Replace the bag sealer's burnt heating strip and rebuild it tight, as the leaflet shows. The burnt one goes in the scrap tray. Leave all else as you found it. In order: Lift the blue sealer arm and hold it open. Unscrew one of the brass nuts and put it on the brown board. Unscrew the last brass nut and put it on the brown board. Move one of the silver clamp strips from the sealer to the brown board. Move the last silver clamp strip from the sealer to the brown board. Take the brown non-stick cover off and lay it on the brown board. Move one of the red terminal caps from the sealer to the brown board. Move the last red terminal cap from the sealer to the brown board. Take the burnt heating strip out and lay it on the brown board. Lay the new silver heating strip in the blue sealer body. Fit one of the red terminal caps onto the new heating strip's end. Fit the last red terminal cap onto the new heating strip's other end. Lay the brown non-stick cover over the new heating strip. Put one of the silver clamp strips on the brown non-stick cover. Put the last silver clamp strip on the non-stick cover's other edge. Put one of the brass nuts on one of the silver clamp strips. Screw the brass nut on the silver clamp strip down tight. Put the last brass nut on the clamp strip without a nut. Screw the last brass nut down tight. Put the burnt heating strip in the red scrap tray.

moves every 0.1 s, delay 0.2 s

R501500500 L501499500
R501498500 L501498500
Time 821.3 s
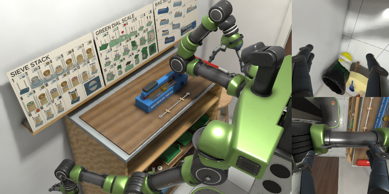C541 R591680513500600500417500556126t500426646i512574647m488574647e549701548 L401828434454588512572545447126t500575645i512426647m488426647e498766413

R501495499e500497500 L501494500e499494501
R501489499e500492500 L501489500e499488501
R502484499e500486500 L501483499e499481500
R502478499e500481500 L501478499e499476500
R502473500e500476500 L501472499e499473500
R501469500e500471500 L501467500e499472501
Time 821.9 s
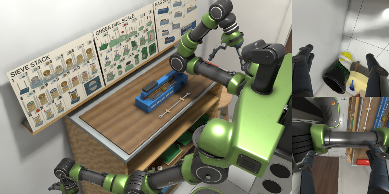C541 R591676513500600500417500556126t500426646i512574647m488574647e549696548 L401824434454588512572545447126t500575645i512426647m488426647e498761413

R501469500e500471500 L501467500e499472501
R501470499e499472499 L501469500e498472501
R501471499e499474499 L501471500e498472501
R501472499e500475499 L500472500e498472501
R501474499e500477500 L500474500e498473501
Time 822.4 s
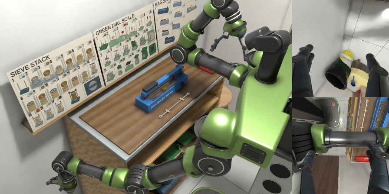C541 R591663513500600500417500556126t500426646i512574647m488574647e549683548 L402811434454588512572545447126t500575645i512426647m488426647e498749413

R501476499e500478500 L501475500e498474501
R501475499e500478500 L501474499e499474500
R501475499e500478500 L501474499e499473500
R501474499e500476500 L501473499e499473501
R501474499e500477500 L501474500e498473501
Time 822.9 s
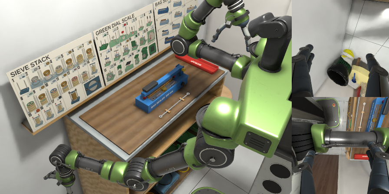C541 R591652513500600500417500555126t500426646i512574647m488574647e549672548 L401800434454588512572545447126t500575645i512426647m488426647e498738413

R501474499e500476500 L501474500e498473501
R501475499e500478500 L501475500e498473501
R501475499e500477500 L501474500e498473501
R501475499e500478500 L501474500e499473501
R502475499e500478500 L501474500e498473501
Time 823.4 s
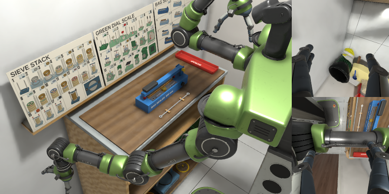C541 R591641513500600500417500555126t500426646i512574647m488574647e549661548 L401789434454588512572545447126t500575645i512426647m488426647e498727413

R502474499e500477500 L501474500e498473501
R501475499e500477500 L501474499e498473501
R501474499e500477500 L501473499e498473501
R501475499e500477500 L501474499e498473501
R502476500e500478500 L501475500e498473501
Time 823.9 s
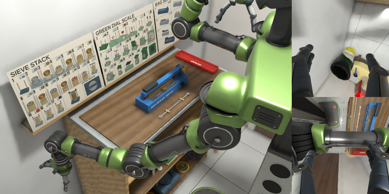C541 R591630513500600500417500556126t500426646i512574647m488574647e549650548 L401778434454588512572545447126t500575645i512426647m488426647e498716413

R502479500e500481500 L501478500e498473501
R502483500e500486500 L501482500e498475501
R501489499 L501488500e498482501
hold
hold
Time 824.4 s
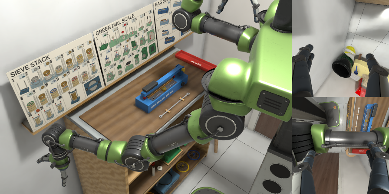C541 R591621513500600500417500556126t500426646i512574647m488574647e549641548 L401769434454588512572545447126t500575645i512426647m488426647e498706413

hold
R502499500
hold
hold
hold
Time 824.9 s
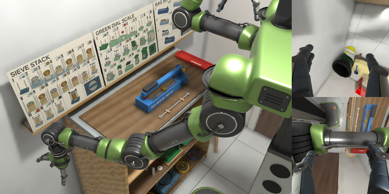C541 R591620513500600500417500556126t500426646i512574647m488574647e549641548 L401768434454588512572545447126t500575645i512426647m488426647e498706413

R501497499 L501497499
R501493499e500496499 L501493499e499493501
R501488499e500491499 L501487499e499487501
R502482499e500485500 L502481500e498480501
R502477499e500480500 L502476500e498476501
R502472499e500475500 L502471500e498474501
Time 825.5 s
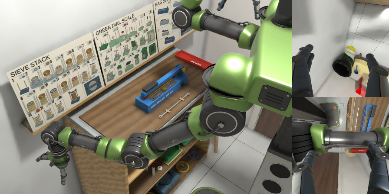C541 R591617513500600500417500556126t500426646i512574647m488574647e549637548 L401765434454588512572545447126t500575645i512426647m488426647e498703412

R502469499e500471500 L501468500e498473501
R501470499e500473500 L501470500e498473501
R501472499e500475500 L501472500e498473501
R501473499e500477500 L501474499e498473501
R501475499e500478500 L501475499e498473501
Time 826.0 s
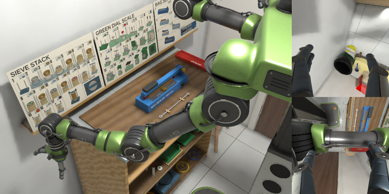C541 R592606513500600500417500555126t500426646i512574647m488574647e549625548 L401753434454588512572545447126t500575645i512426647m488426647e498692413

R501474499e500478500 L501474499e498473501
R501475499e500479500 L501474500e498473501
R501474499e500477500 L501473500e498473501
R501474499e500478500 L501474500e498473501
R501475499e500478500 L501475500e498473501
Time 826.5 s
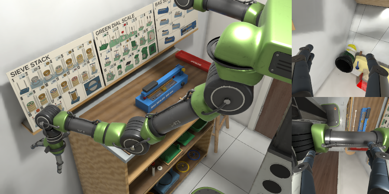C541 R591595513500600500417500555126t500426646i512574647m488574647e549614548 L401742434454588512572545447126t500575645i512426647m488426647e498681413

R501476499e500479500 L501476500e498473501
R501474499e500478500 L501474500e498473501
R501475499e500478500 L501474499e498473501
R501474499e500477500 L501473499e498473501
R502474499e500478500 L502474499e498473501
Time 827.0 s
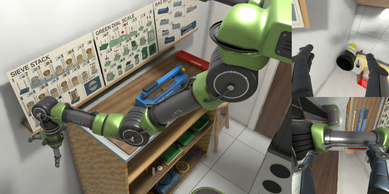C541 R591584514500600500416500555126t500426646i512574647m488574647e549603548 L401732434454588512572545447126t500575645i512426647m488426647e498670413

R502474499e500478500 L502474500e498473501
R501475499e500478500 L502475500e498473501
R501475499e500479499 L501474500e498473501
R501475499e500478499 L501474500e498473501
R501475498e500478500 L501474499e498473501
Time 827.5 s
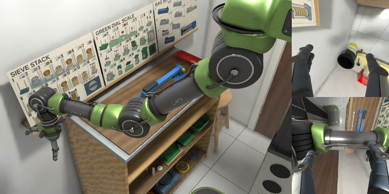C541 R591573514500600500417500555126t500426646i512574647m488574647e549592548 L401721434454588512572545447126t500575645i512426647m488426647e498659413

R501475498e500478500 L501474499e498473501
R502477498e500480500 L501476499e498473501
R502481498e500484500 L501480500e498473501
R501487499e500490500 L502486500e498478501
R501493499 L502492500
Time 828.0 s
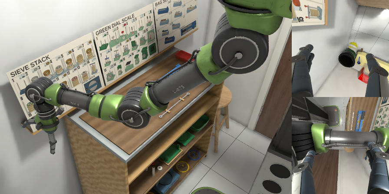C541 R591562513500600500416500555126t500426646i512574647m488574647e549582548 L401710434454588512572545447126t500575645i512426647m488426647e498648412

hold
hold
hold
R497503499493500495500t500506499i500493500m500493500 L510498497499507498500t500492500i500508500m500508500
R492509499485500489500t500510499i500488500m500488500 L521499494499516497500t500488500i500512500m500512500
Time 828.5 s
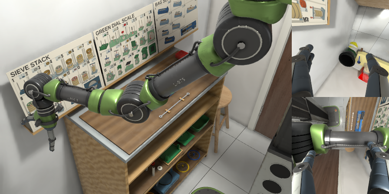C541 R591560513500600500417500556126t500427646i512574647m488574647e549581547 L401708434454588512572545447126t500575645i512426647m488426647e498646413

R483517499474500481500t500511500i500489500m500489500 L535500491498528496500t500489500i500511500m500511500
R477523499465501475500t500511499i500490499m500490499 L545500489498538497500t500489500i500511500m500511500
R474528498460503471500t500511500i500489500m500489500 L554500487497544498500t500489500i500511500m500511500
R473530497459504470500t500511500i500489500m500489500 L558499486496546501500t500489500i500511500m500511500
R473531495459506470500t500512500i500488500m500488500 L559498486495547503500t500489500i500511500m500511500
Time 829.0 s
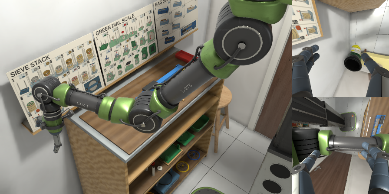C541 R584567512528588462424544548098t500442646i512557647m488557647e554611543 L416708431466590527545540420099t500559646i512443647m488443647e511656408

R473532494459508470500t500512500i500489500m500489500 L559497486493548504500t500489500i500511500m500511500
R473534493460510470500t500511500i500489500m500489500 L558497486491548504500t500489500i500511500m500511500
R473536493460512469500t500511500i500489500m500489500 L557497486489547504500t500489500i500511500m500511500
R472538493461514469500t500509499i500493499m500493499 L556497487487546504500t500489500i500512500m500512500
R472539493462515468500t500502500i500498500m500498500 L555497488486546504500t500488500i500512500m500512500
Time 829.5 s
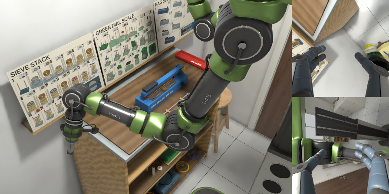C541 R572580508550530419462592510065t500459646i512541647m488541647e576650524 L441708426484593535479531407066t500542646i512459647m488459647e536667401

R472541492464516467500t500507499i500494499m500494499 L554497489484546503500t500488500i500512500m500512500
R471542491466517466500t500519496i500485498m500485498 L552497489483545503500t500487500i500513500m500513500
R470544490467519465500t500505500i500496500m500496500 L551497488482545503500t500495499i500504499m500504499
R469546490469520465500t500495501i500503501m500503501 L550497489482543503500t500483494i500513496m500513496
R468549489472522463500 L542497491484537502500t500497499i500502499m500502499
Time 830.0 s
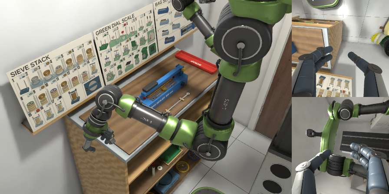C541 R558596505525461412507592461037t500475643i512528645m488528645e607668497 L465707421498599517422509438033t500525646i512475647m488475647e559670395

R467551489474522461500t500493501 L532497493488529501500t500486495i500511497m500511497
R465553489478523459500 L519498496493517500500t500504503i500499502m500499502
R462555488482523458500 L509499498497508500500t500494499i500505500m500505500
R460556488488523456500 L502500499t500485494i500513496m500513496
R459557487493522455500 Lt500504502i500498501m500498501
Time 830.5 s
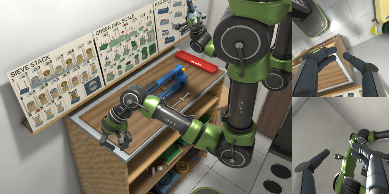C541 R542618500465433435533557424055t500464646i512535647m488535647e637667474 L478706418500600500404500472018t500517644i512482646m488482646e572669389

R459555487499520456500
R462552488504517459500
R469543490507513466500
R476532492508510473500 Lt500502500
R480525493509507479500
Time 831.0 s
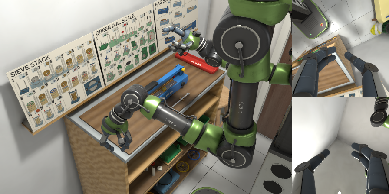C541 R524643495417470453537533413055t500464646i512535647m488535647e655662471 L478706418500600500404500473023t500520646i512481646m488481646e572669389

R482522493509505481500
R483522494509505482500
R485520494509505484500
R488516496508505487500
R490514496507503489500
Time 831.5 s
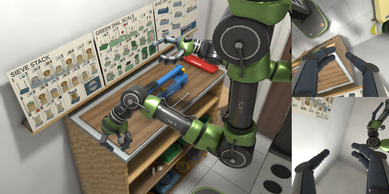C541 R515654493409502459539534414055t500464646i512535647m488535647e655662476 L477706418500600500404500473024t500521645i512480646m488480646e572669389

R492512496507502490500
R491513496507501489500
R489515496508502487500
R488518495510502485500
R487520495511503485500
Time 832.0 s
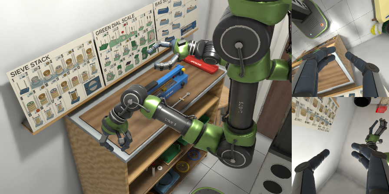C541 R511661492409522464541536416055t500464646i512535647m488535647e653664480 L477706418500600500404500473024t500521645i512480646m488480646e572669389

R485523495513504482500
R481530494517505477500
R477535493521505473500
R474538493522505470500
R474539491522505469500
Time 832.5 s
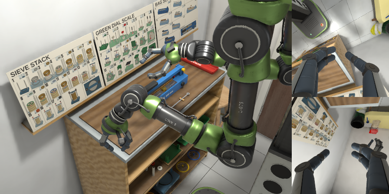C541 R503673490419554478548541423055t500464646i512535647m488535647e641667486 L477706418500600500404500473024t500521645i512480646m488480646e572669389

R475538490522506468500
R476536488521506467500
R477534487520506466500
R479532487518506466500
R481530488517506465500
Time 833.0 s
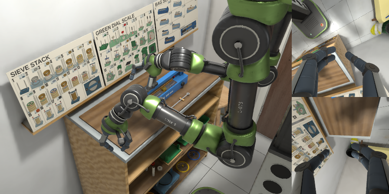C541 R492692486453588508562539432055t500464646i512535647m488535647e612669485 L477706418500600500404500473024t500521645i512480646m488480646e572669389

R485525490514506467500
R489519494511505473500
R494512497507504481500
R498506499504502490500
R501501500
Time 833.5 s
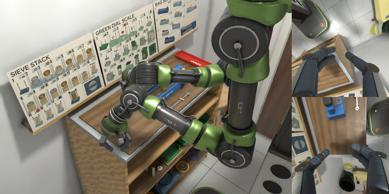C541 R486703483496595530570524433055t500464646i512535647m488535647e584662477 L477706417500600500404500473024t500521645i512480646m488480646e572669389

R502499500500500499500
hold
hold
hold
hold
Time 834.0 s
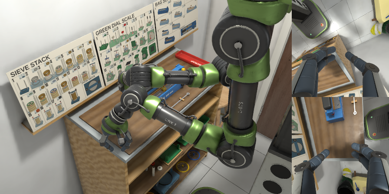C541 R486703483500595531571522433055t500464646i512535647m488535647e582661476 L477706418500600500404500473024t500521645i512480646m488480646e572669389

R502499501 L502499500
R503499501 L503499501
hold
hold
hold
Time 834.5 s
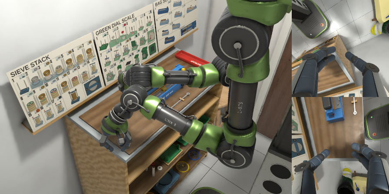C541 R486703483500595531571522433055t500464646i512535647m488535647e582661476 L478706418500600500404500473024t500521645i512480646m488480646e572669389

L501499500
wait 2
B501492493
B503477481
B505462470
B506454465
B506455465
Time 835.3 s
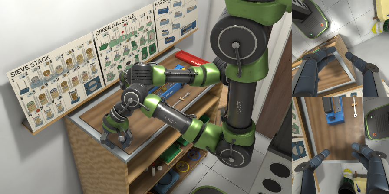C541 R490703491502595532568522430055t500464646i512535647m488535647e589661486 L479706426500600501403501476024t500521645i512480646m488480646e574669398

B505464472
B503480484
hold
hold
hold
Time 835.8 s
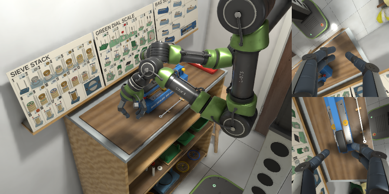C541 R509703523504596529561521423055t500464646i512535647m488535647e600661500 L491705460499600499401499486024t500521645i512480646m488480646e579669416

hold
hold
hold
hold
hold
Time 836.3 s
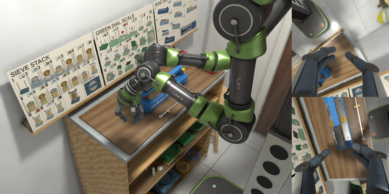C541 R506703519504595531561522424055t500464646i512535647m488535647e600661500 L488706456500600500401500486024t500521645i512480646m488480646e578669415

hold
hold
hold
hold
R503513506
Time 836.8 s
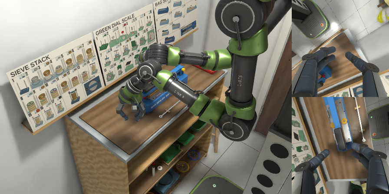C541 R506703519504595531561522424055t500464646i512535647m488535647e600661500 L489706456500600500401500486024t500521645i512480646m488480646e579669415

R503527509500499500500
R503537510
R502536509
R502525506500499501500
hold
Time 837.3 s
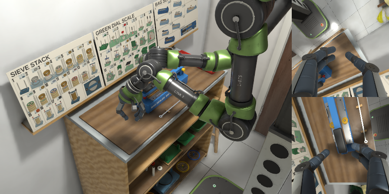C541 R507712522504595531562522424055t500464646i512535647m488535647e601662501 L489706456500600500401500486024t500521645i512480646m488480646e579669415

R502503501
hold
hold
hold
R502508503
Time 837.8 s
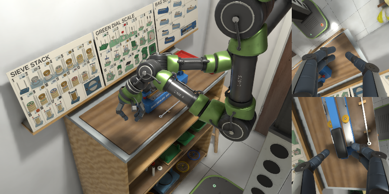C541 R507717523503595531562522425055t500464646i512535647m488535647e602662501 L489706456500600500401500486024t500521645i512480646m488480646e579669415

R502516505500500499500
R502519506
R502515505
R502510503
R502505502
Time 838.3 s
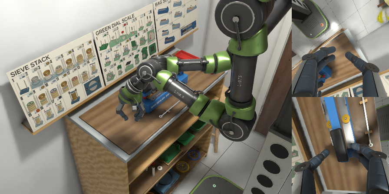C541 R507722525504595531562521425055t500464646i512535647m488535647e601662502 L489706456500600500401500486024t500521645i512480646m488480646e579669415

hold
R501501500
R501500500
Rt500505500i500495500m500495500
hold
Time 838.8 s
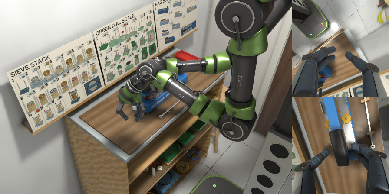C541 R507724526504595531562521425055t500464646i512535647m488535647e601661502 L489706456500600500401500486024t500521645i512480646m488480646e579669415

Rt500505500i500495500m500495500
Rt500505500i500495500m500495500
Rt500505500i500495500m500495500
Rt500505500i500494500m500494500
Rt500506500i500494500m500494500
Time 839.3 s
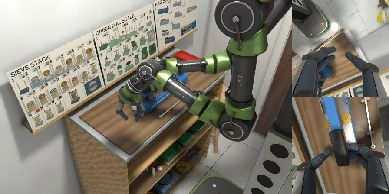C541 R507724526504595531562521425043t500470646i512530647m488530647e601661502 L489706456500600500401500486024t500521645i512480646m488480646e579669415

Rt500505500i500494500m500494500
Rt500505500i500494500m500500499
Rt500500499i500494500
Rt500502499i500499499m500498499
Rt500507498i500495498m500492499
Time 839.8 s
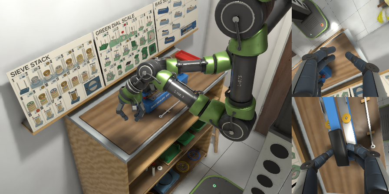C541 R507724526504595531562521425031t500476646i512522647m488526647e601662502 L489706456500600500401500486024t500521645i512480646m488480646e579669415

Rt500514496i500491497m500488498
Rt500518494i500487496m500485496
hold
Rt500516494
Ri500487496m500485496
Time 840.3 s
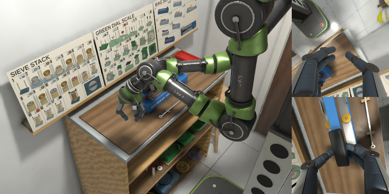C541 R507724526504595531562521425028t500478645i512521646m488525647e601662502 L489706456500600500401500486024t500521645i512480646m488480646e579669415

hold
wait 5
R502492500498500502500
R503484501495500505500
R505474503492500508500
R507467506489500510500
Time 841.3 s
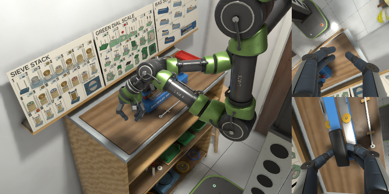C541 R507722526502596528562521424028t500478645i512521647m488525647e602662503 L489706456500600500401500486024t500521645i512480646m488480646e579669415

R509459509486500512500
R512454512484500514500
R514451515484500515500
R516452517484500515500
R518454519483500515500
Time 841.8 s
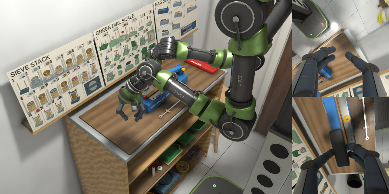C541 R510705529485598508559516421028t500478645i512521647m488525647e614666506 L489706456500600500401500486024t500521645i512480646m488480646e579669415

R520457521483500515500
R522459523483500515500
R524461525483500515500
R526463527483500515500
R527466529483500515500
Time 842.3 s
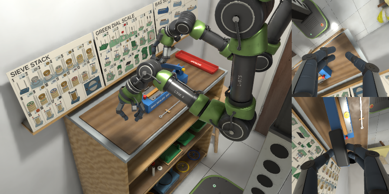C541 R518687538463591483556507418028t500478645i512521647m488525647e625669510 L489706456500600500401500486024t500521645i512480646m488480646e579669415

R528468531484500515500
R530471532484500515500 L502500501
R531475533483500515500 L506501512500502500500
R532478534483500515500 L510504526500504500500
R532482535483500515500 L516506543500507500500
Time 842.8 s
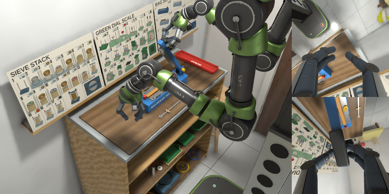C541 R529673551444574462555498417028t500478645i512521647m488525647e632669511 L489706457500600500401500486024t500521645i512480646m488480646e578669415

R533484536483500515500 L520508555500510500500
R534488537483500515500 L523509562500512500500
R535491537483500515500t500514495m500485495 L524510565500513500500
R535494537483500515500 L525510566501515500500
R535497537483500515500 L524510566501516500500
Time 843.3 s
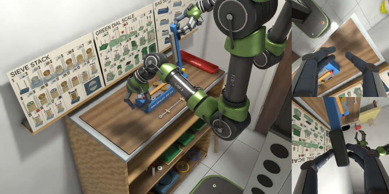C541 R543667567431547446557489418028t500478645i512521647m488525647e634669514 L497710480500600499400500501024t500521645i512480646m488480646e571669417

R535501537483500515500 L524510566501516499500
R535505536483500515500 L524510567501516499500
R534508536484501515500 L524510567501516499500
R533511535484501515500 L523512566501516500500
R528511529486500513500 L520515566501516500500
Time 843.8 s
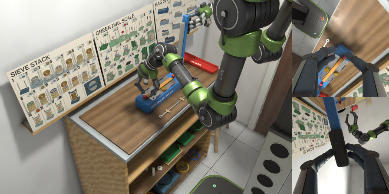C541 R557667584423515438560481422028t500478645i512521646m488524647e634668523 L507714510500600499403500524024t500521645i512480646m488480646e562670429

R521509522489500510500 L517518565501515500500
R512505512 L514519562501513499500
L511520556501510499500
R502499499499500501500 L508517544501508500500
L505512531501505500500
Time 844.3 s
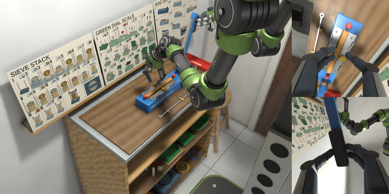C541 R565671594422495437562478425028t500478645i512521646m488524647e635666530 L514722539500600499410501544024t500521645i512480646m488480646e557666449

R501498498500500500500 L503506516501503500500
L501502506
hold
R500498498
hold
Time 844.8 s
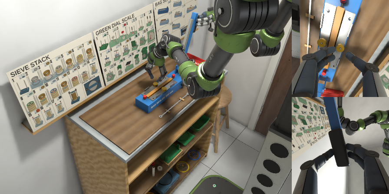C541 R566671593422495437562478425028t500478645i512521646m488524647e635666530 L515726547500600499413500549024t500521645i512480646m488480646e556663456

hold
hold
hold
L500499497
L499499497
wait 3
L500505498501513500500
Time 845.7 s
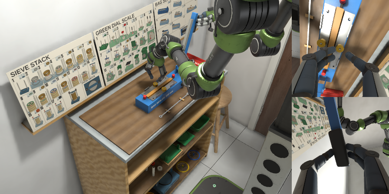C541 R565671593422495437562478425028t500478645i512521646m488524647e635666530 L515726547500600500413500549024t500521645i512480646m488480646e556663456

L500510498501525500500
L500514498501533500500
L500514499501533500500
L500512499501523500500
L500509499t500496500i500504500m500504500
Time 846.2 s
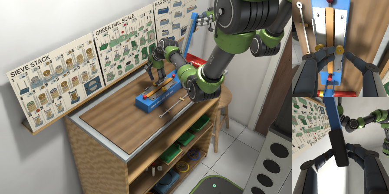C541 R565671593422495437562478425028t500478645i512521646m488524647e635666530 L515730547500600500433500575024t500521645i512480646m488480646e555664452

Lt500495500i500505500m500505500
L501502498500500500500
L500500498500499500500t500499500i500501500m500501500
L500500498500495500500t500496498i500503499m500503499
L500500498500478500500
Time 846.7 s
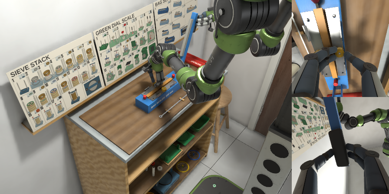C541 R565671593422495437562478425028t500478645i512521646m488524647e635666530 L515733547500600500441500581016t500517646i512484647m488484647e555665452

Ri500487495m500486496 L500500498500459500500t500495499i500504499m500505499
L500500498500443500500t500496499
L500500498500434500500
L500500498500429501500
L500500498499426501500t500496499i500502499
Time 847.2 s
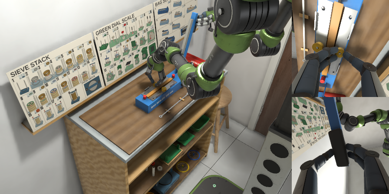C541 R565671593422495437562478425028t500477645i512520646m488524647e635666530 L515733547501600500406501533011t500514644i512487646m488486646e555662458

L500500497499426501500
L500501497499426500500
L500501497499426500500
L500500497499427499500
L500500497499444499500t500498499i500501500m500501499
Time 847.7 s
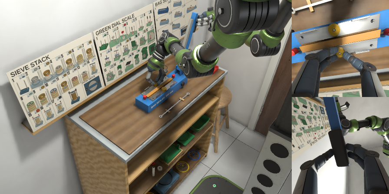C541 R566671593422495437562478425028t500477645i512520646m488524647e635666530 L515733546500600502428501431011t500514644i512487645m488487646e550650478

L500499497t500502501i500498501m500497500
L500499498499505499500t500506501i500494501m500494500
L500499498500538499500t500507501i500494501m500494501
L500499498500560500500t500507501i500493501
L501498497500570500500
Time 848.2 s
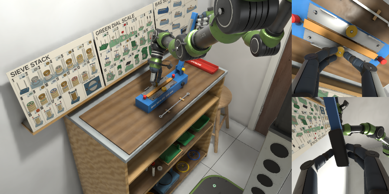C541 R565671594422495437562478425028t500477645i512520646m488524647e635666530 L515733547500600501452501412019t500519645i512483646m488482646e547645484

L501497498500573501500t500501500i500499500
L500498498500574501500
L500499499501574501500t500499500
L500499499501574501500t500498500i500502500m500502500
L500500499501571501500t500495500i500505500m500505500
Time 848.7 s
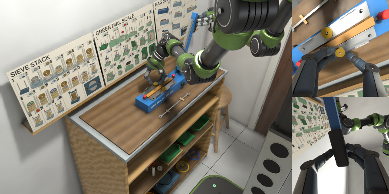C541 R566671593422495437562478425028t500477645i512520646m488524647e635666530 L515732546501600499400501500025t500522646i512480647m488481647e554659465

L499500499502567501500t500495500
L499500500502556501500t500495500i500505500m500505500
L499500500503535501500t500498499i500501499m500502499
Lt500495498i500502499m500504498
L500500499501503500500t500494498i500504499m500506498
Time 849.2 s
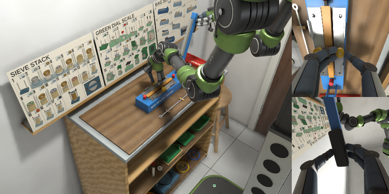C541 R565671593422495437562478425028t500477645i512520646m488524647e635666530 L515733547500600499438501578015t500517646i512485646m488485647e555664453

L500500498500492500500
L500500498500473499500t500496499i500504499
L500501498500454499500
L500501498500439500500t500497499m500504499
L500501498500431501500
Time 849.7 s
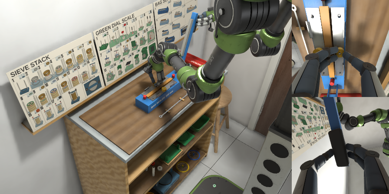C541 R565671593422495437562478425028t500477645i512520646m488524647e635666530 L515732547501600500422501563010t500514644i512487646m488487646e555664454

L499501498500427501500
L500501498500426501500
L500501497499425501500
L500501497499425500500t500496499m500504499
L500501497499425500500
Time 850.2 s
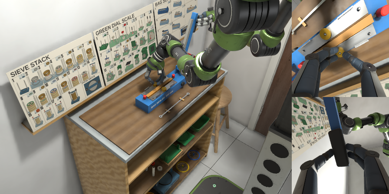C541 R566671593422495437562478425028t500477645i512520646m488524647e635666530 L515732546501600501407501463010t500514644i512487645m488487646e553655471

L500501497499430500500i500502500
L500501497498451500500t500499499i500501500m500501499
L500500497498478500500t500504501i500496501m500496500
L500500497499515500500t500508502i500493501m500492501
L500499497500545500500t500510502i500492501m500492501
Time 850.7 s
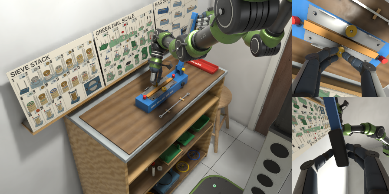C541 R565671593422495437562478425028t500477645i512520646m488524647e635666530 L515732547500600500467500406008t500512643i512487646m488488645e545641487

L500499496500564500500t500510503i500495501
L500499496500571500500t500507502i500498500
L500498497500573501500t500502501
L499499498501574501500t500499500
L499499499501574501500t500498499
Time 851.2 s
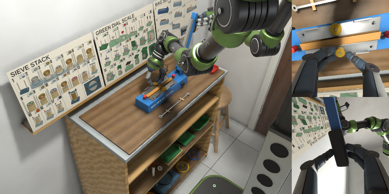C541 R565671593422495437562478425028t500477645i512520646m488524647e635666530 L515732546502600500407501463026t500523646i512480647m488480647e553655472

L500499500501573501500t500494499i500504500m500504500
L500499500502569502500t500494499i500505500m500505500
L500500500502565501500t500495500
L499500500503550501500t500500501i500502500m500502500
L499499500503529501500t500495498i500503499m500503499
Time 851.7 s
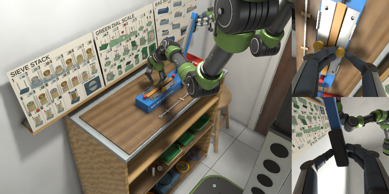C541 R565671593422495437562478425028t500477645i512520646m488524647e635666530 L515733546501600498423502563017t500518645i512484647m488484647e555664455

hold
Lt500494498i500504499m500504499
Li500504499m500505499
L500500499500500500500t500498500i500505499
L500500498500496500500t500498500i500503499m500504499
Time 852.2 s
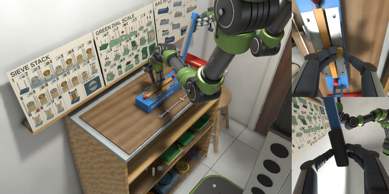C541 R566671593422495437562478425028t500477645i512520646m488524647e635666530 L515732547500600501441499581011t500513644i512486646m488485646e555665452

L500501498500478499500
L500501498500458499500t500497499i500504499m500504499
L500501498499442499500t500496499i500504499m500505499
L499501498499433500500t500495498m500505498
L499501498500428501500i500505499m500506498
L500501498500426501500t500495498i500505498
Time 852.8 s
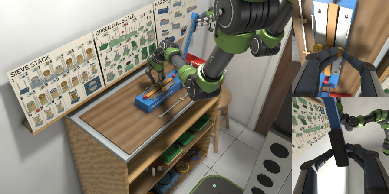C541 R565671593422495437562478425028t500477645i512520646m488524647e635666530 L515732546502600500410501544007t500511644i512488646m488487646e555662458

L500501498500425501500t500494498i500506498m500507498
L500501498499425501500i500507497m500508497
L500501498499425500500t500492497
L500501498499426500500i500508497m500509497
L499501497499443500500t500494498i500506498m500506498
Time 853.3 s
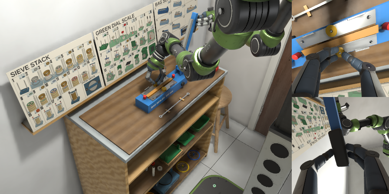C541 R565671593422495437562478425028t500477645i512520646m488524647e635666530 L515732546500600501420501439007t500511643i512488646m488487646e550650478

L499500498t500501500i500499499m500500499
L499500498499505500500t500508502i500494501m500494500
L499500498500537500500t500510502i500492501m500493500
L500500497500560500500t500511502m500493501
L500500496500570500500t500509502
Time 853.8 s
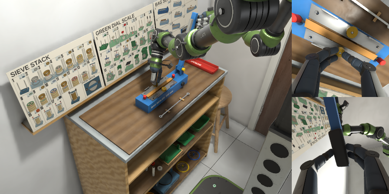C541 R565671594422495437562478425028t500477645i512520646m488524647e635666530 L515732547500600500459500409011t500514644i512485646m488485646e547644484

L500498497500573501500t500504501
L499498498501574502500t500499500
L499499499501574502500
L500499499501574502500i500502500m500502500
L500499499501571501500t500495500i500505500m500505500
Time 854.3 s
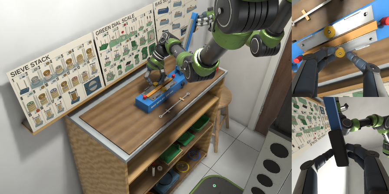C541 R565671593422495437562478425028t500477645i512520646m488524647e635666530 L515732546502600500401502489026t500523646i512480647m488480647e554659464

L499499499502567501500t500495500i500505500
L499499500502555501500t500495500i500505500m500505500
L499499500503534501500t500499500i500501500m500501500
Lt500495498i500503499m500503499
L500500499501503500500i500503498
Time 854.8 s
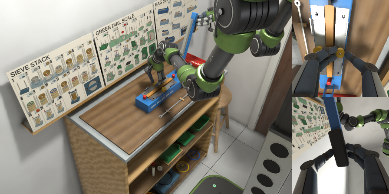C541 R565671593422495437562478425028t500477645i512520646m488524647e635666530 L515732547500600499435501576016t500518646i512485647m488485647e555664452

L500500499500492500500t500494498i500505498m500505498
L500500498500473500500t500497499
L500500498500454500500
L500500498500439500500t500497499
L499501498500431500500i500503499m500504499
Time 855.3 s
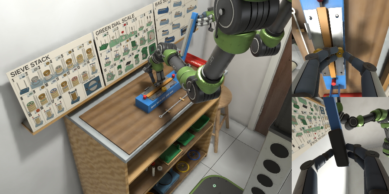C541 R565671593422495437562478425028t500477645i512520646m488524647e635666530 L515732547500600500427500569010t500514644i512487646m488486646e555664454

L499501498500427501500t500496499i500504499m500504499
L499501498500426501500t500496499m500505499
L499501498500425501500t500496499i500505499
L499501498499425500500t500495499i500506498m500506498
L499501498499426500500
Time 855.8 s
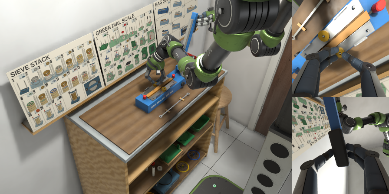C541 R566671593422495437562478425028t500477645i512520646m488524647e635666530 L515732546501600501404501473007t500511643i512488646m488487646e553655471

L499501498499430500500t500494498i500506498m500507498
L499500498499451500500t500498499i500503498m500504498
L499500498499478500500t500504501i500497500m500498500
L499500498500515500500t500509502i500493500m500493500
L499500498500545500500t500510502i500492501m500492501
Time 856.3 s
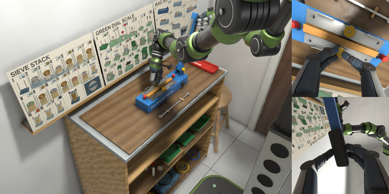C541 R566671593422495437562478425028t500477645i512520646m488524647e635666530 L515732546500600501465501406007t500512643i512488646m488487646e545642487

L500500496500564500500t500510503
L500499497500571501500t500507502
L500498497500573501500t500502500
L500498498501574501500t500499500
L499499499501574501500
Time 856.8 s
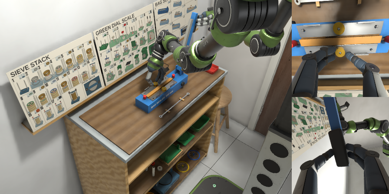C541 R565671593422495437562478425028t500477645i512520646m488524647e635666530 L515732547501600500412501453026t500523646i512480646m488480646e553655472

L499499499501573502500t500496500i500504500m500504500
L499499499502570502500t500495500m500505500
L500499499502566501500t500494500i500505500
L499499500502550501500t500495500i500505500m500505500
Lt500497499i500501500m500501500
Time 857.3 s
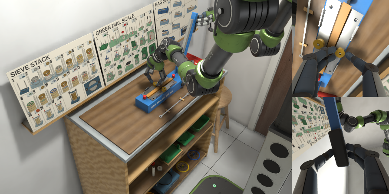C541 R565671593422495437562478425028t500477645i512520646m488524647e635666530 L515732547501600499417502556019t500519646i512483646m488483647e555664454

Rt500514496i500487495 Lt500496498i500502499m500503499
L500500499501501500500t500494497i500504498m500506498
L500500498501487500500t500495498i500505498
L500500498501467500500t500496499
L500500498500449500500i500503500m500504499
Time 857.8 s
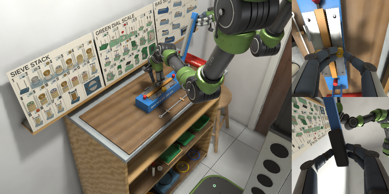C541 R566671593422495437562478425028t500477645i512520646m488524646e635666530 L515732547500600500439500580012t500514644i512486646m488485646e555664452

L500501498500436500500t500497500m500504499
L500501498500429500500t500497499i500503499
L500501498500426500500t500496499i500504499m500505499
L500501498500425501500
L500501498499425501500t500495499i500505498m500506498
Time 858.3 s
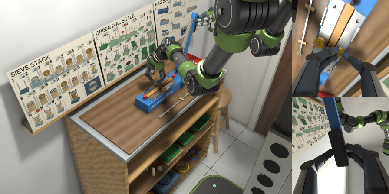C541 R565671593422495437562478425028t500477645i512520646m488523646e635666530 L515732546501600500401501510008t500512644i512487646m488487646e554660464

L500501498499426500500
L499501498499426500500t500494498i500506498m500507497
L499501498499435500500i500505498m500506497
L499501498499458500500t500499500i500501499m500502499
L499500498499489500500t500506501i500495500m500496500
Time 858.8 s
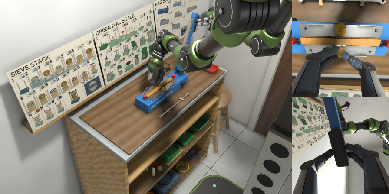C541 R566671593422495437562478425028t500477645i512520646m488523646e635666530 L515732546500600501446501416007t500511643i512488646m488487646e547645484

L498500498500525500500t500510502i500492501m500493501
L499500498500551500500t500511502m500492501
L500500497501566501500t500510503
L500499497501572501500m500498500
L500498497501574501500t500501500
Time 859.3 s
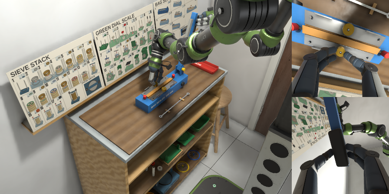C541 R565671594422495437562478425028t500477645i512520646m488523646e635666530 L515732547501600500435501424022t500520645i512481647m488481647e550650479

L499498498500574502500t500498500
L499499499501574502500
L499499500501572502500t500494500i500505500m500505500
L499499500502569501500t500494500
L500499500502563501500t500494500i500506500m500505500
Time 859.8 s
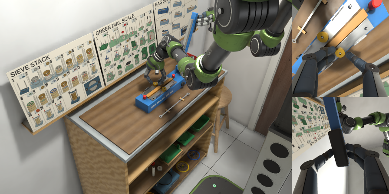C541 R565671593422495437562478425028t500477645i512520646m488523646e635666530 L515732546502600499403502524024t500521646i512480647m488480647e555662459

L499499499502544501500t500498499i500501499m500501499
Lt500495497i500503498m500503498
L500499499
L500499499501502500500t500494498i500504499m500505499
Lt500496500
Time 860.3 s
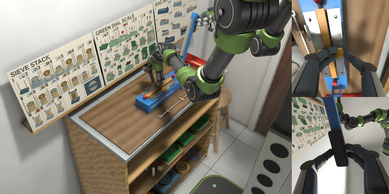C541 R565671593422495437562478425028t500477645i512520646m488523646e635666530 L515732547500600500441500581013t500515645i512486646m488485646e555665452

L500500499501500500500t500496500i500503500
Lt500496499i500504499m500505499
hold
L500501498500491500500t500496498i500505498m500506498
L500501498500471499500t500496498i500506498m500506498
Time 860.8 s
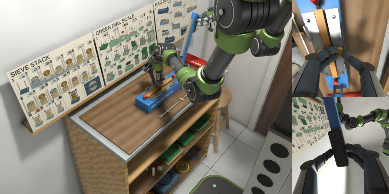C541 R565671593422495437562478425028t500477645i512520646m488523646e635666530 L515732547500600501442499581007t500510644i512486646m488486646e555665452

L500501498500453499500t500495498m500507498
L500501498500438500500t500494498i500507498
L500501498500431500500t500493497i500507497m500508497
L500501498500427500500
L500502498499426500500t500492496i500508496m500509496
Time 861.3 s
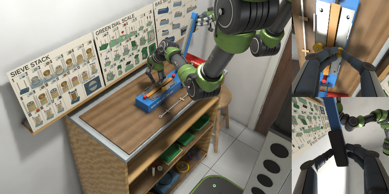C541 R565671593422495437562478425028t500477645i512520646m488523646e635666530 L515732546501600500407501538007t500511643i512487646m488486646e555662459

L500501499499425501500
L500501499499425501500t500490496i500510496m500510496
L500501499499425500500
L500501498499429500500m500510496
L499500498499451500500t500494498i500506498m500506498
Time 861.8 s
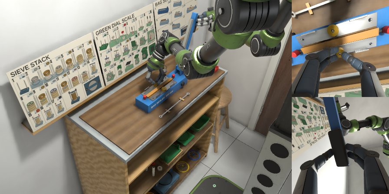C541 R566671593422495437562478425028t500477645i512520646m488523646e635666530 L515732546500600501425501434007t500511643i512487645m488487646e550649479

L499500498499479500500t500503501i500498500m500499500
L498500498500515500500t500509503i500493501m500494501
L498500498501544500500t500511503i500492501m500493501
L499500497501563500500t500511503
L500500497500571501500t500509502
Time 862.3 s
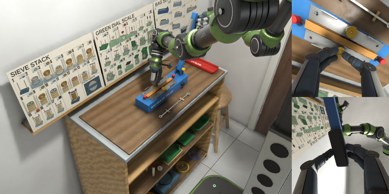C541 R565671594422495437562478425028t500477645i512520646m488523646e635666530 L515732547501600500455501411012t500514644i512484646m488484646e547646483

L500498498500574502500t500503500i500499500
L500498498500574502500t500499500
L500498499501574502500
L500499499501573501500t500495500i500504500m500504500
L499499499502570501500t500494500i500505500m500505500
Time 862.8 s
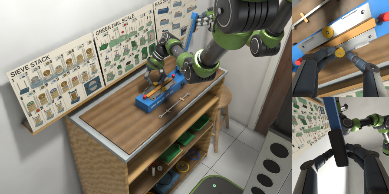C541 R565671593422495437562478425028t500477645i512520646m488523646e635666530 L515732546502600499400501495026t500523646i512480646m488480647e555660464

L499499499502566501500t500494500m500505500
L499499500503550501500t500499499i500505500m500505500
L499499500502528501500t500495498i500502499m500502499
Lt500494498i500502499m500503499
L500500499501501500500t500493498i500503499m500504498
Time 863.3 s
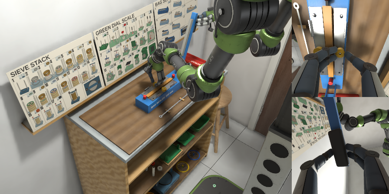C541 R565671593422495437562478425028t500477645i512520646m488523646e635666530 L515732547500600499437501578016t500518646i512485647m488485647e555664452

L500500499501486500500t500496499i500503499m500505498
Rt500516495i500488496 L500500498500467500500
L500500498500449500500t500497499m500504499
L500501498500436500500
L500501498500429500500t500496498i500502499
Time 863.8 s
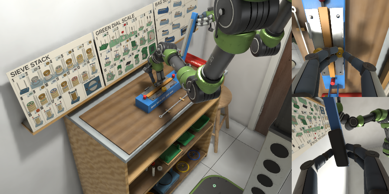C541 R565671593422495437562478425028t500477645i512520646m488523646e635666530 L515732547501600500424501565010t500514644i512487646m488487646e555664455

L499501498500426501500
L500501498500425501500t500495498i500503499m500504498
L499501498499425501500
L499501498499425500500t500495499i500505499m500505498
L500501497499426500500
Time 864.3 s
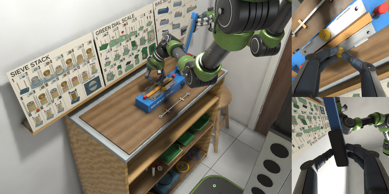C541 R566671593422495437562478425028t500477645i512520646m488523646e635666530 L515732546501600502406501467007t500511643i512487645m488487645e552655472

L500500497498435500500
L500500497498458500500t500499500i500501500m500501500
L499500497499489500500t500506502i500495501m500495501
L499500498500525500500t500510502i500493501m500492501
L499500497500552500500t500511502i500492501
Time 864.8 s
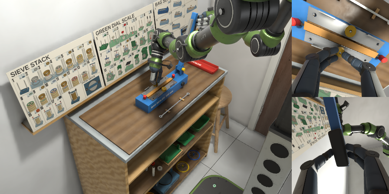C541 R565671593422495437562478425028t500477645i512520646m488523646e635666530 L515732546500600500467500406007t500512643i512487646m488488645e545642487

L500501497500567501500t500511503
L500499497500572501500t500507501i500498500
L500498498501573501500t500501500
L499498498501574502500t500498500
L499499499501574502500t500497500
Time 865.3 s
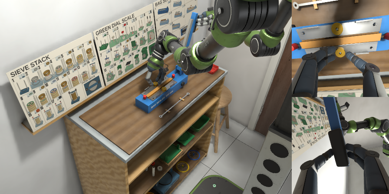C541 R565671593422495437562478425028t500477645i512520646m488523646e635666530 L515732547502600500409502459027t500524646i512480647m488480646e553656470

L499499499501573502500t500495500i500505500m500504500
L499499499502569501500t500494500
L499499500502562501500t500494500i500505500m500504500
L499499500503543501500t500499500i500504500m500504500
Lt500496498i500502499m500501499
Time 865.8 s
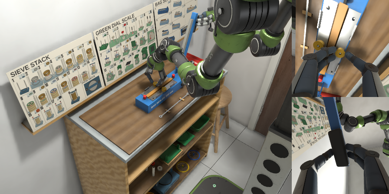C541 R565671593422495437562478425028t500477645i512520646m488523646e635666530 L515732546501600498421502561019t500519646i512484647m488483646e555664454

Lt500495498i500504499m500503499
L500500499501498500500t500494498i500505498m500504499
L500500499500481500500
L500500498500461500500i500505498
L500500498500444500500
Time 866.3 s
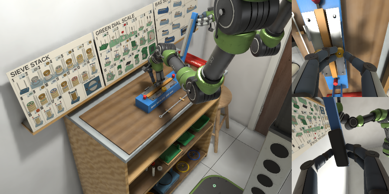C541 R566671593422495437562478425028t500477645i512520646m488523646e635666530 L515732547500600500439500579013t500515645i512485646m488484646e555664452

L499500498500433500500
L499500498500428500500
L500500498500426501500
L500500498499426501500
L500500498499425501500
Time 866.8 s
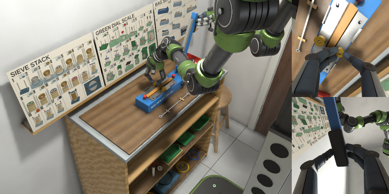C541 R565671593422495437562478425028t500477645i512520646m488523646e635666530 L515732547501600501400501504011t500515645i512487646m488486646e554659465

L500500498499425500500
L500500497499426500500
L500500497498442500500t500498500i500501500m500501500
L500499497498466500500t500499500i500499500m500499500
L499499497499501500500t500501500i500498500m500498500
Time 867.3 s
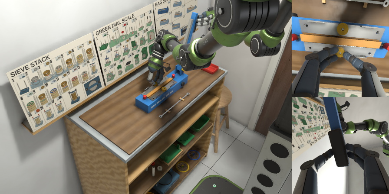C541 R565671593422495437562478425028t500477645i512520646m488523646e635666530 L515732546500600502451501413011t500515645i512487645m488487646e547644485

L499499498500534500500t500503500i500497500m500496500
L500500498500558500500t500503500i500496500m500496500
L500499498500569500500
L500499497500573501500t500501500
L499498498501574501500
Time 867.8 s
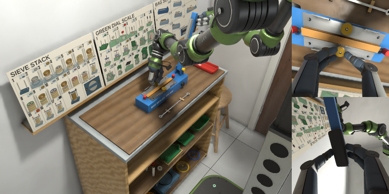C541 R565671593422495437562478425028t500477645i512520646m488523646e635666530 L515732547501600501430501429018t500518645i512483645m488483646e550651477

L500499498501574502500
L500499499501574502500i500498501m500499501
L500499499501571502500t500496500i500503501m500503501
L499499499502567501500t500501501i500503501
L499499500502558501500t500501500i500504500m500505500
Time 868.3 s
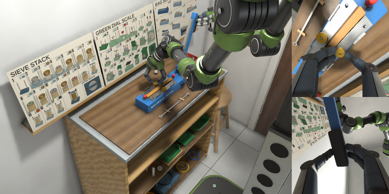C541 R565671593422495437562478425028t500477645i512520646m488523646e635666530 L515732547501600499405502530021t500519645i512482646m488482646e555662458

L499499500502538501500t500499500i500500499m500501500
Ri500489497 Lt500493498i500503499m500503499
L499499499m500503498
Lm500504498
Li500504499m500504498
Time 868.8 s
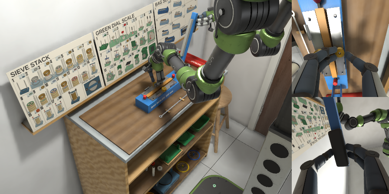C541 R566671593422495437562478425028t500477645i512520646m488523646e635666530 L515732547500600500441500581015t500516645i512484646m488485647e555665452

Lm500504499
L499500498500485500500i500504499
L499501498500465500500t500498499i500503499
L500501498500447500500
L500501498500436500500t500497499
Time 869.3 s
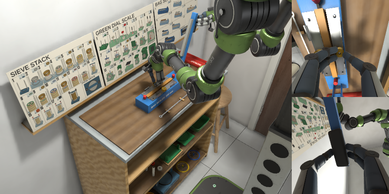C541 R565671593422495437562478425028t500477645i512520646m488523646e635666530 L515732547500600500434500575011t500514644i512486646m488486646e555664453

L500501498500430500500i500503499m500504499
L499501498500427501500t500496499m500505499
L500501498500425501500
L500501498499425501500t500494498i500505498m500506498
L500501498499425500500
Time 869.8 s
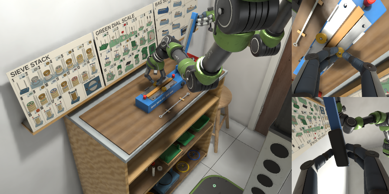C541 R565671593422495437562478425028t500477645i512520646m488523646e635666530 L515732546501600501401501489010t500513644i512487646m488487646e554657468

L500502497499426500500t500494498i500506498m500506497
L500501497499435500500t500495498i500505498m500505498
L500500497498458500500t500499500i500501499m500501499
L499500497499489500500t500506502i500496501m500495501
L499500498500525500500t500509503i500493501m500492501
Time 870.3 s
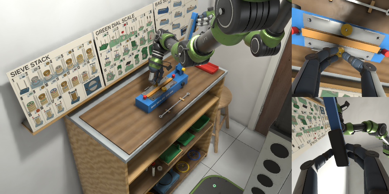C541 R566671593422495437562478425028t500477645i512520646m488523646e635666530 L515732546500600501460501408007t500512643i512487645m488488646e546642486

L500500498500552500500t500510503i500492501
L500501497500567500500t500510503i500495501
L500499497500572501500t500507501
L500498497500573501500t500502500
L500498498501574502500t500499500
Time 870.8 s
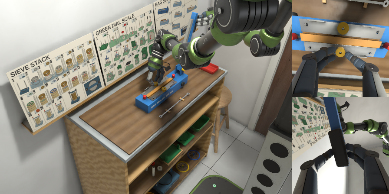C541 R565671593422495437562478425028t500477645i512520646m488523646e635666530 L515732547501600500420501440025t500522646i512480646m488480647e552653475

L500499499501574501500t500497500i500501500
L500499499501573501500t500494500i500505500m500505500
L499499499502569501500t500494500
L499499500502562501500t500494500i500505500m500505500
L499499500503543501500t500498499i500501500m500501500
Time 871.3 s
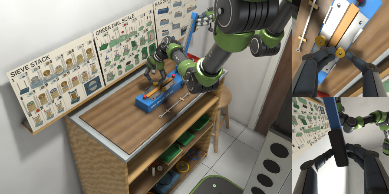C541 R565671593422495437562478425028t500477645i512520646m488523646e635666530 L515732547502600498410502544021t500520646i512481647m488482647e555663456

L500500500502522501500t500494497i500504498m500503498
L500500499i500503498
L500500499501498500500t500495498i500505498m500505498
L500500498501481500500m500504499
L500500497500461500500
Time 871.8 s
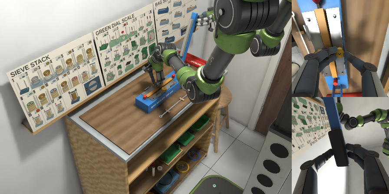C541 R566671593422495437562478425028t500477645i512520646m488523646e635666530 L515732547500600500441500580014t500515644i512485646m488485646e555664452

L500500497500444500500
L499500498500433500500t500497500i500502500
L499501498500428500500
L499501498500426501500
L500501498499426501500
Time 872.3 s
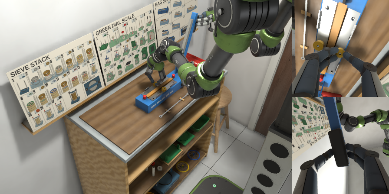C541 R565671593422495437562478425028t500477645i512520646m488523646e635666530 L515732546501600500403501525011t500515644i512487646m488486645e555661461

L500501498499426501500
L500501498499426500500
L500501498499426500500
L500500497499441500500t500499500i500501500m500501500
L500500497498465500500t500499500i500499500m500499500
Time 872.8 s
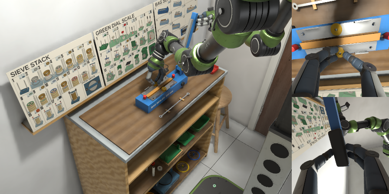C541 R566671593422495437562478425028t500477645i512520646m488523647e635666530 L515732546500600502434501425011t500515645i512487646m488487645e548647482

L499500498499501500500t500501500i500498500m500498500
L499500498500534500500t500503500i500496500m500496500
L499500498500558500500t500503500i500496500
L500500498500569500500
L500499498500573501500t500502500i500498501
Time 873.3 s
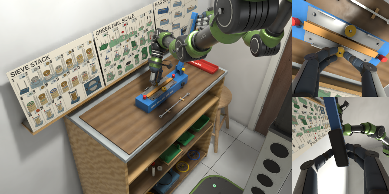C541 R565671594422495437562478425028t500477645i512520646m488523646e635666530 L515732547500600501446501416016t500517645i512485645m488485645e549648481

L500499498500574501500i500499500
L500499498501574501500
L500498499501574501500i500499500m500498501
L499498499502571502500t500496500i500503501m500502501
L499499499502567502500
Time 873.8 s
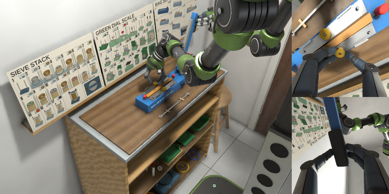C541 R565671593422495437562478425028t500477645i512520646m488523646e635666530 L515732547502600499400502509020t500520645i512482646m488483645e555661461

L499500499502557501500m500504501
L499500500502537501500t500499500i500500499m500501500
Lt500496498i500503498m500503498
L500500499501504500500m500503498
L500500499501493500500t500495498i500505499m500505498
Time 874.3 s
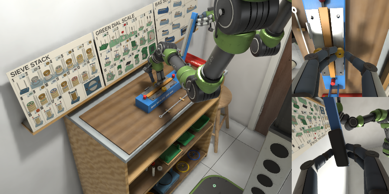C541 R565671593422495437562478425028t500477645i512520646m488523646e635666530 L515732547500600500439500579017t500517645i512484646m488484647e555664452

L500500498500475499500t500496499
L500500498500456499500
L500500498500441500500
L500500498500432501500m500504499
L500500498500427501500
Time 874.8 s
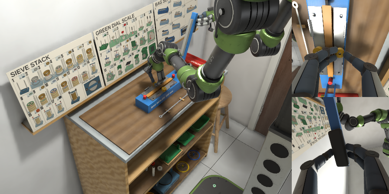C541 R565671593422495437562478425028t500477645i512520646m488523646e635666530 L515732547501600500418501557013t500516644i512486646m488485646e555663456

L500500498500425501500
L500500498499425501500
L500500498499426500500
L500500498499426500500
L500500497499428500500t500497500i500502500m500502500
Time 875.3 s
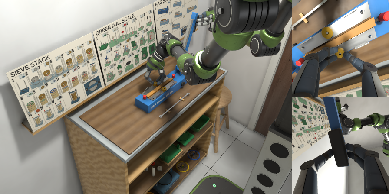C541 R566671593422495437562478425028t500477645i512520646m488523646e635666530 L515732546501600501411501454013t500516644i512486646m488486646e552653475

L500499497498448500500t500499500i500501500m500501500
L500499497498475500500t500501500i500499500m500499500
L500499497499512500500t500502500i500498500m500497500
L500499497500542500500i500497500m500496500
L500499497500562500500t500501500
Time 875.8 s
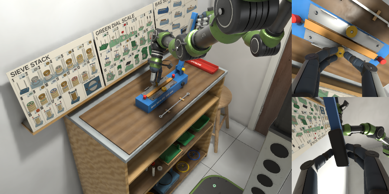C541 R565671594422495437562478425028t500477645i512520646m488523646e635666530 L515732547500600500466500406015t500517645i512486646m488486646e546642486

L500499497500571500500
L500499498500574501500i500499500
L499499498500574501500t500500499
L499499499501574502500
L500499499501573501500t500498501i500502501m500502501
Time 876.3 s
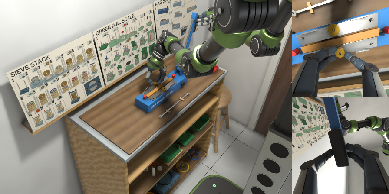C541 R566671593422495437562478425028t500477645i512520646m488523646e635666530 L515732546501600500404501471020t500519645i512483646m488482646e554657468

L500499499502570501500i500504501m500503501
L500499499502566501500t500503501m500504500
L499499500502552501500t500499499i500501499m500501499
L499499500502531501500t500494497i500502498m500502498
L499499500502513501500i500503498m500503499
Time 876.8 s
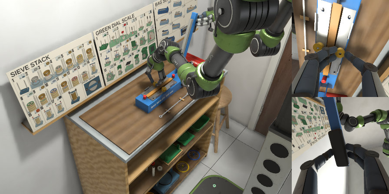C541 R565671593422495437562478425028t500477645i512520646m488523646e635666530 L515732547501600499427502569019t500520646i512485647m488485647e555664453

Lt500493498i500505498m500505498
L500499499501501500500t500498500i500504499m500504499
hold
Li500505499m500504499
L500500499500497500500i500504499
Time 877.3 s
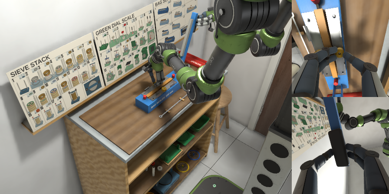C541 R566671593422495437562478425028t500477645i512520646m488523646e635666530 L515732547500600500442500581013t500515644i512485646m488485646e555665452

L500501498500479500500
L500502498500460499500
L500503498500443499500
L499502498500433500500i500502499
L499502498500428501500
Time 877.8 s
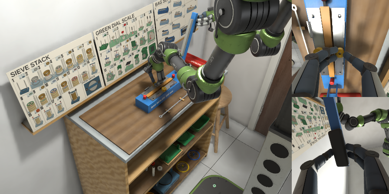C541 R565671593422495437562478425028t500477645i512520646m488523646e635666530 L515732547501600500421501561013t500515644i512486646m488485646e555663455

L499502498499426501500
L499502498499426501500
L500502498499425500500
L500502497499425500500
L500502497499426500500
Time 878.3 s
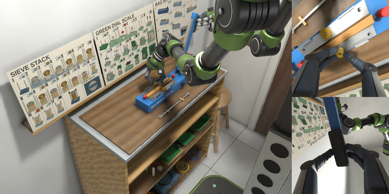C541 R566671593422495437562478425028t500477645i512520646m488523646e635666530 L515732547501600501408501461013t500516644i512486645m488486646e552654474

L500501496498442500500t500498500i500501500m500501500
L500500497498466500500t500499500i500499500m500499500
L500500497499501500500t500501500i500498500m500498500
L500500498500534500500t500502500i500497500m500497500
L500500497500558500500i500498500
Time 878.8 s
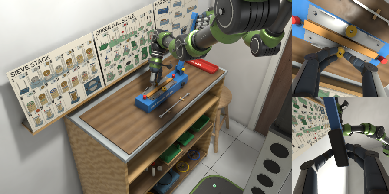C541 R565671593422495437562478425028t500477645i512520646m488523646e635666530 L515732547500600500467500406014t500517644i512486645m488486646e545642487

L500499497500569500500
L500499497500573501500
L499499498500574501500
L500499499501574502500
L500499499501574502500t500501501i500498502m500499501
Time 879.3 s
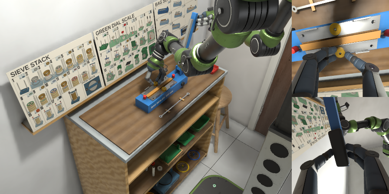C541 R566671593422495437562478425028t500477645i512520646m488523646e635666530 L515732547502600500406502465019t500519644i512483645m488483646e553657469

L500499498501571501500t500497501i500502501m500503501
L499500499501567501500t500502501i500498501
L499500500502557501500t500501500i500501500m500501500
L499500500503537501500t500494498i500504499m500503499
L499500499502517501500t500487495i500509497m500508496
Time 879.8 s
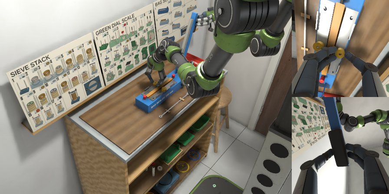C541 R565671593422495437562478425028t500477645i512520646m488523646e635666530 L515733547501600498424502565020t500520646i512482646m488484647e555664454

L499500498501504500500t500484494i500512496m500511496
L499500498501494500500t500487495m500511496
L499500497500475499500i500513495m500512495
L499500497500456499500
L499501497500440499500t500491497i500511496m500511496
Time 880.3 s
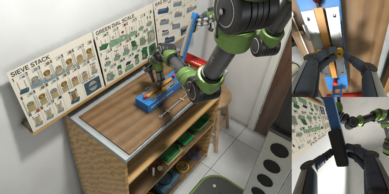C541 R566671593422495437562478425028t500477645i512520646m488523646e635666530 L515732547500600500437500578014t500515644i512484646m488485646e555664453

L499502497500431500500t500496499i500506498m500505498
L499503497499427501500
L500503497499425501500
L500503497499425500500t500497499i500506498m500506498
L500503497499425500500
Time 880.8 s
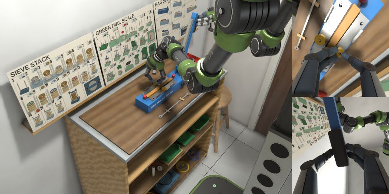C541 R566671593422495437562478425028t500477645i512520646m488523647e635666530 L515732547501600501400501497008t500511642i512486645m488487645e554658467

L500503497499425500500t500495499i500507498m500507498
L500503497499428500500t500494499
L500502497499448500500t500497500i500504499m500504499
L500502497499475500500t500503501i500498500m500498500
L499502497499512500500t500508503i500494501m500493501
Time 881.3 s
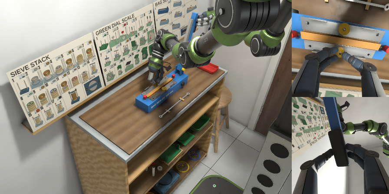C541 R566671593422495437562478425028t500477645i512520646m488523647e635666530 L515732546500600501456501410008t500512642i512487645m488488645e546642486

L499501497500542499500t500510503i500493501m500492501
L500501497500562500500t500510504i500493502m500493502
L500501496500570500500t500509503i500497501
L500500497500573501500t500505501
L500499498501574501500t500500499
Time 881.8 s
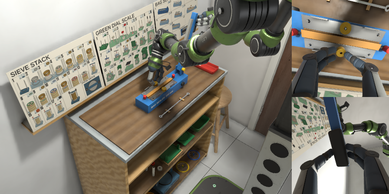C541 R565671593422495437562478425028t500477645i512520646m488523646e635667530 L515732547501600500426501433024t500521646i512480647m488481646e551652476

L500499498501574502500
L500499498501574501500t500495500i500504500m500504500
L499499499501570501500t500495500i500506500m500506500
L499499499502566501500t500495500
L499500500503552501500t500494500i500505500m500505500
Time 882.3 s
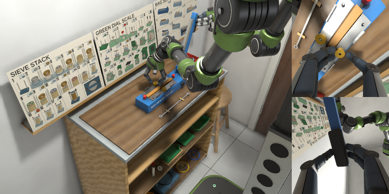C541 R565671593422495437562478425028t500477645i512520646m488523647e635666530 L515732547502600499407502537023t500521646i512481647m488481647e555663457

L499500500503530501500t500494498i500504498m500505498
Lt500489495i500509496m500509496
L500500499501502500500t500485493i500513494m500514494
L500500499500488500500t500488495i500511496m500512495
L500499498500469500500i500510496
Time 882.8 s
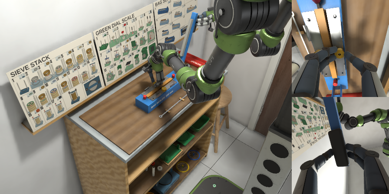C541 R565671593422495437562478425028t500477645i512520646m488523647e635666530 L515733547500600500441500580016t500517645i512485647m488484647e555665452

L500499498500451500500m500512495
L500499498500437500500t500487495i500511496m500513495
L500499499500430500500m500514494
L500500499500426501500i500509496m500515494
L501499500500426501500i500506498m500516494
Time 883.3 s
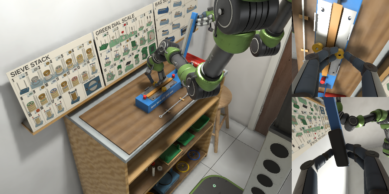C541 R565671593422495437562478425028t500477645i512520646m488523647e635666530 L515733546501600500406501534014t500516645i512488645m488483647e555661460

L500499501500425501500i500503499
L500498502500425501500i500499501m500519493
L499498503499425501500t500486494i500495502m500521492
L498497502499433500500t500492497i500499501m500511497
L497496501499455500500t500498499m500503499
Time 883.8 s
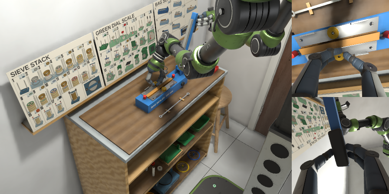C541 R566671593422495437562478425028t500477645i512520646m488524647e635666530 L516733545501600501427501431009t500515644i512498641m488481647e549649480

Lt500501500i500495502m500499500
Lt500503500i500492502m500498499
L496496501t500504500i500491502m500498499
Lt500503500i500491503
Lt500501500i500491503
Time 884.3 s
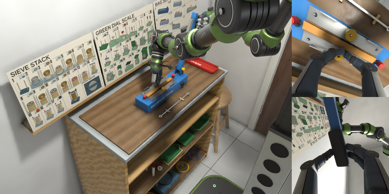C541 R566671593422495437562478425028t500477645i512520646m488524647e635666530 L516733545500600500469500405011t500517644i512501639m488477647e545641487

Li500490504m500501500
Li500489504m500502500
Li500490504m500502500
Li500491504
hold
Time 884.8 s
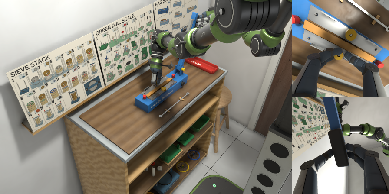C541 R566671593422495437562478425028t500477645i512520646m488524647e635666530 L516733546501600500469500405016t500519644i512494641m488477647e545641488

hold
Li500500501
Li500502500
hold
L500500497500502501500i500504499
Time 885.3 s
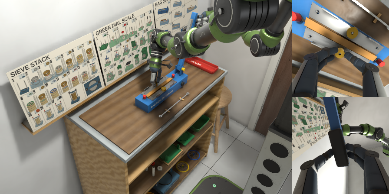C541 R565671593422495437562478425028t500477645i512520646m488524647e635666530 L515732546500600500470501405020t500519644i512486644m488478647e545641488

L500501496500504501500i500505499
L500502496499504501500i500505498
L500504496499503500500i500506498
Li500507498
Li500507498
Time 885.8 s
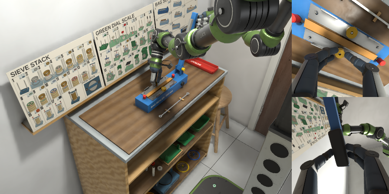C541 R566671593422495437562478425028t500477645i512520646m488524647e635666530 L515732547499600500466500406019t500519644i512487644m488478647e545641488

L499502495i500508498
Lt500502501i500501501m500502500
Li500495503m500506500
Lt500502501i500494503
Lm500506500
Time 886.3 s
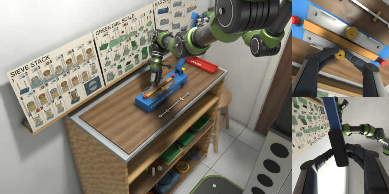C541 R566671593422495437562478425028t500477645i512520646m488524647e635666530 L515733546500600500465500406020t500520645i512488644m488479647e545640488

Lt500497499i500502499m500503498
Lt500490497i500508498m500507497
Lt500485494i500513496m500511495
Lt500487495i500513496m500512496
Li500513495m500513495
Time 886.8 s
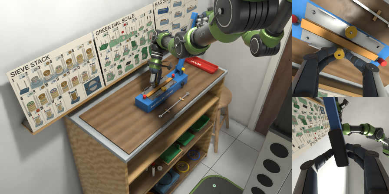C541 R565671593422495437562478425028t500477645i512520646m488524647e635666530 L515734546500600500465500406017t500517644i512484646m488483646e545640488

L500498497
L500496497m500512496
L501495497
L501493497
L501492497
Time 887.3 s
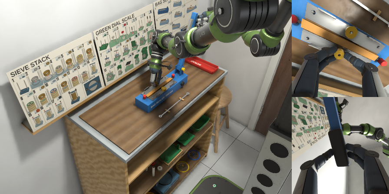C541 R565671593422495437562478425028t500477645i512520646m488524647e635666530 L515733546500600500465500406015t500516644i512484646m488484646e545641487

L501491497
L500488497
L500485498
L500486498
hold
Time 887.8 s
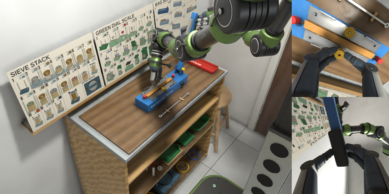C541 R565671593422495437562478425028t500477645i512520646m488524647e635666530 L515730546499600500465499406015t500516644i512484646m488484646e546644485

hold
hold
L499498497
L494496486501501500500
L487494471501503500500
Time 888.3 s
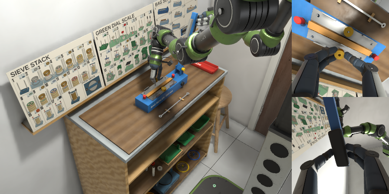C541 R565671593422495437562478425028t500477645i512520646m488524647e635666530 L515727546500600500465499406015t500516644i512484646m488484646e546645484

L479495453500506500500
L473496440500508500500
L469498432500511500500
L467499429500512500500
L467500429500514501500
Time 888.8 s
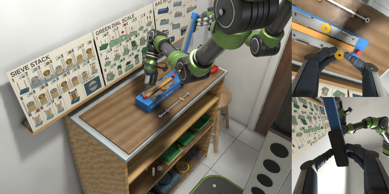C541 R565671593422495437562478425028t500477645i512520646m488524647e635666530 L506726527500600501457500410015t500516644i512484646m488484646e548659463

L467500430500514501500
L467500430499514501500
L467499430499514501500
L467500429499513501500
L467503430500512501500
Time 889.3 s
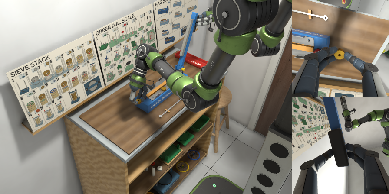C541 R565671593422495437562478425028t500477645i512520646m488524647e635666530 L491726497500600501439501421015t500516644i512484646m488484646e553667440

L470516435500510501500
L474531444500508501500
L483547462
L491554479
L497549492
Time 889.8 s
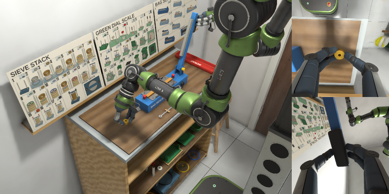C541 R565671593422495437562478425028t500477645i512520646m488524647e635666530 L479735471500600501428501430015t500516644i512484646m488484646e559669428

L499537497
L500522499
L501511499t500492497i500510496m500508497
Lt500497499i500503499m500503499
L501501499t500501500i500499500m500499500
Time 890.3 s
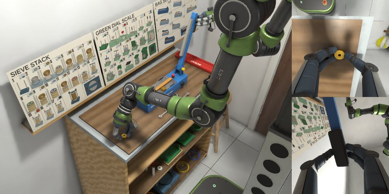C541 R565671593422495437562478425028t500477645i512520646m488524647e635666530 L478750469500600500428500431015t500516644i512485646m488484646e557669430

Lt500502500i500498500m500498500
Li500498500m500498500
hold
hold
hold
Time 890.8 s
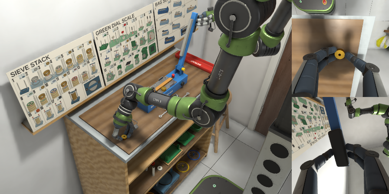C541 R565671593422495437562478425028t500477645i512520646m488524647e635666530 L478750469499600501428500430020t500519644i512482646m488482646e557669430

hold
hold
hold
L501500500
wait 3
L501484499t500504501i500498500m500499500
L501467499500501500500t500502501
L503448502500503500500
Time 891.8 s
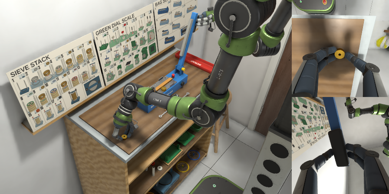C541 R565671593422495437562478425028t500477645i512520646m488524647e635666530 L478750469499600500428500430021t500519644i512482646m488482646e557669430

L507439507500507500500t500500501m500499500
L518444522500515500500
L529456538500524501500
L539474551499533501500
L543487558500538501500
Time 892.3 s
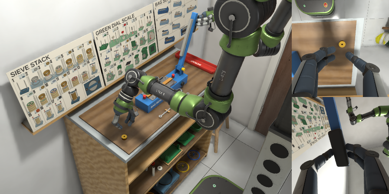C541 R565671593422495437562478425028t500477645i512520646m488524647e635666530 L482728474499600501421499439024t500521645i512480646m488480646e562670426

L544496561500542501500
L545499562500544501500
L545500562500545502500
L546500562501545502500
L545500562501543501500
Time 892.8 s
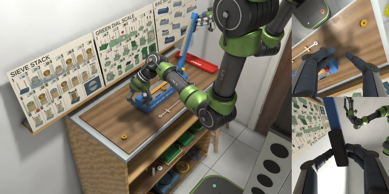C541 R565671593422495437562478425028t500477645i512520646m488524647e635666530 L500723500497600500400497494024t500521645i512480646m488480646e564670427

L545500562501540501500
L543500560501535501500
L540502555501529501500
L532504543501519500500
L523506531501510499500
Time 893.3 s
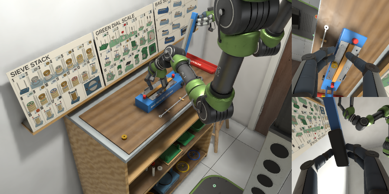C541 R565671593422495437562478425028t500477645i512520646m488524647e635666530 L518724527495600502414494551024t500521645i512480646m488480646e562669435

L513505516501504499500
L506503506
hold
hold
hold
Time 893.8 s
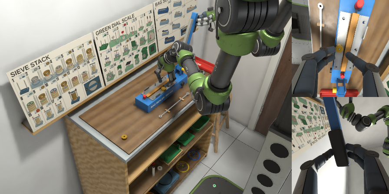C541 R565671593422495437562478425028t500477645i512520646m488524647e635666530 L526726538495600503422494562024t500521645i512480646m488480646e562668440

hold
L499505499500513500500
L498511499500525500500
L499515499500533500500
L499515499501533500500
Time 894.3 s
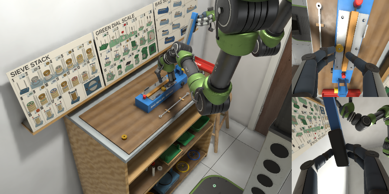C541 R566671593422495437562478425028t500477645i512520646m488524647e635666530 L526728538496600503430495571024t500521645i512480646m488480646e562668439

L500512499501523500500
L500509498t500496500i500503500m500503500
L500505498t500495500i500504500m500504500
Lt500495500m500504500
L500500499500499500500t500495500i500504500m500504500
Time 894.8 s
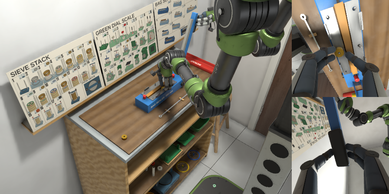C541 R565671593422495437562478425028t500477645i512520646m488524647e635666530 L526733538497600505455495589020t500519645i512482646m488482646e561669437

L500500499500495500500t500498499i500502500m500502500
L500500498500480499500t500496498i500503499m500503499
L500500498500463500500t500494498i500505499m500506499
L500500499500448500500
L500500499500438501500t500496499m500505498
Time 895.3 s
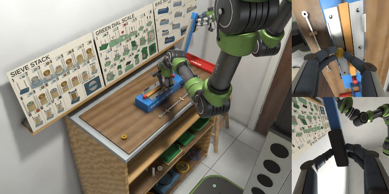C541 R565671593422495437562478425028t500477645i512520646m488524647e635666530 L526733537498600504438496578014t500515645i512485646m488484647e561668439

L499500499500432500500t500496499m500505498
L499500499500429499500
L499500499500428497500
L499500498500428496500i500503499
L500500498500428497500m500504499
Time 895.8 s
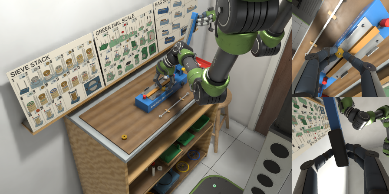C541 R566671593422495437562478425028t500477645i512520646m488524647e635666530 L526733537497600501400498491013t500514645i512485646m488485646e560664454

L500501498500428498500
L500500498499441499500t500498500i500501500m500501500
L500500498499464499500t500499500i500499500m500499500
L500499498499498499500t500502500i500498500m500497500
L500499499499531499500t500503500i500497500m500496500
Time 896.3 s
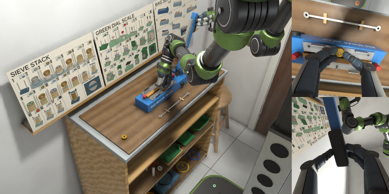C541 R565671593422495437562478425028t500477645i512520646m488524647e635666530 L525733537499600501447500415012t500515645i512485646m488486646e555657469

L501499499499555500500t500504500i500496500m500495500
L501499499499567502500m500497500
L501498498499571503500t500502500
L500498498500572505500
L500499499500572505500t500502500
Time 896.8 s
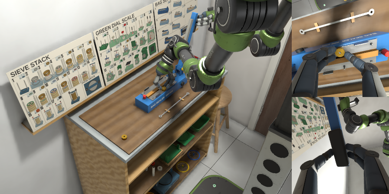C541 R565671593422495437562478425028t500477645i512520646m488524647e635666530 L526733537499600500404499471021t500519645i512481646m488481646e559662459

L500499499501572503500m500499500
L500500499501569502500t500496500i500504500m500503500
L500500499502564501500t500496500m500503500
L500500500503557500500t500496500i500504500
L500500500503539500500t500501500i500504500m500503500
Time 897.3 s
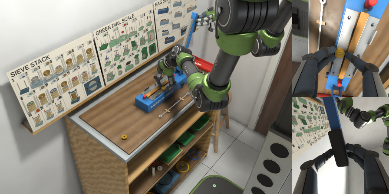C541 R565671593422495437562478425028t500477645i512520646m488524647e635666530 L526733537496600501427496568018t500518645i512483646m488483646e561668441

Lt500497499i500502499m500501500
Lt500495498i500504498m500502499
L499500499500498500500m500502499
L499500498500482499500i500504499m500503499
L499500498500465499500
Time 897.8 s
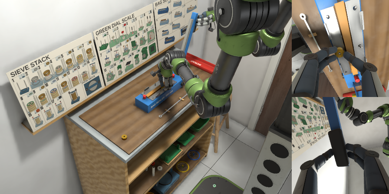C541 R566671593422495437562478425028t500477645i512520646m488524647e635666530 L526733538497600505453495588014t500515644i512484646m488484646e561669437

L500500498500450500500t500498500
L500500499500439500500t500498500m500502500
L500500499500432500500
L499501499500428499500m500502500
L499501499499427498500
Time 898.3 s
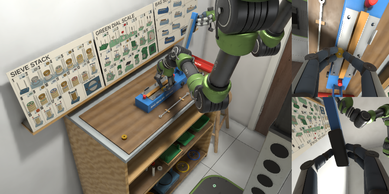C541 R565671593422495437562478425028t500477645i512520646m488524647e635666530 L526733537497600502407496536012t500514644i512486646m488484646e561667446

L499500499500427497500
L500501498500428497500
L500501498500428498500
L500500498499439499500
L500500498499462499500t500502500i500499500m500499500
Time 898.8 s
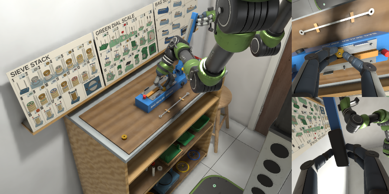C541 R566671593422495437562478425028t500477645i512520646m488524647e635666530 L526733537500600501425501434011t500514644i512486646m488485646e557659465

L500500499499494499500t500506501i500496501m500496500
L500499499500528499500t500507502i500494501m500495501
L500499499500552500500t500507501i500494501
L500498498499566502500t500505501i500495501
L500498498499570504500t500502500i500498500m500499500
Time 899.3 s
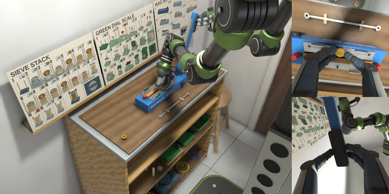C541 R565671594422495437562478425028t500477645i512520646m488524647e635666530 L525733537501600501426501433022t500520645i512481646m488481647e556659466

L500498498499572505500t500499500
L501499499500572505500t500499500i500501500
L501499499501572503500
L500500499502569502500t500495500i500505500m500505500
L500500499502564501500i500505500
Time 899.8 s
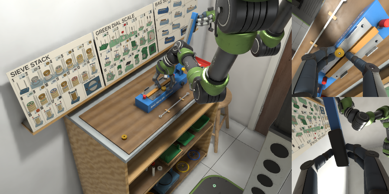C541 R566671593422495437562478425028t500477645i512520646m488524647e635666530 L526732537496600500406497533025t500521645i512480647m488480647e561666447

L500500500503558501500t500495500i500505500m500505500
L500500500503542500500t500497499i500502499m500502499
Lt500495498i500503499m500504498
Lt500494498i500505498m500505498
L499499500501502500500
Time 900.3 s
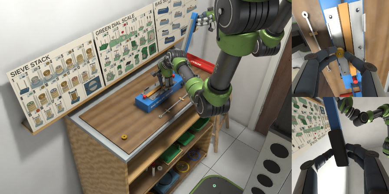C541 R565671593422495437562478425028t500477645i512520646m488524647e635666530 L526733538497600504453495588016t500516645i512484647m488484646e561669437

Lt500496499i500506498m500505499
hold
L500500499500493499500t500498499m500506498
L500500498500476499500
L500500499500459499500t500498499i500504499m500505498
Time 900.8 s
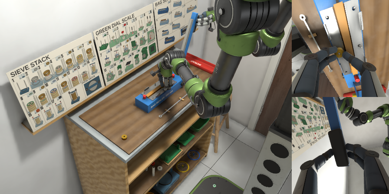C541 R566671593422495437562478425028t500477645i512520646m488524647e635666530 L526733538497600505454494588012t500513644i512485646m488484647e561669437

L500500499500445500500m500505499
L500501499500436500500
L499501500500430500500
L499501499499428498500
L499501499500427497500
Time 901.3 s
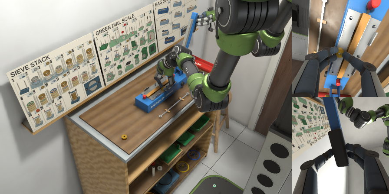C541 R566671593422495437562478425028t500477645i512520646m488524647e635666530 L526732537497600502405496530010t500513644i512487646m488485646e561667447

L499501499500427497500
L499501498500427498500
L500501498500428498500
L500501498499444499500t500499500i500501500m500501499
L500500498t500503501i500497500m500497500
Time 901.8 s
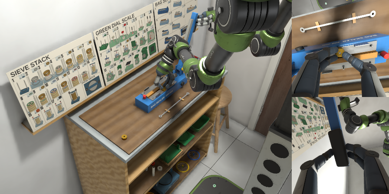C541 R565671593422495437562478425028t500477645i512520646m488524647e635666530 L526732537500600501428501430009t500513644i512486646m488487646e556659466

L500500498499505500500t500507502i500494501m500493501
L499500498500536500500t500508502i500494501m500493501
L500500498499558501500t500508502i500495501
L500498499499568503500
L501498499499571504500t500501500i500499500
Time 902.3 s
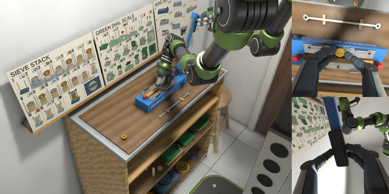C541 R565671594422495437562478425028t500477645i512520646m488524647e635666530 L525733537501600500422501437023t500520645i512481647m488481647e557659465

L500499499500572505500
L500499499501572505500
L500499499502572503500t500498500i500502500m500502500
L500499499502568502500t500495500i500505500m500505500
L500499499502562501500t500495500
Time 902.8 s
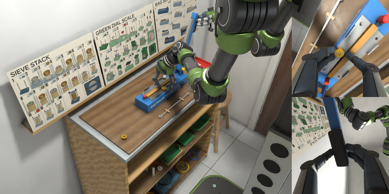C541 R565671593422495437562478425028t500477645i512520646m488524647e635666530 L526733538496600500408497539024t500521646i512480647m488480647e561667446

L500499500503553500500t500495500i500505500m500505500
L499499500503534500500t500498499i500501499m500501499
L499500500502516500500t500493497i500505498m500505498
Lt500497498i500503498m500504498
L500500499500496499500
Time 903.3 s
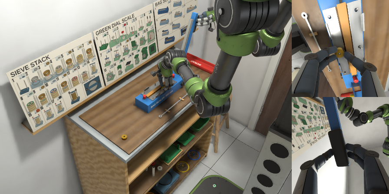C541 R566671593422495437562478425028t500477645i512520646m488524647e635666530 L526732538497600504454495588015t500515645i512484646m488484647e561669437

L500500498500479499500i500503499
L500500498500461499500
L500500499500446500500t500498500
L500500499500437500500
L499500500500431500500
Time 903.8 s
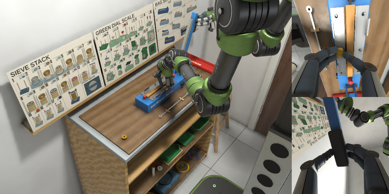C541 R565671593422495437562478425028t500477645i512520646m488524647e635666530 L526733537497600503425496566012t500514644i512486645m488484646e561668441

L499500499500428499500i500502500m500504499
L499500499500427497500
L499500499500428496500
L499500499500428497500
L500500498500428498500
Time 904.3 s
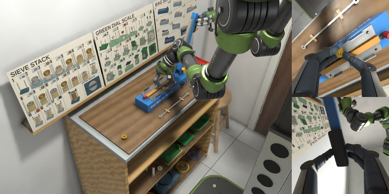C541 R566671593422495437562478425028t500477645i512520646m488524647e635666530 L526732537499600501405499468011t500514644i512486646m488485646e559662458

L500500498499443499500t500499500i500501500m500502500
L499500498499467500500t500503500i500498500m500498500
L500500498499501500500t500506501i500495501m500494501
L500500499500533499500t500507501i500494501
L500500498499556500500t500506501i500494501
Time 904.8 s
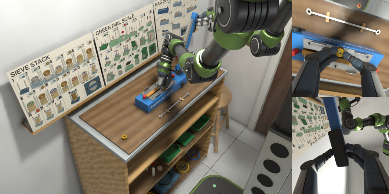C541 R565671594422495437562478425028t500477645i512520646m488524647e635666530 L525732537499600501446500416014t500516644i512485646m488485646e555657469

L501499498499567502500t500503501i500495501
L501498498499571504500i500498500
L501499499499572505500i500501500m500499500
L501499499500572505500i500501500
L501499499501572503500t500498500m500501500
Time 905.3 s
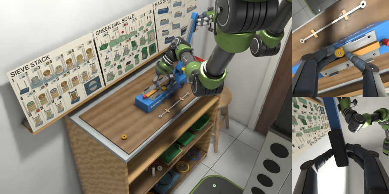C541 R566671593422495437562478425028t500477645i512520646m488524647e635666530 L525732537498600500400498494025t500522646i512479647m488481647e560664454

L500499499502569501500t500494500i500505500m500505500
L500499499502563500500
L499499500503555500500t500495500i500505500m500505500
L499499500503537500500t500497498i500502499m500502499
Lt500494497i500503498m500504498
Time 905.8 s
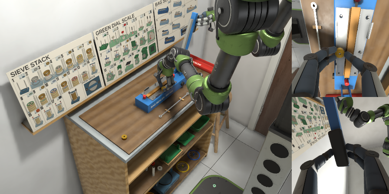C541 R565671593422495437562478425028t500477645i512520646m488524647e635666530 L526732538497600503441496580016t500517646i512484647m488484647e561668439

L500500499501505500500t500495498
L500500499500497500500t500497499m500505498
L500501498500480499500m500504499
L499501498500462499500t500498500i500502500
L500501498500446500500
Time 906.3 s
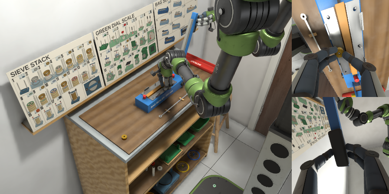C541 R566671593422495437562478425028t500477645i512520646m488524647e635666530 L526732538497600504448495585011t500513644i512485645m488484646e561668438

L500501499500436500500
L500501499500430500500i500502500
L499501499500428498500t500498499m500504499
L499501499500427497500
L499501499500427496500
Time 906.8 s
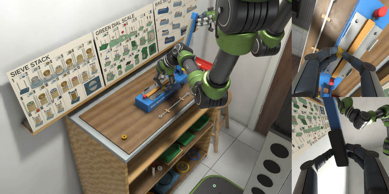C541 R566671593422495437562478425028t500477645i512520646m488524647e635666530 L525732537497600501401497511010t500512644i512486646m488485646e561665450

L500501499500427497500t500497499i500504499m500505499
L500501499500427498500t500496499
L500501498499442499500t500497500i500503499m500503499
L500501497499466500500t500503501i500498500m500498500
L500501497499501500500t500508502i500495501m500493501
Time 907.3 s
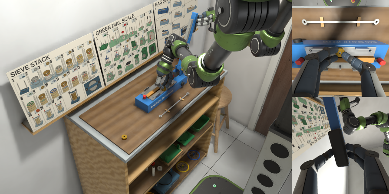C541 R566671593422495437562478425028t500477645i512520646m488524647e635666530 L525732537500600501440501420007t500511643i512486646m488488646e555657469

L500501498500534500500t500510502i500494501m500492501
L500500498499556500500t500511503i500494501
L501500498499567502500t500509502
L500499498499571504500t500504500i500499500
L501499498500572505500t500500499
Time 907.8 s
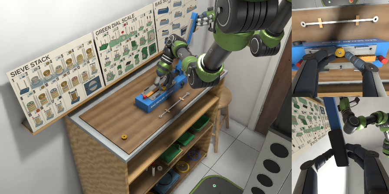C541 R565671593422495437562478425028t500477645i512520646m488524647e635666530 L525732538500600500412500453025t500522646i512480647m488481646e558661462

L501499499501572504500t500498500
L501499499501572503500t500499500m500501500
L500499499502569502500t500496500i500505500m500505500
L500499499502563501500t500495500
L499499500502555501500t500495500i500505500m500505500
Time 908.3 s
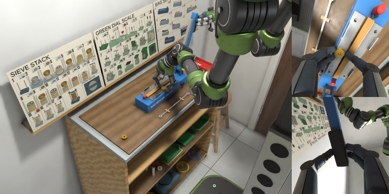C541 R565671593422495437562478425028t500477645i512520646m488524647e635666530 L526733537496600501417496555024t500521645i512481647m488481646e561668443

L499499501502537500500t500495500i500504500m500501500
L499499500502519500500t500497499i500502499m500503499
Lt500492496i500507497m500507497
Lt500489495i500511496m500512496
Lt500495497i500507497m500508497
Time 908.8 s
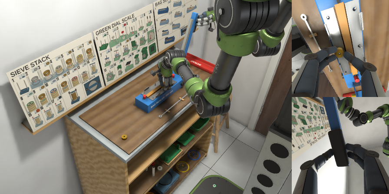C541 R566671593422495437562478425028t500477645i512520646m488524647e635666530 L526732538497600504455495589014t500515645i512484647m488484647e561669437

Lt500502501i500502500m500503499
L500500500501490499500
L500500500500472499500i500501500
L500501500500456499500t500501501i500502500m500504499
L500501499500443500500
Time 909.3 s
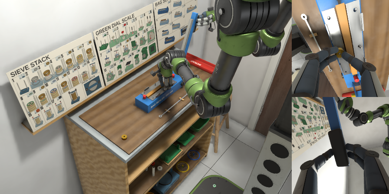C541 R565671593422495437562478425028t500477645i512520646m488524647e635666530 L525732537497600504445495584009t500512643i512487646m488485646e561668438

L500501499501434500500
L499501500500429499500
L499501500500427498500i500502499m500504499
L499501500500427497500
L499502499501427497500
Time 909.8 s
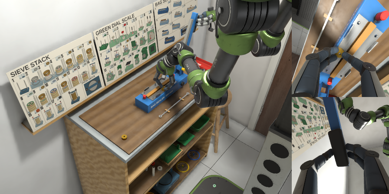C541 R566671593422495437562478425028t500477645i512520646m488524647e635666530 L526732537497600501400497505009t500512643i512487646m488485646e560665452

L499502498501426497500t500499500i500504499m500504499
L499502498500429498500t500498500m500504499
L499501498499449499500t500500501i500502499m500502499
L499501498499475500500t500505502i500498500m500497501
L499501498499511500500t500509502i500494500m500493501
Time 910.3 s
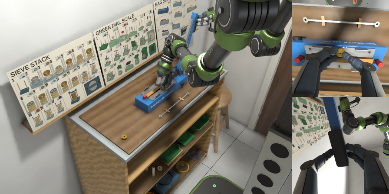C541 R566671593422495437562478425028t500477645i512520646m488524647e635666530 L526732537500600501443501418008t500512643i512486646m488488646e555657469

L499501498500541500500t500510502i500493501
L500501498499561501500t500509502i500493501
L501499498499569503500t500504501m500497500
L501498498499571504500t500501500i500499500
L501498499500571505500t500499500i500501500
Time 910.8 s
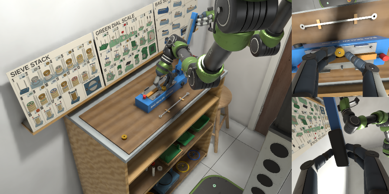C541 R565671593422495437562478425028t500477645i512520646m488524647e635666530 L525732538500600500409500459025t500522646i512479647m488481647e558661461

Rt500517494i500488496m500488496 L501499499501572504500
L501499499502571502500t500496500i500503500m500503500
L500499499502567501500t500495500i500505500m500505500
L500499500502561501500t500494500i500505500
L500499500503550501500t500495500i500505500m500505500
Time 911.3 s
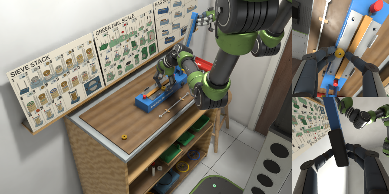C541 R565671593422495437562478425028t500477645i512520646m488524647e635666530 L526732537497600501420497560020t500519646i512481647m488482647e561668442

L499500500503530500500t500496498i500503499m500503499
Lt500496497i500503498m500503498
Lt500497498m500504498
L500500499500492499500
L500500498500474499500i500503499
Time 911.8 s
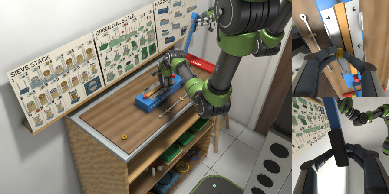C541 R566671593422495437562478425028t500477645i512520646m488524647e635666530 L526732538497600505454494589013t500513644i512484646m488484646e561669437

L500500498500457499500
L500500499500443500500t500498500
L500500499500434500500
L499500499500429499500
L499500499500427498500
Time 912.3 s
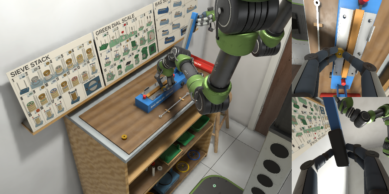C541 R565671593422495437562478425028t500477645i512520646m488524647e635666530 L526732537496600502411496546012t500513644i512486645m488484646e561667444

L499500499500427497500i500502500
L500500499500427496500
L500500499500427497500
L500501498499430498500
L500500497499450499500t500500499i500501500m500500501
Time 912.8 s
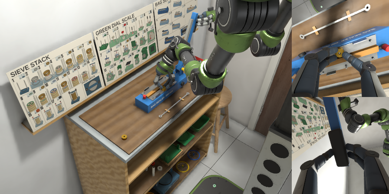C541 R565671593422495437562478425028t500477645i512520646m488524647e635666530 L525732537500600502418501443010t500513644i512486646m488486645e557660463

L500500498499476500500t500504501i500497501m500496501
L500500498499511500500t500507501i500495501m500494501
L500500499499541500500t500508502i500494501m500494501
L501500498499561500500t500507501i500495500
L501499498499569502500t500503500i500497500
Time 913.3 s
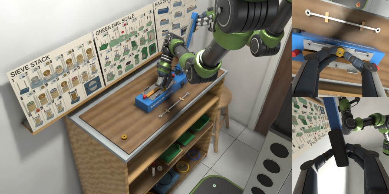C541 R565671594422495437562478425028t500477645i512520646m488524646e635666530 L525732538500600500432500426020t500519645i512482646m488482646e556658467

L500498498499571504500i500499500
L500498499500572505500t500499500
L501499499501572504500
L501500499502571502500t500498500i500503500m500504500
L500499499502567501500t500495500i500505500m500505500
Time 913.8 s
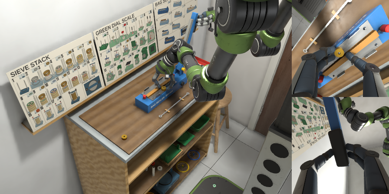C541 R566671593422495437562478425028t500477645i512520646m488524647e635666530 L525732538497600500403497523025t500521645i512479647m488480647e561666449

L500499499502561501500m500505500
L499499500503550501500t500495500i500505500m500501500
L499499500503531500500t500499499i500501499m500502499
L499500500502513500500t500494497i500505498m500507497
L500500499t500489495i500509496m500512496
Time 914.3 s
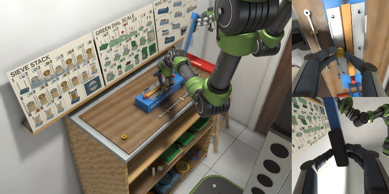C541 R566671593422495437562478425028t500477645i512520646m488524647e635666530 L526732538497600504452495587016t500516645i512484647m488483647e561668438

L500500499500492499500t500489496i500510497m500512496
L499500498500474499500t500496499i500505499m500508498
L499500499500457499500t500500501i500503499m500506498
L499501499500443500500t500499500
L499501499500434500500t500498499i500504498m500507497
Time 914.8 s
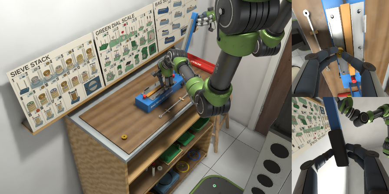C541 R566671593422495437562478425028t500477645i512520646m488524647e635666530 L526732537497600503434495575008t500511643i512487645m488486646e561668439

L499501499500428499500t500497498
L499501499500427498500
L498501499501426497500t500495498i500506498m500508497
L499501498501426497500
L499501498501426497500t500494498i500507498m500510497
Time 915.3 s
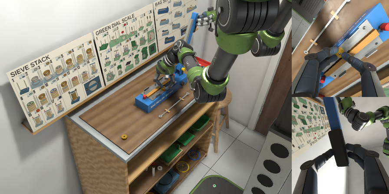C541 R566671593422495437562478425028t500477645i512520646m488524647e635666530 L526732537498600500401498484008t500511642i512487645m488486646e560664456

L499501498500430498500t500493498
L499500498499449499500t500497499i500505498m500506497
L499500499499475500500t500504502i500499500m500500499
L499500499500511500500t500509503i500494501m500494500
L499500499500541500500t500510503i500493501m500493501
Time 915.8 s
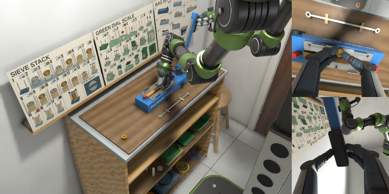C541 R566671593422495437562478425028t500477645i512520646m488524646e635666530 L526732537500600500447500415008t500511642i512487645m488487646e555656470

L500501498499560501500t500511503i500493501
L500499498499568503500t500507502i500495501
L500498498499571504500t500502500i500499500
L501498499500572505500t500499500
L501499499501572504500i500501500
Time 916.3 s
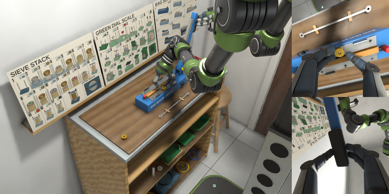C541 R565671593422495437562478425028t500477645i512520646m488524646e635666530 L525732537499600499402499479027t500523646i512479647m488480646e559663457

L501500499502571502500t500496500i500503500m500503500
L500499499502567501500t500495500i500505500m500505500
L500499499502561500500t500495500
L499499500503550500500t500495500i500505500m500505500
L499499500503531500500t500498499i500501499m500501499
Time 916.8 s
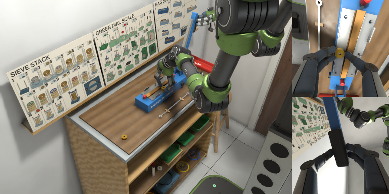C541 R565671593422495437562478425028t500477645i512520646m488524646e635666530 L526732537497600502433496574018t500518646i512483646m488483647e561668440

Lt500495498i500503499m500503499
Lm500504498
Lt500496499i500504499m500505499
L500500499i500504499
L500500499500499499500
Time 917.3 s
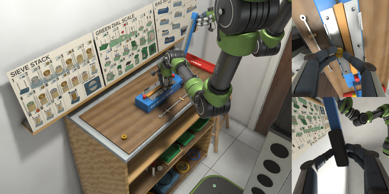C541 R566671593422495437562478425028t500477645i512520646m488524646e635666530 L525732538497600505455494589012t500513644i512485646m488483647e561669437

L500501499500485499500
L500501499500467499500
L500501499500451499500t500498499m500506498
L500501499500439500500
L500501499500432499500
L500501499500428498500
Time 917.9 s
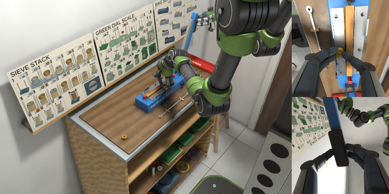C541 R565671593422495437562478425028t500477645i512520646m488524646e635666530 L525732537497600503425495566010t500512644i512486646m488484647e561668442

L499501499500426497500
L499501499500426497500
L500501499500426497500
L500501499501427498500
L500501499500434499500m500504499
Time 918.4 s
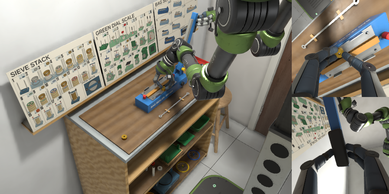C541 R566671593422495437562478425028t500477645i512520646m488524646e635666530 L525732537499600500406499467010t500512643i512486646m488484646e558661461

L499501498499456500500t500501501i500499500m500501500
L499501498499485500500t500506502i500496501m500495501
L500501498500521499500t500508502i500494501m500493501
L500500498500547500500t500509502i500494501
L500499498499563501500t500507501i500495501
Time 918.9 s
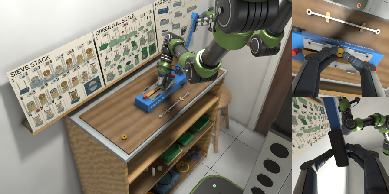C541 R565671594422495437562478425028t500477645i512520646m488524646e635666530 L525732537499600501445500417013t500515644i512485646m488485646e555657469

L501498499499569503500t500503500
L500499499499571505500t500501500i500499500
L501499499500572505500t500499500
L501499499501572504500i500501500
L500499499502570502500t500495500i500505500m500505500
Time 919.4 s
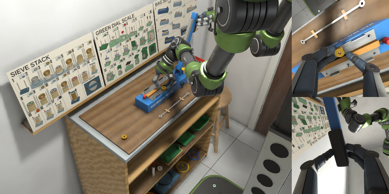C541 R566671593422495437562478425028t500477645i512520646m488524646e635666530 L525732538498600500400498497026t500522646i512479647m488480647e560665452

L500500499502565501500t500494500
L500500499502559500500i500505500m500505500
L500499500502544500500t500499499i500501499m500501499
L499499500502525500500t500495497i500504498m500504498
L499500499502509500500t500489495i500508497m500509497
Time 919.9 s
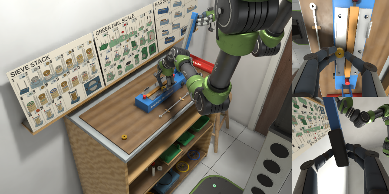C541 R565671593422495437562478425028t500477645i512520646m488524646e635666530 L526732538497600503442496582017t500517646i512483647m488484647e561668438

L500500499501501499500t500486494i500512496m500512496
L500500498500487499500t500493497i500509497m500510496
L499501499500468499500t500499500i500504499m500506498
L499501499500451499500t500498500i500505499
L499501499501439499500t500497499i500505498m500506498
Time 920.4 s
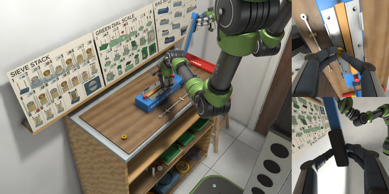C541 R566671593422495437562478425028t500477645i512520646m488524646e635666530 L526732538497600504448495585008t500510642i512486646m488485646e561668438

L499501499501432499500t500495499i500507498m500508498
L499501499500428498500
L499501499500426497500t500494498i500508497m500509497
L499502499500426496500
L499502498500426497500t500493497i500509496m500510496
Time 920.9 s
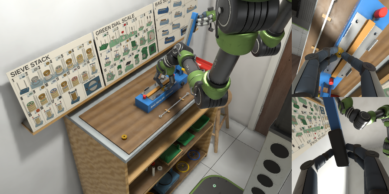C541 R566671593422495437562478425028t500477645i512520646m488524646e635666530 L526732537497600501401497510007t500510643i512486646m488486646e560665453

L500502498500426498500
L500502498500434499500t500492497
L499501499499456499500t500497499i500505498m500505498
L499501499499486500500t500506502i500498500m500498500
L499501499500521500500t500510503i500494501m500494501
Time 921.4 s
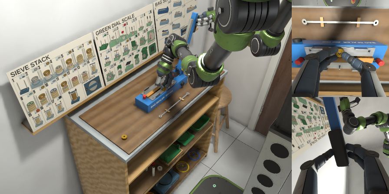C541 R566671593422495437562478425028t500477645i512520646m488524646e635666530 L526732537500600501441500419007t500511642i512486646m488486646e555657469

L499501499500547500500t500511503i500493501m500492501
L500501498499563501500t500511503i500493501m500494501
L500499498499569503500t500507502
L500498498500571505500t500501500i500499500
L501498498500572505500t500498500i500501500
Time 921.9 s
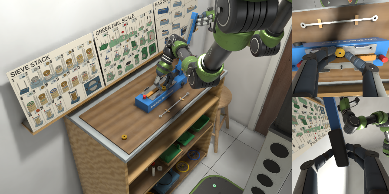C541 R565671593422495437562478425028t500477645i512520646m488524646e635666530 L525732538500600500411500455025t500522646i512480647m488480647e559662460

L501499499501572503500
L501499499501570502500t500494500i500505500m500505500
L500500499502565501500t500494500i500505500
L500499499502559500500t500494500i500505500m500505500
L499499500503544500500t500499500i500501500m500501500
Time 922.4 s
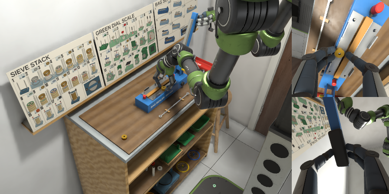C541 R565671593422495437562478425028t500477645i512520646m488524646e635666530 L526732538496600501418496557021t500519646i512481647m488481647e561668441

Lt500494497i500504498m500505498
L500500500t500488494i500509496m500510496
L500500499t500485493i500513495m500514494
L500501498500487499500t500491496i500511496m500512495
L499501499499469499500t500495499i500507498m500508498
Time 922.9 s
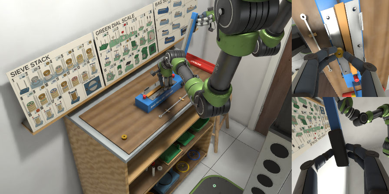C541 R566671593422495437562478425028t500477645i512520646m488524646e635666530 L526732538497600505454494589010t500511643i512485646m488484646e561669437

L499501499499451499500t500494498m500508497
L499501499500439500500i500508497m500509497
L499502499500431500500t500493497i500509497
L499502499500428499500t500492496m500510496
L499502498500427497500
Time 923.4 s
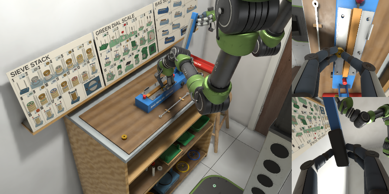C541 R566671593422495437562478425028t500477645i512520646m488524646e635666530 L526732538496600502413496550008t500510643i512486646m488486646e561667445

L499502498501426496500
L499501498501426497500
L500501499500426498500
L500501499499434499500t500492497
L500501499499456500500t500497499i500505498m500505498
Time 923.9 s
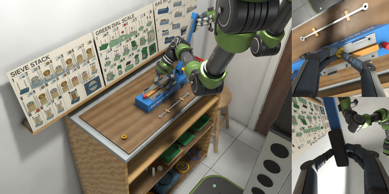C541 R565671593422495437562478425028t500477645i512520646m488524646e635666530 L525732537500600501415500447008t500510642i512486646m488486646e557660464

L499501499500486500500t500506502i500498500m500498500
L499500499500521500500t500510503i500494501m500494501
L498500499500547500500t500511504i500493502m500492502
L499501498499563502500t500511504i500493501m500494501
L500500498499569503500t500508502i500497500m500498500
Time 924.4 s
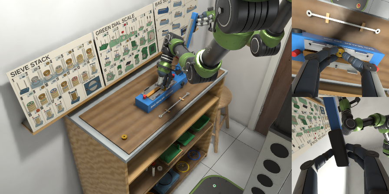C541 R566671594422495437562478425028t500477645i512520646m488524646e635666530 L526732538500600500435501424015t500515643i512484646m488484646e556659467

L501499498500571505500t500501500i500499500
L501498498500572505500t500498499
L501498498501572504500
L500499499502570502500t500494500i500505500m500504501
L500499500502565501500t500495500i500506500m500504500
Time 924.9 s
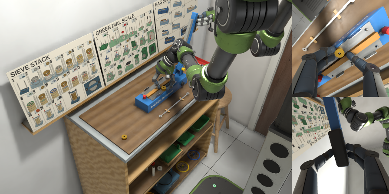C541 R566671593422495437562478425028t500477645i512520646m488524646e635666530 L526732537497600500402497518026t500522646i512479647m488480646e561666448

L499499500502560501500t500495500m500505500
L499499500502545501500t500499500i500501500m500501500
L499499500503525500500t500494497i500505497m500505498
L499499500502510500500t500488495i500510496m500510497
Lt500485493i500513495m500512495
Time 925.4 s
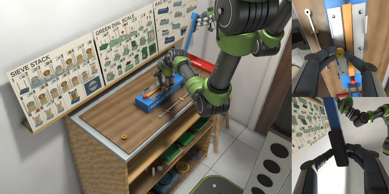C541 R565671593422495437562478425028t500477645i512520646m488524646e635666530 L526732538497600504451495587018t500517646i512483647m488483647e561669438

Lt500489495m500513495
Lt500495498i500509497m500510496
L499500499500495499500t500494498
L500501499500479499500t500493498i500510497m500511497
L500501499500462499500t500492497i500511496m500511496
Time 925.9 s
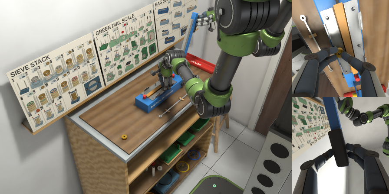C541 R566671593422495437562478425028t500477645i512520646m488524646e635666530 L526732538497600505456494589008t500510642i512486646m488485646e561669437

L500502499500447499500
L499502499500437499500
L499502499500430499500
L499502499499427498500
L499502499500426497500
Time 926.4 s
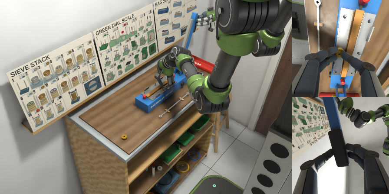C541 R565671593422495437562478425028t500477645i512520646m488524646e635666530 L525732537497600502411496545007t500510643i512486646m488486646e561667446

L499502499500426497500
L500502499501426497500
L500502499500427498500
Rt500516495i500487495m500487496 L500502499500440499500t500493497i500509496m500510496
L499501499499464500500t500500501i500503498m500503498
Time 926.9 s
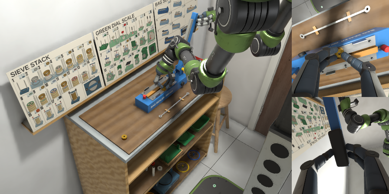C541 R565671593422495437562478425028t500477645i512520646m488524646e635666530 L526732537500600501419500442007t500510642i512486646m488486646e557659465

L499501500500497500500t500508502i500496500m500496500
L498501500500530500500t500511503i500493501m500494501
L499501499500553500500t500511503i500492502m500493502
L499501497499566502500t500512504i500495501
L500500497499570504500t500508502i500498500
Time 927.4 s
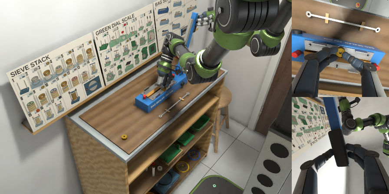C541 R566671594422495437562478425028t500477645i512520646m488524646e635666530 L525732538500600500431501428016t500515643i512483646m488483646e556659466

L500499498500572505500t500501501
L501499498501572505500t500498500
L501498499502572503500t500497499
L500499499502568502500t500493499i500505500m500505500
L499499500502563501500
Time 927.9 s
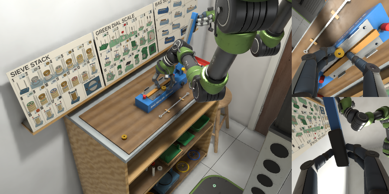C541 R566671593422495437562478425028t500477645i512520646m488524646e635666530 L526732538497600500403497525026t500523646i512480646m488480647e561667446

L499499500502556501500t500495500m500506500
L499500500502539501500t500499500m500501500
L499501499t500495498i500504498m500505498
L499501499501506500500t500489496i500509497m500510496
L499501499501498499500t500485493i500513495m500514494
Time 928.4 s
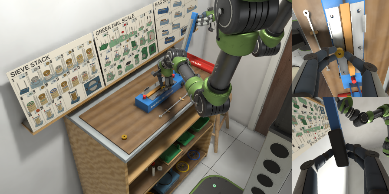C541 R565671593422495437562478425028t500477645i512520646m488524646e635666530 L526732538497600504452495588018t500517646i512482647m488483647e561668438

L499501498500482499500t500487494
L499501498500464499500
L500501498500449499500t500491497m500514495
L500502499500438500500t500493498i500509497m500512496
L499502499500431500500
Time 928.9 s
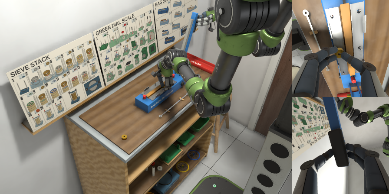C541 R566671593422495437562478425028t500477645i512520646m488524646e635666530 L526732538497600504434495575008t500510642i512486646m488484646e561668440

L499502499499427498500
L498502499500426497500
L499503499500426496500
L499503498500427497500
L499503498500427498500
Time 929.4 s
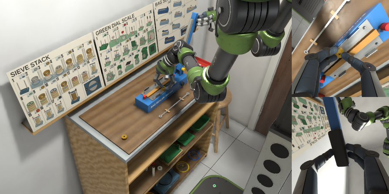C541 R566671593422495437562478425028t500477645i512520646m488524646e635666530 L526732537498600501401498483008t500510642i512486646m488485646e559663458

L499503498499438499500t500493497m500509496
L499502498499461500500t500499500i500502499m500503499
L499502498499493500500t500507502i500496500m500496500
L499502499500527500500t500510503i500493501m500493501
L499501498500551501500t500511503i500492502m500492501
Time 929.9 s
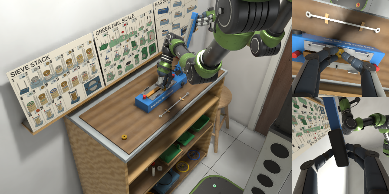C541 R566671593422495437562478425028t500477645i512520646m488524646e635666530 L526732537500600500447500415007t500512642i512487645m488487645e555656470

L499502498499565502500t500512504
L499502497499570504500t500511504i500498501m500498501
L500499498499571505500t500504501
L501498498500572505500t500499500
L500499501502572503500t500499500
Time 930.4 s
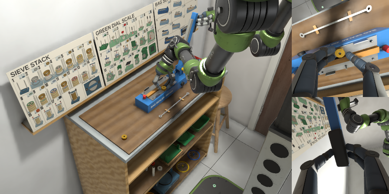C541 R565671593422495437562478425028t500477645i512520646m488524646e635666530 L525733537499600499402499480027t500523646i512479647m488480647e560664455

L499500499502569502500t500494500i500506500m500506500
L499500499502564501500t500494500
L499500499502558501500t500494500i500506500m500506500
L499500500502540501500t500498499i500502499m500502499
L499500500502521500500t500493497i500506497m500506497
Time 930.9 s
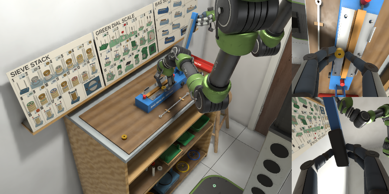C541 R565671593422495437562478425028t500477645i512520646m488524646e635666530 L526733538497600502433496574019t500519646i512483647m488483647e561668439

Lt500488494i500511495m500511495
L500500499501499499500t500485493i500514494m500514494
L500500498500484499500t500487494i500513495
L500500498500466499500t500488495
L500500498500451500500t500489496i500511496m500513495
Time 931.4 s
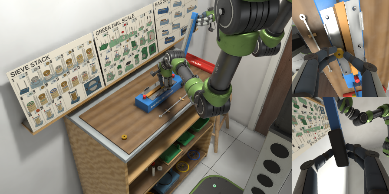C541 R565671593422495437562478425028t500477645i512520646m488524646e635666530 L526733538497600505453494588014t500515644i512484646m488484647e561669438

L500500498500440500500t500492498i500508498m500510497
L500499499500433500500t500490497i500509497m500511496
L499499499499429498500t500488496i500510497m500512496
L499499499499427497500t500486494i500511495m500513495
L499499499500427496500
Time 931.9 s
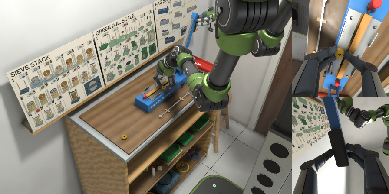C541 R565671593422495437562478425028t500477645i512520646m488524646e635666530 L526733537496600502404496528015t500516645i512484646m488484646e561666449

L500499498500427497500t500487495
L500499499500427498500i500512496
L500499499499437499500t500492497i500508497m500508497
L500498499499460499500t500499500i500501500m500501500
L500498499499490499500t500501500i500499500m500499500
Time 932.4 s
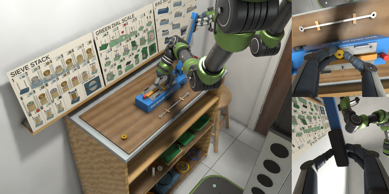C541 R565671593422495437562478425028t500477645i512520646m488524646e635666530 L526733537499600501430500428015t500516644i512484646m488484646e556658468

L499498500500525499500t500502500i500498500m500498500
L499498499500551500500
L500498499499565501500m500498500
L501498498499570503500
L501499498499571505500
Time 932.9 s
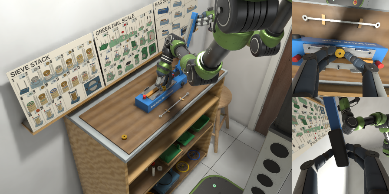C541 R565671594422495437562478425028t500477645i512520646m488524646e635666530 L525733538500600501420500439020t500519645i512481647m488482647e558660463

L501499498500572505500
L501499499501572503500
L500499499501570502500t500498501i500505500m500505500
L500500499502565501500
L500500499502559500500t500497501m500505500
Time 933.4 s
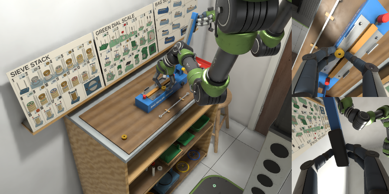C541 R566671593422495437562478425028t500477645i512520646m488524646e635666530 L526732538496600501409496541020t500518644i512481646m488481647e561667444

L499500500503543500500t500497499i500502499m500503499
L499500500502524500500t500491496i500506497m500507497
Lt500486493i500511495m500512495
Lm500513495
Lt500488495i500512496m500515495
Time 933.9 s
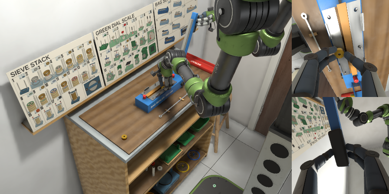C541 R566671593422495437562478425028t500477645i512520646m488524646e635666530 L526732538497600504455495589016t500516645i512484646m488483647e561669438

Lt500492497i500512496m500515494
L500501499500494499500t500493498m500513495
L500502499500478499500i500510497
L499502499500461499500
L500503499500446499500
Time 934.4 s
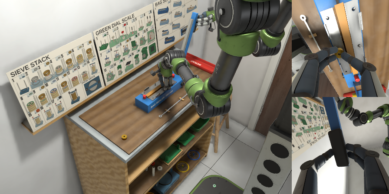C541 R566671593422495437562478425028t500477645i512520646m488524646e635666530 L526732538497600505452494588008t500510642i512486646m488484647e561668438

L500503499500436499500
L499503499500430499500
L499503499500427497500
L499503499500426496500
L499503499500426496500
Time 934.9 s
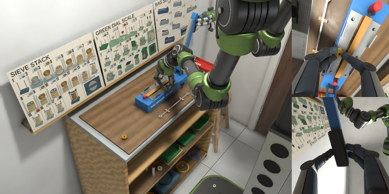C541 R566671593422495437562478425028t500477645i512520646m488524646e635666530 L525732537496600502403496522008t500510642i512486646m488485646e561665450

L500503499500427497500
L500503499500427498500t500492497m500510497
L500503499500442499500t500496499i500504499m500505499
L499502499499466499500t500499500i500499500m500499500
Lt500501500i500498500m500498500
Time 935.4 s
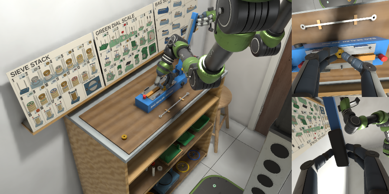C541 R566671593422495437562478425028t500477645i512520646m488524646e635666530 L526732537500600501434500425008t500511642i512486646m488485646e555657469

Lt500503500i500497500m500496500
Li500497500
hold
Lt500502501i500499500
Lt500502501
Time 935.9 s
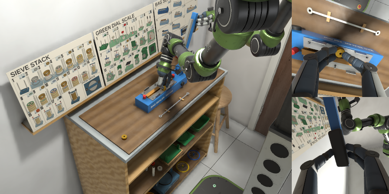C541 R565671593422495437562478425028t500477645i512520646m488524646e635666530 L525732537500600500449500414014t500513642i512483646m488481647e554656471

hold
Lt500503501
L501501497
L501502496500501500500
L502503495500503500500t500503502
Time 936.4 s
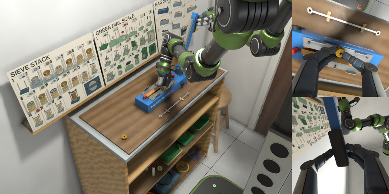C541 R566671593422495437562478425028t500477645i512520646m488524646e635666530 L525732537500600500449500414015t500514642i512482646m488481647e554656471

L502505496
L502505496
Lt500504504i500504501m500505500
Lt500503504
Lt500502503i500505500m500505500
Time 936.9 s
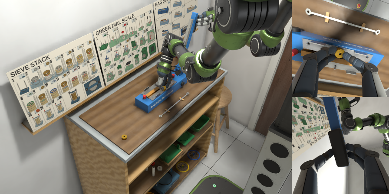C541 R566671593422495437562478425028t500477645i512520646m488524646e635666530 L525732537499600500447500415016t500514642i512482646m488481647e555656470

Lt500503502i500502499m500501499
Lt500499500i500506497m500504498
Lt500493498i500511496m500509497
Lt500489496i500514495m500512496
L502505496m500511496
L501503496m500511496
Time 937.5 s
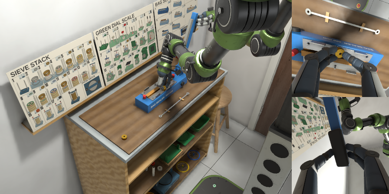C541 R566671593422495437562478425028t500477645i512520646m488524646e635666530 L525732537499600500447500415009t500511642i512485647m488487646e555656470

L501501496
L501499496
L501496496
L501492496
L501487496
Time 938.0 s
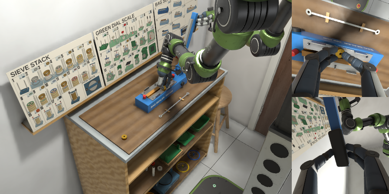C541 R565671594422495437562478425028t500477645i512520646m488524646e635666530 L526732537500600500447500415008t500512643i512486647m488487646e555657469

L501485497
L501489497
hold
L500498499
hold
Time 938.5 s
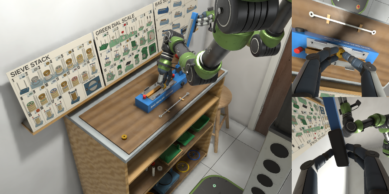C541 R565671593422495437562478425028t500477645i512520646m488524646e635666530 L526728536500600500447500415008t500513644i512488646m488489646e555658468

hold
L499498496500501500500
L493495486500509500500
L486492473500518500500
L479493459500524500500
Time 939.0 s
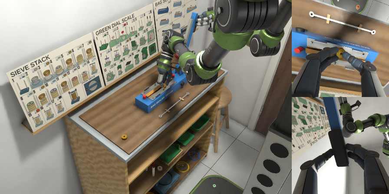C541 R565671593422495437562478425028t500477645i512520646m488524646e635666530 L525727536500600500445500417008t500513644i512488646m488489646e555658467

L474495449501525500500
L472499444500519501500
L471501443
L471502444498503503500
L471502445497500505500
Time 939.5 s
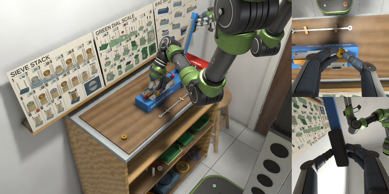C541 R565671593422495437562478425028t500477645i512520646m488524646e635666530 L514725515500600500422500437008t500513644i512488646m488489646e558667445

L472502445495500506500
L472502444495500507500
L472502444495500507500
L472502443495500507500
L472502444495500507500
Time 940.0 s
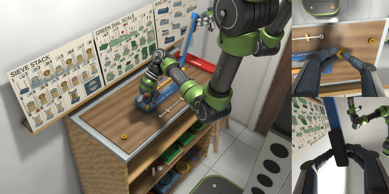C541 R565671593422495437562478425028t500477645i512520646m488524646e635666530 L502727491492600494422491438008t500513644i512488646m488489646e562669430

L472505445494500507500
L474514449494500507500
L477526454495500506500
L483539466497500505500
L490547478
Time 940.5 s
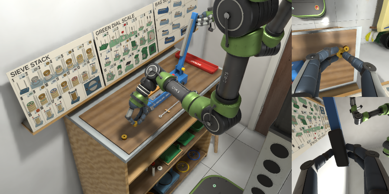C541 R565671593422495437562478425028t500477645i512520646m488524646e635666530 L490731468484598487424479439008t500513644i512488646m488489646e567670421

L495544490
L498535496
L500522499
L501512499m500508496
L501505499500500500500t500494497i500506497m500504498
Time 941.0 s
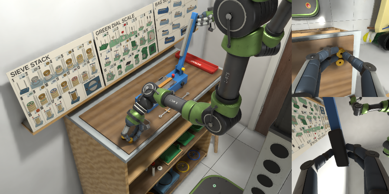C541 R565671593422495437562478425028t500477645i512520646m488524646e635666530 L487748463481597485424476439008t500513644i512488646m488489646e567670422

Lt500503500i500497499m500496500
Lt500509501i500491500m500490501
Lt500510502i500490501m500489501
Lt500510502
Lt500504501
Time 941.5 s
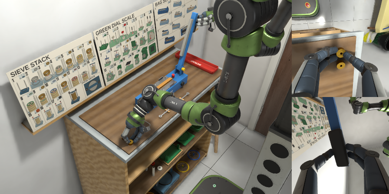C541 R565671593422495437562478425028t500477645i512520646m488524646e635666530 L487749463481597485424476439021t500520645i512481646m488482646e566670422

hold
Lt500499500
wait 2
L501486499t500495500i500504500m500504500
L501471500
L501453504500502500500t500495500i500505500m500504500
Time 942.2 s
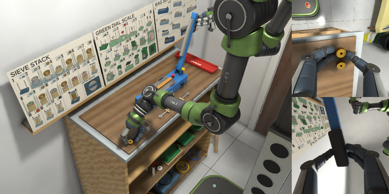C541 R565671593422495437562478425028t500477645i512520646m488524646e635666530 L487748463481597485424476439027t500522645i512478646m488478646e566670422

L503444510500506499500t500499500i500501500m500501500
L507448526500515497500t500496498i500503499m500503499
L511460543500524495500t500499500i500502500m500503500
L515476557499533494500t500495498i500503499m500503499
L516488564500538493500t500491497i500507498m500506498
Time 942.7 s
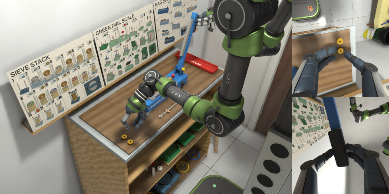C541 R565671593422495437562478425028t500477645i512520646m488524646e635666530 L489728471482598488415478451017t500516645i512483646m488483646e568670420

L516496567500542492500t500501501i500500501m500500501
L516499568500543491500t500499500i500502500m500502500
L517499568501544491500t500506502i500497501m500498501
L517499568501544492500m500499501
L517500568501542492500i500498501
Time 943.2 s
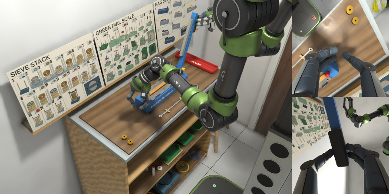C541 R565671593422495437562478425028t500477645i512520646m488524646e635666530 L495725500489599495401489509011t500514644i512486646m488486646e563670427

L516499569501539493500
L515500566501533493500
L514502560501527494500
L511506546502517496500
L508509530
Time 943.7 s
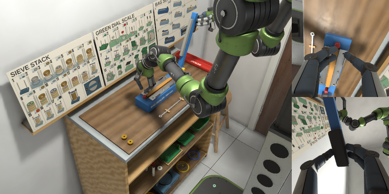C541 R565671593422495437562478425028t500477645i512520646m488524646e635666530 L502725530498600499420499560016t500517645i512484647m488484647e556667442

L504507514
L502503505
hold
L500500499
Ri500488496 L500500499500500500500
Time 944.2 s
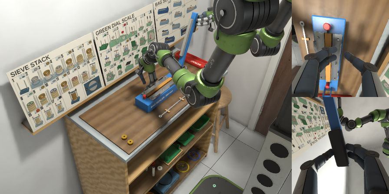C541 R565671593422495437562478425028t500477645i512520646m488524646e635666530 L504728538500600500424500566016t500517645i512484647m488484647e554666448

hold
L500504499
L500513499
L500517499500501500500
L500516499
L500510499
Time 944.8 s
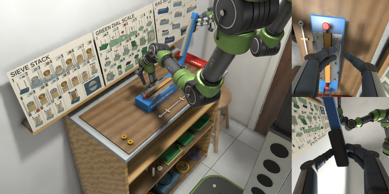C541 R565671593422495437562478425028t500477645i512520646m488524646e635666530 L504731538500600500425500566016t500517645i512484647m488484647e554665448

hold
hold
hold
Lt500496501i500506500m500506500
hold
Lt500496500
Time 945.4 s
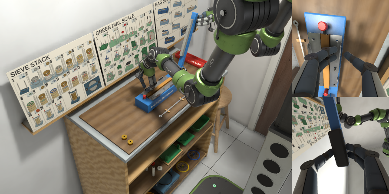C541 R565671593422495437562478425028t500477645i512520646m488524646e635666530 L504734538500600500425500566016t500517645i512484647m488484647e554665449

Lt500494500i500506500m500506500
Lt500494500i500506500m500505500
Lt500495500m500505500
Lt500499499i500501499m500501499
Lt500490495i500508496m500508496
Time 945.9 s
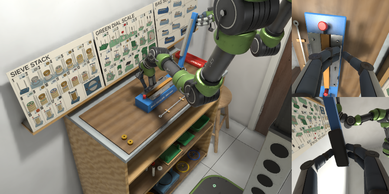C541 R566671593422495437562478425028t500477645i512520646m488524646e635666530 L504734538500600500425500566001t500510646i512492647m488492647e554665449

Lt500481489i500515492m500515492
Lt500475485i500520490m500520490
hold
hold
L500499499
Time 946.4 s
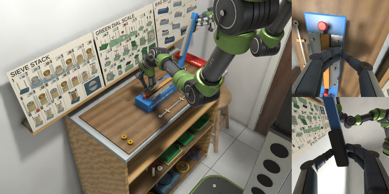C541 R565671593422495437562478425028t500477645i512520646m488524646e635666530 L504734538500600500425500566000t500508644i512493646m488494646e554665449

L500497499
L500495499
L500492499
L500489499
L500487499
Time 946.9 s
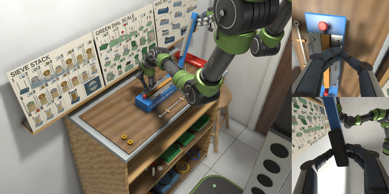C541 R565671593422495437562478425028t500477645i512520646m488524646e635666530 L504734538500600500425500566000t500507644i512493646m488493646e554665449

L500486499t500478487
L500485498
L500487498
hold
hold
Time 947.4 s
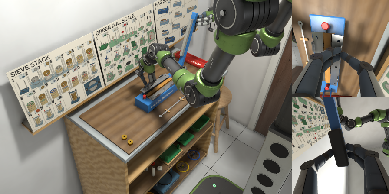C541 R565671593422495437562478425028t500477645i512520646m488524646e635666530 L504728538500600500425500566000t500507644i512494646m488493646e554666448

hold
hold
L493497488500495500500
L484495476500489499500
L474495461500477498500t500479488i500519490m500520489
L467497452501467497500
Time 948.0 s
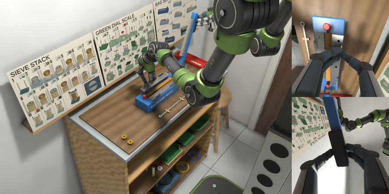C541 R565671593422495437562478425028t500477645i512520646m488524646e635666530 L503727537500600500423500564000t500507644i512494646m488493646e554666446

L464498448501459497500
L465499448501456497500
L466499451500455497500
L467499452500454497500
L467499452500454497500
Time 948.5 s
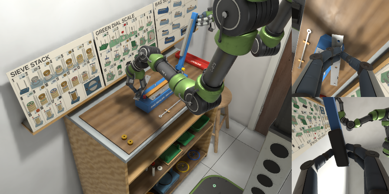C541 R565671593422495437562478425028t500477645i512520646m488524646e635666530 L489726516504600503401504516000t500507644i512494646m488493646e553667440

L466499451500454497500
L465500449500454497500
L464504447500456497500
L465517449500462497500
L469532454500471498500
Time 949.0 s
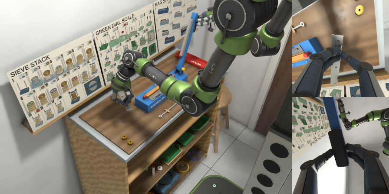C541 R565671593422495437562478425028t500477645i512520646m488524646e635666530 L474726496506600508414509450000t500507644i512494646m488493646e547666440

L479545468500482499500
L489550482
L497544493
L500532497
L501519498
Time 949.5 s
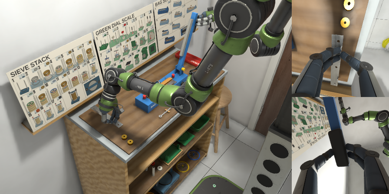C541 R565671593422495437562478425028t500477645i512520646m488524646e635666530 L464742481506599510436512424000t500507644i512494646m488493646e541665440

L501510499t500484492i500515493m500516492
Lt500494498i500505498m500506498
Lt500501500i500499500m500499500
Lt500502500i500498500m500498500
Lt500503500i500497500m500497500
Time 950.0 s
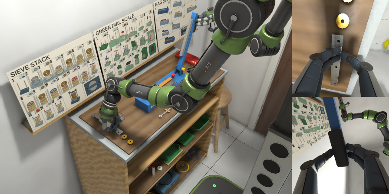C541 R565671593422495437562478425028t500477645i512520646m488524646e635666530 L464749480506599510436511424000t500508645i512493646m488493647e539664441

Lt500503499i500497499m500496499
Li500497500
Lt500502500i500496500m500497500
Lt500502501m500497501
Lt500502501
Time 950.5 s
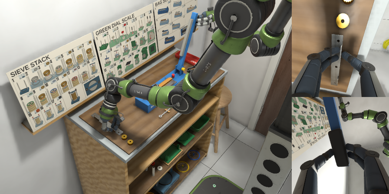C541 R565671593422495437562478425028t500477645i512520646m488524646e635666530 L464749481506599510436511424007t500512644i512489646m488488646e539664441

Lt500502501
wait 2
L500485499t500503500i500498500m500498499
L501470499500501500500m500498500
L504453502500503500500
L510444506500508500500
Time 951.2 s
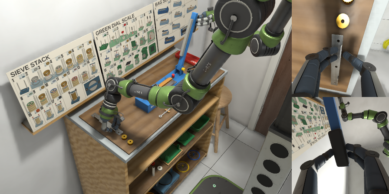C541 R565671593422495437562478425028t500477645i512520646m488524646e635666530 L464747481506599510436511424013t500516645i512486646m488486646e541665440

L523448517499519501500i500499500
L536458528499530502500
L546475535499539503500
L549488538499543503500
L549496538499545503500
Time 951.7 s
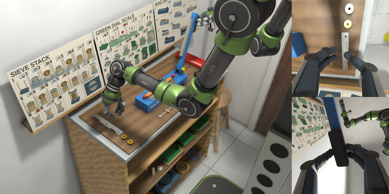C541 R565671593422495437562478425028t500477645i512520646m488524646e635666530 L472727487506600507419509442016t500517645i512484646m488484647e550668436

L547499537500546503500
L547500537500546503500
L547500537500546503500
L550500539500546503500
L551500540500545503500
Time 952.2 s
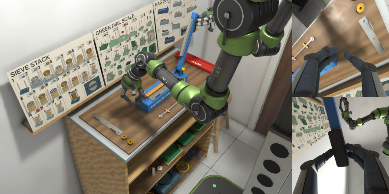C541 R565671593422495437562478425028t500477645i512520646m488524646e635666530 L493725504504600502400504506016t500517645i512484646m488484647e560669432

L551501540500540502500
L548503537501533502500
L538507529501521501500
L527510520501511500500
L514508510
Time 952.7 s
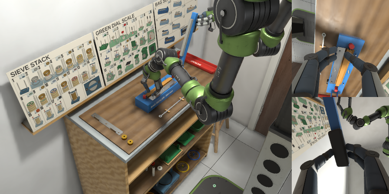C541 R565671593422495437562478425028t500477645i512520646m488524646e635666530 L514725522500600499421500561016t500517645i512484646m488484647e562669432

hold
hold
L501499499
hold
hold
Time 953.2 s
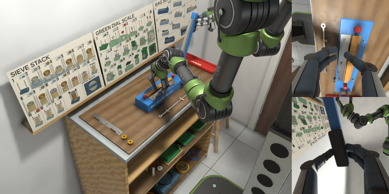C541 R565671593422495437562478425028t500477645i512520646m488524646e635666530 L519728526500600500425500566016t500517645i512484646m488484647e562669433

L501508498
L501517498
L500519498
L500514499
L500507499
hold
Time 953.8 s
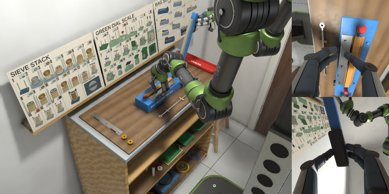C541 R565671593422495437562478425028t500477645i512520646m488524646e635666530 L519734526500600500425500566016t500517645i512484646m488484647e562669433

hold
Lt500497500i500504500m500505500
Lt500496500
Lt500496500i500504500m500505500
Lt500496500i500505500m500506500
Lt500496500m500506500
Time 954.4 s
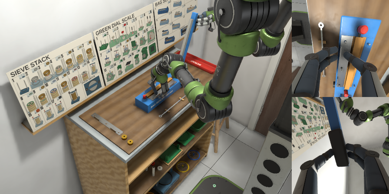C541 R565671593422495437562478425028t500477645i512520646m488524646e635666530 L519734526500600500425500566010t500515645i512487646m488488647e562669433

Lt500496500i500505500m500506499
Lt500496500i500505500m500501499
Lt500498500i500505500
Lt500496498i500503499m500505498
Lt500487493i500510495m500514495
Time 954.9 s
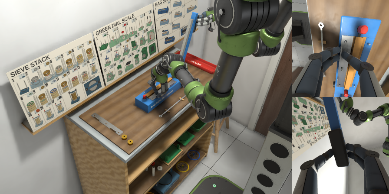C541 R565671593422495437562478425028t500477645i512520646m488524646e635666530 L519734526500600500425500566001t500510646i512492647m488492647e562669433

Lt500478487i500517490m500520490
Lt500477486i500518490m500521490
hold
hold
Lm500521489
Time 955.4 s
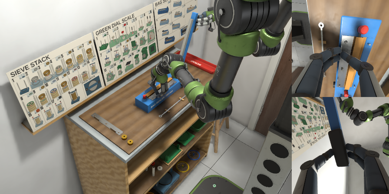C541 R565671593422495437562478425028t500477645i512520646m488524646e635666530 L519734526500600500425500566000t500508644i512494646m488494646e562669433

L500498499
L500496499
L500493499
L500491499
L500489499
L500487498
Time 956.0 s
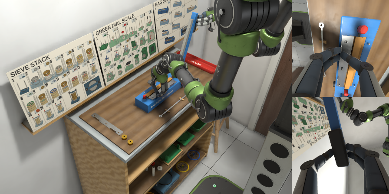C541 R565671593422495437562478425028t500477645i512520646m488524646e635666530 L519733526500600500425500566000t500508644i512494646m488494647e562669433

L500486498
L500485498
L500489498
hold
L500498498500500499500
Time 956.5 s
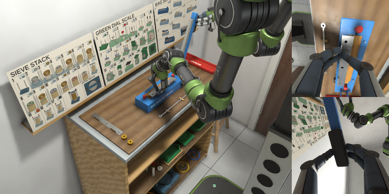C541 R565671593422495437562478425028t500477645i512520646m488524646e635666530 L519728526500600500425500566000t500508644i512494646m488494646e562669433

hold
L500499499
hold
L494498494500496500500
L483496486501489500500
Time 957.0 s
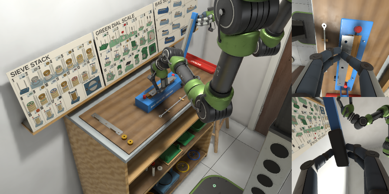C541 R565671593422495437562478425028t500477645i512520646m488524646e635666530 L519727526501600500425501566000t500508644i512494646m488494646e562669433

L471496477501477499500
L462497471501465499500
L458498468501457498500t500479488i500518490
L458499469501453498500
L460499470500451498500
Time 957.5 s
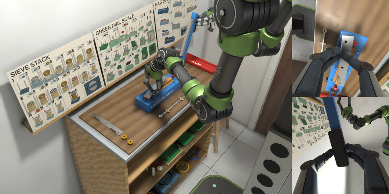C541 R565671593422495437562478425028t500477645i512520646m488524646e635666530 L509726518502600501409501541000t500508644i512494646m488494646e561669432

L462499471500450499500
L462499471500450499500
L460500470500451499500
L458507469500453498500
L457518468500456498500
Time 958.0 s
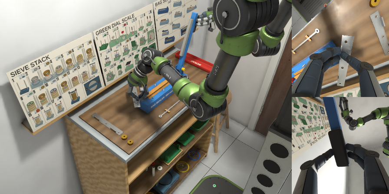C541 R565671593422495437562478425028t500477645i512520646m488524646e635666530 L492726506503600505405505469000t500508644i512494646m488494646e555668438

L463534471500465499500
L475548480
L487551488
L496543494500498501500
L499529498
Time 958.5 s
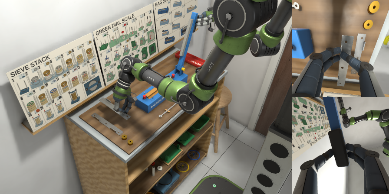C541 R565671593422495437562478425028t500477645i512520646m488524646e635666530 L476739494503600506433507426000t500508644i512494646m488494646e545665443

L501516499
L501507499t500489495i500510496m500511495
Lt500501500i500501500m500501500
Lt500501500i500498500m500499500
Lt500502500i500497500m500497500
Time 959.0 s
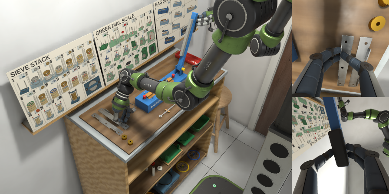C541 R565671593422495437562478425028t500477645i512520646m488524646e635666530 L475749494502600506434506425000t500508644i512494646m488494647e544664445

Lt500503499i500496499m500496499
hold
Lt500502500i500497500m500497500
Lt500501501i500497501m500496501
Lt500501501i500497501m500496500
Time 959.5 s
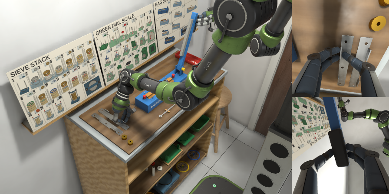C541 R565671593422495437562478425028t500477645i512520646m488524646e635666530 L475750494502600506434506425006t500513644i512490645m488490646e544664445

Lt500501501m500497500
Lt500501501
Lt500501501
hold
hold
L500489499t500502500
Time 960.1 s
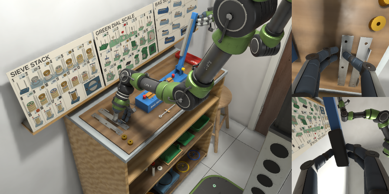C541 R565671593422495437562478425028t500477645i512520646m488524646e635666530 L475749494502600506434506425011t500514645i512487646m488486646e544664445

L501478499500502500500
L502464502498510501500t500501500
L505456504497518502500
L508455509496525502500
L510461511495526502500
L507475509496519502500
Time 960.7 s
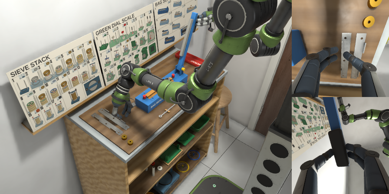C541 R565671593422495437562478425028t500477645i512520646m488524646e635666530 L476737495501600504424504435012t500516645i512487646m488486646e548666441

L504488504
hold
hold
hold
Li500499500
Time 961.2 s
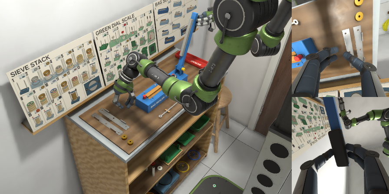C541 R565671593422495437562478425028t500477645i512520646m488524646e635666530 L478729498500600500412499452012t500516645i512487646m488486646e550667441

L500499499t500508503i500491503m500491503
Lt500528506i500472506m500472506
L500499499t500545503i500454503m500457503
Lt500547498i500453498m500450497
Lt500536494i500463494m500463494
Lm500479495
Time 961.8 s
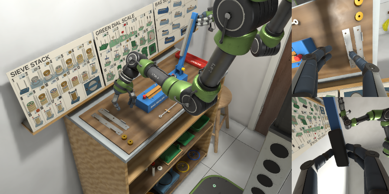C541 R565671593422495437562478425028t500477645i512520646m488524646e635666530 L478729498500600500412500452077t500548651i512454652m488455652e550667441

hold
Li500497499
L501498499t500496500i500504500m500504500
L504494503500501500500t500488500i500512500m500512500
L509490507501503500500t500488500i500512500
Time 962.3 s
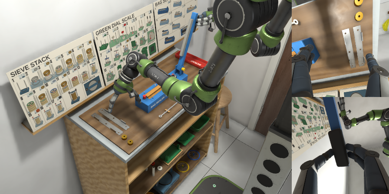C541 R565671593422495437562478425028t500477645i512520646m488524646e635666530 L478729498500600500412500452126t500575645i512426647m488427647e550667441

L513489511501507500500t500489500i500511500m500511500
L516492514500511500500t500489500i500511500m500511500
L518495516500515500500t500488500i500511500m500511500
L518497517500516500500t500489500i500511500m500511500
L519498517500518500500t500489499i500511499m500511499
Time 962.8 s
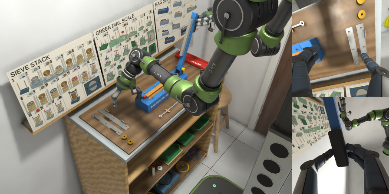C541 R565671593422495437562478425028t500477645i512520646m488524646e635666530 L483726502500600500408500460096t500557646i512444647m488444647e552667441

L519499517500519500500t500489493i500511494m500511494
L519500517500520500500t500488489i500512489m500512489
L518499517501521500500t500487485i500512485m500513485
L518499517501521500500t500488489i500511489m500511489
L518499517501522500500t500489494i500510494m500510494
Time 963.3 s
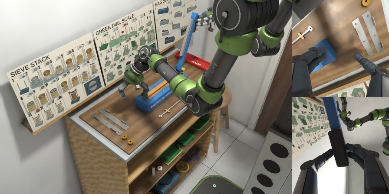C541 R565671593422495437562478425028t500477645i512520646m488524646e635666530 L491725510500600499401499487059t500539638i512463639m488463639e555668440

L519500517500522499500t500493499i500506499m500505499
L519499517500522499500t500495497i500504498m500504498
L518499516500522500500t500497500i500503500m500504500
L518499517501522500500t500495498i500504499m500504499
L518500516501521500500t500490495i500508497m500508497
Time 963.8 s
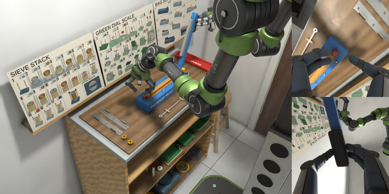C541 R565671593422495437562478425028t500477645i512520646m488524646e635666530 L499725519500600499402500520034t500526629i512474630m488474630e557668439

L519499517501520500500t500498499i500502499m500502499
L518500517501519500500t500494498i500506498m500506498
L518500517500518500500t500504504i500498502m500498502
L518501517500517500500
L518502517500516499500
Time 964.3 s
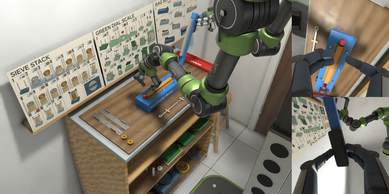C541 R565671593422495437562478425028t500477645i512520646m488524646e635666530 L506725527499600500413500549021t500519626i512481629m488481629e558668439

L518505516501512499500
L517507515501508500500t500501500
L514511511501504500500
L509515507
L505512503
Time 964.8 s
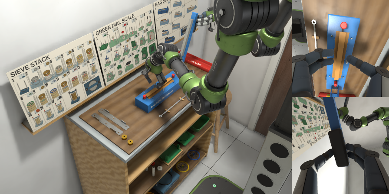C541 R565671593422495437562478425028t500477645i512520646m488524646e635666530 L514727534500600500424500565028t500523630i512478631m488478631e558667442

hold
hold
hold
Lt500496498i500503499m500503499
Lt500498500i500502500m500502500
Lt500495498i500503499m500503499
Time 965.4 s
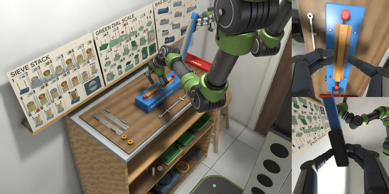C541 R565671593422495437562478425028t500477645i512520646m488524646e635666530 L516731536500600500425500566028t500523629i512478631m488478631e558667443

Lt500501500i500500501m500500501
Lt500501501
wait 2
L499512498500501500500
L499523498
L499525499
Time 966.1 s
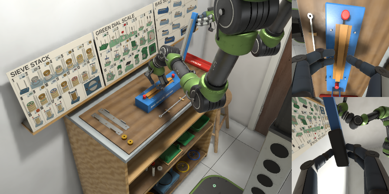C541 R565671593422495437562478425028t500477645i512520646m488524646e635666530 L516731536500600500425500566025t500521630i512480631m488480631e558667443

L500517499
L500508499
hold
hold
Lt500496500i500505499m500505499
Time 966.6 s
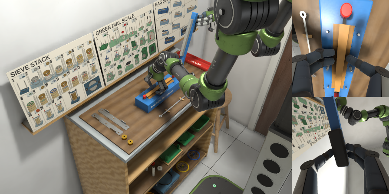C541 R565671593422495437562478425028t500477645i512520646m488524646e635666530 L515739536500600500425500566024t500521629i512480631m488480631e558667444

Lt500495500
Li500505499m500506499
Lt500496500i500505500m500505500
Lt500501500i500500501m500500501
Lt500499499i500501499m500501499
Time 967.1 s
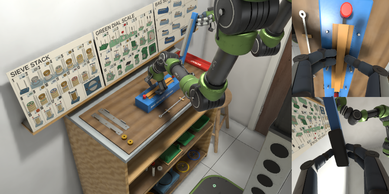C541 R566671593422495437562478425028t500477645i512520646m488524646e635666530 L515739536500600500425500566016t500517629i512484631m488485631e558667444

Ri500489497m500486496 Lt500496498i500502498m500502498
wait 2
Li500503499m500503499
hold
L500498499
L500497499
L500494499
L500491499
L500488498
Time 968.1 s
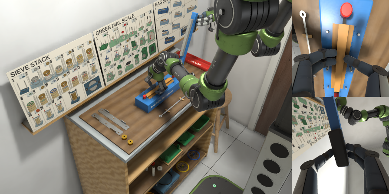C541 R565671593422495437562478425028t500477645i512520646m488524647e635666530 L515739536500600500425500566014t500516629i512485630m488485630e558667444

L500487498
L500486498
L500485499
L500489499
hold
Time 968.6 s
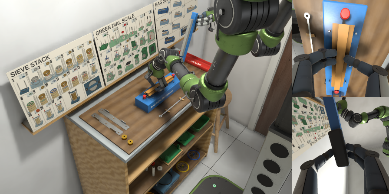C541 R565671593422495437562478425028t500477645i512520646m488524647e635666530 L515733536500600500425500566014t500516629i512485630m488485630e558667443

hold
hold
L490496490500492500500
L478493482500482500500
L469493475501469500500
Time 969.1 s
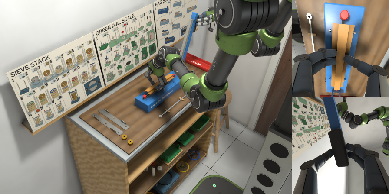C541 R565671593422495437562478425028t500477645i512520646m488524647e635666530 L514732536500600500424500565014t500516629i512485630m488485630e558667443

L465496472501460500500
L465498472501454500500
L466499474501452500500
L468499475501451501500
L468499476500451501500
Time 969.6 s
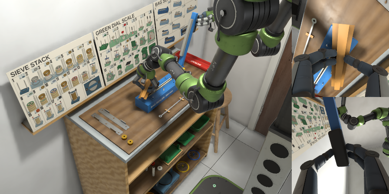C541 R565671593422495437562478425028t500477645i512520646m488524647e635666530 L500730525500600502401500513014t500516629i512485630m488485630e555667444

L468500474500451501500
L466503474500452501500
L465514472500455501500
L465526473500460500500
L474542478500473500500
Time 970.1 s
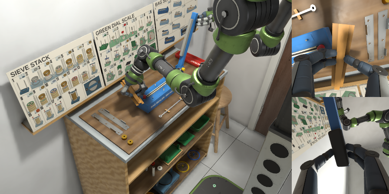C541 R565671593422495437562478425028t500477645i512520646m488524647e635666530 L486732514498600502418500443014t500516629i512485630m488485630e548664450

L484551486500486500500
L494548493
L498536497
L501522498
L501511498t500498499i500502499
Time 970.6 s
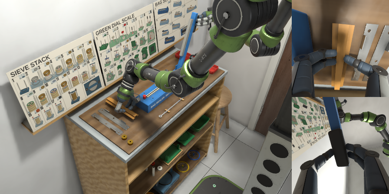C541 R565671593422495437562478425028t500477645i512520646m488524647e635666530 L478751508498600502434500425014t500516629i512485630m488485630e539659458

Lt500499500i500501500m500501500
Lt500501500i500499500m500499500
Lt500502500i500498500m500498500
Lt500504500i500496500m500496500
hold
hold
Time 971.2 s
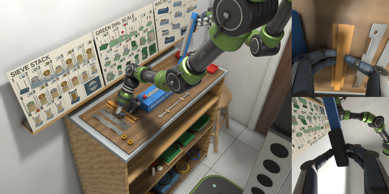C541 R565671593422495437562478425028t500477645i512520646m488524647e635666530 L479754508498600502434500425017t500517629i512483630m488483631e538658459

hold
Lt500501500
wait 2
L500486499t500500501i500501500
L500471499
L502452499500502500500
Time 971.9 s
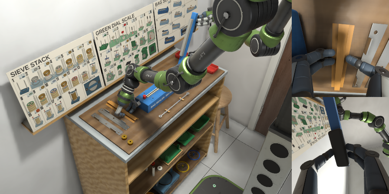C541 R565671593422495437562478425028t500477645i512520646m488524647e635666530 L479753508498600502434500425023t500520629i512481631m488480631e538658459

L506442501500505500500
L519442508499517499500
L534452516498529499500
L547470523498536498500
L551487526498535498500
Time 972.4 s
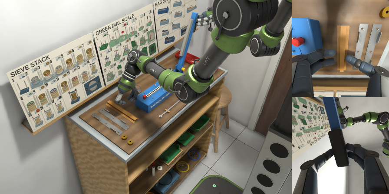C541 R565671593422495437562478425028t500477645i512520646m488524647e635666530 L484732511498600501422500437023t500520630i512481630m488480631e547664450

L544500522499526498500
L532507515499515499500
L517507508
hold
L502501500
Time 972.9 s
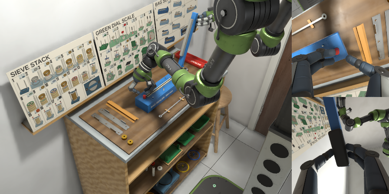C541 R566671593422495437562478425028t500477645i512520646m488524647e635666530 L500730520500600499405500468023t500520630i512481630m488480631e554666448

hold
hold
L501508498501500500500
L501516498502500500500
L500518498
L500513499
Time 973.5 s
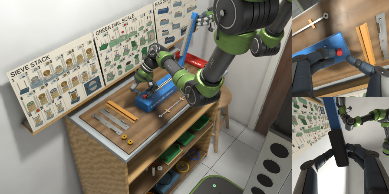C541 R565671593422495437562478425028t500477645i512520646m488524647e635666530 L501733520500600500405500468023t500520630i512481630m488480631e554666448

L500507499
hold
hold
Lt500496500i500504500m500505500
Lt500495500i500505500
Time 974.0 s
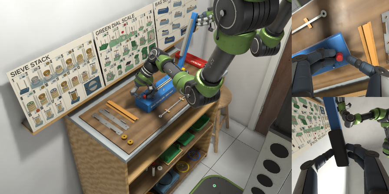C541 R565671593422495437562478425028t500477645i512520646m488524647e635666530 L501737520500600501405501468022t500520630i512481630m488481631e554666448

Lt500495500i500505500m500505500
Lt500495500i500505500m500505500
Lt500495500i500505500m500505500
Lt500495500i500505500m500505500
Lt500500499i500501500m500505500
Lt500498498i500501499m500501499
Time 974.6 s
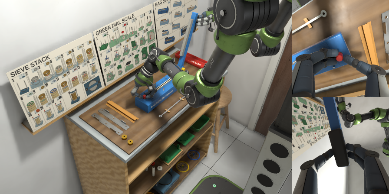C541 R565671593422495437562478425028t500477645i512520646m488524647e635666530 L501737520500600501405501468008t500513630i512488631m488488631e554666448

Lt500495497i500503498m500502498
L500500498t500494497i500504498m500503498
Lm500503498
Li500504498
hold
L500498498
L500497498
hold
L500496499t500494497i500505497m500504498
L501495499
L501494499t500493496i500506496m500505497
L501493499
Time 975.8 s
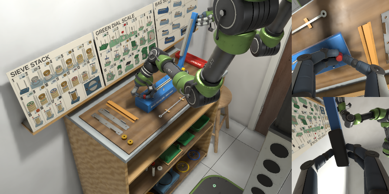C541 R565671593422495437562478425028t500477645i512520646m488524647e635666530 L501737520501600501405501468007t500512629i512488631m488489631e554666448

L500495498t500497498i500504498m500504498
L500494498
L500492498
Rt500515495i500488496 L500489498
L500487498
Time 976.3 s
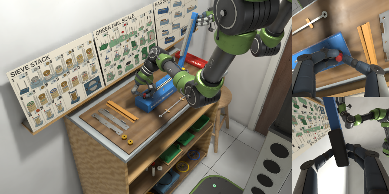C541 R565671593422495437562478425028t500477645i512520646m488524647e635666530 L501734520500600501405501468006t500512629i512489630m488489631e554666448

hold
L501495498
hold
hold
L500499499
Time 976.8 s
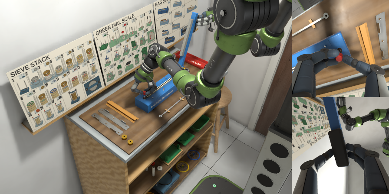C541 R565671593422495437562478425028t500477645i512520646m488524647e635666530 L501730520500600501405501468006t500512629i512489630m488489631e554666447

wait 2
L501497487500497500500
L503495473500493500500t500497499m500503498
L505495455500487500500t500498500i500503499
L506497443500480500500
L507501435499475500500
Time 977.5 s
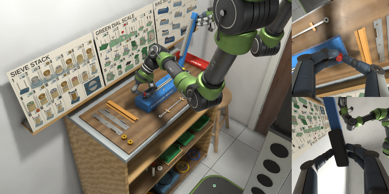C541 R565671594422495437562478425028t500477645i512520646m488524647e635666530 L502729513500600501408501461006t500512629i512489630m488489631e556667442

L508507433499474500500
L507522441499478500500t500497498
L505538452499484500500
L503549469499491500500i500502499
L502552484t500498499m500502499
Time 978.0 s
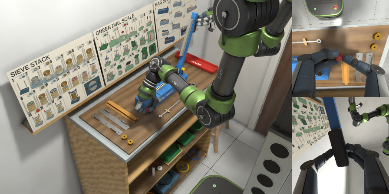C541 R565671593422495437562478425028t500477645i512520646m488524647e635666530 L505735487500600501426500433006t500512630i512489630m488489631e564670426

L501544494
L501533498
L501520498t500497499
L501511498t500498499
L500505499t500499500i500501500m500501500
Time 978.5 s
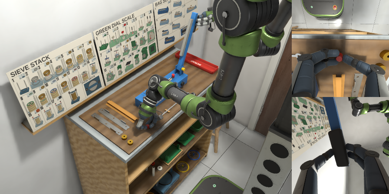C541 R565671593422495437562478425028t500477645i512520646m488524647e635666530 L505753483500600500428500431007t500513630i512489630m488489631e563670427

Lt500501500i500499500m500499500
Lt500502500i500497500m500498500
Lt500504500i500496500m500496500
L500500499t500505500i500495500m500495500
Lt500509500i500492500m500492500
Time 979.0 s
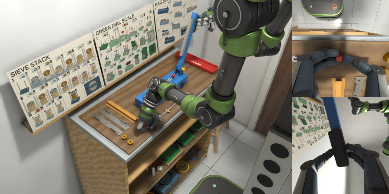C541 R565671593422495437562478425028t500477645i512520646m488524647e635666530 L505754483500600500428500431010t500514629i512487630m488487631e563670428

Lt500509501i500494500m500494500
Lt500508501
Lm500499500
hold
hold
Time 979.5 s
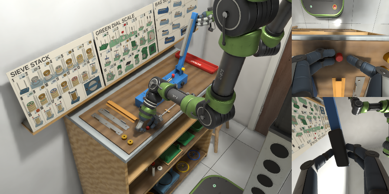C541 R565671593422495437562478425028t500477645i512520646m488524647e635666530 L505754483500600500428500431027t500524629i512480630m488480631e563670427

L500486499t500498500i500501500m500501500
L501471499t500499499m500502499
L501452501t500496498i500503499m500503499
L504442505500503500500m500503499
L510443519500509500500t500500501i500501500m500500501
L516452535500516500500t500499500i500501500m500501500
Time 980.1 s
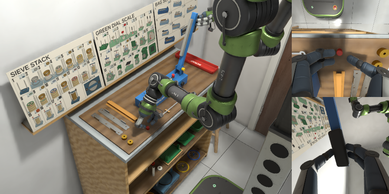C541 R565671593422495437562478425028t500477645i512520646m488524647e635666530 L505744484500600500428500431023t500522628i512481630m488482630e565670424

L522469550500522500500t500501501i500499500m500499500
L525483560500526500500t500499501i500499501m500499500
L528494564500529500500t500499501
L528497565500531499500
L529499565500532499500
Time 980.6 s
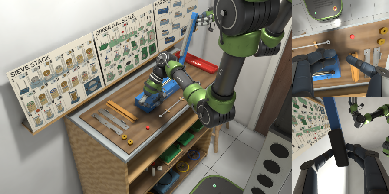C541 R565671593422495437562478425028t500477645i512520646m488524647e635666530 L513728502499600500411499454023t500521629i512482630m488482630e562669432

L529499565501533499500
L529499565501533500500
L529499564501532500500
L528499565501530500500
L528500564501527499500
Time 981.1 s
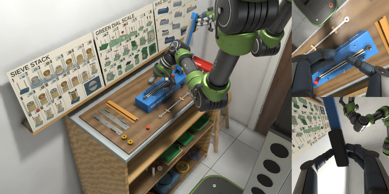C541 R565671593422495437562478425028t500477645i512520646m488524647e635666530 L525728532499600499400499501022t500520629i512481631m488482630e561666449

L527500562501523499500
L524502556501519499500
L519505542502512500500
L513508528
L507506513
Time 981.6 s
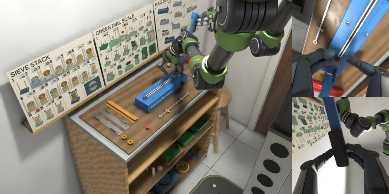C541 R565671593422495437562478425028t500477645i512520646m488524647e635666530 L536728559500600499407500536022t500520629i512481631m488482630e561657469

hold
hold
hold
hold
hold
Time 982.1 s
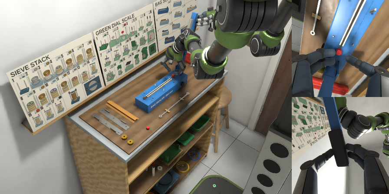C541 R565671593422495437562478425028t500477645i512520646m488524647e635666530 L539730564500600500408500539022t500520629i512481631m488482630e562655473

hold
L500509499500501499500
L501517498
L501518498
L501513498
L500507499500500500500
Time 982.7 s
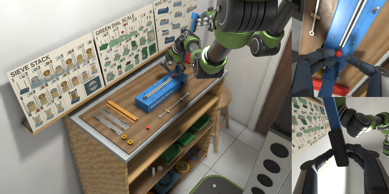C541 R565671593422495437562478425028t500477645i512520646m488524647e635666530 L539734564500600500408500539022t500520629i512481631m488482630e562654474

hold
hold
Lt500496500i500505500m500504500
Lt500495500m500505500
Lt500495500i500505500
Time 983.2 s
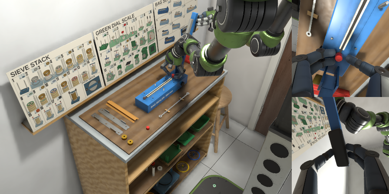C541 R565671593422495437562478425028t500477645i512520646m488524647e635666530 L539737564500600500408501539022t500520629i512481631m488482630e562654475

Lt500495500i500505500m500505500
Lt500495500i500505500m500505500
Lt500495500i500501499m500505500
Lt500495500m500499500
Lt500498498i500503498m500501499
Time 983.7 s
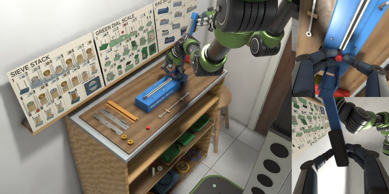C541 R566671593422495437562478425028t500477645i512520646m488524647e635666530 L539737564500600500408501539008t500513630i512487632m488488631e562654475

Lt500497497i500506498m500503498
Lt500497497m500505498
Lm500505498
Lt500495497
hold
L500498499i500506497
L500497499
L500496499t500494497i500507497m500505497
L500495499
L500494499
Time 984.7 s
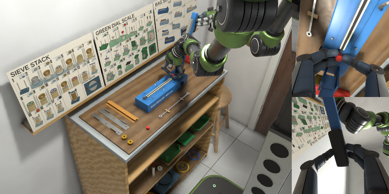C541 R565671593422495437562478425028t500477645i512520646m488524647e635666530 L539737564501600500408501539007t500512629i512488631m488488631e562654475

L500494499
L500494498
L500495498
L500494498
L500492498
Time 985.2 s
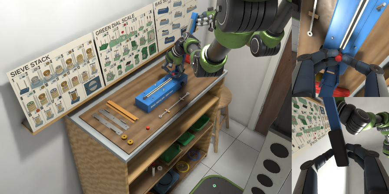C541 R566671593422495437562478425028t500477645i512520646m488524647e635666530 L539735564500600500408500539006t500511629i512488632m488489630e562654475

L500489498
L500487498
L500489498
hold
hold
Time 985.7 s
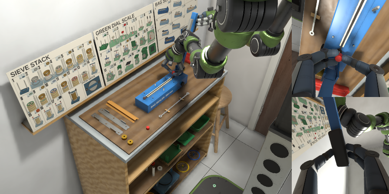C541 R565671593422495437562478425028t500477645i512520646m488524647e635666530 L539731564500600500408500539005t500511629i512488631m488489630e562655473

hold
L493497486500497500500
L485494471500493500500t500497498i500505497m500504498
L475495453500485500500
L469496442500478500500t500498499
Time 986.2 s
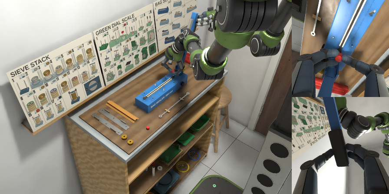C541 R566671594422495437562478425028t500477645i512520646m488524647e635666530 L537730561500600500407500536005t500511629i512488631m488489630e561657469

L465498434500471500500i500504497m500503498
L463499432500467501500m500503499
L462499431499465501500i500504498
L462499431499463501500m500502499
L463499431499463500500t500498499
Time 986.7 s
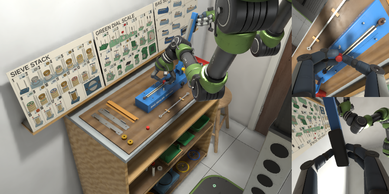C541 R565671593422495437562478425028t500477645i512520646m488524647e635666530 L522729534500600501400500496006t500512629i512488631m488489630e559665450

L463500431499463500500
L462501431499465500500
L462504432499468501500i500503498
L465517438499474501500
L471533446499480501500
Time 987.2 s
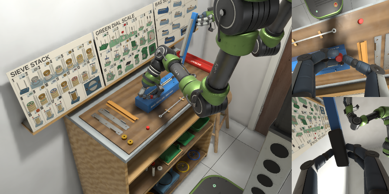C541 R565671593422495437562478425028t500477645i512520646m488524647e635666530 L506729504500600501416501445007t500512629i512488631m488489630e559669436

L480549464499488500500
L490556479
L496549492
L500537496500500501500
L501522498
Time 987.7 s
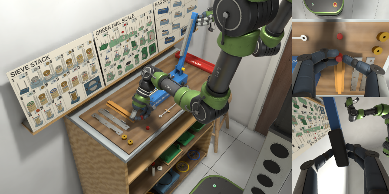C541 R565671593422495437562478425028t500477645i512520646m488524647e635666530 L498748490501600499428500431007t500512629i512488631m488489630e558669434

L501512499t500498499
L500505499t500499500i500501500m500501500
Lt500501500i500499500m500499500
Lt500502500i500498500m500498500
Lt500504500i500496500m500496500
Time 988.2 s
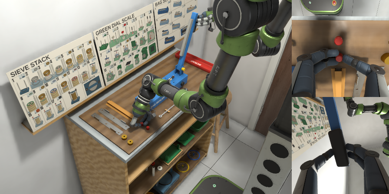C541 R565671593422495437562478425028t500477645i512520646m488524647e635666530 L498754489500600499428500431007t500512629i512488631m488488631e557669435

Lt500505500i500495500m500495500
Lt500508500i500493499m500492500
Lt500508500m500495500
Lt500507500i500497500
Lt500505500i500499500m500499500
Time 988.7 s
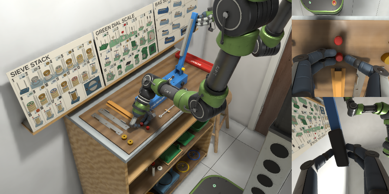C541 R565671593422495437562478425028t500477645i512520646m488524647e635666530 L498754490500600499428500431022t500520629i512481630m488481631e557669435

hold
Lt500501501
hold
Lt500499501
Lt500498501
hold
Lt500497500
L501493499t500498499i500501500m500501500
L501479499t500496498i500503499m500503499
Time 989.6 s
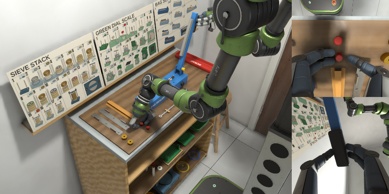C541 R565671593422495437562478425028t500477645i512520646m488524647e635666530 L498754489500600499428499431026t500523630i512480631m488480631e557669435

L501462501500503500500
L501449504500508500500t500497499i500503499m500503499
L502449509500518500500t500500501i500499501m500499501
L502458515500531500500m500498501
L502470520500541500500
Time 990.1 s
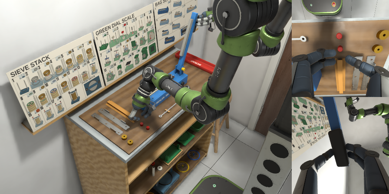C541 R565671593422495437562478425028t500477645i512520646m488524647e635666530 L498739491500600500422500438019t500519628i512483630m488483630e560669431

L503481523500546500500i500499500
L503488525500547500500
L503493526500548500500
L503496526500548500500
L503498527501547500500
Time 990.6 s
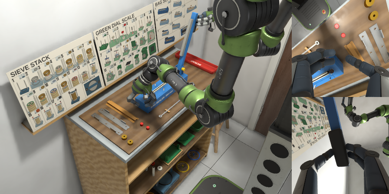C541 R565671593422495437562478425028t500477645i512520646m488524647e635666530 L499730502500600499400500499022t500520629i512481631m488481631e562670429

L503500529501547500500
L503501531501547500500
L503503531501540500500
L503505530501528500500
L503506522501515499500
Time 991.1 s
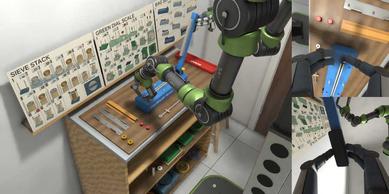C541 R565671593422495437562478425028t500477645i512520646m488524647e635666530 L500730515500600499423501564022t500520629i512481631m488481631e560669431

L502504512
hold
L501500500501500500500
L500499499
hold
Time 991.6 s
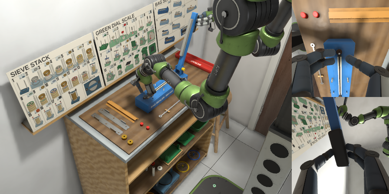C541 R565671593422495437562478425028t500477645i512520646m488524647e635666530 L501732521500600499432501574022t500520629i512481631m488481631e558669435

hold
hold
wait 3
L500510498
L500519498501500500500
L500521498
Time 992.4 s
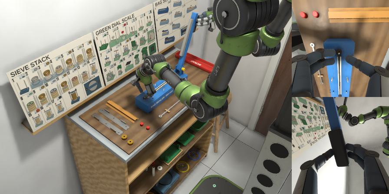C541 R565671593422495437562478425028t500477645i512520646m488524647e635666530 L501733521500600500432500573022t500520629i512481631m488481631e558669435

L500515499
L501508499
hold
hold
Lt500496500i500504500m500504500
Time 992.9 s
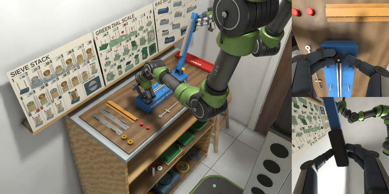C541 R565671593422495437562478425028t500477645i512520646m488524647e635666530 L501739521500600500432500573022t500520629i512481631m488481631e558669435

Lt500495500i500505500m500505500
Li500505500m500505500
Lt500495500i500505500m500505500
Lt500495500i500505500m500505500
Lt500495500i500505500m500505500
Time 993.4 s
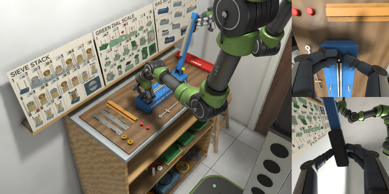C541 R565671593422495437562478425028t500477645i512520646m488524647e635666530 L501739521500600500432500573012t500515629i512486631m488486631e558669435

Lt500500501i500501500m500501500
Lt500499499i500501499m500502498
Lt500497497i500502498m500504497
hold
Lt500496498i500503499
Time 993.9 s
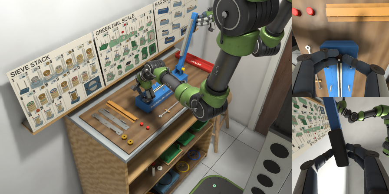C541 R565671593422495437562478425028t500477645i512520646m488524647e635666530 L501739521500600500432500573007t500512629i512488631m488488631e558669435

Li500503499
L500498499
L500495499
L500492499
L500490499
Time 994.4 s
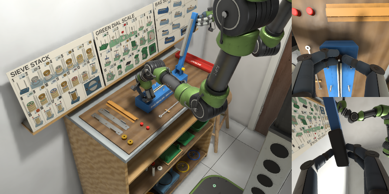C541 R565671593422495437562478425028t500477645i512520646m488524647e635666530 L501739521500600500432500573006t500511629i512489630m488488630e558669435

L501490498
L502492497
L504496495
hold
L502502496t500498499i500502499m500503499
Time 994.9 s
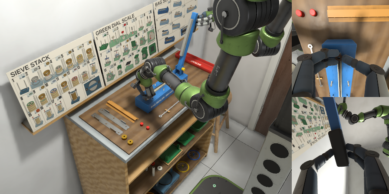C541 R565671593422495437562478425028t500477645i512520646m488524647e635666530 L501736521500600500432500573006t500511629i512489630m488488630e559669434

Lt500499500i500501500m500501500
Lt500501500i500499500m500499500
Lt500502500i500498500m500498500
Lt500503500i500496500m500496500
Lt500504500i500495500m500495500
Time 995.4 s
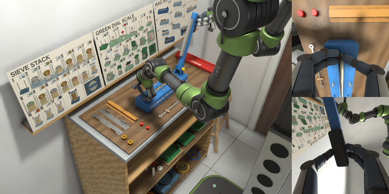C541 R565671593422495437562478425028t500477645i512520646m488524647e635666530 L502736520500600500432500573009t500513629i512488631m488487631e559669434

Lt500506500i500494500m500494500
Lm500496500
hold
hold
hold
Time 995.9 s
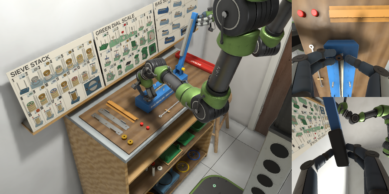C541 R565671593422495437562478425028t500477645i512520646m488524647e635666530 L502736520500600500432500573021t500519629i512482631m488481631e559669434

hold
hold
L505489504i500501500m500501499
L512480511500498500500t500497499i500502499m500503499
L524479523499494502500t500499500i500501500m500501500
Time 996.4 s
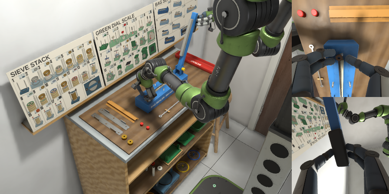C541 R565671593422495437562478425028t500477645i512520646m488524647e635666530 L502736520500600500432500573022t500520629i512481631m488481631e559669434

L533486531497491502500t500498499i500502499m500502499
L534493533497491502500t500498500i500503500m500502500
L528497527498492502500t500499500i500501500m500501500
Rt500514496i500487495m500485495 L517499516t500497499i500502499m500502499
Lt500500501i500500501m500501500
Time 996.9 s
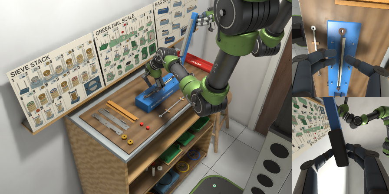C541 R565671593422495437562478425028t500477645i512520646m488524647e635666530 L514730532497600497425500566016t500517629i512484630m488484630e559668441

Lt500498499i500502499m500502499
Lt500500501i500500501m500500501
Lt500498499i500502499m500502500
Lt500500501i500500501m500500501
L500505499
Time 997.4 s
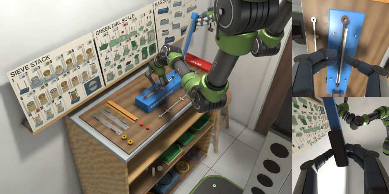C541 R565671593422495437562478425028t500477645i512520646m488523646e635666530 L515730534497600497423500564014t500515629i512485630m488485630e559667443

L501515499t500501501
L501520498
L500517498
L500509498500500500500
hold
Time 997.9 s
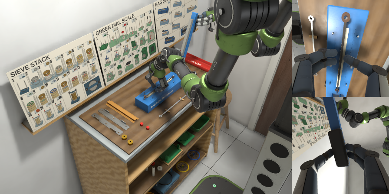C541 R565671593422495437562478425028t500477645i512520646m488523646e635666530 L516736534497600497423500564014t500516629i512485631m488485631e559667443

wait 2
Lt500495500i500505500m500505500
hold
Lt500495500i500505500m500505500
Lt500495500i500505500m500505500
Lt500495500i500505500m500505500
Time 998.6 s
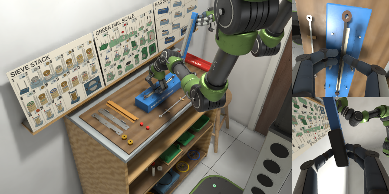C541 R565671593422495437562478425028t500477645i512520646m488523646e635666530 L516737534497600496423500564006t500512629i512489631m488489631e559667444

Lt500495500i500505500m500505500
Lt500499499i500502499m500501499
Lt500497498i500503498m500503498
Lt500496498i500503498m500503498
Lt500496498i500503499
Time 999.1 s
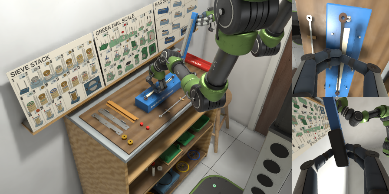C541 R565671593422495437562478425028t500477645i512520646m488523646e635666530 L516737534497600496423500564000t500505628i512495630m488495629e559667444

L500498498
L500496498t500500501i500501500m500501500
L500493499t500500501
Rt500516495i500489496m500486496 L500490499t500499500
L500487499
L500483498
L500484498
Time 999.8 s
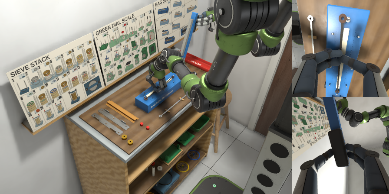C541 R565671593422495437562478425028t500477645i512520646m488523646e635666530 L515734534497600497423500564000t500505629i512495630m488495630e559667443

hold
hold
hold
hold
hold
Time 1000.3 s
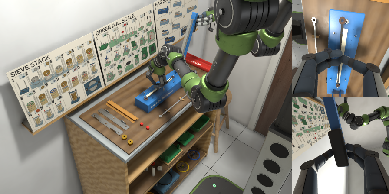C541 R565671593422495437562478425028t500477645i512520646m488523646e635666530 L515730534497600496423500564000t500505629i512495630m488495630e559667443

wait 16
L510499511501499500500t500500499i500500499m500501500
L520499524501498499500t500506500i500495500m500495500
L533498540502497499500t500512501i500488501m500488501
L540498550502495498500t500514501i500486501m500486501
L545499555502495498500
L544501554502495498500
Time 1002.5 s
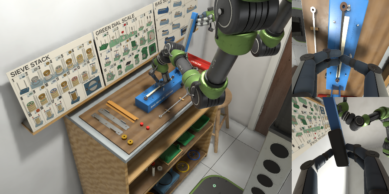C541 R565671593422495437562478425028t500477645i512520646m488523646e635666530 L523730544498600498422500562007t500512629i512489631m488489630e559665452

L536504543i500498500
L526506529
L514505515
L506502505
hold
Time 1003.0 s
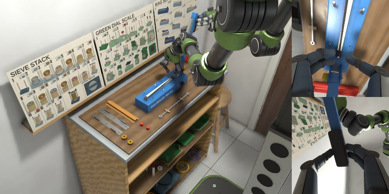C541 R566671594422495437562478425028t500477645i512520646m488523646e635666530 L538732564500600499419500558022t500520630i512481631m488481631e561657470

hold
hold
hold
L500511499501499500500
L500520499
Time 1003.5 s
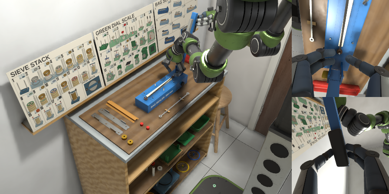C541 R565671593422495437562478425028t500477645i512520646m488523646e635666530 L539732564500600499419500558022t500520630i512481631m488481631e561657470

L500522499
L500515499
L500508498
hold
hold
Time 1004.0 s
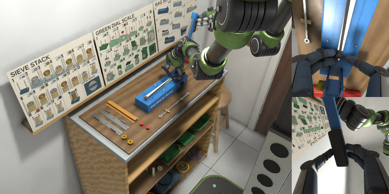C541 R565671593422495437562478425028t500477645i512520646m488523646e635666530 L539739565500600500418500557022t500520629i512481631m488481631e561655473

Lt500496501i500505500m500505500
Lm500506499
Lt500495500i500505499
Lt500495500i500505499m500506499
Lt500495500i500505500m500505500
Lt500496500i500501500m500505500
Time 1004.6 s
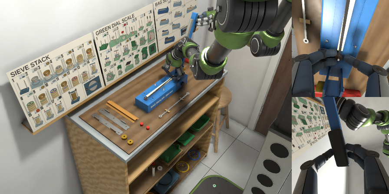C541 R565671593422495437562478425028t500477645i512520646m488523646e635666530 L539739565500600500418500557013t500515629i512485631m488486631e561655473

Lt500501501i500499500m500505500
Lm500505500
Lm500506499
Lt500499500i500502499m500501499
Lt500496498i500504498m500501498
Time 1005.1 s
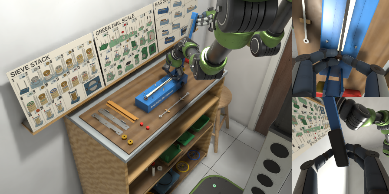C541 R566671593422495437562478425028t500477645i512520646m488523646e635666530 L539739565500600500418500557007t500513629i512486631m488492631e561655473

hold
Lt500496498m500502498
hold
L500498498m500502499
L500495498
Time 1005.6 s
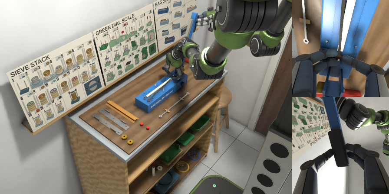C541 R565671593422495437562478425028t500477645i512520646m488523646e635666530 L539740565500600500418500557005t500511628i512486630m488492630e561655473

L500492498
Ri500490497 L500490498
L500489498
L502492497
L504495495
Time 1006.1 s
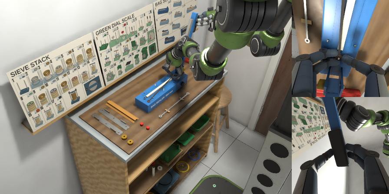C541 R565671593422495437562478425028t500477645i512520646m488523646e635666530 L539737565500600500418500557005t500511628i512486630m488492630e561656471

L504499495
L502501497t500498499i500503499
Lt500499500i500501500m500501500
Lt500501500i500499500m500499500
Lt500502500i500498500m500498500
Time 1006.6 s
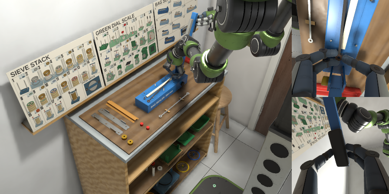C541 R565671593422495437562478425028t500477645i512520646m488523646e635666530 L540736564500600500418500557005t500511628i512486631m488492630e562657470

Lt500503500i500497500m500496500
Lt500504500i500496500m500495500
Lt500506500i500494499m500491500
Li500497499
Lt500504501i500499500
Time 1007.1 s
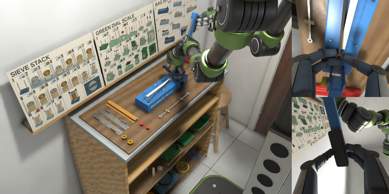C541 R565671593422495437562478425028t500477645i512520646m488523646e635666530 L540737564500600500418500557013t500515629i512483631m488488630e562657470

hold
hold
hold
L496490492t500499500
L491482484501500499500t500497498i500502499m500502499
L482482470503500498500t500496500i500504500m500503500
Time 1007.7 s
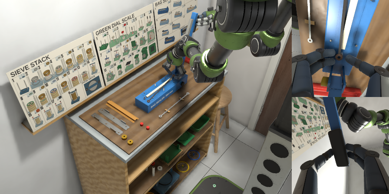C541 R565671593422495437562478425028t500477645i512520646m488523646e635666530 L540736564500600500418500557022t500520630i512481631m488481630e562657469

L475488459505501497500t500499499i500501499m500501500
L474494458505501497500t500497499i500502499m500502500
L479497465504500497500t500499500i500501500m500500501
L488499479t500498500i500502500m500501500
Lt500500501i500502501m500501500
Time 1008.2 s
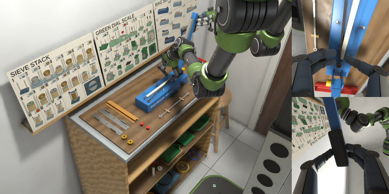C541 R565671593422495437562478425028t500477645i512520646m488524646e635666530 L532731550503600505419500558016t500516628i512483630m488483630e560665451

Lt500499500i500501500
Lt500501500i500499500m500500501
Lt500501500i500501500m500501500
L500499498
Lt500500501
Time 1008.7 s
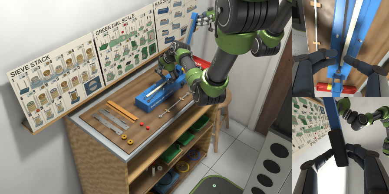C541 R566671594422495437562478425028t500477645i512520646m488524646e635666530 L530731547505600507418500558015t500516629i512484630m488484631e560666449

hold
L500499498
Li500499500
hold
hold
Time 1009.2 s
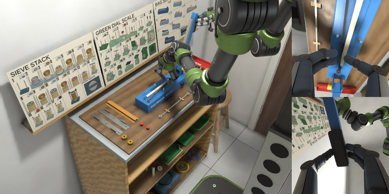C541 R565671593422495437562478425028t500477645i512520646m488524646e635666530 L529731547505600507418500558014t500516630i512486630m488485630e560666449

hold
L500509498500501500500
L500518499
Rt500517494m500486496 L500519499500501500500
L500512499
hold
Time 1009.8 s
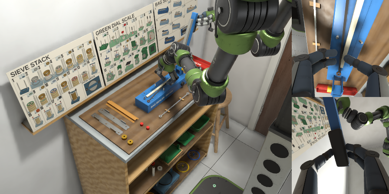C541 R565671593422495437562478425028t500477645i512520646m488524646e635666530 L529735547505600506419500558015t500516630i512485630m488485630e560666450

L500501498
L500500498
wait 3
L500499499
Lt500496500i500504500m500504500
Lt500495500i500505500m500505500
Lt500495500
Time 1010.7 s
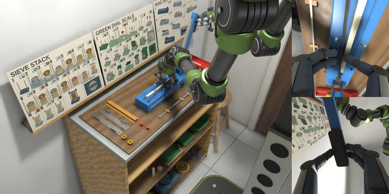C541 R565671593422495437562478425028t500477645i512520646m488524647e635666530 L529737547505600506419500559014t500516630i512485630m488485630e560666450

L500499499t500495500i500505500m500505500
Lt500495500i500505500m500505500
Lt500495500i500505500m500505500
Lt500500499i500505500m500500499
Lt500499498i500500499m500501498
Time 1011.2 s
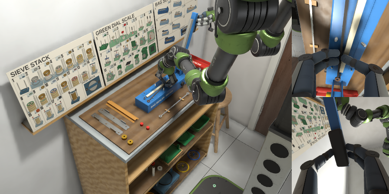C541 R565671593422495437562478425028t500477645i512520646m488524647e635666530 L529737547505600506419500559000t500508630i512492631m488492631e560666450

Lt500497497i500501498m500503497
Lt500497498m500502499
L500498498
L500496498t500498500m500501500
L500495498t500498500i500501500m500501500
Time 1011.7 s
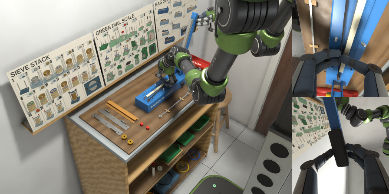C541 R565671593422495437562478425028t500477645i512520646m488524647e635666530 L529737547505600506419500559000t500506627i512493629m488494629e560666450

L500492499i500502500
L500490499m500502500
L500485499
L500482498t500498499i500502499
L500486498t500500501i500501500m500501500
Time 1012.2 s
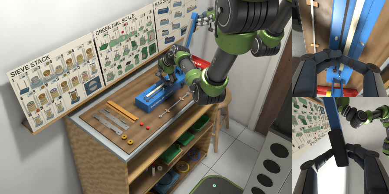C541 R565671593422495437562478425028t500477645i512520646m488524647e635666530 L529734547505600506419500559000t500505628i512494630m488494630e560666449

hold
hold
Lt500499500
hold
hold
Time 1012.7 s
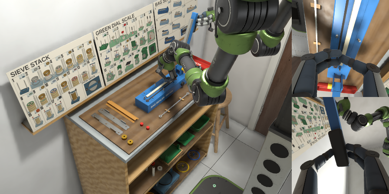C541 R565671593422495437562478425028t500477645i512520646m488524647e635666530 L529730547505600506419500559000t500505629i512494630m488495630e560666449

L492499490500501500500t500501500i500499500m500499500
L483499481499502501500t500507500i500494500m500494500
L470499469498503502500t500513501i500489501m500489501
L462499462498503502500t500514501i500488501m500488501
L457500456497504502500i500491500
L455500455497505503500t500505500m500495500
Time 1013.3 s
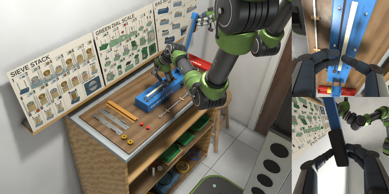C541 R565671593422495437562478425028t500477645i512520646m488524647e635666530 L521730539503600504421500561013t500515630i512486631m488486631e559667443

L456500456497505503500
L460502459498504503500
L469505468
L479508478499501501500
L488506488
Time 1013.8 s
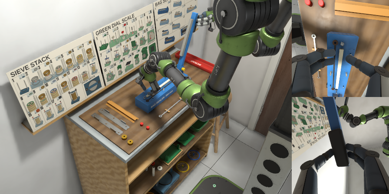C541 R565671593422495437562478425028t500477645i512520646m488524647e635666530 L503731521500600501425500566022t500520630i512481630m488481631e559669434

L495503494
hold
hold
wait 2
L501500499
hold
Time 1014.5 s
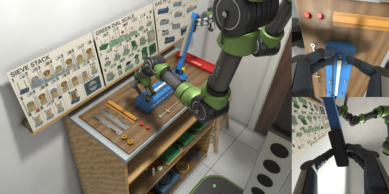C541 R565671593422495437562478425028t500477645i512520646m488524647e635666530 L500733518500600500425500566023t500520630i512481630m488481631e559669433

hold
L501499499
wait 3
L500507498
L500513498
L500516498
L500513498
L500509498
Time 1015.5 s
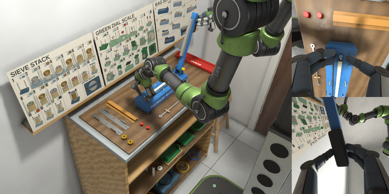C541 R565671593422495437562478425028t500477645i512520646m488524647e635666530 L500736518500600500425500566023t500520630i512481630m488481631e559669434

L501507499
hold
hold
hold
L499501497
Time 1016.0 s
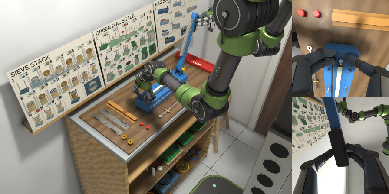C541 R565671593422495437562478425028t500477645i512520646m488524647e635666530 L500739518500600500425500566022t500520630i512481630m488482630e559669434

L498500494
L497500492
L497500490m500498502
L496500489
L496500490
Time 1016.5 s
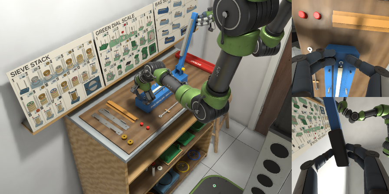C541 R565671593422495437562478425028t500477645i512520646m488524647e635666530 L499739516500600500425500566022t500520630i512481630m488482630e559669433

L497501493
L499500496m500498502
L500497497
L502493498
L510493498500504500500
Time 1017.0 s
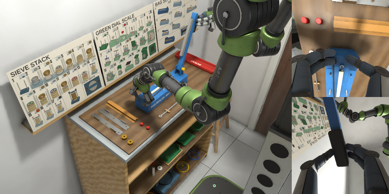C541 R565671593422495437562478425028t500477645i512520646m488524647e635666530 L498739514500600500425500566022t500520630i512481630m488481631e560669432

L518493499500507500500m500500499
L517496498500507500500
Lm500501499
hold
hold
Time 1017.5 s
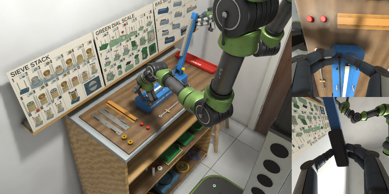C541 R566671593422495437562478425028t500477645i512520646m488524647e635666530 L503737514500600500430500571023t500520630i512481630m488481631e562670429

L500500499
hold
L496500501500497500500
L488501504501492500500
L485503506501491500500
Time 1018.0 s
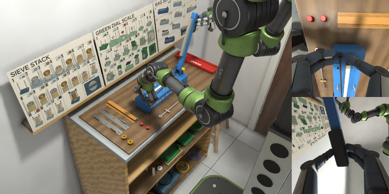C541 R565671593422495437562478425028t500477645i512520646m488524647e635666530 L503737514500600500429500571023t500520630i512481630m488481631e562669429

L489505504
L495506501500497500500
L499505499
L500504499500501500500
L501502499500503500500
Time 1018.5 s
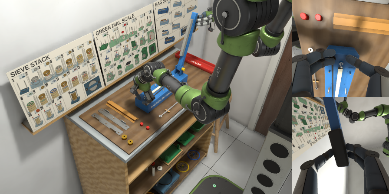C541 R565671593422495437562478425028t500477645i512520646m488524647e635666530 L499739516500600500424500564022t500520630i512481630m488481630e559669433

L501502499500504500500
L501501499500504500500
L500501498500503500500
L498501497500502500500m500498502
L497501495500502500500
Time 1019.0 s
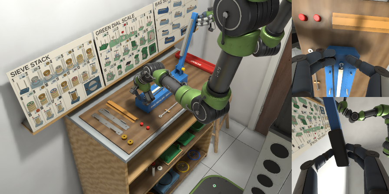C541 R565671593422495437562478425028t500477645i512520646m488524647e635666530 L499739516500600500427500568022t500520629i512481630m488482630e559669433

L496501494
L497501494
hold
L499499497m500497503
L500496498
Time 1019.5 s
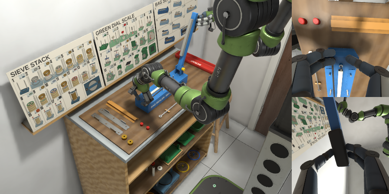C541 R565671593422495437562478425028t500477645i512520646m488524647e635666530 L497739515501600500428500569022t500520630i512481630m488482630e559669432

L506493497
L516493497500502500500
L519494497500503500500m500500499
Lm500501498
Lm500502498
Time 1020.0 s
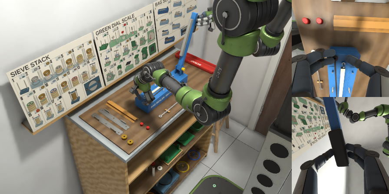C541 R565671593422495437562478425028t500477645i512520646m488524647e635666530 L501737514501600500429500570023t500520630i512481630m488479632e561669430

hold
L500500499
hold
hold
L502501499500497501500t500497499i500501500m500502500
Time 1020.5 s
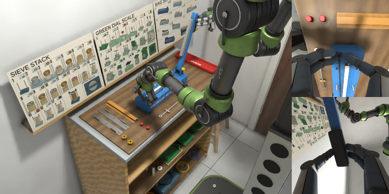C541 R565671593422495437562478425028t500477645i512520646m488524647e635666530 L502737514501600500430500571022t500520630i512481630m488481630e561669429

L503502500500496501500t500498500i500502500
L503505500500496500500t500497499
L502506500t500499500
L501506500
L501505499
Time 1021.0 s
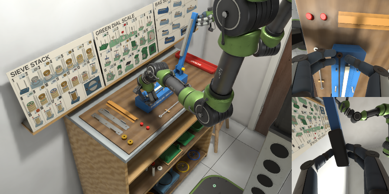C541 R565671593422495437562478425028t500477645i512520646m488524647e635666530 L503739514500600500427500568018t500518629i512483630m488483630e561669430

hold
Lt500501501
hold
L501502498500500500500t500496501i500505500m500505500
hold
L501502498m500505500
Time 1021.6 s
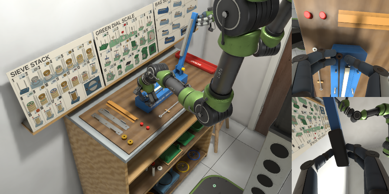C541 R565671593422495437562478425028t500477645i512520646m488524647e635666530 L503740515500600500427500568016t500517629i512484630m488484630e561669430

Lt500496501i500505500m500505500
Lt500496501i500505500m500505500
Lt500496501m500505500
Lt500498501i500505500m500505500
Lt500501501i500505500m500505500
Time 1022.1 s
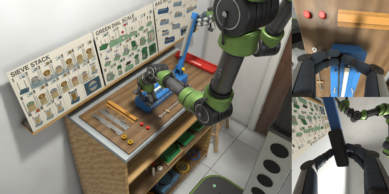C541 R565671593422495437562478425028t500477645i512520646m488524647e635666530 L503740515500600500427500568003t500510629i512490631m488490631e561669430

Li500506499m500505499
Lt500497499i500503498m500503498
Lt500493497i500504497m500504497
Lt500491495i500505496m500506496
Lm500506496
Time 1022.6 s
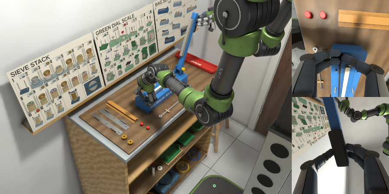C541 R566671593422495437562478425028t500477645i512520646m488524647e635666530 L503739515500600500427500568002t500510629i512491632m488492632e561669430

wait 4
L500501498
L500499498
L500497498
L500495498
L501492498
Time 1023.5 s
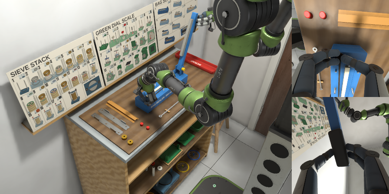C541 R565671593422495437562478425028t500477645i512520646m488524647e635666530 L503739515500600500427500568001t500509629i512491631m488492631e561669430

L501493498
hold
hold
L500499499
hold
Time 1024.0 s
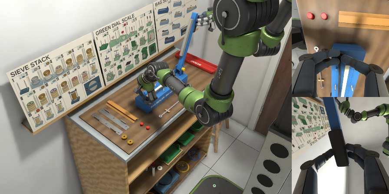C541 R565671593422495437562478425028t500477645i512520646m488524647e635666530 L503737514500600500427500568001t500509629i512491631m488492631e561669429

hold
L501493498
L501487498
L502481497
L504479495
L509480492
L513484490
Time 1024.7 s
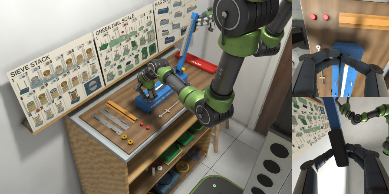C541 R565671593422495437562478425028t500477645i512520646m488524647e635666530 L504732514500600500427500568001t500509629i512491631m488492631e562670428

L511489491
hold
hold
hold
hold
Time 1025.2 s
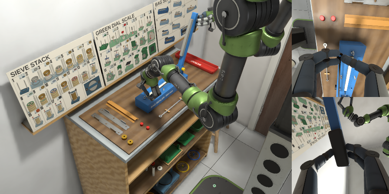C541 R565671593422495437562478425028t500477645i512520646m488524647e635666530 L507728511500600500427500568001t500509629i512491631m488492631e564670425

hold
L515501496
L531502493
L547503490
L555504492
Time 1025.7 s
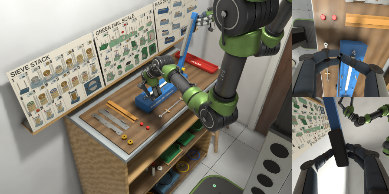C541 R565671593422495437562478425028t500477645i512520646m488524647e635666530 L511728511500600500427500568001t500509629i512491631m488492631e566670423

L557505502
L555506514
L551508527
L547509536
L545509540
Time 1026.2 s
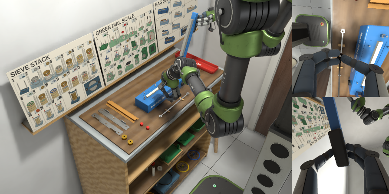C541 R565671593422495437562478425028t500477645i512520646m488524647e635666530 L535730514500600500427500568001t500509629i512491631m488492631e567670418

L544508541500498499500
L541508539500491499500
L537508536501482499500
L532508532501475499500
L528509529500473499500
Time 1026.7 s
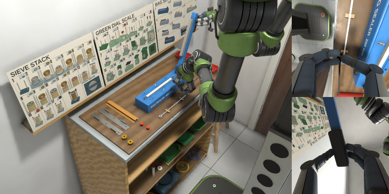C541 R565671593422495437562478425028t500477645i512520646m488524647e635666530 L553735532500600500420500561001t500509629i512491631m488492631e566669435

Rt500516495i500490498m500485495 L525510528500472499500
L524513528500472499500
L524521529500475499500
L522528527500480499500
L516531518500488499500
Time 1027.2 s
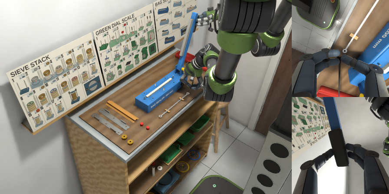C541 R565671593422495437562478425028t500477645i512520647m488524647e635666530 L564741545501600500403501524001t500509629i512491631m488492631e570663458

L508529509
L503523501
L501515499
L500510497
L500506498
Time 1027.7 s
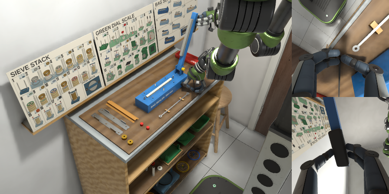C541 R565671593422495437562478425028t500477645i512520647m488524647e635666530 L568753551502600500401502513001t500509629i512491631m488492631e573655473

Lt500498498i500502497m500502497
L501501499t500506500i500495499m500494499
Lt500511501i500490499m500489499
Lt500512501i500489500m500488500
Lt500509501
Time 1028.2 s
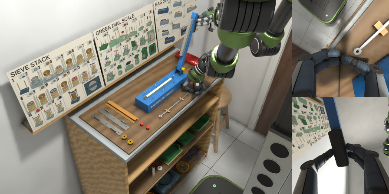C541 R566671593422495437562478425028t500477645i512520647m488524647e635666530 L569755551502600500401502513009t500514628i512487630m488488630e574654474

Lt500506501i500497500m500497500
Lt500504501
hold
hold
L496486496t500501500
L491473491501502501500t500497499i500502499m500502499
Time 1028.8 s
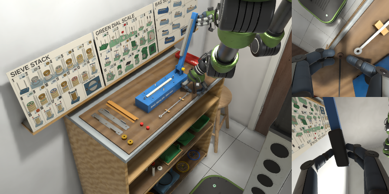C541 R566671593422495437562478425028t500477645i512520647m488524647e635666530 L569754551502600500401502513025t500522629i512480630m488480630e574654474

L477469476502510503500t500494498i500504499m500504499
L462474460503520506500t500493497i500505498m500505498
Ri500489496 L450484448503529508500t500501501i500500501m500500501
L445492445504533510500t500499500i500501500m500501500
L445498445505533510500t500502503i500498502m500498502
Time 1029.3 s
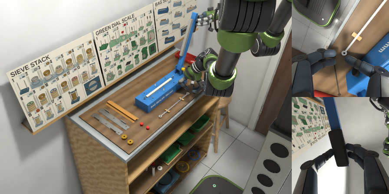C541 R565671593422495437562478425028t500477645i512520647m488524647e635666530 L558745540497600503405497532016t500517627i512484629m488484629e568666449

L448501449504529509500i500499501m500499501
L459505459503520507500
L471509471
L485508484
L494505493501501501500
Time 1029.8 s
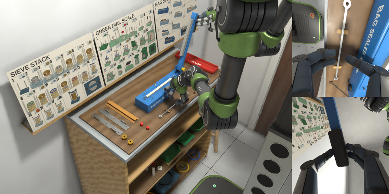C541 R565671593422495437562478425028t500477645i512520646m488524647e635666530 L537746520489599510425485564020t500519630i512482631m488482631e566670421

hold
L500500498
hold
hold
L500509498
L500518498
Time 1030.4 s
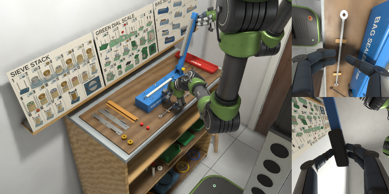C541 R565671593422495437562478425028t500477645i512520646m488524647e635666530 L536747519488599511425484564020t500519630i512482631m488482631e566670419

L500519498
L500513499
hold
hold
L500500498
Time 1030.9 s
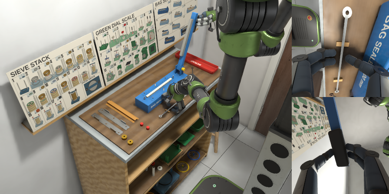C541 R565671593422495437562478425028t500477645i512520646m488524647e635666530 L536753519488599510425484564020t500519630i512482631m488482631e566670421

Lt500495500i500504500m500504500
Li500505500m500505500
Lt500494500i500505500m500505500
Lt500494500i500505500m500505500
Lt500494500i500505500m500505500
Lt500494500i500505500m500505500
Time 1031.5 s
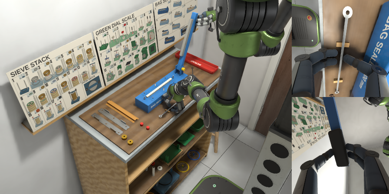C541 R565671593422495437562478425028t500477645i512520646m488524647e635666530 L536753519488599511425484564010t500514630i512487631m488487631e566670421

Lt500494500i500505500m500505500
Li500505500m500505500
Lt500498498i500501499m500501499
Lt500497497i500502498m500502498
Lt500497497
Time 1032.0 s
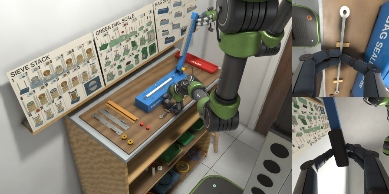C541 R565671593422495437562478425028t500477645i512520646m488524647e635666530 L536753519488599511425484564000t500508631i512492631m488492631e566670421

Lt500497498i500503499m500502499
hold
hold
hold
L500499499
hold
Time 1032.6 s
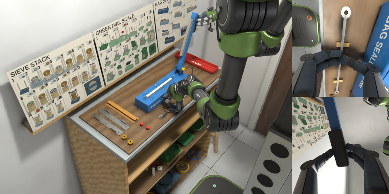C541 R565671593422495437562478425028t500477645i512520646m488524647e635666530 L536753519488599511425484564000t500505628i512494630m488494630e566670421

L500498499
L500496499
L500495499
L500494499
hold
hold
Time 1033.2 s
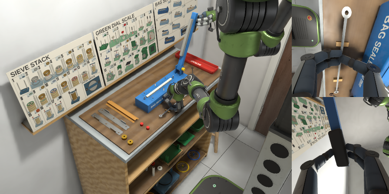C541 R565671593422495437562478425028t500477645i512520646m488524647e635666530 L535752519488599510425484564000t500505628i512494630m488494630e566670421

hold
L501499498
hold
hold
L500487499
L500474499
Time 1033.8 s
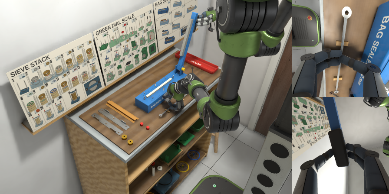C541 R565671593422495437562478425028t500477645i512520646m488524647e635666530 L536751519488599511425484564000t500505628i512494630m488494630e566670420

L499461500
L496455502
L489456509500499501500
L481462516
L472474524
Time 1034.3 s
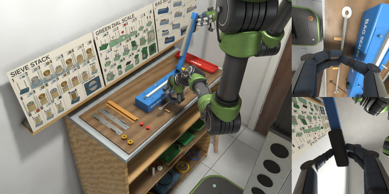C541 R565671593422495437562478425028t500477645i512520646m488524647e635666530 L534736520488599511425484564000t500505628i512494630m488494630e566670418

L466485529501500501500
L464496531
L465502529
L473508522501499501500
L482513514
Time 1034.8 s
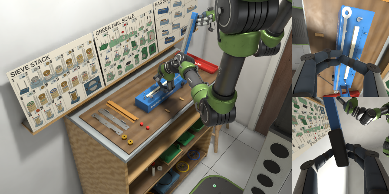C541 R565671593422495437562478425028t500477645i512520646m488524647e635666530 L520730532487599511425483564000t500505628i512494630m488494630e563669431

L491510507
hold
hold
L500500498
hold
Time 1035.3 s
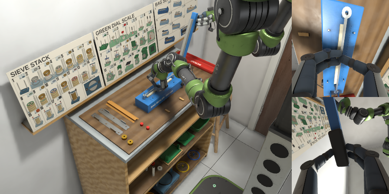C541 R566671593422495437562478425028t500477645i512520646m488524647e635666530 L515734536486598512425482563000t500505628i512494630m488494630e561669437

hold
hold
L500500499498501498500
L500501499497502496500
hold
L500501499
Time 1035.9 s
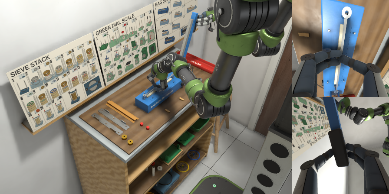C541 R565671593422495437562478425028t500477645i512520646m488524647e635666530 L515734536488599510425485564000t500505628i512494630m488494630e561668438

L501500499500500499500
hold
hold
L500499498500500500500
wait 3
L500500499
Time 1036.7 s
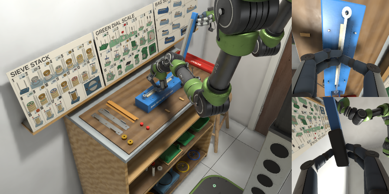C541 R565671593422495437562478425028t500477645i512520646m488524647e635666530 L515735536490599509425487565000t500505628i512494630m488494630e561668438

hold
L500501499
L500501499
L500503499
L501503499
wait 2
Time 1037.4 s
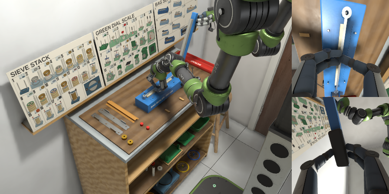C541 R565671593422495437562478425028t500477645i512520646m488524647e635666530 L515736536490599509425487565000t500505628i512494630m488494630e561668439

hold
hold
L500502498
L500504498i500501499
Lt500501500i500499500m500499500
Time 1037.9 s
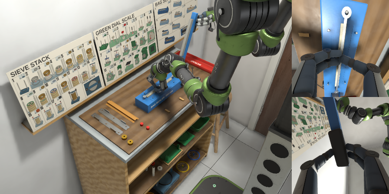C541 R565671593422495437562478425028t500477645i512520646m488524647e635666530 L516736536490599509425487565000t500505628i512494630m488494630e561668439

L500501499t500507501i500494500m500495500
Lt500511502i500491501m500492501
Lm500492501
hold
Lt500502500
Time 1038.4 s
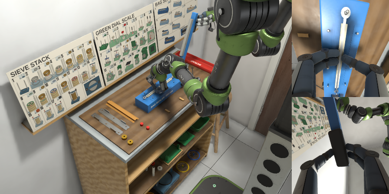C541 R565671593422495437562478425028t500477645i512520646m488524647e635666530 L516737536490599509425487565010t500514630i512487631m488487631e561668439

hold
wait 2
L500491498
L499482496500498499500
L495473490498492496500
L491469482495485493500
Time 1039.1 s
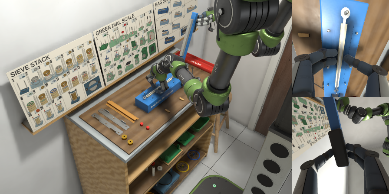C541 R565671593422495437562478425028t500477645i512520646m488524647e635666530 L515735536490599509425487564014t500516630i512485631m488485631e561668438

L489472477494481492500
L488479476494482492500
L492488482496488495500
hold
L499498496499498499500
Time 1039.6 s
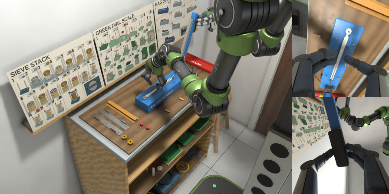C541 R565671593422495437562478425028t500477645i512520646m488524647e635666530 L512725528500600501411499546014t500516630i512485631m488485631e559668439

L500499498
hold
hold
Lt500503502i500498502m500498502
Lt500515512i500486511m500486511
Lt500537518i500464517m500464517
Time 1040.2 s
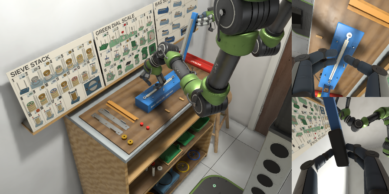C541 R565671593422495437562478425028t500477645i512520646m488524647e635666530 L511725527500600500410500544015t500516630i512485631m488485631e559668439

Lt500550514i500451514m500452514
Lt500543505i500456505m500456505
hold
Lt500511497i500487497m500487497
Li500495499m500495499
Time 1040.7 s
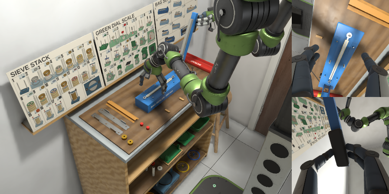C541 R565671593422495437562478425028t500477645i512520646m488524647e635666530 L511725527500600500410500544123t500571647i512431648m488431648e559668439

Lt500502499
L498499494500497500500t500492500i500509500m500508500
L495499486500491500500t500488500i500512500m500512500
L493500479500485500500t500488500i500511500m500511500
L492500475500481500500t500489499i500510499m500510499
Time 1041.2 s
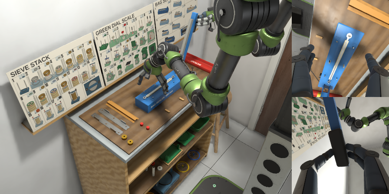C541 R565671593422495437562478425028t500477645i512520646m488524647e635666530 L511724526500600500409500541117t500568646i512434647m488434647e559668438

L491499474500478500500t500489500i500511500m500511500
L491499474500476500500t500488500i500511500m500511500
L491499475500474501500t500488500i500512500m500511500
L491500475499473501500t500488500i500511500m500511500
L491500474499473500500t500488500i500511500m500511500
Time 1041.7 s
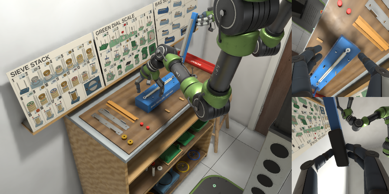C541 R565671593422495437562478425028t500477645i512520646m488524647e635666530 L507724515500600501400500509084t500550646i512450647m488449647e560669435

L492500474500472500500t500488500i500512500m500512500
L492499474500472500500t500488500i500512500m500512500
L492500474500472500500t500488500i500512500m500512500
L491500475499473500500t500488500i500512500m500512500
L491502475499474500500t500493500i500512500m500513500
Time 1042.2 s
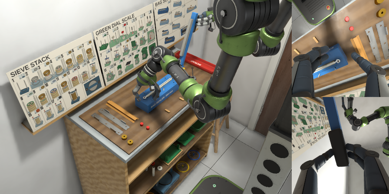C541 R565671593422495437562478425028t500477645i512520646m488524647e635666530 L503725505500600501405500467049t500532646i512467647m488466647e560669433

L491504476499476500500t500494500i500506500m500506500
L492508476500478500500t500496500i500505500m500506500
L493511478500482500500t500495499i500503499m500502499
L494515480500487500500t500499500i500501500
L495518484499492500500i500501500m500501500
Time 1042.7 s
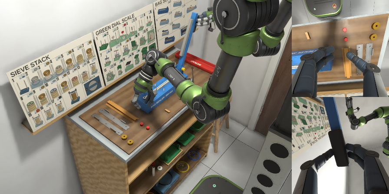C541 R565671593422495437562478425028t500477645i512520646m488524647e635666530 L499727495500600500423500437028t500522646i512478647m488478647e560669432

L496521487
L497523491500498500500
L498524494
L499524496
L500524497
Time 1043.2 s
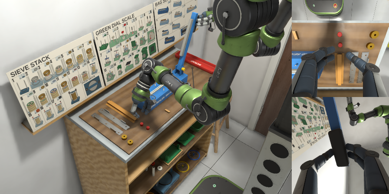C541 R565671593422495437562478425028t500477645i512520646m488524647e635666530 L498737490500600500428500431027t500522646i512479647m488479647e559669432

L500519498t500498499i500502499m500502499
Lt500494499i500504499m500505499
Lt500498500i500501500m500502500
Lt500496499i500503499m500503499
L501500499t500501501i500500501m500499501
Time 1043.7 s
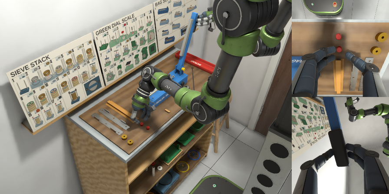C541 R565671593422495437562478425028t500477645i512520646m488524647e635666530 L497744489500600500428500431020t500518645i512481646m488482646e559669432

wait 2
Lt500501500
L500501498
L501508498
L501516498500500501500
L501517499
L500514499
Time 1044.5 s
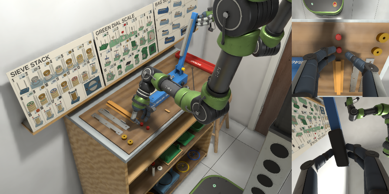C541 R565671593422495437562478425028t500477645i512520646m488524647e635666530 L498746489500600500428500431022t500520645i512481647m488481647e559669433

L500508499
hold
hold
Lt500496500i500505500m500505500
Lt500495500i500506500m500506500
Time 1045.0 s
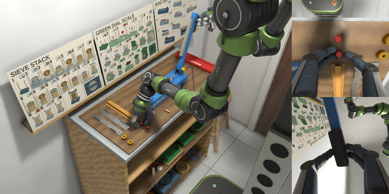C541 R565671593422495437562478425028t500477645i512520646m488524647e635666530 L498750489499600500428499431022t500520645i512481647m488481647e558669434

Lt500495500i500506500m500506500
Lt500495500i500506499m500506499
Lt500495500i500506500m500506500
Lt500495500i500506500m500506500
Lt500499499i500501499m500501499
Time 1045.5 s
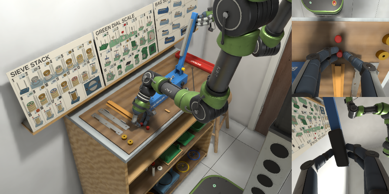C541 R565671593422495437562478425028t500477645i512520646m488524647e635666530 L498750489499600500428499431009t500514646i512488647m488488647e558669434

Lt500496498i500503498m500503498
Lt500492496i500505497m500505497
Lt500491496i500506497m500507497
hold
hold
Li500506498
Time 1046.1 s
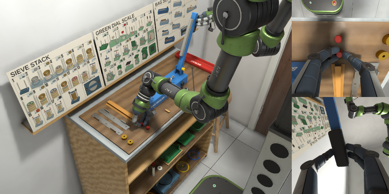C541 R565671593422495437562478425028t500477645i512520646m488524647e635666530 L498750489499600500428499431006t500512645i512490646m488489647e558669434

L500496499
L500492499
L501485498
L501480498
L501484499
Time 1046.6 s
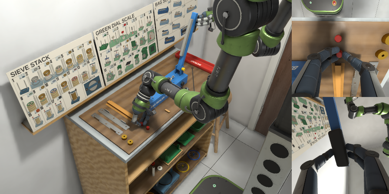C541 R565671593422495437562478425028t500477645i512520646m488524647e635666530 L498749489499600500428499431006t500512645i512490646m488489647e559669433

L500491499
hold
hold
hold
hold
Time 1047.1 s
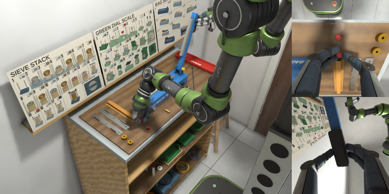C541 R565671593422495437562478425028t500477645i512520646m488524647e635666530 L498744489499600500428499431006t500512645i512490646m488489647e559669432

L501484499
L502468500500501500500
L506451508500504500500
L512446519500509500500
L521455536500516500500
L529471551500523500500
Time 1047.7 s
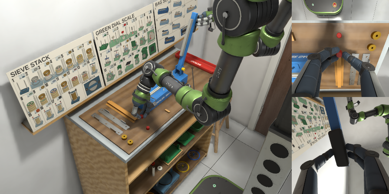C541 R565671593422495437562478425028t500477645i512520646m488524647e635666530 L499732491499600500426499433006t500512645i512490646m488489647e560669431

L535486561500528499500
Rt500515495i500488496 L538494565500532499500
L539497565500535499500
L539499565501536499500
L538499564501536499500
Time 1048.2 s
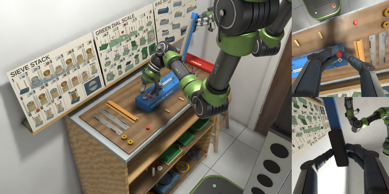C541 R565671593422495437562478425028t500477645i512520646m488524647e635666530 L512723515499600499406499465006t500512645i512490646m488489647e559668441

L538499565501535500500
L538499565501534500500
L538500565501531499500
L536503562501526499500t500494498m500508497
L533507556502520499500
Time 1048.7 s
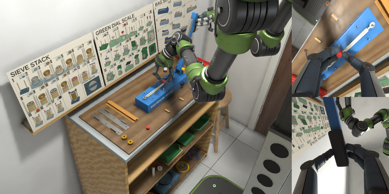C541 R565671593422495437562478425028t500477645i512520646m488524647e635666530 L528722544499600499402500517006t500512645i512490646m488489647e560663458

L524513540502513500500
L514517524
L506514510
L502507502501500499500
hold
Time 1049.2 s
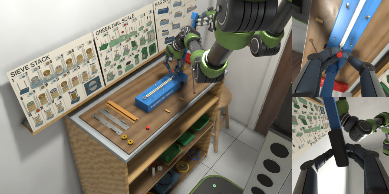C541 R566671594422495437562478425028t500477645i512520646m488524646e635666530 L539727564500600500408500540006t500512645i512490646m488489646e562656472

hold
hold
hold
L500502499
L500505499
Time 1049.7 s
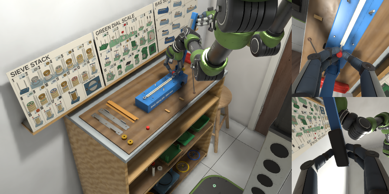C541 R565671593422495437562478425028t500477645i512520646m488524647e635666530 L539729564500600500408500540006t500512645i512490646m488489646e562656472

L500506499
L500506499
L500505499
L500505499500500501500
L500504499
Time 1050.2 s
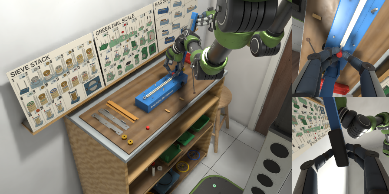C541 R565671593422495437562478425028t500477645i512520646m488524647e635666530 L539731564500600500408500540006t500512645i512490646m488489646e562655473

hold
hold
L500499498
hold
hold
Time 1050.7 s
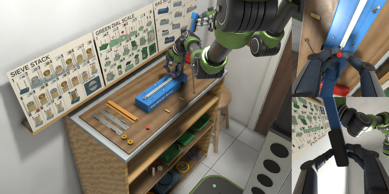C541 R566671593422495437562478425028t500477645i512520646m488524647e635666530 L539732564500600500408500540006t500512645i512490646m488489646e562655473

Lt500497499i500503499m500504499
Lt500499500i500501500m500501500
Lt500502500i500498500m500498500
Lt500503500i500497500m500497500
Lt500504500i500496500m500496500
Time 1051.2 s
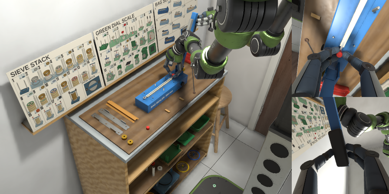C541 R565671593422495437562478425028t500477645i512520646m488524647e635666530 L539732564500600500408500540008t500513645i512489647m488488647e562655473

Lt500506500i500493500m500493500
Lt500504500i500493500
Lt500503500i500495500
Li500498500
hold
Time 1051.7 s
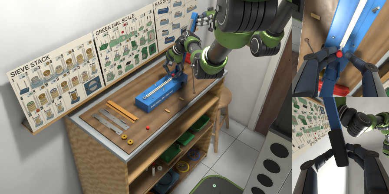C541 R565671593422495437562478425028t500477645i512520646m488524647e635666530 L539732564500600500408500540021t500519645i512481647m488481647e562655473

L500497499
L500493499
L500489499
L500486498
L506487496
L515492492
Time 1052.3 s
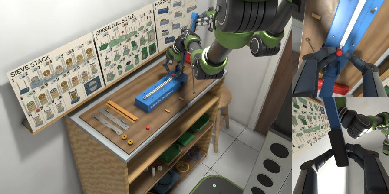C541 R565671593422495437562478425028t500477645i512520646m488524647e635666530 L539730564500600500408500540022t500520645i512481647m488481647e562656473

L519499490
L514505492
L506507496
L501509498
L500509499
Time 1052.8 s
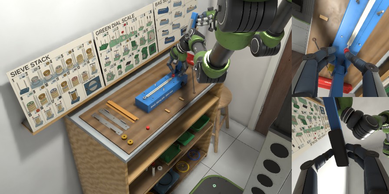C541 R566671593422495437562478425028t500477645i512520646m488524647e635666530 L544729562499600500408499540022t500520645i512481647m488481647e564657470

Lt500501501
L501503498
L502496498t500503502
L496493501t500503502
L485493505t500503502
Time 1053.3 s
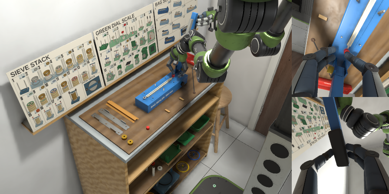C541 R565671593422495437562478425028t500477645i512520646m488524647e635666530 L544729562499600500408499539021t500519645i512481647m488481647e564657470

L481497507t500501500
L486505503t500499500
L494511500t500499499
L499512499
L500509499
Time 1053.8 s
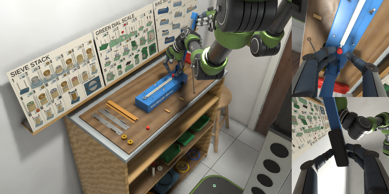C541 R565671593422495437562478425028t500477645i512520646m488524646e635666530 L539730564500600500408500540023t500521646i512481647m488481647e562655473

hold
hold
hold
Lt500495500i500505500m500506500
hold
Lt500495500i500505500m500506500
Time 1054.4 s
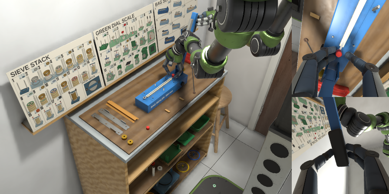C541 R565671593422495437562478425028t500477645i512520646m488524646e635666530 L539733565500600500408500540023t500520645i512481647m488481647e562655474

Lt500495500i500505500m500506500
Lt500495500i500505500m500506500
Lt500495500i500501500m500506500
Lt500495500m500501499
Lt500497499i500504499m500504498
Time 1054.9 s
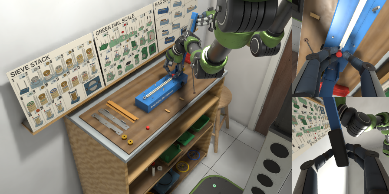C541 R566671593422495437562478425028t500477645i512520646m488524646e635666530 L539733564500600500408500540008t500513646i512487647m488488648e562655474

Lt500495497i500507498m500506497
Lt500495497m500507497
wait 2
L500497498
L500495499
L500494499t500494498
Lt500493497i500506497m500507498
Lt500492497i500507497
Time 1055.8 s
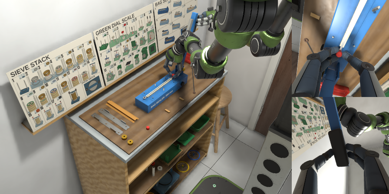C541 R565671593422495437562478425028t500477645i512520646m488524646e635666530 L539733564500600500408500540006t500512645i512488647m488489647e562655473

hold
Li500508497m500508497
Li500509497
Lt500494498i500507498m500506498
Lt500498499i500502499m500502499
Lt500501500i500499500m500499500
Lt500502500i500498500m500498500
Lt500504500i500497500m500497500
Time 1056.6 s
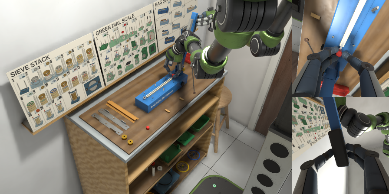C541 R565671593422495437562478425028t500477645i512520646m488524646e635666530 L539732565500600500408500540008t500512646i512486648m488488648e562655473

Lt500505500i500496499m500496500
Lt500506500i500494499m500493499
Lt500505500i500496499
Li500498499m500496499
Lm500499500
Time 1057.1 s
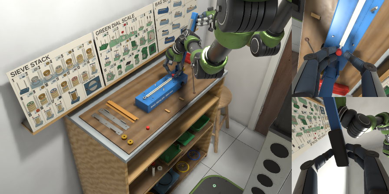C541 R565671593422495437562478425028t500477645i512520646m488524646e635666530 L539731565500600500408500540020t500518646i512481647m488482647e562655473

hold
hold
L496489490500498500500
L492480479500495500500
L484480460500489500500
L478487444500481500500
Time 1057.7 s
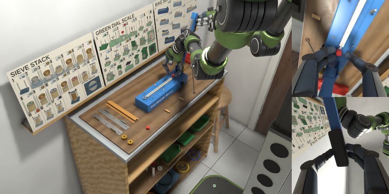C541 R566671594422495437562478425028t500477645i512520646m488524646e635666530 L538729562499600500407499538022t500520646i512480646m488481647e562657470

L473494433500474500500
L471497429500470500500
L470499428500467500500
L470500428499465500500
L470500428499463500500
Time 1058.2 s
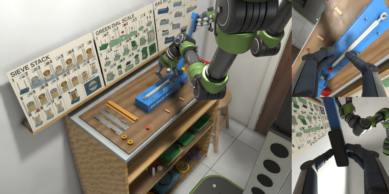C541 R565671593422495437562478425028t500477645i512520646m488524646e635666530 L527725536500600501400500502022t500520646i512480646m488481647e561666450

L470500428499463500500
L470500428499465500500
L470501428499467500500
L471506428499470500500
L472514432499473500500
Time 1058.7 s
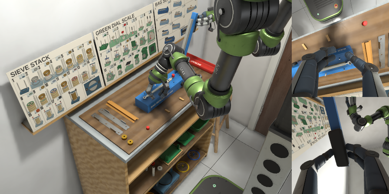C541 R565671593422495437562478425028t500477645i512520646m488524646e635666530 L514725505500600501413500451022t500520646i512480646m488481647e562669433

L478530445499482500500
L485544462
L493546478
L497537490500499501500
L499521497
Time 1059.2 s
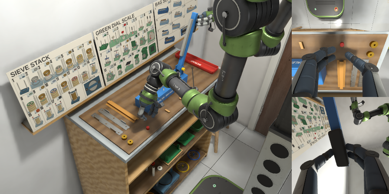C541 R565671593422495437562478425028t500477645i512520646m488524646e635666530 L505738484501600500427500431022t500520646i512480646m488481647e565670424

L500509499
hold
hold
hold
L500508498
L500516498
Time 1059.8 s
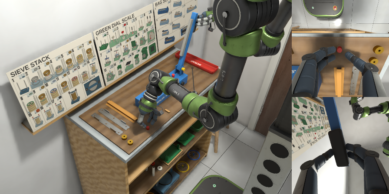C541 R565671593422495437562478425028t500477645i512520646m488524646e635666530 L505744483500600500428500431022t500520646i512480646m488481647e565670425

L500518498
L500514499
hold
hold
hold
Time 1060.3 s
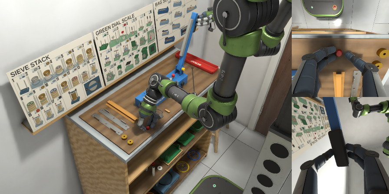C541 R565671593422495437562478425028t500477645i512520646m488524646e635666530 L505750483500600500428500431022t500520646i512480646m488481647e564670426

Lt500496500i500503501m500505500
Lt500495500i500504501
Lt500495500i500504500m500506500
Lt500495500i500506500m500506500
Lt500495500i500506500m500506500
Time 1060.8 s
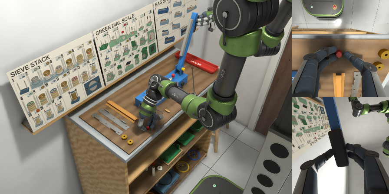C541 R565671593422495437562478425028t500477645i512520646m488524646e635666530 L505750483500600500428500431015t500516646i512483647m488485647e564670426

Lt500495500i500505500m500506500
Lt500500499i500506500m500501500
Lt500497499i500502499m500503499
Lt500494497i500504498m500505497
Lt500490496i500505497m500507497
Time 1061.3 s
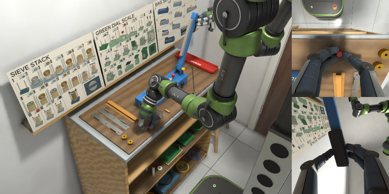C541 R565671593422495437562478425028t500477645i512520646m488524646e635666530 L505750483500600500428500431008t500514646i512489647m488489648e564670426

Lt500493497i500504498m500505498
Lm500505498
Lt500494498i500505498
L500497499
L500493499
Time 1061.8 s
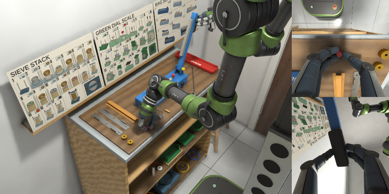C541 R565671593422495437562478425028t500477645i512520646m488524646e635666530 L505750483500600500428500431006t500512645i512488647m488490647e564670426

L500486499
L501480498
L501483499
hold
L500497499
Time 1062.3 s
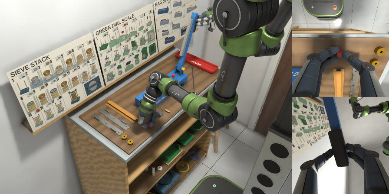C541 R565671593422495437562478425028t500477645i512520646m488524646e635666530 L505744483500600500428500431006t500512645i512489647m488490647e565670424

hold
hold
hold
L500487499
L500473500
L500458505500502499500
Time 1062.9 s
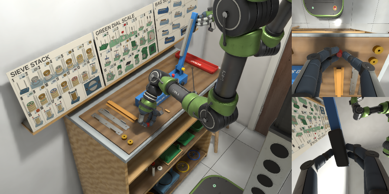C541 R565671593422495437562478425028t500477645i512520646m488524646e635666530 L505743483500600500428500431006t500512645i512489647m488490647e565670424

L499450513500505499500
L496455530500512500500t500493498m500506498
L494466546500518500500i500506497m500507497
L493480559500523500500i500505498m500506498
L493491564500525500500t500494498
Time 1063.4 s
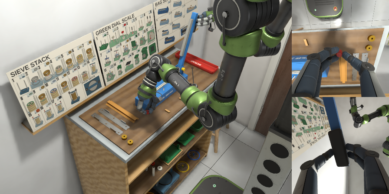C541 R565671593422495437562478425028t500477645i512520646m488524646e635666530 L504725492500600500420500440006t500512645i512489646m488490647e562670428

L493501562500522500500i500504499
L494508555500517500500t500493497i500505498
L496514539501510500500i500506498m500507497
L498517522501505500500t500492497i500507498m500508497
L499513508t500492497
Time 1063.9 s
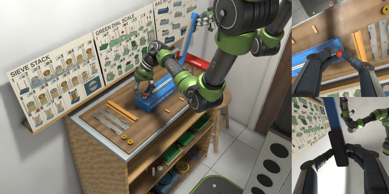C541 R565671593422495437562478425028t500477645i512520646m488524646e635666530 L500726518500600499406500466006t500512645i512488646m488490647e555666446

hold
Lt500495498i500505498m500506498
hold
hold
L502501499
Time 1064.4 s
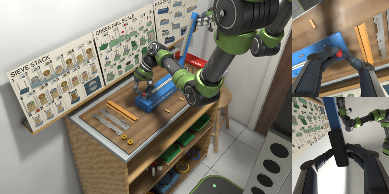C541 R565671593422495437562478425028t500477645i512520646m488524646e635666530 L500729520500600500405500467006t500512645i512489647m488490647e554666448

L503502500501501501500
L503504500
L501505499
L500506498
L500506498
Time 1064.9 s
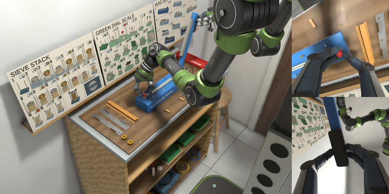C541 R565671593422495437562478425028t500477645i512520646m488524646e635666530 L501730521500600500405500468006t500512645i512489647m488490647e554666448

hold
hold
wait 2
Lt500497499i500502499m500503499
Lt500499500i500501500m500500501
Lt500502500i500498500m500498500
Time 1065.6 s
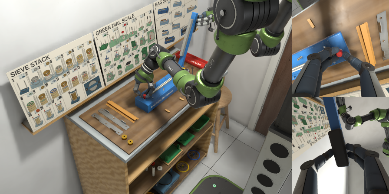C541 R565671593422495437562478425028t500477645i512520646m488524646e635666530 L501732520500600501405500468006t500512645i512489647m488490647e554666448

Lt500503500i500497500m500497500
Lt500504500i500496500m500496499
Lt500506500i500493500m500491500
Li500495500m500493500
Lm500496500
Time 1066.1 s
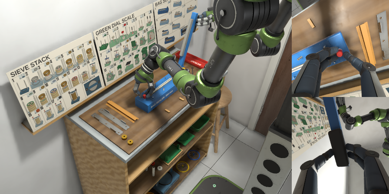C541 R565671593422495437562478425028t500477645i512520646m488524646e635666530 L501732521500600501405500468013t500516646i512485647m488486647e554666448

hold
hold
L500497498
L499494498
L500490498
L500487498
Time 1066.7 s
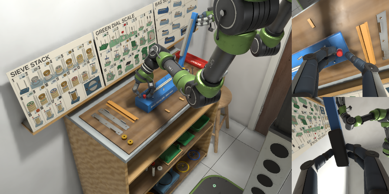C541 R565671593422495437562478425028t500477645i512520646m488524646e635666530 L501731520499600501405500468022t500520646i512481647m488481647e554666447

L507488500
L516493504
Ri500487495m500486495 L519499505
L514504503
L506508500
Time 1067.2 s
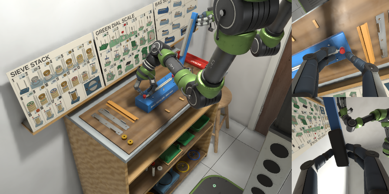C541 R565671593422495437562478425028t500477645i512520646m488524646e635666530 L505728522499600501405500468022t500520646i512481647m488481647e555666447

L502510499
L500509499
L501508499500500499500
L501504499
L501497499
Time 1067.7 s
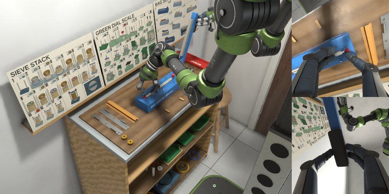C541 R566671593422495437562478425028t500477645i512520646m488524646e635666530 L506730522498600500405499468021t500519645i512481647m488481647e556666448

L495493497
L484493493t500501501
L481497491
L486505493t500499500
L494511496t500499500
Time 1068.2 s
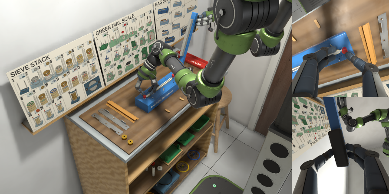C541 R565671594422495437562478425028t500477645i512520646m488523646e635666530 L502728521500600500405500468023t500521646i512481647m488481647e555666447

L499513498
L500510499
hold
hold
hold
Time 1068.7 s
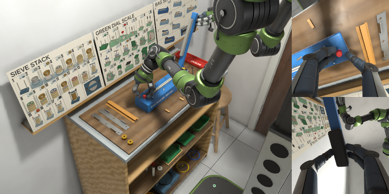C541 R565671593422495437562478425028t500477645i512520646m488523646e635666530 L501733520500600500405500468022t500520646i512481647m488481647e554666448

Lt500494500i500506500m500506500
hold
Lt500494500m500506500
Lt500494500i500506500m500507500
Lt500494500i500506500m500506500
Lt500496499i500501499m500502499
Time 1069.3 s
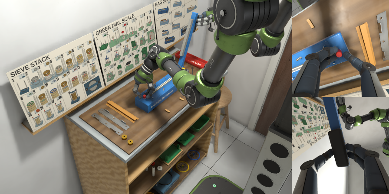C541 R565671593422495437562478425028t500477645i512520646m488523646e635666530 L501733520500600500405500468011t500514646i512486647m488486647e554666448

Lt500496498i500503498m500504498
Lt500493496i500505497m500506497
Lt500491495i500508497m500508496
hold
Lt500492497m500508497
hold
L501497499
L500495499
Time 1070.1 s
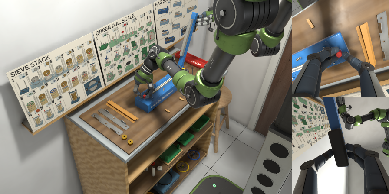C541 R565671593422495437562478425028t500477645i512520646m488523646e635666530 L501733520500600500405500468006t500511645i512489646m488489647e554666448

L500494499
hold
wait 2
Lt500496498i500504499m500503499
Lt500500499i500501500m500499500
Lt500502500i500499500m500498500
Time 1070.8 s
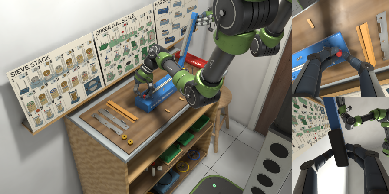C541 R565671593422495437562478425028t500477645i512520646m488523646e635666530 L501732520500600500405500468006t500511646i512488647m488489647e554666448

Lt500503500i500497499m500497500
Lt500504500i500496499m500496500
Lt500507500i500493499m500493499
Li500495500m500495500
Li500497500m500496500
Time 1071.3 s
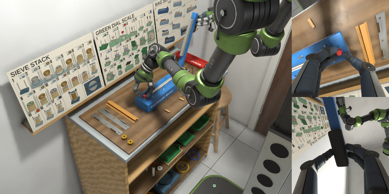C541 R566671593422495437562478425028t500477645i512520646m488523646e635666530 L501731520500600500405500468013t500515645i512485647m488486647e554666448

hold
hold
hold
hold
L495490495500498500500t500504500i500496500m500496500
L487481491500494500500
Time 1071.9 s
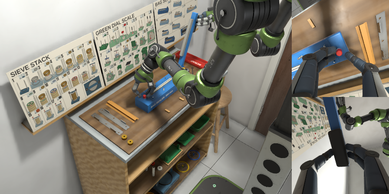C541 R565671593422495437562478425028t500477645i512520646m488523646e635666530 L501731520500600500405500468022t500520645i512481646m488481647e554666448

L473480484500482500500
L461488478500471500500
L453502475500463500500
L453516475500463500500
L464532480500474500500
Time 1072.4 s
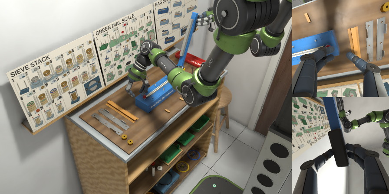C541 R566671593422495437562478425028t500477645i512520646m488523646e635666530 L489726514500600501419500442030t500524645i512477646m488477647e549664450

L478543486
L490542493
L497533496
L500519498
hold
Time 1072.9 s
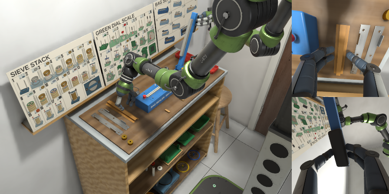C541 R565671593422495437562478425028t500477645i512520646m488523646e635666530 L478742509500600500434500425030t500524645i512477646m488477647e540660456

hold
hold
L501508499
L501515499
L501517499500499500500
L501513499
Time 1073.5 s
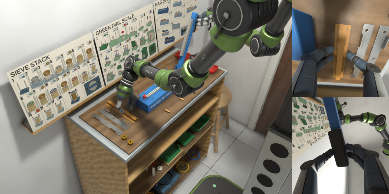C541 R565671593422495437562478425028t500477645i512520646m488523646e635666530 L479746509500600500434500425030t500524645i512477646m488477647e539659457

L500507499
hold
hold
Lt500496500i500504500m500504500
Lt500495500i500505500m500505500
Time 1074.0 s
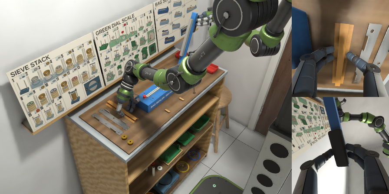C541 R565671593422495437562478425028t500477645i512520646m488523646e635666530 L479750509500600500434500425030t500524645i512477646m488477647e538658459

hold
Lt500495500i500505500m500505500
Lt500499500i500501500m500501500
L501501498t500495499i500503499m500504499
L501501498t500491496i500506497m500507497
Lt500489496i500508497m500509497
hold
Lt500489496
hold
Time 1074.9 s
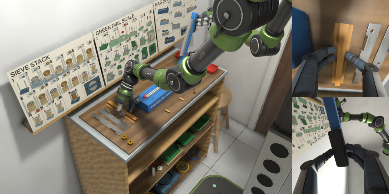C541 R565671593422495437562478425028t500477645i512520646m488523646e635666530 L479750509500600500434500425023t500520645i512481647m488481647e538658459

L501499498
L501496498
L501492498
L500488499
L500484499
L500482499
L501486498
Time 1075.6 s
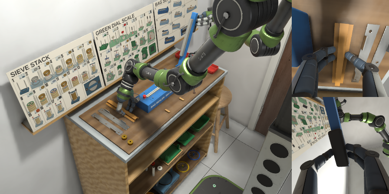C541 R565671593422495437562478425028t500477645i512520646m488523646e635666530 L479748509500600500434500425023t500520645i512480647m488480647e539659458

hold
hold
hold
L500499499
hold
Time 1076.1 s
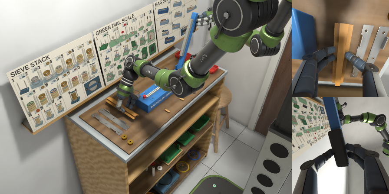C541 R565671593422495437562478425028t500477645i512520646m488523646e635666530 L479744509500600500434500425023t500520645i512480647m488480647e540660456

L500491499
L500477499
L505462502500506500500
L513451507500515500500
L522453513500526500500
L529464519500537500500
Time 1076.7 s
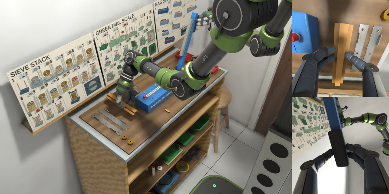C541 R565671593422495437562478425028t500477645i512520646m488523646e635666530 L480733510500600500429500429023t500520645i512480647m488480647e543662453

Ri500488496m500487496 L533479522500544500500
L534490523500547500500
L534496523500548500500
L533499522501549500500
L534499523501549500500
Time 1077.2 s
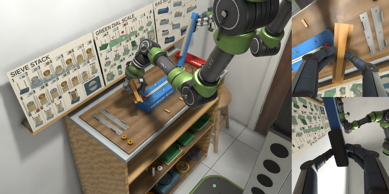C541 R566671593422495437562478425028t500477645i512520646m488523646e635666530 L494723520500600500401500484023t500520645i512480647m488480647e553666447

L535500523501548500500
L537502525501546500500
L540507528501543499500
L536513525501533499500
L526520517501519499500
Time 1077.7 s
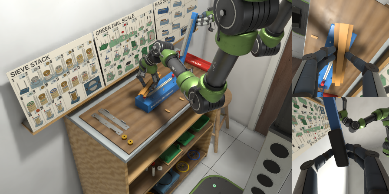C541 R565671593422495437562478425028t500477645i512520646m488523646e635666530 L509724531500600499415500553023t500520645i512480647m488480647e558667442

L514520508
L506513502
hold
hold
hold
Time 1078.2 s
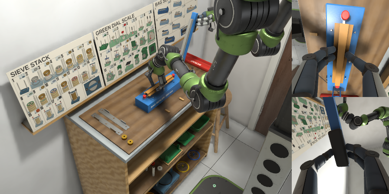C541 R565671593422495437562478425028t500477645i512520646m488523646e635666530 L516731536501600500425501566023t500520645i512480647m488480647e558667443

hold
L500501500
L500503500
L500505500
L500505499
L500505499
L500506499
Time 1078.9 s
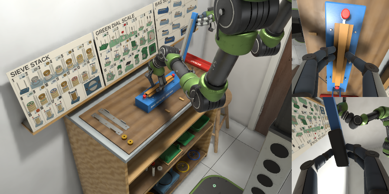C541 R565671593422495437562478425028t500477645i512520646m488523646e635666530 L516732536501600500425501566023t500520645i512480647m488480647e558667444

L500506499
L500505498
hold
hold
hold
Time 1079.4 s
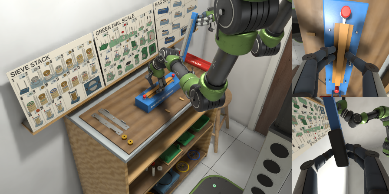C541 R565671593422495437562478425028t500477645i512520646m488523646e635666530 L516735536501600500425501566023t500520645i512480647m488480647e558667444

hold
Lt500493497i500506498m500506498
Lt500499499i500500499m500500499
Lt500504500i500497500m500497500
Lt500505501i500496500m500496500
Lt500505501
hold
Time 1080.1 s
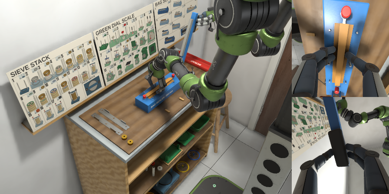C541 R565671593422495437562478425028t500477645i512520646m488523646e635666530 L516735536501600500425501566025t500521645i512479646m488479647e558667444

hold
hold
L497486495500498500500t500496500i500504500m500505500
L491473489500494500500t500495500i500505500
L479470477500481500500t500495500m500505500
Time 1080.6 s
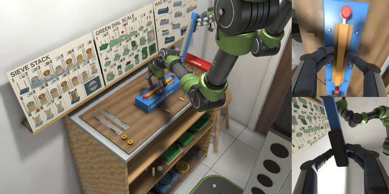C541 R565671593422495437562478425028t500477645i512520646m488523646e635666530 L516734536501600500425501566030t500524646i512477647m488477647e558667444

L468477464500467500500t500495500i500505500m500504500
L461487458500456500500t500497499i500502499m500503499
L460493457500452500500t500498500i500503500m500502500
L462498459499450500500t500497499i500502499m500503499
L463499461499450501500t500500501i500501500m500501500
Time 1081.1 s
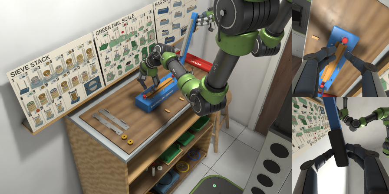C541 R565671593422495437562478425028t500477645i512520646m488523646e635666530 L503725523501600501403501524017t500517645i512483646m488483646e557668440

L463500461499449501500t500497499i500502499m500503499
L462500461499449501500t500501501i500500501m500499501
L460504457499449500500t500501500
L459510456499452500500
L463527460499464500500
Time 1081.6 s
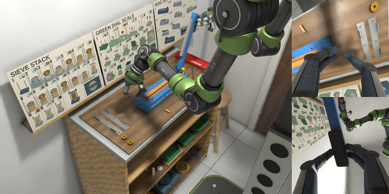C541 R565671593422495437562478425028t500477645i512520646m488523646e635666530 L487726506501600501413501451015t500516645i512484646m488484647e552667443

L471542469499478501500
L484545481
L493537491
L499523496
L500510498500500500500
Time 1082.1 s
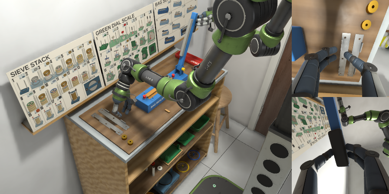C541 R565671593422495437562478425028t500477645i512520646m488523646e635666530 L475741494500600500434500424017t500517645i512484647m488484647e545665445

hold
hold
hold
L501508499
L501516499
L501518499
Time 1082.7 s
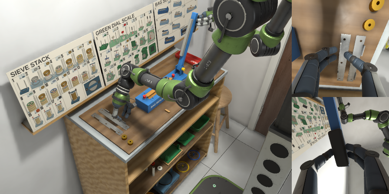C541 R565671593422495437562478425028t500477645i512520646m488523646e635666530 L475744494500600500435500424017t500517645i512484647m488484647e544664446

L501513499
L501507498
L501503498500500501500
hold
Lt500496501i500505500m500505500
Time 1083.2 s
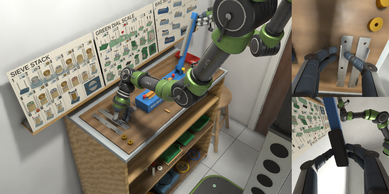C541 R565671593422495437562478425028t500477645i512520646m488523646e635666530 L475750494500600500435500424016t500517645i512484647m488484647e543664447

L500500499m500506500
Lt500495500i500506500m500506499
Lt500494500i500506500m500507500
Lt500494500i500506500m500506500
Lt500494500i500506500m500505500
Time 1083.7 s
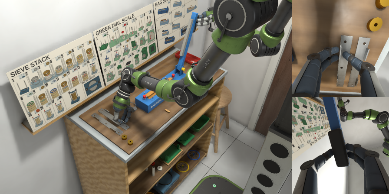C541 R565671593422495437562478425028t500477645i512520646m488523646e635666530 L475750493499600500435499424006t500512646i512490647m488490647e543664447

Lt500498499i500502499m500502499
Lt500490495i500508496m500509496
Lt500481489i500515492m500516492
Lt500476485i500520489m500521489
hold
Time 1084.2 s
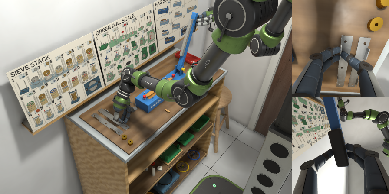C541 R565671593422495437562478425028t500477645i512520646m488523646e635666530 L475750494499600500434500424000t500508645i512493647m488493647e543664447

Li500520490
Lt500478487
L501497498
L501495499
L500491499
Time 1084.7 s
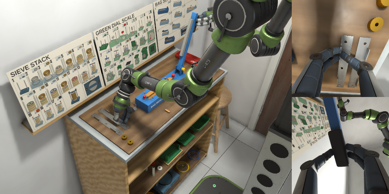C541 R565671593422495437562478425028t500477645i512520646m488523646e635666530 L475750494499600500435500424000t500507644i512493646m488493647e543664447

L500488499
L500484498
L501482498
L501486499
hold
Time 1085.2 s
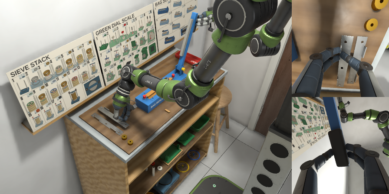C541 R565671593422495437562478425028t500477645i512520646m488523646e635666530 L475745493499600500435500424000t500507644i512493646m488493647e544664446

hold
hold
L500484499
L502469500500502500500
L511454506500510500500
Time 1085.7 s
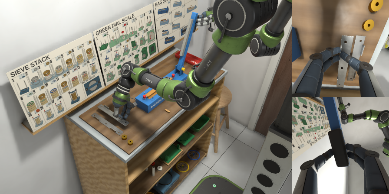C541 R565671593422495437562478425028t500477645i512520646m488523646e635666530 L475742494500600500435500424000t500507644i512493646m488493647e545665445

L521450513500520499500
L531460521500532499500
L538474526500541498500t500479488i500520489m500521488
L540488527500546498500
L539495527501548498500
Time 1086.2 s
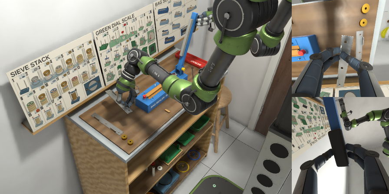C541 R565671593422495437562478425028t500477645i512520646m488524646e635666530 L485724500501600500413501450000t500507644i512493646m488493647e552667440

L538499526501548498500
L538499526501548498500
L539499527501548498500
L541500528501548498500
L544503531502545498500
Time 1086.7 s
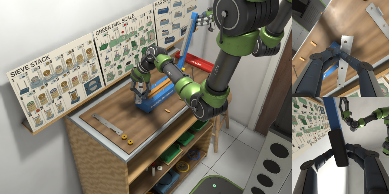C541 R565671593422495437562478425028t500477645i512520646m488523646e635666530 L501723513503600498402504520000t500507644i512493646m488493646e559669435

L545507531502539498500
L536513525502526499500
L523518516501513499500
L511515507
hold
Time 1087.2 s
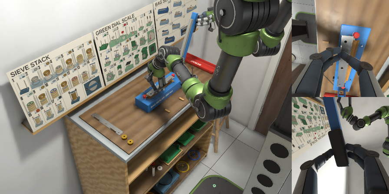C541 R566671593422495437562478425028t500477645i512520646m488523646e635666530 L518727525503600497424505565000t500507644i512493646m488493646e561669434

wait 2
L501499498
hold
L501500498
L501501499
L500503499500501500500
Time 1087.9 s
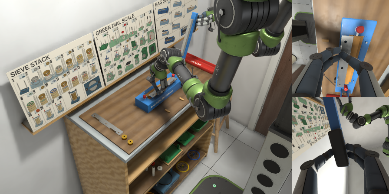C541 R565671593422495437562478425028t500477645i512520646m488523646e635666530 L519729526504600497425505566000t500507644i512493646m488493646e561669435

L500504499
L500504498
L500505498
L500506498
Rt500516495i500489497 L500506499
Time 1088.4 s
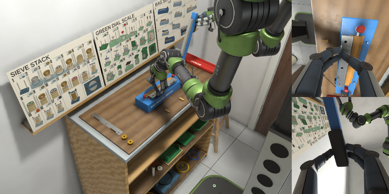C541 R565671593422495437562478425028t500477645i512520646m488523646e635666530 L519731526504600497425505566000t500507644i512493646m488493646e561669435

L501506499
L501505499
L500504498
L500502498
hold
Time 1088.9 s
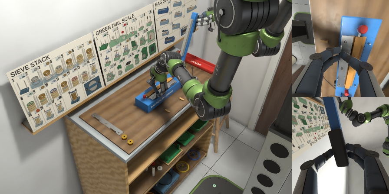C541 R565671593422495437562478425028t500477645i512520646m488524646e635666530 L519734526504600497425505566000t500507644i512493646m488493646e561669435

hold
hold
Lt500489495i500511495m500511495
Lt500499500i500501500m500501500
L500499499t500501500i500499500m500499500
Lt500502500i500497500m500497500
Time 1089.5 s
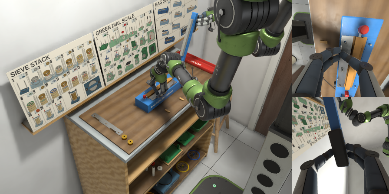C541 R565671593422495437562478425028t500477645i512520646m488524646e635666530 L519734526504600497425505566000t500508644i512493646m488493646e561669435

Lt500503499i500496499m500497499
Lt500504499m500496499
Li500497500m500497500
Lt500502500i500497500m500497500
Lt500502501
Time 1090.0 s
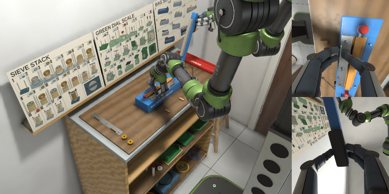C541 R565671593422495437562478425028t500477645i512520646m488524646e635666530 L519734526504600497425505566007t500512644i512488646m488488646e561669435

Lm500498500
Lt500502501
Lt500501501
Lt500501501
Lt500501501
L500498498t500504501i500498500m500498500
L497487496500499500500
L491477491500496500500t500504501
L477474480500485500500t500501500
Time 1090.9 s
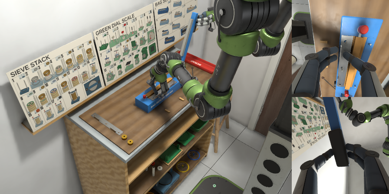C541 R565671593422495437562478425028t500477645i512520646m488524646e635666530 L519733525504600497425505566015t500517646i512485646m488485646e561669435

L463479468500473501500
L454487461500463501500
L452493459500458502500
L453498460499455502500
L454499462499454502500
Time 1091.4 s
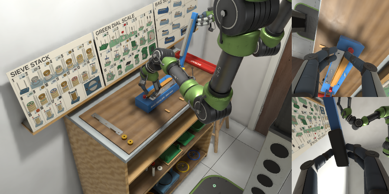C541 R565671593422495437562478425028t500477645i512520646m488524646e635666530 L504725513504600499406504533016t500518646i512484646m488484646e560669432

L455499463499454502500
L456499463499454502500
L455500462499454502500
L452501460499454502500
L450507459499456502500
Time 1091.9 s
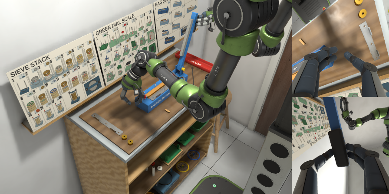C541 R565671593422495437562478425028t500477645i512520646m488524646e635666530 L484725497502600501406503465016t500518646i512484646m488484646e555668436

L451516459499461502500
L461530467499473501500
L473541476
L487542487
L495534494
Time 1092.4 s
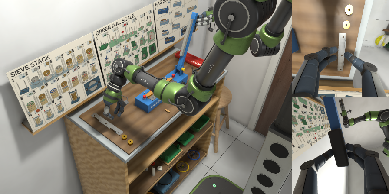C541 R565671593422495437562478425028t500477645i512520646m488524646e635666530 L466735482501600501435501424016t500518646i512484646m488484646e543665441

L500520498
hold
hold
hold
L500508499
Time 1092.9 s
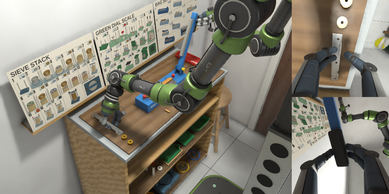C541 R565671593422495437562478425028t500477645i512520646m488524646e635666530 L464744481500600500435501424016t500518646i512484646m488484646e541664442

L499515498500500501500
L499517498
L500513499
L501507499
L501503499
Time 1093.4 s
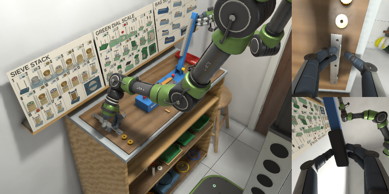C541 R565671593422495437562478425028t500477645i512520646m488524646e635666530 L464749480500600500435500424016t500518646i512484646m488484646e540664443

hold
Lt500495500i500503500m500504500
Li500504500
Lt500495500m500504501
Lt500495500i500504500m500505500
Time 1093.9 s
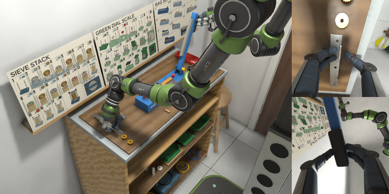C541 R565671593422495437562478425028t500477645i512520646m488524646e635666530 L464750481500600500435500424011t500514646i512486646m488486646e540664443

Lt500495500i500504500m500505500
Lt500495500i500504501m500506500
Lt500495500i500504500m500505500
Lt500499500i500505500m500499500
Lt500494497i500504498m500504498
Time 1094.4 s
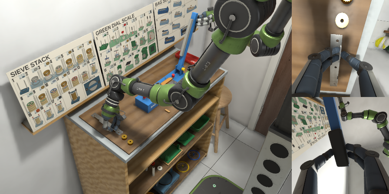C541 R565671593422495437562478425028t500477645i512520646m488524646e635666530 L464749481499600500435500424000t500509646i512491647m488491647e540664443

Lt500485492i500510495m500512494
Lt500476486i500517491m500519491
Lt500475484i500519490m500521489
Lt500476485m500520490
hold
Lt500477486
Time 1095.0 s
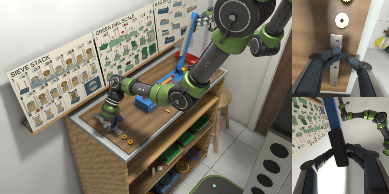C541 R565671593422495437562478425028t500477645i512520646m488524646e635666530 L464750481500600500435500424000t500506645i512493646m488492646e540664443

L501498499
L501496499
L501492499
L500488499
L501484499
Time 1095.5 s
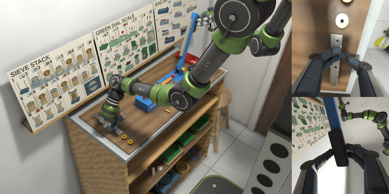C541 R565671593422495437562478425028t500477645i512520646m488524646e635666530 L464749481500600500435500424000t500506644i512492646m488492646e540664443

L500482499
L501486499
L500492499
hold
hold
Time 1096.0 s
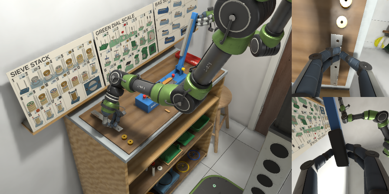C541 R565671593422495437562478425028t500477645i512520646m488524646e635666530 L464743481499600500435500424000t500506644i512492646m488492646e542665442

L501483499
L503467501500501500500
L510452512500509500500
L519449525500519499500
L529460540500532499500
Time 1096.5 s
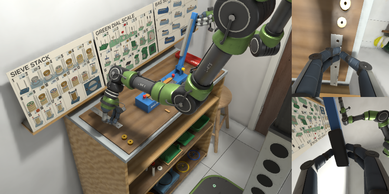C541 R565671593422495437562478425028t500477645i512520646m488524646e635666530 L465734482500600500433500426000t500506644i512492646m488492646e544665441

L536476549499542498500
L539490553499547498500
L538496553500549498500
L538499551501550498500t500478487i500519490m500521489
L537500551501551498500
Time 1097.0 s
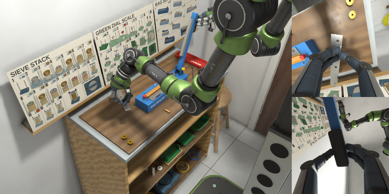C541 R565671593422495437562478425028t500477645i512520646m488524646e635666530 L479723503502600498403501476000t500506644i512492646m488492646e551667441

L538500552501551498500
L539500555501549498500
L541502556502545498500
L540506554502538499500
L531513542502525499500
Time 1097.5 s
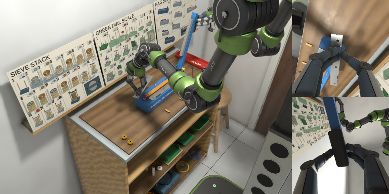C541 R565671593422495437562478425028t500477645i512520646m488524646e635666530 L496724526503600496412504548000t500506644i512492646m488492646e553666445

L520517527
L510514512
hold
hold
L500500498
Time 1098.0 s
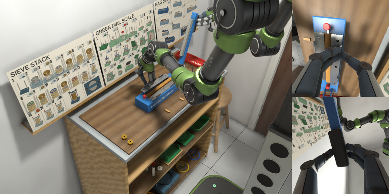C541 R565671593422495437562478425028t500477645i512520646m488524646e635666530 L504729538502600496425504566000t500506644i512492646m488492646e553665450

hold
hold
hold
L499501500499500496500
L499502500498499494500
L499503500498499494500
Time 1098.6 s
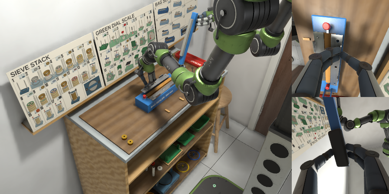C541 R565671593422495437562478425028t500477645i512520646m488524646e635666530 L504729538503600497425504566000t500506644i512492646m488492646e553665451

L499504500
L500505499
L500505498
L500505498
L500506499
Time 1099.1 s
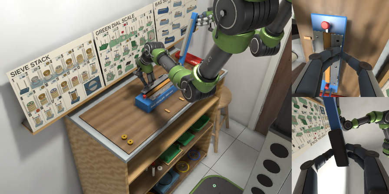C541 R565671593422495437562478425028t500477645i512520646m488524646e635666530 L504732539509599495425510565000t500506644i512492646m488492646e551664453

L500506499
L500505499
hold
hold
hold
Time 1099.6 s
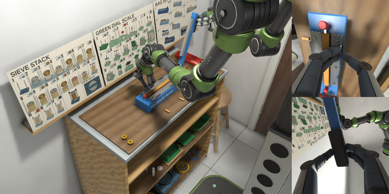C541 R565671593422495437562478425028t500477645i512520646m488524646e635666530 L504734539509599495425510565000t500506644i512493646m488492646e550663454

Lt500483492i500515493m500517492
Lt500494498i500505498m500506498
Lt500501500i500499500m500499500
Lt500502500i500498500m500498500
Lt500503499i500497499m500497499
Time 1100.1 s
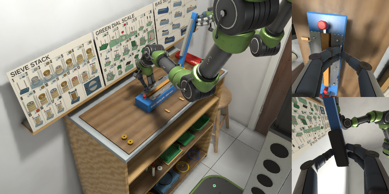C541 R565671593422495437562478425028t500477645i512520646m488524646e635666530 L504734539509599495425510565000t500508645i512491646m488491647e550663453

Lt500504499i500496499m500496499
Lt500505500i500496500m500496500
hold
Lt500503501
hold
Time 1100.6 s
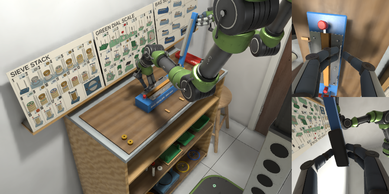C541 R565671593422495437562478425028t500477645i512520646m488524646e635666530 L504734539509599495425510565010t500513645i512487646m488486646e550663454

hold
L499487493t500509500i500491500m500491500
L497475486500497500500t500510500
L493472467500487501500t500508500
L489478449499476502500
L485488435499466503500
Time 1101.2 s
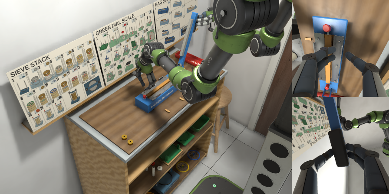C541 R565671594422495437562478425028t500477645i512520646m488524646e635666530 L503728535509599495422510562027t500523645i512479646m488479646e552665449

L483494430499460503500
L483498429499456503500
L484499431498454503500
L484500432498453504500
L483500432498453504500
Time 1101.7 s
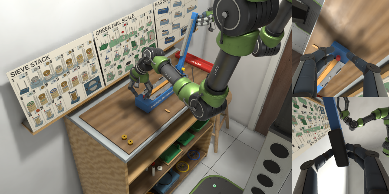C541 R565671593422495437562478425028t500477645i512520646m488524646e635666530 L496725506507600499401507508030t500524645i512477646m488477647e559669433

L483500431498453504500
L483501429498454504500
L483507429498458503500
L484516432499464503500
L488532446499476502500
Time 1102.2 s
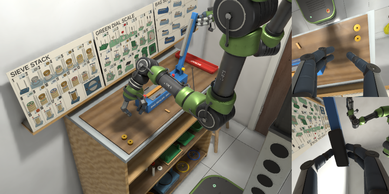C541 R565671593422495437562478425028t500477645i512520646m488524646e635666530 L489726477502600501418502443030t500524645i512477646m488477647e564670425

L492544463
L496545480
L498536490
L500521496
hold
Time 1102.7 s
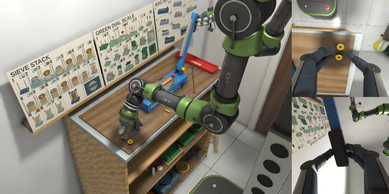C541 R565671593422495437562478425028t500477645i512520646m488524646e635666530 L486741462500600500431500427030t500524645i512477646m488477647e565670423

L501502499
hold
hold
hold
L500509499
L500517499
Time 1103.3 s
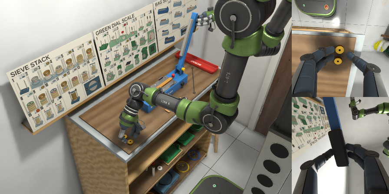C541 R565671593422495437562478425028t500477645i512520646m488524646e635666530 L486744461500600500431500427030t500524645i512477646m488477647e565670423

L500519498
L501514498
hold
hold
L500500499
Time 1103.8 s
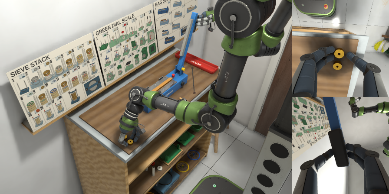C541 R565671593422495437562478425028t500477645i512520646m488524646e635666530 L486750461500600500431500427030t500524645i512477646m488477647e564670424

Rt500517494i500488496m500488497 Lt500496500i500503500m500504500
Lt500495500i500510500m500505500
Lt500495500
Lt500495500i500504500m500505500
Lt500498500m500505500
Lt500501500m500505500
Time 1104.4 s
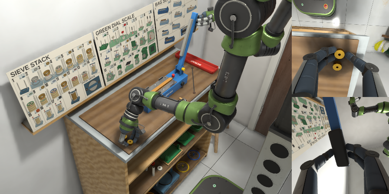C541 R565671593422495437562478425028t500477645i512520646m488524647e635666530 L485750461500600500431500427020t500520646i512484647m488482647e564670424

Lt500494498i500506499m500504499
Lt500488495i500509497m500507497
Lt500491497i500506498m500503498
L501497499t500491497i500506498m500505498
L501493499t500491497i500508497m500507497
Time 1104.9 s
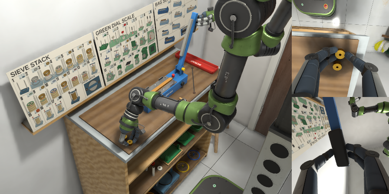C541 R565671593422495437562478425028t500477645i512520646m488524647e635666530 L485750461500600500431500427016t500518645i512485646m488484647e564670424

L501485499t500490497i500509497m500508497
L500480499
L500483499
hold
hold
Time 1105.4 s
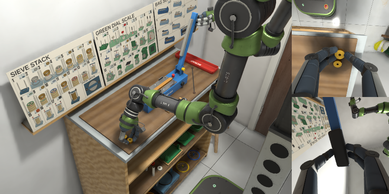C541 R565671593422495437562478425028t500477645i512520646m488524647e635666530 L485745461500600500431500427016t500517645i512485646m488484646e565670423

hold
hold
L501485499
L502468501
L506452510
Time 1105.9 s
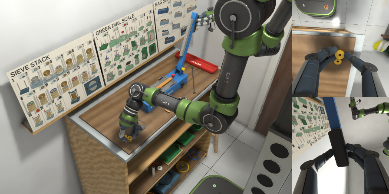C541 R565671593422495437562478425028t500477645i512520646m488524647e635666530 L485743461500600500431500427016t500517645i512485646m488484646e565670423

L513447522t500490496m500508497
L522457539t500488495i500511496m500510496
L529472553t500486494i500512495m500511496
L534487563i500513495
L537495566
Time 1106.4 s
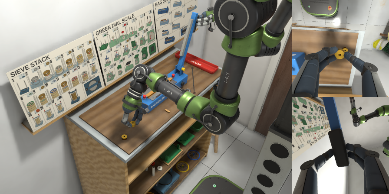C541 R565671593422495437562478425028t500477645i512520646m488524647e635666530 L492724473499600500431499427015t500517645i512485646m488484646e565670424

L537499567
L537500567
L537500567
L538499567
L538499567
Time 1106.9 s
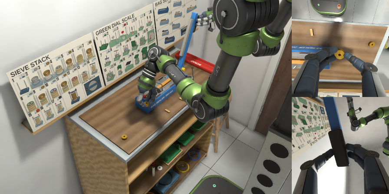C541 R565671593422495437562478425028t500477645i512520646m488524647e635666530 L507723502499600499431499427015t500516645i512485646m488484646e558668438

L537500566
Rt500516495m500486496 L535504562
L531509556
L523515540
L514519522
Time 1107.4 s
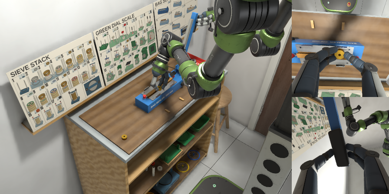C541 R565671593422495437562478425028t500477645i512520646m488524647e635666530 L522725531499600499431499427015t500516645i512485646m488484646e556661460

L506515508
hold
hold
hold
hold
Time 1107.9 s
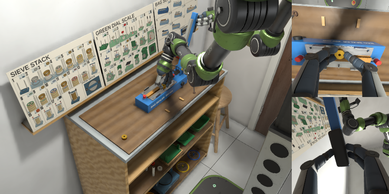C541 R565671593422495437562478425028t500477645i512520646m488524647e635666530 L525730537500600500431500427015t500516645i512485646m488484646e556658467

L501501498
L501502498
L501504498
L500505498
L500506498
L500506499
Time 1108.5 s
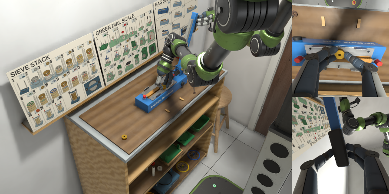C541 R566671593422495437562478425028t500477645i512520646m488524647e635666530 L526732537500600500431500427015t500516644i512485646m488484646e556658467

L500504499
L500502499
hold
hold
Lt500490496i500510496m500508497
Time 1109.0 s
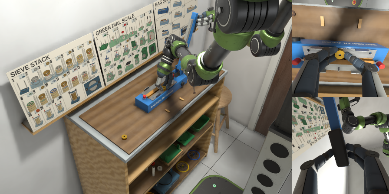C541 R566671593422495437562478425028t500477645i512520646m488524647e635666530 L526733537500600500431500427015t500517645i512486646m488484646e556658468

Lt500497499i500503499m500503499
Lt500501500i500499500m500499500
L499500498t500502500i500498500m500497500
Li500498500
hold
L500499498500498500500
L500497498500492500500t500499500
L500495498500484500500
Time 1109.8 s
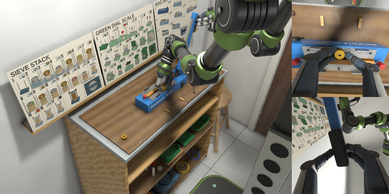C541 R565671593422495437562478425028t500477645i512520646m488524647e635666530 L526734537500600500431500427021t500520645i512483646m488482646e556658467

L500496498500480500500
L500497498500479500500t500498501i500499501m500503501
L500498499500485500500t500497501
L500499499500493500500t500501500i500499500m500504500
Lt500498499i500503499m500502499
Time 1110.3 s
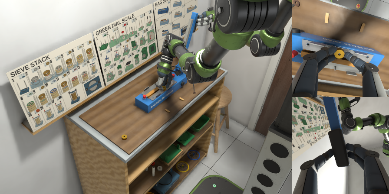C541 R565671593422495437562478425028t500477645i512520646m488524647e635666530 L526733537500600500451500413020t500519645i512482647m488482646e554656471

L500499498500505500500t500492497i500508498m500506498
L500499499500525500500t500486494i500511496m500509496
L500499499501547500500t500489496i500508497m500507497
L500499499500563501500t500489496i500509497m500507498
L501499499499570502500t500488496i500510497m500507498
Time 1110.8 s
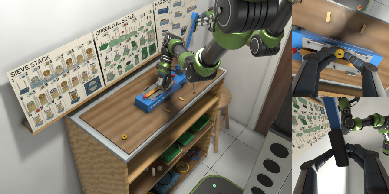C541 R565671593422495437562478425028t500477645i512520646m488524647e635666530 L525733537500600500440500420016t500517645i512483646m488485646e556658468

L501499499499572504500t500487495i500511496m500509497
L501499499500573505500t500485494i500512496m500510496
L501499498501573504500
L501499498502573503500
L500499498502568502500
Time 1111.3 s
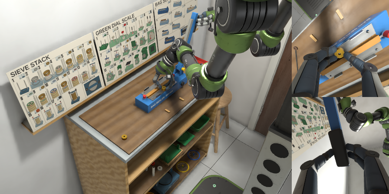C541 R566671593422495437562478425028t500477645i512520646m488524647e635666530 L526733538497600500401497512015t500516644i512483646m488486646e561666449

L500499498502562501500
L499498498502549501500t500492497i500507498m500505498
L499497498502530500500t500499500i500501500m500501500
L499497498501505500500t500503501i500499500m500499500
L499498498500478500500t500504501i500498500m500498500
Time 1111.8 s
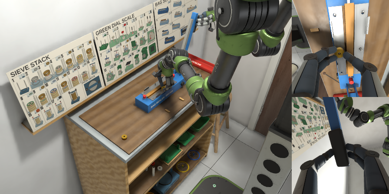C541 R566671593422495437562478425028t500477645i512520646m488524647e635666530 L526732538497600504449495586014t500514644i512483647m488485646e561668438

L499499498500458500500t500503500
L500499498500444500500
L500499499501435500500
L499498499500430499500
L499498499500427498500
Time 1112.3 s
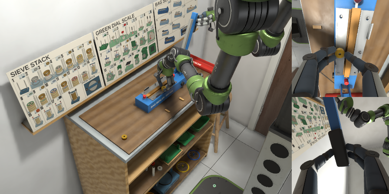C541 R565671593422495437562478425028t500477645i512520646m488524647e635666530 L526732537497600502416496555020t500518644i512481647m488483646e561667444

L499499499500426497500
L500500498500426497500t500500501i500503500m500499500
L500501498500427497500t500498501i500506499
L501500497499429498500i500505500
L501499497499447499500t500499500i500502499m500501500
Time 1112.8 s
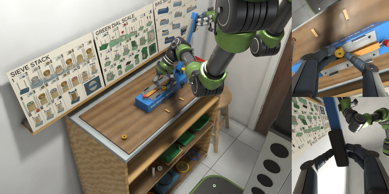C541 R565671593422495437562478425028t500477645i512520646m488524647e635666530 L525732537499600501413500451020t500518645i512482647m488482646e557660463

L501499497t500493497i500505498m500506498
Lt500487494i500510496m500510497
L500499498499500499500t500486493i500512495m500511496
L500499499500519499500t500490496i500510497m500507498
L500500499500542499500t500492497i500509497
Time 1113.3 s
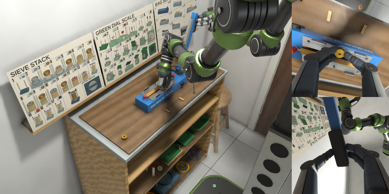C541 R565671593422495437562478425028t500477645i512520646m488524647e635666530 L526733537499600500453500412015t500516644i512484646m488484645e554656470

L500501499499561500500t500497500i500507498m500503500
L500502498499570502500i500507498m500502500
L500502498499573504500t500497500
L500502498499574505500t500496499i500508497m500503499
L500503497500574504500t500495499i500509497m500505499
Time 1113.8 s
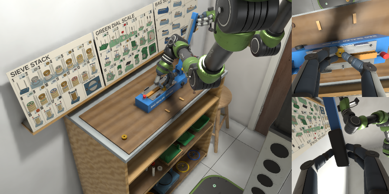C541 R566671593422495437562478425028t500477645i512520646m488524647e635666530 L526732538499600500407499464008t500511642i512485646m488488645e559663458

L500503497501573503500t500494498i500511497m500506498
L499502497501569502500t500493498m500507498
L499502498501564501500t500492497i500511496
L498502498501553501500
L498501499502534501500t500498499i500506498m500502499
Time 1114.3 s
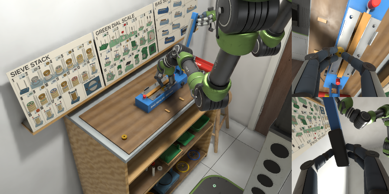C541 R566671593422495437562478425028t500477645i512520646m488524647e635666530 L526732538497600502424496565007t500511643i512486646m488488645e561668440

L498500499502510501500t500506502i500499500m500496501
L498499498501483501500t500510502i500495500m500492501
L498499498500463500500t500511503i500495500m500492501
L499500498500447500500t500509502i500495500m500492501
L500499499500437500500t500503501i500498500m500496501
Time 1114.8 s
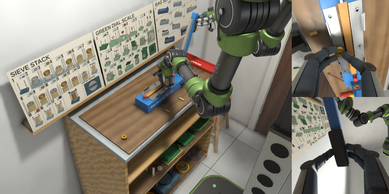C541 R565671593422495437562478425028t500477645i512520646m488524647e635666530 L526732538497600504441495581017t500517644i512483646m488484646e561668439

L500498499500430500500m500499500
L500498499500427499500t500499500m500501500
L499498499500427497500
L500500498500427497500t500499500
L500500498500427497500t500495500i500504500m500505500
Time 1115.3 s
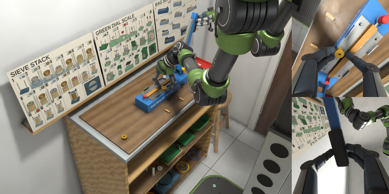C541 R566671593422495437562478425028t500477645i512520646m488524647e635666530 L526732537497600501400497497025t500521646i512480646m488479647e560664455

L501500497500427498500t500495500
L501499497499442499500t500495500i500504500m500505500
L501499497498466499500t500499500i500501500m500501500
L501499497499486499500t500493497i500504498m500504498
Lt500488494i500509496m500509496
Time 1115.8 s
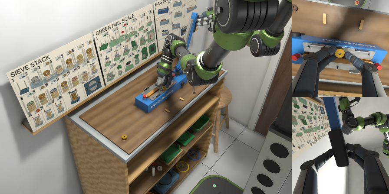C541 R565671593422495437562478425028t500477645i512520646m488524647e635666530 L526733537499600501448500414018t500518646i512482647m488483647e554656470

L500499498t500484493i500512496m500512496
Lt500488495i500510497m500509497
L501499499500506500500t500492498i500508498m500507498
L501501499500527500500t500497500i500504499m500503499
L500503499500550500500i500504499
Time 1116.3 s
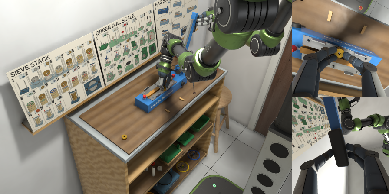C541 R566671593422495437562478425028t500477645i512520646m488524647e635666530 L525732537500600500454500411007t500511642i512485646m488487645e554656471

L500503498499566501500t500497499m500503499
L500503498499572502500t500496499i500505499
L500503498499573504500t500495498i500505498m500504498
L501503498499574505500i500506498m500505498
L500503498500574504500t500494498i500507498
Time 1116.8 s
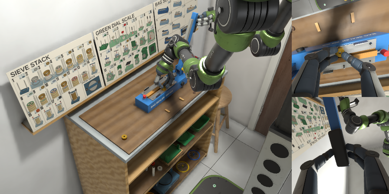C541 R566671593422495437562478425028t500477645i512520646m488524647e635666530 L526732538499600500405499470007t500511643i512486646m488488645e559663457

L500503498501573503500t500493497m500506498
L499503498501568501500t500492497i500508497m500507498
L499503498502562501500
L499502498502548501500t500493497i500507497m500506498
L498500498502528501500t500500499i500502499m500501500
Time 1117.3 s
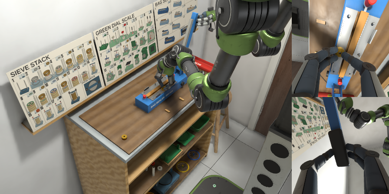C541 R566671593422495437562478425028t500477645i512520646m488524647e635666530 L526732538497600502428497569007t500511643i512486646m488488645e561668440

L498499499501502501500t500507502i500496501m500495501
L498499498500476501500t500510502i500494501m500492501
L499500498500457501500t500510503m500492502
L500499498501443501500i500496501m500493501
L500498499501434501500t500502501m500498501
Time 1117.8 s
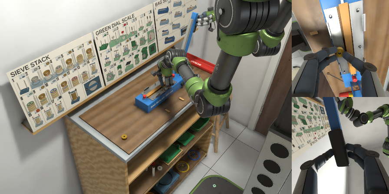C541 R565671593422495437562478425028t500477645i512520646m488524647e635666530 L526732537497600503438496579018t500518644i512482646m488483646e561668439

L499498500500429500500
L499498500500427498500m500501500
L499499499500427497500
L500500498500427496500t500496500i500504500m500504500
L500500497500427497500t500494500i500505500m500506500
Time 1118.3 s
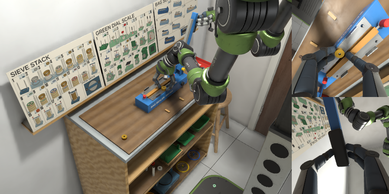C541 R566671593422495437562478425028t500477645i512520646m488524647e635666530 L526732537497600501400498491025t500521646i512480647m488479647e560663456

L501500497500430498500i500506500
L501499497499449499500t500498499i500502499m500502499
Lt500492497i500506498m500505498
Lt500487494i500510496m500510496
L500499498500502500500t500486494i500511496m500511496
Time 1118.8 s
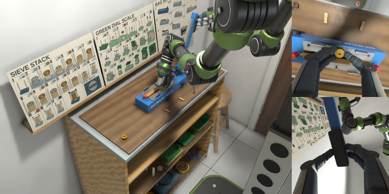C541 R565671593422495437562478425028t500477645i512520646m488524647e635666530 L526733537499600501450500413018t500518646i512483647m488483647e554656470

L500499499500522500500t500489496i500509497m500509497
L500500499500545500500
L500500499499562501500
Rt500515495m500485495 L501500499499570502500t500489496i500511496m500510497
L501500499499572504500t500487495i500512496m500511496
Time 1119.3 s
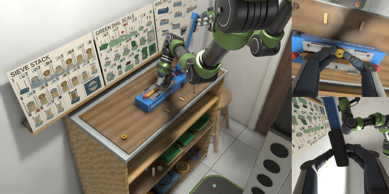C541 R565671593422495437562478425028t500477645i512520646m488524647e635666530 L525733537500600500428500431015t500516645i512484647m488485646e557659465

L501500499500573505500t500485494i500513495m500512495
L501500499501573504500
L501500498501573502500
L500500498501569501500t500487495m500510496
L499501498501563501500t500493498i500509497m500506498
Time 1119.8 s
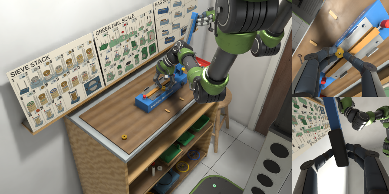C541 R566671593422495437562478425028t500477645i512520646m488524647e635666530 L526732538496600501405496531010t500512643i512484646m488486646e561667446

L499501499502551501500t500494497i500507497
L498500499502531501500t500499500i500503499m500501500
L498499499502507500500t500507502i500497501m500495501
L498499498501481500500t500510502i500494501m500493501
L499499498500461500500t500511502i500494501m500493501
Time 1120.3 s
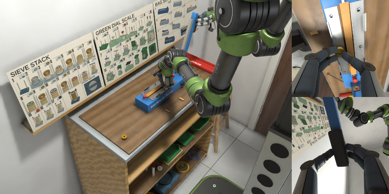C541 R566671593422495437562478425028t500477645i512520646m488524647e635666530 L526732538497600504452495588007t500511643i512486646m488487645e561669438

L500499498500445500500m500494501
L500498499501435500500t500503501i500498500m500497501
L500498500501430500500m500499500
L500498500500428498500m500501500
L499499499500427497500t500499500m500501500
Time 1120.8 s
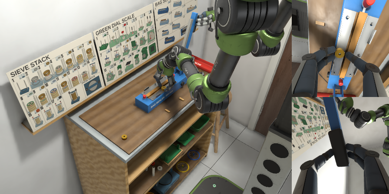C541 R565671593422495437562478425028t500477645i512520646m488524647e635666530 L526732537496600502408496538026t500522645i512480647m488479647e561667447

L499500498500426496500t500498500i500502500m500502500
L500500497500426497500t500494500i500505500m500505500
L501500497499427498500m500505500
L501499497499445499500t500494500i500505500m500505500
L501499497498469499500t500496498i500502499m500502499
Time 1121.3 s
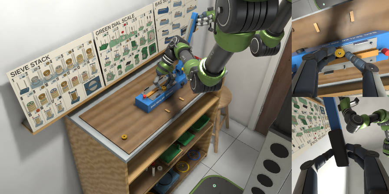C541 R565671593422495437562478425028t500477645i512520646m488524647e635666530 L525733537499600502424501435020t500519646i512482647m488482647e556659466

L501500497499489499500t500490495i500507497m500506497
L501500498500499499500t500485493i500512495m500510495
L500499498500518499500m500511495
L500499499500540499500t500489496i500510497m500509497
L501501499499559500500t500495499i500507498m500503500
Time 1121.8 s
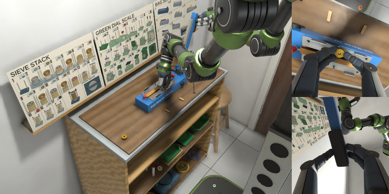C541 R565671593422495437562478425028t500477645i512520646m488524647e635666530 L525733537500600500452500412014t500515644i512484646m488485645e554656470

L501502498499569502500t500498500i500504499
L501502498499573504500t500497499m500503499
L500502498499574505500t500496498i500505498
L500502497500574505500t500495498i500506498m500504499
L500502497501574503500t500494498
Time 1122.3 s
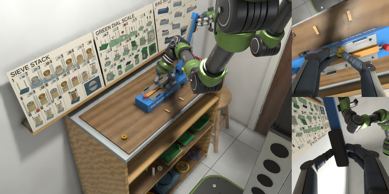C541 R566671593422495437562478425028t500477645i512520646m488524647e635666530 L526732538498600500402498483007t500511643i512486645m488488645e560664455

L499502497501570502500t500493498i500507498m500505499
L499502498501564501500
L498502498502555501500t500492497m500506498
L498500498502536501500t500497499i500504499m500502499
L498499499502513501500t500505501i500498500m500496500
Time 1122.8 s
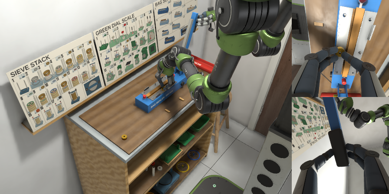C541 R566671593422495437562478425028t500477645i512520646m488524647e635666530 L526732538498600503435496576007t500511643i512486645m488488645e561668439

L498499498500485501500t500510502i500494501m500492501
L498499498500464500500t500511502
L500500498500448500500i500495501m500493502
L500499499501438501500m500497501
L500498500500431501500i500499500m500499500
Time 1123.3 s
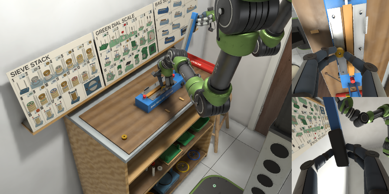C541 R565671593422495437562478425028t500477645i512520646m488524647e635666530 L526732537497600503431496573021t500520645i512481646m488481646e561668440

L499497500500428499500
L499498499500427497500
L500500498500427496500
L500501498500426497500t500496500i500505500m500504500
L500500498500427498500
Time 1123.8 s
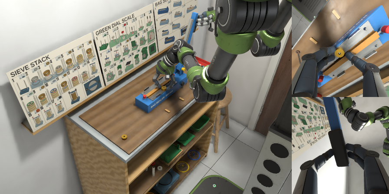C541 R566671593422495437562478425028t500477645i512520646m488524647e635666530 L525732537498600501402498478025t500521645i512480646m488480646e559663458

L501499497499440499500t500496500m500504500
L501498497498463499500t500501500i500499500m500504500
L501499497t500497499i500503499m500501500
Lt500492497i500507498m500506498
Lt500489496i500509497m500507497
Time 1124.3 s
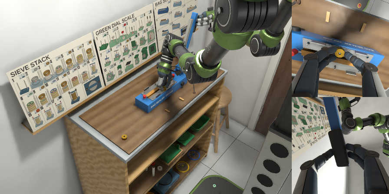C541 R565671593422495437562478425028t500477645i512520646m488524647e635666530 L526732537499600500453500412019t500519645i512482647m488484647e554656471

Lt500492497i500507497
L500499498500504500500i500508498
L500500499501525500500t500499500i500504499m500503499
L500501499501548500500m500501500
L500502498500565501500t500500501
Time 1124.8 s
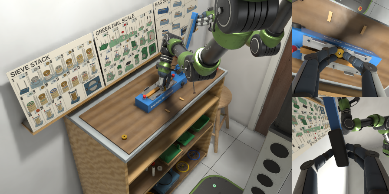C541 R565671593422495437562478425028t500477645i512520646m488524647e635666530 L526732537500600500452500412010t500513643i512485646m488487645e554656470

L500502498499571503500
L500502498499573504500
L500503498499574505500i500503499m500501500
L500503498500574504500
L500502498501573503500
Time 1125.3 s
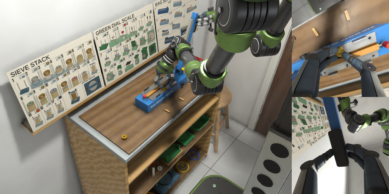C541 R566671593422495437562478425028t500477645i512520646m488524647e635666530 L526732538498600500401498489008t500512643i512486646m488487645e560664453

L500502498502568502500
L499502498502563501500
L499501499502550501500
L499500499502530501500t500504501i500499500m500497501
L499499499501505501500t500508502i500496501m500494501
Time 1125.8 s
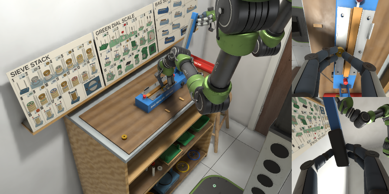C541 R566671593422495437562478425028t500477645i512520646m488524647e635666530 L526732538497600503439496579008t500512643i512486646m488487645e561668439

L499499499500479500500t500509502i500494501m500493501
L500499498500459500500m500494501
L500499499501444500500
L500498499501435501500
L499498499500430500500
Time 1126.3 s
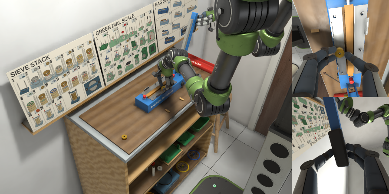C541 R565671593422495437562478425028t500477645i512520646m488524647e635666530 L526732537497600502428496569023t500520645i512481647m488481646e561668441

L499498499500427498500
L499499499500427497500
L500500499500427497500t500498500i500503500m500502500
L500500498500427497500t500495500i500505500m500505500
L501500497500428498500i500505500
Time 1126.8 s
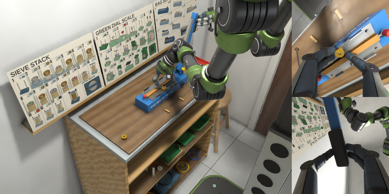C541 R565671593422495437562478425028t500477645i512520646m488524647e635666530 L526732537498600501404499471024t500521645i512480647m488480647e559662460

L501499497499447499500t500495500i500505500m500505500
L501499497t500498499i500502499m500501499
Lt500492497i500507497m500505498
L501500498500500499500t500487494i500511495m500509496
L500500498500519499500t500485493i500513495m500510496
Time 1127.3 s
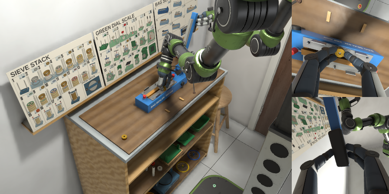C541 R565671593422495437562478425028t500477645i512520646m488524647e635666530 L526732537499600500452500412017t500517646i512483647m488485646e554656471

L500500499500542500500t500490496i500509497m500506498
L500502498499561501500t500497499i500505498m500503499
L500502498499570502500t500496499i500506498
L500502498499573504500t500495499i500507498m500504499
L500502498499574505500t500494498
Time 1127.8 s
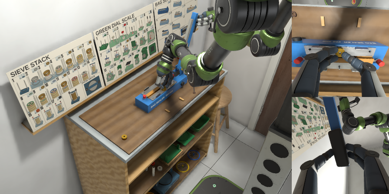C541 R566671593422495437562478425028t500477645i512520646m488524647e635666530 L526732538500600500417500445007t500511643i512486645m488488645e558661462

L500502498500574504500t500493497i500508497m500505498
L500502498501574503500
L499502498501569502500t500492497i500509497m500507498
L499501498502564502500t500491496i500510496m500507497
L499501499502553501500i500510497m500507498
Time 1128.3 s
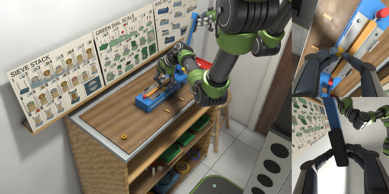C541 R566671593422495437562478425028t500477645i512520646m488524647e635666530 L526732538497600502413497549007t500511643i512486645m488488645e561668443

L498499499502534501500t500496498i500505498m500502499
L498498499501510501500t500505501i500498500m500496501
L498498499501483501500t500510503i500494501m500492502
L498498499500463501500t500511503i500494501m500492502
L500499498500447500500t500507502i500495501m500492501
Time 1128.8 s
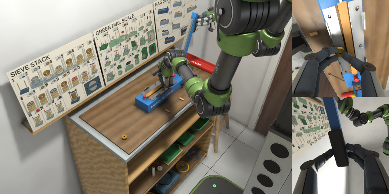C541 R566671593422495437562478425028t500477645i512520646m488524647e635666530 L526732538498600504450495586010t500513643i512485645m488486645e561668438

L500498499500437501500m500497500
L500498499501430500500
L499498500500428499500m500501500
L499499499500427497500
L499500498500427497500t500499500i500501500
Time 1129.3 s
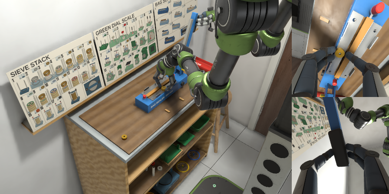C541 R565671593422495437562478425028t500477645i512520646m488524647e635666530 L526732537497600501402496519025t500521646i512480646m488479647e561665451

L500500498500426497500t500495500i500505500m500505500
L501500497500427498500
L501499497499442499500t500495500i500505500m500505500
Lt500499500i500501500m500501500
Lt500493497i500505498m500504498
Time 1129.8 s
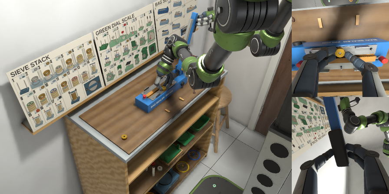C541 R565671593422495437562478425028t500477645i512520646m488524647e635666530 L526733537499600501438501422018t500518646i512483647m488483647e555657469

L500500498500498499500t500488494i500509496m500509496
L500500498500515499500t500487494i500510496m500509496
L500500499500538499500t500494498i500506498m500504499
L500502499499557500500t500501501i500502500m500500501
L500502499499568502500t500500501i500503499m500501500
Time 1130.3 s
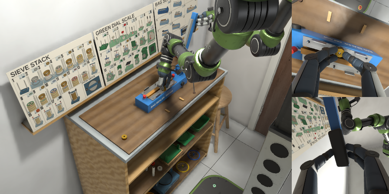C541 R566671593422495437562478425028t500477645i512520646m488524647e635666530 L526732537500600500445500416007t500511642i512486645m488488645e555657469

L500502498499573504500t500499500
L500502498499574505500t500498500i500504499m500502499
L500502498500574504500t500497499m500503499
L500502498501574503500t500496499i500506498
L500502498501571502500m500504499
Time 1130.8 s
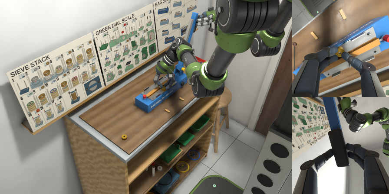C541 R566671593422495437562478425028t500477645i512520646m488524647e635666530 L526732538497600500400497502007t500511643i512486646m488487645e560665451

L500502498501565501500t500495498i500507498m500505498
L499501498502557501500
L498500499502538501500t500498499i500504499m500502499
L498499499502516501500t500505501i500498500m500496500
L498498498501488501500t500510503i500495501m500493502
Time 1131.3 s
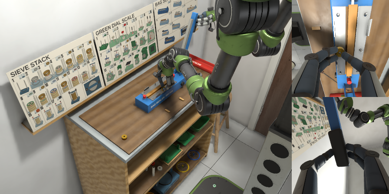C541 R565671593422495437562478425028t500477645i512520646m488524647e635666530 L526732538498600503445496584007t500511643i512486646m488488645e561668438

L499499498500466500500t500510503i500494501m500493502
L500499498500449500500m500494502
L500498499500438501500m500497500
L500498500501432500500i500499500m500499500
L500498500500428499500
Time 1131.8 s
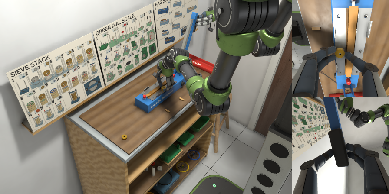C541 R565671593422495437562478425028t500477645i512520646m488524647e635666530 L526732537497600502421496561023t500520646i512480647m488480647e561668443

L499499499500427497500
L499499499500427497500
L500500498500427497500t500495500i500505500m500506500
L501500497500427498500
L501499496499438499500t500495500i500505500m500506500
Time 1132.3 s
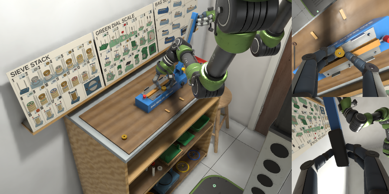C541 R565671593422495437562478425028t500477645i512520646m488524647e635666530 L525732538499600501409499459024t500521646i512480647m488480647e558661462

L501499497499461499500t500497499i500501499m500502499
L501499498499482499500t500492497i500505498m500505498
Lt500487494i500510496m500510496
Lt500487494m500510496
Lt500492497i500507498m500506498
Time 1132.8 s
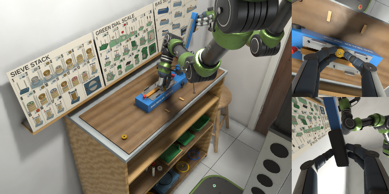C541 R565671593422495437562478425028t500477645i512520646m488524647e635666530 L526733537499600500454500411015t500516645i512484646m488485646e554656471

L500501498500503499500t500497499i500504499m500503499
L500501498500522499500t500496499i500505499m500504499
L500502498500546500500
Rt500514496 L500502499500564501500t500495498i500506498m500505498
L500502499499572502500t500494498i500507498m500506498
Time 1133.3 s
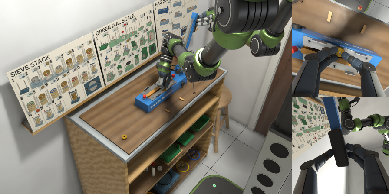C541 R566671593422495437562478425028t500477645i512520646m488524647e635666530 L526732537500600500443500418007t500511643i512486646m488488646e555658468

L500502499499574504500t500493497i500507497
L500502499499574505500t500492497i500508497m500507497
L500502498500574505500
L500502498501573503500t500490496i500509497m500508497
L499502498501569502500
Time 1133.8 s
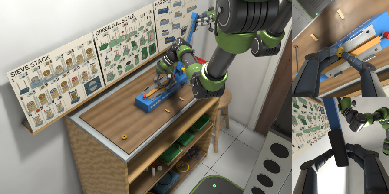C541 R566671593422495437562478425028t500477645i512520646m488524646e635666530 L526732538497600500400497509007t500511643i512486646m488488645e561666450

L499502498502563501500
L499501499502552501500t500491496
L499500499502532501500t500497499i500504499m500503499
L498499499501508501500t500506501i500497500m500496500
L498499499501481501500t500510502i500494501m500492501
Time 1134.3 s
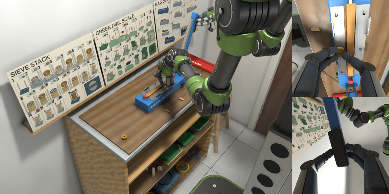C541 R566671593422495437562478425028t500477645i512520646m488524646e635666530 L526732538498600503447496585007t500511643i512486646m488488645e561668438

L498499499501461501500t500511503i500494501m500491501
L500499498500446500500t500507502i500495501m500492501
L500498499500436500500m500497501
L500497499500430500500i500499500
L499497500500427499500m500501500
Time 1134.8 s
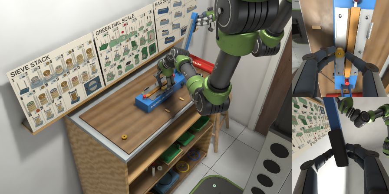C541 R565671593422495437562478425028t500477645i512520646m488523646e635666530 L526732537497600502418496556025t500521646i512480647m488479646e561667444

L499499499500427498500t500499500
L500500498500427497500t500498500i500502500m500502500
L500501497500427497500t500494500i500505500m500505500
L500500497500427498500m500505500
L501499497499444499500t500495500i500505500m500505500
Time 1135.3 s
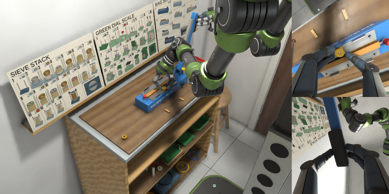C541 R565671594422495437562478425028t500477645i512520646m488523646e635666530 L526733537499600501412500453023t500520646i512480647m488480647e558660463

L501499497t500497499i500501500m500501500
Lt500492497i500506498m500505498
L501500498500499499500t500486494i500510496m500509496
L500500499500517499500t500487494
L500500499500540500500t500490496m500507498
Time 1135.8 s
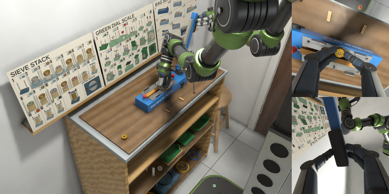C541 R565671593422495437562478425028t500477645i512520646m488523646e635666530 L526733537499600500453500412015t500516646i512483647m488484647e554656471

L501501499500559500500t500497499i500506498m500502500
L501502499499569502500i500503499
L501502498499573504500t500498500i500503499
L500502498499574505500t500497499i500504499m500502499
L500502498500574504500t500496499
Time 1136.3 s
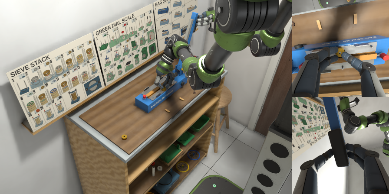C541 R566671593422495437562478425028t500477645i512520646m488523646e635666530 L526732538499600500408499461007t500511643i512486646m488488645e559662459

L500502498500574503500i500505499m500503499
L499502498501570502500t500495498i500506498m500504499
L499502498502563501500
L499501498502555501500t500494498i500507498
L498500499502537501500t500498499i500504499m500502499
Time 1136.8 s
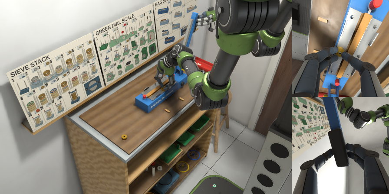C541 R566671593422495437562478425028t500477645i512520646m488523646e635666530 L526732538497600502422497563007t500511643i512486646m488488645e561668441

L498499499502515501500t500505501i500498500m500496500
L498499499501488501500t500510502i500495501m500493501
L498499498500466500500t500511503i500494501m500492502
L500499498500449500500t500507502i500494501m500493502
L500498499500438501500i500497501m500496501
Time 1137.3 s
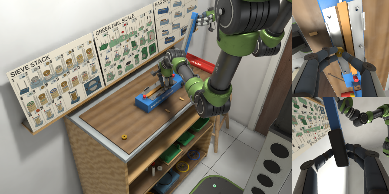C541 R565671593422495437562478425028t500477645i512520646m488523646e635666530 L526732538497600504444495583016t500517644i512483646m488484646e561668439

L500497500500431501500i500499500m500499500
L499498500500428499500
L499498499500427498500
L499500498500427497500m500501500
L500500497500427497500t500494500i500505500m500506500
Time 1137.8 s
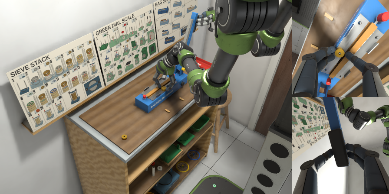C541 R566671593422495437562478425028t500477645i512520646m488523646e635666530 L526732538497600501400497502025t500521646i512480647m488479647e560664454

L501500497500427498500
L501499497499438499500t500494500i500505500m500506500
L501499497499462499500t500497498i500502499m500502499
L501500498t500491496i500506498m500506498
Lt500486494i500510496m500510496
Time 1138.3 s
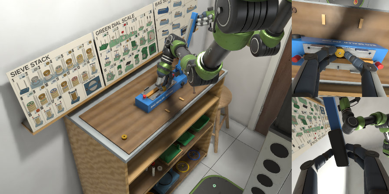C541 R565671593422495437562478425028t500477645i512520646m488523646e635666530 L525733537499600501447500415017t500517646i512483647m488484647e554656470

L500500498500511499500t500484493i500512495m500512495
L500500499500533500500t500489496i500508497m500508497
L501502498500554500500t500497499i500504499m500503499
L501502499499567501500
L501502498499572503500t500496499i500505499m500504499
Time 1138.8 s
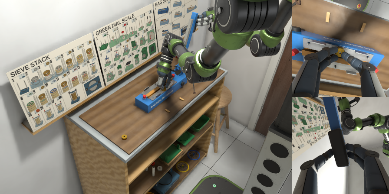C541 R566671593422495437562478425028t500477645i512520646m488523646e635666530 L525732537500600500435500424007t500511643i512486645m488488645e556658467

L501502498499574505500t500494498i500506498m500504498
L501502498500574505500
L500502498500574504500t500493497i500507498m500506498
L499502498501571502500
L499502498501565501500t500491496i500508497m500507497
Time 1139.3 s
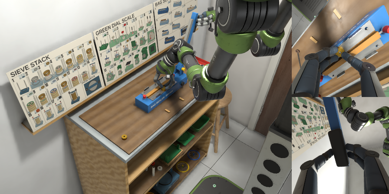C541 R566671593422495437562478425028t500477645i512520646m488523646e635666530 L526732538497600501402497520007t500511643i512486646m488488645e561666448

L499502498501559501500t500490496i500509497
L498500499502543501500t500493497i500507498m500505498
L498499499502523501500t500501500i500501499m500499500
L498498499501496501500t500509502i500495501m500493501
L498498498501472501500t500511502i500494501m500492501
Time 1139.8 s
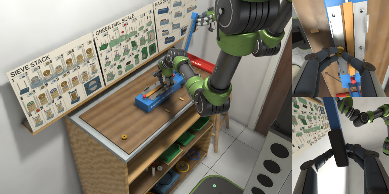C541 R566671593422495437562478425028t500477645i512520646m488523646e635666530 L526732538498600504450496587007t500511643i512486646m488488645e561668438

L499499498500454501500i500494501m500492501
L500499499500441501500m500496501
L500498500500433500500i500499500
L499498499500428499500
L499498499500427498500
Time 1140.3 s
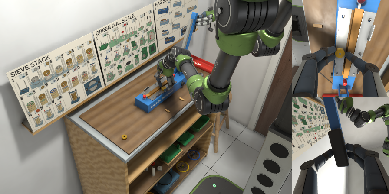C541 R565671593422495437562478425028t500477645i512520646m488523646e635666530 L526733537497600502413496549025t500521645i512480647m488480647e561667445

L499499499500427497500
L500500498500427497500t500496501i500505500m500506500
L500500497500427498500
L501500497499432499500t500496500i500505500m500506500
L500499497499453499500t500499500i500501500m500501500
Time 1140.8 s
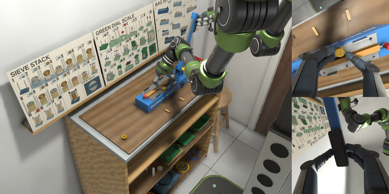C541 R565671593422495437562478425028t500477645i512520646m488523646e635666530 L526733538500600501416500446021t500520646i512481647m488482647e557660465

Lt500493497i500504498m500504498
Lt500487495i500509497m500509496
Lt500484493i500512495m500512495
L501499498t500493497i500508497m500506498
Lt500499500i500504499m500503500
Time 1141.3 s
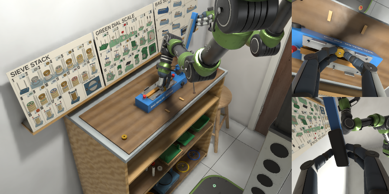C541 R565671593422495437562478425028t500477645i512520646m488523646e635666530 L525733537500600500454500411011t500514644i512485646m488487645e554656471

L501501498500515500500t500498500i500505499m500503499
L501502498500539500500t500497499i500505498m500504499
L501502498499560501500t500495498i500506498m500504498
L500502498499570502500m500505498
L500502498498573503500t500494498i500507498m500506498
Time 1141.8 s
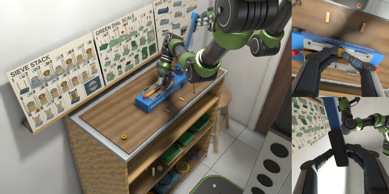C541 R566671593422495437562478425028t500477645i512520646m488523646e635666530 L526732538500600501433500426007t500511643i512486646m488489645e556659466

L500502498499574505500t500493497i500508497
Rt500516495 L500502498500574505500
L500502498501574503500t500491497i500509497m500507497
L499502498501570502500
L499502498501564502500t500490496i500510496m500508497
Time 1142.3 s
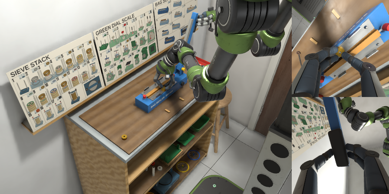C541 R566671593422495437562478425028t500477645i512520646m488523646e635666530 L526732538497600501403496524007t500511643i512486646m488489645e561667447

L499502498501556502500
L498500499501539501500t500494497i500507497m500505498
L498499499501518501500t500503500i500500499m500498500
L498498499501491500500t500509502i500495501m500492501
L498498498501468500500t500511503i500494501m500491501
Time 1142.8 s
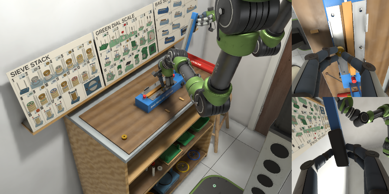C541 R566671593422495437562478425028t500477645i512520646m488523646e635666530 L526732538498600504451496587007t500511643i512485646m488489645e561668438

L499498498501451500500i500494501m500491501
L500498499500439501500t500504501i500497501m500496501
L500498500500432501500t500501500i500499500m500499500
L499498500500428499500
L499498499500427498500m500501500
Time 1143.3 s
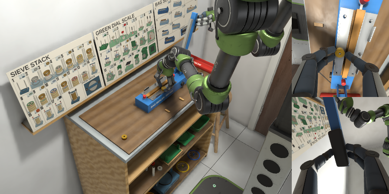C541 R565671593422495437562478425028t500477645i512520646m488523646e635666530 L526732537497600502411496546025t500521646i512479647m488479647e561667446

L499499498500427497500
L500501497500427497500t500495500i500505500m500505500
L500501497500427498500
L501500497499436499500t500495500i500505500m500505500
L501499497499459499500t500499500i500501500m500501500
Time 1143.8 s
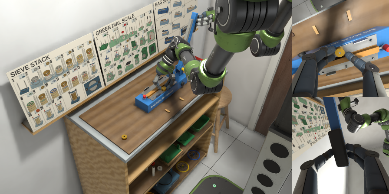C541 R565671593422495437562478425028t500477645i512520646m488523646e635666530 L526733537499600501419500442021t500519645i512481647m488482647e557659465

L501500498t500493497i500505498m500504498
Lt500488494i500509496m500509496
L501500498500509499500t500493497i500506498m500505498
L501500499500531499500t500498499i500503499m500501500
L500501499500552500500i500501500
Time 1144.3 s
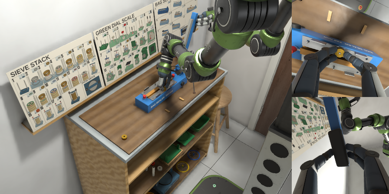C541 R565671593422495437562478425028t500477645i512520646m488523646e635666530 L526733537499600500453500412011t500514643i512485646m488487645e554656471

L500501499499566501500t500500501
L500502498499572503500i500502500m500501500
L500502498499574505500t500500501i500501500
L501502498500574505500i500502500
L500502498501574504500
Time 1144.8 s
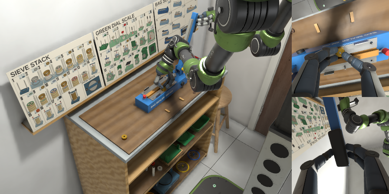C541 R566671593422495437562478425028t500477645i512520646m488524646e635666530 L526732538499600500404499474008t500511643i512486646m488487645e560663456

L500502498501572502500i500503499
L499502498501566501500
L499502499502560501500t500499500m500502500
L499501499502545501500t500500501i500502500m500501500
L498499499t500505501i500499500m500497500
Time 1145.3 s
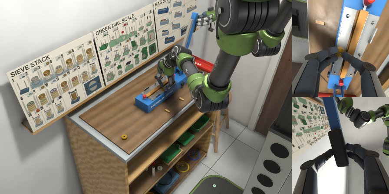C541 R566671593422495437562478425028t500477645i512520646m488524646e635666530 L526732538497600502429496571007t500511643i512486646m488488645e561668440

L498499498501499501500t500509502i500496501m500493501
L498498498501474500500t500510502i500495500m500492501
L499498498500456500500m500493501
L500498499500442500500m500496501
L500498500500434500500m500499500
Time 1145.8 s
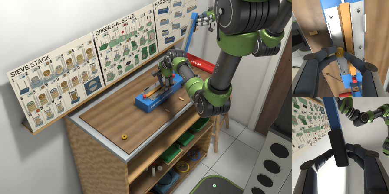C541 R565671593422495437562478425028t500477645i512520646m488523646e635666530 L526732538497600504437496578020t500519645i512482646m488482646e561668439

L500498500500429500500
L499498499500427498500
L500499498500426497500
L500500498500426497500
L500501498500427498500
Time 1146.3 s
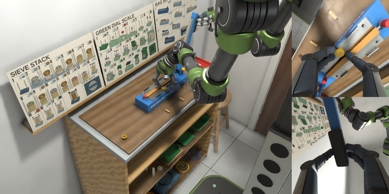C541 R566671593422495437562478425028t500477645i512520646m488523646e635666530 L526732538498600501401498489024t500521645i512480646m488480646e559663457

L500500497499431499500
L500499497499451499500
hold
L501499498
hold
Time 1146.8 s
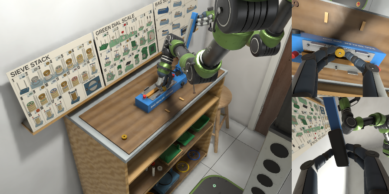C541 R565671593422495437562478425028t500477645i512520646m488523646e635666530 L526733537499600500451500413024t500521645i512480646m488480646e554656471

hold
hold
L500500498500506500500t500501500m500499500
L500501498500511500500t500496500i500503500m500503500
L500501498500510500500i500504500m500504500
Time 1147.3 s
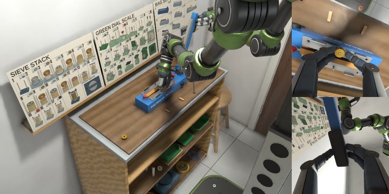C541 R565671593422495437562478425028t500477645i512520646m488523646e635666530 L526733537500600500453500412024t500521645i512480646m488480646e554656471

Lt500495500
Lt500498500i500504500m500504500
Lt500501500i500499500m500504500
Lt500494498i500504499m500504499
Lt500483492i500512495m500511495
Lt500478490i500516494m500514494
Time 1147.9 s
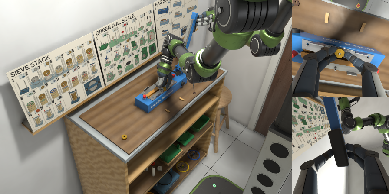C541 R566671593422495437562478425028t500477645i512520646m488523646e635666530 L526733537500600500445500416018t500518645i512482646m488484647e555656470

L500499498500502500500t500480491m500514494
L500500498500512500500t500485494i500513495m500513495
L500501498500523499500t500490496i500510496m500510496
L500501498500531499500t500489495i500511496m500511496
L500501498500534500500t500488495i500512496
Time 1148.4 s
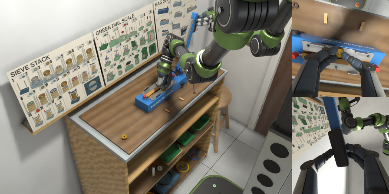C541 R566671593422495437562478425028t500477645i512520646m488523646e635666530 L526733537500600500436500423007t500510642i512486645m488487645e555657468

L501502498500535501500t500487494m500512495
L501502498500534501500i500514495
L501502497499524501500t500486493m500512494
hold
Lt500485492i500516493m500512494
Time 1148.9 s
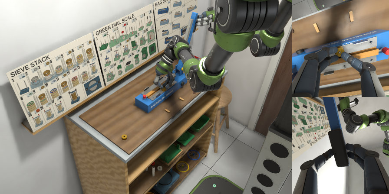C541 R565671593422495437562478425028t500477645i512520646m488523646e635666530 L525733538499600500408499461006t500510642i512485646m488489645e558661461

L501502496500502500500
Lt500483492i500517493m500513494
Lt500482491i500518493m500514494
Lt500485492i500516493m500512494
Lt500495498i500508497m500504498
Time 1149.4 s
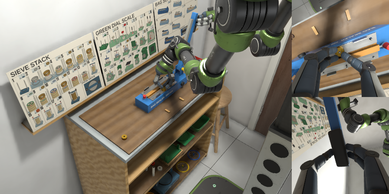C541 R565671593422495437562478425028t500477645i512520646m488523646e635666530 L525733538499600500407499464006t500510642i512485646m488489645e559662460

Lt500507502i500498500m500494501
Lt500512503i500495501m500491501
Lt500513504i500494501m500489502
Lt500513503m500493501
Lt500505502m500498501
Lt500501500i500499500
Lt500498500
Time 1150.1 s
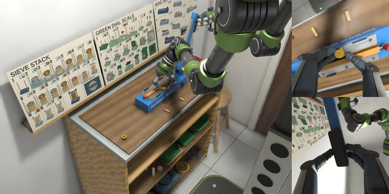C541 R565671593422495437562478425028t500477645i512520646m488523646e635666530 L525733537499600499406499465027t500523646i512479646m488479646e559662460

Li500501500
hold
hold
L497487493t500502499i500498500m500498499
L491477486500499500500
L480475470500496500500t500502500m500498500
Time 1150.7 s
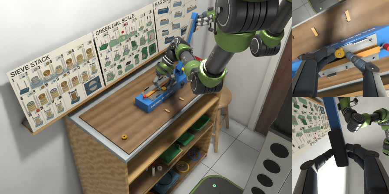C541 R565671593422495437562478425028t500477645i512520646m488523646e635666530 L525732537499600499406499465026t500522646i512480646m488479647e559662459

L469482455500493500500
L462490444500490500500i500499500
L458496440500488500500
L458499438500487500500
Ri500489497 L458500438500486500500
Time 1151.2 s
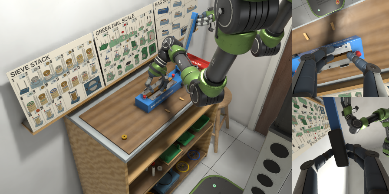C541 R565671593422495437562478425028t500477645i512520646m488523646e635666530 L513725519499600500411499455030t500524646i512477647m488477647e558667445

L458499439500486500500
L458499439500486500500
L457500438500486500500
L458501438500487501500
L459507440500488501500
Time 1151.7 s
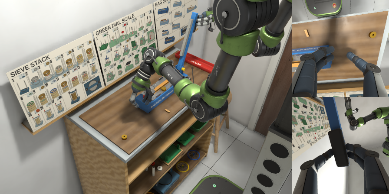C541 R565671593422495437562478425028t500477645i512520646m488524646e635666530 L494725492501600500422501437030t500524646i512477647m488477647e558669433

L461516444499490501500
L470532456499493500500
L480544469
L490544484
L496536493
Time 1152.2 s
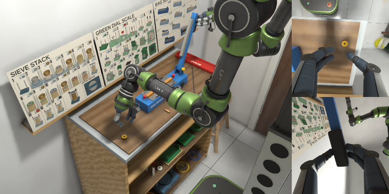C541 R565671593422495437562478425028t500477645i512520646m488524646e635666530 L479735471501600500431501427030t500524646i512477647m488477647e558669429

L499521498
hold
hold
L501500499
hold
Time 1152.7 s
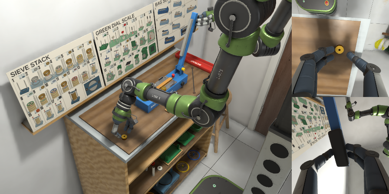C541 R565671593422495437562478425028t500477645i512520646m488524646e635666530 L478744469500600500431500427030t500524646i512477647m488477647e556669430

hold
L501508499
L501515498500500501500
L501517498
L501513499
L501508499
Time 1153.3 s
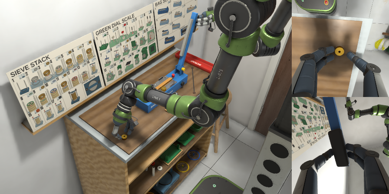C541 R565671593422495437562478425028t500477645i512520646m488524646e635666530 L478748469500600500431500427030t500524646i512477647m488477647e556669430

hold
hold
Lt500495500i500504500m500505500
Li500510500
Lt500494500i500505500m500505500
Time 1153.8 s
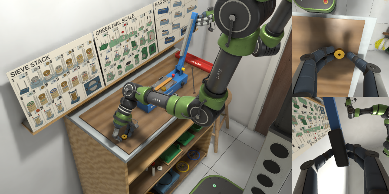C541 R565671593422495437562478425028t500477645i512520646m488524646e635666530 L478750469500600500431499427029t500524646i512477647m488478647e556669431

Lt500494500i500505500m500505500
Lt500495500i500504500m500505500
Lt500495498i500505499m500504499
Lt500489495i500509496m500509496
Lt500484492i500512494m500512494
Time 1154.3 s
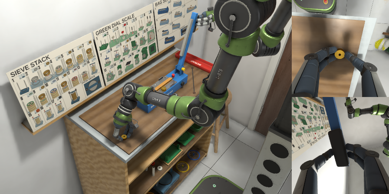C541 R565671593422495437562478425028t500477645i512520646m488524646e635666530 L478750469499600500431499427018t500518646i512484647m488483647e556669431

L500499499t500485493i500512495m500512495
L500496499t500485494i500513496m500513496
L500492499
L501485499i500514495m500513495
L501480499
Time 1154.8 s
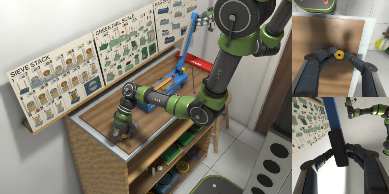C541 R565671593422495437562478425028t500477645i512520646m488524646e635666530 L478749469500600500431500427015t500516644i512484647m488484647e556669430

L501483499
hold
hold
hold
L500484499
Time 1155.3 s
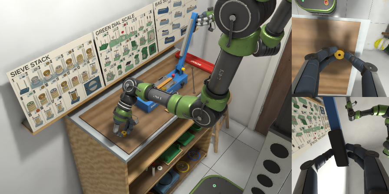C541 R565671593422495437562478425028t500477645i512520646m488524646e635666530 L479744469500600500431500427015t500516644i512485647m488484646e557669429

L501468501
L505452510
L512447522
L520457539
L527472554
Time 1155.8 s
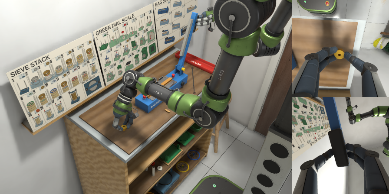C541 R565671593422495437562478425028t500477645i512520646m488524646e635666530 L480730472499600500431499427015t500516644i512485647m488484646e558669429

L532487563
L534495568
L534498569501500499500
L534499568
L534499568
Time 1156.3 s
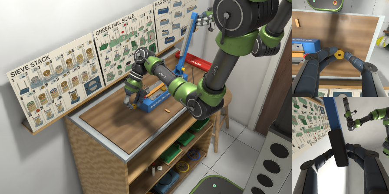C541 R565671593422495437562478425028t500477645i512520646m488524646e635666530 L492723499499600499431499427015t500516644i512485647m488484646e554667440

L534499568
L534499568
L534499567
L532503563
L529508557t500487495
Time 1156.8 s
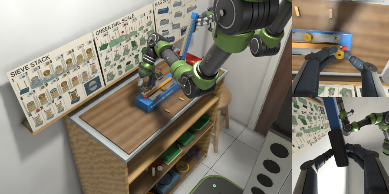C541 R565671593422495437562478425028t500477645i512520646m488524646e635666530 L507723529499600500431499427015t500516644i512485647m488484646e551660462

L521515540
L513518523
L506514508
hold
hold
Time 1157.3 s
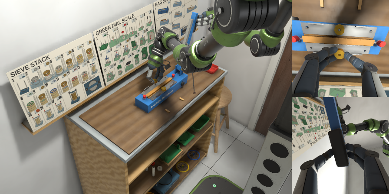C541 R566671594422495437562478425028t500477645i512520646m488523646e635666530 L515730546500600500431499427015t500516645i512485647m488484646e550650479

hold
hold
hold
L500502499
L499504499
L499505499
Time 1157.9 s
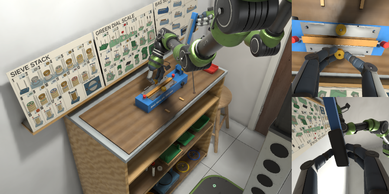C541 R566671593422495437562478425028t500477645i512520646m488524646e635666530 L515730546500600500431500427015t500516645i512485647m488484646e550650479

L500505499
L500506499
L501506499
hold
L500501498
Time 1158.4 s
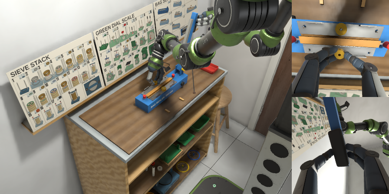C541 R565671593422495437562478425028t500477645i512520646m488524646e635666530 L515733547500600500431500427015t500516645i512485646m488484646e549648481

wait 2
Lt500493498i500507498m500506498
L500500498t500501500i500501500m500501500
Lt500502500i500499500m500498500
L500500498t500502500i500497500m500497500
hold
Lm500499500
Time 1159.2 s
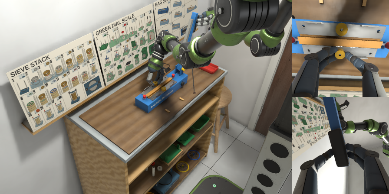C541 R566671593422495437562478425028t500477645i512520646m488524646e635666530 L515734547500600500431500427019t500520645i512484646m488483646e549648481

L500497498500494500500
L500495498500482500500
L500495498500471500500i500499500
L500496498500465499500
L500498498500470499500t500496500i500505500m500504500
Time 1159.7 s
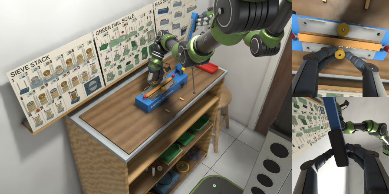C541 R566671593422495437562478425028t500477645i512520646m488524646e635666530 L515733547500600500445500417021t500520645i512482646m488482646e548645484

Li500505500
Lt500501500
L501498497500499500500t500497499i500502499m500501500
L501498497500513500500t500491496i500506497m500504498
L500499498500536500500t500485494i500511496m500509497
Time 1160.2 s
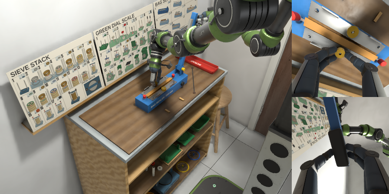C541 R565671593422495437562478425028t500477645i512520646m488524646e635666530 L515733547500600500469500405019t500520645i512484647m488484646e544639489

L500499499501556500500t500484494i500513495m500510496
L500498499501568501500
L500498498501572501500
L500498499500574501500
L500498499500574501500
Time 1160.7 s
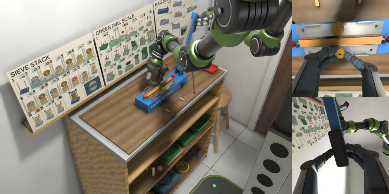C541 R565671593422495437562478425028t500477645i512520646m488524646e635666530 L515733547501600501412502453015t500517644i512484646m488486646e552653474

L500498499501574502500
L500498498502572501500
L500498498502568501500
L500498499502559501500t500490497i500509497m500507498
L499496499502539501500t500497499i500502499m500502499
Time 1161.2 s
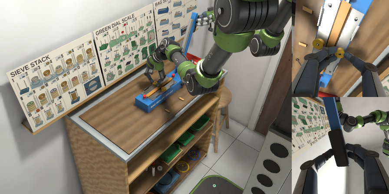C541 R565671593422495437562478425028t500477645i512520646m488524646e635666530 L515733547501600499418502557015t500517645i512484646m488486646e555663456

L499495499502514501500t500501500i500499500m500499500
L499496498501484500500t500502500i500498500m500498500
L500497498501460499500
L500499498500443499500
L499499499500434500500
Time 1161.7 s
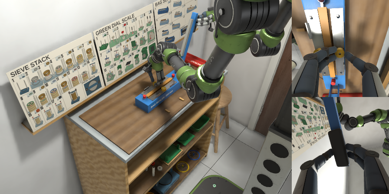C541 R566671593422495437562478425028t500477645i512520646m488524646e635666530 L515732547501600500425501566019t500519645i512482647m488483646e555664454

L499498499500429501500
L499498499500427501500
L500499498499426501500
L500500498499426500500i500502500
L501500497498426500500t500496501i500505500m500504501
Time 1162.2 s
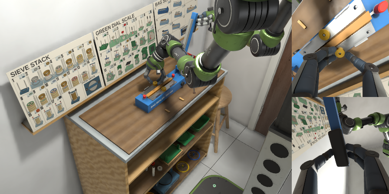C541 R566671593422495437562478425028t500477645i512520646m488524646e635666530 L515732547501600502405501469020t500519645i512482647m488483646e553656470

L501500497498427499500t500499500i500502500m500501500
Rm500487496 L501499496498445500500t500493497i500505498m500505498
L501498496499469499500t500487494i500509496m500508496
Lt500485493i500511495m500510496
L501498497500499499500i500512496
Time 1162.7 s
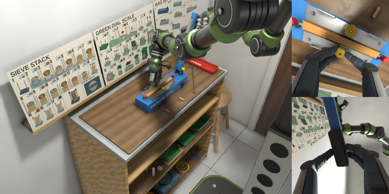C541 R565671593422495437562478425028t500477645i512520646m488524646e635666530 L515733547499600500466500406016t500518644i512484646m488486646e545640488

L501498498500518500500t500490497i500510497m500507498
L501498499500541500500t500492498i500509497m500506498
L501498499500559500500
L500498498500569500500t500489496i500510496m500507498
L500499498500573501500t500487495i500511496m500508497
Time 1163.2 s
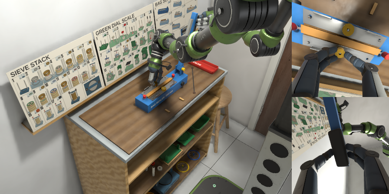C541 R565671593422495437562478425028t500477645i512520646m488524646e635666530 L515733547501600501436501423015t500518645i512484646m488487645e549647482

L500499498501574501500t500486494i500512495
L500499498501575501500
L500498498501574501500
L500498498501572502500t500487495
L500498498502567501500
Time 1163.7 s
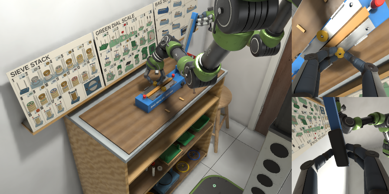C541 R565671593422495437562478425028t500477645i512520646m488524646e635666530 L515733547502600499403502522014t500517644i512484646m488487646e555661462

L499498498502556501500t500492497i500508497m500505498
L499496498502535501500t500499500i500501500m500501500
L499495498502509501500t500501500i500499500m500499500
L499496498501479500500t500502500i500498500m500498500
L499497498500457500500
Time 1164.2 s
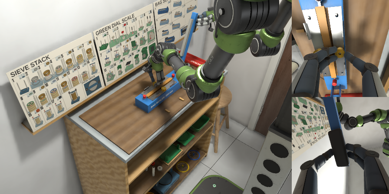C541 R566671593422495437562478425028t500477645i512520646m488524646e635666530 L515732547500600500439500579017t500518644i512483647m488485646e555664453

L499499498500441500500
L499499499500432501500
L499498499500428501500i500499500m500499500
L499498499500427501500
L500499498499426501500t500499500m500498500
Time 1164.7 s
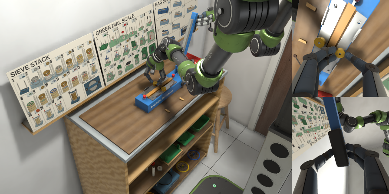C541 R565671593422495437562478425028t500477645i512520646m488524646e635666530 L515732547501600500400501508020t500519644i512482647m488484646e555660463

L500500497499426500500t500500501i500503500m500502500
L501500497499426500500t500498501i500505500m500504500
L501500496499429499500t500502501
L501499496498449499500t500499499i500501499m500500499
L501498496498472499500t500492497i500505498m500503499
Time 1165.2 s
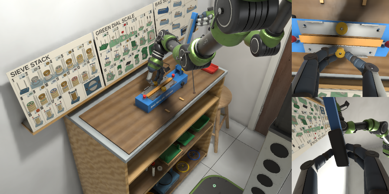C541 R565671593422495437562478425028t500477645i512520646m488524646e635666530 L515733547500600502448501415018t500520646i512484647m488485646e547645484

Lt500485494i500508496m500508496
Lt500485494i500510496m500510496
Li500512496m500511496
hold
Lt500488496
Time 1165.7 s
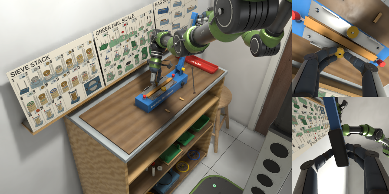C541 R565671593422495437562478425028t500477645i512520646m488524646e635666530 L515733547500600500470500405014t500516644i512484646m488486645e544639489

Lt500489496i500512495
Lt500492498i500511496m500508497
hold
L501501496t500493498
hold
Lt500492497i500509497m500508498
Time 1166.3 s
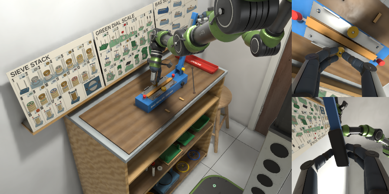C541 R566671593422495437562478425028t500477645i512520646m488524646e635666530 L515732547500600500470500405007t500512642i512487646m488489645e544639489

hold
hold
L501502497501525500500
L501502497501549500500
L500502497501567500500
L500502497500573500500
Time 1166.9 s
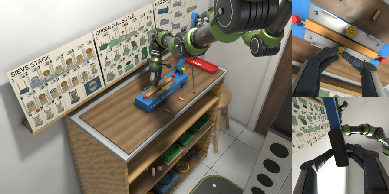C541 R565671593422495437562478425028t500477645i512520646m488524646e635666530 L515732547500600501448501414007t500512643i512487646m488489645e547645484

L500502497500575501500
L500502497500575501500
L500502497500574501500
L500502498501574501500
L500502498501570501500
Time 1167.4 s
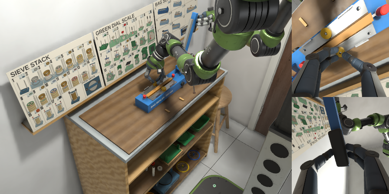C541 R566671593422495437562478425028t500477645i512520646m488524646e635666530 L515732547502600500400502507007t500512643i512487646m488489646e554659464

L500502498502566501500t500491496i500509496m500507496
L499501498502550502500t500493497i500507497m500505497
L499499498t500499500i500501499m500499499
L499499498501499501500t500507503i500495501m500493501
L499499498500471500500t500509503i500493501m500491501
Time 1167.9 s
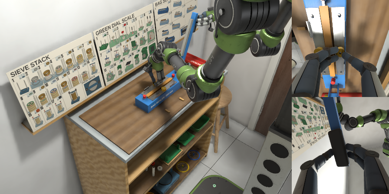C541 R566671593422495437562478425028t500477645i512520646m488524646e635666530 L515732547500600500439500579007t500512643i512487646m488489645e555664452

L499499498500451499500t500511503i500492501
L499499498500438500500t500509502i500496501
L499499499500431501500t500505501
L499498499500428501500t500499500
L500498499500426501500
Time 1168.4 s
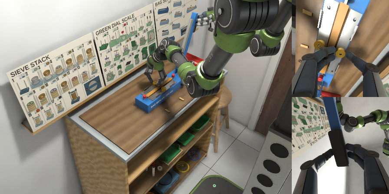C541 R565671593422495437562478425028t500477645i512520646m488524646e635666530 L515732547502600500403502523027t500524646i512480647m488480646e555661460

L500499498499426501500
L500500497499426500500t500494500i500506500m500504501
L500500497499427500500t500494500
L500499496498434499500t500497499i500506499m500504500
L501498496498456499500t500497499i500502499m500501499
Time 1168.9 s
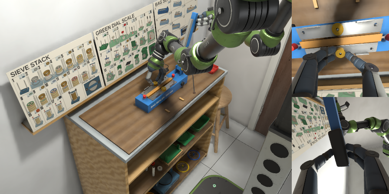C541 R565671593422495437562478425028t500477645i512520646m488524646e635666530 L515733547500600502436501423020t500519646i512483647m488482647e549648480

Lt500492497i500506498m500505498
L501498497500495499500t500486495i500510496m500509497
L501498498500507499500t500484493i500514495m500513495
L500498499501529500500t500488495i500511496m500510497
L500498499501551500500t500491496i500510496m500508497
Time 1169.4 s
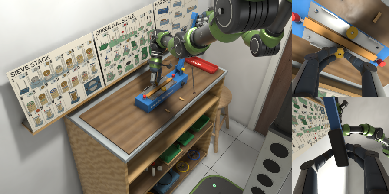C541 R565671593422495437562478425028t500477645i512520646m488524646e635666530 L515733546500600500467500406015t500516645i512484647m488484646e545641487

L500499499501566500500t500489496i500511496m500508497
L500499499500571501500t500487495i500512495m500509496
L500499499500573501500t500486494i500513495m500510496
L501499499500574501500t500485494
L501499499501574501500
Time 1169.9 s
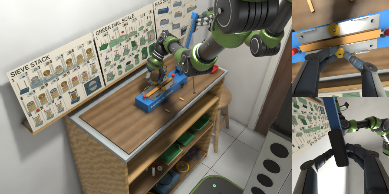C541 R565671593422495437562478425028t500477645i512520646m488524646e635666530 L515733547501600500405501467014t500516645i512485647m488485646e553655471

L501499499501573501500
L501500498502569501500t500491497i500511496m500505499
L500501498502564501500t500493498i500508497m500505499
L499500498502546501500t500496499i500505498m500502499
L499499498502523501500t500503501i500499500m500497501
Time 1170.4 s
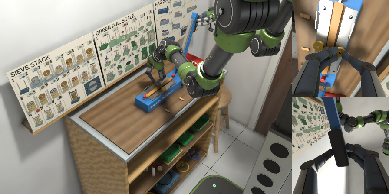C541 R566671593422495437562478425028t500477645i512520646m488524646e635666530 L515732547501600499425501567007t500512643i512487646m488488645e555664455

L499499498501492500500t500509502i500494501m500493501
L499499498500466499500t500510502i500493501m500492501
L500499498500447499500t500509502i500493501m500493501
L500499498500436500500t500506501m500497501
L500499499500430501500t500502500i500499500
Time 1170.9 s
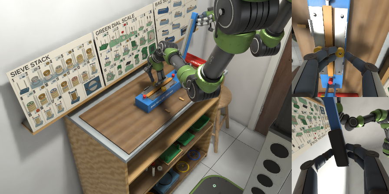C541 R565671593422495437562478425028t500477645i512520646m488524646e635666530 L515732547501600500418501557022t500520645i512481647m488481646e555663455

L499498499500427501500t500499500
L500498498499426501500
L500499498499426500500t500499500
L500500497499427500500t500495500i500505500m500506500
L500500497499427500500
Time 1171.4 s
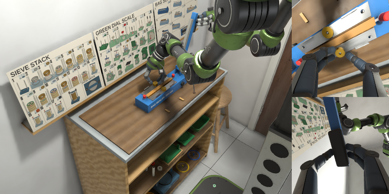C541 R566671593422495437562478425028t500477645i512520646m488524646e635666530 L515732547501600502411501454024t500521645i512480647m488480647e552654473

L501499496498438499500t500495500i500505500m500506500
L501499496498461499500t500498499i500502499m500502499
Lt500492497i500506498m500505498
L501499496499496499500t500486494i500510496m500509496
L501499497500511499500t500489496i500509497m500508497
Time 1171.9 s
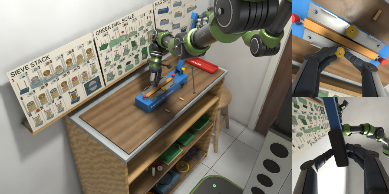C541 R565671593422495437562478425028t500477645i512520646m488524646e635666530 L515733547500600500468500405017t500518645i512483647m488485647e545640488

L501499498501534500500i500510496
L501499498501555500500t500492498
L501500498500567500500t500497499i500505498m500502499
L501500498500572501500i500503499
Rt500517494 L501501498500574501500i500502500m500501500
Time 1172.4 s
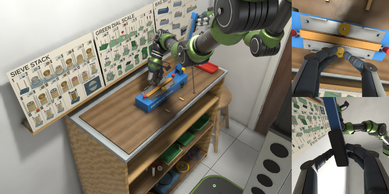C541 R566671593422495437562478425028t500477645i512520646m488524646e635666530 L515732547501600501425501433012t500516645i512486645m488488646e550650479

L500501498500575501500
L500501498501575501500
L500500498501573501500
L500500498502569501500
L500500498502561502500t500497499i500501500m500501500
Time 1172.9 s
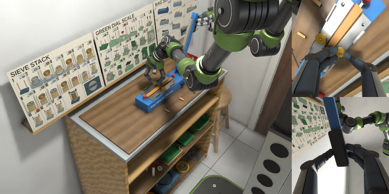C541 R566671593422495437562478425028t500477645i512520646m488524646e635666530 L515732547502600499407502537013t500517645i512486646m488488646e555662459

L499499498502541502500t500499500m500499500
L499498498502518501500t500501500i500499500
L499498498501487500500t500503500i500498500m500498500
L499498498501463500500t500503500i500497500m500497500
L500498498500445500500
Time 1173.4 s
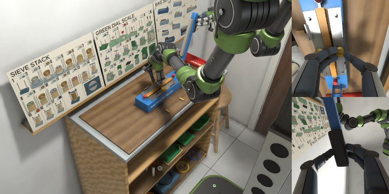C541 R566671593422495437562478425028t500477645i512520646m488524646e635666530 L515732547501600500436501577015t500517645i512485646m488487646e555664453

L499498498500435500500
L499498499500429501500i500498500m500496500
L499498499500427501500
L500499499499426501500t500501501m500497501
L500499498499426500500i500499501
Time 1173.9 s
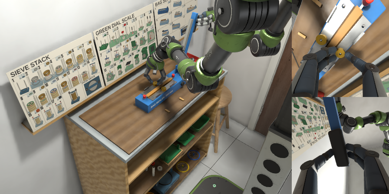C541 R565671593422495437562478425028t500477645i512520646m488524647e635666530 L515732547501600501400501493020t500520645i512482646m488483646e554659465

L500500498499426500500t500497501i500503501m500503501
L500499497498426500500t500495500m500504500
L501498496498442500500t500497500i500505500m500505500
L501497496498466499500t500496498i500503499m500502499
L501498496499486499500t500491496i500507497m500506498
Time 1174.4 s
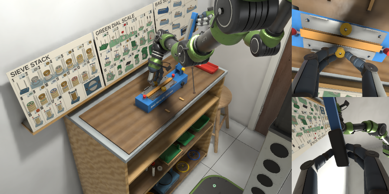C541 R565671593422495437562478425028t500477645i512520646m488524647e635666530 L515733547500600501458501409018t500519646i512483647m488484647e546643486

Lt500485493i500511495m500511495
Lt500486494i500512495m500512495
Lt500488496m500511496
L501500497500506500500t500494498i500507498m500506498
L501501498500527500500t500493498i500508498m500507498
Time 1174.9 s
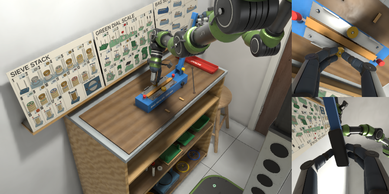C541 R566671593422495437562478425028t500477645i512520646m488524647e635666530 L515732547500600500470500405007t500511642i512486645m488487645e544640488

L501501498501550500500t500492497i500509497m500508497
L500502498501566500500
L500502498501573500500
L500502498500575501500
L500502498500575501500
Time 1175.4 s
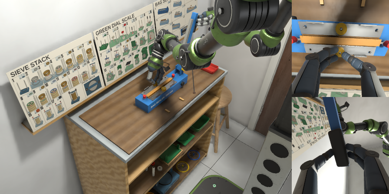C541 R566671593422495437562478425028t500477645i512520646m488524647e635666530 L515732547501600501416501445007t500511643i512487646m488488645e551652476

L500502498500575501500
L500502498501574501500
L501502498501570501500
L501502498501565501500t500491496i500509496m500508496
L500500499501548501500t500493497i500507497m500506497
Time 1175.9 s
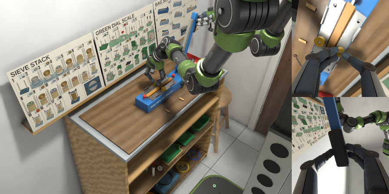C541 R566671593422495437562478425028t500477645i512520646m488524647e635666530 L515732547501600499413501549007t500511643i512487646m488488645e555663457

L500499499t500501500i500500499m500500499
L500498498501496500500t500508502i500495500m500494501
L499498498501469500500t500510503i500493501m500493501
L499499498500449500500t500511503m500493501
L499499498500437500500t500507502m500496501
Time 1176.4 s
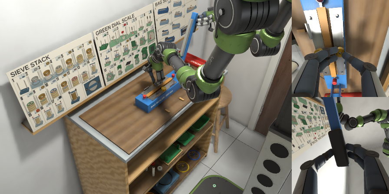C541 R566671593422495437562478425028t500477645i512520646m488524647e635666530 L515732547501600500429501571016t500517644i512484646m488484646e555664454

L500498499500431501500t500502500
L499498498500428501500t500499500
L500498499499427501500
L499499498499426501500
L500500498499426500500t500495500i500505500m500505500
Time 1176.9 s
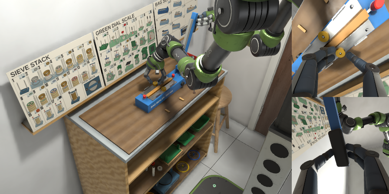C541 R566671593422495437562478425028t500477645i512520646m488524647e635666530 L515732547501600501403502478025t500522646i512480647m488480647e553657468

L500500497499426500500t500495500
L501499496498436500500t500495500i500505500m500505500
L501498496498459499500t500497499i500501499m500501499
Lt500492497i500505498m500505498
L501498497500495499500t500486494i500509496m500509496
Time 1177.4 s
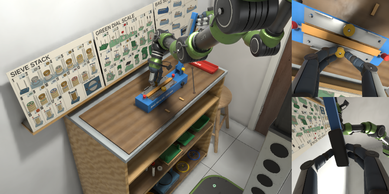C541 R565671593422495437562478425028t500477645i512520646m488524647e635666530 L515733547499600501464500407018t500518646i512484647m488484647e545641487

L501498498500509500500t500485493i500512495m500512495
L501499498500531500500t500486494i500512495m500511496
L501501498500553500500t500494498i500507498m500506499
L500501498500567500500t500493498i500507498m500506498
L500501498500572500500t500492497i500508498
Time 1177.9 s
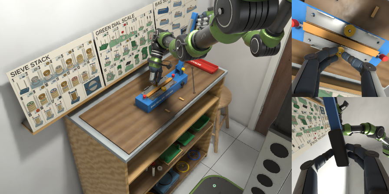C541 R566671593422495437562478425028t500477645i512520646m488524647e635666530 L515732547500600501443501418007t500511643i512487645m488488645e548646483

L500502498500574500500
L500502498500575501500t500490496i500509497m500507497
L500502498501575501500
L500502498501573501500
L500501498501569501500
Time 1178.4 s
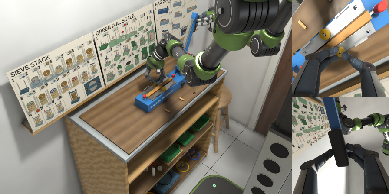C541 R566671593422495437562478425028t500477645i512520646m488524647e635666530 L515732547502600500401502513007t500511643i512487646m488488645e554660463

L500501498501563501500m500508497
L500500498502544501500t500494498i500506498m500505498
L499499498502521501500t500502501i500499500m500498500
L499498498501490501500t500509502i500494501m500493501
L499498498500465500500t500510502i500493501m500492501
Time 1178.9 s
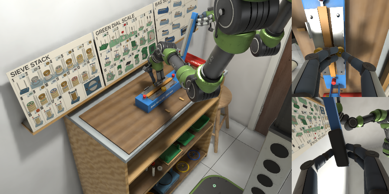C541 R566671593422495437562478425028t500477645i512520646m488524647e635666530 L515732547501600500439500579007t500511643i512486646m488488645e555664453

L500499498500446500500t500511502m500493501
L499499498500435500500t500505501
L499498499500430501500t500501500i500499500m500499500
L499498499500427501500t500499500
L500498498499427501500
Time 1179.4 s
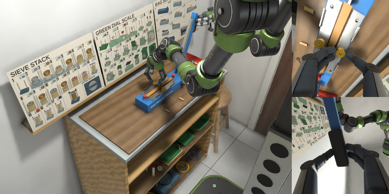C541 R565671593422495437562478425028t500477645i512520646m488524647e635666530 L515732547502600500401502517025t500522645i512480647m488480646e555661461

L500499498499426501500
L500500497499426500500t500496500i500505500m500504500
L500500497499426500500
L500499496498440499500t500496500i500505500m500504500
L501498496498464499500t500501500i500504500m500504500
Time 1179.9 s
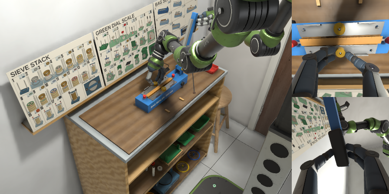C541 R565671593422495437562478425028t500477645i512520646m488524647e635666530 L515733547500600502441502419020t500519645i512483647m488482646e548647482

Lt500495498i500504498m500503499
L501499497500497499500t500489496i500508497m500507498
L501499498500513500500t500484494i500512495m500511496
L500499498500536500500t500490496i500509496m500508496
L500500498500557500500t500496499i500506499m500503499
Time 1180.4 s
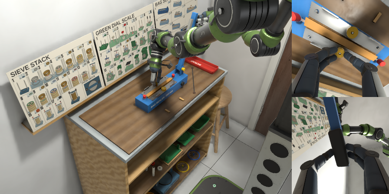C541 R566671593422495437562478425028t500477645i512520646m488524647e635666530 L515732547500600500465500406010t500513643i512486646m488487646e545641487

L500501498500568500500
L500501498500573500500t500497499i500505498m500503499
L500501498500574501500t500495499i500506498m500504499
L500502498501575501500
L500502498501575501500t500494498i500507497m500505498
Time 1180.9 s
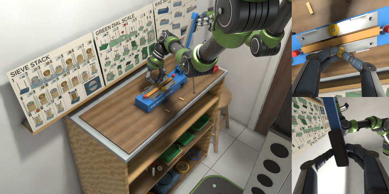C541 R566671593422495437562478425028t500477645i512520646m488524647e635666530 L515732547501600500404501473007t500512643i512487646m488488645e553656470

L500502498501573501500t500493497i500508497m500506498
L500502498501568501500
L500501499502560501500t500492497
L499500499502540501500t500497499i500504498m500502499
L499499499501515501500t500504501i500497500m500496500
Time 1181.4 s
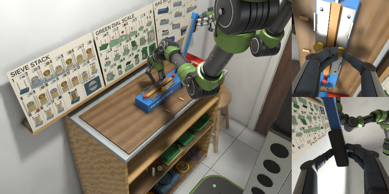C541 R566671593422495437562478425028t500477645i512520646m488524647e635666530 L515732547501600499428501570007t500512643i512487646m488488645e555664454

L499498498501484501500t500509502i500493500m500492501
L499498498500461500500t500511503i500492501m500492501
L500499498500444500500t500509502i500494501
L500498498500434500500t500503501i500498501
L500498499500428501500
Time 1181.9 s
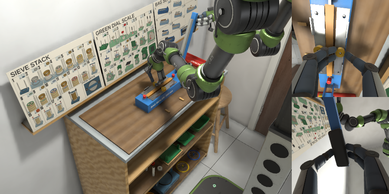C541 R565671593422495437562478425028t500477645i512520646m488524647e635666530 L515732547501600500415501552024t500521645i512480646m488481646e555663456

L499498499500426501500
L499499499499426501500
L500500498499427501500t500498500i500502500m500501501
L500500497499427500500t500495500i500506500m500504501
Rt500516495i500488496 L501499496499427500500t500495500m500505500
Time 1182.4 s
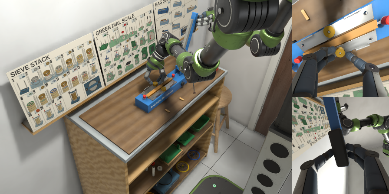C541 R565671593422495437562478425028t500477645i512520646m488524647e635666530 L515732547501600502414501449024t500521646i512480647m488480646e552653475

L500498496498444499500t500499500i500505500m500506500
L501498496498468499500t500495498i500503498m500503498
Lt500490496i500507497m500507497
Lt500484493i500511495m500510495
Li500512495m500511496
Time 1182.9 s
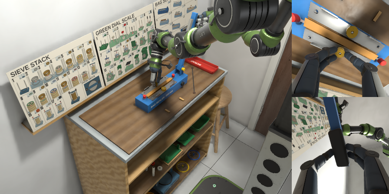C541 R565671593422495437562478425028t500477645i512520646m488524647e635666530 L515733547500600500469500405016t500517645i512484647m488484646e545640488

Lt500492497i500509497m500506498
L501500497500507500500i500507498
L501501498501529500500t500494498i500508497m500506498
L500501498501552500500t500493498m500507498
L500501498501567500500
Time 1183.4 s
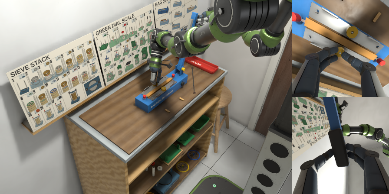C541 R565671593422495437562478425028t500477645i512520646m488524647e635666530 L515732547500600500460500408007t500511643i512487646m488487645e546642487

L500501498500573500500t500491496i500509496m500508497
L500502499500575501500
L500502499500575501500
L500502499501575501500
L500501499501573501500
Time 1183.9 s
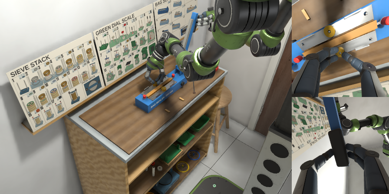C541 R566671593422495437562478425028t500477645i512520646m488524647e635666530 L515732547501600500401501489007t500512643i512487646m488488645e554658467

L500501499501570501500
L500501499501564501500t500490496i500510496
L500500499502546501500t500493498i500507498m500506498
L500498499502524501500t500501501i500500499m500499500
L500498498501493501500t500508503i500494501m500494501
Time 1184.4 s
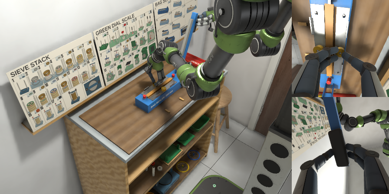C541 R565671593422495437562478425028t500477645i512520646m488524647e635666530 L515732547501600499435501576007t500511643i512487646m488488645e555664454

L500498498501467500500t500510503i500493501m500492501
L500499498500448500500t500511502
L499499498500436500500t500508501
L499498499500430501500t500503500m500499500
L499498499500427501500t500499500
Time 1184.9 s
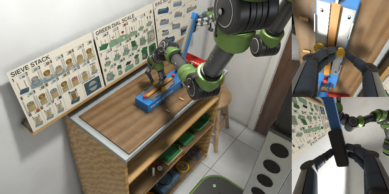C541 R565671593422495437562478425028t500477645i512520646m488524647e635666530 L515732547502600500408502540025t500522646i512481647m488480647e555662458

L499498499499426501500
L499499498499426501500
L500500498499426500500t500495500i500505500m500505500
L501500497499426500500t500495500
L501499496498438499500t500495500i500505500m500505500
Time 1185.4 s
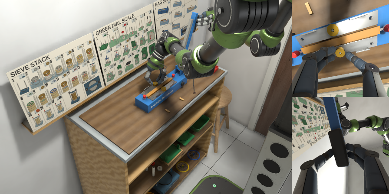C541 R565671593422495437562478425028t500477645i512520646m488524647e635666530 L515733547500600502423501436023t500521646i512481647m488481647e551651477

L501498496498462499500t500497499i500501499m500501499
Lt500492497i500505498m500504498
Lt500486494i500510496m500509496
L501498498500511500500t500485493i500512495m500511496
L501499498501534500500t500488495i500512496m500509497
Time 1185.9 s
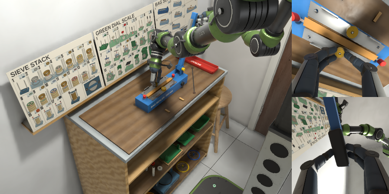C541 R565671593422495437562478425028t500477645i512520646m488524647e635666530 L515733547500600500469500405015t500516645i512484646m488485646e545640488

L501501498501555500500t500495498i500506498m500504499
L500501498500567500500t500494498i500507498m500505499
L500501498500572500500t500493497m500505498
L500501498500574501500t500492497i500508497m500506498
L500501498500575501500
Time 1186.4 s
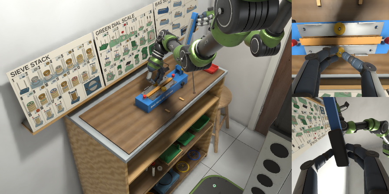C541 R566671593422495437562478425028t500477645i512520646m488524647e635666530 L515732547501600501413501451007t500512643i512487646m488488645e551653475

L500501498501575501500t500491496i500509496m500507497
L500501498501573501500
L500501498501569501500
L500501498502562502500t500490496
L499499499502542501500t500495498i500506498m500504498
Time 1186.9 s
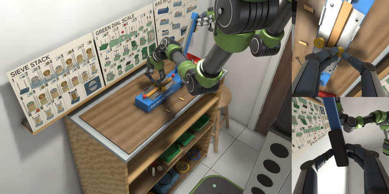C541 R565671593422495437562478425028t500477645i512520646m488524647e635666530 L515732547502600499416502554007t500512643i512487646m488488645e555663457

L499498498502518501500t500503501i500499500m500497500
L499498498501487501500t500509503i500494501m500492502
L499498498500463500500t500510503i500493501m500491502
L500498498500445500500t500509502
L499498499500434500500t500505501m500497500
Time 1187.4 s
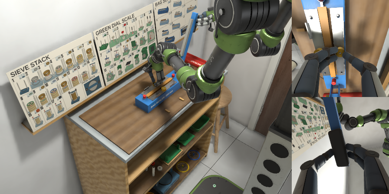C541 R565671593422495437562478425028t500477645i512520646m488524647e635666530 L515732547501600500426501568018t500518645i512483646m488483646e555664454

L499498499500429501500t500501500
L499498499499427501500
L500499498499426501500
L500500498499426501500t500499500i500501500m500501500
L500500497499426500500t500495500i500505500m500505500
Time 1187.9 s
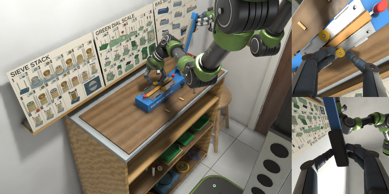C541 R566671593422495437562478425028t500477645i512520646m488524647e635666530 L515732547501600501404501471025t500522645i512480646m488480646e553656470

L500500497499427500500
L501499496498442499500t500495500i500505500m500505500
L501498496498467499500t500499500i500501500m500501500
Lt500493497i500504498m500504498
L501499497500498499500t500487494i500509496m500508496
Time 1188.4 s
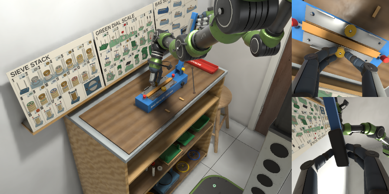C541 R565671593422495437562478425028t500477645i512520646m488524647e635666530 L515733547500600500466500406018t500519646i512484647m488484647e545640488

L501499498500515500500t500484493i500512495m500511495
L501499498501538500500t500489496i500509497m500507498
L501501497500558500500t500497499i500504499m500503500
L500501498500569500500t500496499i500505499
L500501498500573501500t500495498i500506498
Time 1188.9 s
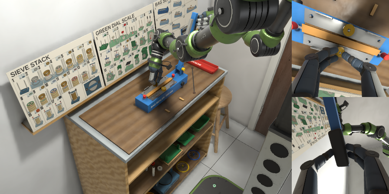C541 R565671593422495437562478425028t500477645i512520646m488524647e635666530 L515732547501600501438501422007t500512643i512487645m488488645e548647482

L500501498500574501500t500494498m500504498
L500501498500575501500
L500501498500575501500t500492497i500507497m500506498
L500501498501572501500
L500501498502568501500t500491496i500509496m500507497
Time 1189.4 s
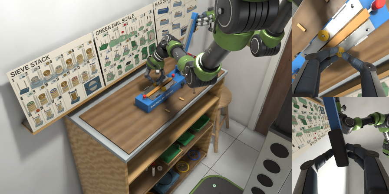C541 R566671593422495437562478425028t500477645i512520646m488524647e635666530 L515732547501600499402502520007t500512643i512487645m488488645e555660462

L500500498502558501500i500508497m500506497
L499499499502538501500t500497499i500504499m500502499
L499498499501512501500t500505502i500497501m500495501
L499498498500482501500t500509503i500493501m500492502
L499498498500459500500t500511503m500491502
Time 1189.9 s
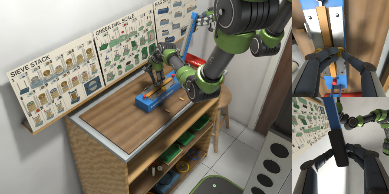C541 R566671593422495437562478425028t500477645i512520646m488524647e635666530 L515732547501600500439501579008t500512643i512487646m488488645e555664453

L499498498500442500500t500509502m500494501
L499498498500433500500t500504501m500498500
L499498499500428501500t500501500
L500498499500427501500t500499500
L500499499499426501500
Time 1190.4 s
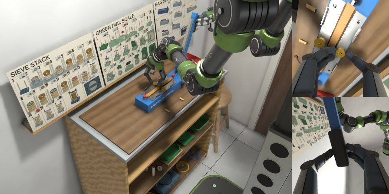C541 R565671593422495437562478425028t500477645i512520646m488524647e635666530 L515732547502600500401502510026t500523646i512480646m488480647e555660463

L500499498499426501500t500497500i500502500m500503500
L500500497499426500500t500494500i500505500m500505500
L500500496499428500500m500505500
L500499496498446499500t500499500i500505500m500505500
L501498496498470499500t500497498i500501499m500501499
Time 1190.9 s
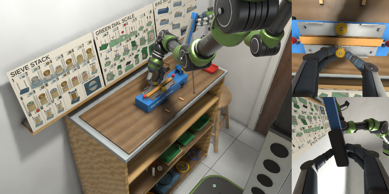C541 R565671593422495437562478425028t500477645i512520646m488524647e635666530 L515733547500600502446501416019t500519646i512483647m488484647e548646483

Lt500491496i500505498m500505498
Lt500485494i500509496m500509496
Li500510496m500511496
Lt500494498i500506498m500506498
L501500498500510500500i500504499m500504499
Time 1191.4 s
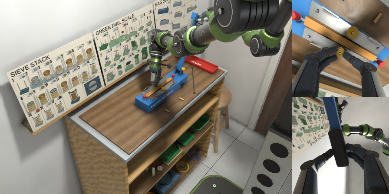C541 R566671593422495437562478425028t500477645i512520646m488524647e635666530 L515732547500600500470500405007t500511643i512486645m488487645e544639489

L501501498501532500500t500496499
L501501498501554500500i500505498m500505498
L500501498501568500500t500494498i500505498m500505498
L500502498500573501500t500493498i500506498m500506498
L500502498500575501500
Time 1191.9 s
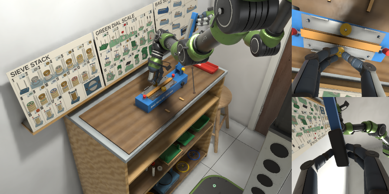C541 R566671593422495437562478425028t500477645i512520646m488524647e635666530 L515732547501600501427501431007t500512643i512487645m488488645e550649479

L500502498500575501500t500492496i500507497m500507497
L501502498500575501500
L501502498501573501500t500490496i500509497m500508497
L500501498501569501500
L500501499502563501500m500508497
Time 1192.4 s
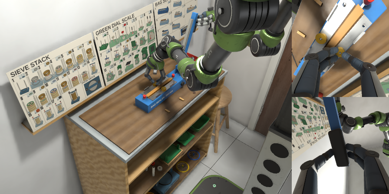C541 R565671593422495437562478425028t500477645i512520646m488524647e635666530 L515732547501600499406502534007t500512643i512487645m488488645e555662460

L500500499502544501500t500494498i500505498m500505498
L500498499502521501500t500502501i500499500m500498500
L499498498501490500500t500509502i500494501m500493501
L499498498500465500500t500510502i500493501m500492501
L500498498500446500500t500511502
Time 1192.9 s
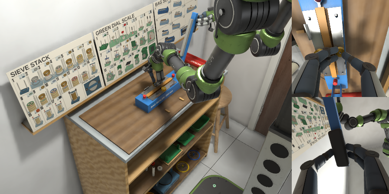C541 R566671593422495437562478425028t500477645i512520646m488524647e635666530 L515732547501600500436500577010t500513643i512486646m488486646e555664453

L500498498500436501500t500505501
L500498499500430501500t500501500
L499498499500427501500t500499500
L499498499499426501500
L499499498499426500500
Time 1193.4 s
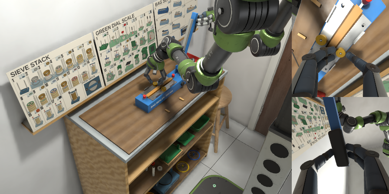C541 R566671593422495437562478425028t500477645i512520646m488524647e635666530 L515732547501600501400501495025t500522645i512480646m488480647e554659465

L500500497499426500500t500496500i500505500m500505500
L500500497499426500500t500496500
L501499496498440500500t500496500m500505500
L501499496498464499500t500499500i500501500m500501500
Lt500495498i500503499m500503499
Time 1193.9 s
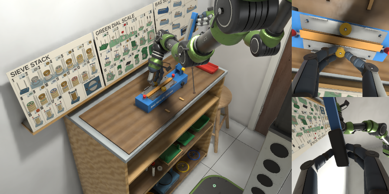C541 R565671593422495437562478425028t500477645i512520646m488524647e635666530 L515733547499600501457501410018t500519645i512484647m488484647e546643486

L501499497500497499500
L501499497500513499500t500494498i500505498m500505498
L500499498500536500500
L500499498501557500500t500496499i500504499m500504499
L500499498501568500500
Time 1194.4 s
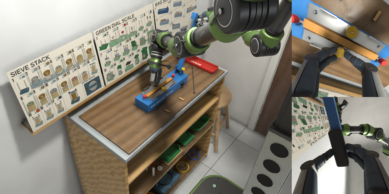C541 R565671593422495437562478425028t500477645i512520646m488524647e635666530 L515733547501600500455500411015t500517645i512485646m488486646e546643486

L500499498500573501500m500502499
L500499498500574501500
L500500499501574501500
L500500499501574501500
L500500499502572502500
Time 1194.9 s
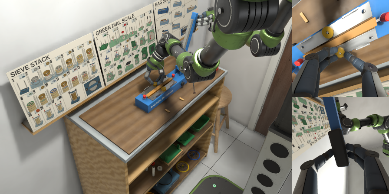C541 R566671593422495437562478425028t500477645i512520646m488524647e635666530 L515733547502600499400502495013t500517645i512486646m488487645e554658466

L500500499502569502500
L500500499502560501500t500498499
L499498499502540501500t500500501i500500499
L500497499502515500500t500502500i500498500m500499500
L500497499501484500500t500504500i500497500m500497500
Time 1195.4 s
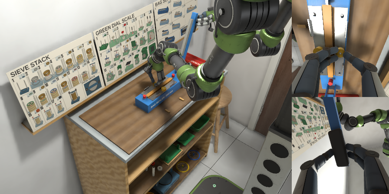C541 R566671593422495437562478425028t500477645i512520646m488524647e635666530 L515732547500600499437501578011t500515644i512487646m488487645e555664453

L500498499501460500500t500504500i500496501
L500498499500443500500i500496500m500497500
L499498498500434500500t500502501i500496501m500496501
L499497499500429501500m500496501
L499498498500427501500
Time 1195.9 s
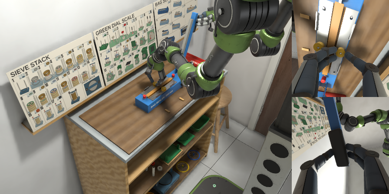C541 R566671593422495437562478425028t500477645i512520646m488524647e635666530 L515732547502600500406502534020t500519645i512482646m488484645e555662459

L499499498499426501500t500501501m500498501
L500500498499426500500t500499500i500501500m500500501
L500500498498426500500t500496500i500505500m500504500
L500500497498427500500t500495500m500505500
L500499496498444500500t500501500i500505500m500505500
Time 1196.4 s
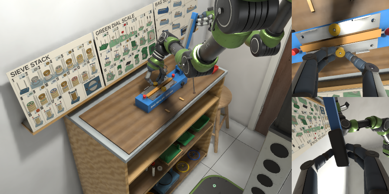C541 R565671593422495437562478425028t500477645i512520646m488524647e635666530 L515733547500600502428502431021t500520645i512482647m488482647e550650479

Lt500498499i500501499m500501499
Lt500495498i500503499m500502499
L501499497500499499500t500492498i500504499m500503499
L501499497500517499500i500504499
L500499498501540499500t500496499
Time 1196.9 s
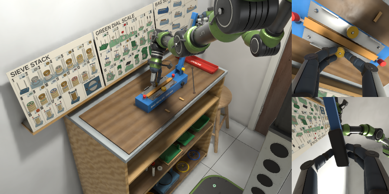C541 R566671593422495437562478425028t500477645i512520646m488524647e635666530 L515733547499600500468500405015t500517645i512484646m488485646e545639489

L500500498501560500500
L500500498500570500500
L501500498500573501500i500504498
L500500498500574501500
L500501498501575501500t500497499i500503499
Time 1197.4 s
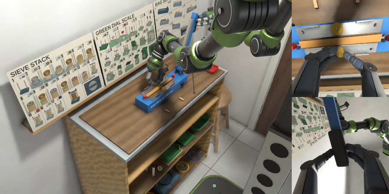C541 R566671593422495437562478425028t500477645i512520646m488524647e635666530 L515733547501600500410501457012t500515644i512486646m488488646e552654474

L500501498501575501500t500496499m500501500
L500501499501572501500i500503500
L500501499501567501500t500496499m500502499
L500501499502556501500i500503499
L500500499502535501500t500502501i500499500m500499500
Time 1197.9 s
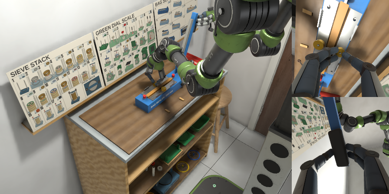C541 R565671593422495437562478425028t500477645i512520646m488524647e635666530 L515732547501600498420502559007t500512643i512488646m488488646e555663456

L500499499502509501500t500507502i500494501m500494501
L500498499501479500500t500510502i500493501m500493501
L500498498501457499500t500510502
L500498498500441500500
L500498498500433500500t500502500
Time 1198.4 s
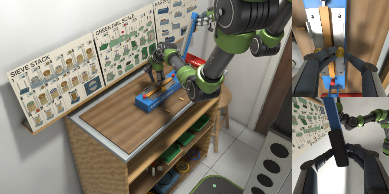C541 R565671593422495437562478425028t500477645i512520646m488524647e635666530 L515732547501600500423501564021t500520645i512482647m488482646e555664454

L499498499500428501500
L499498499500426501500t500499500
L499499499499426501500
L500500498499426500500
L501500497499426500500
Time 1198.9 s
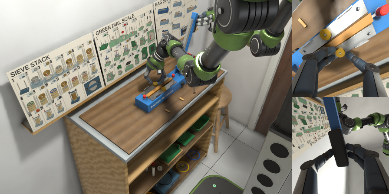C541 R566671593422495437562478425028t500477645i512520646m488524647e635666530 L515732547501600501407501464024t500521645i512480647m488480647e553655471

L501500496498429499500
L501499496498449499500
L501498496498472499500
hold
L501497497
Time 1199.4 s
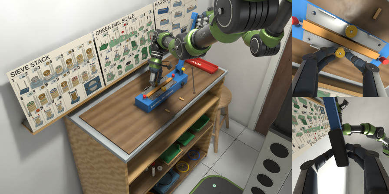C541 R565671594422495437562478425028t500477645i512520646m488524647e635666530 L515733547500600500468500405024t500521645i512480647m488480647e545640488

hold
hold
hold
L500500498t500501500i500499500m500499500
Rt500515495i500487495 L500501498501500501500t500496500i500505500m500504500
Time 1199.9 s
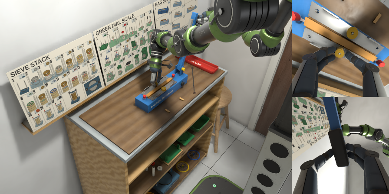C541 R566671593422495437562478425028t500477645i512520646m488524647e635666530 L515733547500600500470500405024t500521645i512480647m488480647e544639489

Lt500495500m500505500
Li500505500
Lt500500501i500501500m500505500
Lt500490496i500509497m500507497
Lt500480491i500517493m500515494
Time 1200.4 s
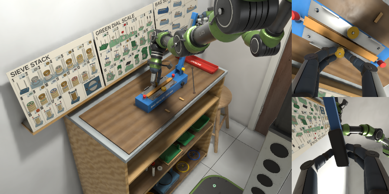C541 R566671593422495437562478425028t500477645i512520646m488524647e635666530 L515733547499600501470500405018t500519646i512483647m488484647e544639489

L501499497500502500500t500479490i500517493
L500499497500512500500t500480491i500517493m500515494
L500500497500523500500t500484493
L500501497500531500500
L500501497500534500500
L500501497500535500500t500485493i500515494m500513494
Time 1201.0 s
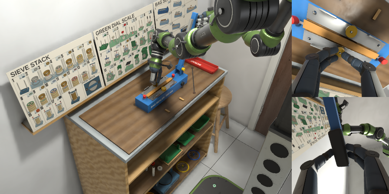C541 R566671593422495437562478425028t500477645i512520646m488524647e635666530 L515733547500600501455500411006t500511643i512487646m488488645e547644485

L500501497500534500500m500514494
L500501497500524500500t500483492i500516493
Lt500483491i500517493m500515493
hold
Lt500481490i500519492m500516492
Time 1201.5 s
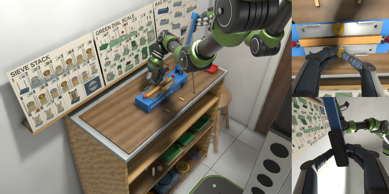C541 R565671593422495437562478425028t500477645i512520646m488524647e635666530 L515733547500600501421501439007t500511643i512487646m488488646e551651477

hold
Lt500480489i500520491m500518492
Lt500482491i500518492m500515493
Lt500493497i500508496m500506497
Lt500506502i500497500m500495500
Lt500510503i500493501m500491501
Lt500512503i500492501m500490501
Lt500513503m500494501
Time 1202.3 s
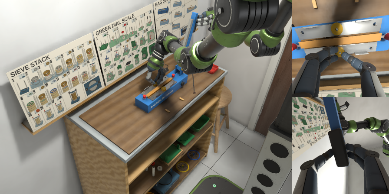C541 R565671593422495437562478425028t500477645i512520646m488524647e635666530 L515733547500600501420501440008t500512643i512486645m488487645e551651477

Lt500510502i500497500
Lt500502500i500499500
Lt500498500
hold
Lt500497500
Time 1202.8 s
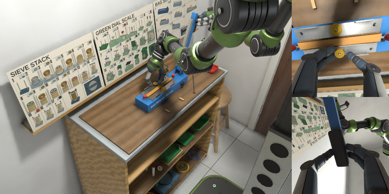C541 R565671593422495437562478425028t500477645i512520646m488524647e635666530 L515733547500600501420500440029t500525646i512479646m488479646e551651477

hold
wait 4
L499500499
hold
hold
hold
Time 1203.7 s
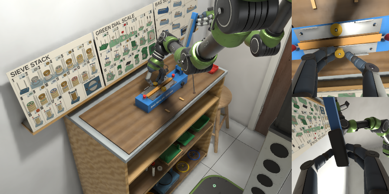C541 R565671593422495437562478425028t500477645i512520646m488524647e635666530 L515733547500600500420500440025t500521646i512479646m488479646e551651477

hold
L501497498500483501500
L501497497500466501500
L501497498500453500500
L500500497499452500500t500495500i500504500m500504500
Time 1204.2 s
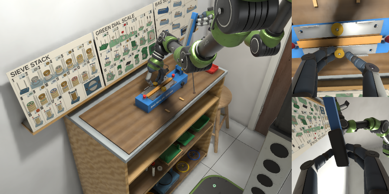C541 R566671593422495437562478425028t500477645i512520646m488524647e635666530 L515733547499600501431500428025t500521646i512479646m488479646e550649480

L500499497499465500500t500494500i500505500
Lt500494500m500504500
L501498497t500500499i500501500m500504500
Li500499500m500504500
Lt500498499i500501499m500499500
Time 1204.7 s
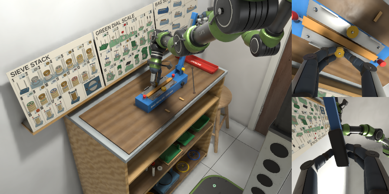C541 R565671593422495437562478425028t500477645i512520646m488524647e635666530 L515733547499600500470499405018t500518646i512482647m488483646e544639489

Lt500487496i500509497m500507497
Lt500479491i500516494m500514494
L500498498500502500500t500482492i500515495
L500499498501512500500t500481491i500517494m500516494
L500501497500523499500t500487494i500513495m500510496
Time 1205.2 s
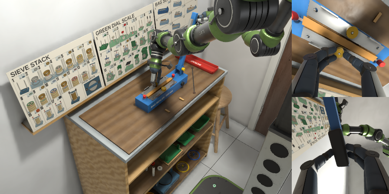C541 R565671593422495437562478425028t500477645i512520646m488524647e635666530 L515733547499600500469499405007t500510642i512485646m488487645e544639490

L500501497500531500500t500486494m500511496
L500502497500534500500t500485493i500513495m500511495
L501502497500535500500i500515494m500512495
L502502497500534500500t500484493
L502502496499524500500t500484492i500517493m500511495
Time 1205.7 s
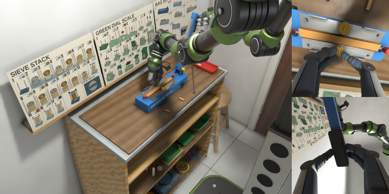C541 R565671593422495437562478425028t500477645i512520646m488524647e635666530 L514733547500600500434500425006t500509642i512484646m488489645e549647482

L502502496499513500500
Lt500482491i500518493m500511495
Lt500481490i500519492m500512494
hold
L502502495500501500500t500480489i500520492m500513493
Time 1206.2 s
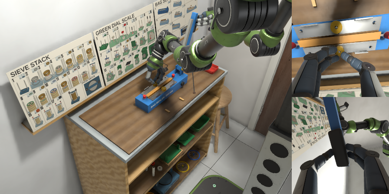C541 R565671593422495437562478425028t500477645i512520646m488524647e635666530 L514732547500600500420500440005t500510643i512484646m488491645e550650478

hold
Lt500479488i500521491m500514493
hold
Lt500481490i500519492m500512494
Lt500493496i500510496m500503497
Lt500507502i500499500m500493501
Lt500512503i500496501m500489502
L502502495t500514503i500495501m500487503
Lt500513503i500494501
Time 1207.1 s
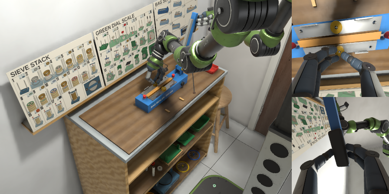C541 R565671593422495437562478425028t500477645i512520646m488524647e635666530 L514732547499600500420500440008t500511643i512484645m488489644e551651478

Lt500505501i500497501m500497501
Lt500499500i500499500
Li500501500m500501500
hold
hold
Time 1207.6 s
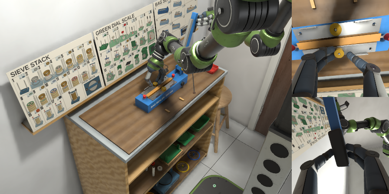C541 R565671593422495437562478425028t500477645i512520646m488524647e635666530 L514733547500600500420500440028t500523646i512478647m488479647e551651477

R501499499i500488496m500486495 L500485497500502500500
R501499500 L499470494500504500500t500504500i500496500m500496500
L495457480500509500500t500507500i500493500m500493500
L491454462500513500500i500493500
L486463443500518500500
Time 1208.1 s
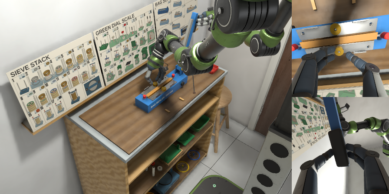C541 R566671594422495437562478425028t500477645i512520646m488523646e635666530 L514727546500600500418499443029t500523646i512478647m488478647e552655472

R499497497 L482475430500520500500
R495494492503501498500 L480484423500521500500
R489491486506500495500 L479487421500521500500
R480488476510500491500 L479488421500519500500
R473486468514500487500 L479488421499517500500
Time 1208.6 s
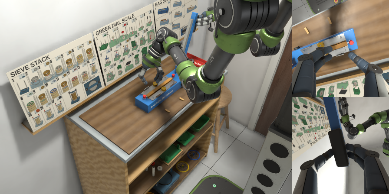C541 R565670593422497437562479424028t500477645i512520646m488523646e635667528 L508714521500600501406500467040t500529646i512472647m488472647e557667443

R468486463516500485500 L480488422499511501500
R466488460517500484500 L480488422
R465492459518500485500 L480489423
R465496459518500485500 L480489423
R466500459517500485500 L480489424
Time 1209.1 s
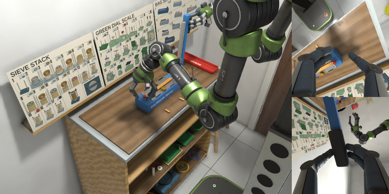C541 R552666579425527440558484420028t500477645i512520646m488524646e634669519 L499709487500600500401500485040t500529646i512472647m488472647e568670420

R466503460517500485500 L481489426
R466507460517500484500 L483490434
R466511461518500484500 L487492446
R467515461518500485500 L492495466
R468519462518500485500
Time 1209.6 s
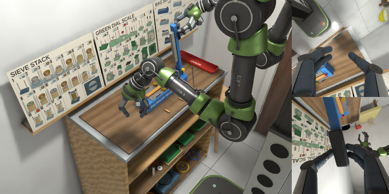C541 R537668561435559451555492417028t500477645i512520646m488523646e633669513 L491705456500600501401500485040t500529646i512472647m488472647e581668414

R470523464518500485500 L499498495
R471526465518500484500 L500499499
R472529467517500484500
R474532469517500485500
R476535471518500485500
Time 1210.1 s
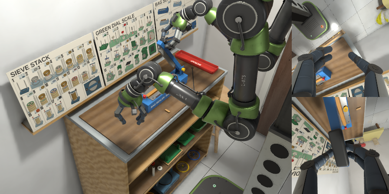C541 R523679546452583471555502417028t500477645i512520646m488524646e628669511 L489704449500600500401500485040t500529646i512472647m488472647e582668415

R477538472518500485500
R480540474518500485500
R481542477517500485500
R484544480517500484500
R486546482517500485500
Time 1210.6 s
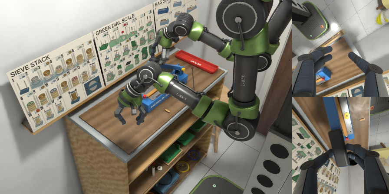C541 R513696534474596495557512419028t500477645i512520646m488524646e619667508 L489704449500600500401500485040t500529646i512472647m488472647e582668415

R489544485517500486500
R492541488515500487500
R495534492512500489500
R497528494510500492500
R499520496507500494500
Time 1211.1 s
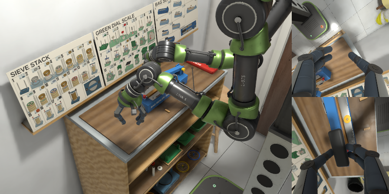C541 R508715528496598520560519423028t500477645i512520646m488524646e606664504 L489704449500600500401500485040t500529646i512472647m488472647e582668415

R499515498506500496500t500512496i500491497m500490497
R500508499t500504499i500497499m500496499
Rt500499500i500501500m500501500
Rt500498500i500502500m500502500
Rt500497500i500503500m500503500
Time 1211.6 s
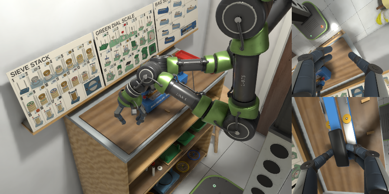C541 R507723527503595530562522425029t500476645i512521646m488524646e601662502 L489704449500600500401500485040t500529646i512472647m488472647e582668415

Rt500496500i500504500m500504500
Rt500492500i500509500m500507500
Rt500494500m500505500
Rm500503500
hold
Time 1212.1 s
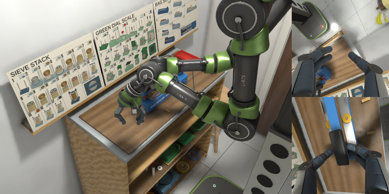C541 R507723527503595530562522425043t500470645i512528646m488531647e601662502 L489704449500600500401500485040t500529646i512472647m488472647e582668415

hold
L502499501
L503499502
hold
hold
hold
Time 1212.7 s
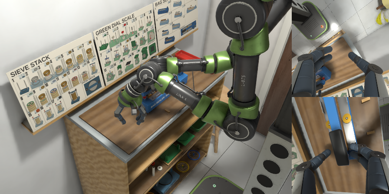C541 R507723527503595530562522425048t500467645i512531646m488532647e601662502 L489704450500600500401500485040t500529646i512472647m488472647e582668415

R502487497t500496500i500504500m500503500
R503475495498501500500
R512467500491508502500m500503500
R523466509482515504500
R531473518478519505500
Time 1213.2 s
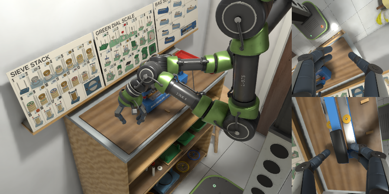C541 R507718526503596528561521424053t500464645i512534646m488534647e603662503 L489704450500600500401500485040t500529646i512472647m488472647e582668415

R532482521478518505500
R523490516485512503500
hold
R504498502
hold
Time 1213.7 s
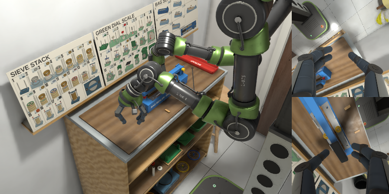C541 R518709532500600501541500409055t500464645i512535646m488535647e610665508 L489704450500600500401500485040t500529646i512472647m488472647e582668415

hold
hold
hold
hold
R502500501
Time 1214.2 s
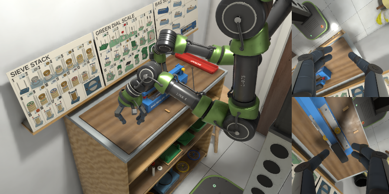C541 R518709532501600500541500409055t500464645i512535646m488535647e610665508 L489704450500600500401500485040t500529646i512472647m488472647e582668415

hold
hold
R501500500
hold
hold
hold
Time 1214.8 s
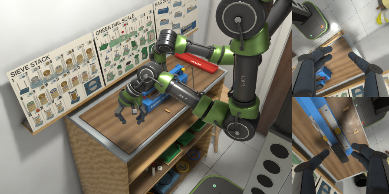C541 R518710532501600500541500409055t500464645i512535646m488535647e610665508 L489704450500600500401500485040t500529646i512472647m488472647e582668415

Rt500498501i500502501m500502501
Rt500488503i500512503m500512503
Rt500478503i500525503m500525502
Rt500471501i500529501m500529500
Rt500474498i500527498m500528497
Rt500481497i500517497
hold
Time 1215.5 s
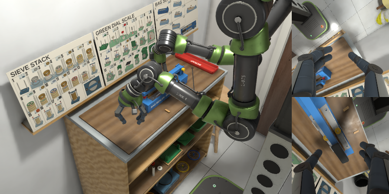C541 R518710532501600500541500409113t500435648i512565649m488565649e610665508 L489704450500600500401500485040t500529646i512472647m488472647e582668415

hold
hold
R509500506500504501500t500509500i500492500m500492500
R517500513500507501500t500512500i500489500m500488500
R524499518500510500500i500489500m500488500
R525499519500511500500t500510499i500490499m500489499
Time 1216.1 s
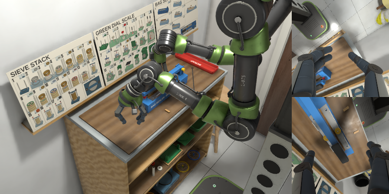C541 R519710533500600500538500408123t500429646i512569647m488569647e612666508 L489704450500600500401500485040t500529646i512472647m488472647e582668415

R525499520500512500500t500510499i500490499m500489499
R525500520500513500500t500511500i500489500m500489500
R525500520500514500500t500511500i500488500m500487500
R525500520500515500500t500512498i500488497m500487495
R525499520500515499500t500511494i500488493m500488491
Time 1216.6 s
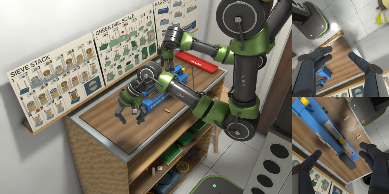C541 R530710542500600500522500402089t500446646i512552647m488551646e618667509 L489704450500600500401500485040t500529646i512472647m488472647e582668415

R525499520500516499500t500512489i500487487m500487485
R525499519500516500500t500513486i500488487m500489489
R525499519501516500500t500512489i500490491m500489493
R525500519501517500500t500511494i500490496m500490498
R525500520500517499500t500510498i500491499m500489499
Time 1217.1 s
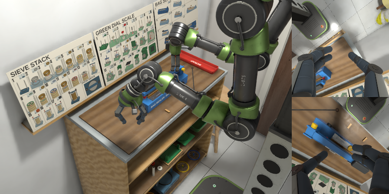C541 R540710551500600499498499400049t500465633i512531633m488531632e622668510 L489704450500600500401500485040t500529646i512472647m488472647e582668415

R525500520500517499500t500512499i500489499m500494499
R525499520500517500500t500506499i500494499m500494499
R525499519500517500500t500505500i500495500m500496500
R525500519500517500500t500502499i500498499m500497499
R524500520500517499500t500502500i500498500m500498500
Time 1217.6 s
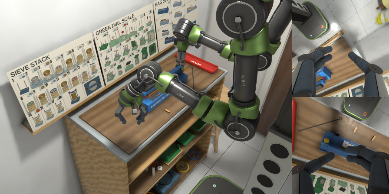C541 R550710560500600499473499404023t500480629i512519631m488519630e625668511 L489704450500600500401500485040t500529646i512472647m488472647e582668415

R524501520501516499500t500504498i500497499m500497499
R524502520501516499500t500500501i500500501m500500501
R524504520500515500500t500500501
R523506520500515500500i500501500
R523507521500514500500
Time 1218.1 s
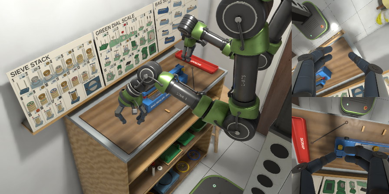C541 R560710569500600500450500414017t500483629i512517631m488516630e626669513 L489704450500600500401500485040t500529646i512472647m488472647e582668415

R522509521501513499500
R521510521500512499500
R520511520500511500500
R519512519500511500500
R513517514500512501500
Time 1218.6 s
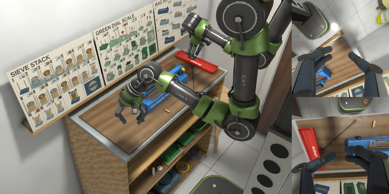C541 R570714578500600499433500426019t500482630i512517630m488517631e627668515 L489704450500600500401500485040t500529646i512472647m488472647e582668415

R506522508500514501500
R500526504500516502500
R498528503499518503500
R498528502499520504500
R499528502499522504500
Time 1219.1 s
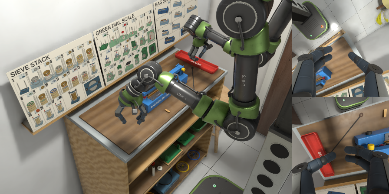C541 R573723583498600499419498441019t500482630i512517630m488517631e625668517 L489704450500600500401500485040t500529646i512472647m488472647e582668415

R499528502499523504500
R499528501498522503500
R499528501498521503500
R499528501499520503500
R500528500499518503500
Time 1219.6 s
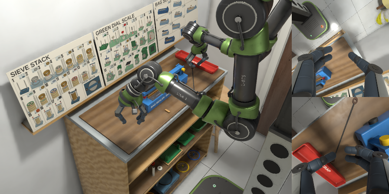C541 R572736584492600498405492470019t500482630i512517630m488517631e621667522 L489704450500600500401500485040t500529646i512472647m488472647e582668415

R501525500499515503500
R501516499499510502500
R501507499500505501500
hold
Rm500499499
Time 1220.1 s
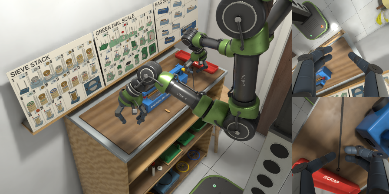C541 R572746584488599499401488493019t500482630i512517630m488517631e619666525 L489704450500600500401500485040t500529646i512472647m488472647e582668415

Rt500503498i500498499m500497498
Rt500502500i500498500m500498500
R501500500t500504498i500498499m500497499
Rt500507496i500495498m500495498
Rt500500501i500499501m500500501
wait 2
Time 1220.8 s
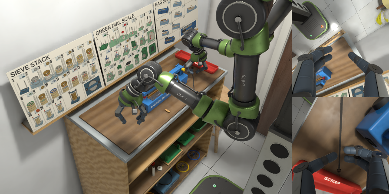C541 R572747584488599499401488493009t500488627i512514629m488513629e619666525 L489704450500600500401500485040t500529646i512472647m488472647e582668415

Rt500498501
Rm500501500
R500499499
R499499498
hold
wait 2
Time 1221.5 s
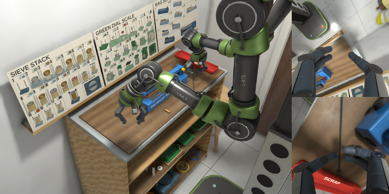C541 R571747584488599499401488493014t500484630i512515631m488515631e619666525 L489704450500600500401500485040t500529646i512472647m488472647e582668415

R500507499500504499500
R499515498500508497500
R499519498500511496500
R500517499500510496500
R500512499
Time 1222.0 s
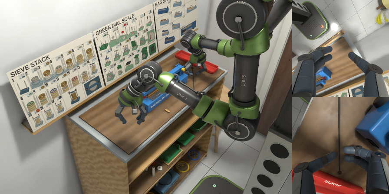C541 R571751584491600500400491501014t500484630i512515631m488515631e617664527 L489704450500600500401500485040t500529646i512472647m488472647e582668415

R501509499500503499500
R501506499
R501504499
R501504499
hold
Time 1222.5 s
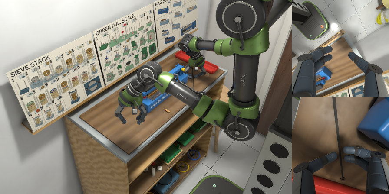C541 R571755584493600500400493506013t500485629i512515631m488515631e614663530 L489704450500600500401500485040t500529646i512472647m488472647e582668415

hold
Rt500503502i500495500m500495500
hold
Ri500495500m500495500
Rt500503502i500495500m500495500
Rt500503502i500495500m500495500
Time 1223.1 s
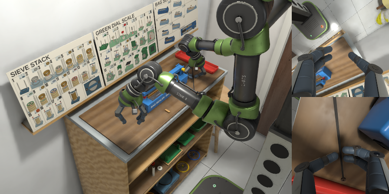C541 R571755584493600500400493506006t500489628i512511631m488511631e614663530 L489704450500600500401500485040t500529646i512472647m488472647e582668415

Rt500503502i500495500m500495500
Rt500503502m500496500
R500502499t500499501i500499499m500499499
Rt500501499i500498498m500498498
hold
Rt500502499i500497498m500497498
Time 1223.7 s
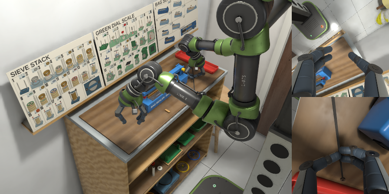C541 R571755584493600500400493506000t500493628i512506631m488506631e614663530 L489704450500600500401500485040t500529646i512472647m488472647e582668415

R501500499t500502500i500497499
R501498499
R501495499
R501491499
R501488499
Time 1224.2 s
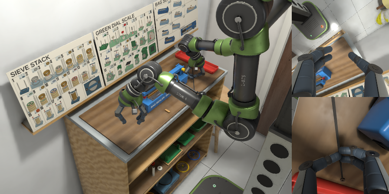C541 R571755584493600500400493506000t500493628i512505630m488505630e614663530 L489704450500600500401500485040t500529646i512472647m488472647e582668415

R501485499
R501481499
R501482500
hold
R501495499
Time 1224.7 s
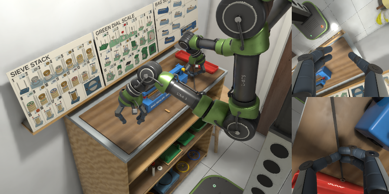C541 R571749584493600500400493506000t500493628i512505630m488505630e616664528 L489704450500600500401500485040t500529646i512472647m488472647e582668415

hold
hold
hold
R504492511501493500500
R508486523501486499500
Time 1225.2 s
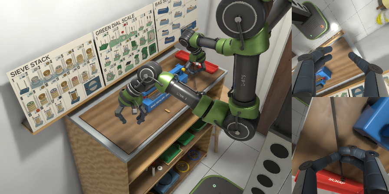C541 R571747584493600500400493506000t500493628i512505630m488505630e616664527 L489704450500600500401500485040t500529646i512472647m488472647e582668415

R510484534501479499500
R509487538501475498500
R508492539501473498500
R506495539502472498500
R506499538502472498500
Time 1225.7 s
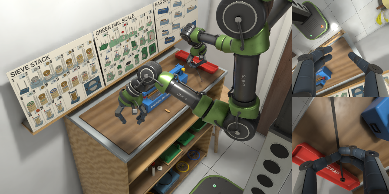C541 R574742597495600499403495477000t500493628i512505630m488505630e616663532 L489704450500600500401500485040t500529646i512472647m488472647e582668415

R505500538502472498500
R505501540502472497500
R505502541502472498500
R505502539502476498500
R504501534502481499500
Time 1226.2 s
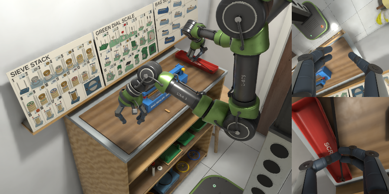C541 R576742615499600499421498438000t500493628i512505630m488505630e613659539 L489704450500600500401500485040t500529646i512472647m488472647e582668415

R503500522
R502500509501495500500
hold
hold
hold
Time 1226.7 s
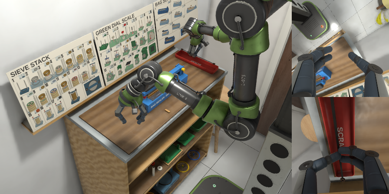C541 R577743624500600500433500426000t500493628i512504630m488505630e612657544 L489704450500600500401500485040t500529646i512472647m488472647e582668415

hold
R500504499
R500508499
R500513499
R500515499
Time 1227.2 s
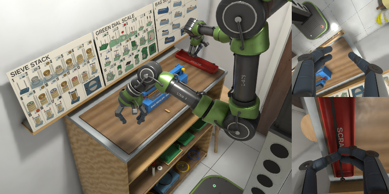C541 R577744624500600500433500426000t500493628i512504630m488505630e611656545 L489704450500600500401500485040t500529646i512472647m488472647e582668415

R500514499
R500511499m500498499
Rt500500499i500500499m500500499
Rt500496501i500505500m500505500
Rt500493501i500508500m500508500
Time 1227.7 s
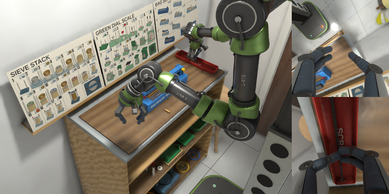C541 R577750624500600500433500426000t500493628i512504630m488505630e609654548 L489704450500600500401500485040t500529646i512472647m488472647e582668415

Rt500493502i500508501
Rt500495501m500505501
Rt500498500
hold
Ri500502500
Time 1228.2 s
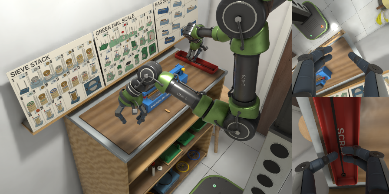C541 R577750624500600500433500426010t500486629i512513630m488513631e609654548 L489704450500600500401500485040t500529646i512472647m488472647e582668415

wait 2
R501495499t500499500i500502501m500501500
R501490499t500496500i500506501m500505500
R501478499t500487500i500513500m500513500
R501466498t500481501i500518501m500519501
R504452493500499500500
R508443485t500491501
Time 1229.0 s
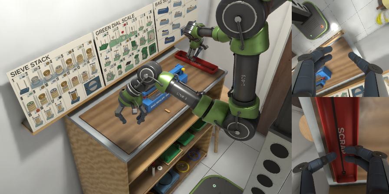C541 R577746624500600500433500426026t500478630i512521631m488520631e611657545 L489704450500600500401500485040t500529646i512472647m488472647e582668415

R516445469499497500500
R523453455499496500500
R528464443499496499500
R531470438500496499500
R532474437500496499500
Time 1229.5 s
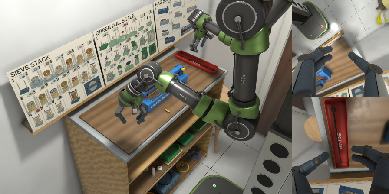C541 R582724613499600500436500424050t500466631i512533632m488533632e623666527 L489704450500600500401500485040t500529646i512472647m488472647e582668415

R531476440499496500500
R527480448499496500500
R521484459
R514490475
hold
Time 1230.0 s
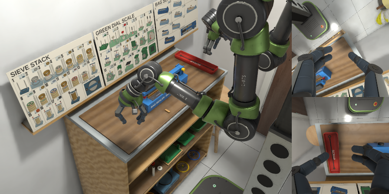C541 R595713588499600501440500420050t500466631i512533632m488533632e639670506 L489704450500600500401500485040t500529646i512472647m488472647e582668415

hold
hold
R501500499
hold
hold
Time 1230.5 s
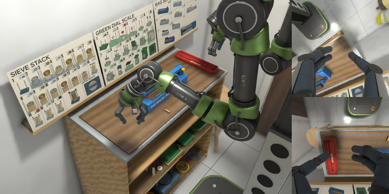C541 R597712584500600500441500420050t500466631i512533632m488533632e640670504 L489704450500600500401500485040t500529646i512472647m488472647e582668415

hold
R501500498
hold
hold
hold
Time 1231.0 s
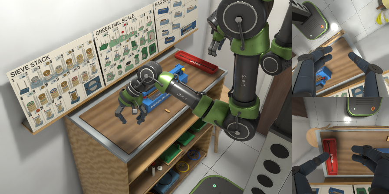C541 R597712584500600500440500420050t500466631i512533632m488533632e641670504 L489704450500600500401500485040t500529646i512472647m488472647e582668415

hold
hold
hold
hold
hold
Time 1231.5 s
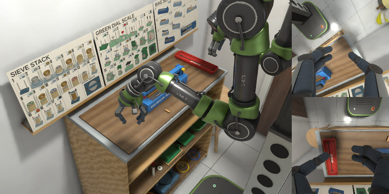C541 R597712584500600500441500420050t500466631i512533632m488533632e641670503 L489704450500600500401500485040t500529646i512472647m488472647e582668415

done
